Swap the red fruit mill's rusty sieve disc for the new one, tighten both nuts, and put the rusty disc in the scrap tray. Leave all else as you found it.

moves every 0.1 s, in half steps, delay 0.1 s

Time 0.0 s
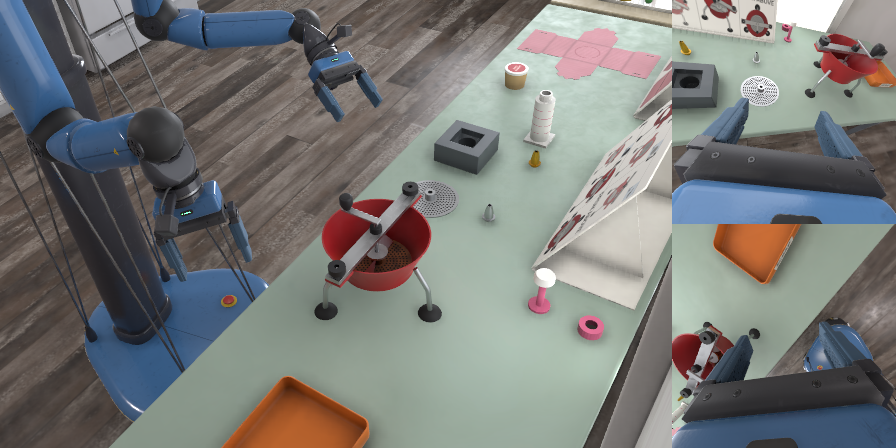C542 R434683430518597487403516483094e365653485 L493694552548551429422489439094e386654595

hold
B502501501
B507502502
B514504504
B521506506
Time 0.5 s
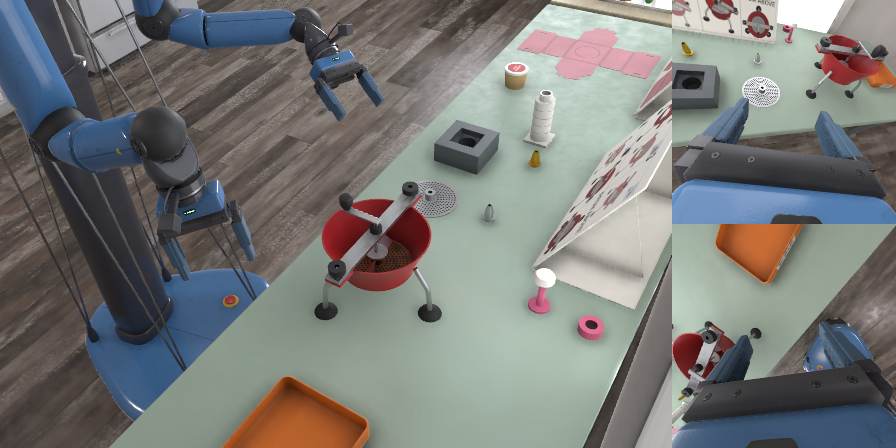C542 R436683430519597487403516482094e367653485 L495694552549551429422490439094e387654595

B526508508
B530509510
B533510511
B535510511
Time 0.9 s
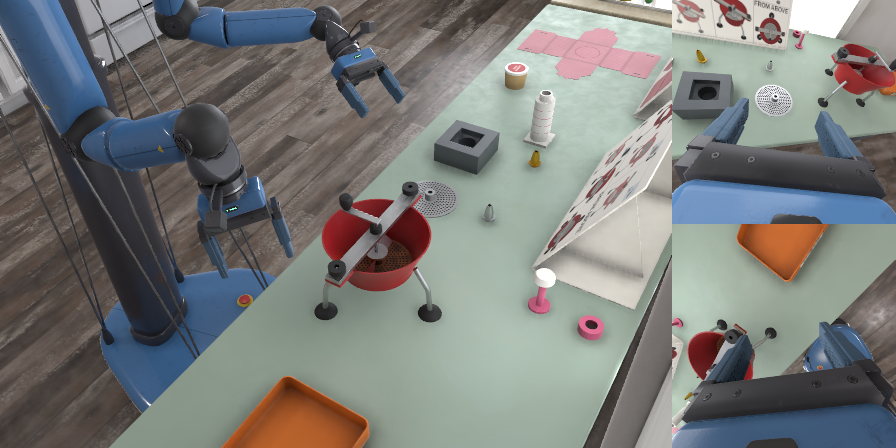C542 R453683431519597487403516480094e380653484 L508694554551551431424489436094e397654594

B535510511
B533510511
B530509510
B527508508
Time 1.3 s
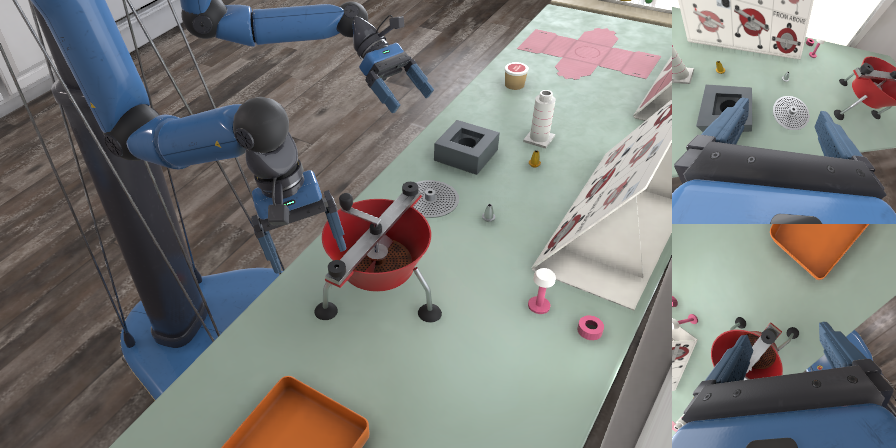C542 R475683433519597488404516476094e402653483 L526695558553551432426489434094e415654594

B522506507
B515505505
B508503503
hold
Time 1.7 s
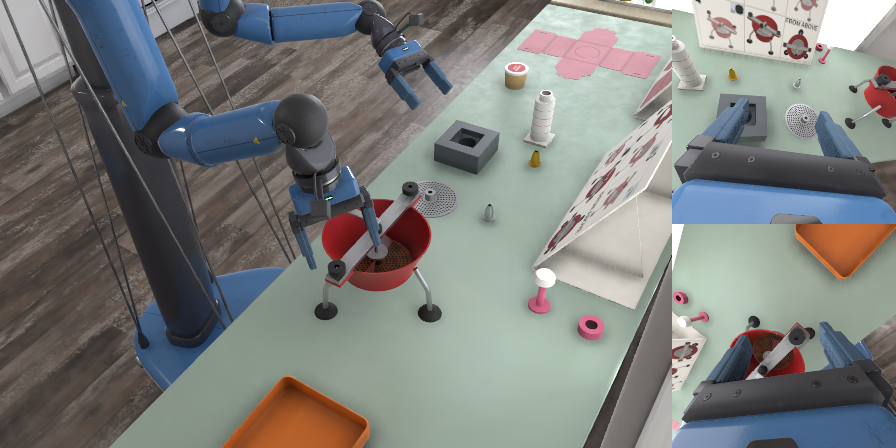C542 R485683434519597488404515475094e410653483 L533695560554551433427489433094e421654594

hold
hold
hold
hold
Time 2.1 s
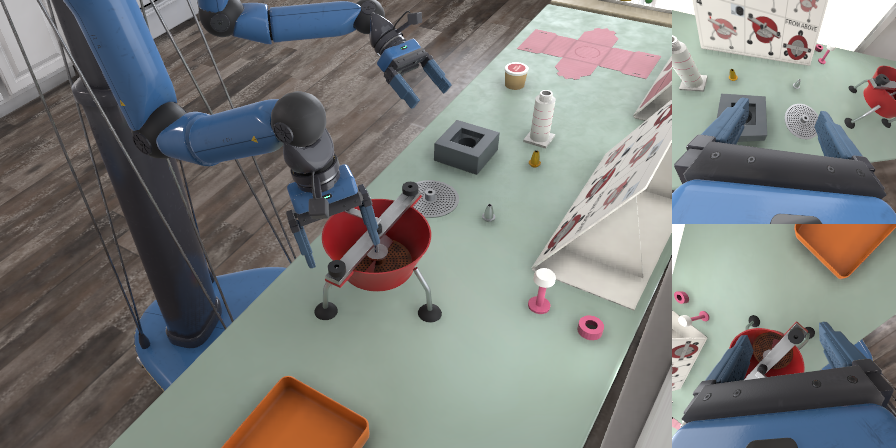C542 R484683435519597488405516475094e411653483 L532694560554551433427489432094e421654594

hold
hold
hold
hold
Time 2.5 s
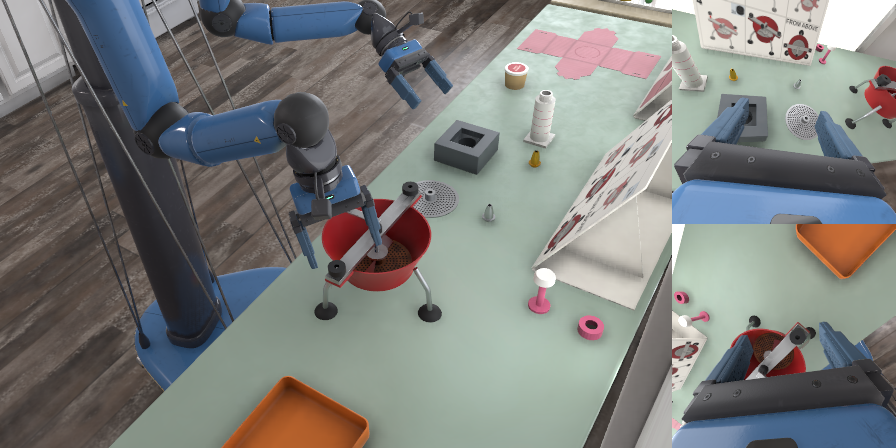C542 R485683435519597488405516475094e411653483 L533695560554551433427489432094e421654594

R497500499500502500460 L496498493504506502460
R500500500500504500460 L494500487508514505460
R501502502501506502460 L494500483511520507460
R499502503501508502500 L491500478515524509500
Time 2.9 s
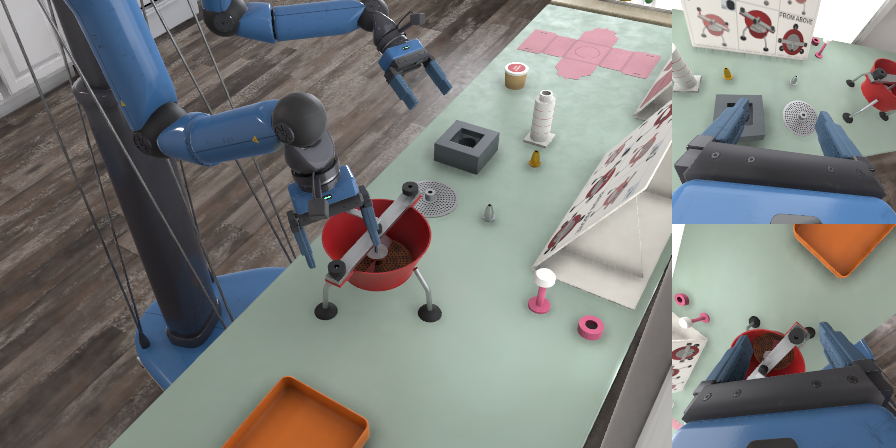C542 R484683435518598488404515477091e411653483 L531694558546556431421490439084e425655595

R498502501501512502460 L490498476520528509462
R498502501502514503469 L488496474519530507500
R497502502502514503500 L488496474519530507500
R497504502501514502500 L490498476520528506500
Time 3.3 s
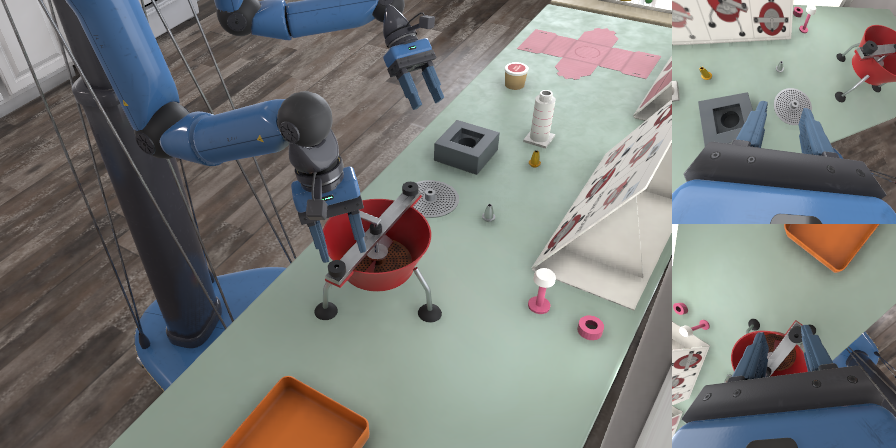C542 R484684435515598487402514487046e411653483 L529694552528568433410493456046e433655595

R497504502501516502500 L490498476519528504500
R497504502504516502500 L490498476519530504500
R497504502504516502500 L491496478520530502500
R497504502502516503500 L491496478520528502500
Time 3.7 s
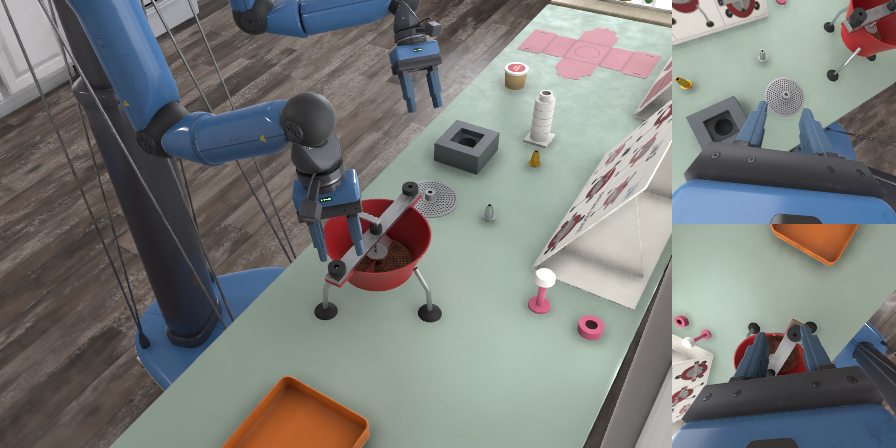C542 R483685435512598488401512500046e412653483 L527694547512579440403496476046e441654593

R498502501502516503500 L491496478521528499500
R498502501503516501500 L491496478521528499500
R497502502503514501500 L491496478519528497500
R497504502504514502500 L492496479519528497500
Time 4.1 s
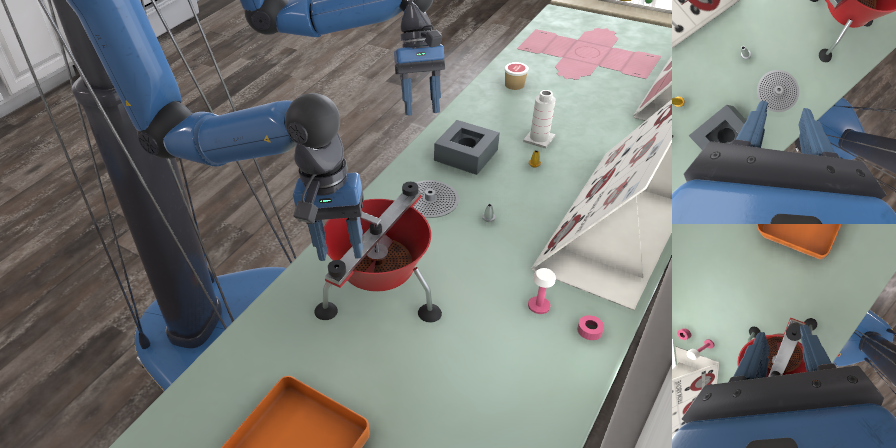C542 R483685436510599488401511511046e413653483 L525693543502587450400499495046e446653591

R497504502504516502500 L492498479520530494500
R497502502502516503500 L493496478519530493500
R499502503501516502500 L493496478519528493500
R499502503503516501500 L495494477519528493500
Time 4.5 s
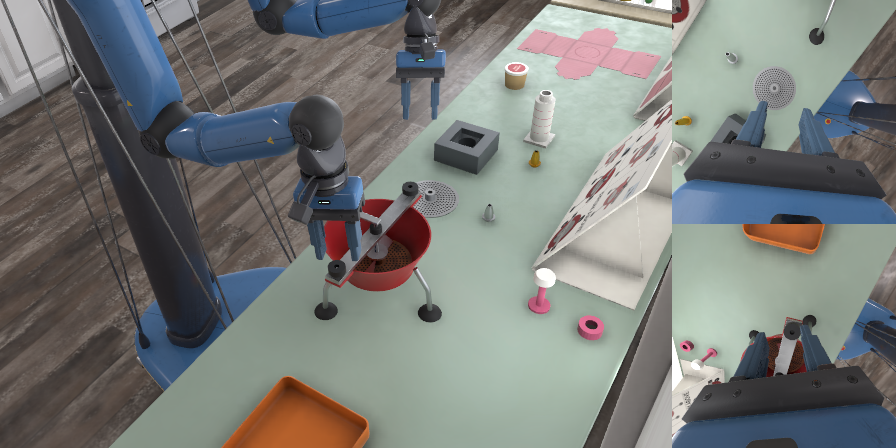C542 R482686436506599489403509522046e413653482 L524692538496593464402502517046e452652587

R497504502504514502500 L494494475518528491500
R497504502504514502500 L494496475515530490500
R497504502503516501500 L496496474515530490500
R498502504503516501500 L496494472514530489500
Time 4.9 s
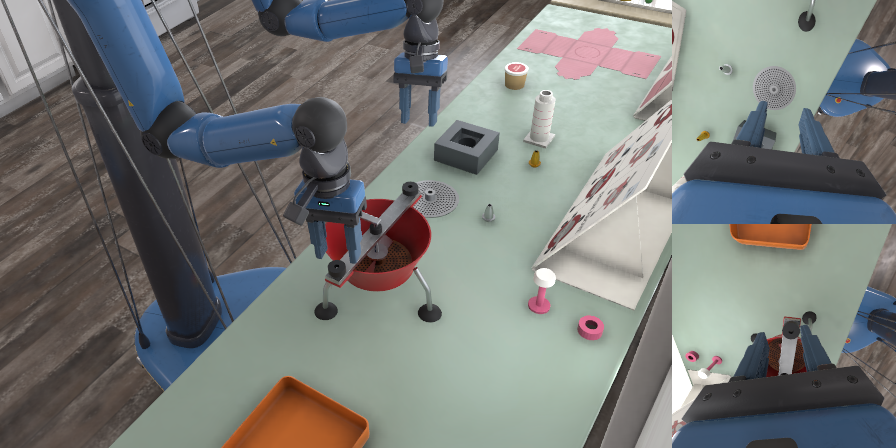C542 R482687437504600491406507534046e414652482 L522692532496597478408505539046e455650582

R498502504503516501500 L494496471512530490500
R498502504503516501500 L494496468512532490500
R497504502504514502500 L495496465510532489500
R498504501504514502500 L493496462508532490500
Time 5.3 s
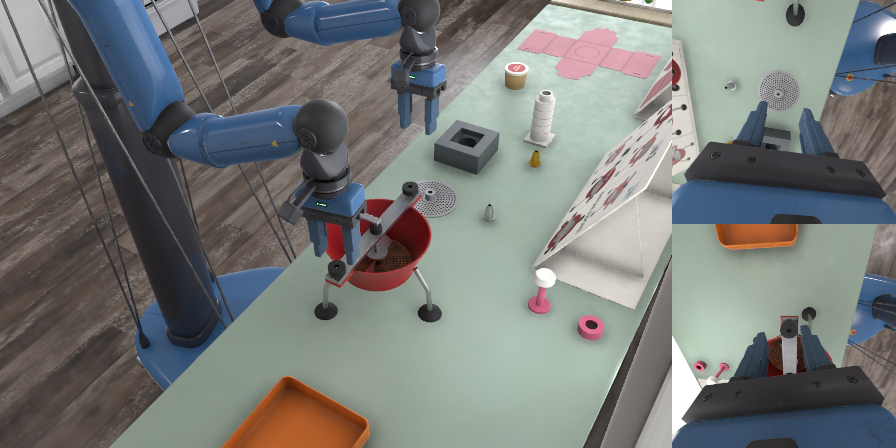C542 R481688437502600493412505547046e415652481 L521691524501599489423508563046e457649576

R498502501503516501500 L493496459509532492500
R498502504504516500500 L493496455507534493500
R498504504504516500500 L491498451504534495500
R498502504503516501500 L490498447503534498500
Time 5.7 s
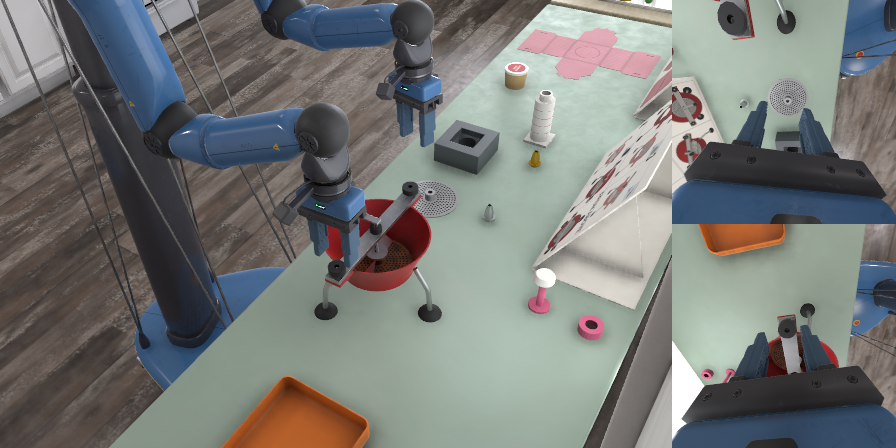C542 R481689438501600496418503557046e415652481 L520690514504600494442507581046e458647570

R498502504503514501500 L488498444506536501500
R499502503503514501500 L488498439504536502500
R498502501503514501500 L488500439504536502500
R498502501503512501500 L489500441504534502500
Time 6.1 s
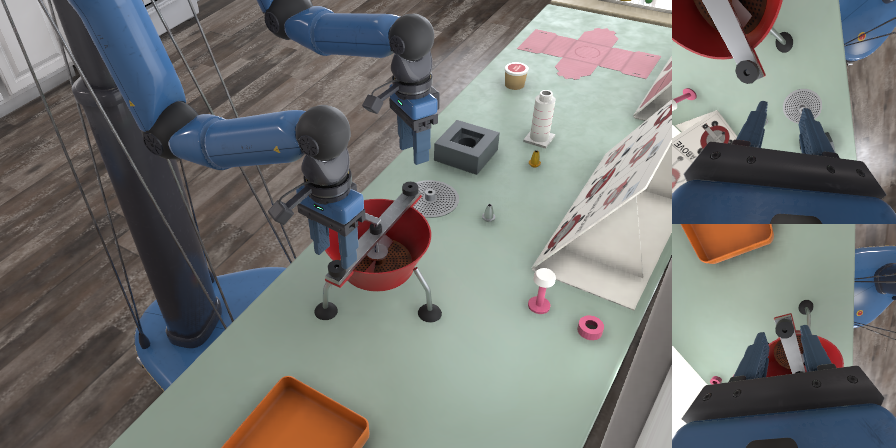C542 R480689439500600498425501566046e415652481 L517690501502600497467503594046e462642561

R498502501503510501500 L487498442503534501500
R499502503502510499500 L487498442503534501500
R499502503502508499500 L490498454503526501500
R498500501502512499500 L492498469501524502500
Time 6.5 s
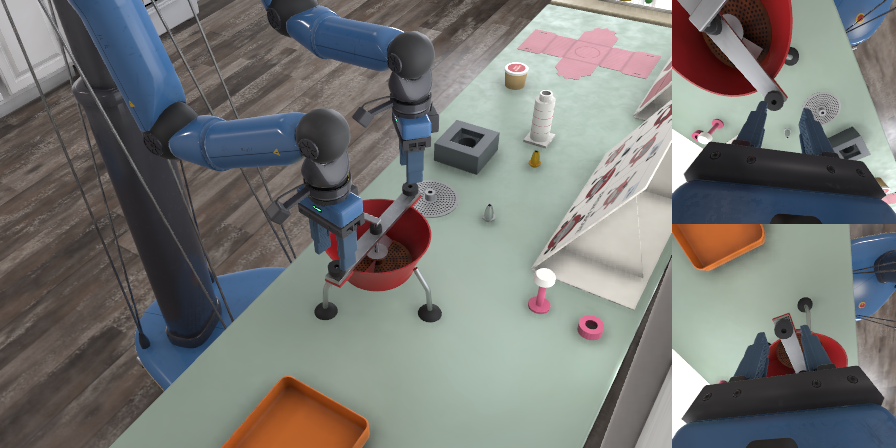C542 R480690439500600500430500572046e415652481 L515690489500600500491500600046e464636551

R500500500500542500500 L496498486500550500500
R501500502500576500500 L500498496500580500500
R501498502500592500500 L501500502500594500500
R498498501500594500500 L501500502500598500500
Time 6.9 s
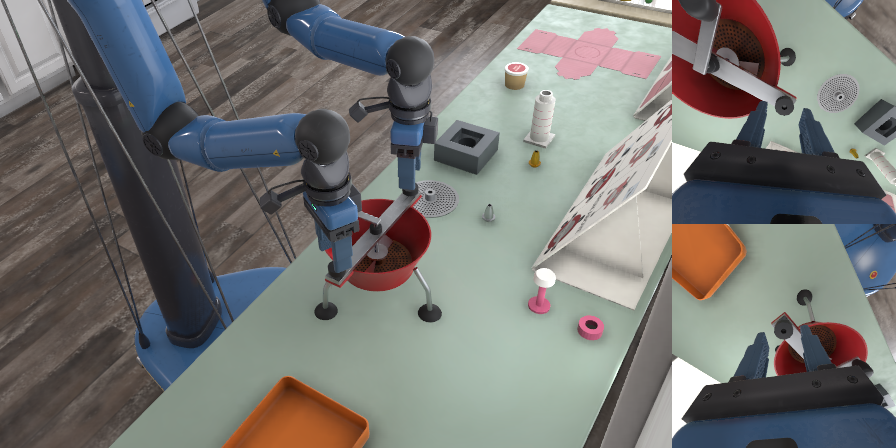C542 R480690439500600500464500593046e415652481 L514690487500600500535500594046e465635550

R500500500500594500500 L500500500500598500500
R500500500500594500500 L500500500500596500500
R500500500500594500500 L500500500500596500500
R500500500502594499500 L498498501500598500500
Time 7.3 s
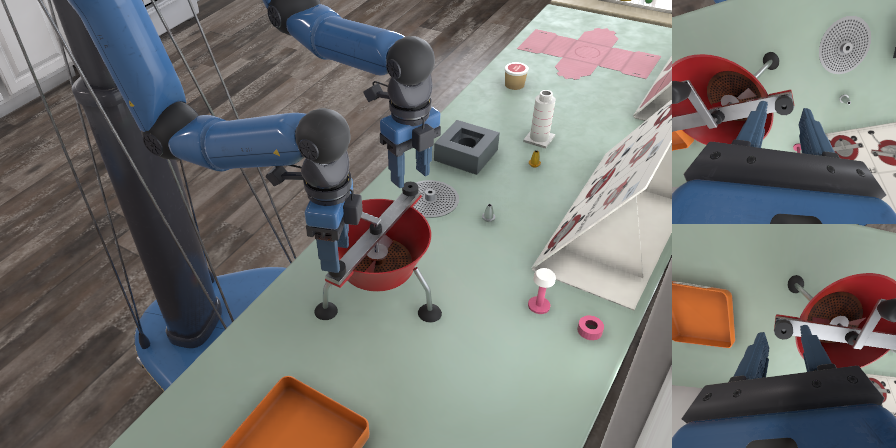C542 R480690439500600500544500590046e415652481 L514690487500600500593500537046e465635550

R500498500502596499500 L498498501500598500500
R498498501500596500500 L500500500500598500500
R498500501500594500500 L500500500500598500500
R500500500500594500500 L500500500500596500500
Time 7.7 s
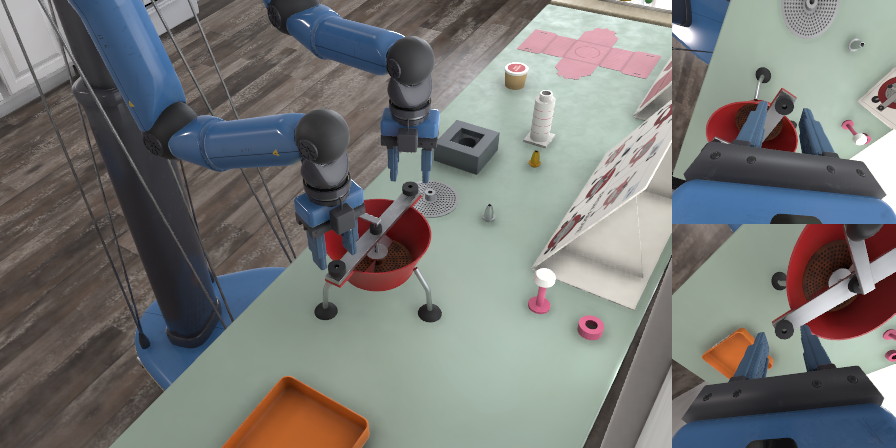C542 R480690439500600500589500546046e415652481 L514690487500600500596500471046e465635550

R500500500500594500500 L500500500500596500500
R500500500500588500500 L500498500500590500500
R500498500500554500500 L500498500500556500500
R500498500500518500500 L500500500500520500500
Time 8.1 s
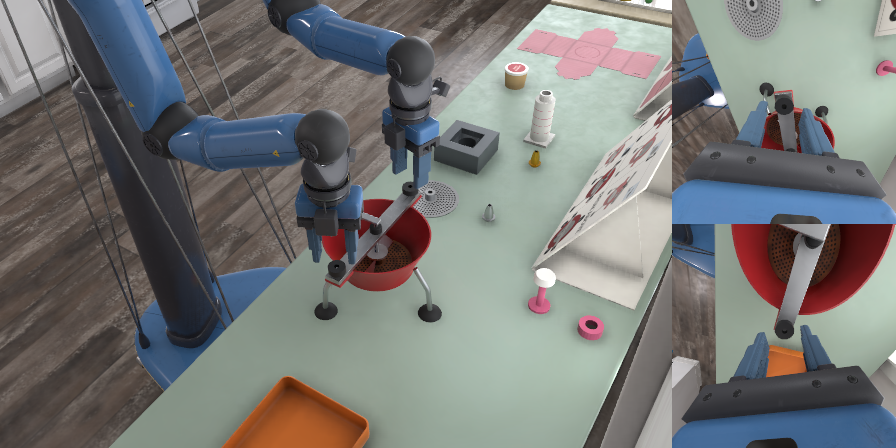C542 R480690439500600500598500481046e415652481 L514690487500600500556500417046e465635550

L498500501
hold
R498502501 L500502500
R500516500 L500516500
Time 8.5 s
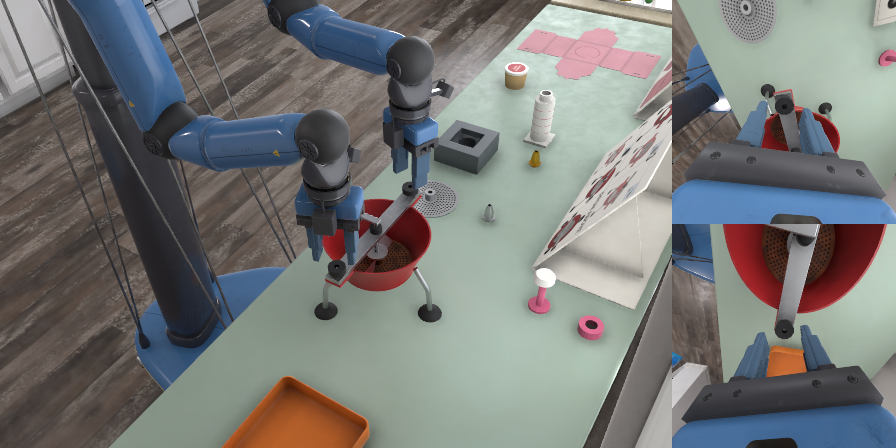C542 R480690439500600500598500478046e415652481 L514690487500600500553500415046e465635550

R500532500 L500530500
R500536500 L498536501500498500500
R500532500500498500500 L501532502
R500520500 L501520502
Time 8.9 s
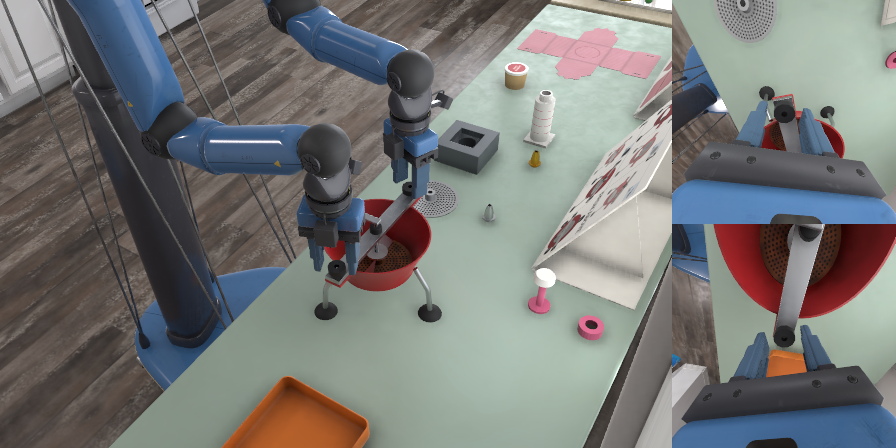C542 R480697439500600500598500478046e414652481 L514697487500600500554500416046e465635550

hold
hold
R499498503500500500460 L498498501499500498460
R501498502500500500460 L498498501499500498460
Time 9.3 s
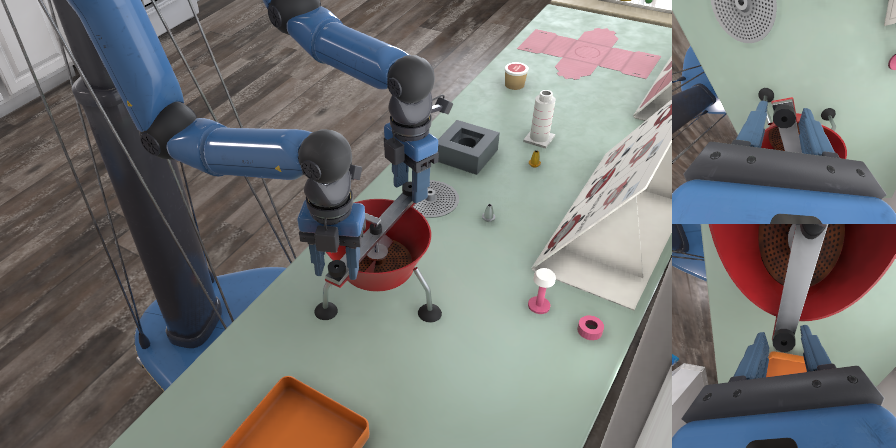C542 R480698439500600500598500479046e414653481 L514698487500600500554500416046e465635550

R500500500500500500460 L500500500500500500460
hold
L500500500500500500468
hold
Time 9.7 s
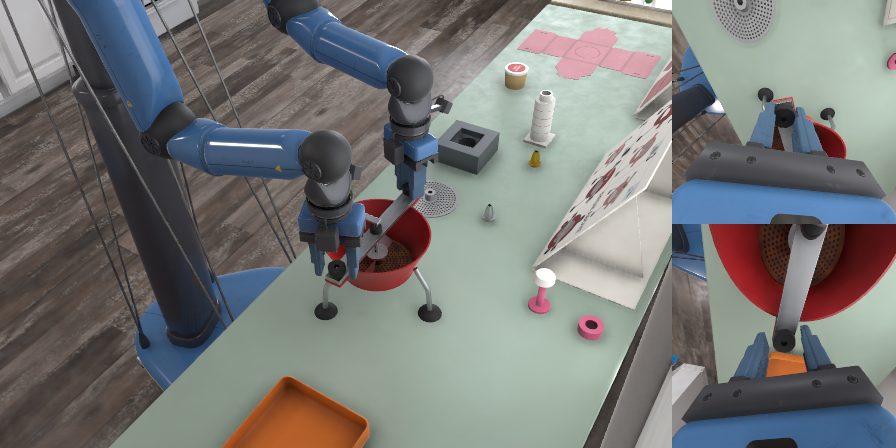C542 R480698439500600500598500479046e414653481 L514698487501600500554499416027e465635550

hold
hold
R500498500500500500460
R500498500500500500471
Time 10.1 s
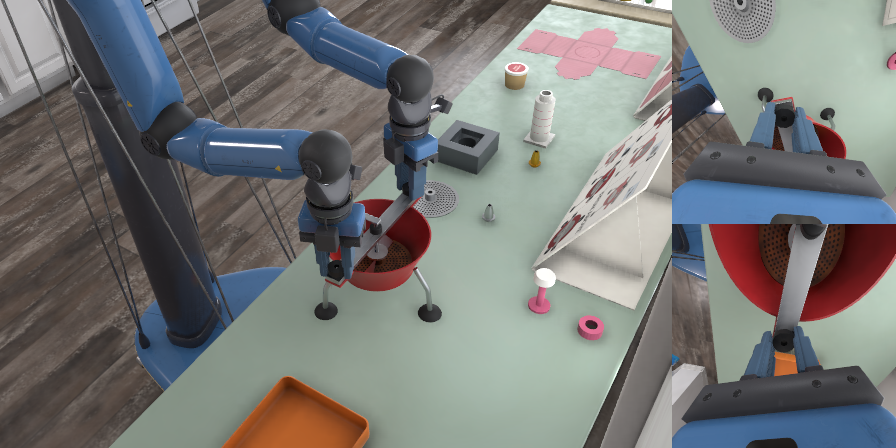C542 R480698439500600500598500479027e414653481 L514698487501600500554499416027e465635550

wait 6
R500496500
hold
hold
R500496500500458500500 L498500501500454500500
R500496500500418500500 L498500501500408500500
R500496500500404500500 L498500501500392500500
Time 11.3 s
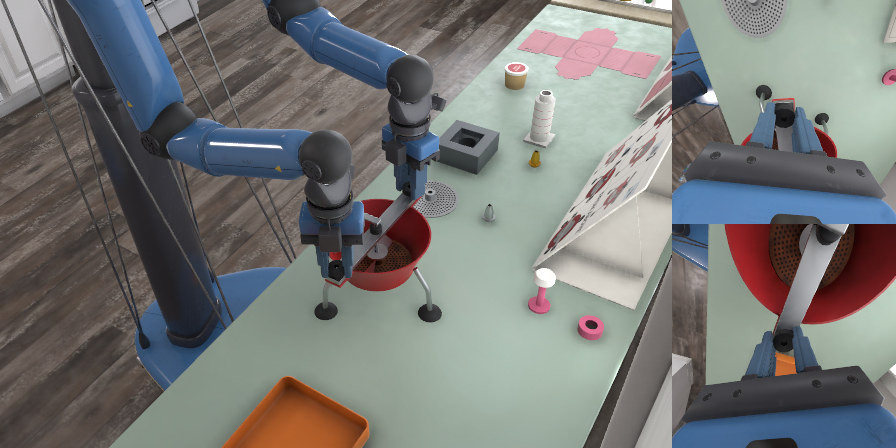C542 R480698439500600500600500501027e414653481 L514698487501600500573499431027e465635550

R500496500500402500500 L498500501500392500500
R500496500500402500500 L498500501498392501500
R500496500500402500500 L498500501498392501500
R501496502500402500500 L498500501498392501500
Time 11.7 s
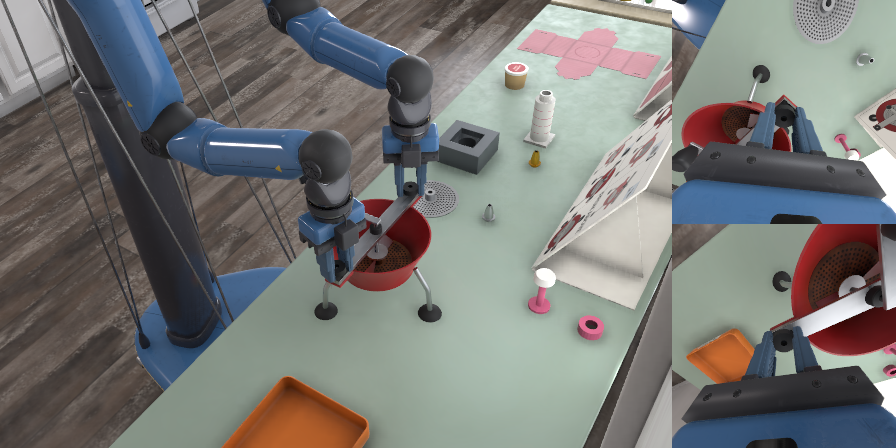C542 R480698439500600500573500568027e414653481 L514698487501600500600499507027e465635550

R501496502500402500500 L498500501498392501500
R501496502500402500500 L498500501498392501500
R501496502500402500500 L498500501498392501500
R501496502500404500500 L498500501498392501500
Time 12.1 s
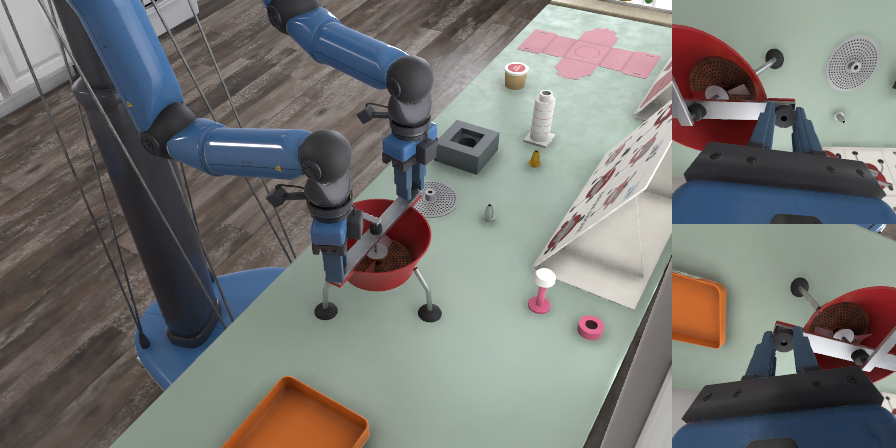C542 R480698439500600500497500600027e414653481 L514698487500600501553499585027e465635550

R501496502500402500500 L498500501498392501500
R501496502500402500500 L498500501498392501500
R501496502500402500500 L498500501497392499500
R501496502500402500500 L498500501497392499500
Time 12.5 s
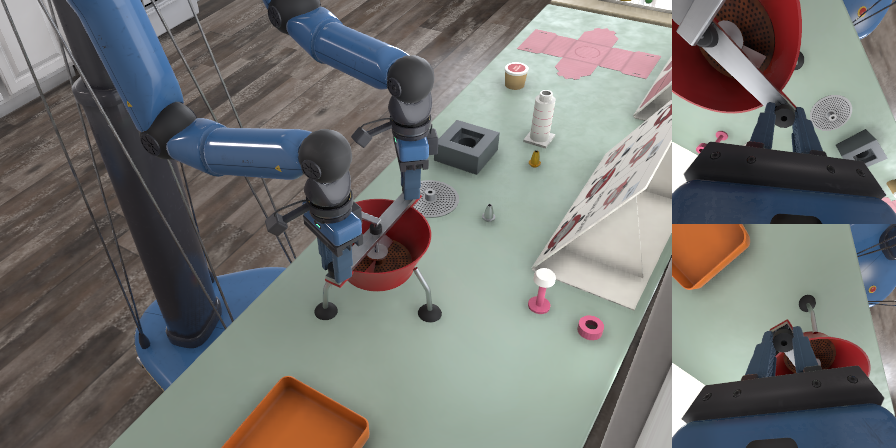C542 R480698439500600500437500577027e414653482 L514698487500600501484499599027e465635550

R501496502500402500500 L498500501497392499500
R501496502500404500500 L498500501499394498500
R501496502500404500500 L498500501499392498500
R501496502500402500500 L498500501499392498500
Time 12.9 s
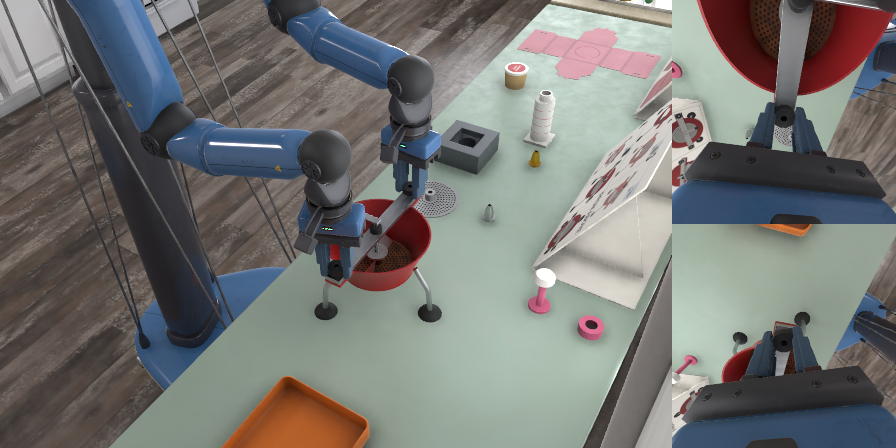C542 R480698439500600500401500513027e414653481 L514698487500600500416500555027e465635550

R501496502500402500500 L498500501499392498500
R501496502500402500500 L498500501499392498500
R501496502500410500511 L498500501499400498511
R501496502500444500500 L498500501499438498500
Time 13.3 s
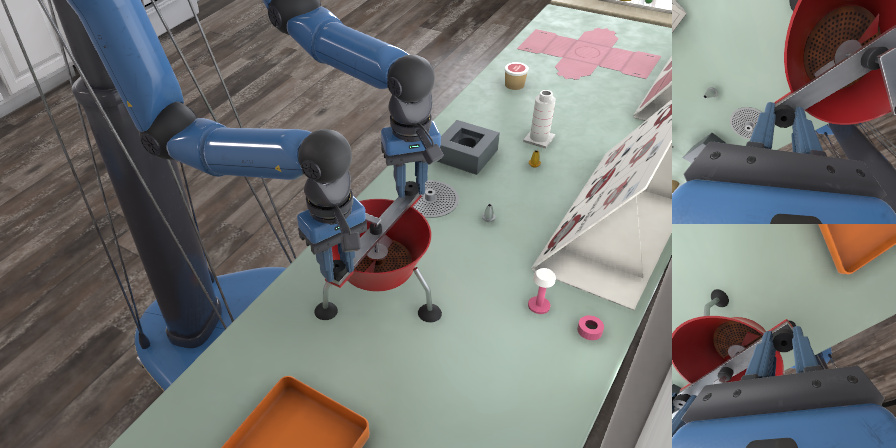C542 R480698439500600500423500436027e414653481 L514698487500600500406500467027e465635550

R501496502500480500500
hold
hold
R498500501 L500498500500500500500
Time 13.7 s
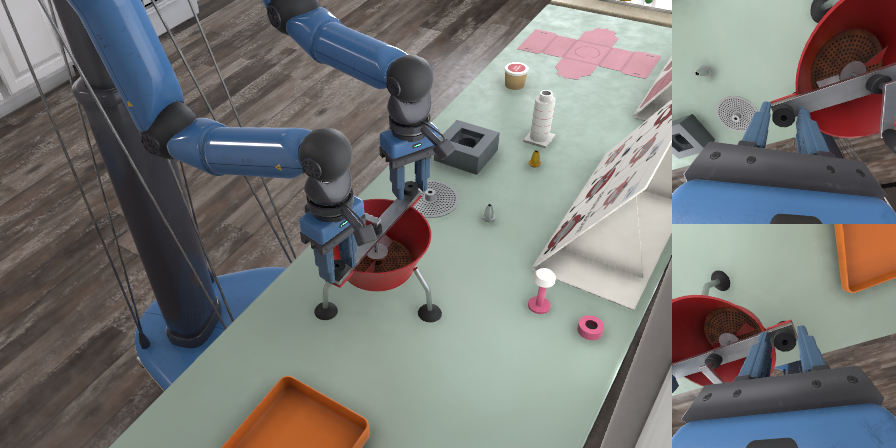C542 R481698439500600500429500430038e414652481 L514698487500600500409500459038e465635550

R498500501500508500500 L500498500500506500500
R498500501500544500500 L502498499500544500500
R500500500501582502500 L500500500500584500500
R500500500501598502500 L500500500500598500500
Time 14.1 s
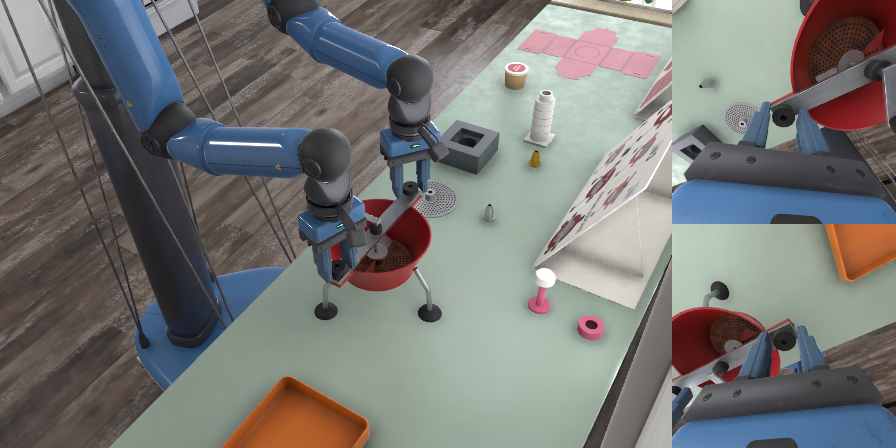C542 R480698439500600500410500457038e414652481 L514698487500600500400500491038e465635550

R500500500500602500500 L500500500500600500500
R498500501500602500500 L500498500500602500500
R498498501500602500500 L500498500500602500500
R500498500500602500500 L500498500500602500500
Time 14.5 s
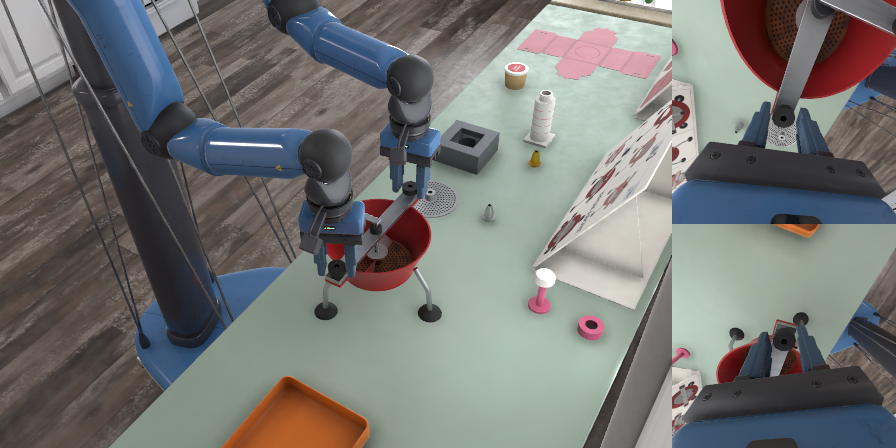C542 R480698439500600500403500524038e414652481 L514698487500600500417500556038e465635550

R500500500500600500500 L500500500500602500500
R500500500500602500500 L500500500500602500500
R500500500500602500500 L500500500500602500500
R500500500500602500500 L500498500500602500500
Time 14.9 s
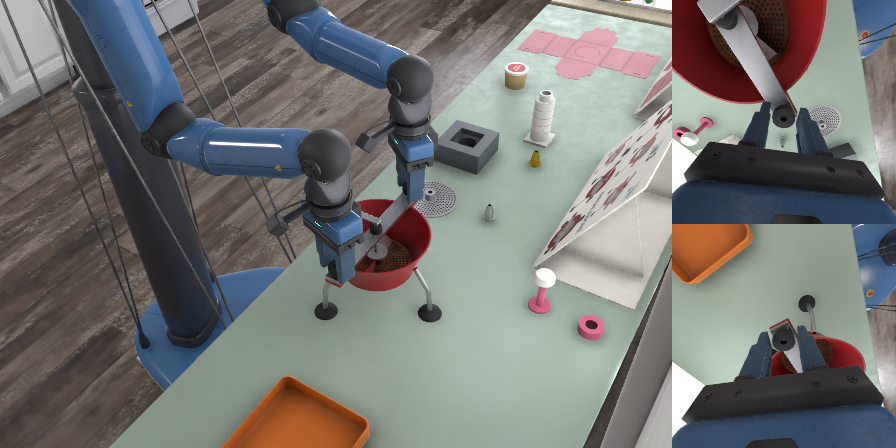C542 R480698439500600500448500585038e414653481 L514698487500600500481500598038e465635550

R498500501501602502500 L498498501500602500500
R498498501501602502500 L498500501500602500500
R500498500500602500500 L500500500500600500500
R500500500500602500500 L500500500500600500500
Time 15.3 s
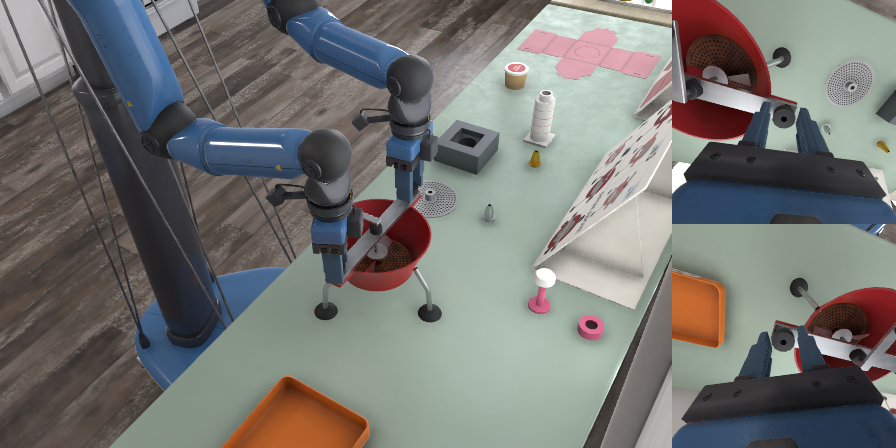C542 R480698439500600500524500597038e414652481 L514698487500600500556500583038e465635550

R500500500500600500500 L500500500500602500500
R500498500500600500500 L498500501500602500500
R500498500500602500500 L500498500500602500500
R500500500500602500500 L500498500500602500500
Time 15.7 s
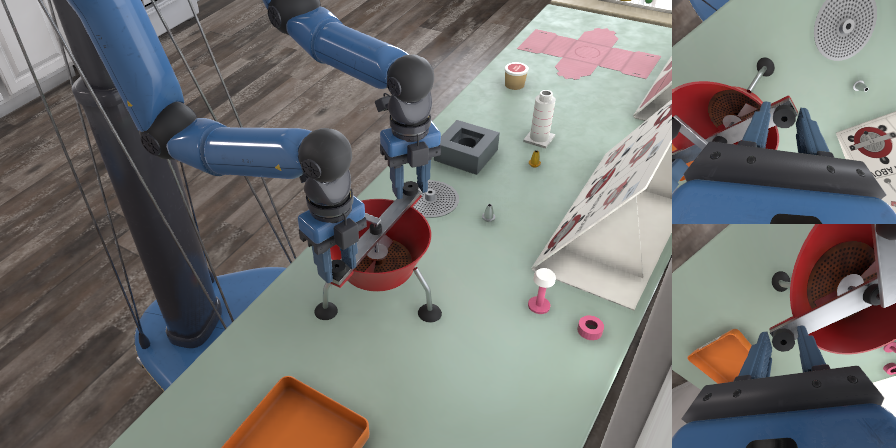C542 R480698439500600500590500543038e414652481 L514698487500600500600500510038e465635550

R500500500500602500500 L500500500499602498500
R500500500500602500500 L500500500499600498500
R500498500500602500500 L498500501502600499500
R498498501500600500500 L498498501502602499500
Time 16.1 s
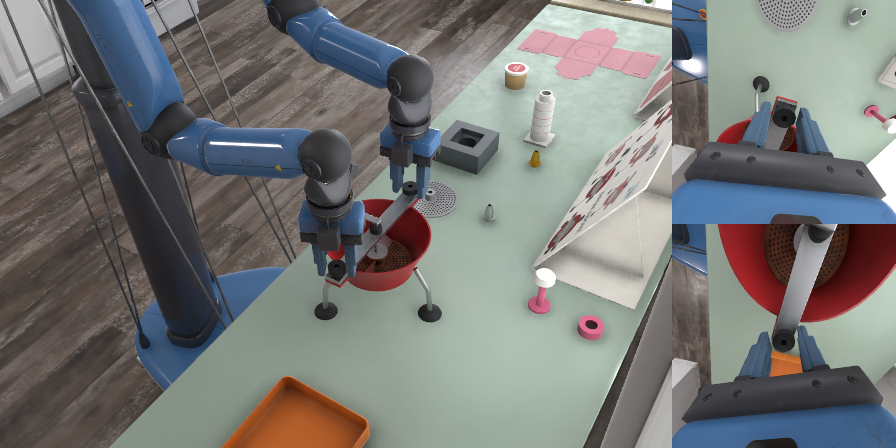C542 R480698439500600500597500476038e414652481 L514698487500600500583500445038e465635550

R498500501500600500500 L500498500500602500500
R500500500500602500500 L501500502500602500500
R500500500500602500500 L501500502500602500500
R500500500500602500500 L500500500500602500500
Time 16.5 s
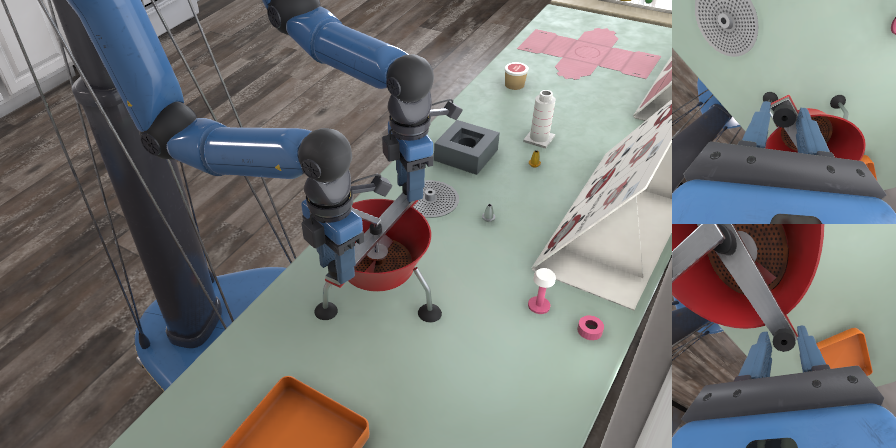C542 R480698439500600500552500415038e414652481 L514698487500600500520500402038e465635550

R500500500500596500500 L500500500500594500500
R500498500500558500500 L500500500500558500500
R500498500500518500500 L500498500500520500500
R500500500500502500500
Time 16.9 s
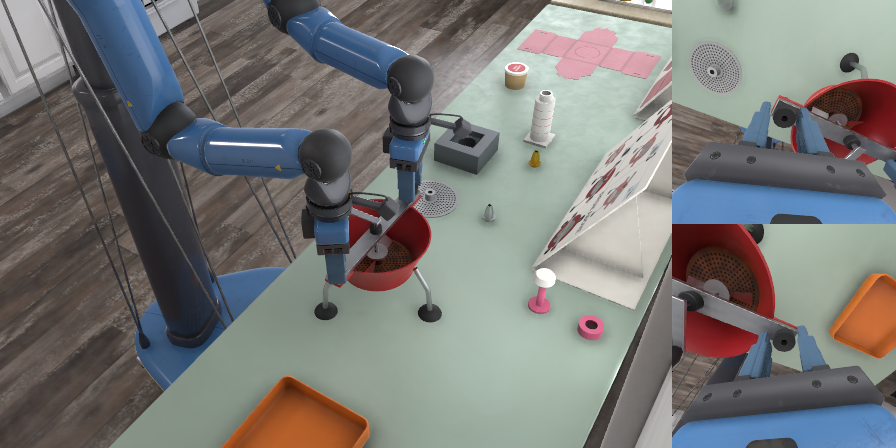C542 R480698439500600500499500400038e414652481 L514698487500600500465500406038e465635550

R498500501500500500462 L500500500500500500462
L498500501
hold
hold
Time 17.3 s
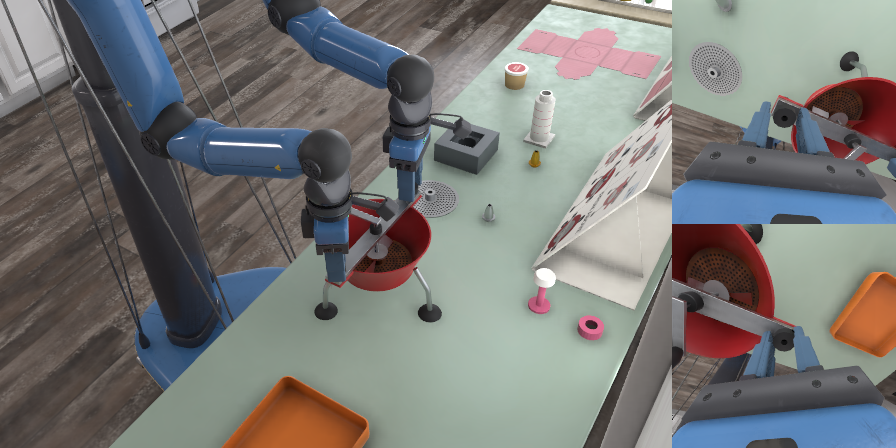C542 R480698439500600500499500400027e414653481 L514698487500600500465500406038e465635550

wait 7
R499500503
hold
hold
R499500503500456500500 L500500500500456500500
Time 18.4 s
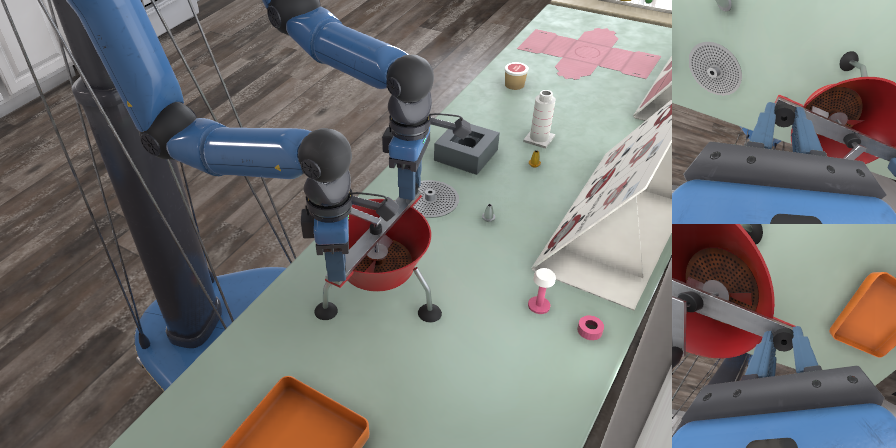C542 R480698439500600500499500400027e414653481 L514698487500600500465500406027e465635550

R499500503500412500500 L500500500500412500500
R499500503500398500500 L500500500500398500500
R499500503500398500500 L501500502500398500500
R499500503500398500500 L501500502500398500500
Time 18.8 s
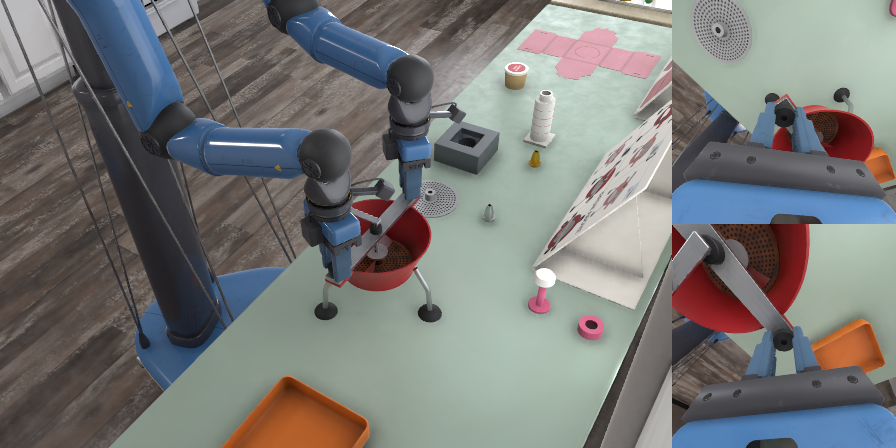C542 R480698439500600500557500418027e414652481 L514698487500600500526500404027e465635550

R499500503500396500500 L501500502500398500500
R499500503500396500500 L499500503500398500500
R499500503500398500500 L499500503500398500500
R499500503500398500500 L499500503500398500500
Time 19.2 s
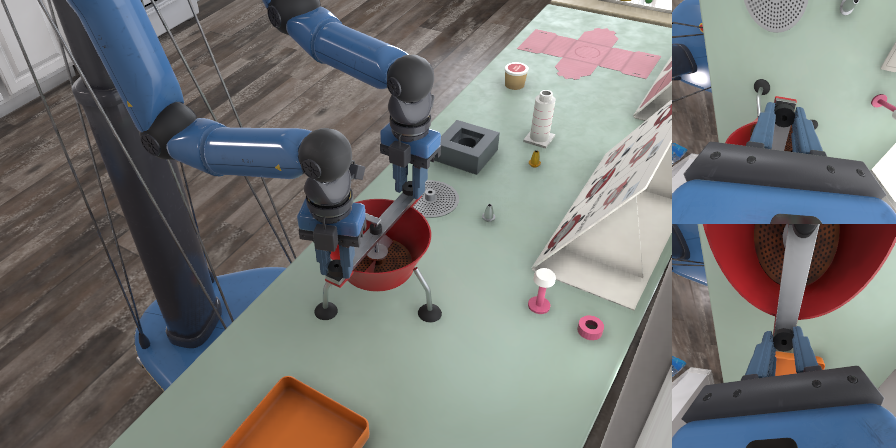C542 R480698439500600500599500483027e414652481 L514698487500600500587500451027e465635550

R499500503500398500500 L499500503500398500500
R499500503500398500500 L499500503500398500500
R499500503500398500500 L499500503500398500500
R499500503500398500500 L499500503500398500500
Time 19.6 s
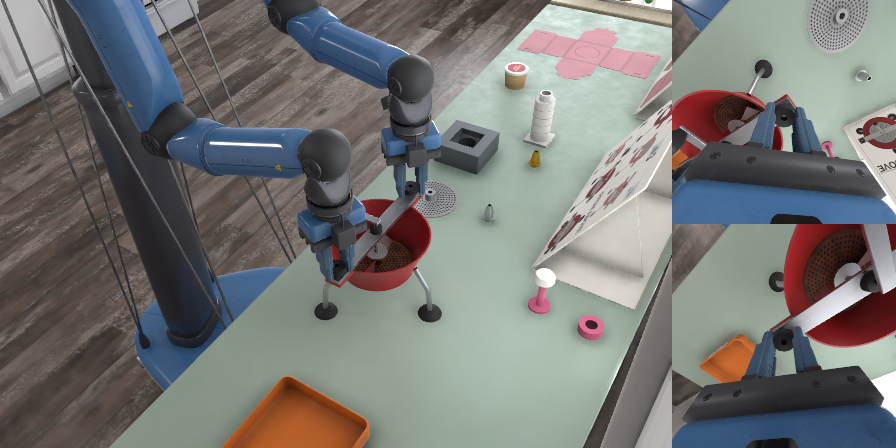C542 R480698439500600500576500565027e414652481 L514698487500600500593500536027e465635550

R499500503500398500500 L499500503500398500500
R499500503500398500500 L498500504500398500500
R499500503500398500500 L497500502500398500500
R499500503500398500500 L497500502500398500500
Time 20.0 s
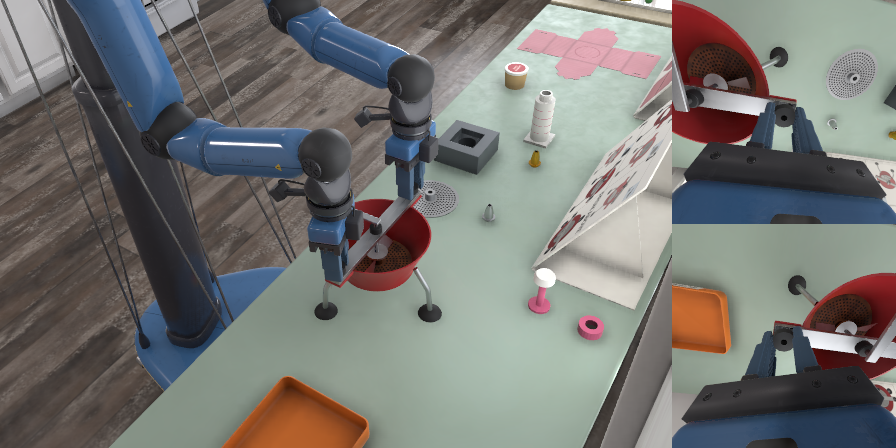C542 R480698439500600500517500599027e414653481 L514698487500600500549500587027e465635550

R499500503500398500500 L497500502500398500500
R499500503500398500500 L497500502500398500500
R499500503500398500500 L497500502500398500500
R499500503500398500500 L498500501500398500500
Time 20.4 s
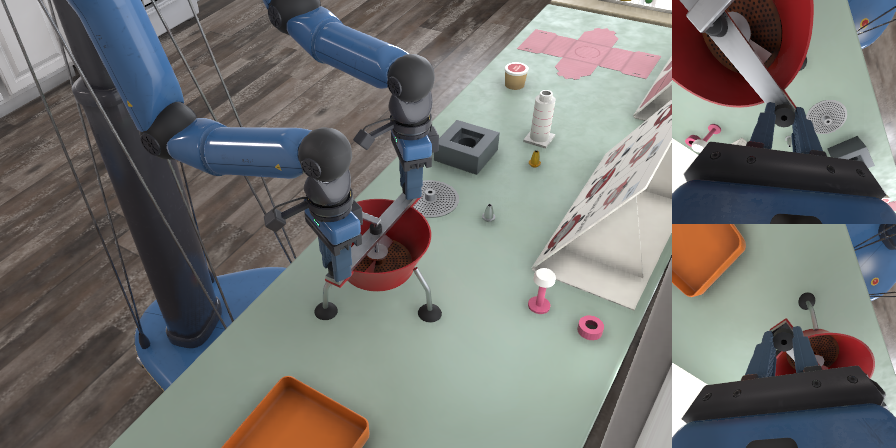C542 R480698439500600500435500576027e414653481 L514698487500600500464500593027e465635550

R499500503500398500500 L498500501500398500500
R499500503500398500500 L498500501500398500500
R499500503500398500500 L498500501500398500500
R499500503500398500500 L497500499500398500500
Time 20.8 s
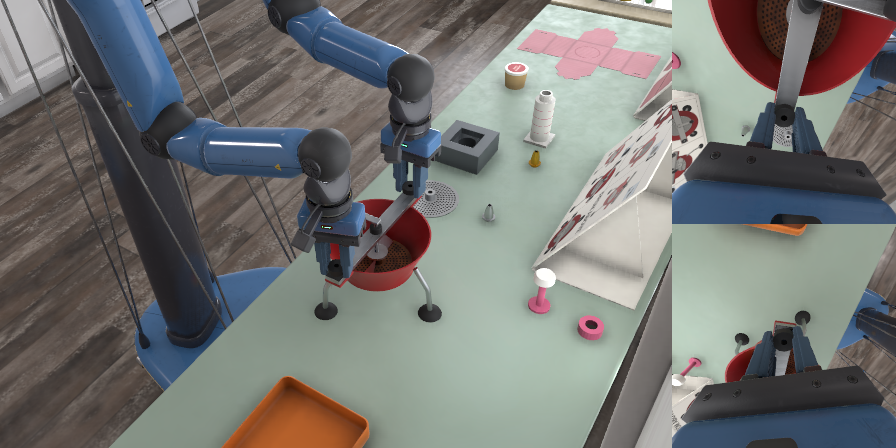C542 R480698439500600500401500517027e414653481 L514698487500600500413500548027e465635550

R499500503500398500500 L497500499500398500500
R499500503500398500500 L497500499500398500500
R499500503500406500511 L498500501500406500511
R499500503500442500500 L500500500500442500500
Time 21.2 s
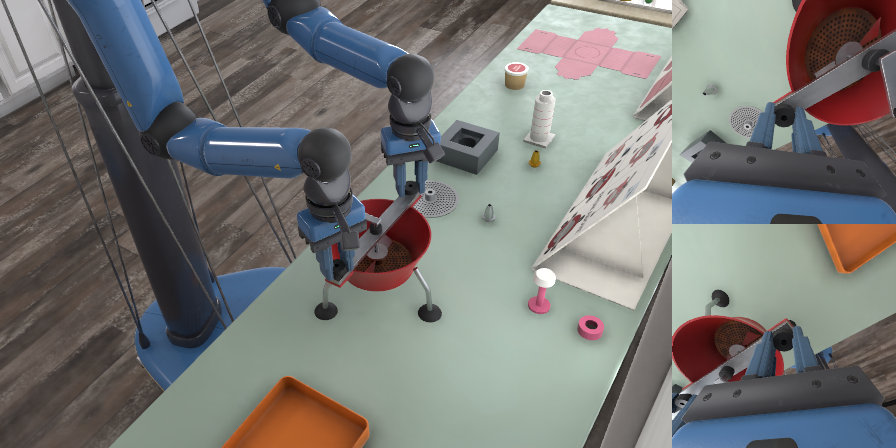C542 R480698439500600500418500443027e414653481 L514698487500600500404500473027e465635550

hold
hold
R500500500500500500500 L500498500500500500500
hold
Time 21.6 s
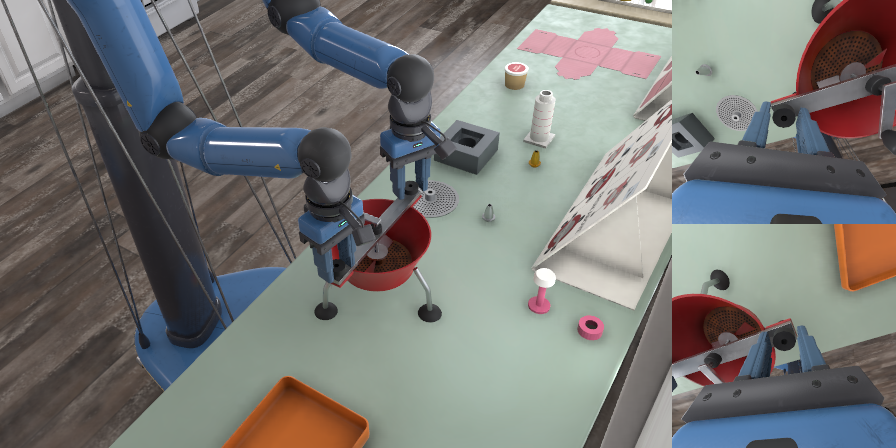C542 R480698439500600500429500430038e414653482 L514698487500600500410500457038e465635550

R500498500500508500500 L500498500500508500500
R500498500500544500500 L500500500500544500500
R500500500500582500500 L500500500500582500500
R500500500500598500500 L500500500500598500500
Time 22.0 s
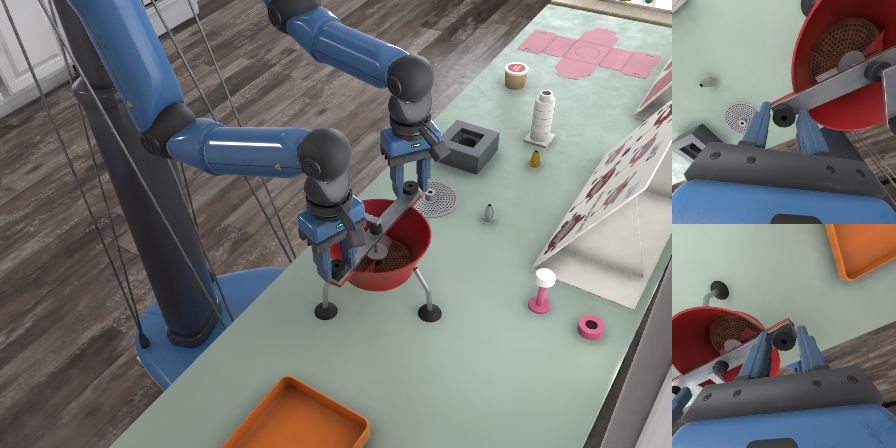C542 R480698439500600500410500457038e414653481 L514698487500600500401500489038e465635550

R500500500500602500500 L498498501500600500500
R500500500500602500500 L498498501500602500500
R500500500500602500500 L500500500500602500500
R500498500500602500500 L500500500500602500500
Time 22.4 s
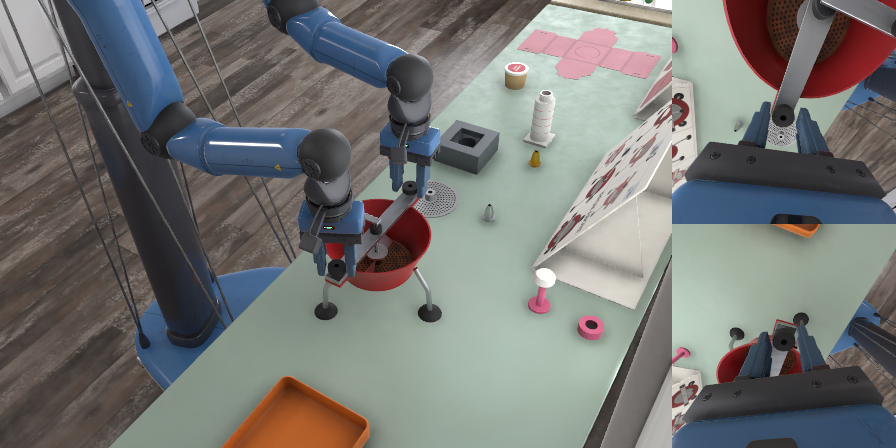C542 R480698439500600500403500524038e414653481 L514698487500600500416500554038e465635550

R498498501501602502500 L500500500500602500500
R498500501501602502500 L500500500500602500500
R500500500500602500500 L500500500500602500500
R500500500500602500500 L500500500500602500500
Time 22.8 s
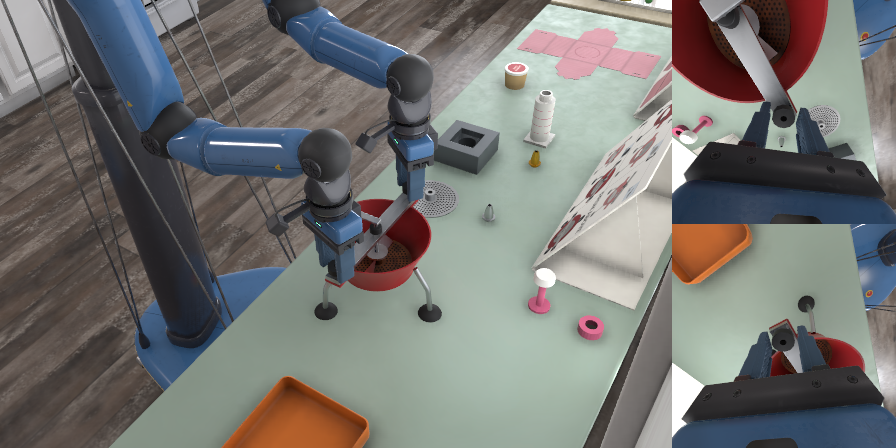C542 R480698439500600500457500590038e414653481 L514698487500600500489500599038e465635550

R500500500500602500500 L498500501500602500500
R500498500500602500500 L498498501500602500500
R500498500500600500500 L500498500500602500500
R500500500500600500500 L500500500500602500500
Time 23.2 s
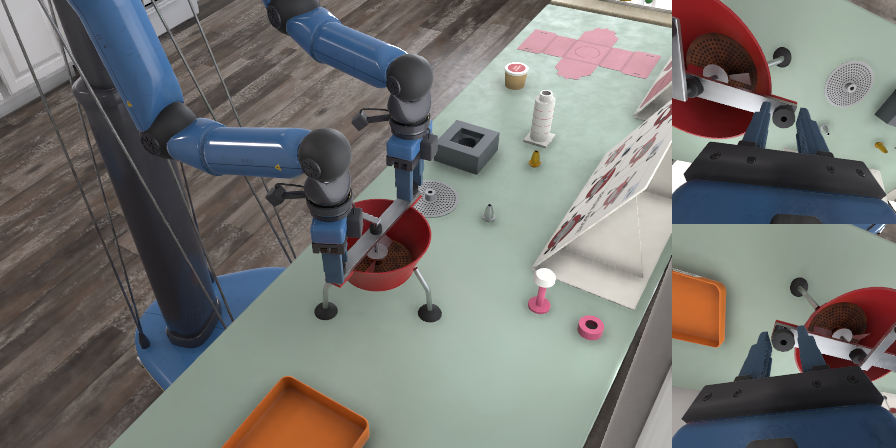C542 R480698439500600500524500597038e414653481 L514698487500600500554500584038e465635550

R500500500500602500500 L500500500500602500500
R498500501500602500500 L500500500500600500500
R498500501500602500500 L500498500500600500500
R500500500500602500500 L498498501500602500500
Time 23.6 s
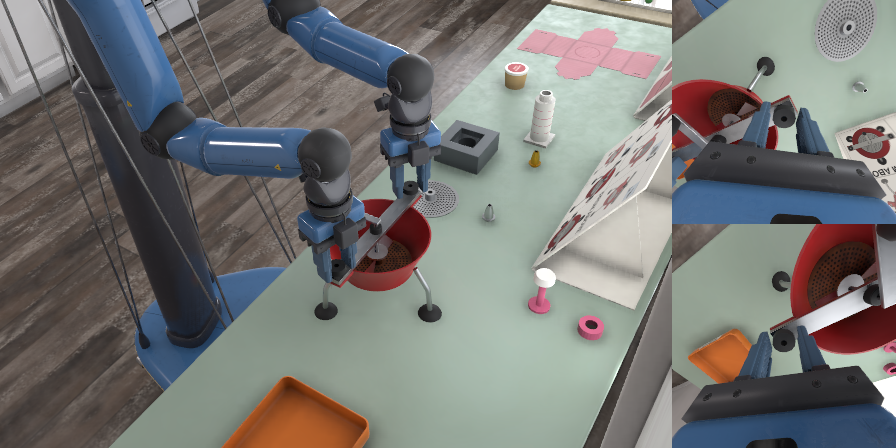C542 R480698439500600500585500552038e414653481 L514698487500600500598500521038e465635550

R500498500500602500500 L500500500500602500500
R501498502500602500500 L500500500501602497500
R501500502500602500500 L500500500499602498500
R500500500500602500500 L498500501500602500500
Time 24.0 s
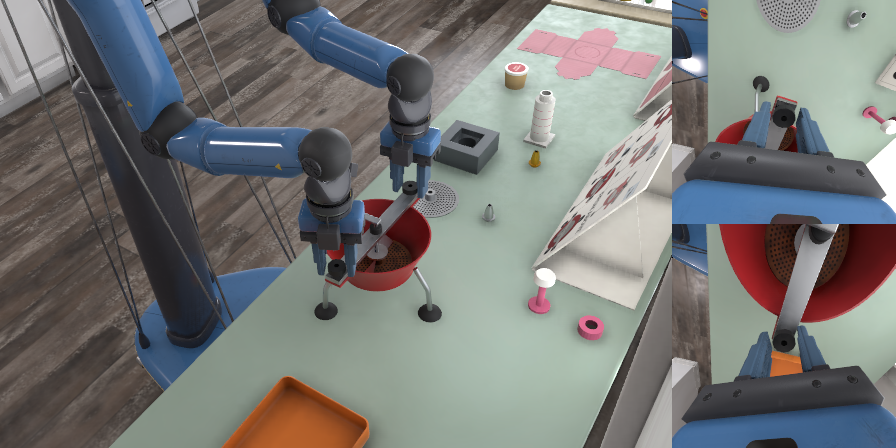C542 R480698439500600500594500467038e414653481 L514698487500600500578500438038e465635550

R500500500500602500500 L500498500500602500500
R500498500500600500500 L500498500500602500500
R500498500500602500500 L500500500500602500500
R500500500500602500500 L500500500500602500500
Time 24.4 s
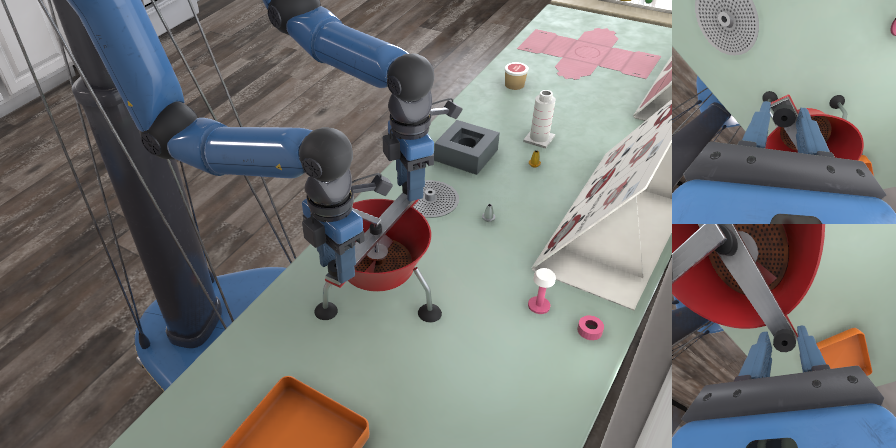C542 R480698439500600500552500415038e414652481 L514698487500600500521500402038e465635550

R498500501500594500500 L500500500499594498500
R498500501500558500500 L498500501499558498500
hold
R500498500500502500500
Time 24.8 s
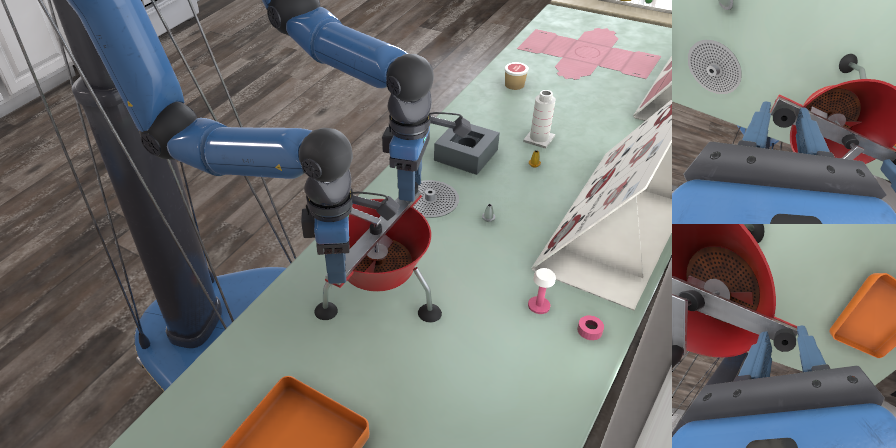C542 R480698439500600500499500400038e414652481 L514698487500600500466500406038e465635550

R500498500500500500462 L500498500500500500462
hold
hold
hold
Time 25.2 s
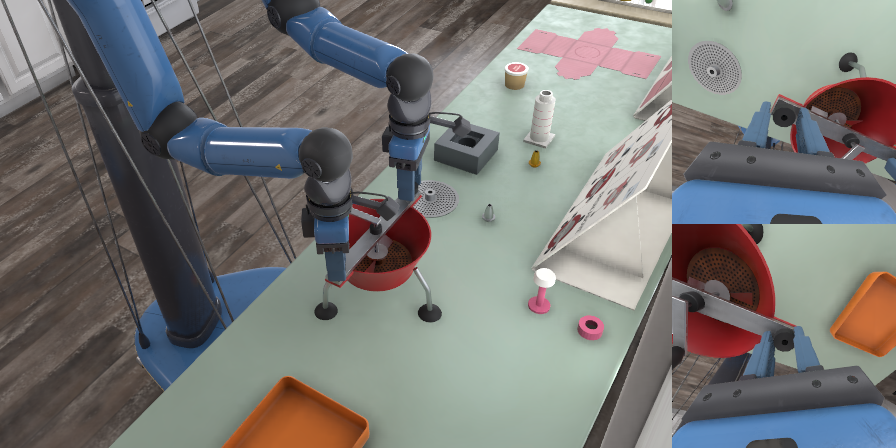C542 R480698439500600500499500400027e414652481 L514698487500600500466500406038e465635550

hold
hold
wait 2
R499500503500456500500 L500500500500456500500
R499500503500412500500 L500500500500412500500
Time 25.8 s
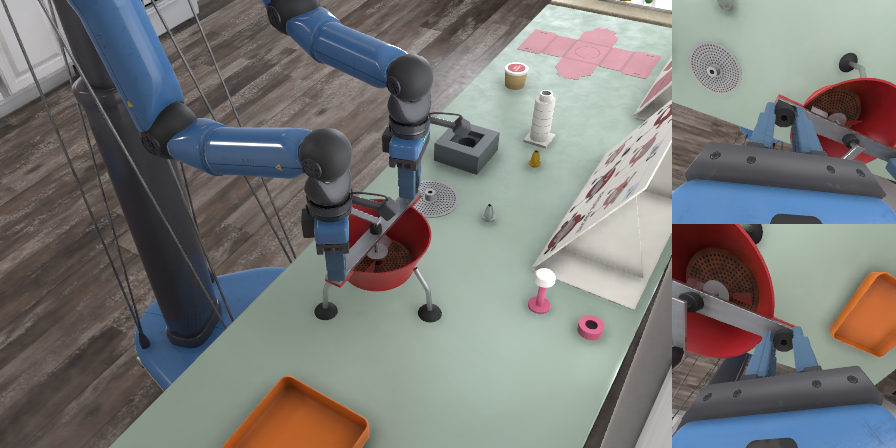C542 R480698439500600500504500400027e414652481 L514698487500600500471500404027e465635550

R499500503500398500500 L500500500500398500500
R499500503500398500500 L501500502500400500500
R499500503500396500500 L501500502500400500500
R499500503500396500500 L501500502500398500500
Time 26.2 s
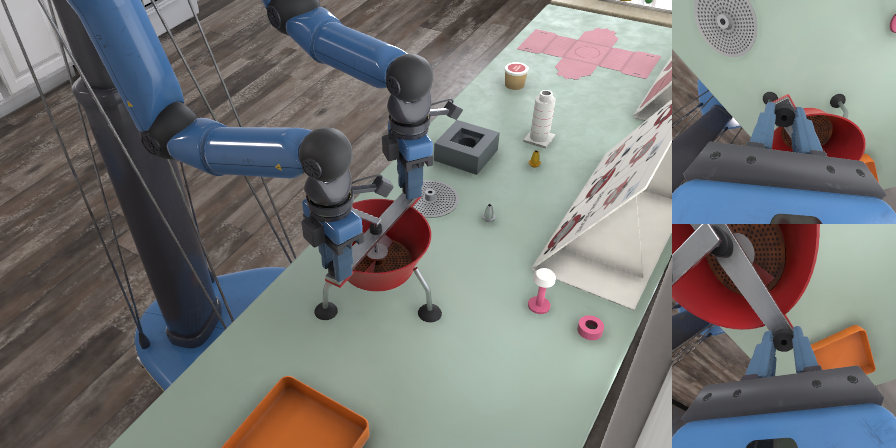C542 R480698439500600500565500424027e414652481 L514698487501600500537500407027e465635550

R498500501500398500500 L499500503500398500500
R498500501500398500500 L499500503498398501500
R499500503500398500500 L499500503498398501500
R499500503500398500500 L499500503500398500500
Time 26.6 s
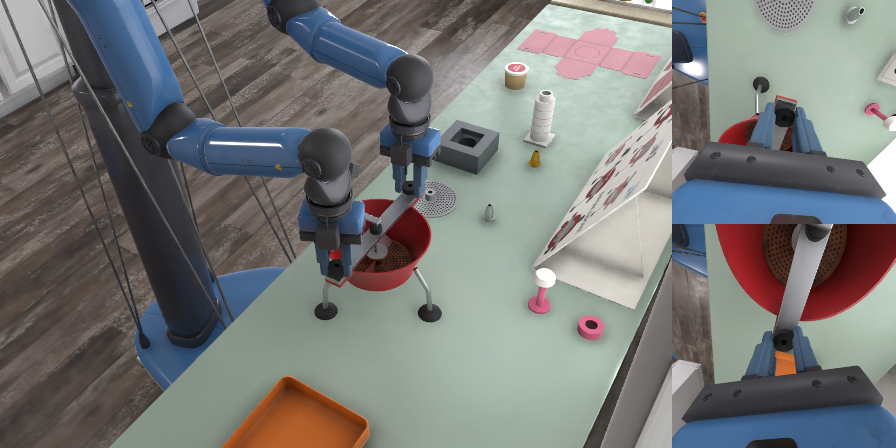C542 R480698439500600500600500503027e414653481 L514698487500600500595500469027e465635550

R501500502500398500500 L499500503500398500500
R501500502500398500500 L499500503498398501500
R501500502500398500500 L499500503498398501500
R501500502500398500500 L498500501498398501500
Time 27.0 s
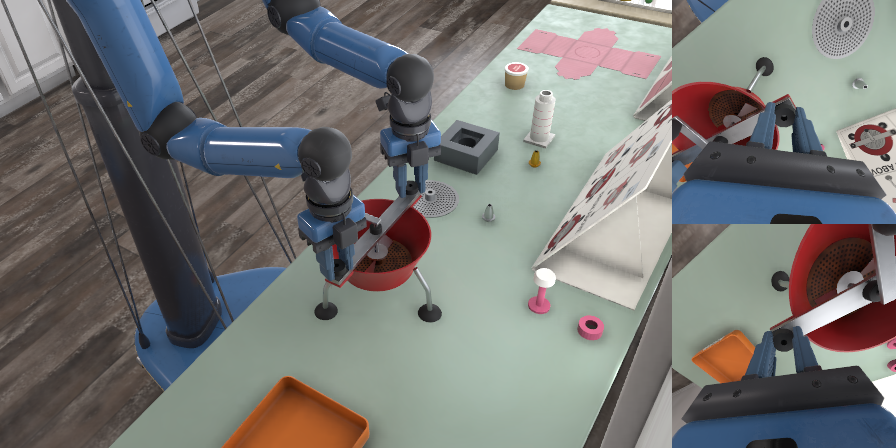C542 R480697439500600500569500572027e414653481 L514697487500600500589500545027e465635550

R501500502500398500500 L497500502498398501500
R501500502500398500500 L497500502498398501500
R501500502500398500500 L497500502498398501500
R501500502500398500500 L497500502498398501500
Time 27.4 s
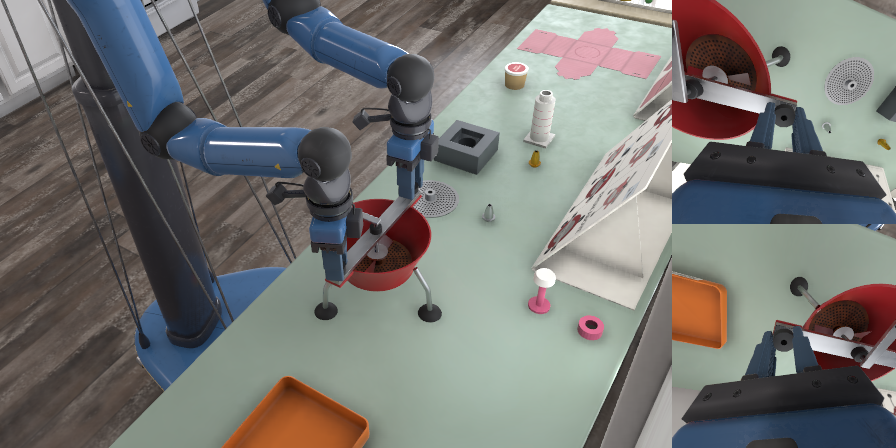C542 R480697439500600500498500600027e414653481 L514697487500600500531499595027e465635550

R501500502500398500500 L497500502498398501500
R501500502500398500500 L498500501498398501500
R499500503500398500500 L498500501498398501500
R499500503500398500500 L498500501497398499500
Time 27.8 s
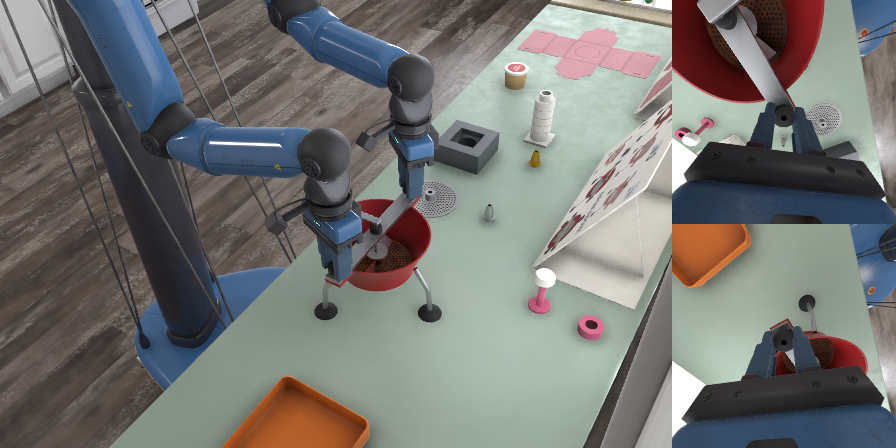C542 R480697439500600500435500576027e414653481 L514697487500600501463500593027e465635550

R499500503500398500500 L498500501499398498500
R499500503500398500500 L498500501499398498500
R499500503500398500500 L498500501499398498500
R499500503500398500500 L498500501499398498500
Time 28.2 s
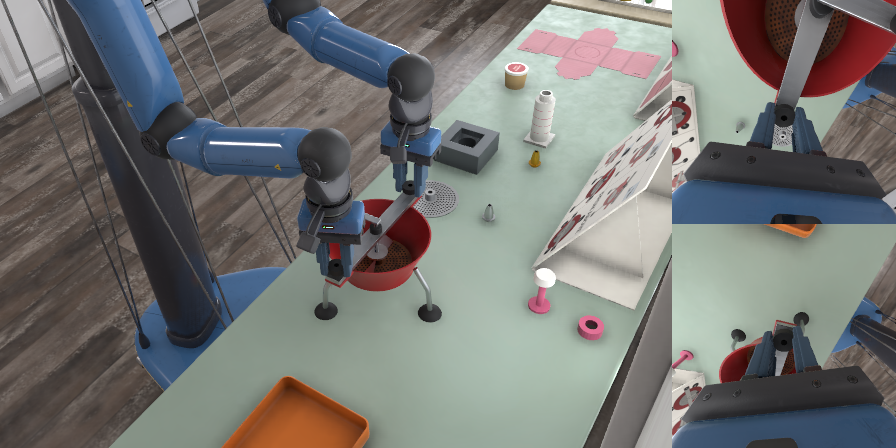C542 R480697439500600500400500508027e414653481 L514697487500600500408500540027e465635550

R499500503500398500500 L498500501499398498500
R499500503500404500511 L500500500500406500511
R499500503500442500500 L500500500500442500500
R499500503500480500500
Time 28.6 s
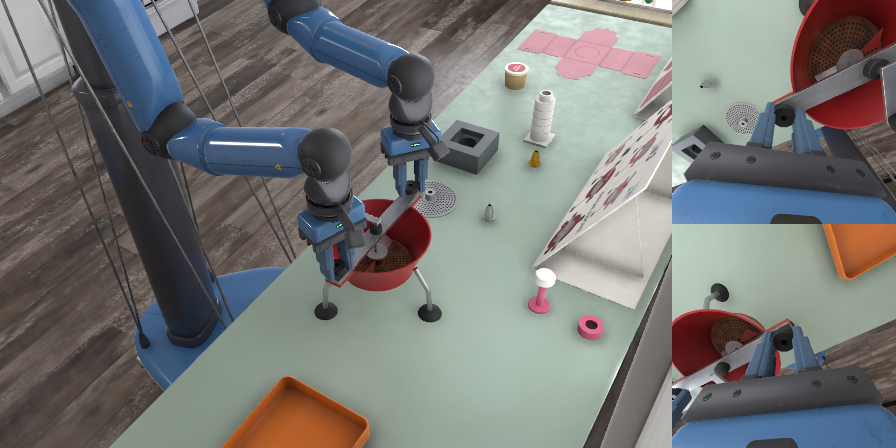C542 R480697439500600500423500436027e414652481 L514697487499600500406500465027e465635550

hold
L500500500499500498500
hold
hold
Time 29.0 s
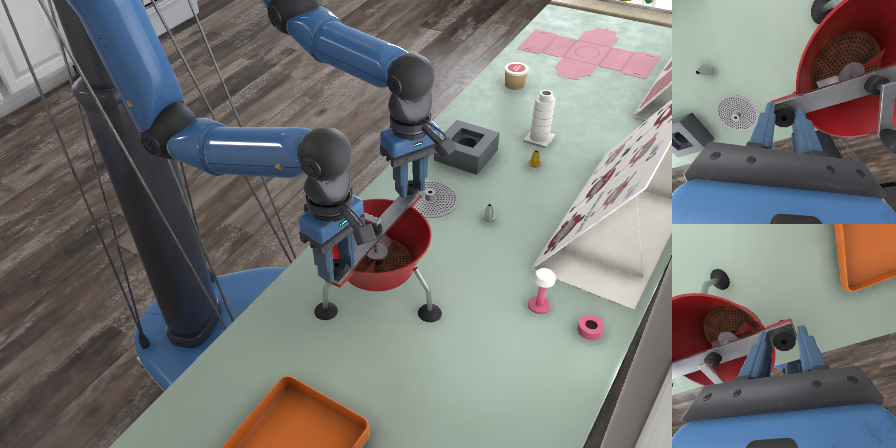C542 R480697439500600500429500430038e414653481 L514697487500600500410500457027e465635550

hold
R500500500500508500500 L500498500500508500500
R500500500500544500500 L500498500500544500500
R500498500500582500500 L500500500500582500500
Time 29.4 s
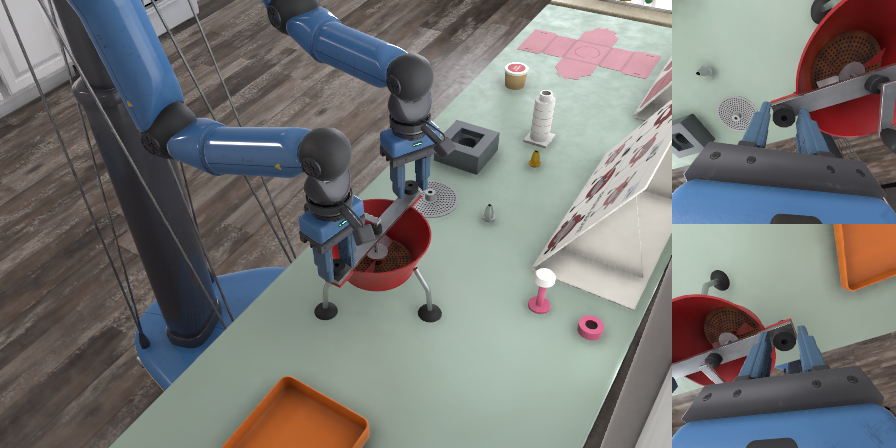C542 R480698439500600500424500435038e414653481 L514697487500600500407500464038e465635550

R500498500500598500500 L500500500500598500500
R500500500500602500500 L500500500500602500500
R500500500500602500500 L498500501500602500500
R500500500500602500500 L498498501500600500500
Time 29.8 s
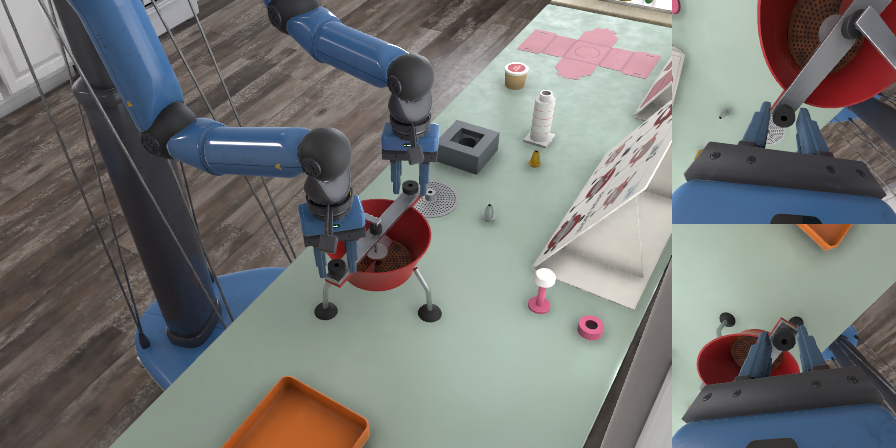C542 R480697439500600500400500504038e414652481 L514697487500600500407500537038e465635550

R498500501500602500500 L500498500500602500500
R498500501500602500500 L500500500500602500500
R500498500500602500500 L500500500500602500500
R500498500500600500500 L500500500500602500500
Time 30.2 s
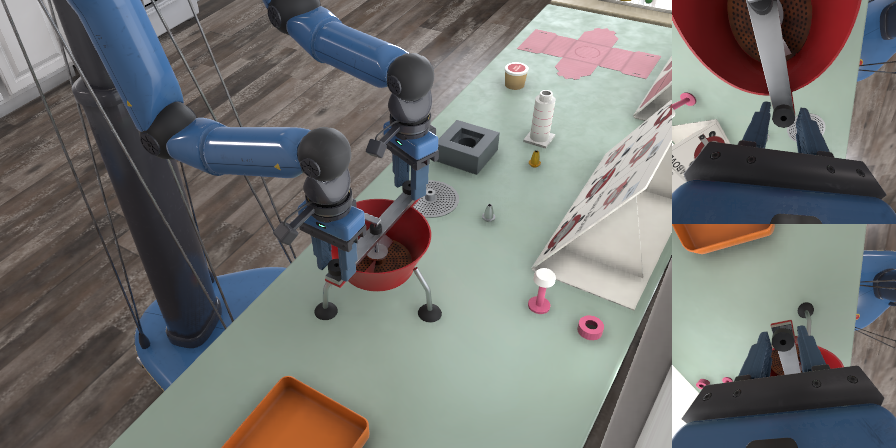C542 R480698439500600500426500567038e414653482 L514697487500600500452500588038e465635550

R500500500501600502500 L500500500500600500500
R500500500501602502500 L498500501500602500500
R500500500500602500500 L500498500500602500500
R500500500500602500500 L500498500500602500500
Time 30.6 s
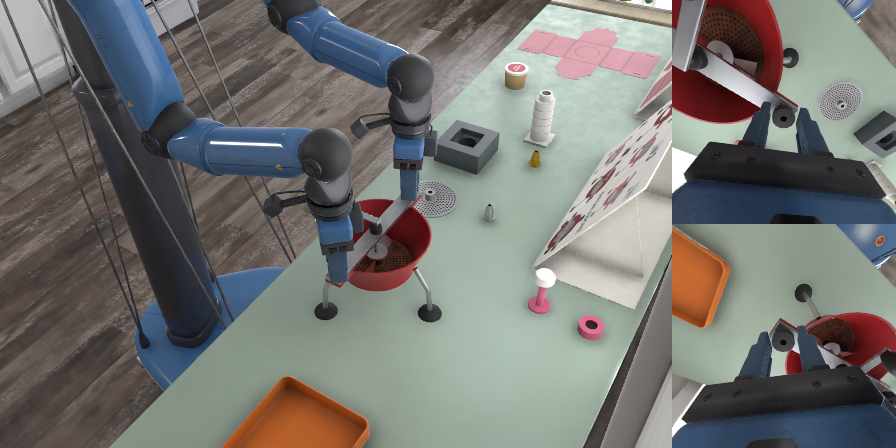C542 R480697439500600500494500600038e414652481 L514697487500600500528500596038e465635550

R498498501500602500500 L500500500500602500500
R500498500500602500500 L498500501500602500500
R500500500500602500500 L500498500499602498500
R500500500500602500500 L500500500499602498500
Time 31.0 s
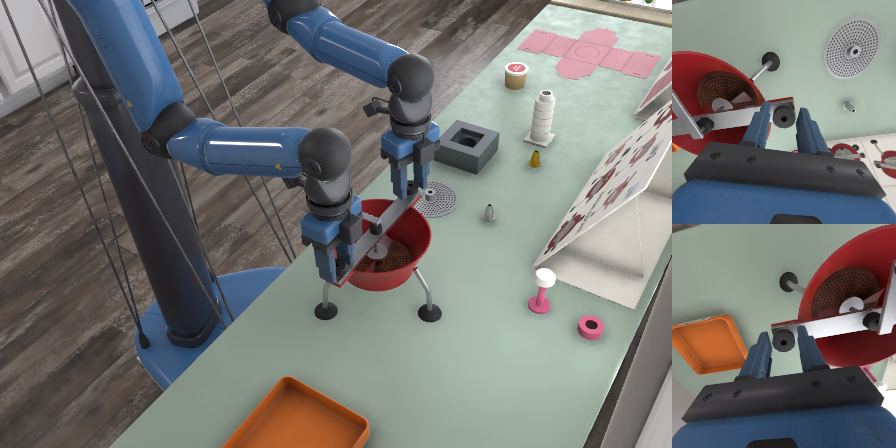C542 R480697439500600500574500568038e414652481 L514697487500600500592500539038e465635550

R498500501500602500500 L500500500500602500500
R498500501500600500500 L498500501500600500500
R500498500500602500500 L500498500500600500500
R500498500500602500500 L500500500502602499500
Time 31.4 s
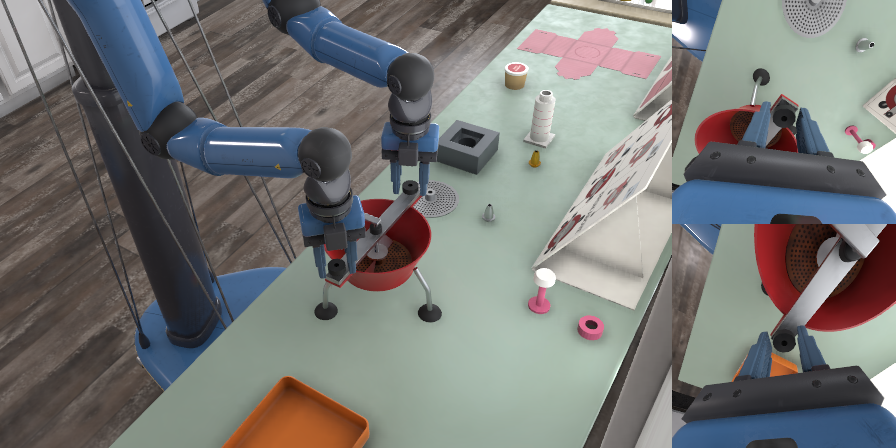C542 R480698439500600500600500496038e414652481 L514697487500600500593500463038e465635550

R500500500500602500500 L500500500502602499500
R500500500500602500500 L498500501500602500500
R500500500500602500500 L500498500500602500500
R500498500500602500500 L500498500500602500500
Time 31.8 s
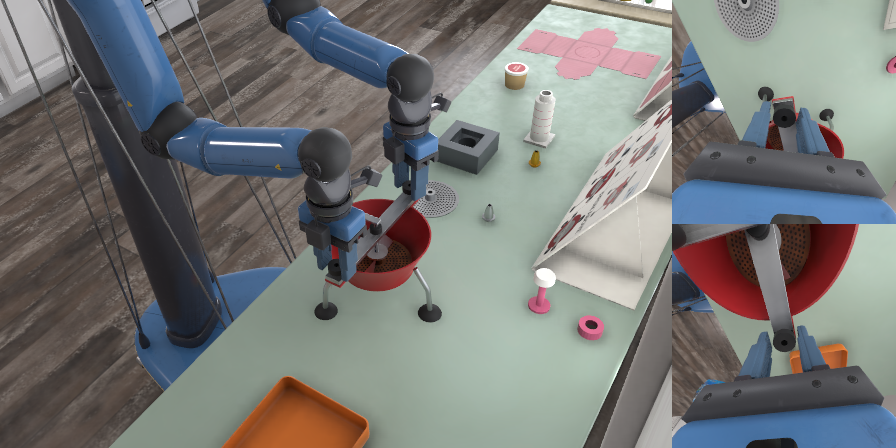C542 R480697439500600500574500433038e414652481 L514697487500600500548500412038e465635550

R500498500500602500500 L500500500500602500500
R500500500500594500500 L500500500500594500500
R498500501500558500500 L500500500500558500500
hold
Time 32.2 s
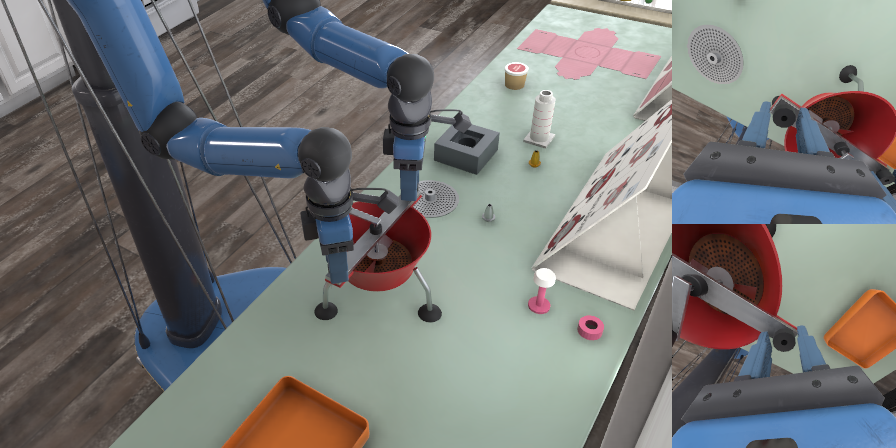C542 R480697439500600500508500400038e414652481 L514697487500600500474500403038e465635550

hold
R501500502500500500462 L498498501500500500462
hold
hold
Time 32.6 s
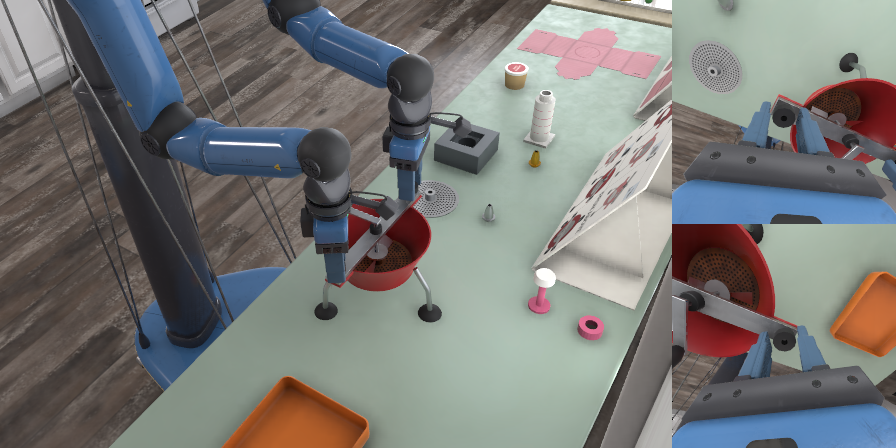C542 R480697439500600500499500400038e414653481 L514697487500600500466500406038e465635550

hold
hold
L500500500
hold
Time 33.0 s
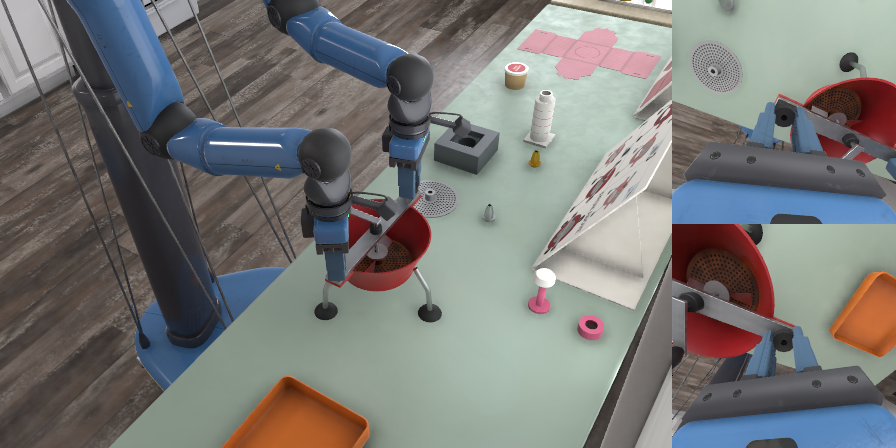C542 R480697439500600500499500400027e414652481 L514697487500600500466500406027e465635550

hold
R499498503500456500500 L500500500499456498500
R499498503500412500500 L500500500499412498500
R499498503500398500500 L500500500498400501500
R499498503500396500500 L501500502500398500500
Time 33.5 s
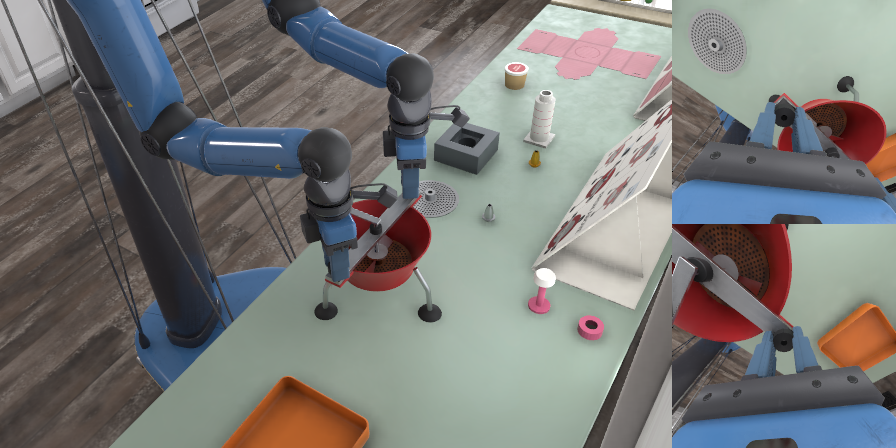C542 R480697439500600500549500413027e414652481 L514697487500600500518500402027e465635550

R499498503500396500500 L501500502500398500500
R499498503500398500500 L501500502499398498500
R499498503500398500500 L501500502499398498500
R498498501500398500500 L499500503500398500500
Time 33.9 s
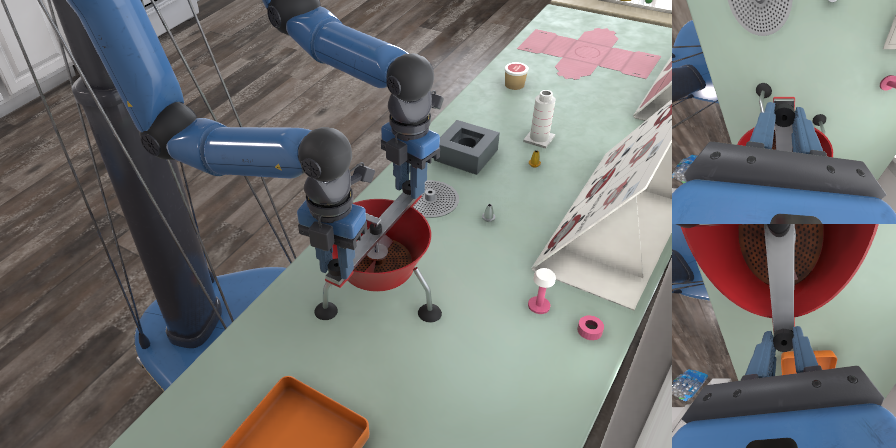C542 R480697439500600500593500464027e414652481 L514697487500600500576500435027e465635550

R498498501500398500500 L499500503500398500500
R499498503500398500500 L499500503500398500500
R501498502500398500500 L499500503500398500500
R501498502500398500500 L499500503500398500500
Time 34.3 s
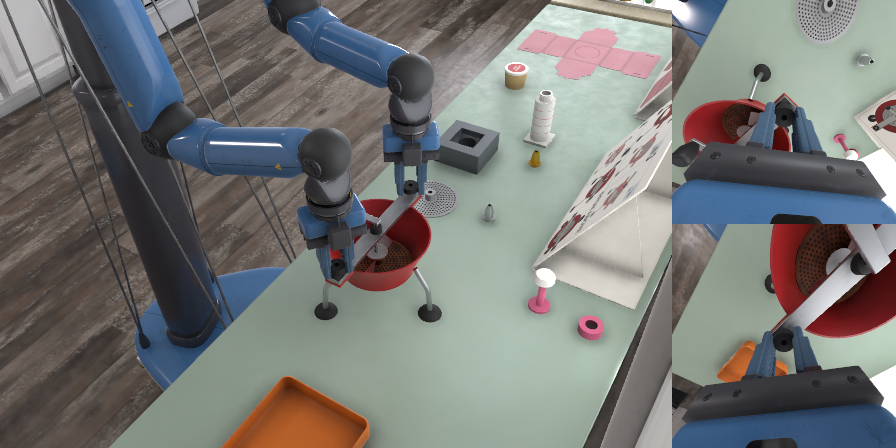C542 R480697439500600500591500541027e414652481 L514697487500600500600500508027e465635550

R501498502500398500500 L498500504500398500500
R501498502500398500500 L498500504500398500500
R501498502502398499500 L498500504500398500500
R501498502500398500500 L497500502500400500500
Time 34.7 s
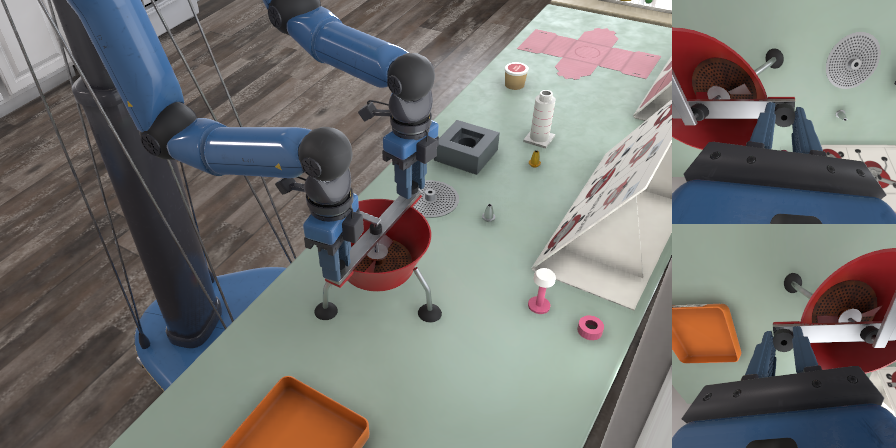C542 R480697439500600500536500593027e414652481 L514697487500600500564500576027e465635550

R501498502500398500500 L497500502500398500500
R501498502502398499500 L497500502500398500500
R501498502502398499500 L497500502500398500500
R499498503500398500500 L497500502500398500500
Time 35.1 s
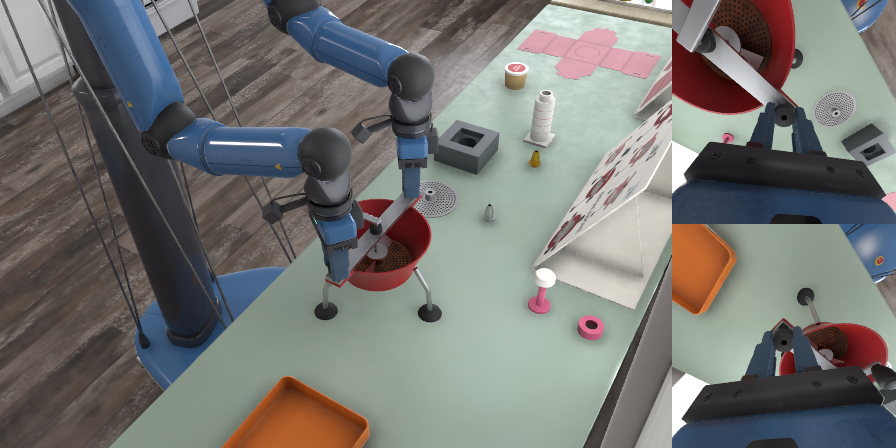C542 R480697439500600500459500591027e414652481 L515697487500600500492500600027e465635550

R499498503500398500500 L497500502500398500500
R499498503502398499500 L496500500500398500500
R499498503500398500500 L497500499500400500500
R499498503500398500500 L497500499500400500500
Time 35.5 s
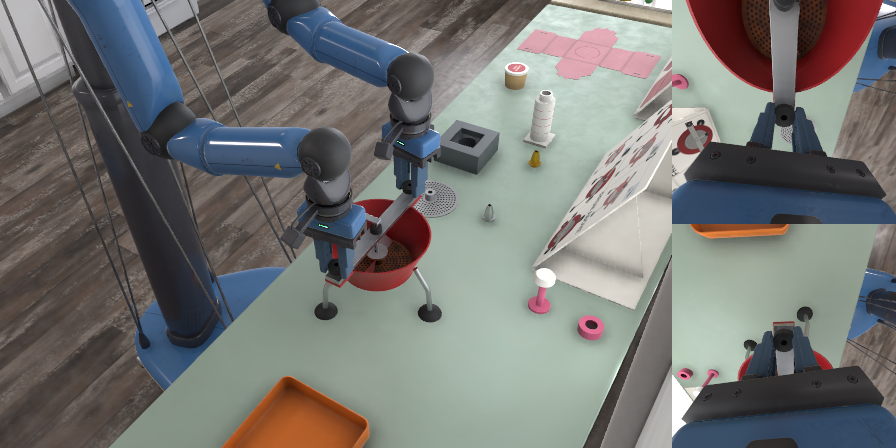C542 R480697439500600500407500536027e414653481 L514697487500600500423500564027e465635550

R499498503503400501500 L497500499500398500500
R499498503501398502500 L497500499500398500500
R499498503500398500500 L497500499500398500500
R499498503500406500511 L499500498498406501511
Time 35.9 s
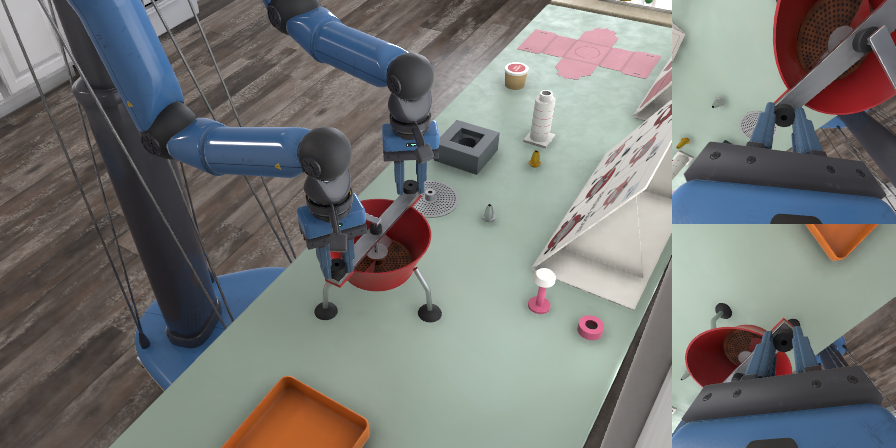C542 R480697439500600500413500451027e414653481 L514697487500600500402500482027e465635550

R499498503500442500500 L500500500500442500500
R499498503501480502500 L500500500500480500500
hold
R500500500500500500500
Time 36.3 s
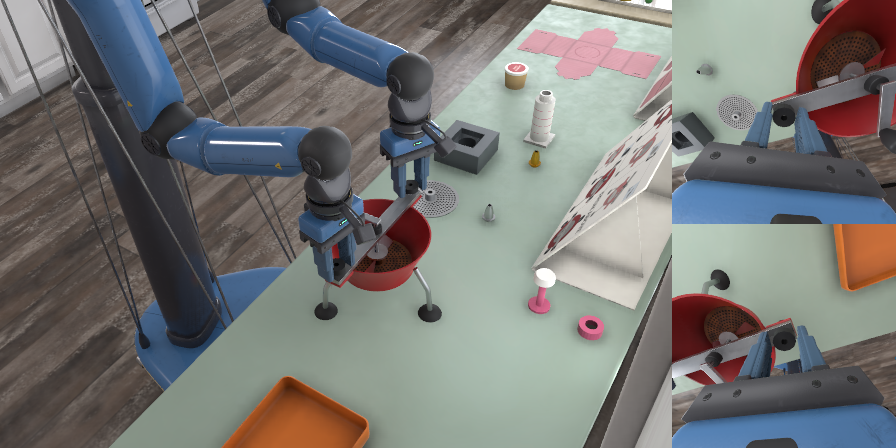C542 R480697439500600500429500430038e414652481 L514697487500600500410500457038e465635550

hold
R500500500500508500500 L499498498500508500500
R500500500500544500500 L499498498500544500500
R500500500500582500500 L498500501500582500500
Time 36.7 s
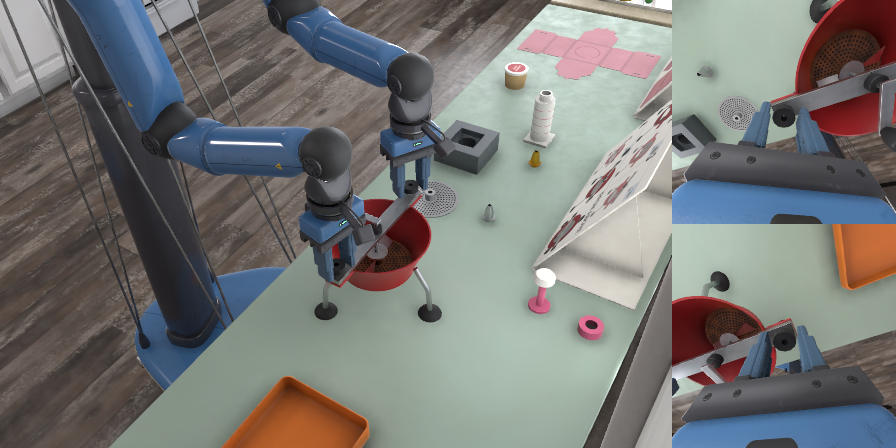C542 R480697439500600500424500435038e414652481 L514697487500600500407500464038e465635550

R500498500500600500500 L499500503500598500500
R500498500500602500500 L500500500500602500500
R498500501500602500500 L500498500500602500500
R498500501500600500500 L500498500500602500500
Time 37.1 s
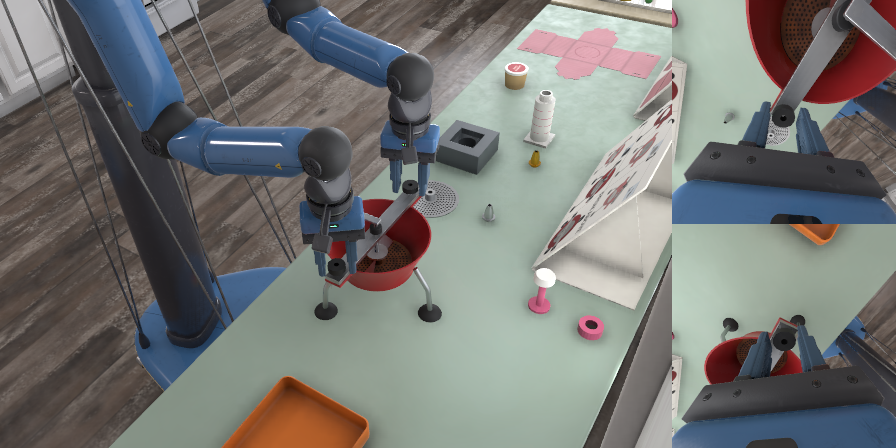C542 R480697439500600500400500504038e414652481 L514697487500600500407500537038e465635550

R500500500500602500500 L500500500500602500500
R500500500500602500500 L500500500500600500500
R500498500500602500500 L500500500500602500500
R500498500500600500500 L500500500500602500500
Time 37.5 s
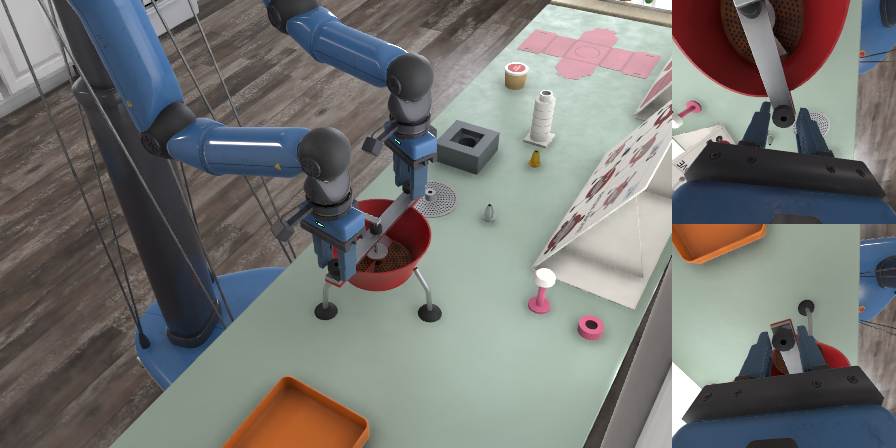C542 R480697439500600500432500574038e414653481 L514697487500600500460500592038e465635550

R500500500501602502500 L498500501500602500500
R498500501501602502500 L498498501500602500500
R498500501500602500500 L500498500500602500500
R500500500500602500500 L500500500500600500500
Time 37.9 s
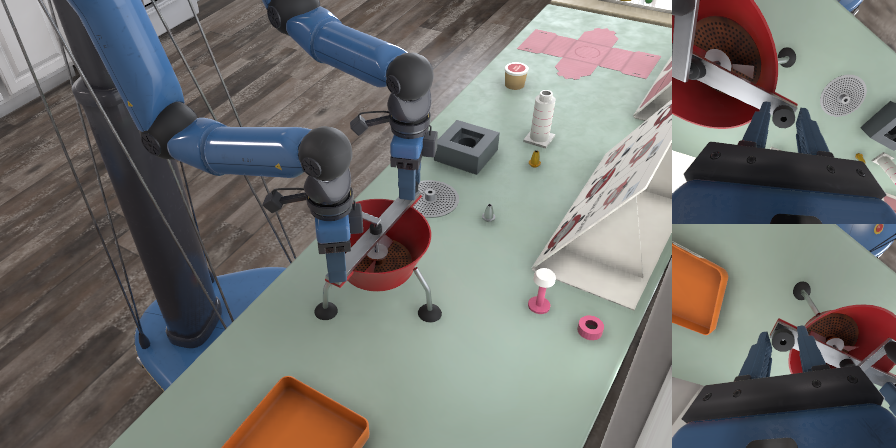C542 R480697439500600500504500600038e414652481 L514697487500600500537500593038e465635550

R500500500500602500500 L500500500500602500500
R500498500500602500500 L500500500500602500500
R500498500500602500500 L500498500500602500500
R500500500500600500500 L500498500500602500500
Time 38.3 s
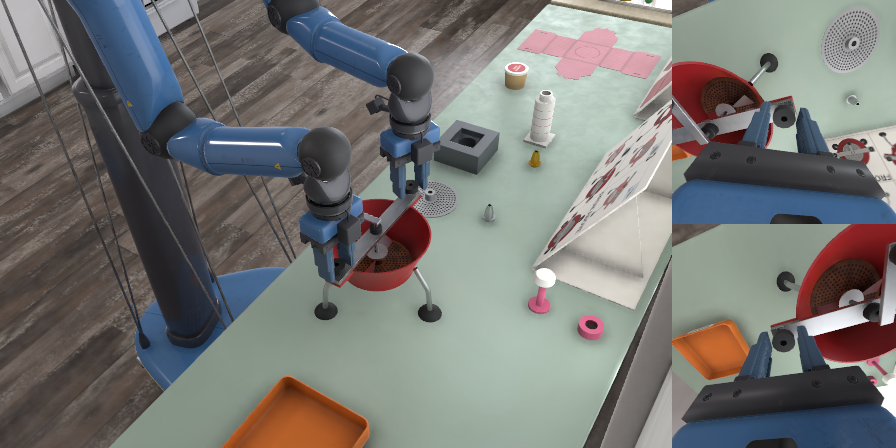C542 R480697439500600500574500567038e414652481 L514697487500600500592500539038e465635550

R500500500500600500500 L500500500500600500500
R498500501500602500500 L498500501500602500500
R498498501500602500500 L498500501499602498500
R500498500500602500500 L500500500499602498500
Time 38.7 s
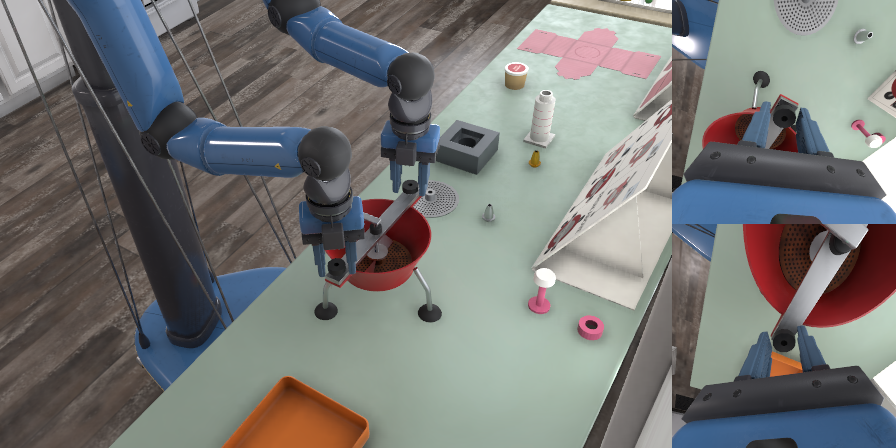C542 R480697439500600500600500496038e414653481 L514697487500600500593500463038e465635550

R500500500500602500500 L500498500502602499500
R500500500500602500500 L500498500502602499500
R500500500500602500500 L500500500500600500500
R500500500500602500500 L500500500500600500500
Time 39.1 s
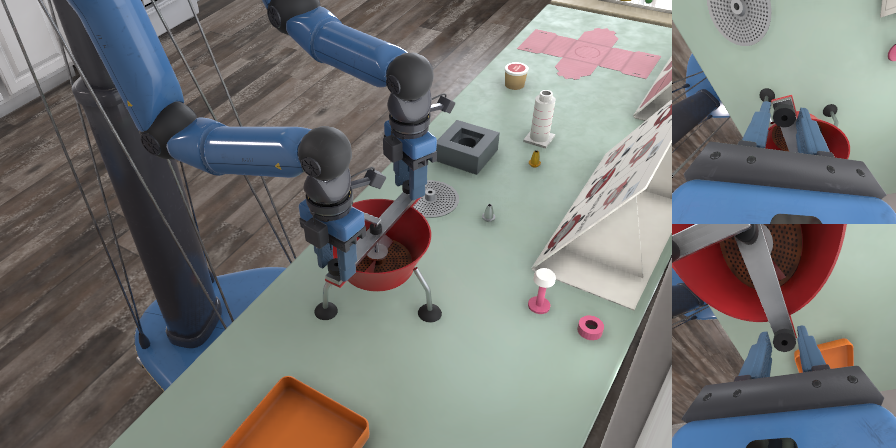C542 R480697439500600500560500420038e414652481 L514697487500600500531500405038e465635550

R500500500500602500500 L500500500500602500500
R500498500500594500500 L498500501500596500500
R498498501500558500500 L499498503500558500500
L500498500500518500500
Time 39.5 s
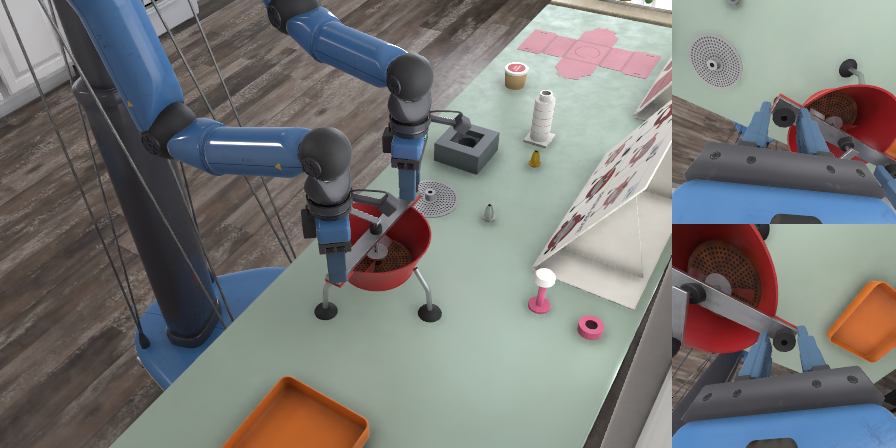C542 R480697439500600500502500400038e414652481 L514697487500600500469500405038e465635550

L500500500
R500500500500500500462 L500500500500500500462
hold
hold
hold
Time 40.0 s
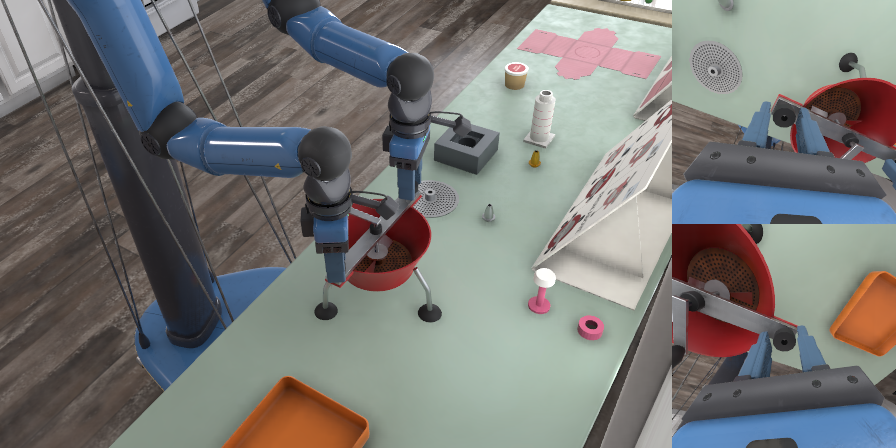C542 R480697439500600500499500400027e414652481 L514697487500600500466500406030e465635550

hold
hold
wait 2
R501498502500454500500 L500500500500458500500
R501498502500408500500 L500498500500416500500
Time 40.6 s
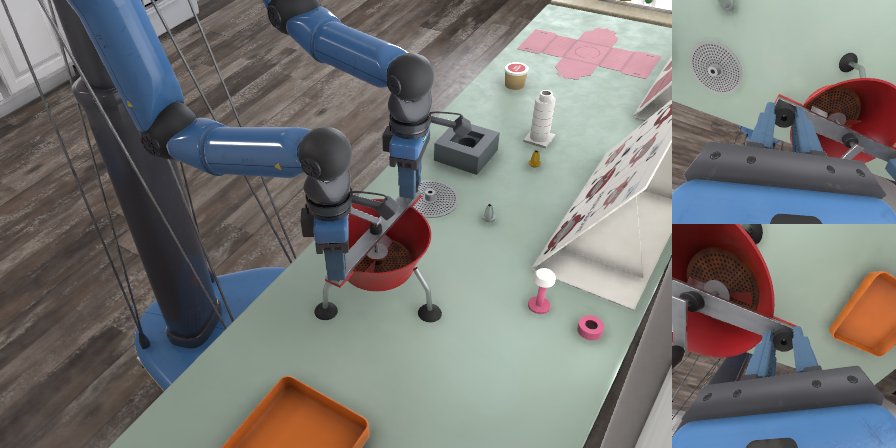C542 R480697439500600500504500400027e414652481 L514697487500600500471500404027e465635550

R501498502500394500500 L498498501500404500500
R501498502500394500500 L498500501500404500500
R499498503500394500500 L498500501500404500500
R499498503500392500500 L498500501500402500500
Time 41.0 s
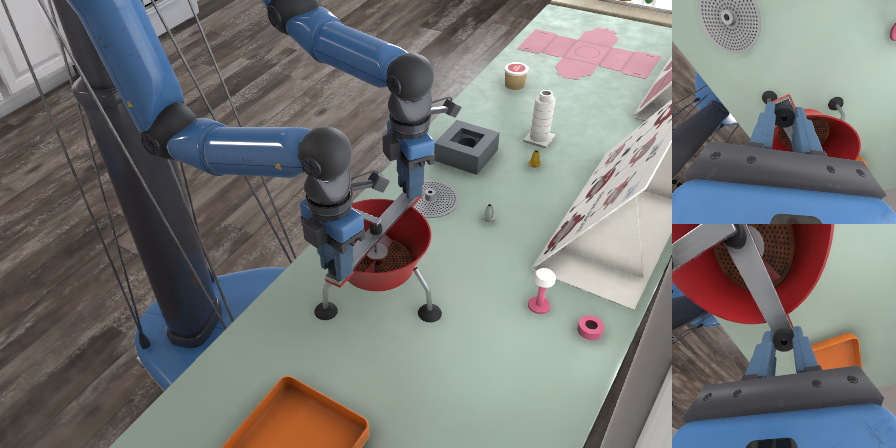C542 R480697439500600500575500433027e414652481 L514697487500600500542500409027e465635550

R499498503500394500500 L498498501500402500500
R499498503500394500500 L499498503500404500500
R499498503500394500500 L499498503500404500500
R499498503500394500500 L499498503500402500500
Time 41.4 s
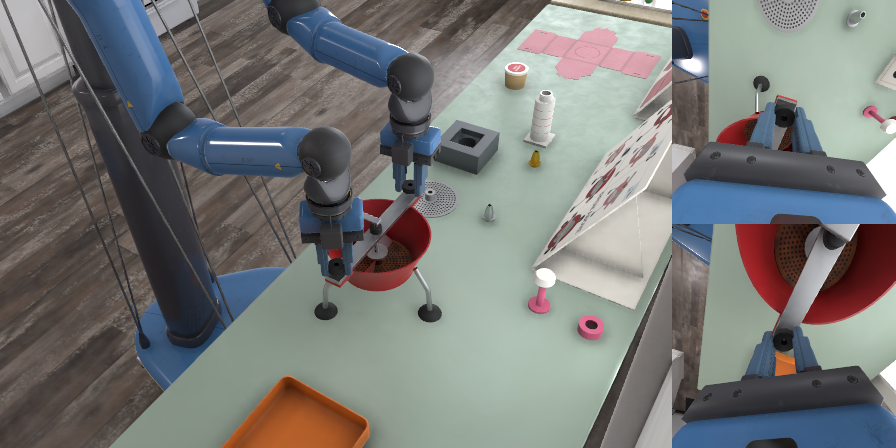C542 R480697439500600500600500509027e414653481 L514697487500600500593500462027e465635550

R499498503500392500500 L498498501500402500500
R499498503500394500500 L498500501500402500500
R499498503500394500500 L498500501500404500500
R499498503500394500500 L498500501500404500500
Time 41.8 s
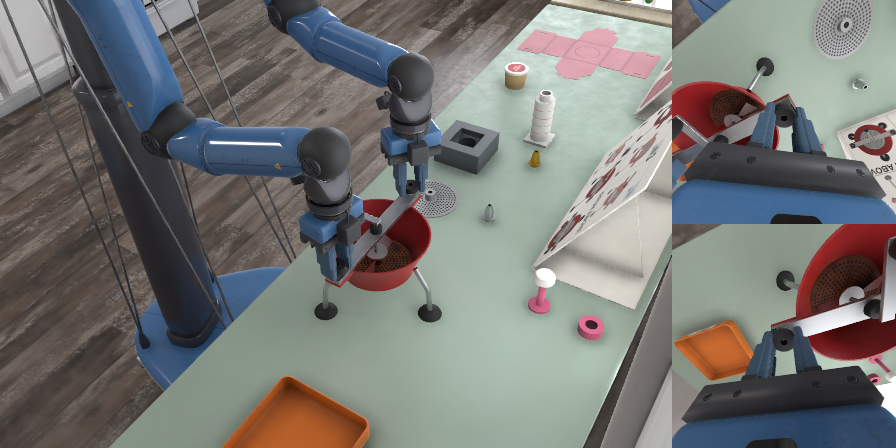C542 R480697439500600500561500579027e414653481 L514697487500600500593500536027e465635550

R499498503500394500500 L498498501500402500500
R499498503500394500500 L498498501500402500500
R499498503500392500500 L498498501500402500500
R499498503500394500500 L498498501500402500500
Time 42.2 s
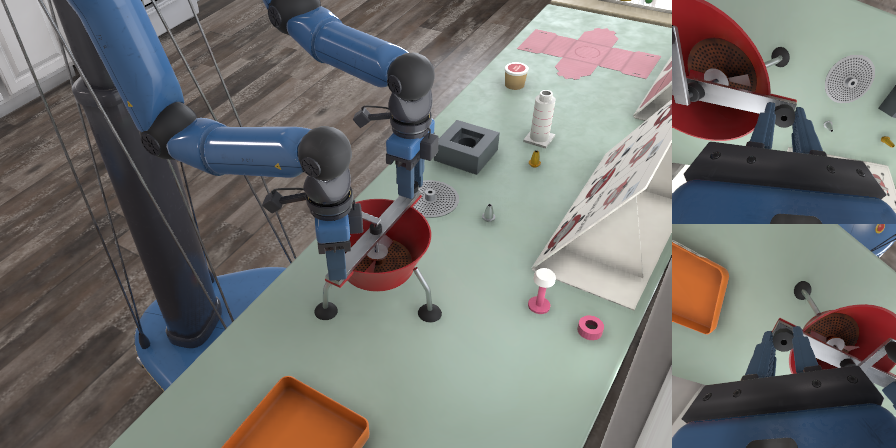C542 R480697439500600500484500599027e414653481 L514697487500600500544500590027e465635550

R499498503500394500500 L498498501500402500500
R499498503500394500500 L498500501500404500500
R499498503500394500500 L498500501500404500500
R499498503500392500500 L498498501500402500500
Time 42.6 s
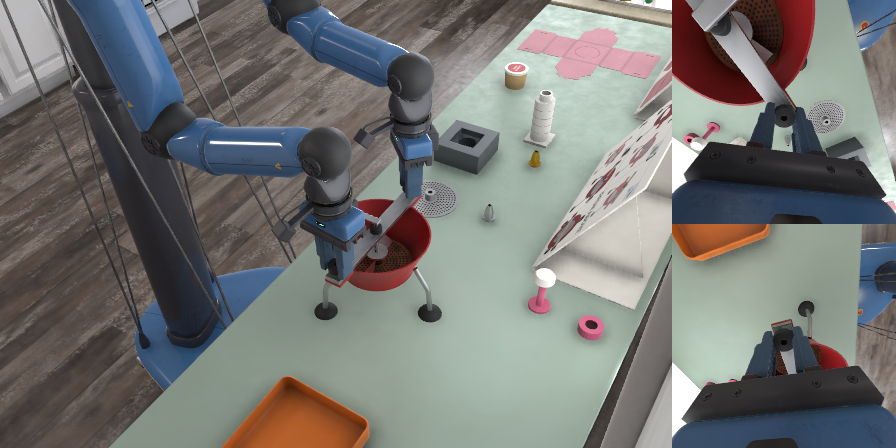C542 R480697439500600500417500556027e414652481 L514697487500600500471500596027e465635550

R499498503500392500500 L498498501500402500500
R499496503500394500500 L498496501500402500500
R500494500500394500500 L498494501500404500500
R500494500500402500500 L498494501500410500500
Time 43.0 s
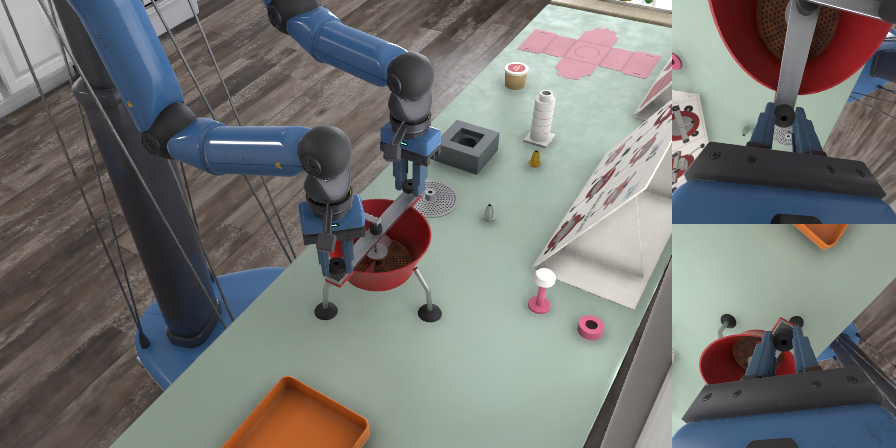C542 R480697439500600500403500477027e414652481 L514696487500600500413500550027e465635550

R498496501500440500500 L500496500500444500500
R498498501500480500500 L500500500500482500500
R500500500
hold
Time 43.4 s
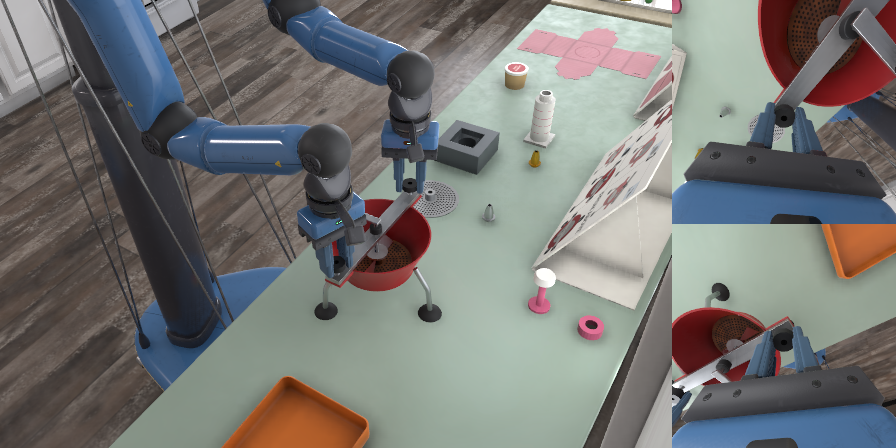C542 R480696439500600500418500443027e414652481 L514696487500600500402500518027e465635550

R500498500 L499496503
R496486500 L497486507500502500500
R487476501500502500500 L492478517500506500500
R464484499500506500500 L481484541500518500500
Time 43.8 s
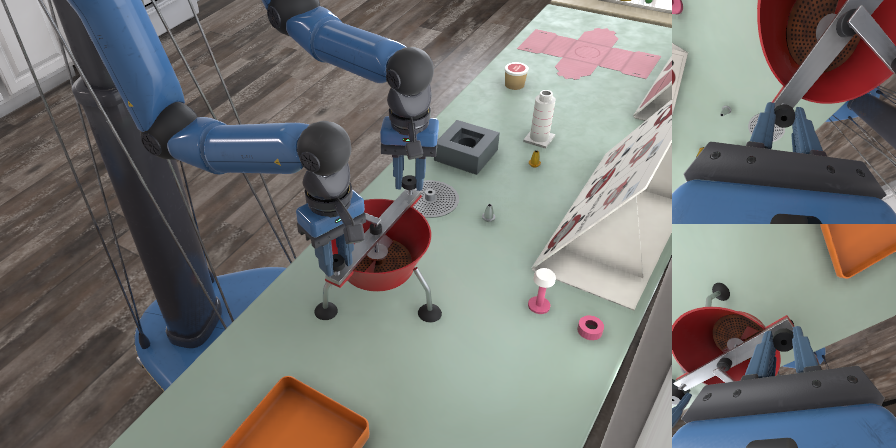C542 R479693439500600500417500444027e414653481 L513694489500600500402500520027e464636552

R440496498500510500500 L469496564500528500500
R422502497500516500500 L466506573500532500500
R416510498500518500500 L468514570500534500500
R422530500500516500500 L473528559500536500500
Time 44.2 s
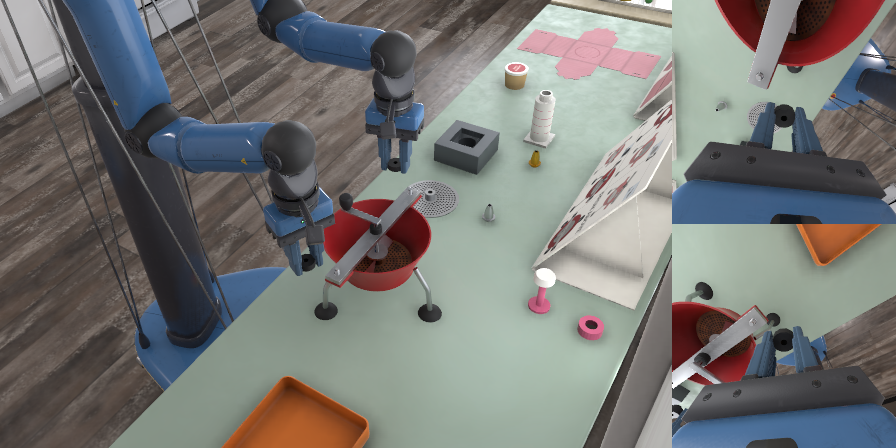C542 R466694438500600500412500452027e406654485 L508694502500600499408501539027e458644561

R434550497500516500500 L479540546500536500500
R457568496498512501500 L486552530501534502500
R478580499 L493562519503534501500
R493586500 L498572508502534499500
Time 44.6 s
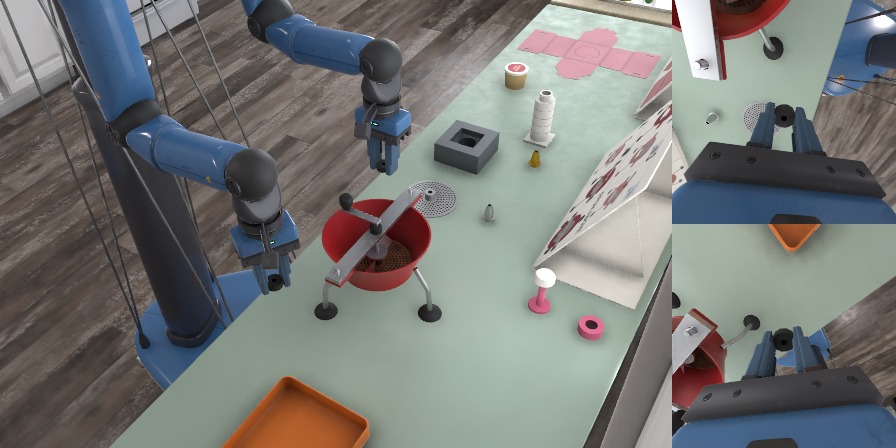C542 R453706438500600500408500461027e396655493 L503704511500600500422500563027e451649571

R499584498500500500500 L499578503499534498500
R500584500 L500582500497530499500
R500580500 L500584500500524500500
R500568500 L498580501500512500500
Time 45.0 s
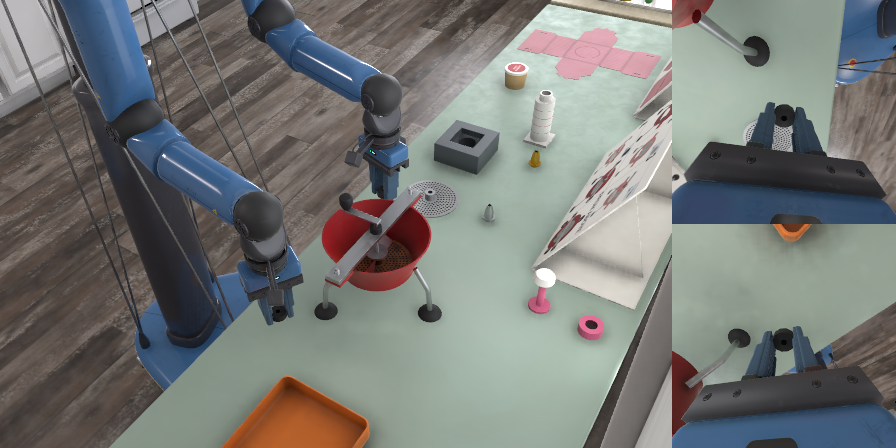C542 R453725438500600501408500461027e396655493 L503722511500600500440500580027e451649571

R500552500 L499568498
R501536502 L500550500
R499522503500500500519 L500530500499500498519
R498510501 L500512500
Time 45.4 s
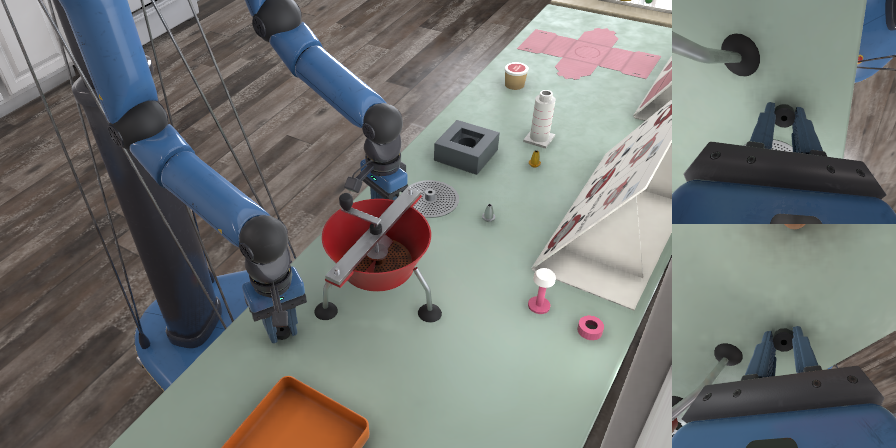C542 R453736438500600500408500460027e398655491 L503736511500600500442500582027e454647567

hold
hold
hold
L500500500
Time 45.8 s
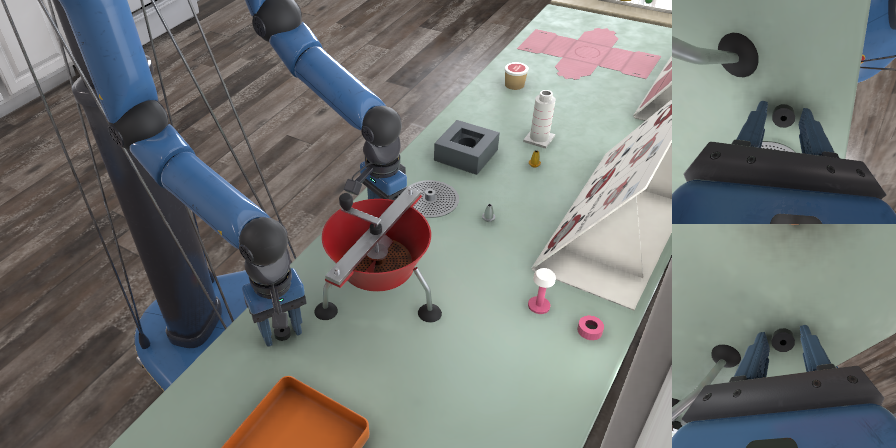C542 R453737438500600500408500460046e398655491 L503736511500600500443501582046e454647567

hold
hold
R500484500 L500480500
R502466499499500498500 L500456500498500501504
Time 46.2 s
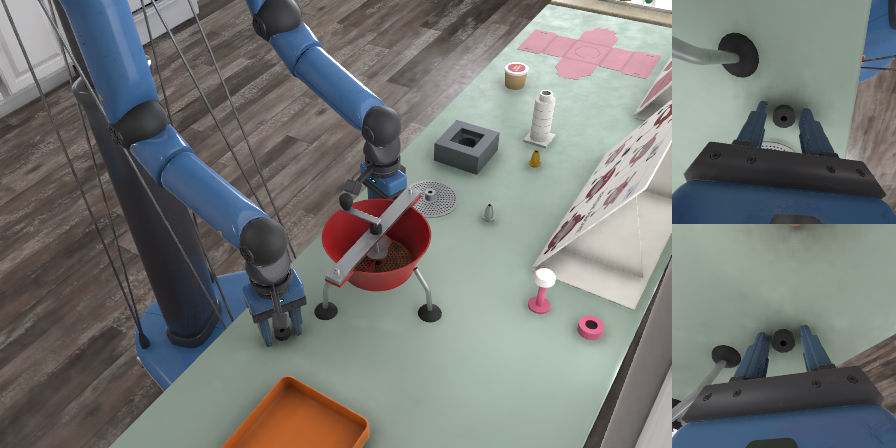C542 R453737438500600500408500460046e398655491 L503736511500600500443500582046e454647567

R502448499493498497500 L497432499495494508500
R500434500490496495497 L496414498493486511500
R506426501484492493500 L496404498490482514500
R510422505480490491500 L497402495488482515500
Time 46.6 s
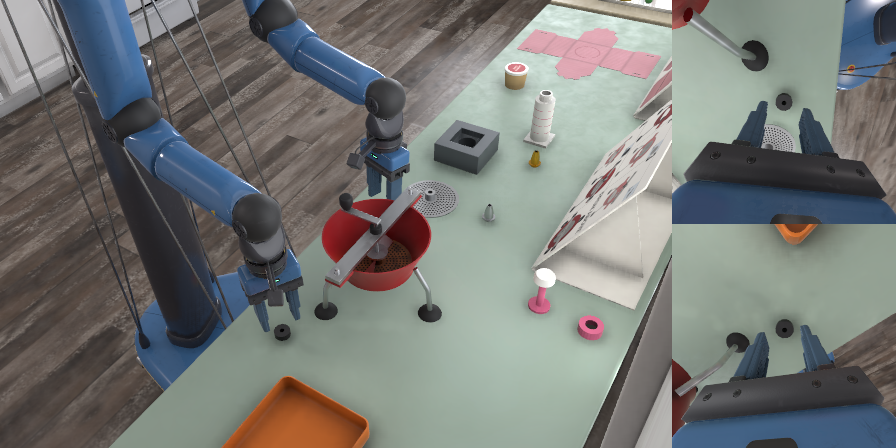C542 R454722438504600492410500457043e393655496 L503717511494600493436501576050e451649572

R515424509479486489500 L497402488487482517500
R518430514479484489500 L497404473484482520500
R524438520482482490500 L500416451481482519500
R529446524484478489500 L500432429481484519500
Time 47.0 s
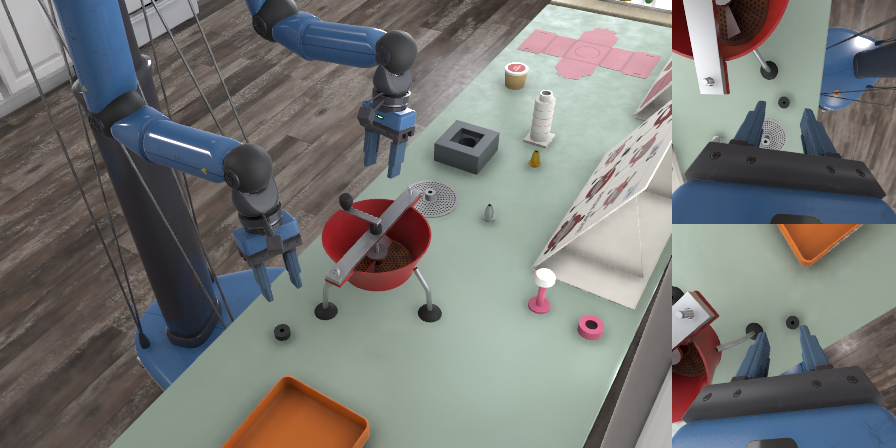C542 R458706441514597478415500447043e385654501 L502697505483596480426501567050e454648572

R533454529486478490500 L503456411482486516500
R535460533486478490500 L504480401484490515500
R535464533488478489500 L505494400482492513500
R531468530491480489500 L505500407483492511500
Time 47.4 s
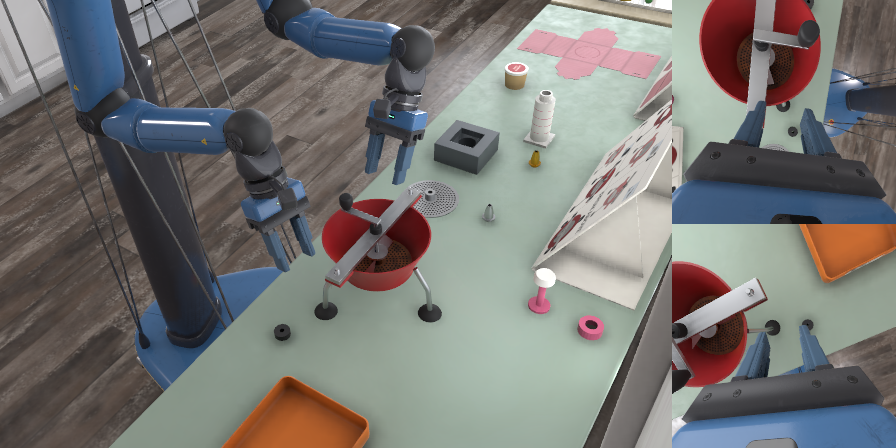C542 R464698447524593472424500435043e381653501 L503691487475591467421500561050e461644564

R524476523493486493500 L504502427488494507500
R515482516495490496500 L501500450492496505500
L503500475
R502498503499498498500
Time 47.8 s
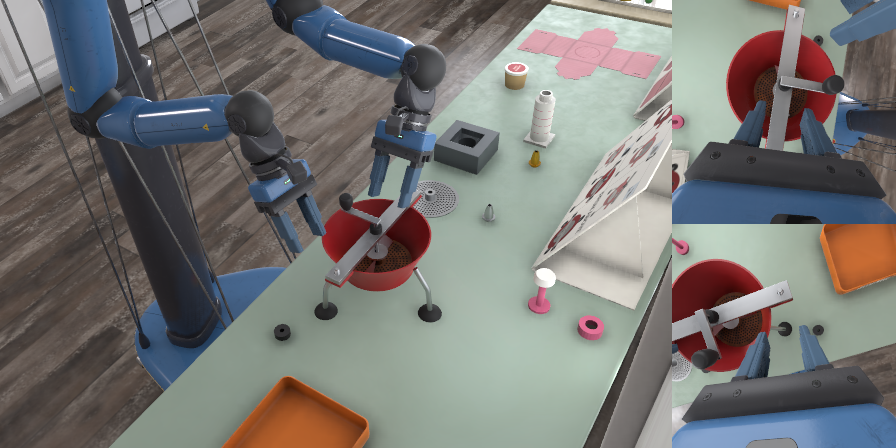C542 R469693452531590470431500428043e378653500 L504691472471587459418500558050e466637555

hold
hold
L496512493
L491526486
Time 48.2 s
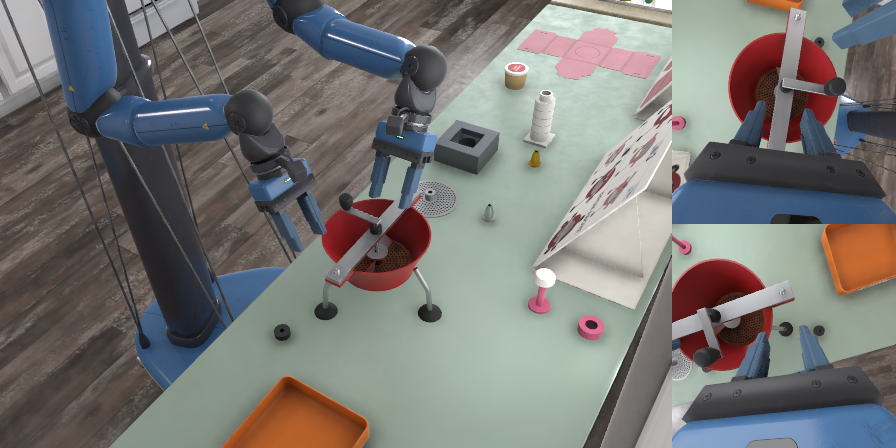C542 R469693452532590470431500427043e378652501 L503692472471587459418500558050e466637555

L487536482
L484540479
L488536481
R500498500 L491526486
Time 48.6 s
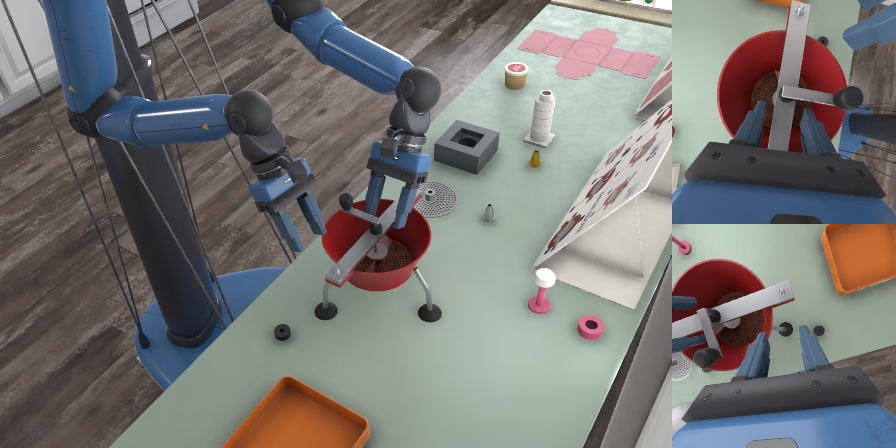C542 R469693452532590470431500427043e378652501 L501700468471587459418500558050e466635552

L494514494
hold
hold
L500500500500500500460
L500500500500500500460
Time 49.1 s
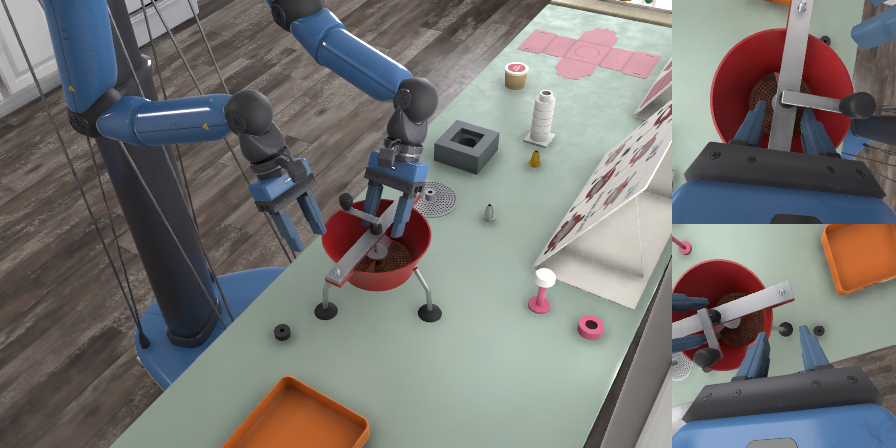C542 R469693452532590470431500427043e378652501 L500702467471587459418500558050e467634551

L500498500500500500460
L500498500500500500460
hold
hold
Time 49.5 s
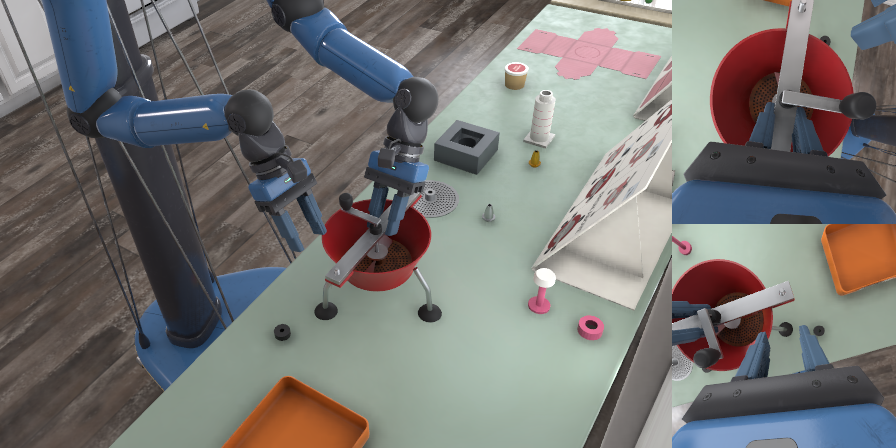C542 R469693452532590470431500427043e378652501 L500702467471587459418500558028e467634551

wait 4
L500482500
L500462500
L500444500
L499430503
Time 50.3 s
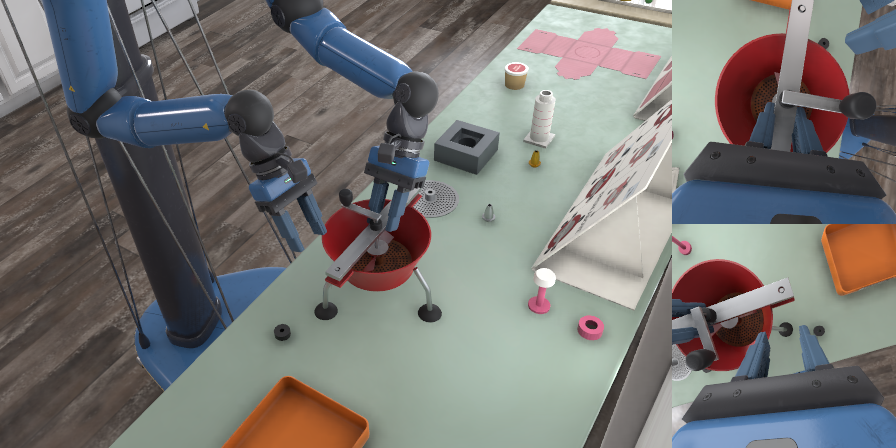C542 R469693452532590470431500427043e378652500 L500697466472587459418500558028e466635552

L500412504
L508404509498498501500
L532424532498492501500
L556454555500488500500
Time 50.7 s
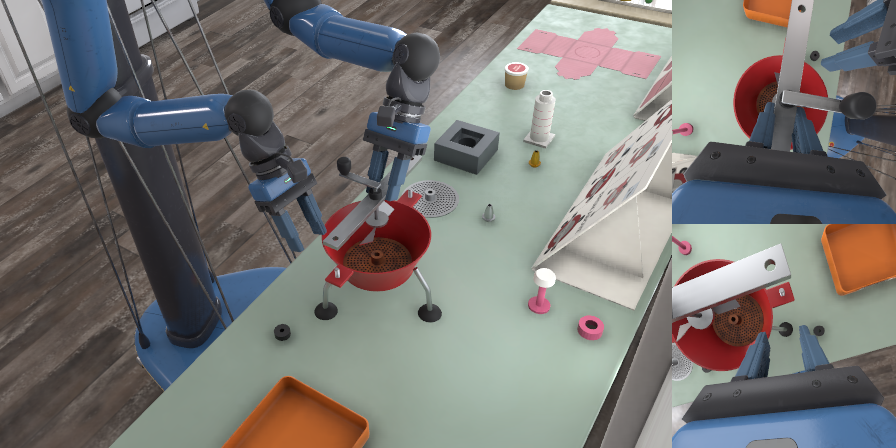C542 R469693452532590470431500427043e378652500 L501681468472587459418501557028e466636553

L570476570501486502500
R504500502 L576486575499484503500
R519502507500494500500 L576490575498484501500
R539502513500488500500 L575492574500484500500
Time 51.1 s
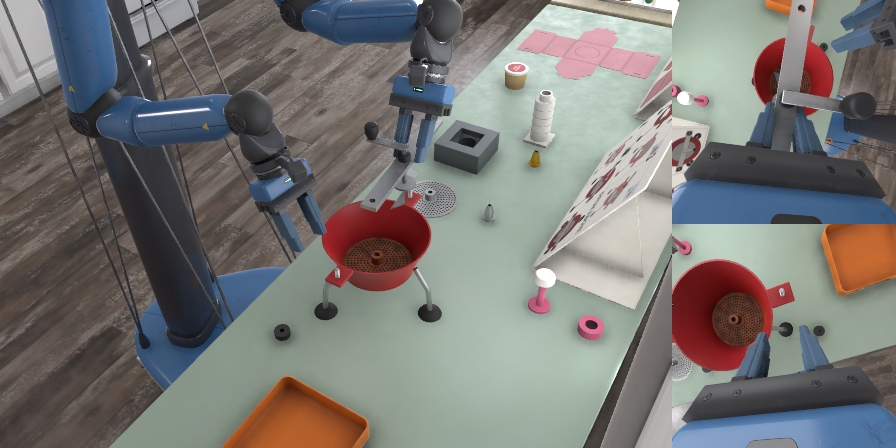C542 R469693452532590470431500427043e378653500 L515674482476586456412500548028e470637560

R562504523500484500500 L575492574500482500500
R580506530500478500500 L575490574500482500500
R588508532500478500500 L575492574500484500500
R586506531502480499500 L576492572500484500500
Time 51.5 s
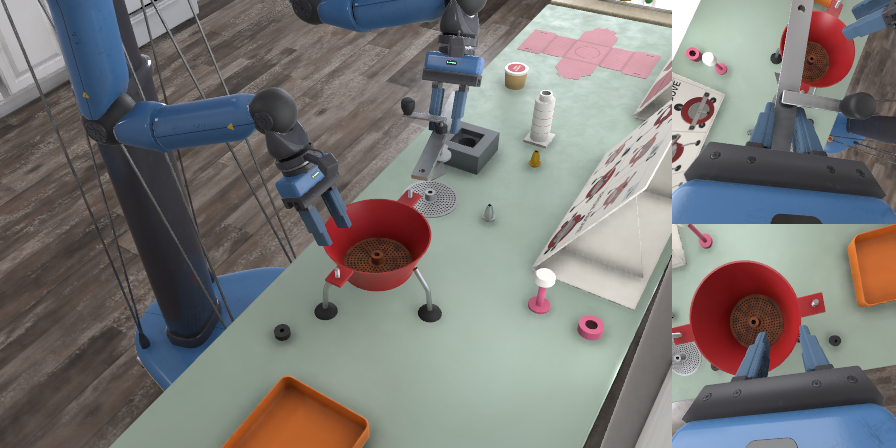C542 R485694457536590475443500418043e390655494 L534672500483586453406500534028e477637569

R565504525502484499500 L575490574500484500500
R544502517500490500500 L573490575500484500500
R521500511 L573490575500484500500
L572490573500484500500
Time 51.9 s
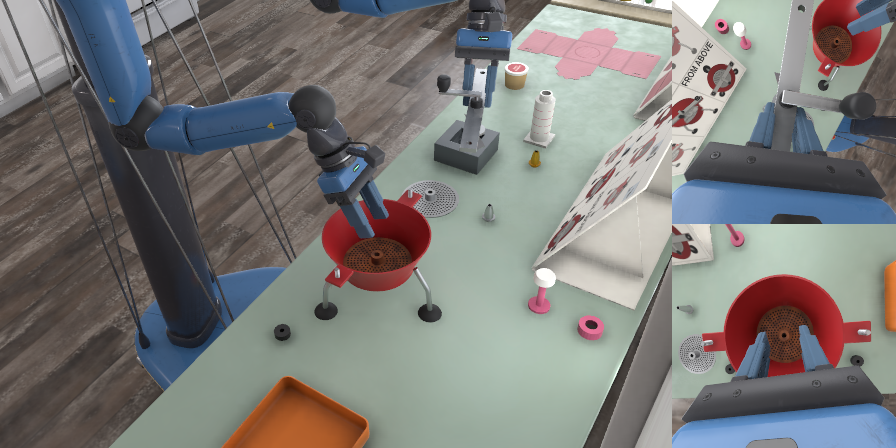C542 R498695462538590478451500413043e398655492 L549671515488586451403500524028e483635573

L571488571499484498500
L567490569499486498500
L554492556500490500500
L538494538500492500500
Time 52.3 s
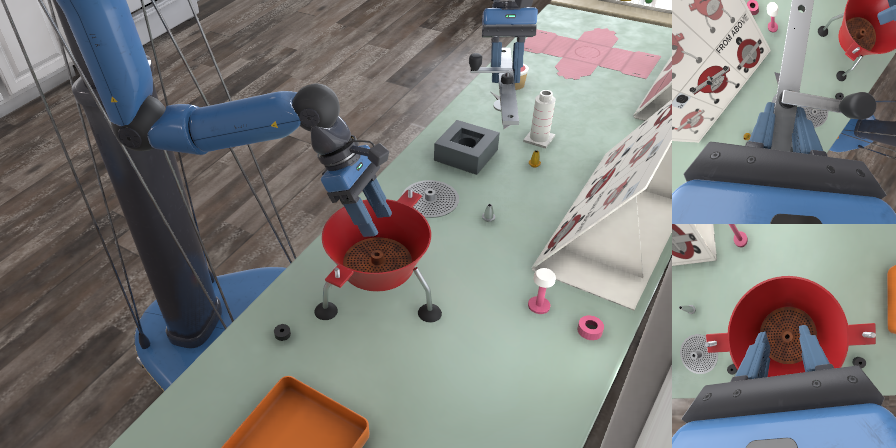C542 R498695462538590479451500413043e399655492 L565669531494586450401500512028e491629580

L519496519
hold
hold
hold
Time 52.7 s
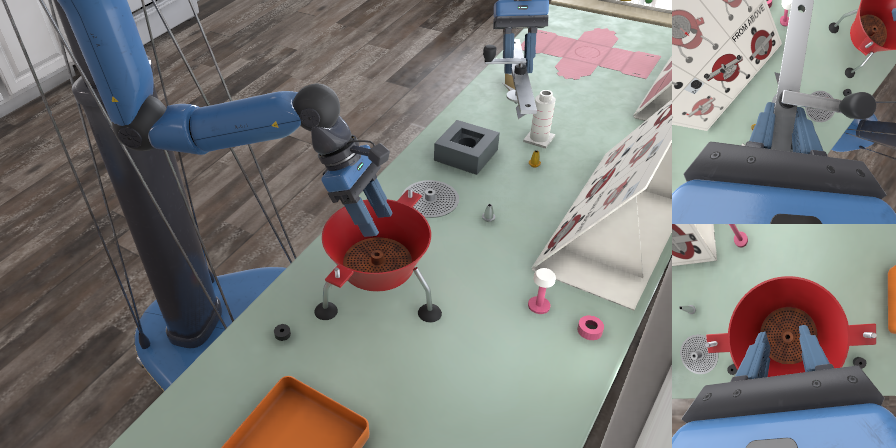C542 R498695463538590479451500413043e399655492 L570669536495586450400500509028e495626582

hold
hold
R500522500
R500546500 L498496501
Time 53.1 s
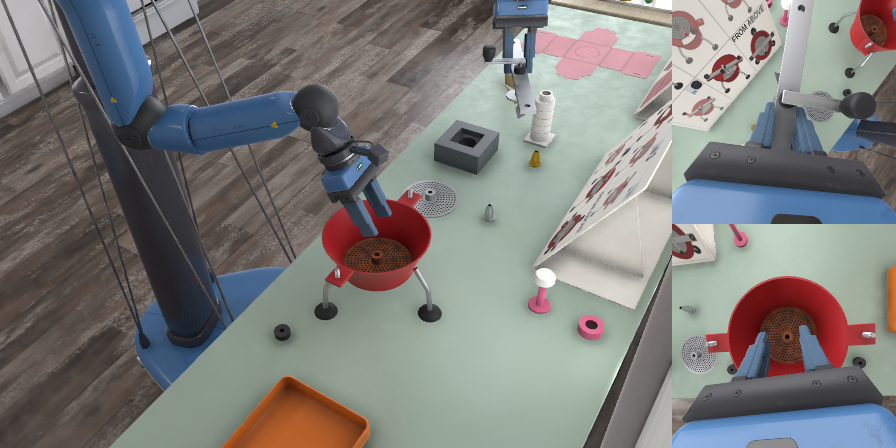C542 R498696462538590479451500413043e399655492 L570669536496586450400500509028e495626582

R497566499
R498576501499498498500
R498566501
R498546501
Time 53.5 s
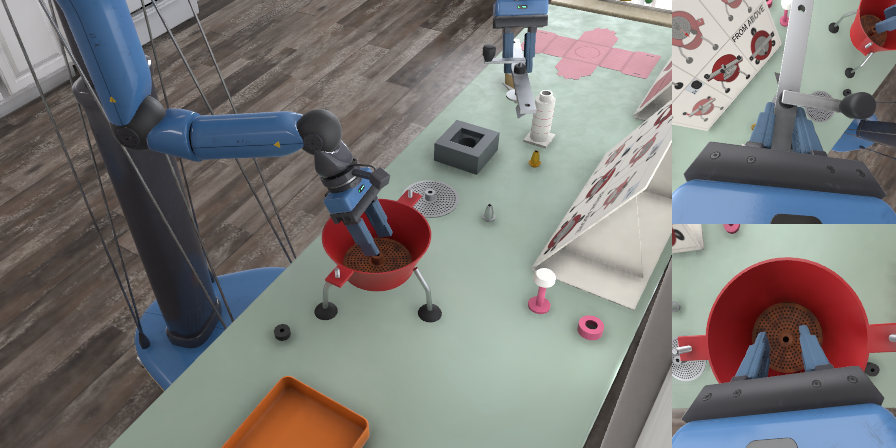C542 R498709462538590479452500413043e398655492 L570669536496586450400500509028e494627582

R498522501
hold
hold
R497498499500500500460
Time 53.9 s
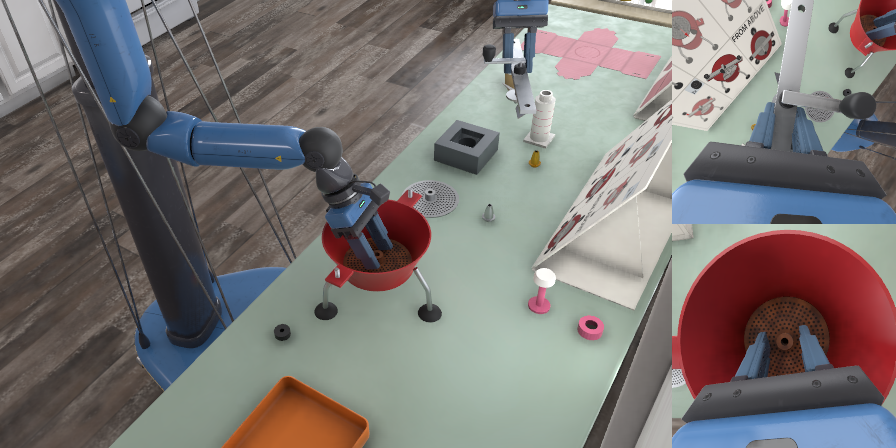C542 R498715463539590479452500412043e398655492 L570669536496586450400500509028e494626582

R497500499500500500460
R500500500500500500460
hold
R500498500500500500460
hold
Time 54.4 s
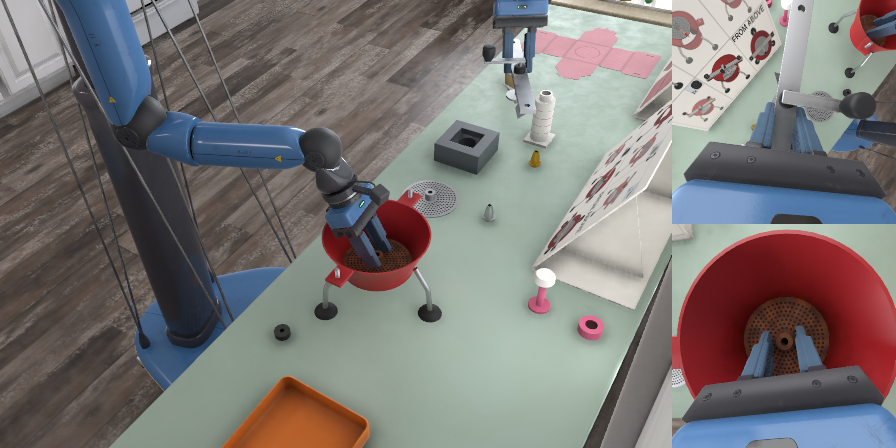C542 R498715462539590479452500412026e398655492 L570669536496586450400500509028e495626582

hold
hold
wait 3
R498478501
R498456501
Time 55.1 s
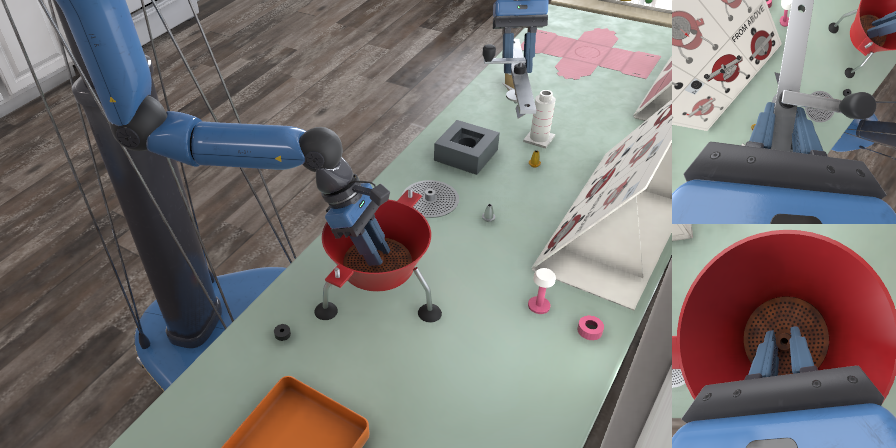C542 R498714462539590479452500412021e398655492 L570669536496586450400500509028e495626582

R499434498
R499420491500502500500
R500420467500508500500
R502432440500514500500
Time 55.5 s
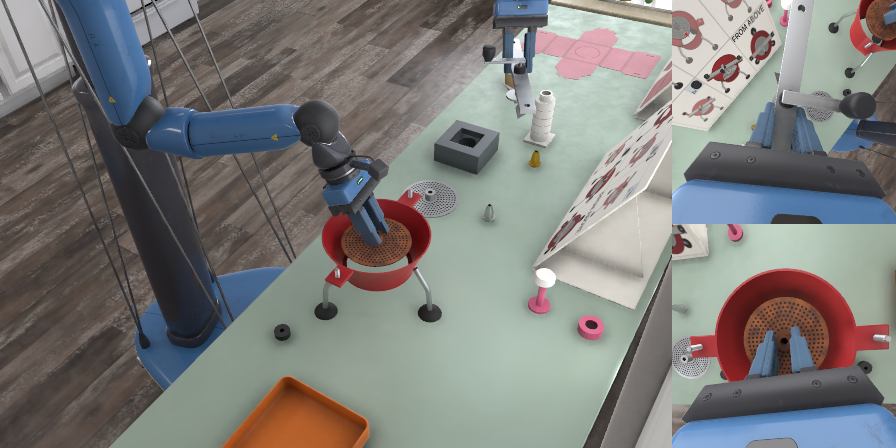C542 R498700461538590478451500413021e398655492 L570669536496586450400500509028e495626582

R505460414500520500500
R503486399500524500500
R499496394500524500500
R497498393498524501500
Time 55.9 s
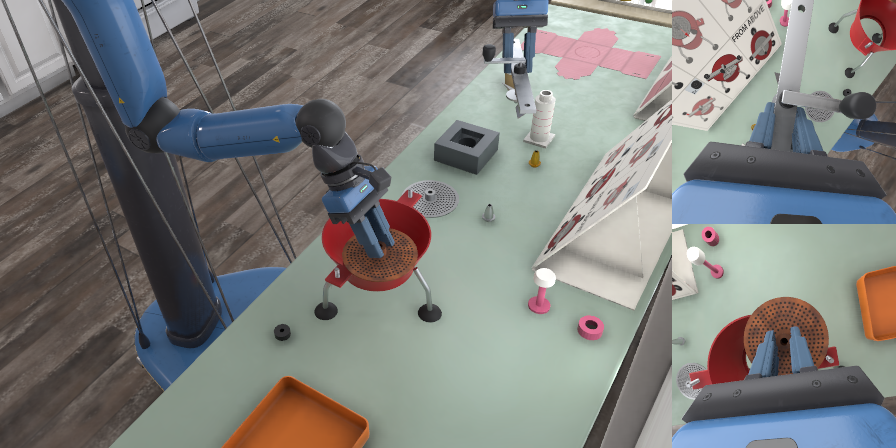C542 R499693441535590473438501422021e405654489 L570669536496586450400500509028e494627582

R491498395498524501500
R484498396499522498500
R478498398499522498500
R471498398498522501500
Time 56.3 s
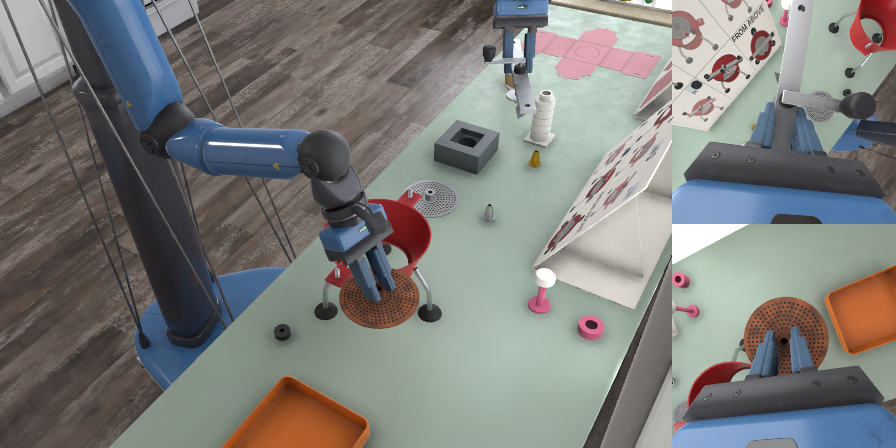C542 R497693418530590468425501434021e413653482 L570669536496586450400500509028e494627582

R458498403498522501500
R446500411500522500500
R432500422500522500500
R419500435497524499500
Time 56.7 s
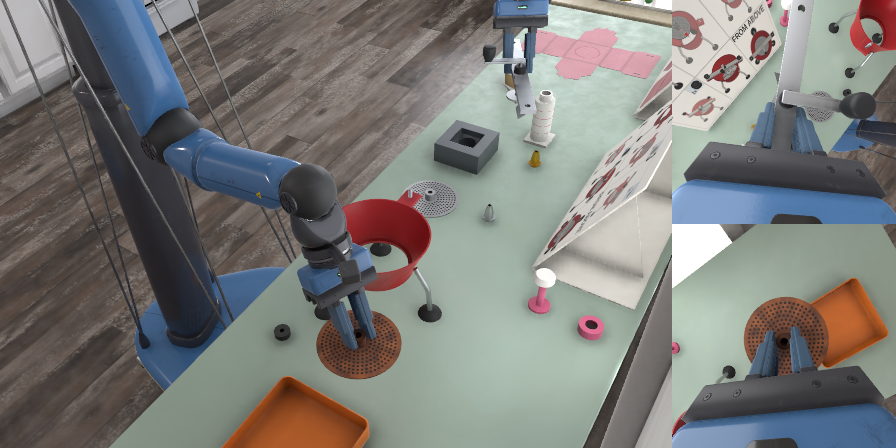C542 R487693397523590464415501447021e416651474 L570669536496586450400500509028e494627582

R412506442497524499500
R411520449498522501500
R424544458501518502500
R442566468500514500500
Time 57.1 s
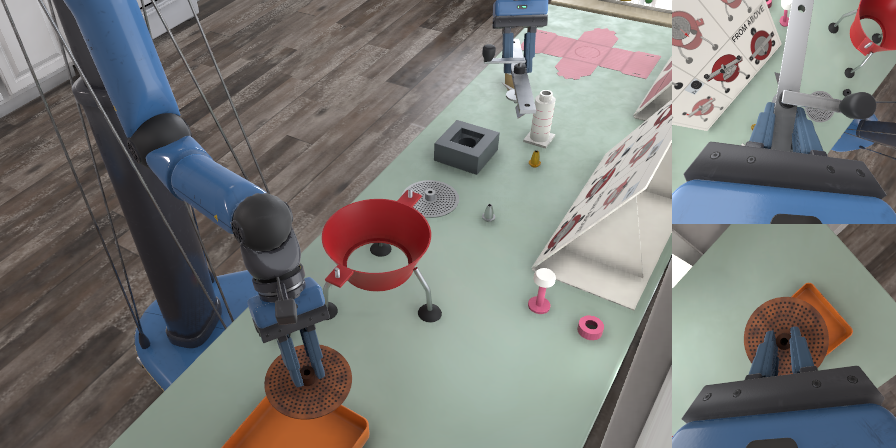C542 R468697384517590459407500463021e412651472 L570669536496586450400500509028e495626582

R468584482498508501500
R488590496
R498572501
R501548502
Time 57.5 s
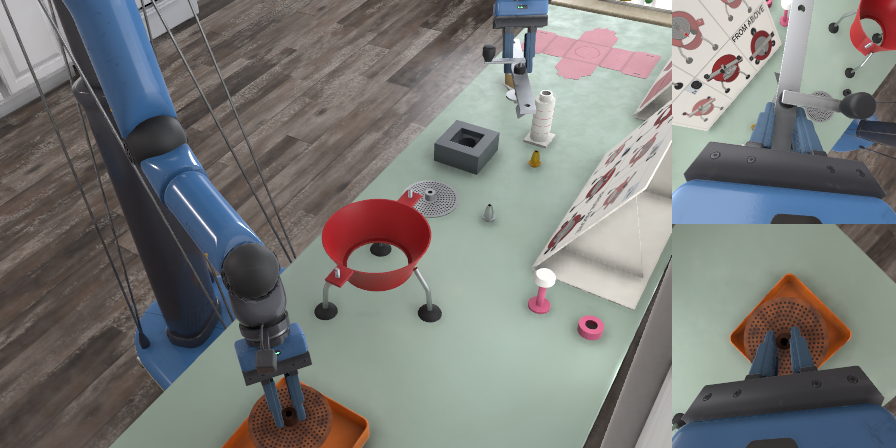C542 R462715381514590459405500467021e410651472 L570669536496586450400500509028e494627582

R502524503
hold
hold
R498498501
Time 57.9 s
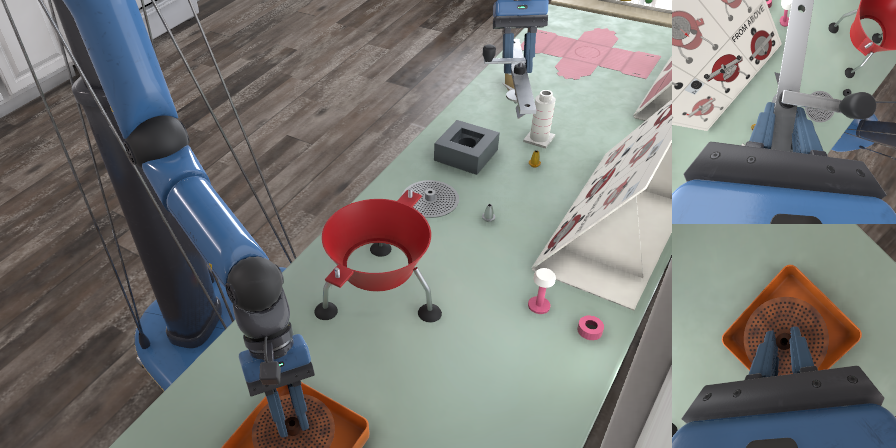C542 R462720381514590458406500467021e411651471 L570669536496586450400500509028e495626582

R498502501
R501516502
R505530504
R505544504
R504550502
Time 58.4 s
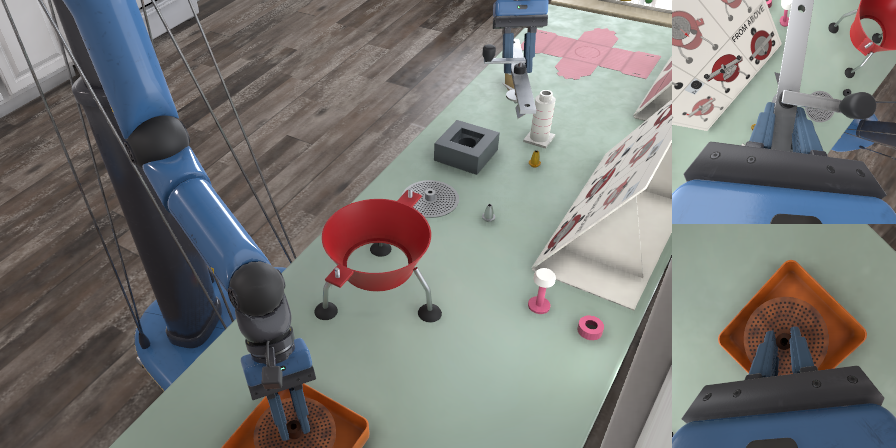C542 R463725382514590458406500467021e412651470 L570669536496586450400500509028e494626582

R501540502
R498526501499500498523
R498510501
R498500501500500500500
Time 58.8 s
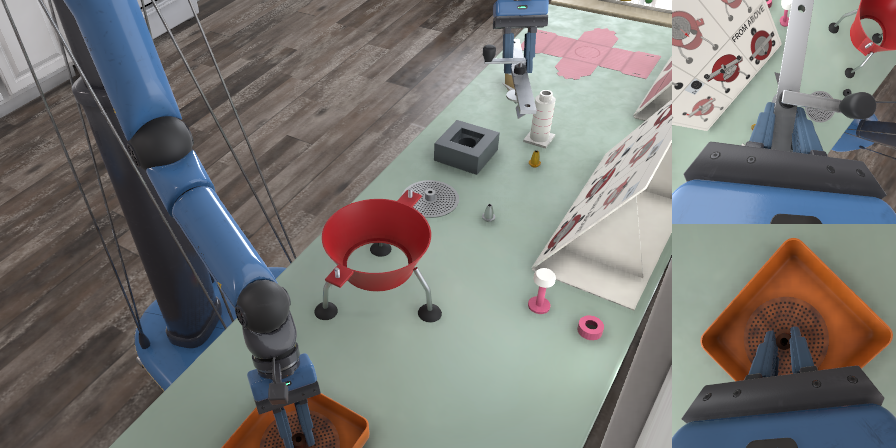C542 R463733382514590458406500467021e413650468 L570669536496586450400500509028e494626582

hold
hold
hold
hold
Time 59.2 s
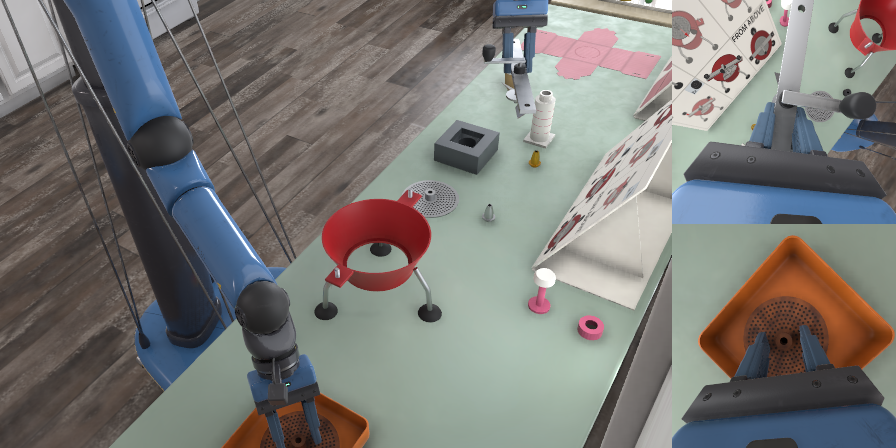C542 R463733382514590458406500467044e413650468 L570669536496586450400500509028e494626582

hold
R500478500
R500452500
R498428501
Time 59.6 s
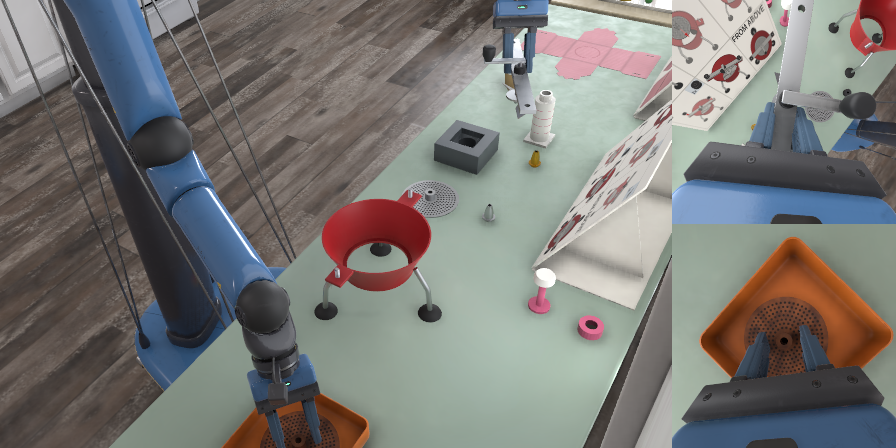C542 R463730382514590458405500467044e412650469 L570669536496586450400500509028e495626582

R498410504
R504400510500498500500
R508402521500494500500
R517410539500490500500
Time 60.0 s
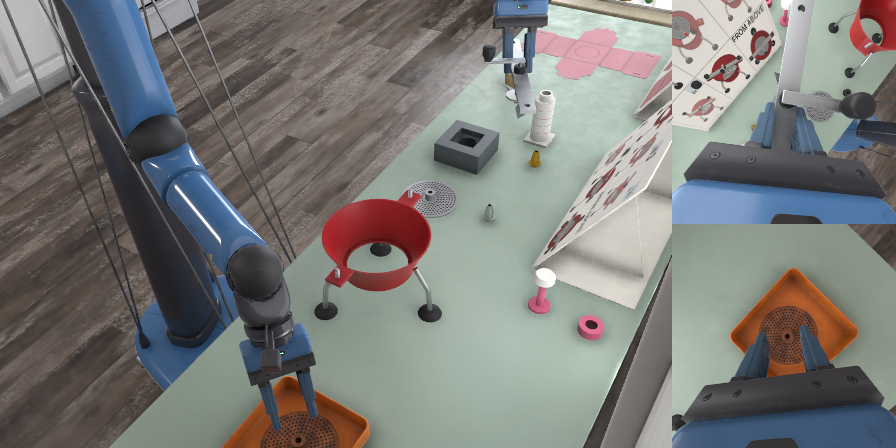C542 R464713383515590458406500467044e410652473 L570669536496586450400500509028e495626582

R526422557500488500500
R534440573500484500500
R539460584500480500500
R542480594500478500500
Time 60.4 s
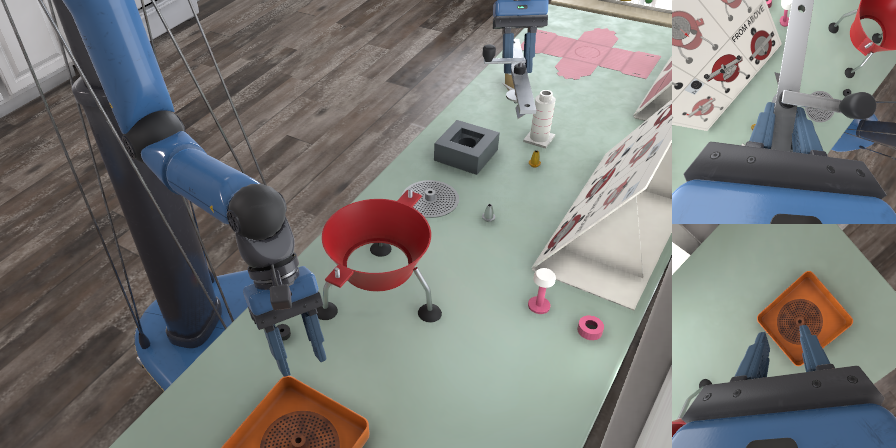C542 R469695395519589459409500458044e407653480 L570669536496586450400500509028e495626582

R544492595500476500500
R545498597502474499500
R545500597502472499500
R545502597500472500500
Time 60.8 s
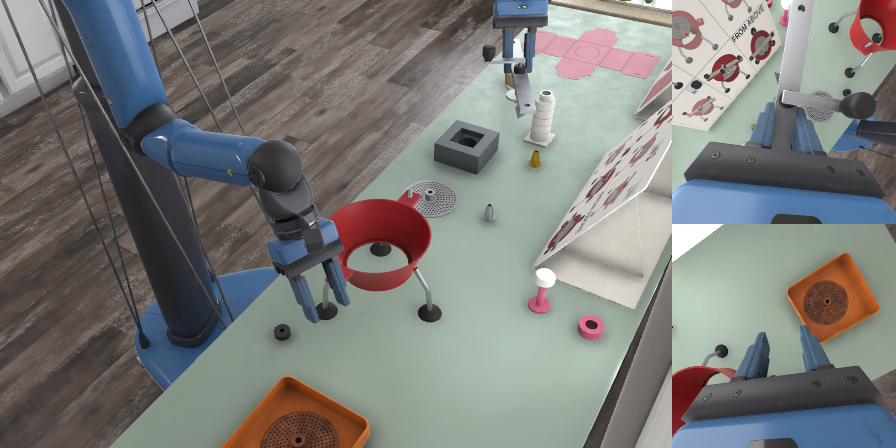C542 R479692416526589463418500442044e403654487 L570669536496586450400500509028e495626582

R545500597499472498500
R545500597501472497500
R546500599502470499500
R546500599502470499500
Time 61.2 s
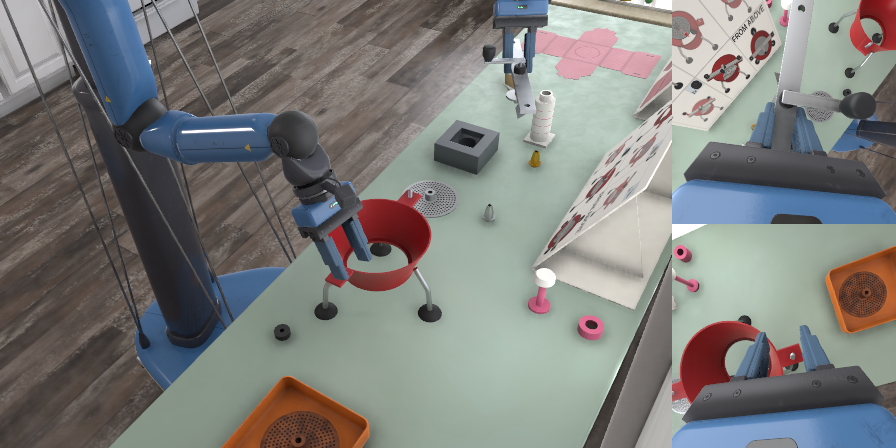C542 R489692437533589469432500427044e399655491 L570669536496586450400500509028e495626582

R546500599502470499500
R545500597500470500500
R543500598500470500500
R544500600502470499500
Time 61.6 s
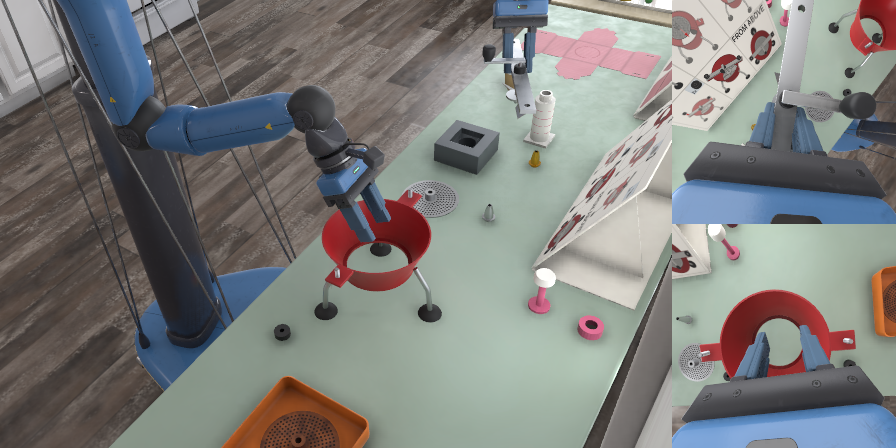C542 R498692459539589477450499413044e399655492 L570669536496586450400500509028e495626582

R544500600502472499500
R544500600502472499500
R546498599502472499500
R543500598502474499500
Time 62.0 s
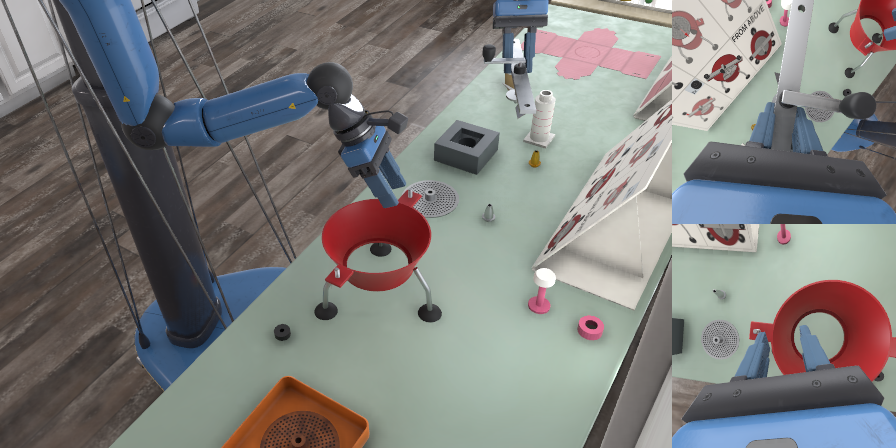C542 R508692481544589486470499405044e404655492 L570669536496586450400500509028e495626582

R543500598502476499500
R543500598502476499500
R541498599502476499500
R541500599502478499500
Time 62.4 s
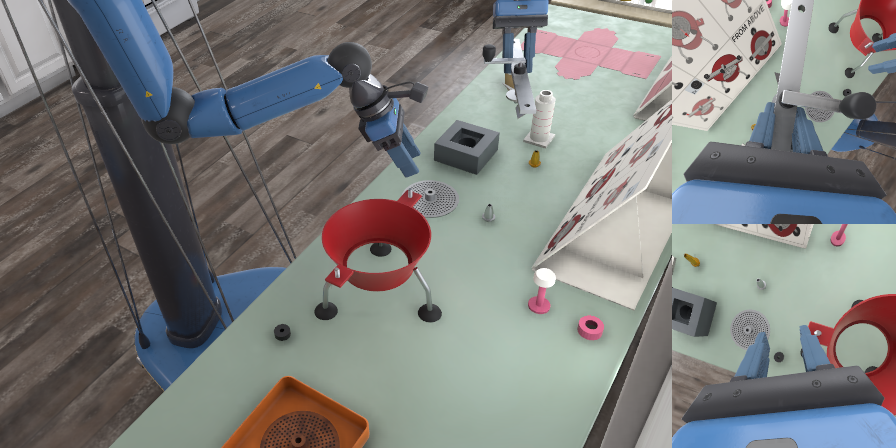C542 R518692502546589495488500401044e413653495 L570669536496586450400500509028e495626582

R541506595499480498500
R535530582499484498500
R527556566502488499500
R513580536502492499500
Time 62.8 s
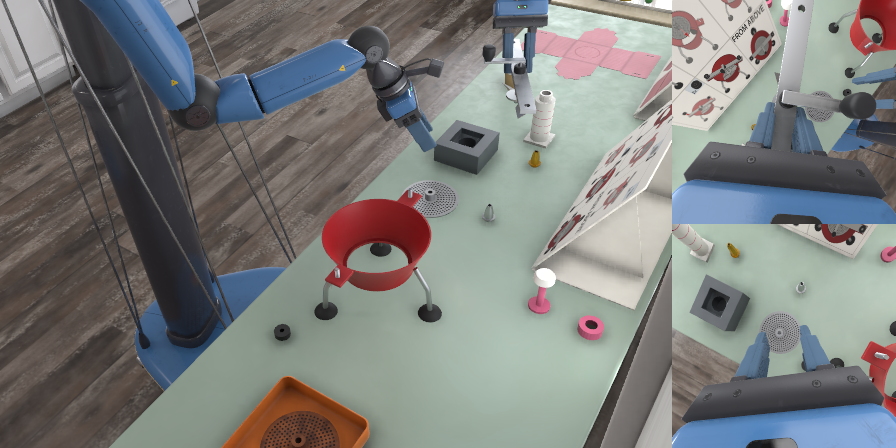C542 R527696523547588501503499400044e423651500 L570669536496586450400500509028e495626582

R505588511
R500574500
R499550498
R496526498
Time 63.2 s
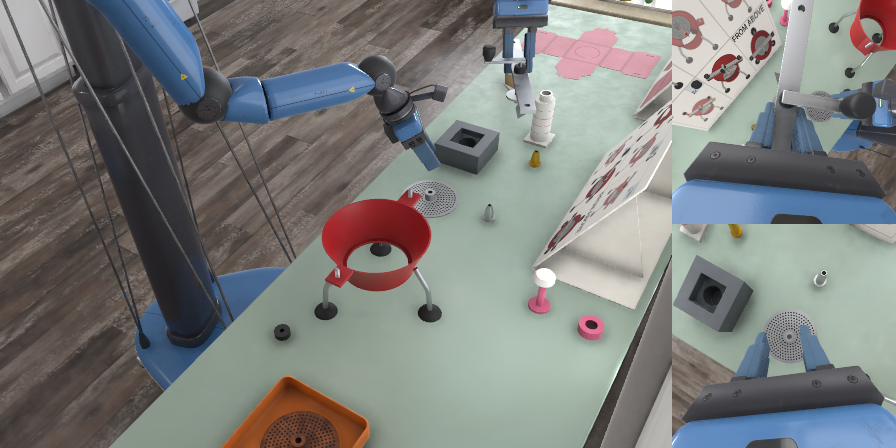C542 R529714528547588503507500400044e426649502 L570669536496586450400500509028e494627582

R497508499
hold
hold
R501518497
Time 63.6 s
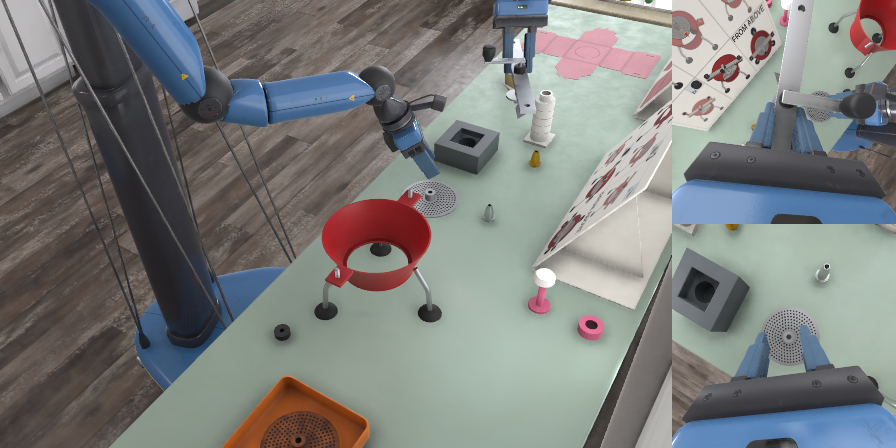C542 R529716528547588503507500400044e426649502 L570669536496586450400500509028e494626582

R501542494
R501558494
R501566497
R500556500
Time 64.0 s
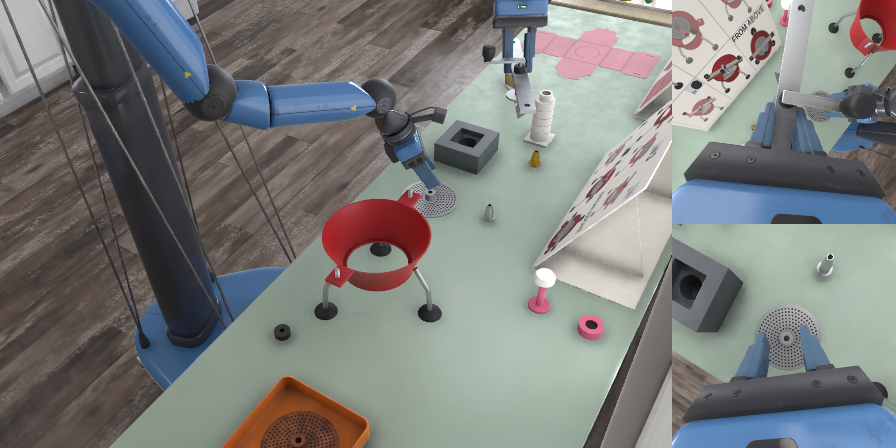C542 R529725527547588503507500400044e429648502 L570669536496586450400500509028e494627582

R500538500
R497518499
R497504499
hold
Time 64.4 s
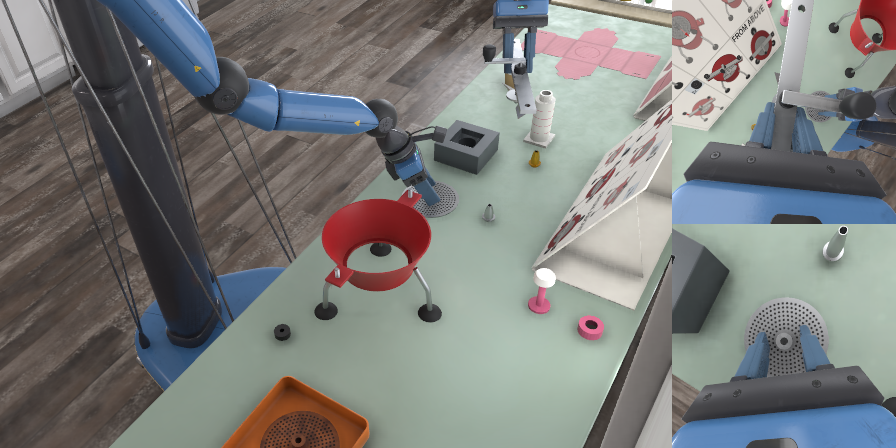C542 R529734527547588503507500400044e433646504 L570669536496586450400500509028e494627582

R500498500500500500460
R500498500500500500460
R500500500500500500460
hold
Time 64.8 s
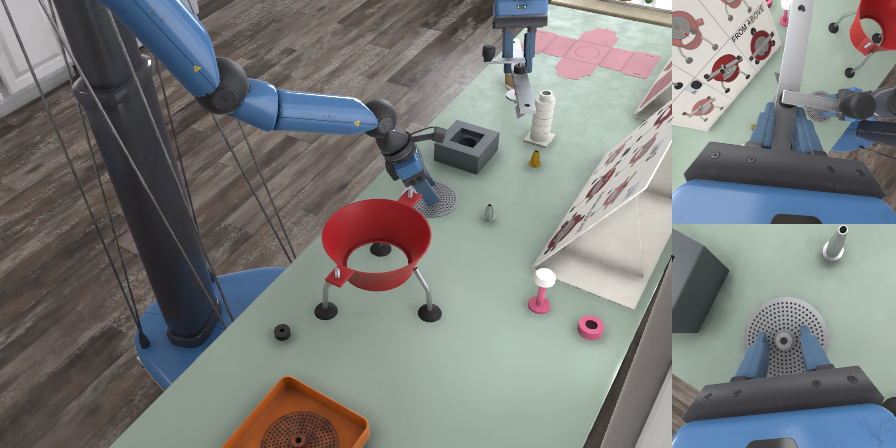C542 R529734527547588503507500400044e433646504 L570669536496586450400500509028e494626582

R498498501500500500466
hold
hold
hold
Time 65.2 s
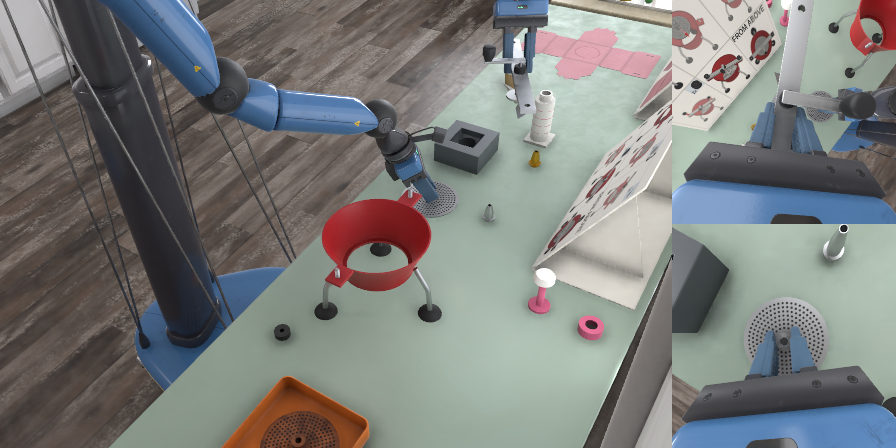C542 R529734527547588503507500400021e433646504 L570669536496586450400500509028e495626582

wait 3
R500476500
R500452500
R497428499
R496408498
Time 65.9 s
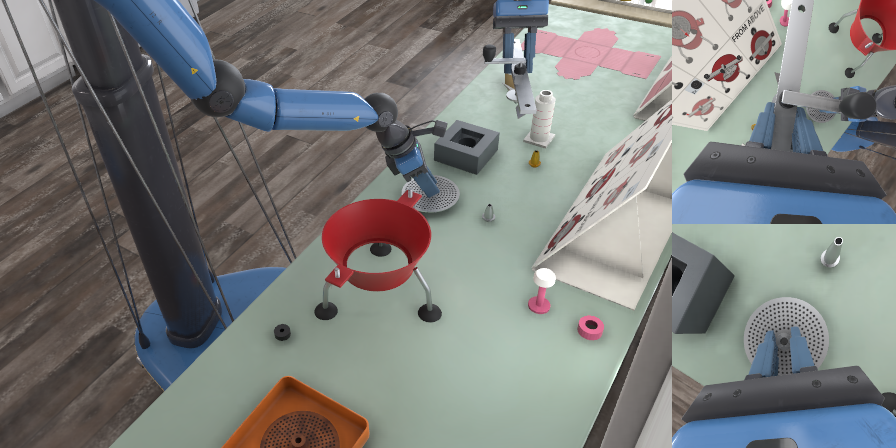C542 R530729527547588503507500400021e431648503 L570669536495586450400500509028e495626582

R493398493500502500500
R484398486
R471404473500506500500
R458416460500508500500
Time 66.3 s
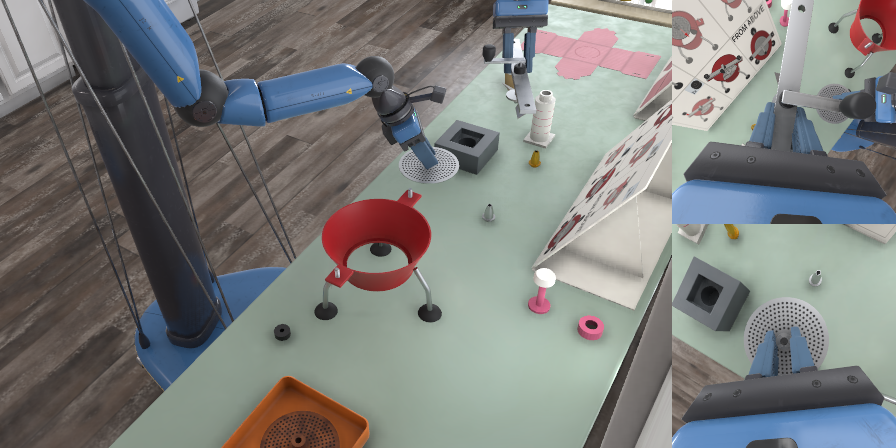C542 R528708525547588503506500400021e423650501 L570669536496586450400500509028e495626582

R443438446500510500500
R429460436500512500500
R423480426498516501500
R423494423498518501500
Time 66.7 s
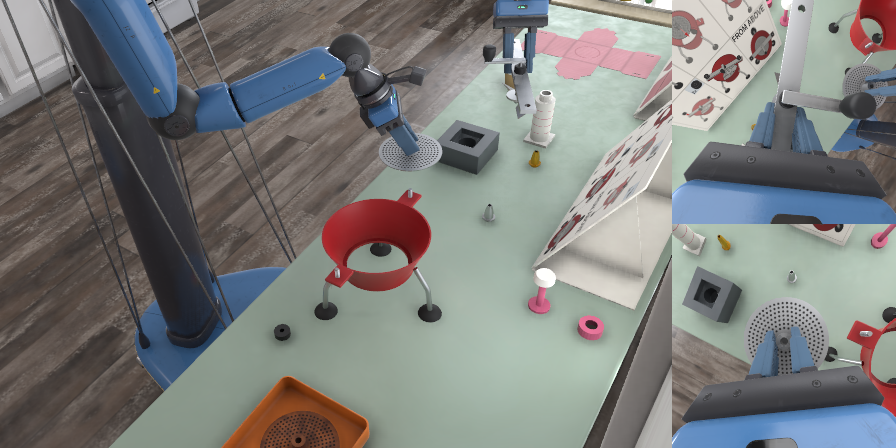C542 R516693514547588500499501400021e411654496 L570669536495586450400500509028e495626582

R429500417500520500500
R438500409500524500500
R453502402498528501500
R470502396498532501500
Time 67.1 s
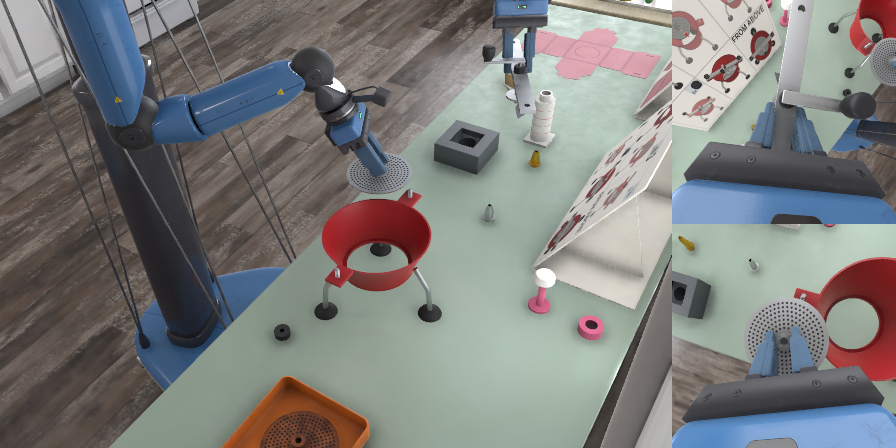C542 R500692496547588493483501401021e394655492 L570669536496586450400500509028e495626582

R488502391498532501500
R503508392498532501500
R509528405499528498500
R510548425499522498500
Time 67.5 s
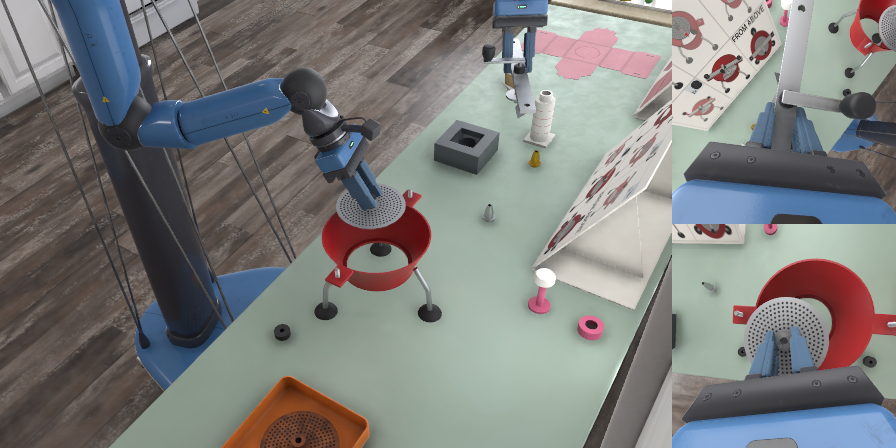C542 R497693473543589482461500408021e394655493 L570669536496586450400500509028e494627582

R504554457
R500546486498504501500
R497526499
hold
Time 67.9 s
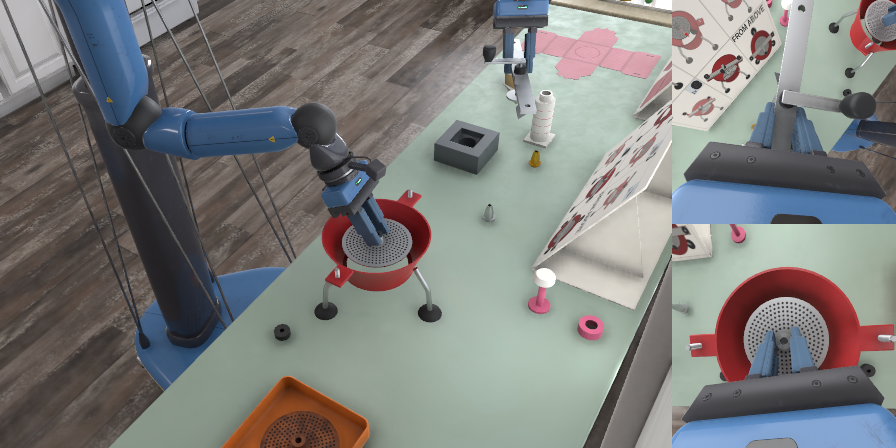C542 R498704462541588478452500412021e396655493 L570669536496586450400500509028e494627582

R498500501
hold
hold
hold
R499498498
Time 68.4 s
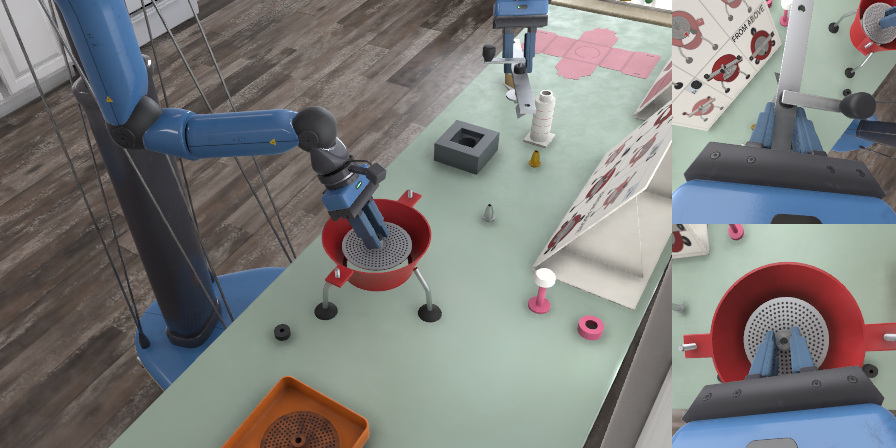C542 R498705462541588477452500412021e396655493 L570669536496586450400500509028e494626582

hold
hold
hold
R498516501
R498532501
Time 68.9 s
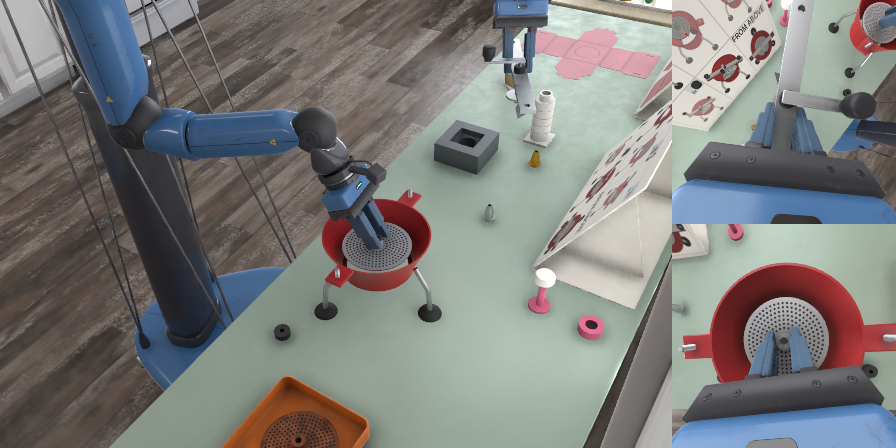C542 R498705462541588477452500412021e396655493 L570669536496586450400500509028e495626582

R498536501499500498500
R497534502
R497528502
R498518501500500500523
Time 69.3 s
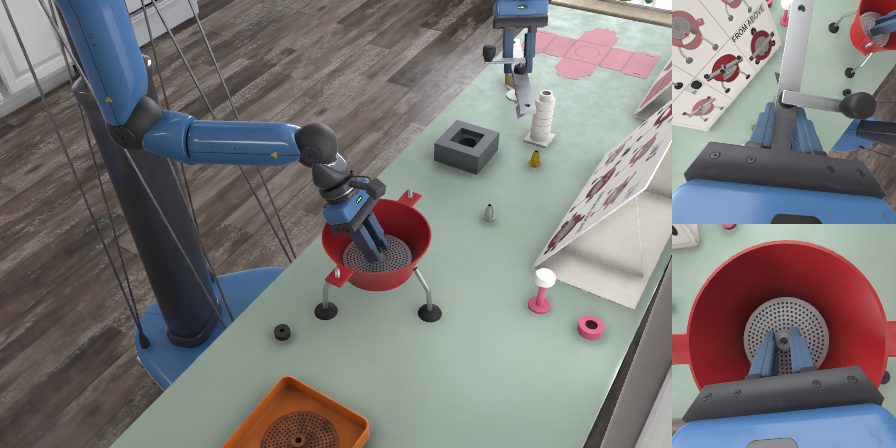C542 R498714462541588477452500412021e396655493 L570669536496586450400500509028e495626582

R498508501
hold
hold
hold
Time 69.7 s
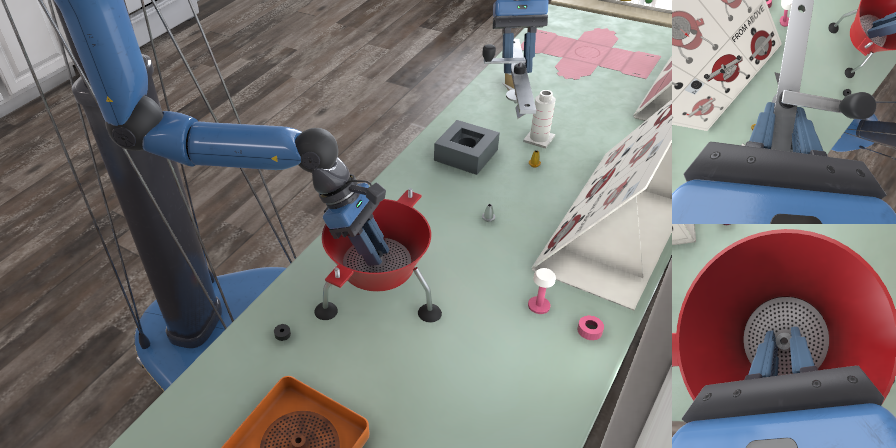C542 R498716463541588477452500412033e396655493 L570669536496586450400500509028e494626582

hold
hold
hold
R500478500 L482498483500502500500
R500454500 L463500464500506500500
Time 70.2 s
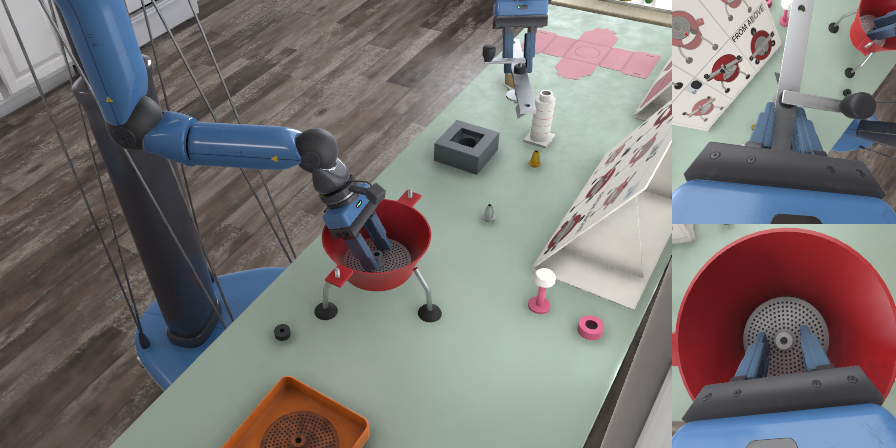C542 R498716463541588477452500412044e396655493 L570669536496586450400500509028e494626582

R496430498 L443504446500512500500
R490414495501502502500 L430504433498514501500
R467420481503510505500 L423504426498514501500
R443438465506518510500 L423504426500516500500
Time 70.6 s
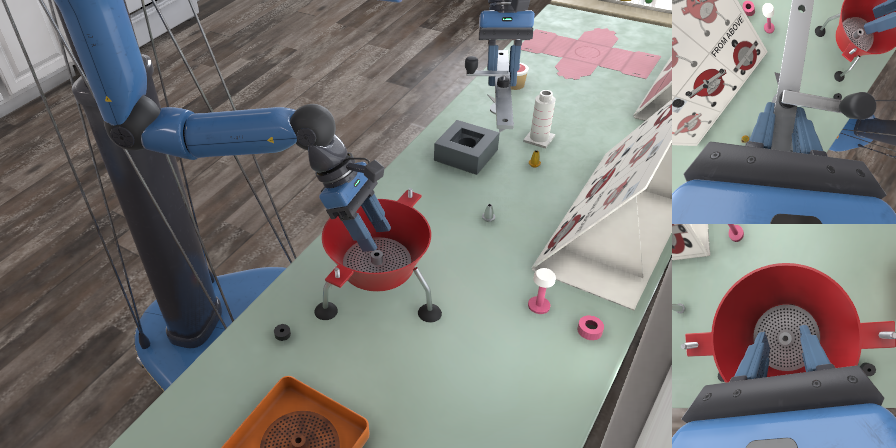C542 R496699462540589477450500413044e395655493 L557670523491586451402500518028e485633575

R425468455510524512500 L423504426500516500500
R415492452510530512500 L424504425498516501500
R414500450510532512500 L422506424498518501500
R415504452510532512500 L423504426497518499500
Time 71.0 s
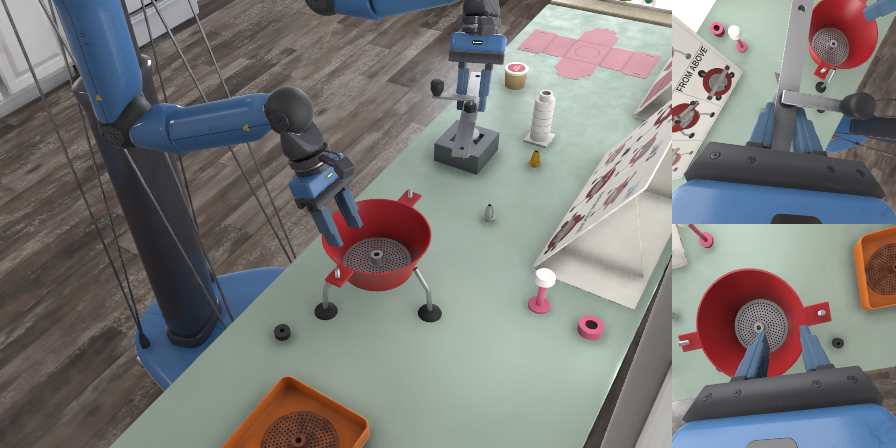C542 R480693452528593477434501425044e390655495 L540672506485587452405500530028e478637569

R420508456511532514500 L423504426498518501500
R425514460513532513500 L424504425498518501500
R432526463515532512500 L424504425500516500500
R437540467515530512500 L423504426500516500500
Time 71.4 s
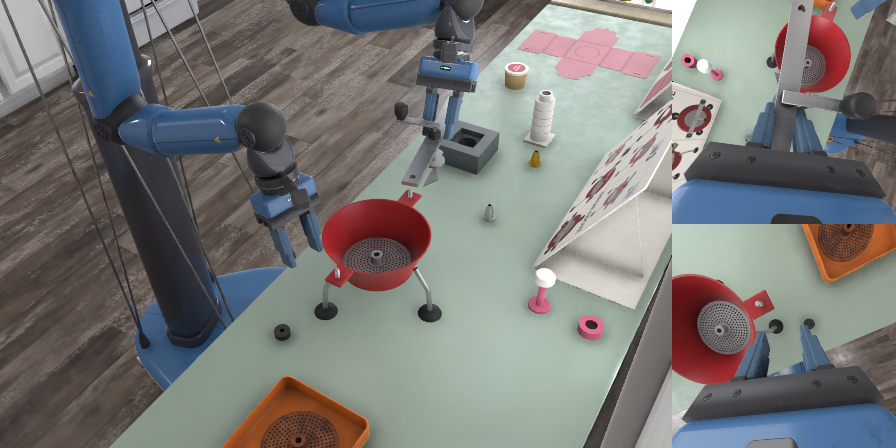C542 R465694443516597480420501440044e390654497 L524673491480586454409501541028e473638564

R451560474516524511500 L423504426498518501500
R464580485518520510500 L425508426498516501500
R481590496515514509500 L432526434498514501500
R494590502514508508500 L444546448498512501500
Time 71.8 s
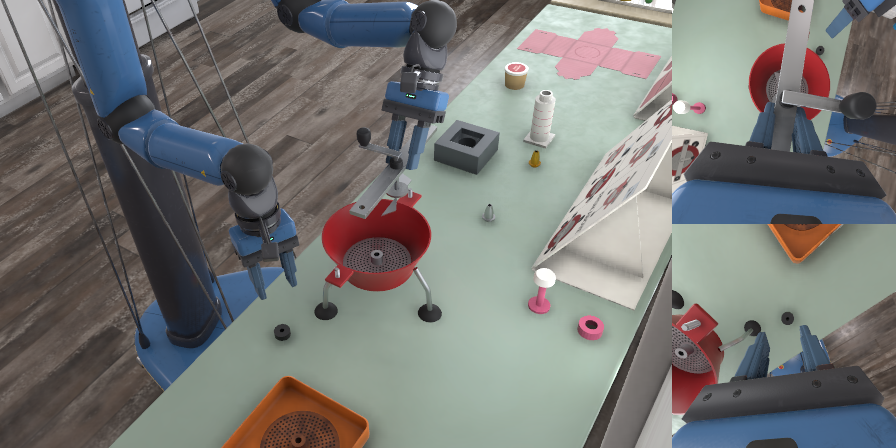C542 R453710437504600493409501458044e393655496 L506676472474587458416501554028e467636554

R498572504510504505500 L469566470
R499548503507502503500 L492578491500502500500
R499522503 L499566503
L503544505
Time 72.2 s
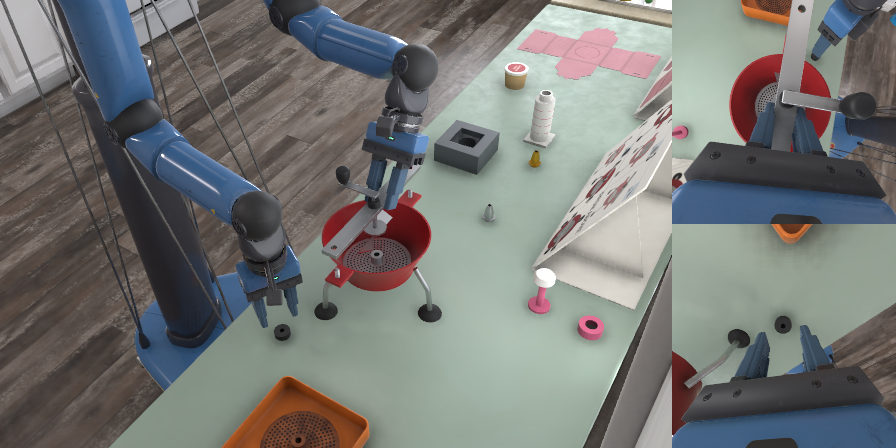C542 R453724438500600500408500460044e396655493 L499689466471587459418500558028e465636552

R500498500 L502522503
hold
hold
L501504502
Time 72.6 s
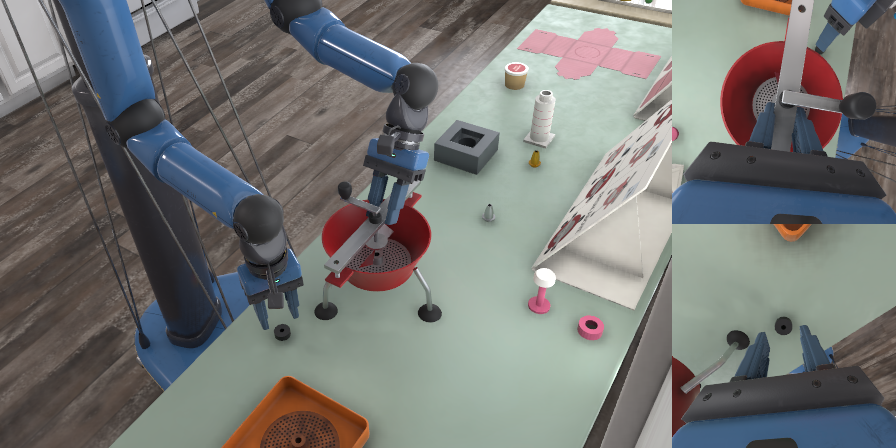C542 R453725438500600500408500460044e396655493 L500696466472587459418500557028e466635552

L502510503498502501500
L501512502
L501510502
L498506501
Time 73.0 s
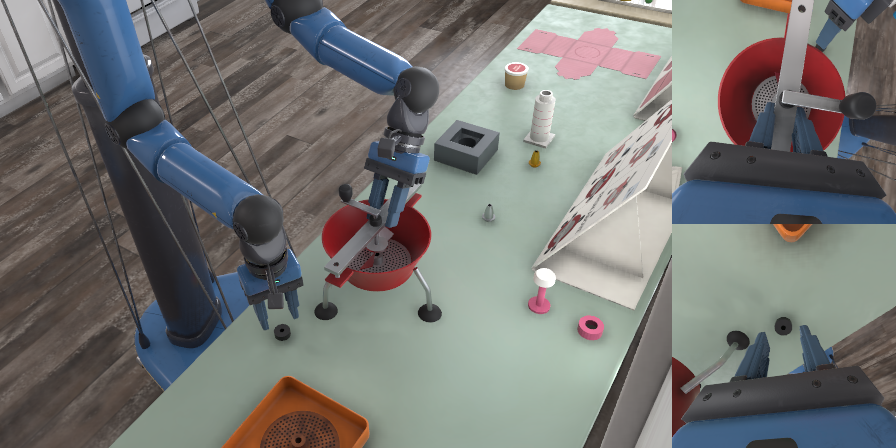C542 R453725438500600500408500460044e396655493 L500698467471586459419500558028e466635551

R498500501 L498500501
hold
hold
L500504500
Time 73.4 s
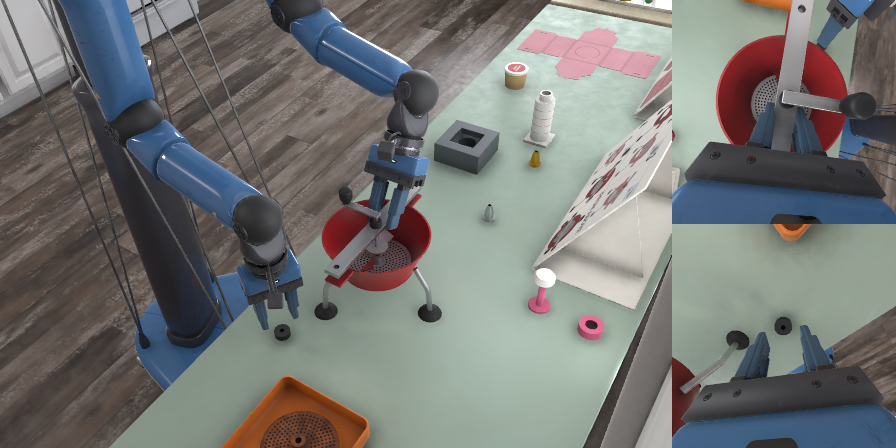C542 R453725438500600500408500460044e396655493 L500699467471586459419501558028e466635552

L500512500
L500514500
L500512500500498500520
L500506500
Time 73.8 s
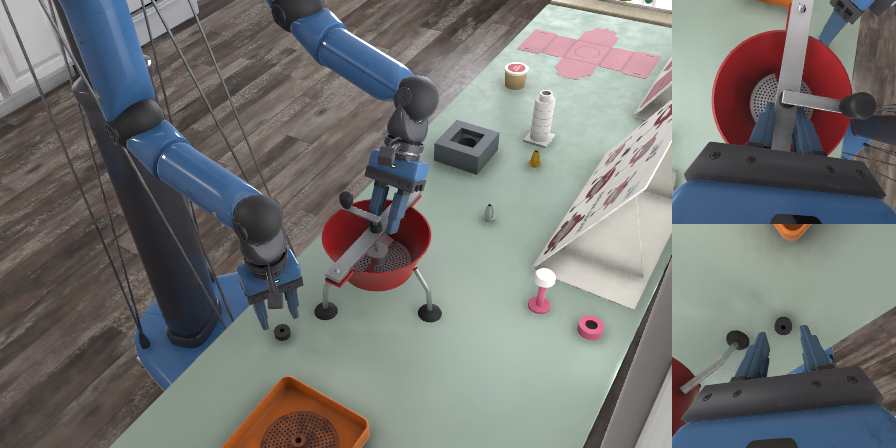C542 R453725438500600500408500460044e396655493 L500702467471586459419500558028e467635551

L498500501500500500500
hold
hold
hold
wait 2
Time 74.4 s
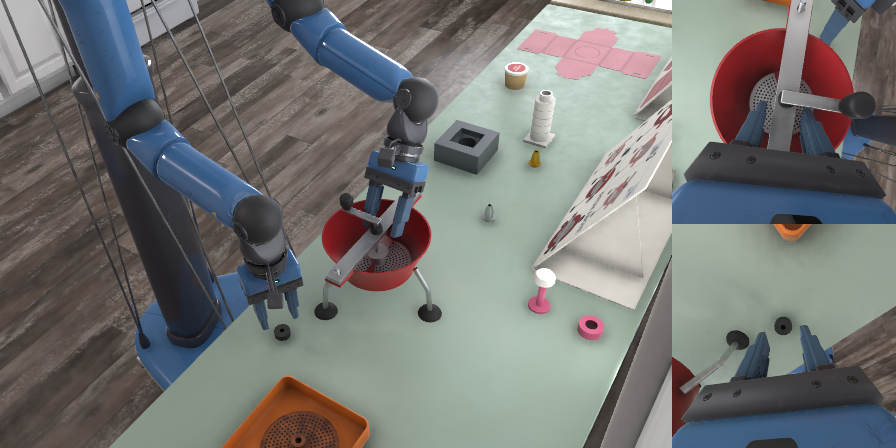C542 R453725438500600500408500460044e396655493 L500702467471586459418500558048e467634551

L505482508
L512464519
L516450537502502499500
L516446556505504497500
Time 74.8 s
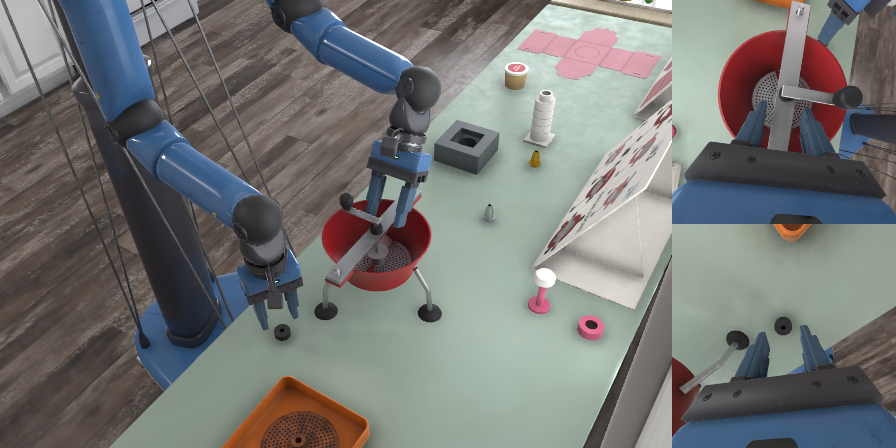C542 R453725438500600500408500460044e396655493 L502697470472587459418501558048e466636553

L510466579510506494500
L501492596517510489500
L496512602519512486500
L493524601519514486500
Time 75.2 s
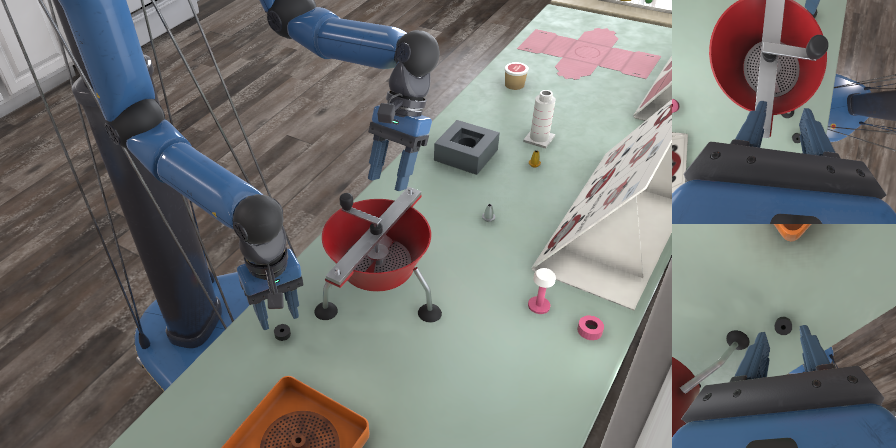C542 R453725438500600500408500460044e396655493 L503691488476592468422501562048e462642562

L494538596521514484500
L497552585522516482500
L499570562521520480500
L500584538519520481500
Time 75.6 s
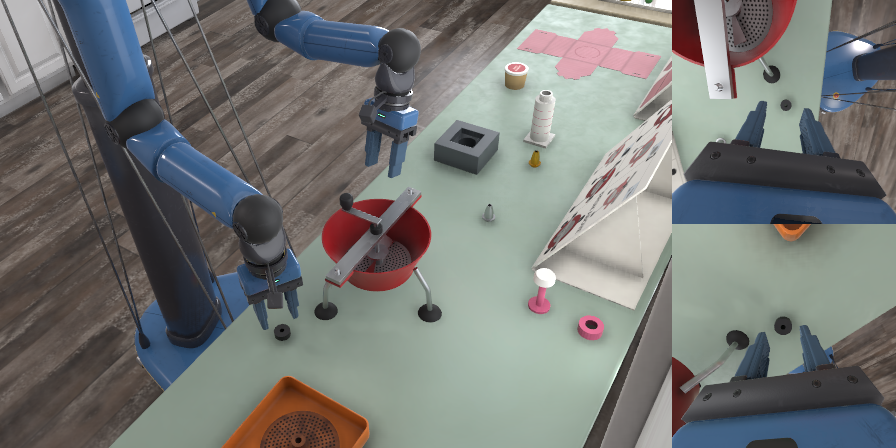C542 R453725438500600500408500460044e396655493 L503701507486598485429501571048e454648571

L503590519517520482500
L504588510515520483500
L501570502510514486500
L501546502505508492500
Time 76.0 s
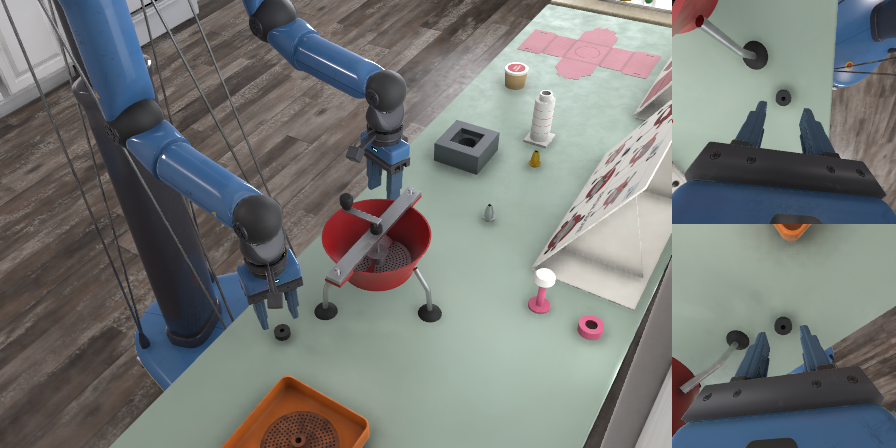C542 R453725438500600500408500460044e396655493 L503722511498600499442500581048e452649571

L501522502
hold
L500498500499500498500
hold
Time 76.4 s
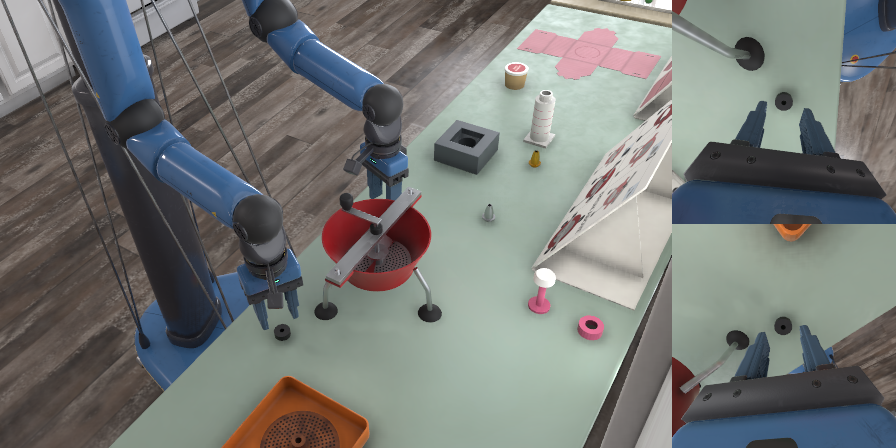C542 R453725438500600500408500460044e396655493 L503725512499600500443500582048e452649570

L499500498
R500502500 L499502498
R500512500 L500512500
R500526500 L500526500
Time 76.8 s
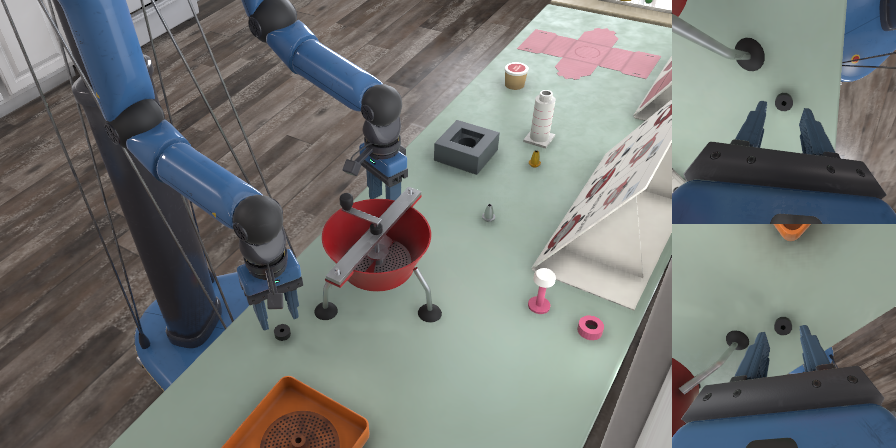C542 R453725438500600500408500460044e396655493 L503725511500600499443500582048e452649570

R501536502 L500536500
R503540501 L499540498
R502536499500502500500 L499536498502500499500
R500528500 L499528498
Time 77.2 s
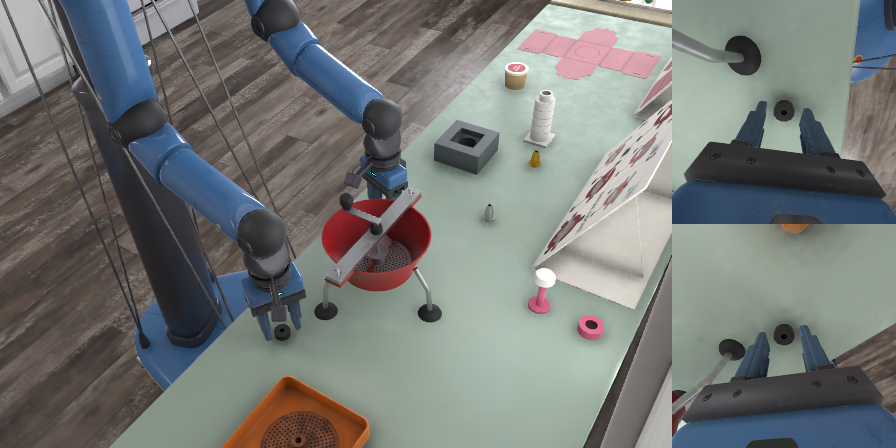C542 R453734438500600500408500461044e397655492 L503734511500600500443500582048e453648568

R498514501 L500514500
hold
L500500500
R500498500498500501460 L500500500500500500460
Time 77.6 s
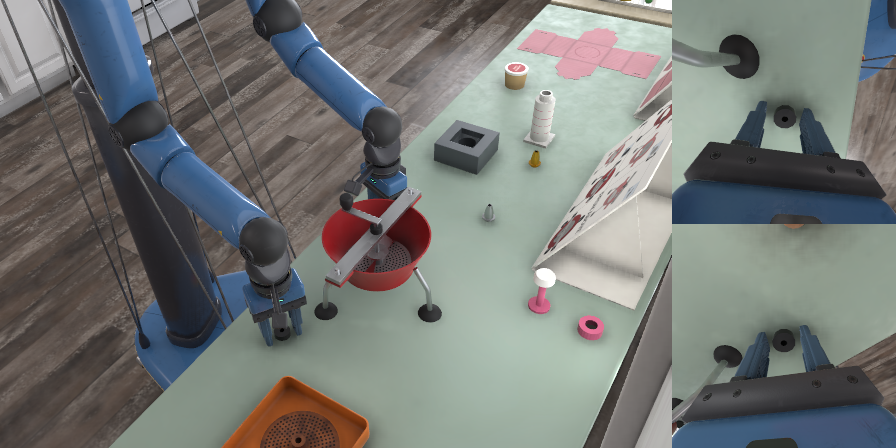C542 R453736438500600500408500461044e398655491 L503736511500600500443500582048e454647567

R500500500498500501460 L500500500500500500460
R500500500500500500460 L500500500500500500460
R500500500
R500500500500500500469
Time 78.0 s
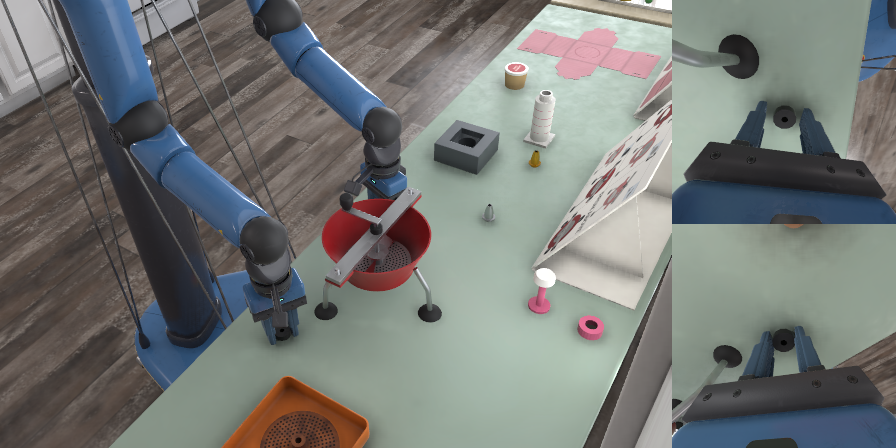C542 R453736438500600500408500461027e398655491 L503737511500600500443500582048e455647566

hold
L500498500500500500464
hold
hold
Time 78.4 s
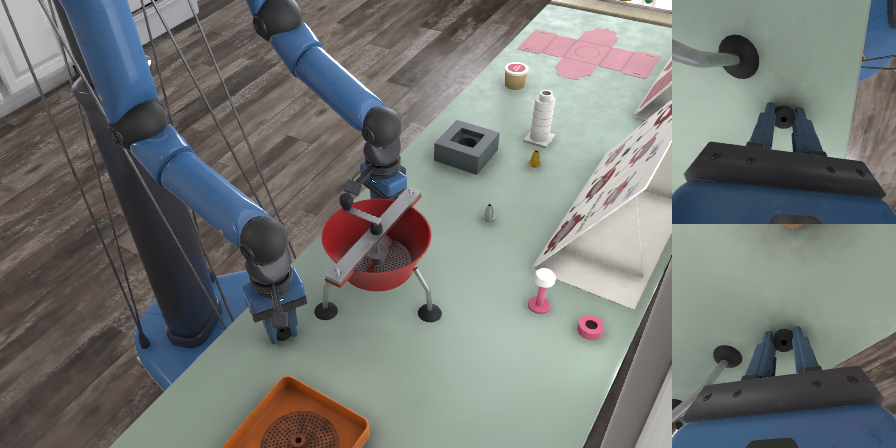C542 R453736438500600500408500461027e398655491 L503736511500600500443500582027e455647566

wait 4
R500490500 L500480500
R500480500 L500458500500498500500
R500470500 L498446501500488500500
R498462501 L498442501500478500500
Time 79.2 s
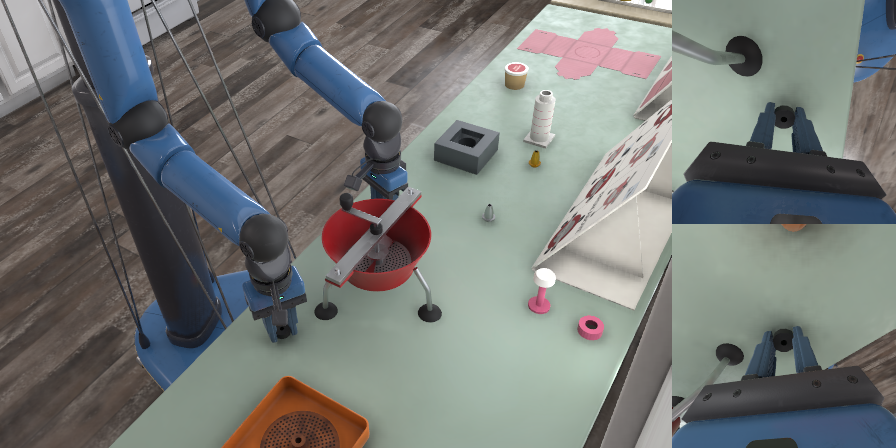C542 R453734438500600500408500461027e397655492 L503730511500600500441500581027e452648569

R498454501500498500500 L498444501501472502500
R500448500 L500446500501466502500
R500444500500496500500 L500448500500464500500
R500442500 L500448500500466500500
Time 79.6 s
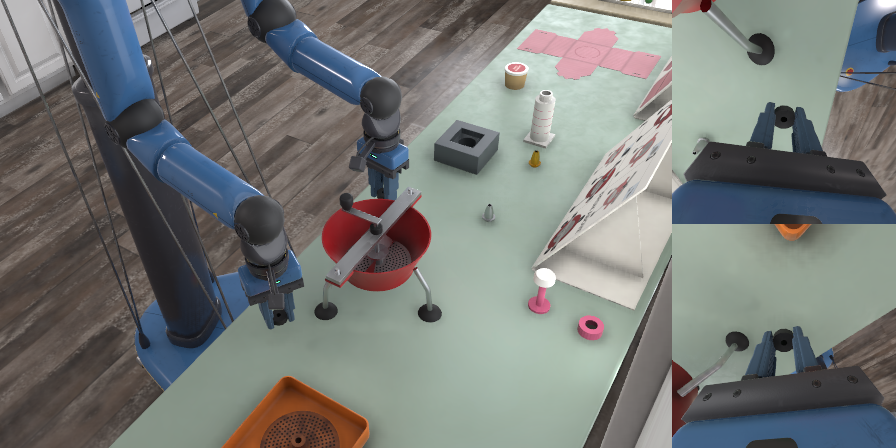C542 R453724438500600499408500460027e396655493 L503719511500600500427500568027e451649571

R500442500500496500500 L502448499500466500500
R501444502501496502500 L502450496500466500500
R506444501503494501500 L501454494501466502500
R509442499502494499500 L504456491501466502500
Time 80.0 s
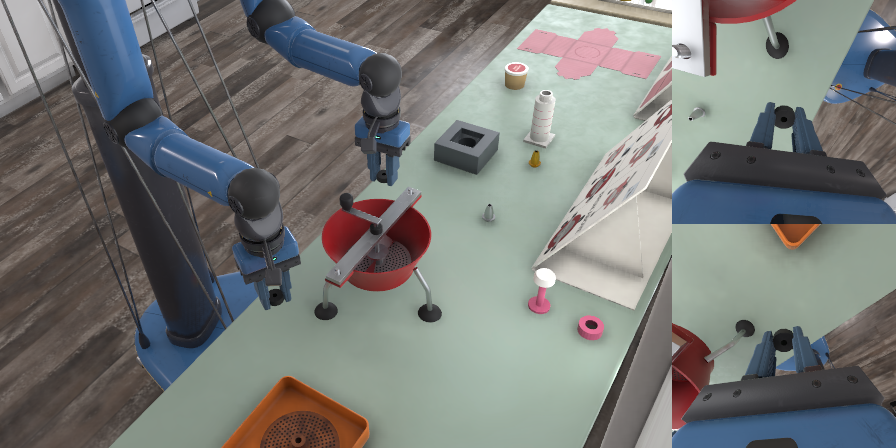C542 R453711438500600499409500458027e395655494 L503708511500600500411500546027e451649571

R514444500500492500500 L506458487500466500500
R522448501500490500500 L507462484500466500500
R533456500500488500500 L511468479500466500500
R542464499500486500500 L513474475500466500500
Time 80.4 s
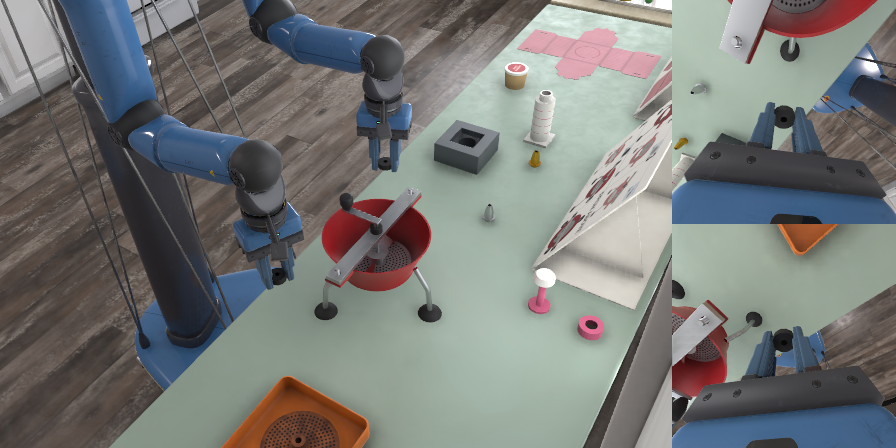C542 R456699438500600500412500452027e398655491 L504698508500600500402500521027e453648568

R550476501501484502500 L514478470500466500500
R555488501500484500500 L517484463500466500500
R555496501500484500500 L519492455500466500500
R553500502500486500500 L521498451500466500500
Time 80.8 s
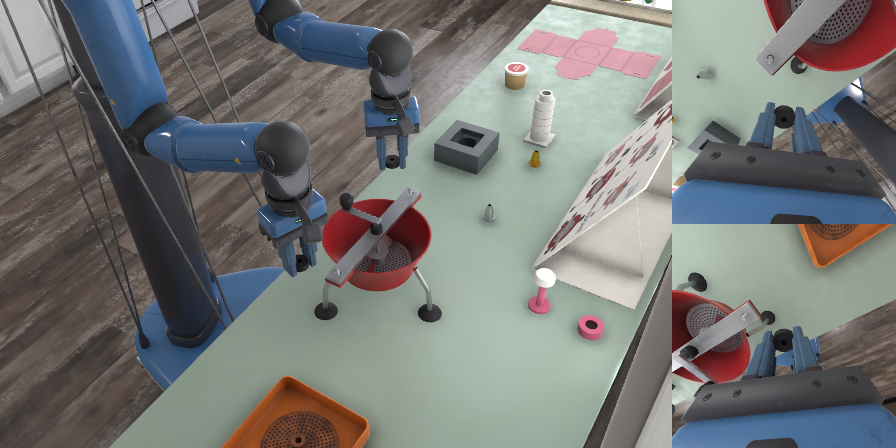C542 R469693438500600499420500441027e408654484 L508694500500600500400500491027e458643560

R548500501502488499500 L523500450500466500500
R539500502501490497500 L522500453499468498500
R529500501499494498500 L517498463499476498500
R519500500500496500500 L510498475500484500500
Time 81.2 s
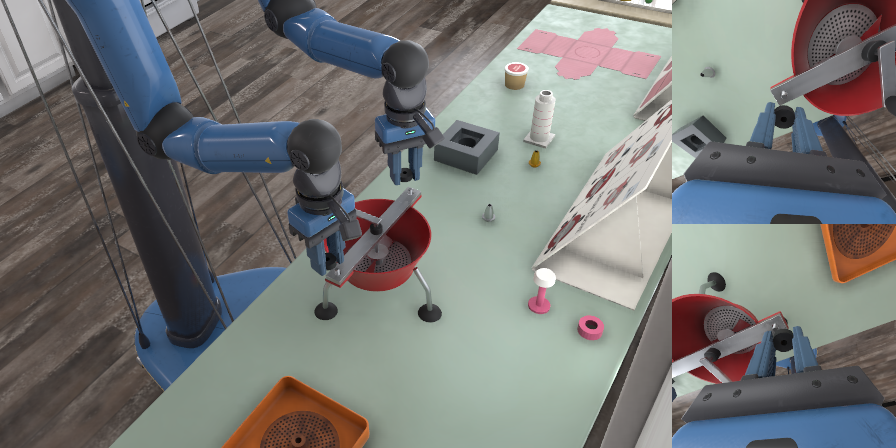C542 R478694439500600500425500434027e413653482 L513694490500600500405500468027e463637553

R508498502 L504498488500492500500
hold
hold
L500500500
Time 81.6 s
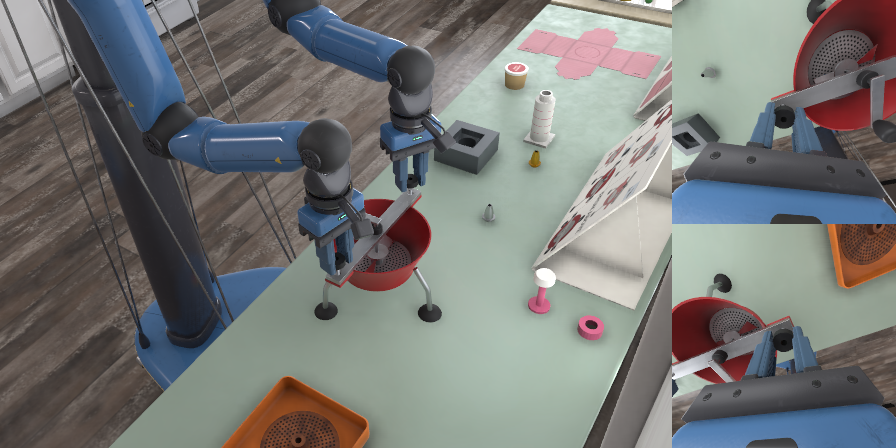C542 R480694439500600500426500433027e415652481 L514694487500600501408500461027e465634550

L500500500
R500502500 L500500500
R500508500 L500506500
R500514500 L502514499
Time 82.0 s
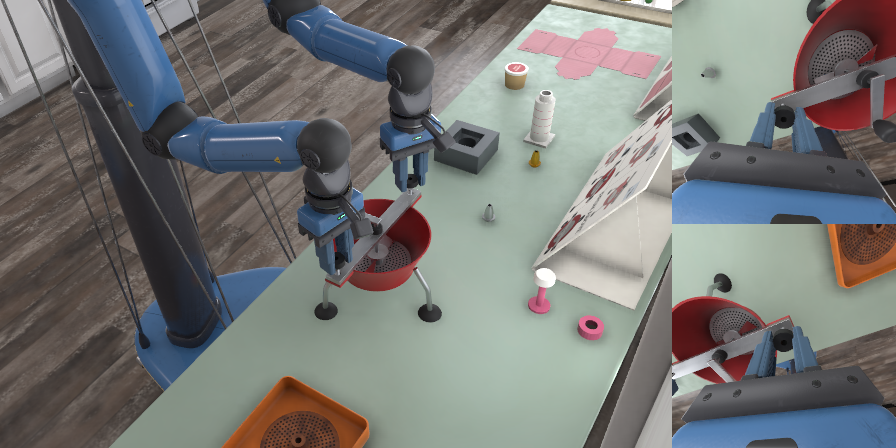C542 R480694439500600500426500433027e415652481 L514694487500600500408500461027e465634550

R500514500 L502516499
R500512500 L500512500497500499500
R498508501
L501508502
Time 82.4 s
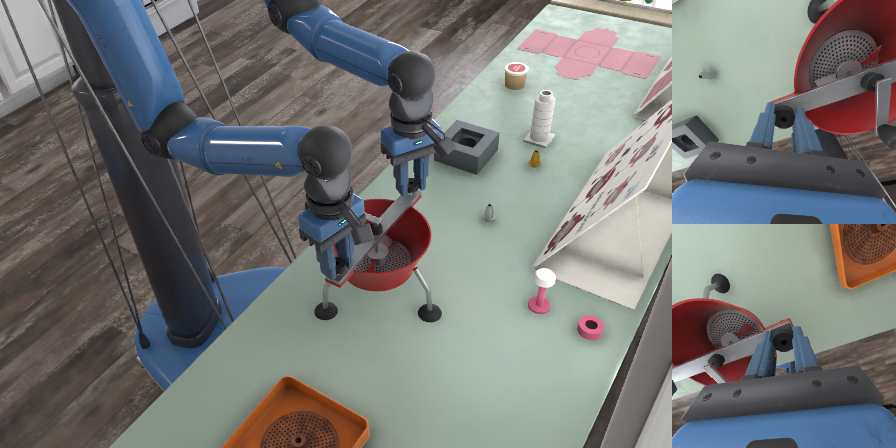C542 R480697439500600500426500433027e414652481 L514696487500600500408500461027e465634550

R500502500 L502504499
hold
R500502500500508500500 L500500500500506500500
R500502500500546500500 L502500499500546500500
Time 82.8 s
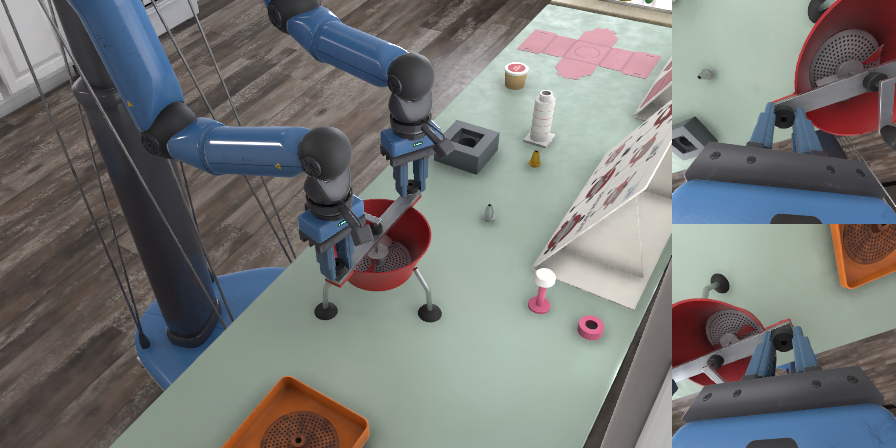C542 R480697439500600500426500433027e414652481 L514697487500600500408500461027e465635550

R500502500500586500500 L502500499500588500500
R500502500500604500500 L502500499500604500500
R500502500500608500500 L502500499500608500500
R500502500500608500500 L502500499500608500500
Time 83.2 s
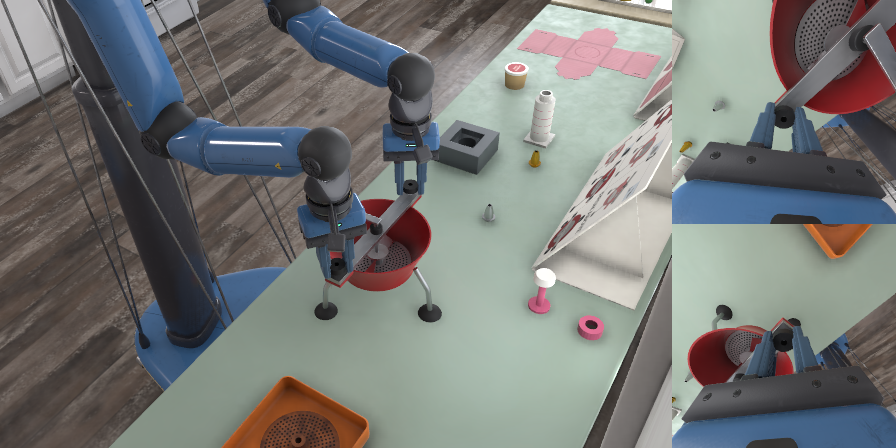C542 R480697439500600500402500481027e414652481 L514697487500600500401500515027e465634550

R500502500500608500500 L502500499500608500500
R500502500500608500500 L502500499499608498500
R500502500500608500500 L502500499499608498500
R500502500500608500500 L503500498500608500500
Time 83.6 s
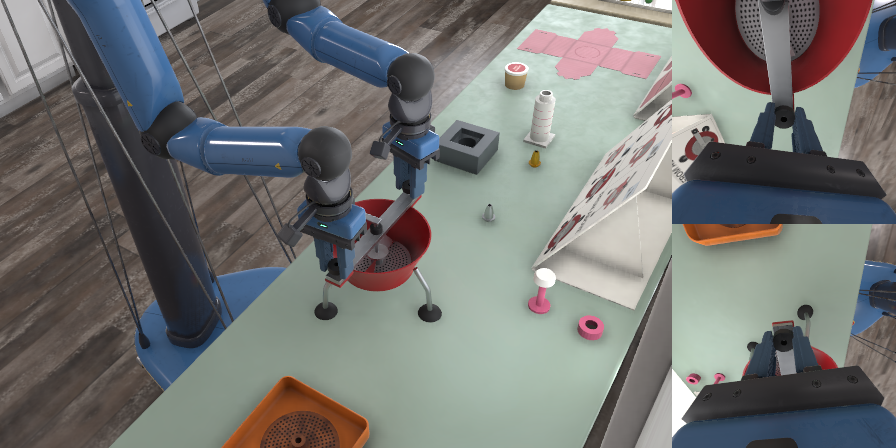C542 R480697439500600500427500568027e414652481 L514697487500600500453500588027e465635550

R500502500500608500500 L503500498500608500500
R500502500500608500500 L503500498499608498500
R500502500500608500500 L503500498499608498500
R500502500500608500500 L503500498500608500500
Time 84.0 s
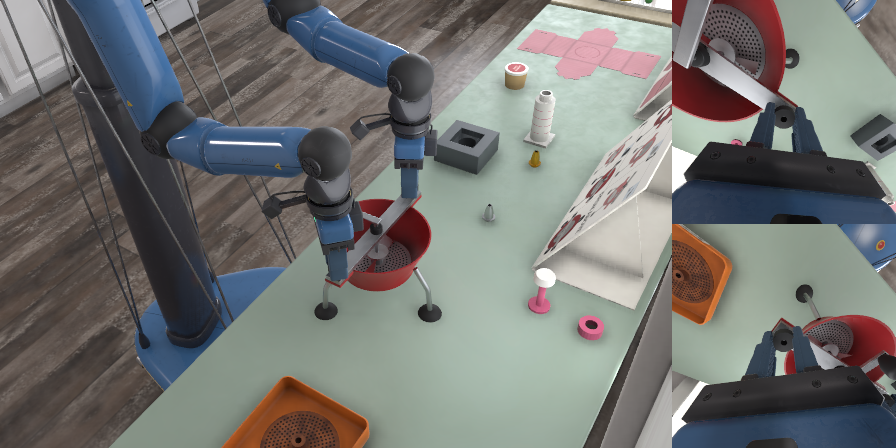C542 R480697439500600500491500600027e414652481 L514697487500600500524500597027e465634550

R500502500500608500500 L502500496497608499500
R500502500500608500500 L502500496497608499500
R500502500500608500500 L502500496498608501500
R500502500500608500500 L502500496498608501500
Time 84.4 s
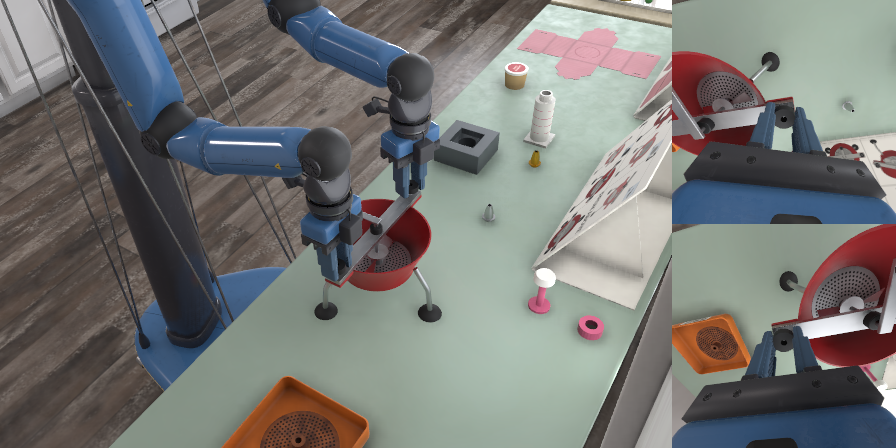C542 R480697439500600500575500566027e414652481 L514697487500600500592500538027e465634550

R500502500500608500500 L502500496498608501500
R500502500500608500500 L502500496498608501500
R500502500500606500500 L502500496498608501500
R500502500500606500500 L500500496498608501500
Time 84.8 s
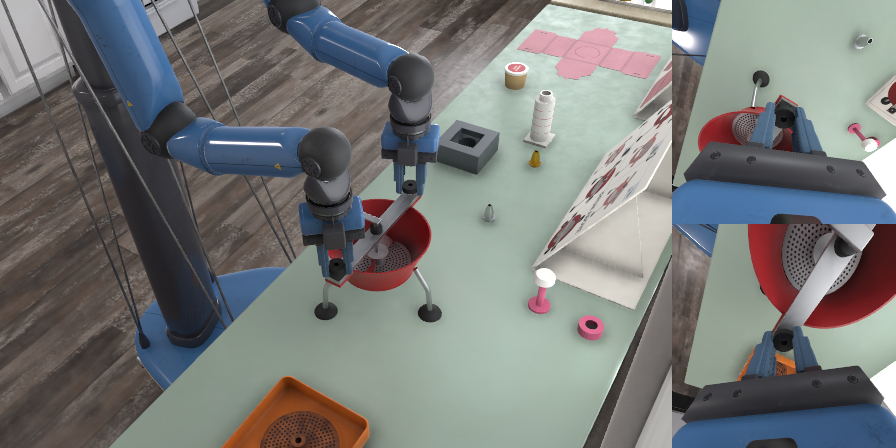C542 R480697439500600500600500500027e414652481 L514697487500600500594500467027e465634550

R500502500500608500500 L500500496498606501500
R500502500500608500500 L500500496498608501500
R500502500500600500511 L500500496500600500511
R500502500500562500500 L501500497500562500500
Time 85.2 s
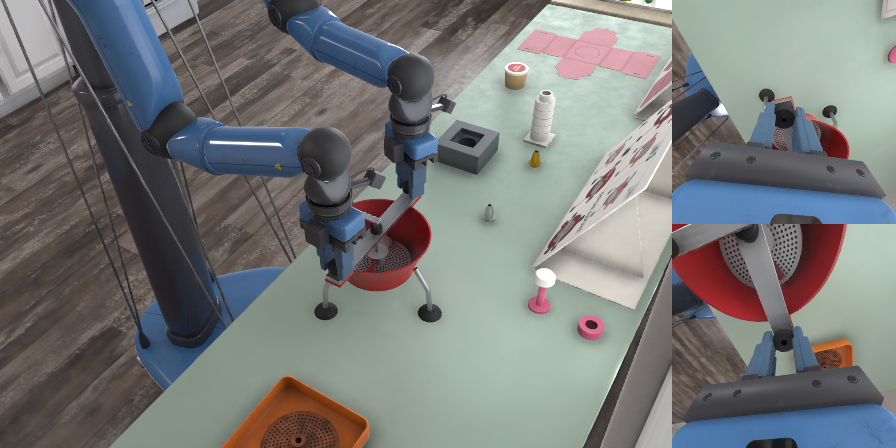C542 R480697439500600500560500420027e414652481 L514697487500600500531500405027e465634550

R500502500500522500500 L501500497498522501500
hold
hold
hold
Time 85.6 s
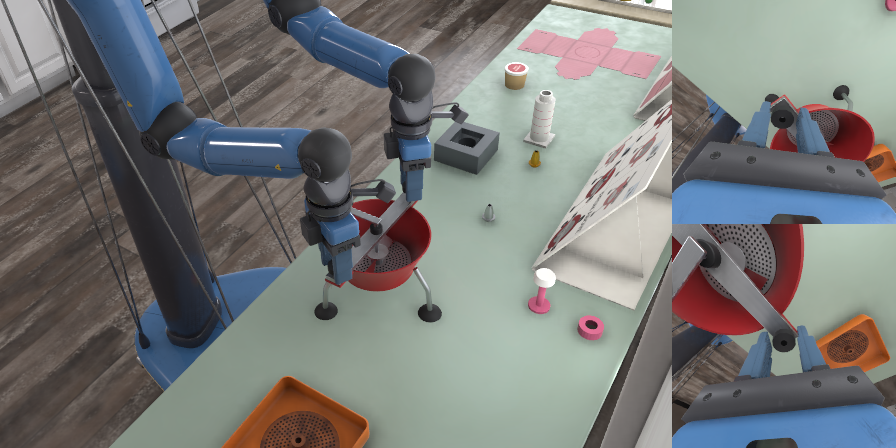C542 R480698439500600500544500410038e414653481 L515697487500600500512500401038e465634550

R500498500500492500500 L498500501500492500500
R500498500500456500500 L498500501500456500500
R500500500500418500500 L498500501500418500500
R500500500500400500500 L500500500500402500500
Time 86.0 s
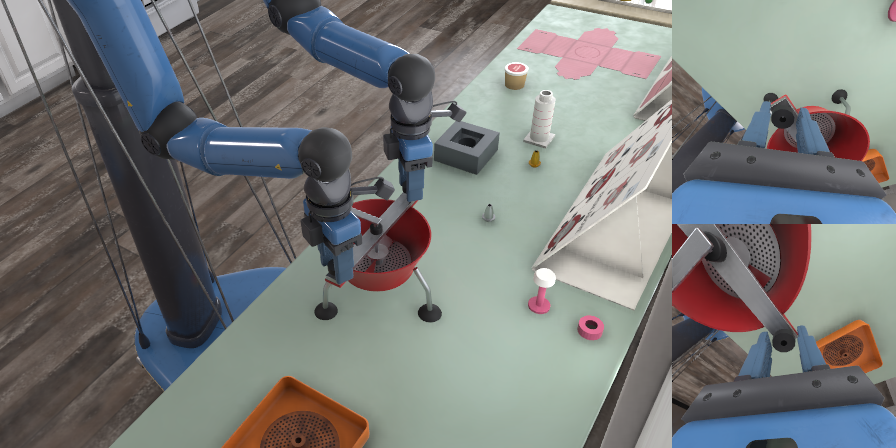C542 R480698439500600500557500418038e414652481 L515697487500600500527500404038e465635550

R500500500500398500500 L500500500501398502500
R500498500500398500500 L500498500501398502500
R500498500500398500500 L500498500500398500500
R500500500500398500500 L500500500500398500500
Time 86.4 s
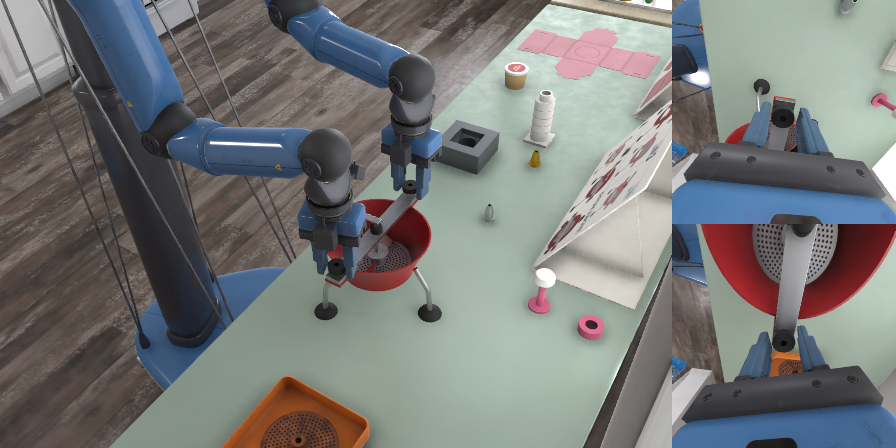C542 R480698439500600500598500481038e414652481 L515697487500600500587500450038e465634550

R500500500500398500500 L498500501500398500500
R498500501500398500500 L500498500500398500500
R498498501500400500500 L500500500500400500500
R500498500500400500500 L500500500500398500500
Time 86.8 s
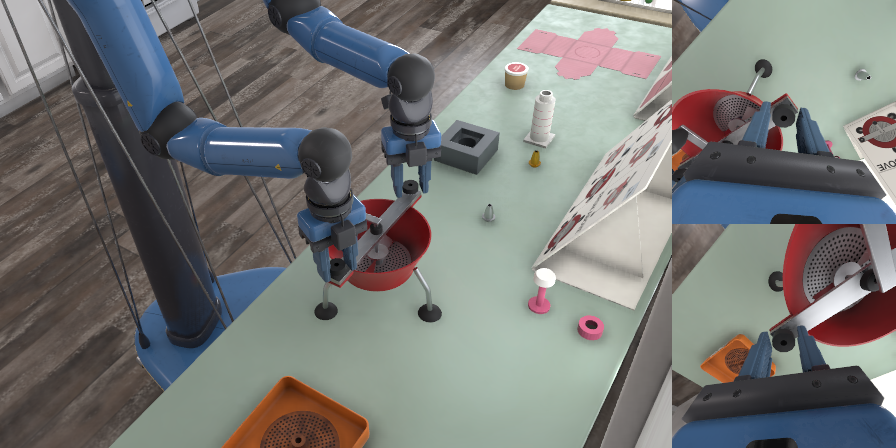C542 R480698439500600500577500564038e414653481 L515697487500600500594500535038e465635550

R500500500500398500500 L498500501500398500500
R500500500500398500500 L500500500500400500500
R500500500500398500500 L500500500501398502500
R500500500498398501500 L500498500500398500500
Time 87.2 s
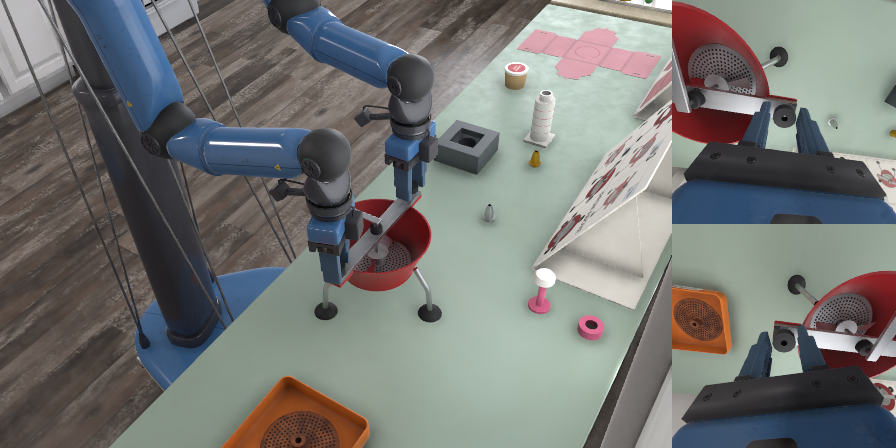C542 R480698439500600500519500598038e414653481 L515698487500600500550500586038e465635550

R500500500498398501500 L500498500500398500500
R498498501500398500500 L500500500500398500500
R498498501500398500500 L500500500500398500500
R500500500500398500500 L500498500500398500500
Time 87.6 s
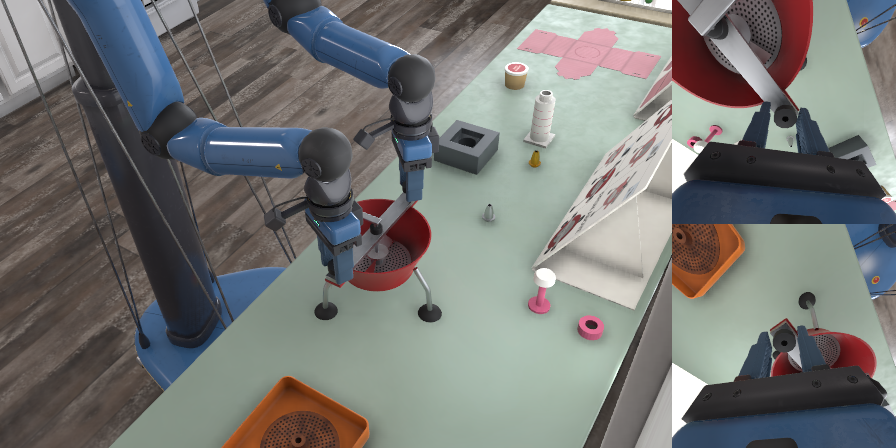C542 R480697439500600500444500583038e414652481 L515698487500600500474500597038e465634549

R500500500500400500500 L500498500500398500500
R500500500500400500500 L500500500500398500500
R500500500500398500500 L498500501500398500500
R500498500500398500500 L498498501500400500500
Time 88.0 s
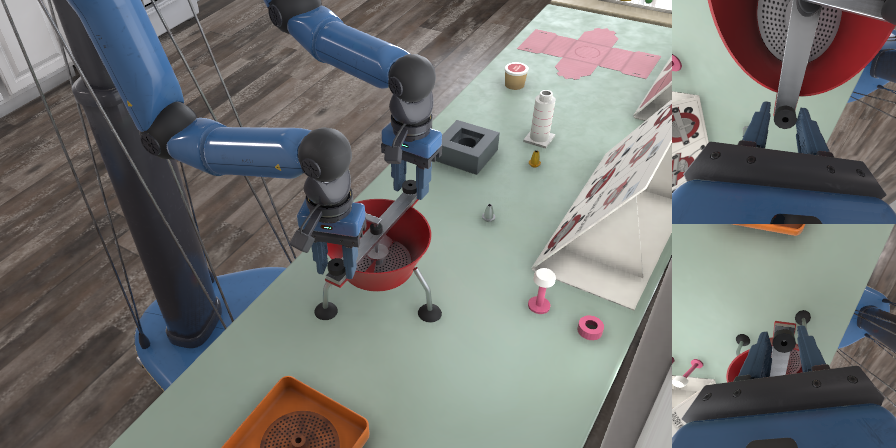C542 R480698439500600500400500509038e414652481 L515698487500600500409500541038e465634549

R500498500500406500500 L500500500500406500500
R500500500500442500500 L500500500499442498500
R498500501500480500500 L500498500499480498500
hold
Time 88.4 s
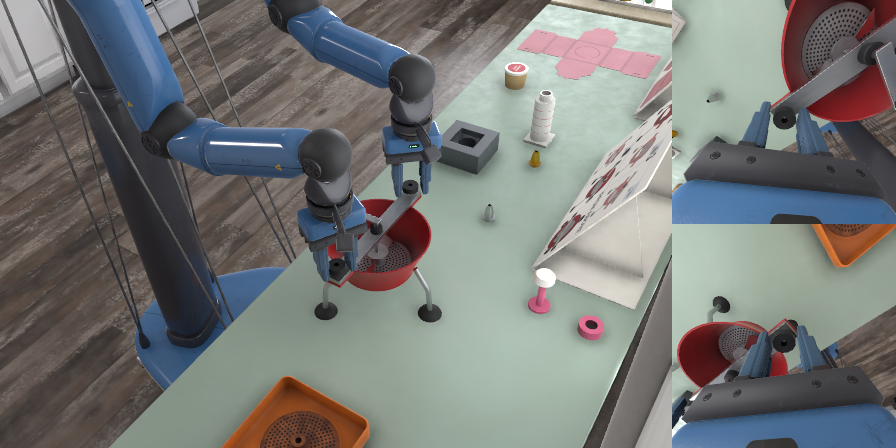C542 R480698439500600500410500455038e414652481 L515697487500600500401500487038e465635550

R500500500500500500462 L500500500500500500462
hold
hold
hold
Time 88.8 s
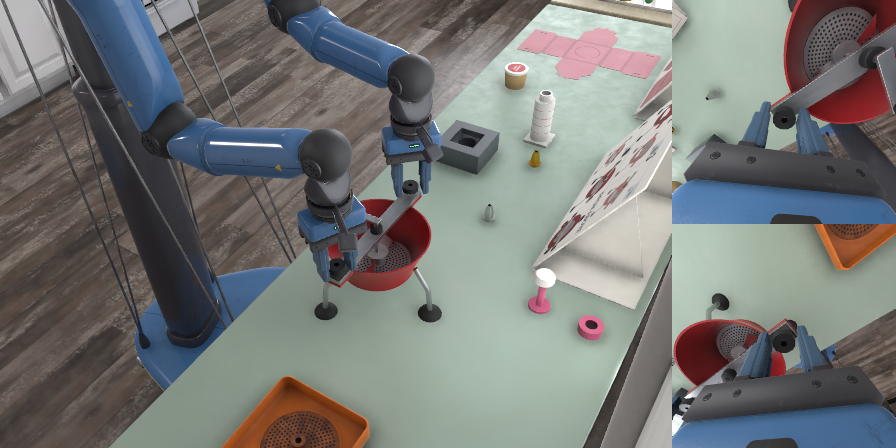C542 R480698439500600500411500455036e414652481 L515697487500600500401500487038e465635550

hold
hold
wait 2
R498498501500544500500 L500500500500544500500
R498498501500588500500 L500500500500588500500
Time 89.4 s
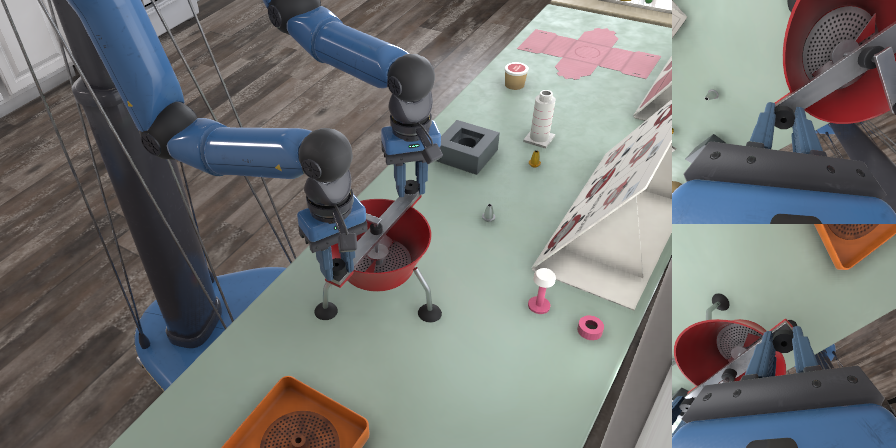C542 R480698439500600500409500459027e414652481 L514697487500600500400500491027e465634550

R498498501500602500500 L501500502500602500500
R500498500500602500500 L503500501500604500500
R500498500500602500500 L503500501499604498500
R500498500500602500500 L503500501499604498500
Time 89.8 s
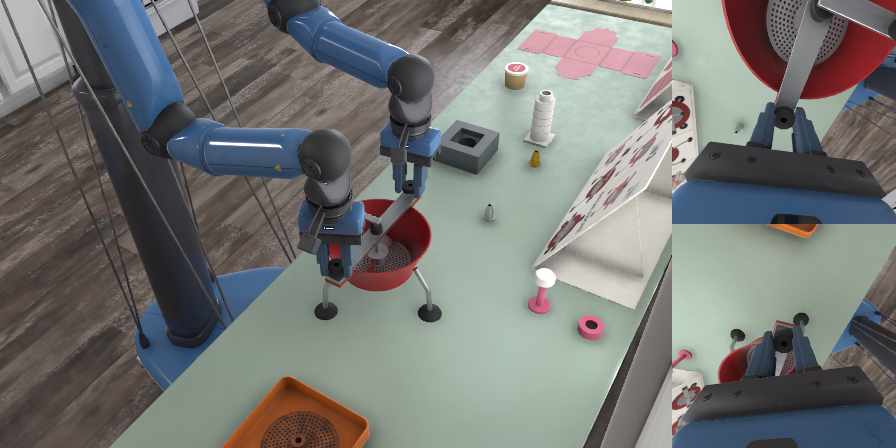C542 R480698439500600500403500525027e414652481 L514697487500600500417500556027e465634550

R500498500500602500500 L504500500500604500500
R500498500500604500500 L504500500499604498500
R500498500500602500500 L504500500499604498500
R500498500500602500500 L503500498499604498500
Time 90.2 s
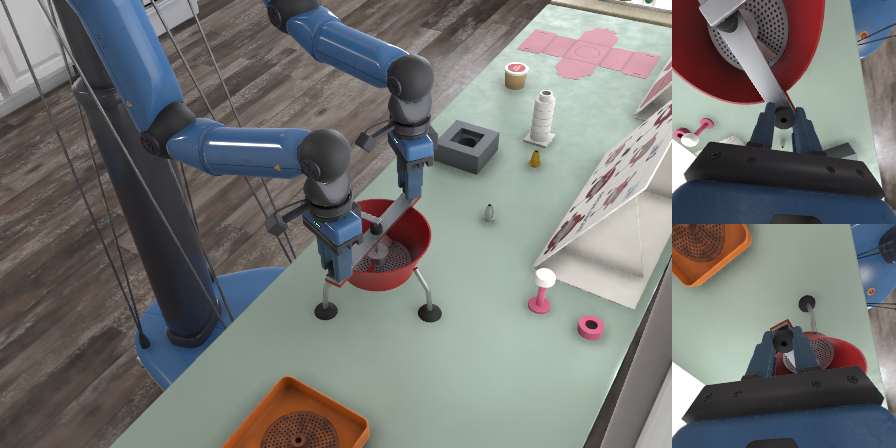C542 R480698439500600500459500591027e414652481 L514698487500600500491500600027e465634550

R500498500500602500500 L505500497499604498500
R500498500500602500500 L505500497499604498500
R502498499500602500500 L505500497497602499500
R502498499500602500500 L504500495497602499500
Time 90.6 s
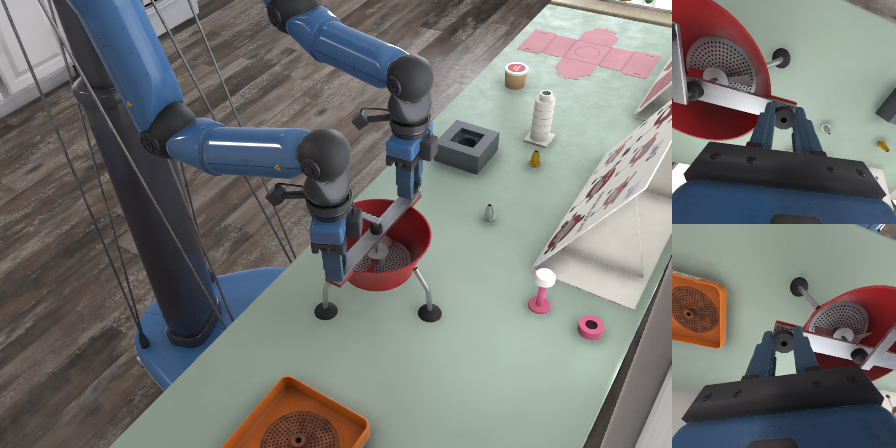C542 R480698439500600500526500597027e414653481 L514698487500600500556500583027e465635550

R502498499500602500500 L504500495497604499500
R502498499500604500500 L504500495497606499500
R502498499500604500500 L501500494498604501500
R502498499500602500500 L501500494498602501500
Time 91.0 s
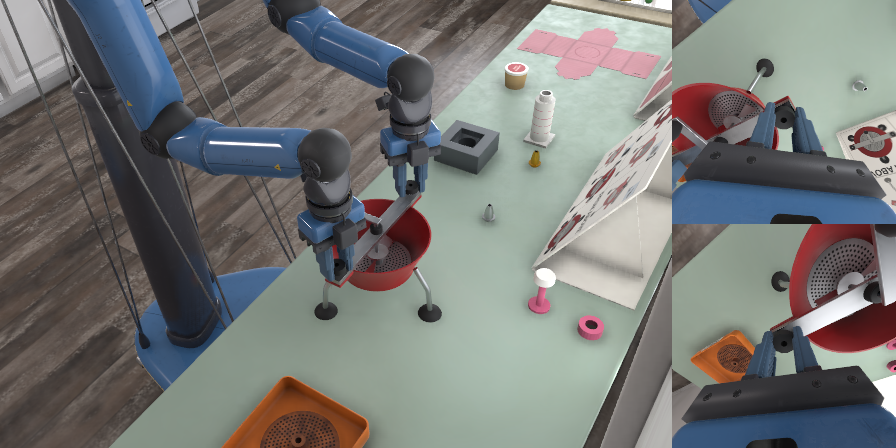C542 R480698439500600500587500549027e414653481 L514698487500600500598500518027e465635550

R500498500500602500500 L501500494498604501500
R499498498500602500500 L501500494498604501500
R499498498500602500500 L500500496498604501500
R499498498500602500500 L500500496498604501500
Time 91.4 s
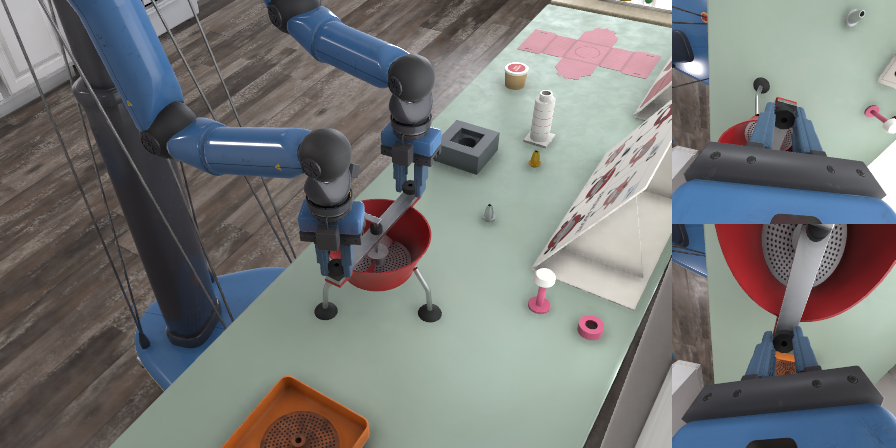C542 R480698439500600500593500464027e414653481 L515698487500600500577500436027e465634550

R499498498500602500500 L500500496498604501500
R499498498500604500500 L500500496497604499500
R499498498500604500500 L498500497498604501500
R499498498500602500500 L498500497498604501500
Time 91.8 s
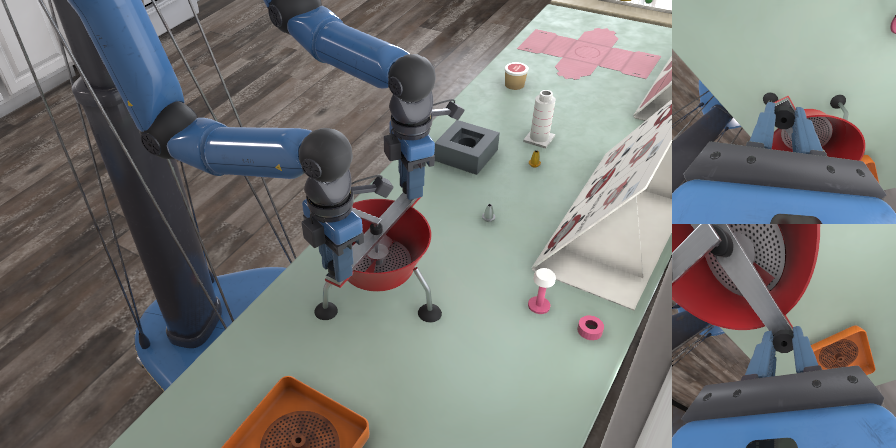C542 R480698439500600500540500408027e414652481 L515698487500600500508500400027e465634550

R499498498500602500500 L498500497498604501500
R499498498500594500511 L499500498498596501511
R497498499500558500500 L499500498498558501500
R498498501500520500500 L499500498498520501500
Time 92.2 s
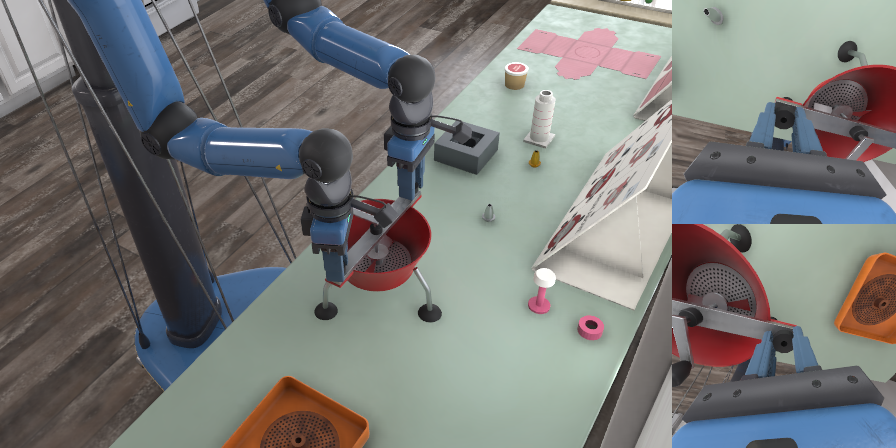C542 R480698439500600500475500403027e414652481 L515698487500600500444500417027e465634550

hold
hold
hold
R500500500500492500500 L498498501500492500500
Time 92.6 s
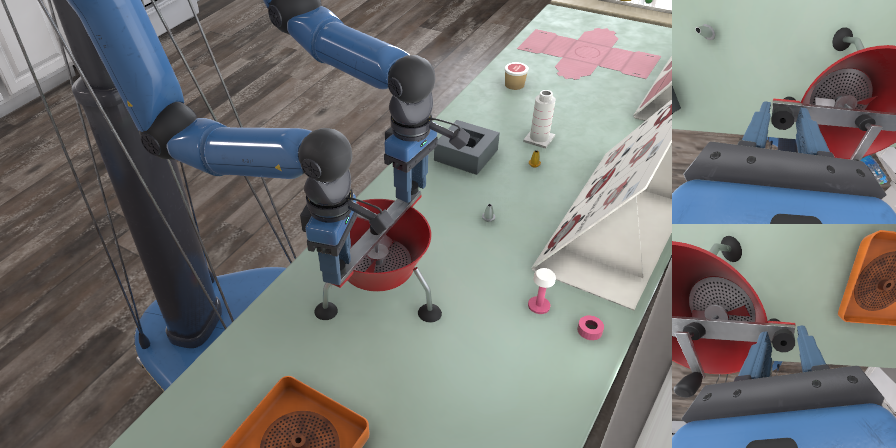C542 R480698439500600500466500406038e414652481 L515698486500600500437500423038e465634550

R500500500500456500500 L498498501500456500500
R500500500500418500500 L500500500500418500500
R500500500500402500500 L500500500500402500500
R500500500500398500500 L500500500500398500500
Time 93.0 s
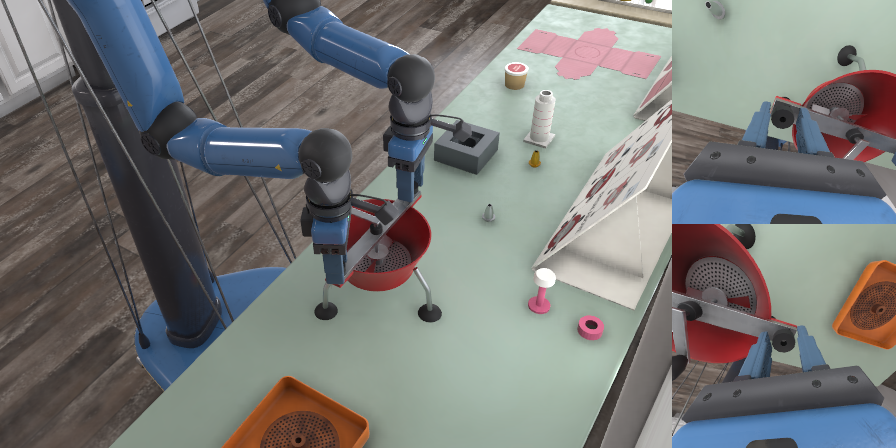C542 R480698439500600500499500400038e414652481 L514698487500600500465500406038e465634550

R500500500500398500500 L498500501500398500500
R498498501500398500500 L498498501500398500500
R498498501500398500500 L500498500501398502500
R500500500500398500500 L500500500501398502500
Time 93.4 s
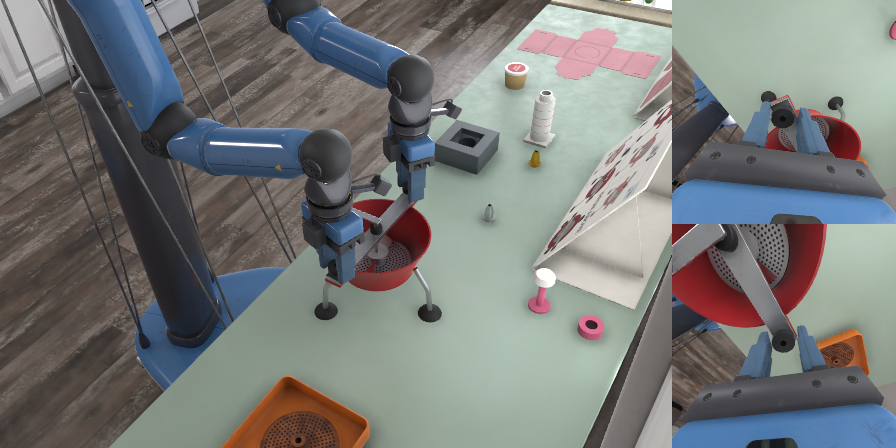C542 R480698439500600500570500428038e414652481 L514698487500600500542499409038e465635550

R500500500500398500500 L500500500500398500500
R500500500500400500500 L500500500500398500500
R500500500500398500500 L500498500500398500500
R500498500500398500500 L500498500500398500500
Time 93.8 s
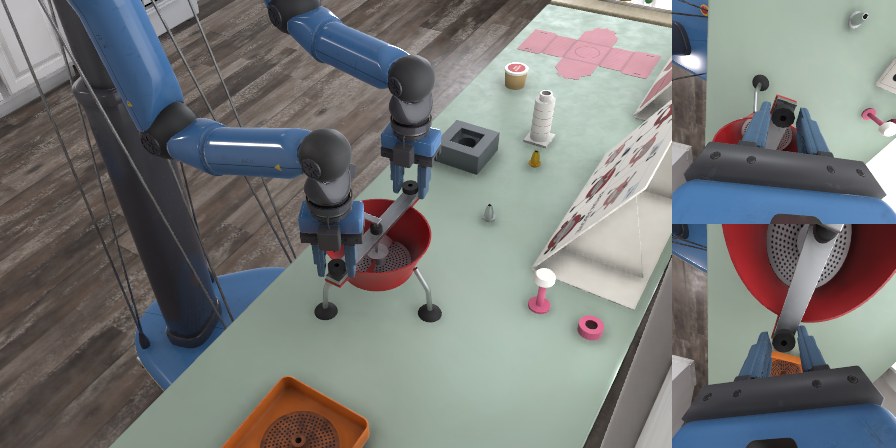C542 R480698439500600500600500498038e414653481 L514698487500600500594500466038e465634550

R500498500500398500500 L498500501500398500500
R498500501500398500500 L498500501500398500500
R498500501500400500500 L500500500500400500500
R500500500500398500500 L500500500500400500500
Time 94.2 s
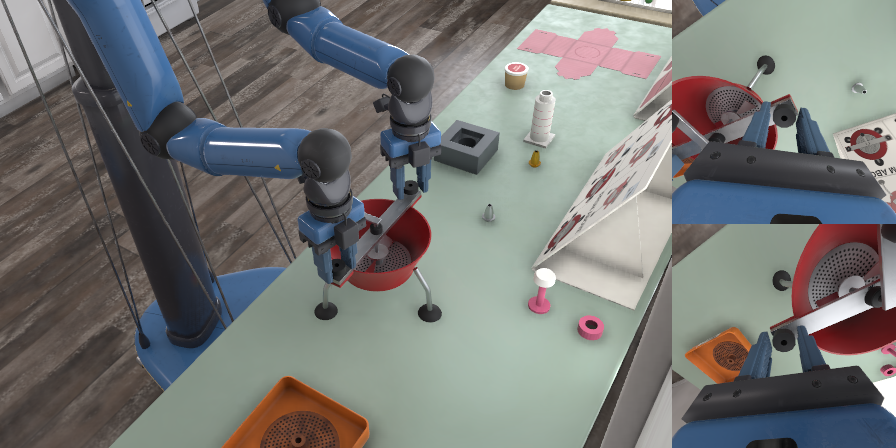C542 R480698439500600500572500570038e414653481 L514698487500600500591500542038e465635550

R500498500498398501500 L500498500500398500500
R500498500498398501500 L500498500500398500500
R500500500500398500500 L500500500500398500500
R500500500500398500500 L500500500498398501500
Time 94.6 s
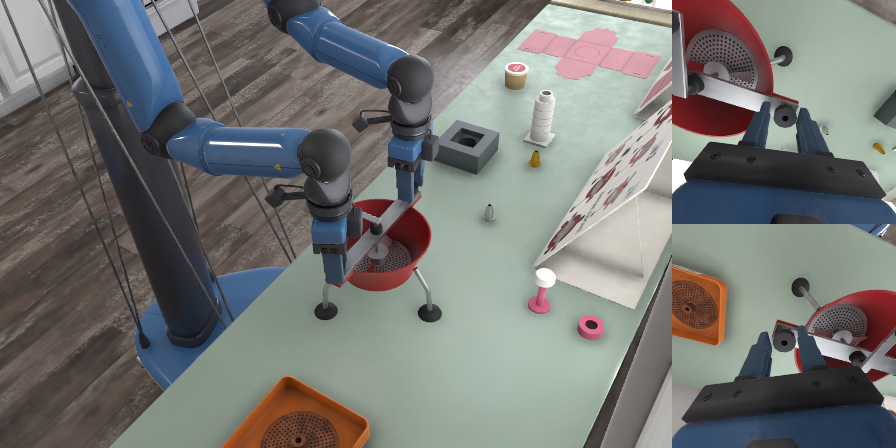C542 R480698439500600500501500600038e414653481 L514698487500600500535500594038e465634550

R500500500500400500500 L500498500498398501500
R500500500500398500500 L501500502500398500500
R498498501500398500500 L500500500500398500500
R498498501500398500500 L498498501500398500500
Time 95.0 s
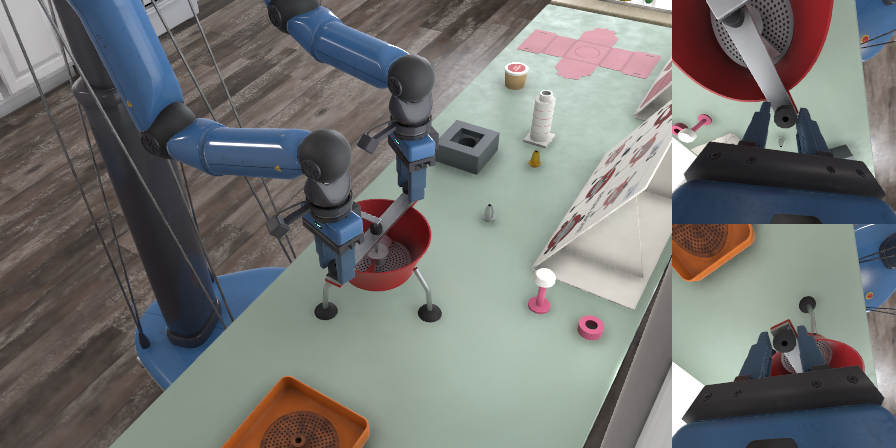C542 R480698439500600500430500572038e414652481 L515698487500600500458500591038e465634550

R500500500500398500500 L498498501500398500500
R500500500498398501500 L500500500500398500500
R500500500498398501500 L500500500500398500500
R500500500500406500500 L500500500500406500500
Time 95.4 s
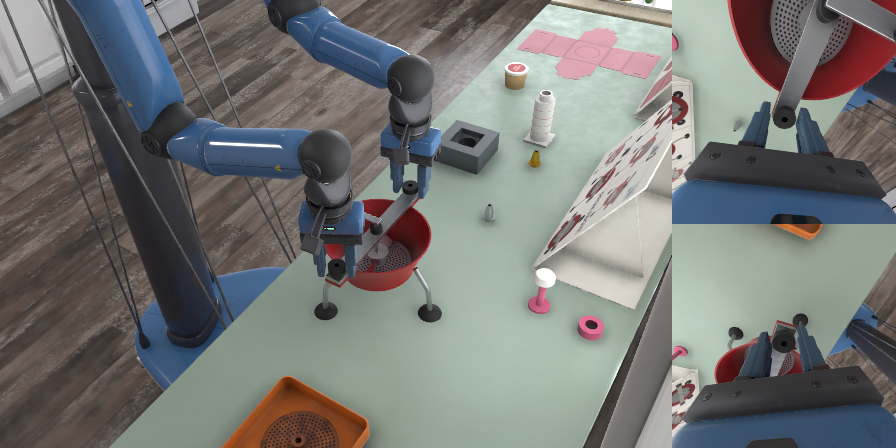C542 R480698439500600500400500501038e414652481 L514698487500600500406500534038e465634550

R500498500502442499500 L500500500500442500500
hold
R500500500500498500500
R500500500500500500462 L500498500500500500462
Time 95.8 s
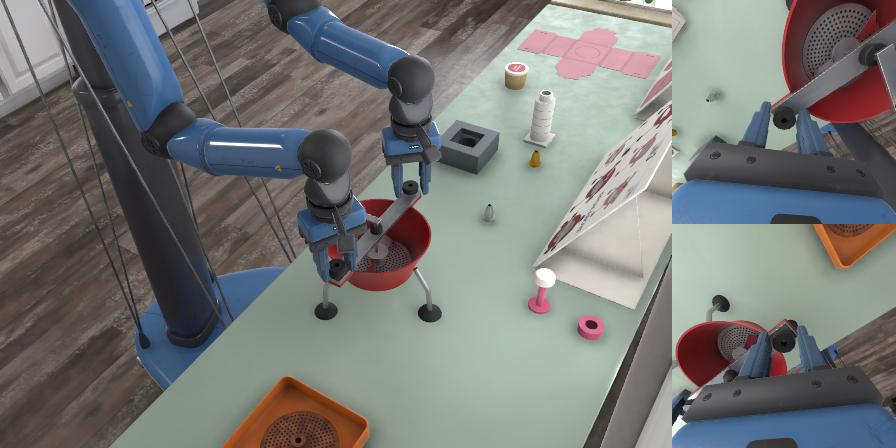C542 R480698439500600500410500457038e414652481 L515698487500600500401500489038e465634550

hold
hold
hold
L498500501
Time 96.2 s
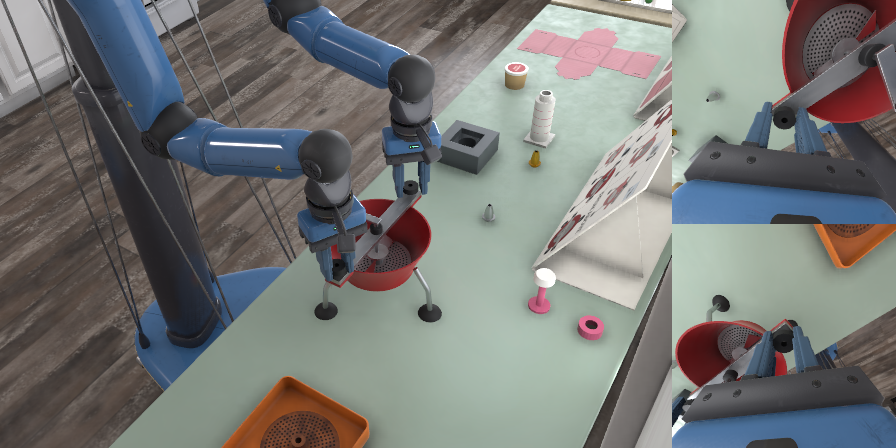C542 R480698439500600500410500457027e414652481 L514698487500600500401500489028e465634550

hold
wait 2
R498500501500544500500 L500500500500544500500
R498500501500588500500 L500500500500588500500
R498500501500600500500 L501500502499600498500
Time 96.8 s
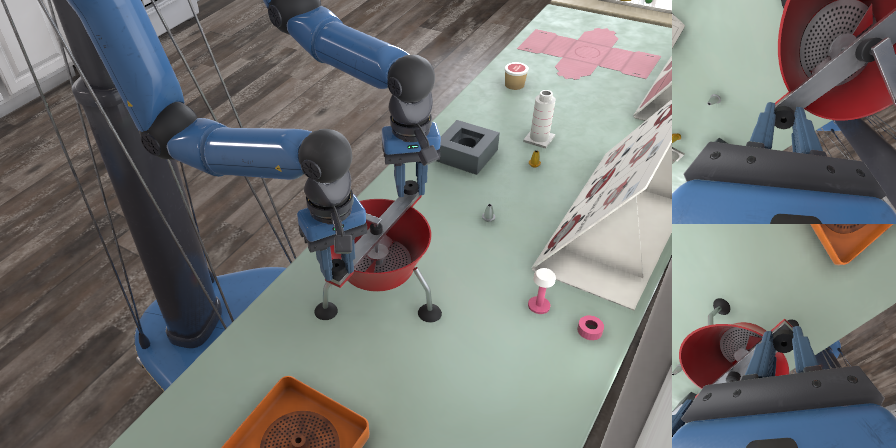C542 R480698439500600500405500470027e414652481 L514698487500600500400500503027e465634549

R500500500498602501500 L503500501500602500500
R500500500498602501500 L503500501500602500500
R500500500500602500500 L503500501498602501500
R500500500500602500500 L504500500500602500500
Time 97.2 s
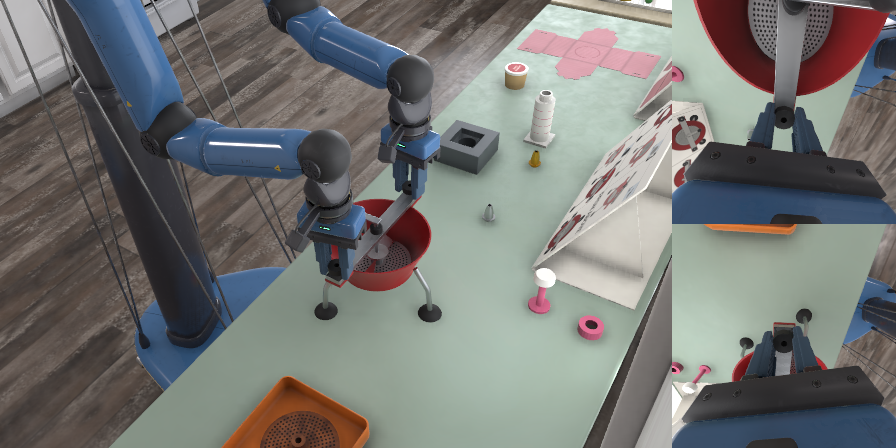C542 R480698439500600500411500546027e414652481 L514698487500600500431500573027e465634550

R500500500500602500500 L504500500499602498500
R501500502500602500500 L503500498497602499500
R501500502500602500500 L503500498500602500500
R500500500500602500500 L505500497500602500500
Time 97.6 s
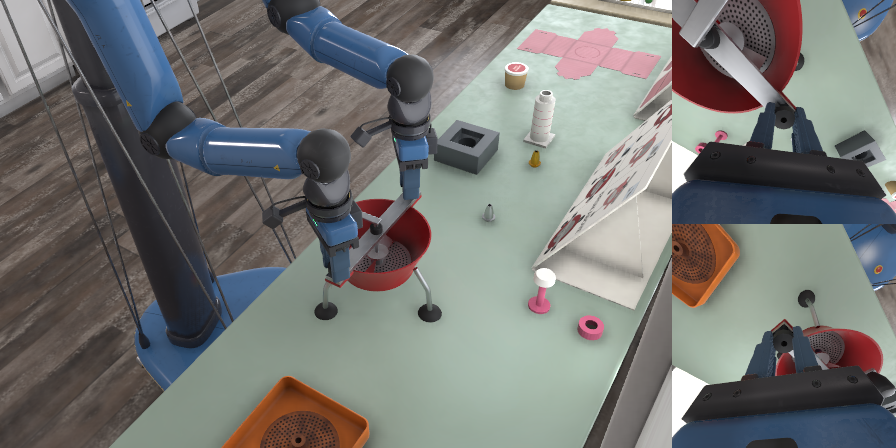C542 R480698439500600500470500595027e414653481 L514698487500600500502500600027e465635550

R502500499500602500500 L505500497498602501500
R502500499500602500500 L505500497497602499500
R502500499500602500500 L504500495498602501500
R502500499500600500500 L504500495498602501500
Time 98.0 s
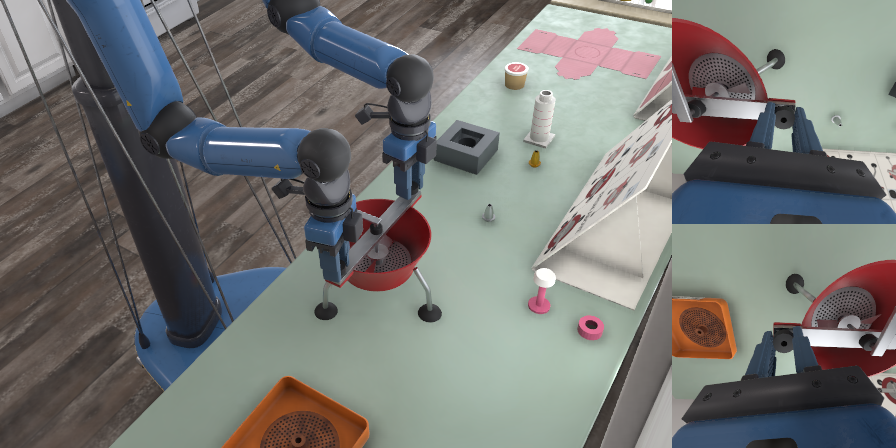C542 R480698439500600500546500589027e414653481 L514698487500600500572500569027e465635550

R502500499500602500500 L504500495498604501500
R502500499500602500500 L501500494498602501500
R502500499500602500500 L501500494498602501500
R502500499500602500500 L501500494498602501500
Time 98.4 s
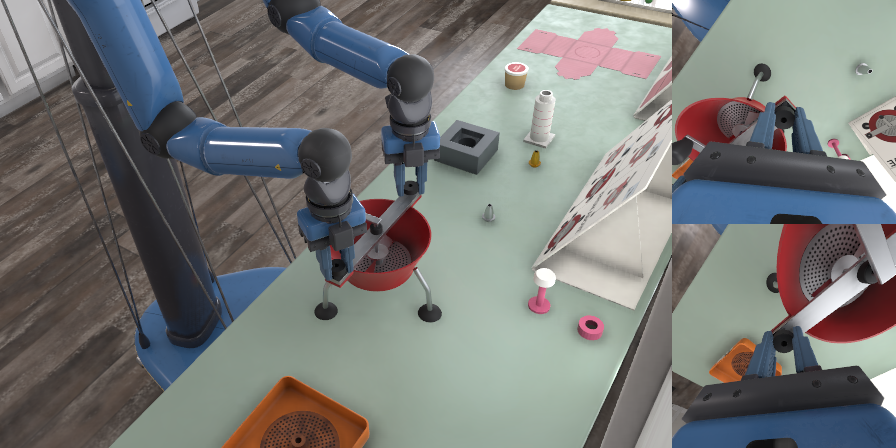C542 R480698439500600500595500531027e414653481 L514698487500600500600500498027e465635550

R501500497500602500500 L501500494498602501500
R499500498500602500500 L500500496498602501500
R499500498500602500500 L500500496498604501500
R499500498500602500500 L500500496498604501500
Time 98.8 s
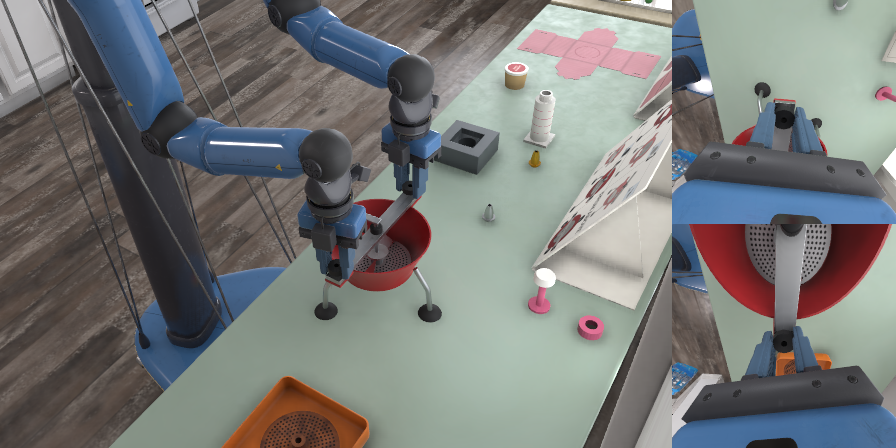C542 R480698439500600500584500446027e414652481 L515698487500600500562500421027e465635550

R499500498500602500500 L500500496500602500500
R499500498500602500500 L498500497500602500500
R499500498500602500500 L498500497498602501500
R499500498500602500500 L498500497498602501500
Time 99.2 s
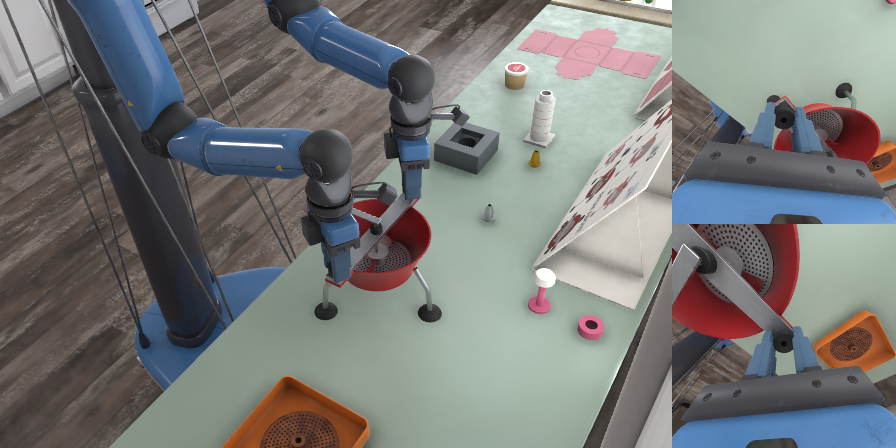C542 R480698439500600500521500402027e414652481 L515698487500600500487500401027e465634550

R497500499500594500511 L499500498500594500511
R497500499500558500500 L499500498500558500500
R498500501500520500500
L498500501500502500500
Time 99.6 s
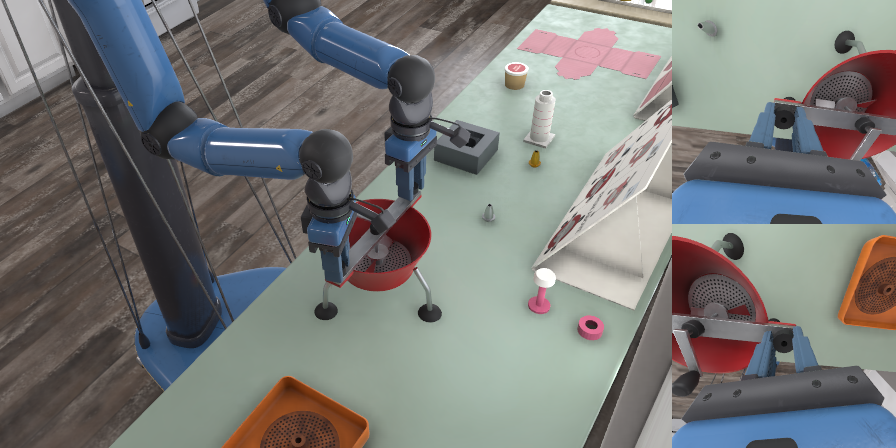C542 R480698439500600500467500405029e414652481 L515698487500600500438500422034e465634550

R500498500499492498500 L498498501500492500500
R500498500500456500500 L500500500500456500500
R500500500500416500500 L500500500500418500500
R500500500500400500500 L500500500500402500500
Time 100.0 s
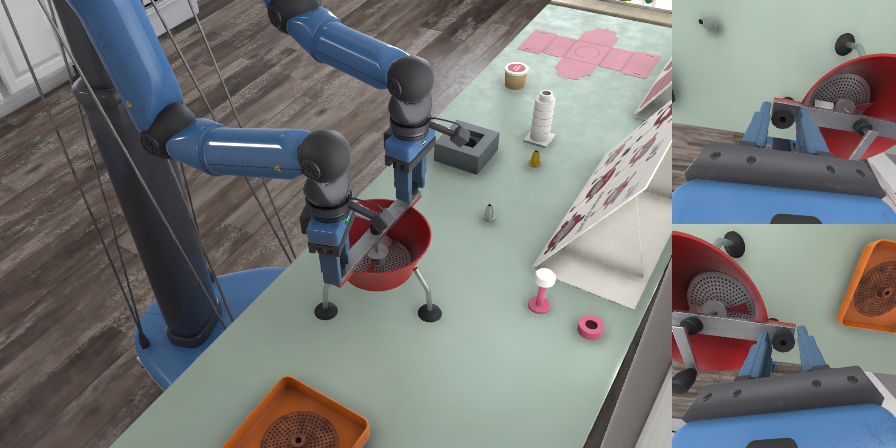C542 R480698439500600500480500402038e414652481 L514698487500600500449500414038e465634550

R500500500500398500500 L500500500500398500500
R500498500500398500500 L500498500500398500500
R500498500500398500500 L498498501500398500500
R498500501500400500500 L498498501500398500500
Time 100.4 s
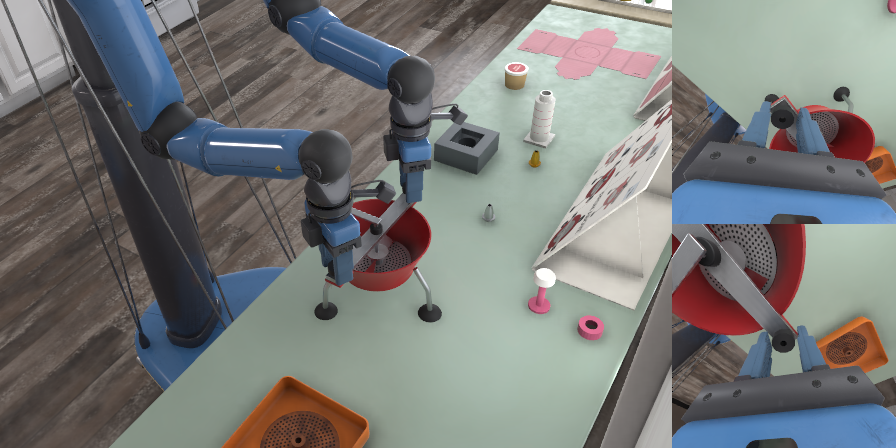C542 R480698439500600500555500416038e414652481 L515698487500600500524500403038e465634550

R498500501500398500500 L500500500500398500500
R500500500500398500500 L500500500500398500500
R500500500500398500500 L500500500500398500500
R500498500500398500500 L500500500500400500500
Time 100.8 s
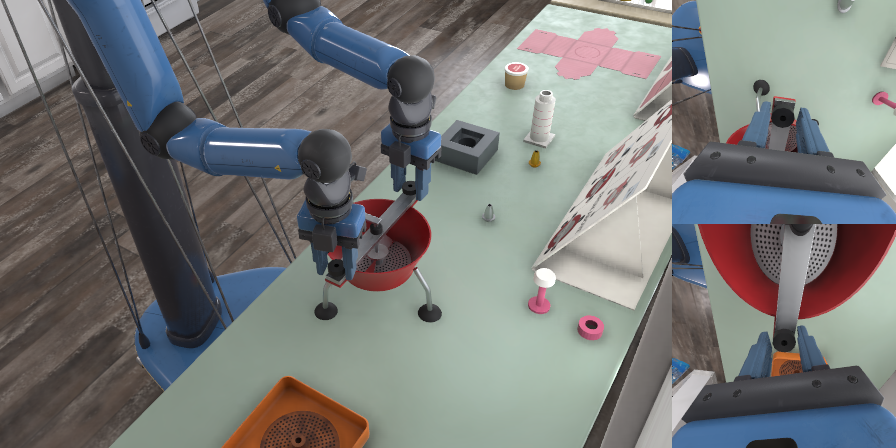C542 R480698439500600500598500479038e414653481 L514698487500600500586500448038e465634550

R500498500500400500500 L500500500500400500500
R500500500500400500500 L500498500498398501500
R500500500500398500500 L500498500498398501500
R498500501500398500500 L498500501500398500500
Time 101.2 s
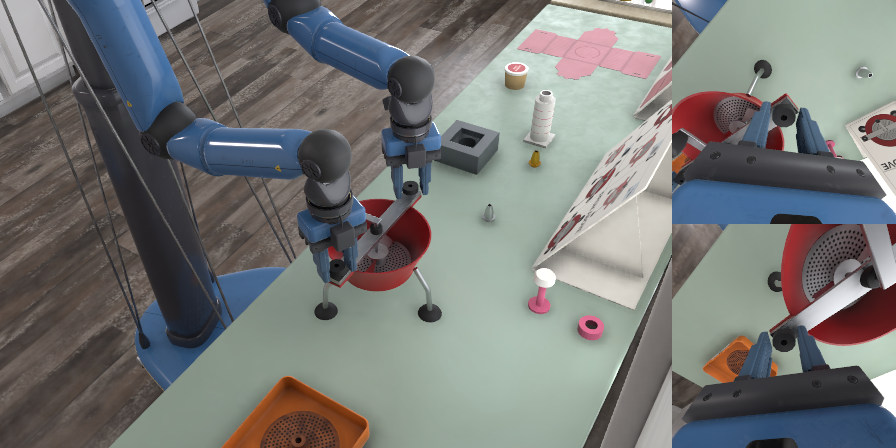C542 R480698439500600500584500554038e414653481 L515698487500600500597500524038e465634550

R498500501500398500500 L498500501501398502500
R500498500500398500500 L500500500501398502500
R500498500498398501500 L500498500500398500500
R500500500498398501500 L500498500500398500500
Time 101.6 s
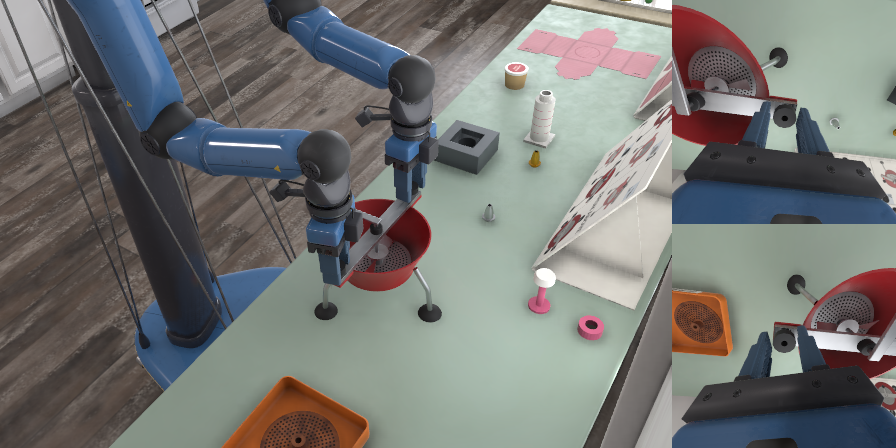C542 R480698439500600500521500598038e414653481 L514698487500600500552500585038e465634549

R500500500500398500500 L500500500500398500500
R500500500500398500500 L500500500500398500500
R500500500500398500500 L498500501500400500500
R498500501500400500500 L498500501500400500500
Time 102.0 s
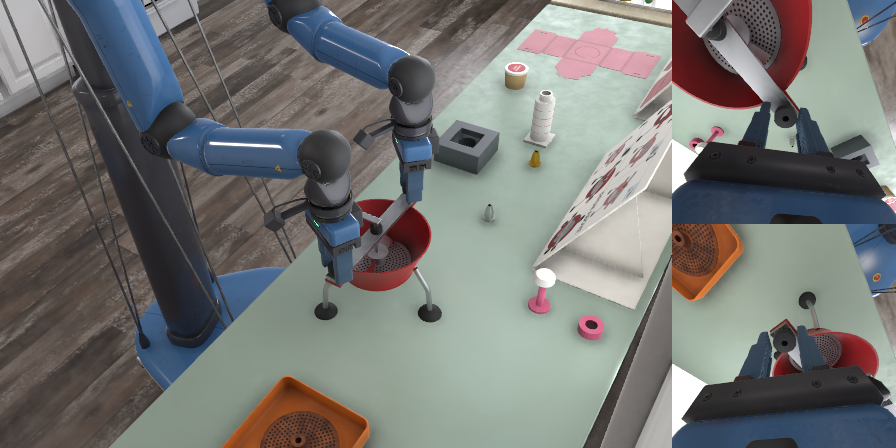C542 R480698439500600500445500584038e414653481 L515698487500600500476500597038e465634550

R498498501500398500500 L500500500500398500500
R500498500500398500500 L500498500500398500500
R500500500500398500500 L500498500500398500500
R500500500500398500500 L500500500500398500500
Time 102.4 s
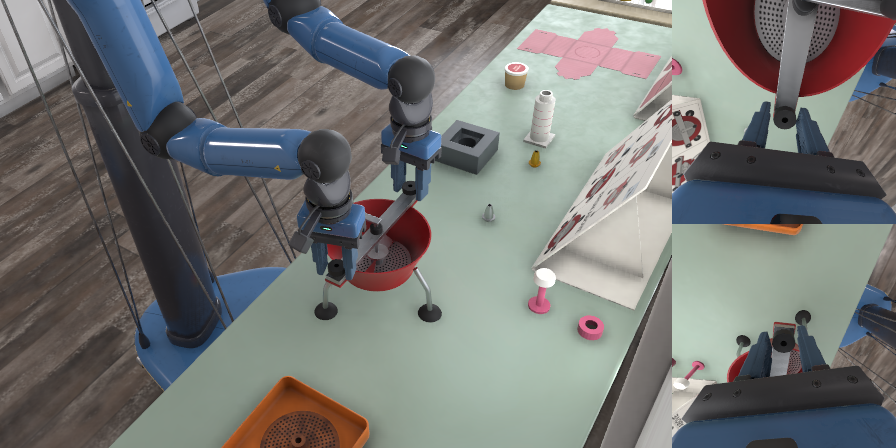C542 R480698439500600500402500521038e414653481 L514698487500600500415500552038e465634550

R500500500500406500500 L500500500500406500500
R500498500500442500500 L500498500500442500500
L500498500500480500500
hold
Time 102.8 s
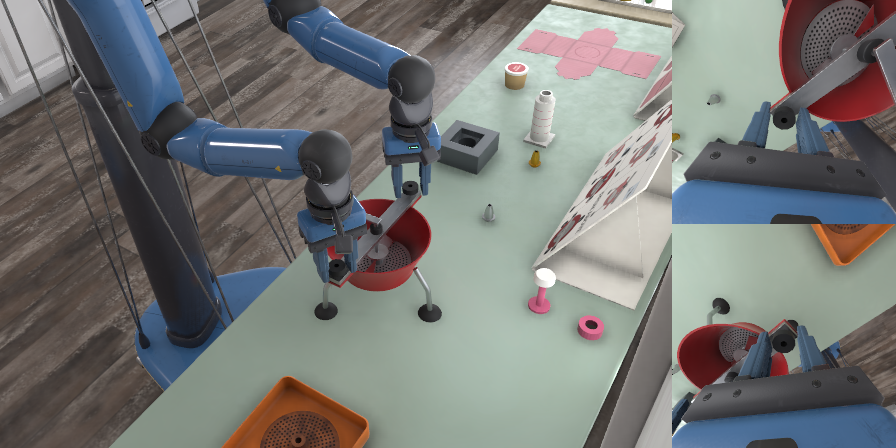C542 R480698439500600500410500457038e414652481 L515698487500600500401500490038e465634550

R501500502500500500462 L498500501500500500462
hold
L500500500
hold
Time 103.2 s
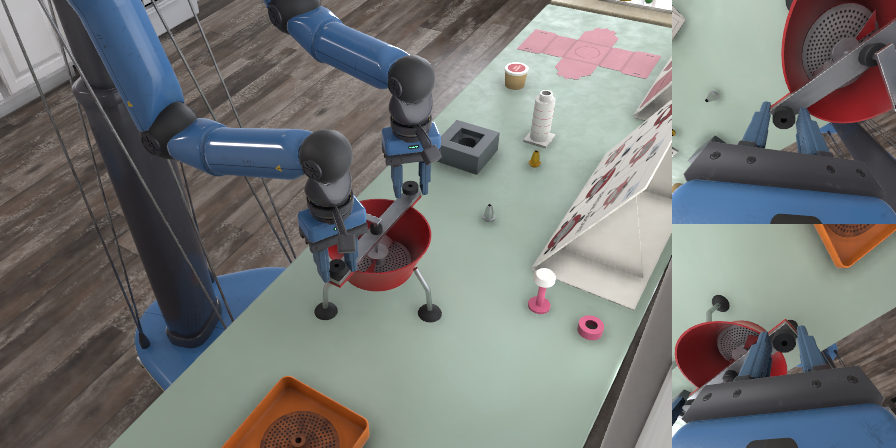C542 R480698439500600500410500457038e414652481 L514698487500600500401500489038e465634550

hold
hold
hold
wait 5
R501500502499544498500 L500500500500544500500
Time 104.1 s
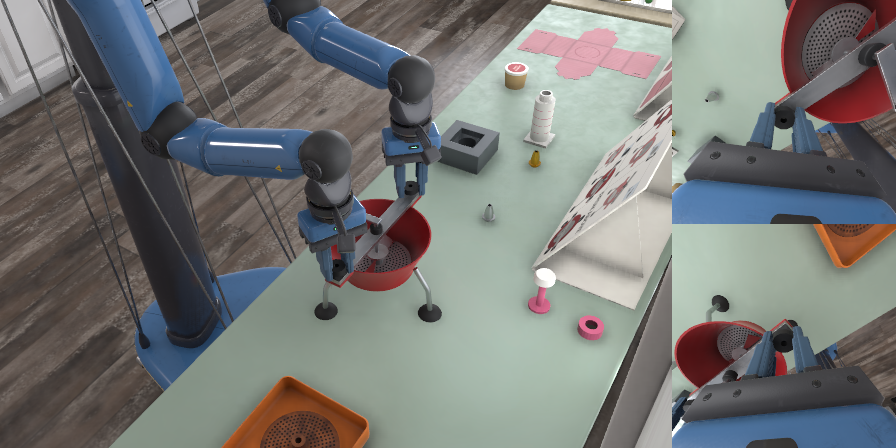C542 R480698439500600500410500457027e414652481 L514698487500600500401500489027e465634550

R501500502499588498500 L500500500500588500500
R501500502500600500500 L500500500499600498500
R501500502500602500500 L503500501500602500500
R501500502500602500500 L503500501500602500500
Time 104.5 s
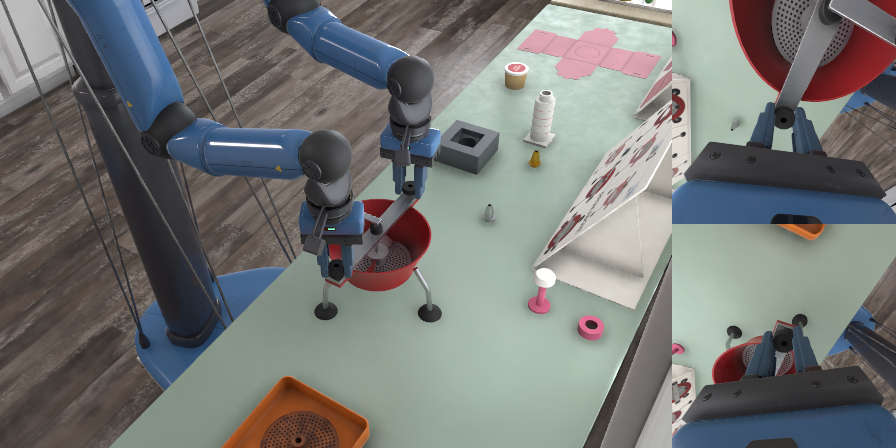C542 R480698439500600500404500528027e414652481 L514698487500600500418500558027e465634550

R501500502500602500500 L503500501500602500500
R501500502500602500500 L504500500498602501500
R501500502500602500500 L503500498498602501500
R501500502500602500500 L503500498499602498500
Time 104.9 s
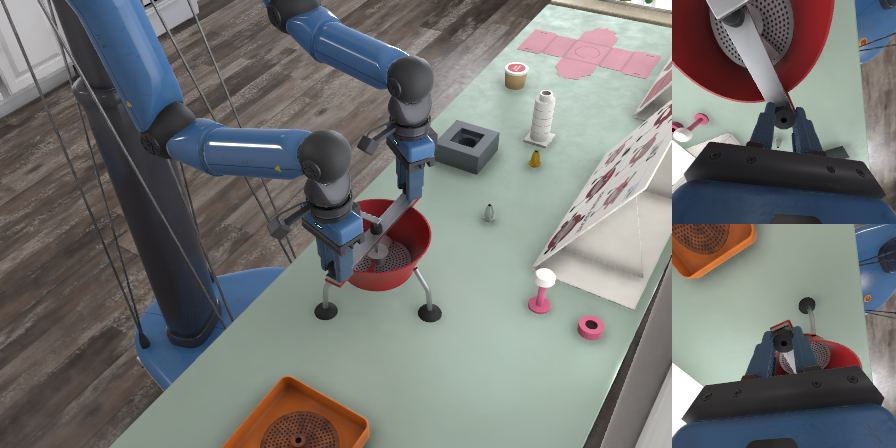C542 R480698439500600500443500582027e414652481 L514698487500600500474500596027e465634550

R501500502500602500500 L503500498497602499500
R501500502500602500500 L503500498497602499500
R501500502500602500500 L505500497497602499500
R501500502500602500500 L504500495498602501500
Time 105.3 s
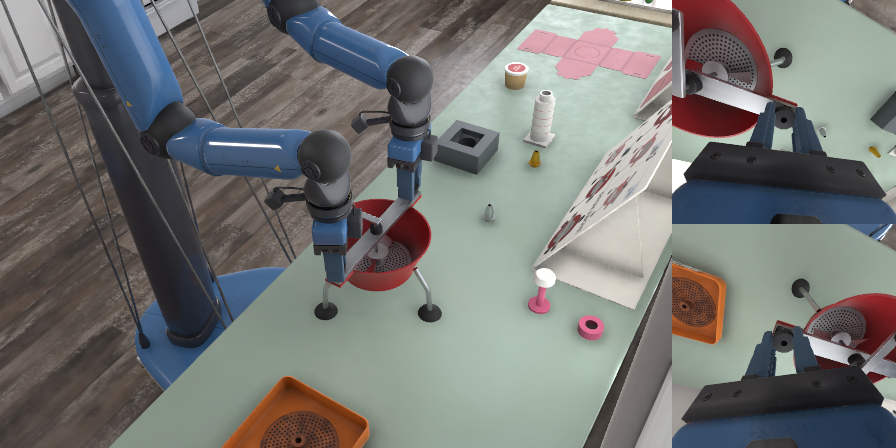C542 R480698439500600500528500596027e414653481 L514698487500600501558499582027e465635550

R501500502500602500500 L504500495498602501500
R501500502500602500500 L504500495498602501500
R501500502500602500500 L504500495498602501500
R501500502500602500500 L501500494498602501500
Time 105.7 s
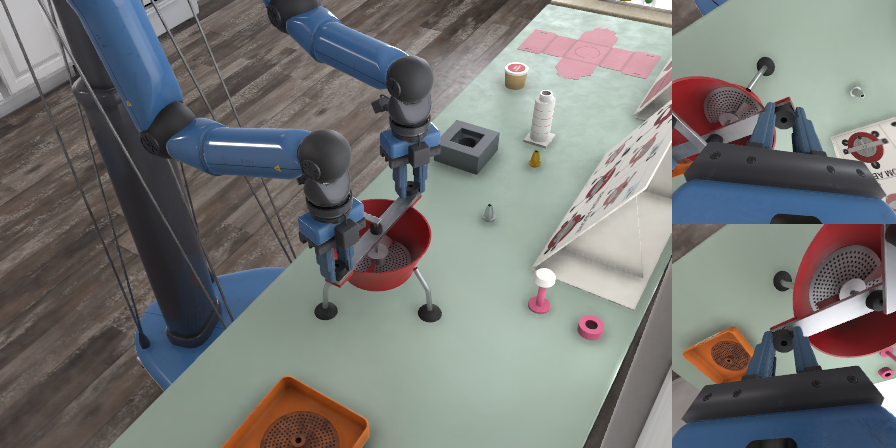C542 R480698439500600500582500557027e414653481 L514698487500600501596499527027e465635550

R501500502500602500500 L501500494498602501500
R501500502500602500500 L501500494498602501500
R501500502500602500500 L501500494498602501500
R501500502500600500500 L500500496498602501500
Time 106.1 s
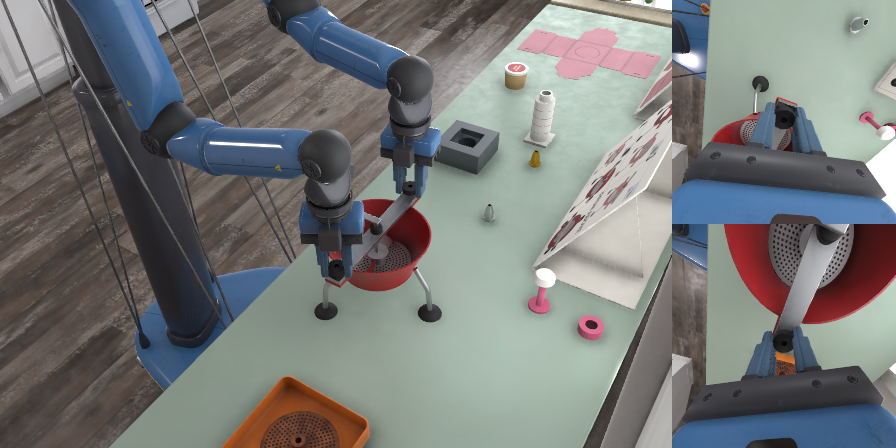C542 R480698439500600500598500482027e414653481 L515698487501600500587500451027e465635550

R501500502500600500500 L500500496498602501500
R500500500500602500500 L500500496498602501500
R500500500500602500500 L500500496500602500500
R500500500500602500500 L498500497500602500500
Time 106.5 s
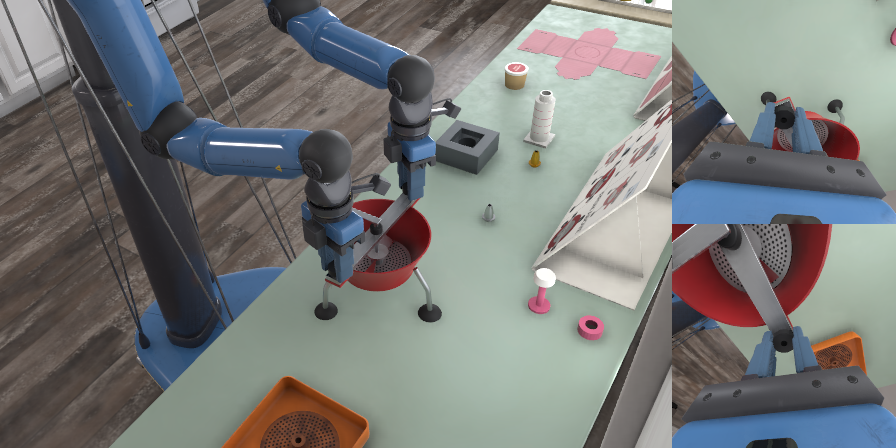C542 R480698439500600500549500413027e414652481 L515698487500600500517500401027e465635550

R500500500500602500500 L498500497500602500500
R500500500500602500500 L498500497500602500500
R500500500500594500511 L499500498500594500511
R501500502500560500500 L499500498500560500500
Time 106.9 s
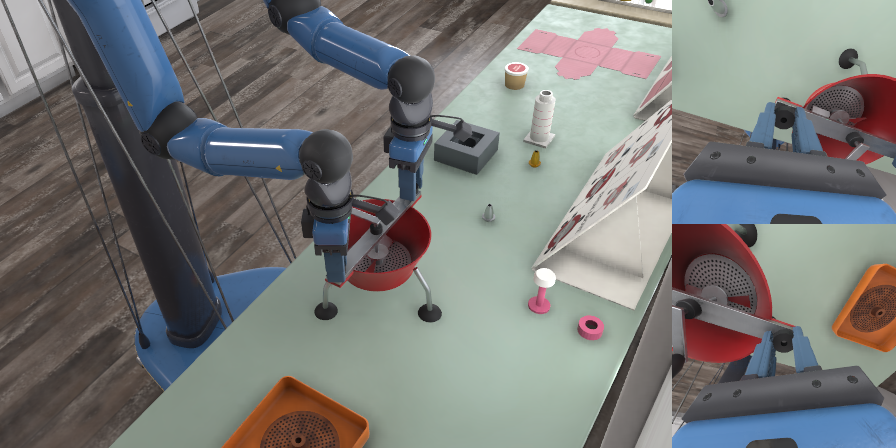C542 R480698439500600500483500401027e414652481 L515698487500600500452500413027e465634550

hold
hold
hold
hold
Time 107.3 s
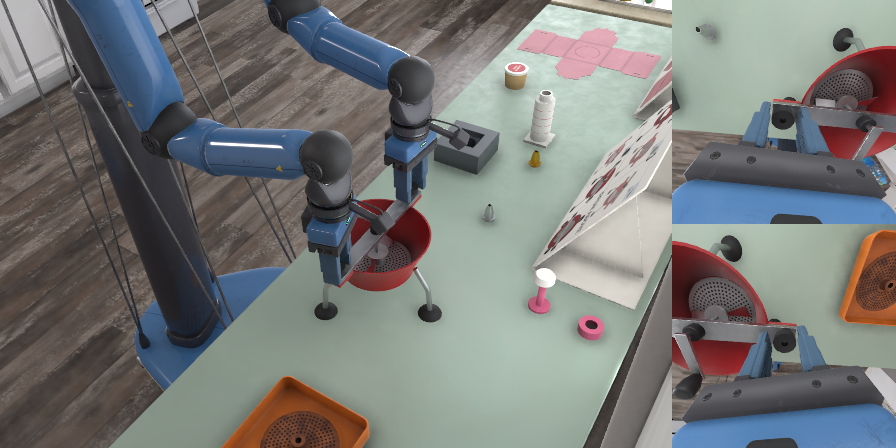C542 R481698439500600500466500406038e414652481 L515698487500600500437500422038e465634550

R497498499500492500500 L498498501500494500500
R497498499500456500500 L498498501500456500500
R500500500500418500500 L498500501500418500500
R500500500500402500500 L500500500500402500500
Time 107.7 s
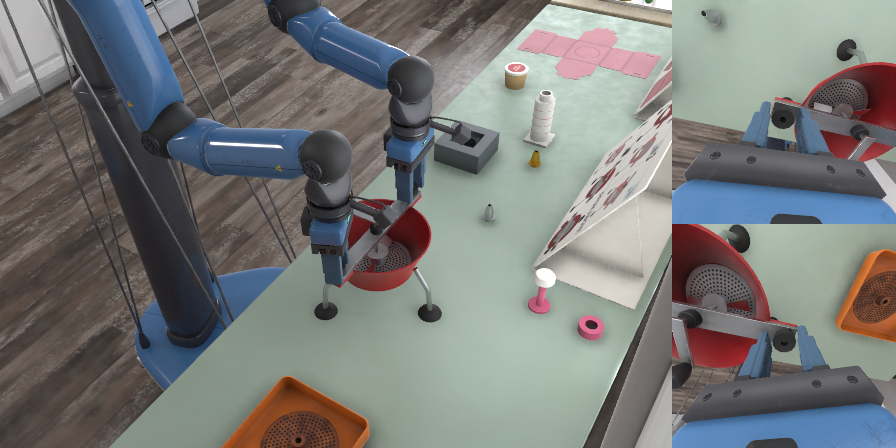C542 R480698439500600500489500401038e414652481 L514698487500600500457500410038e465634550

R500500500500400500500 L500500500500398500500
R500500500500398500500 L500500500500398500500
R500498500500398500500 L500500500500398500500
R500498500500398500500 L500498500500398500500
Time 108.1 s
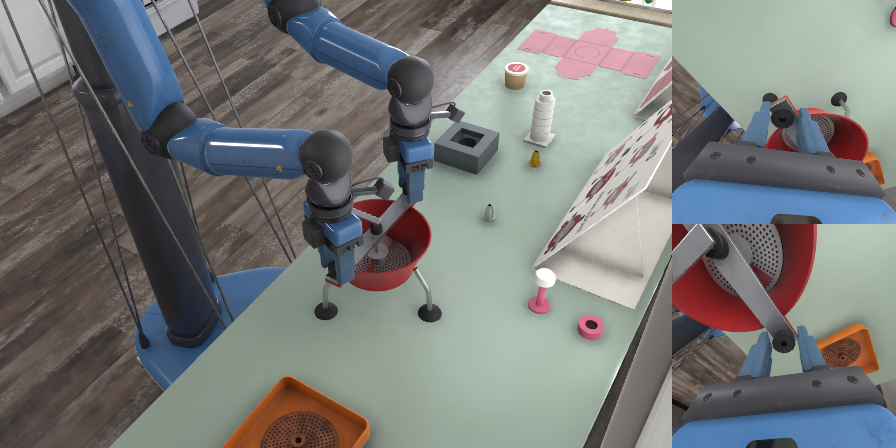C542 R480698439500600500570500428038e414652481 L514698487500600500542500409038e465634550

R500500500500398500500 L500498500500398500500
R498500501500398500500 L500500500500398500500
R498500501500398500500 L500500500500398500500
R500500500500398500500 L498498501498398501500
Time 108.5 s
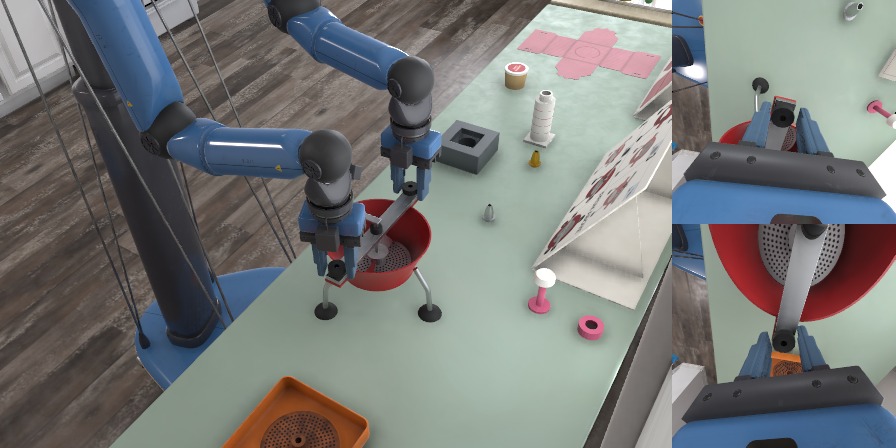C542 R480698439500600499599500489038e414653482 L515698487500600500590500457038e465634550

R500498500500400500500 L498498501498400501500
R500498500500398500500 L501500502501398502500
R500500500501398502500 L500500500501398502500
R500500500501400502500 L500500500500400500500
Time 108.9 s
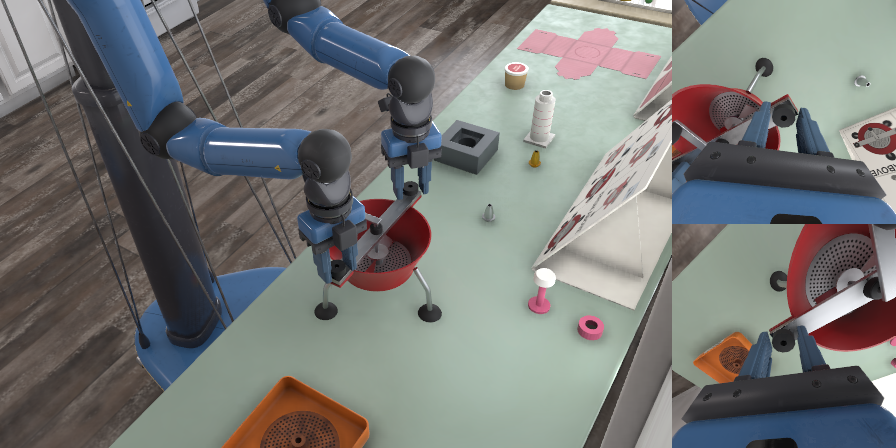C542 R480698439500600500578500562038e414653482 L515698487500600500594500533038e465634550

R500500500500398500500 L500500500500398500500
R500500500500398500500 L500500500500398500500
R498498501500400500500 L498498501500400500500
R498498501500398500500 L498498501500398500500
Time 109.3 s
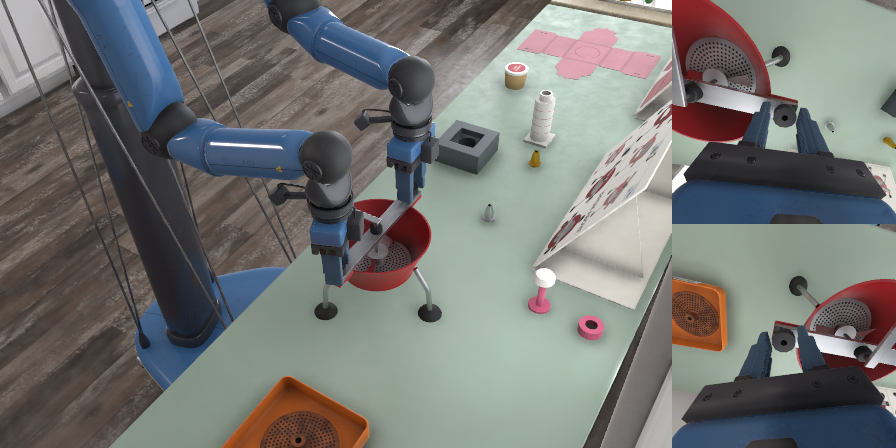C542 R480698439500600500511500599038e414652481 L515698487500600500543500590038e465634550

R500500500500398500500 L500500500500398500500
R500500500500398500500 L500500500500398500500
R500500500500398500500 L500500500500398500500
R500500500500398500500 L500500500500398500500
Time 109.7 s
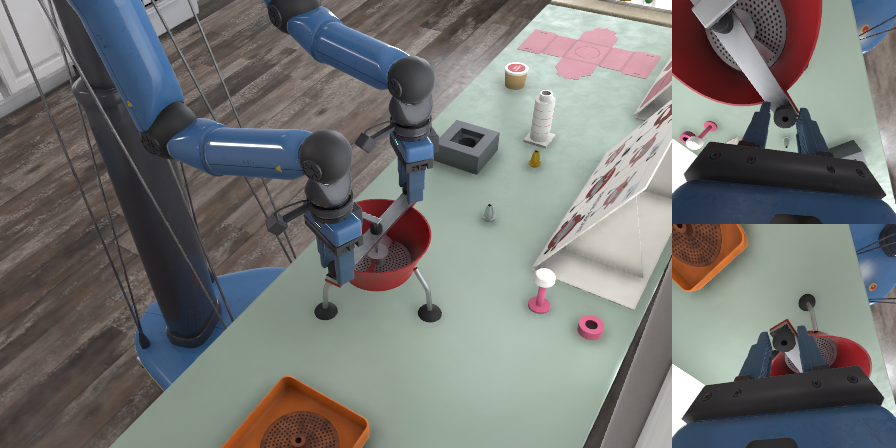C542 R480698439500600500430500572038e414652481 L514698487500600500458500591038e465634550

R500498500500398500500 L500498500500398500500
R501498502500398500500 L500498500500398500500
R501500502499398498500 L500500500500400500500
R498500501499400498500 L498500501500400500500
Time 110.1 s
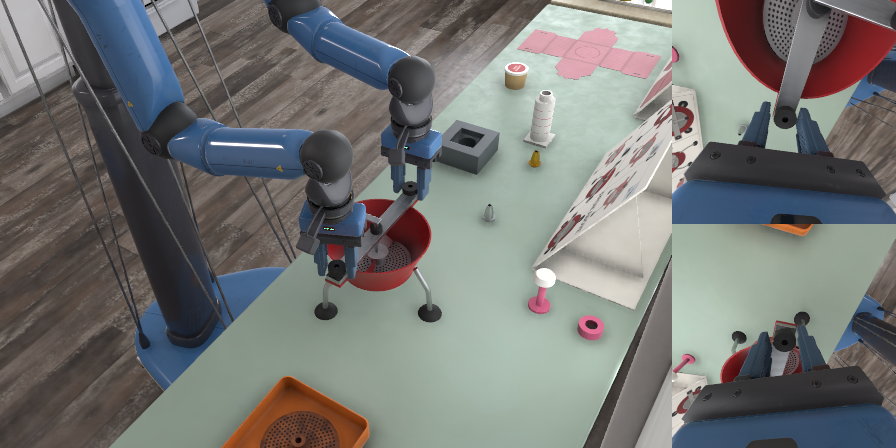C542 R481698439500600500401500511038e414652481 L515698487500600500410500543038e465634549

R497500499500406500500 L498498501500406500500
R500498500500442500500 L500500500500440500500
R500498500500480500500 L500500500
hold
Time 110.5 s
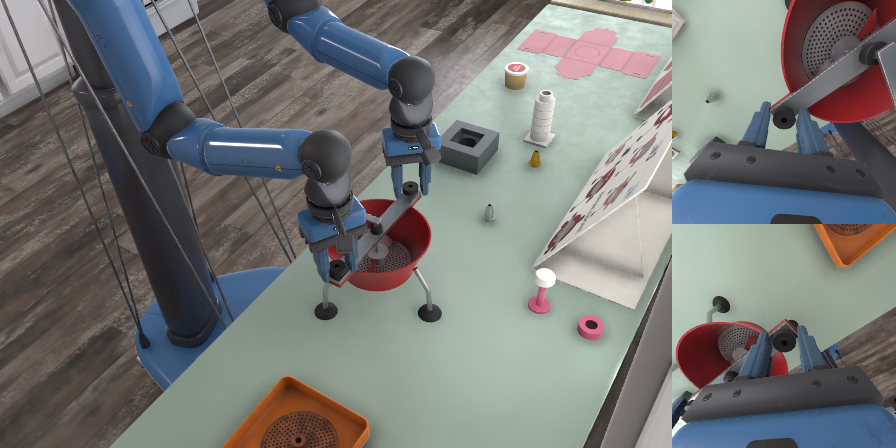C542 R480698439500600500409500457038e414653481 L515698487500600500401500489038e465634549

R500500500500500500462 L500500500500500500462
hold
hold
hold
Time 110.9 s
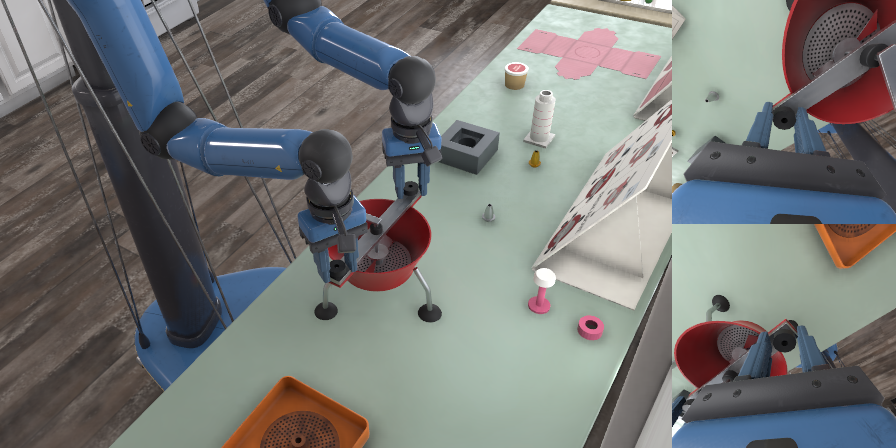C542 R480698439500600500410500457038e414653481 L514698487500600500401500489028e465634549

hold
hold
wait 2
R501500502500546500500 L500498500499546498500
R501500502500592500500 L500498500499592498500
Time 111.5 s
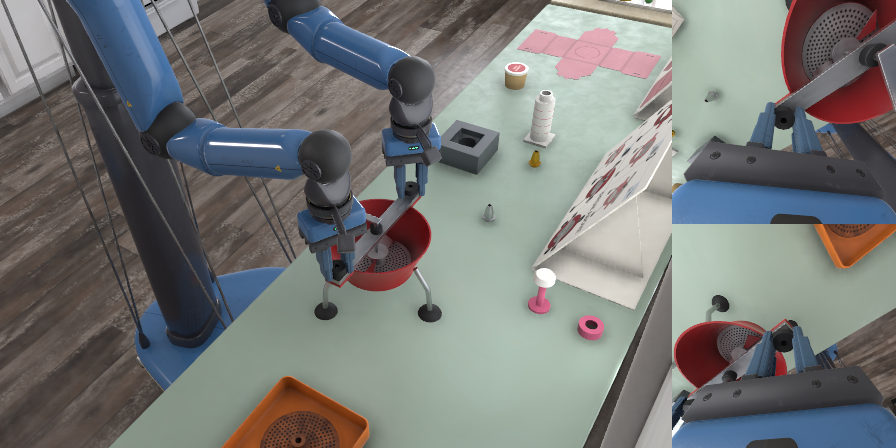C542 R480698439500600500410500457027e414653481 L514698487500600500401500489027e465634549

R501500502500604500500 L500498500499604498500
R501500502500604500500 L503498501499604498500
R501500502500606500500 L503498501497606499500
R501500502500606500500 L503498501497606499500
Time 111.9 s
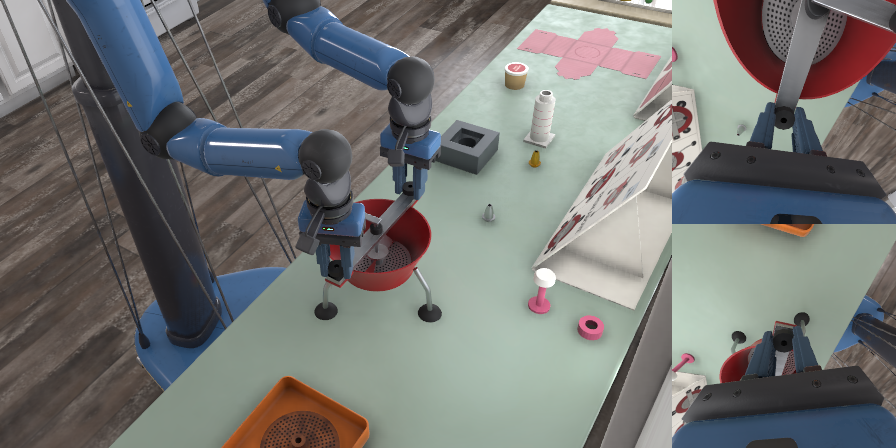C542 R480698439500600500404500530027e414653481 L514698487500600500420500560027e465634550

R501500502500606500500 L504498500497604499500
R501500502500606500500 L503498498497604499500
R501500502500606500500 L503498498497606499500
R501500502500604500500 L503498498498606501500
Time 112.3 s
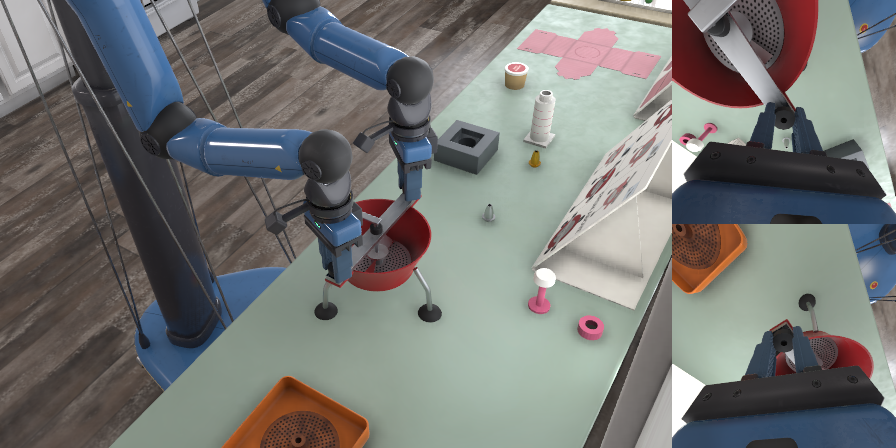C542 R480698439500600500456500590027e414652481 L514698487500600501488499599027e465634550

R501500502500604500500 L505498497498606501500
R501500502500606500500 L505498497498606501500
R501500502500606500500 L504498495498606501500
R501500502500606500500 L504498495498604501500
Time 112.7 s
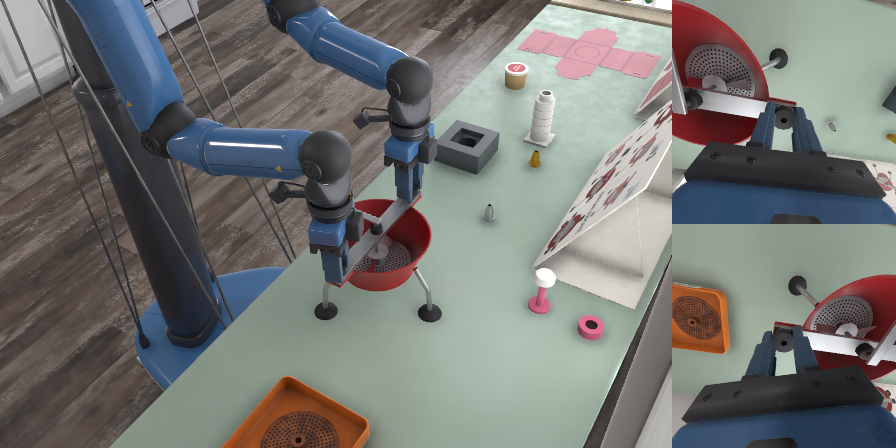C542 R480698439500600500544500590027e414652481 L514699487500600501572499570027e465635550

R501500502500606500500 L504498495498604501500
R501500502500604500500 L504498495498606501500
R501500502500604500500 L501498494498606501500
R501500502500606500500 L501498494498606501500
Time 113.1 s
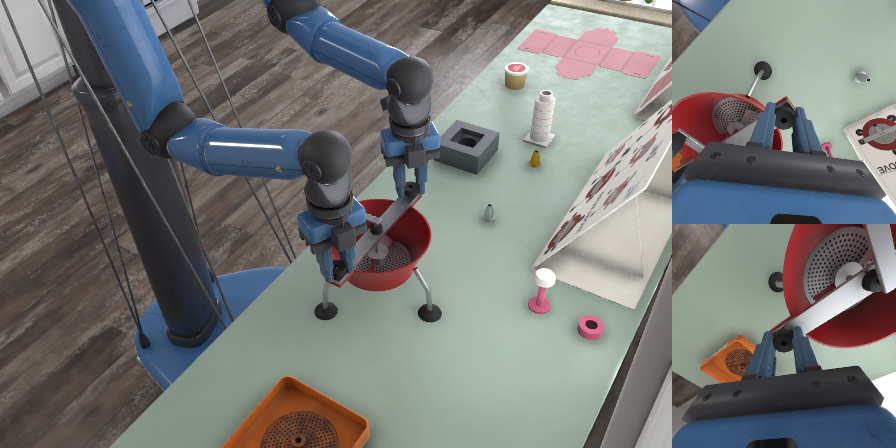C542 R480699439500600500595500530027e414652481 L514699487501600500600499496027e465635550

R501500502500606500500 L501498494498606501500
R501500502500606500500 L501498494498606501500
R501500502500606500500 L500498496498606501500
R501500502500600500500 L500498496501600502500
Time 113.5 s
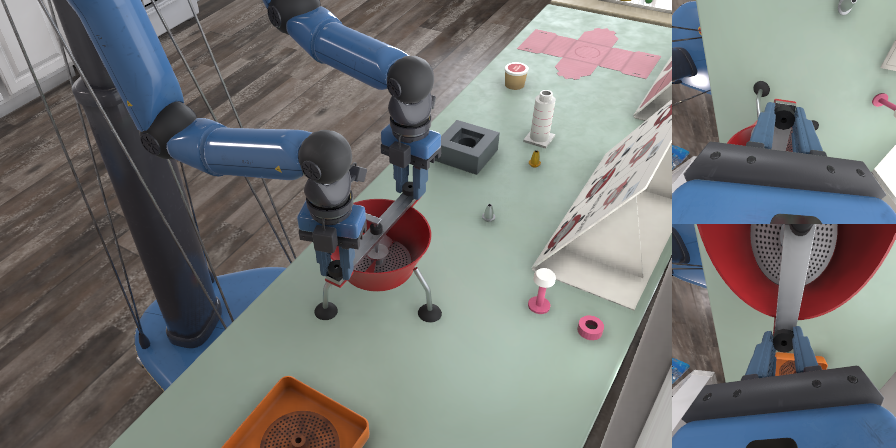C542 R480699439500600500592500460027e414652481 L515699487501600500574500432027e465635550

R501500502500564500500 L500498496501564502500
hold
R500500500500508500500 L498498497498508501500
hold
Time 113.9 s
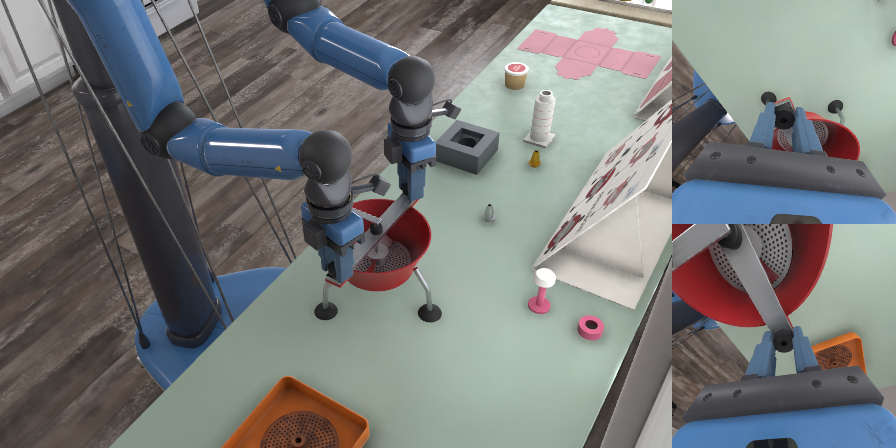C542 R480699439500600500565500424027e414652481 L515699487500600500537500407027e465634550

hold
R500500500500504500521 L498498497500506500521
hold
L498498497498504501500
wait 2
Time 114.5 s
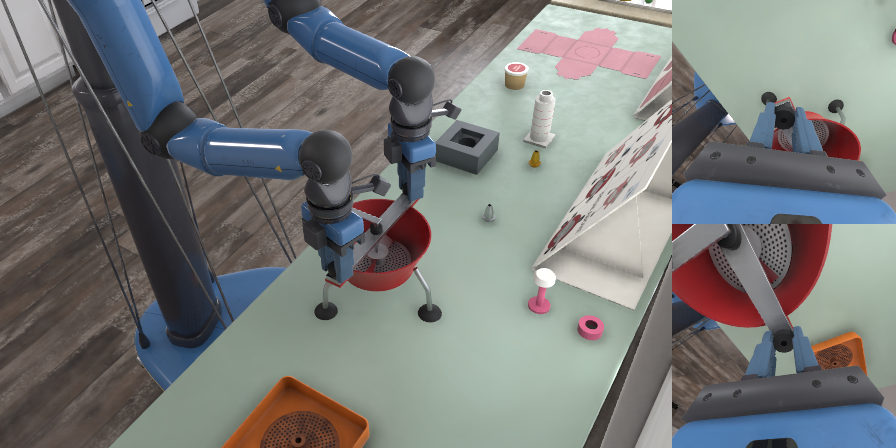C542 R480699439500600500564500424031e414653481 L515699487500600500536500407030e465634550

L500500500500502500500
R500496500 L500498500
R501478502499502498500 L500480500499500498500
R500458500497502495500 L500458500495500496500
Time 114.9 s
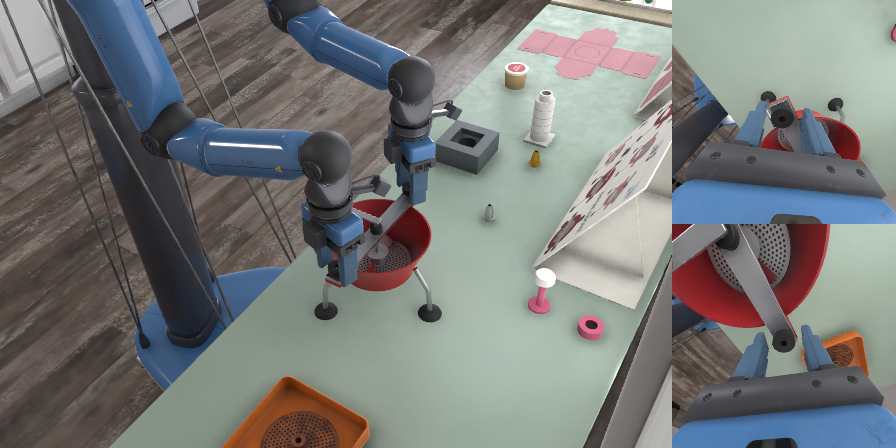C542 R480698439500600500563500423048e414653481 L515698487500600500534500406048e465635550

R493444497490502485500 L500446507486500490500
R484440493482504476500 L501442516477498482500
R470444490479506471500 L498446530473496479500
R457450487479510471500 L494450544472494478500
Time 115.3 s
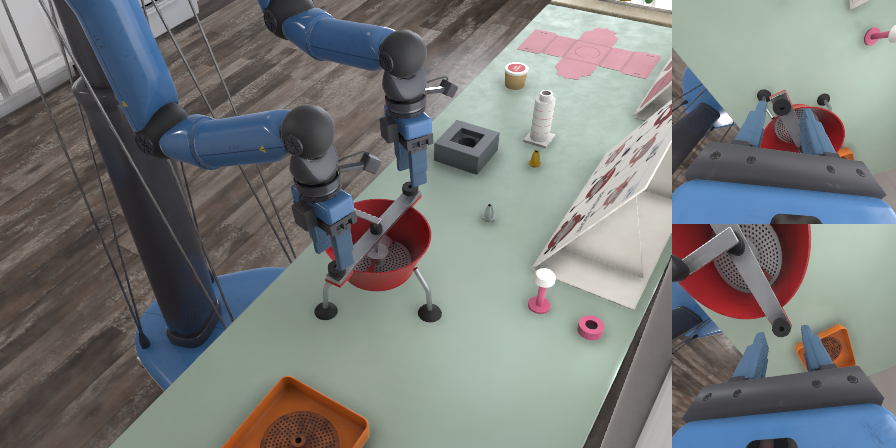C542 R479687438511599492561487422048e409654484 L515687488508599490534487407048e461640556

R451454486479512471500 L494456551472494478500
R453458485479512473500 L496460550474494478500
R463468486483510480500 L497468540479494482500
R475478490489508486500 L499478529485494488500
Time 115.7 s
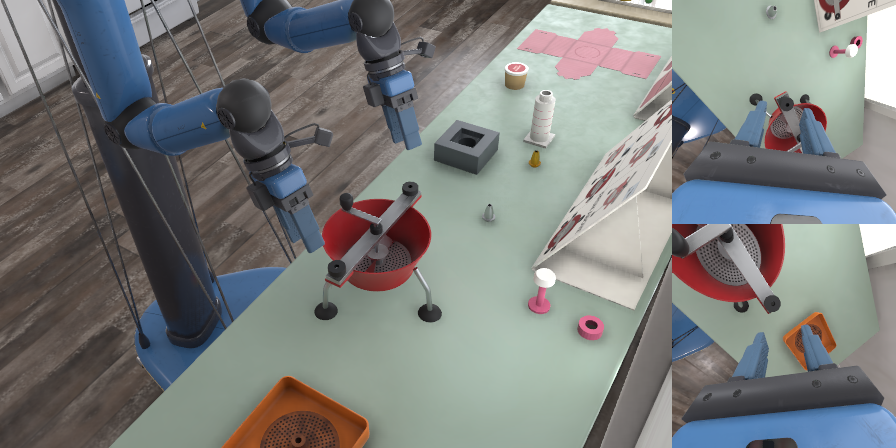C542 R468676435532591474548460421048e391655497 L514676499527591468533460414048e447651575

R489490493 L501490513
R498498497 L501498502499500498500
R501500497498500501500
hold
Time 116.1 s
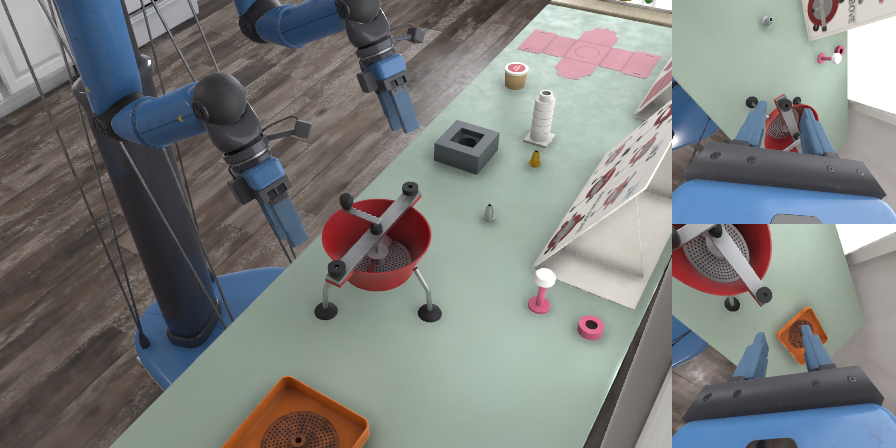C542 R466674434536588470544456422048e389654499 L513674502531588465533455417048e445652578

hold
hold
hold
hold
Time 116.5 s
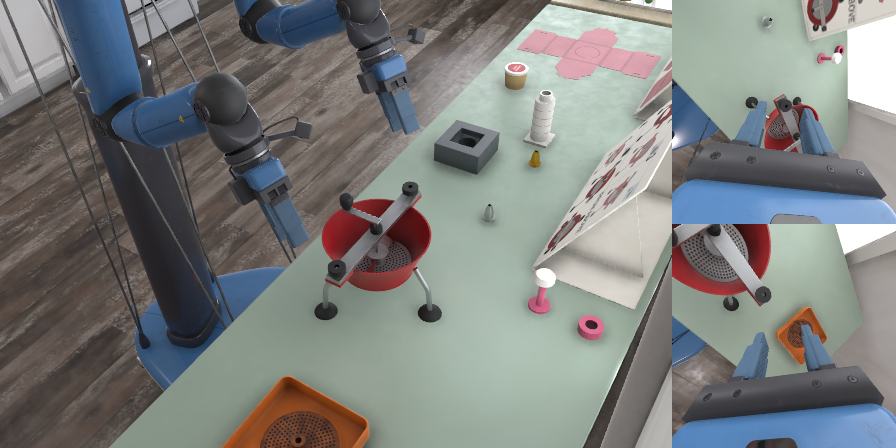C542 R466674434536588469544455422048e389654499 L514674502531588465533455417048e445652578

R500502500
hold
hold
hold
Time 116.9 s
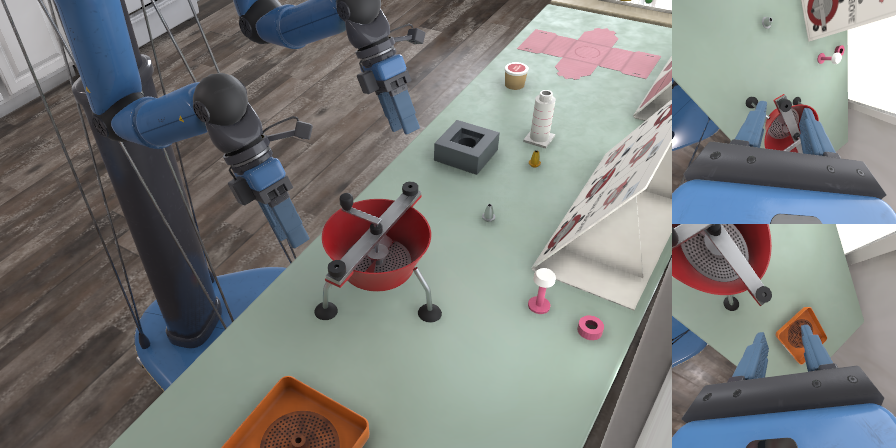C542 R466674434536588469544455422048e389654499 L514674502531588465533455417048e445652578

hold
hold
hold
hold
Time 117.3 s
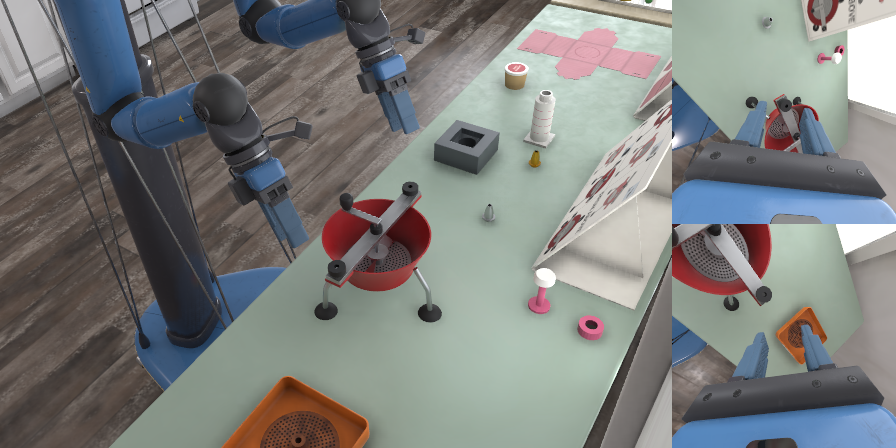C542 R466674434536588469544455422048e389654499 L514674502531588465533455417048e445652578

hold
hold
hold
hold
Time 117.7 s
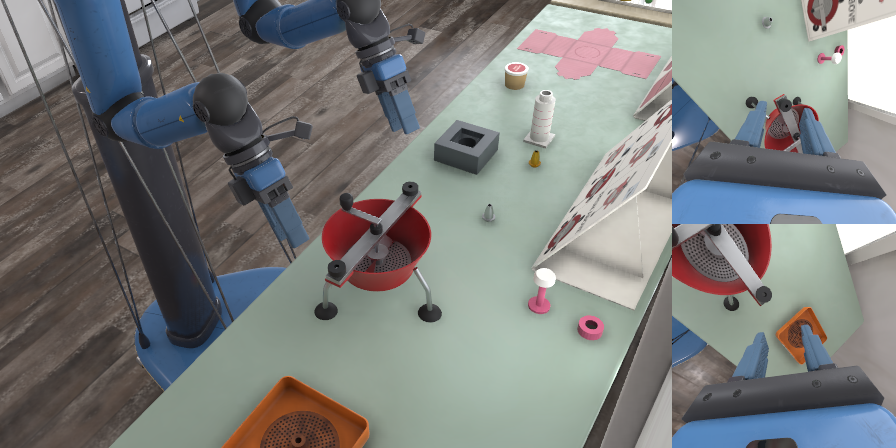C542 R466674434536588469544455422048e389654499 L514674502531588465533455417048e445652578

done
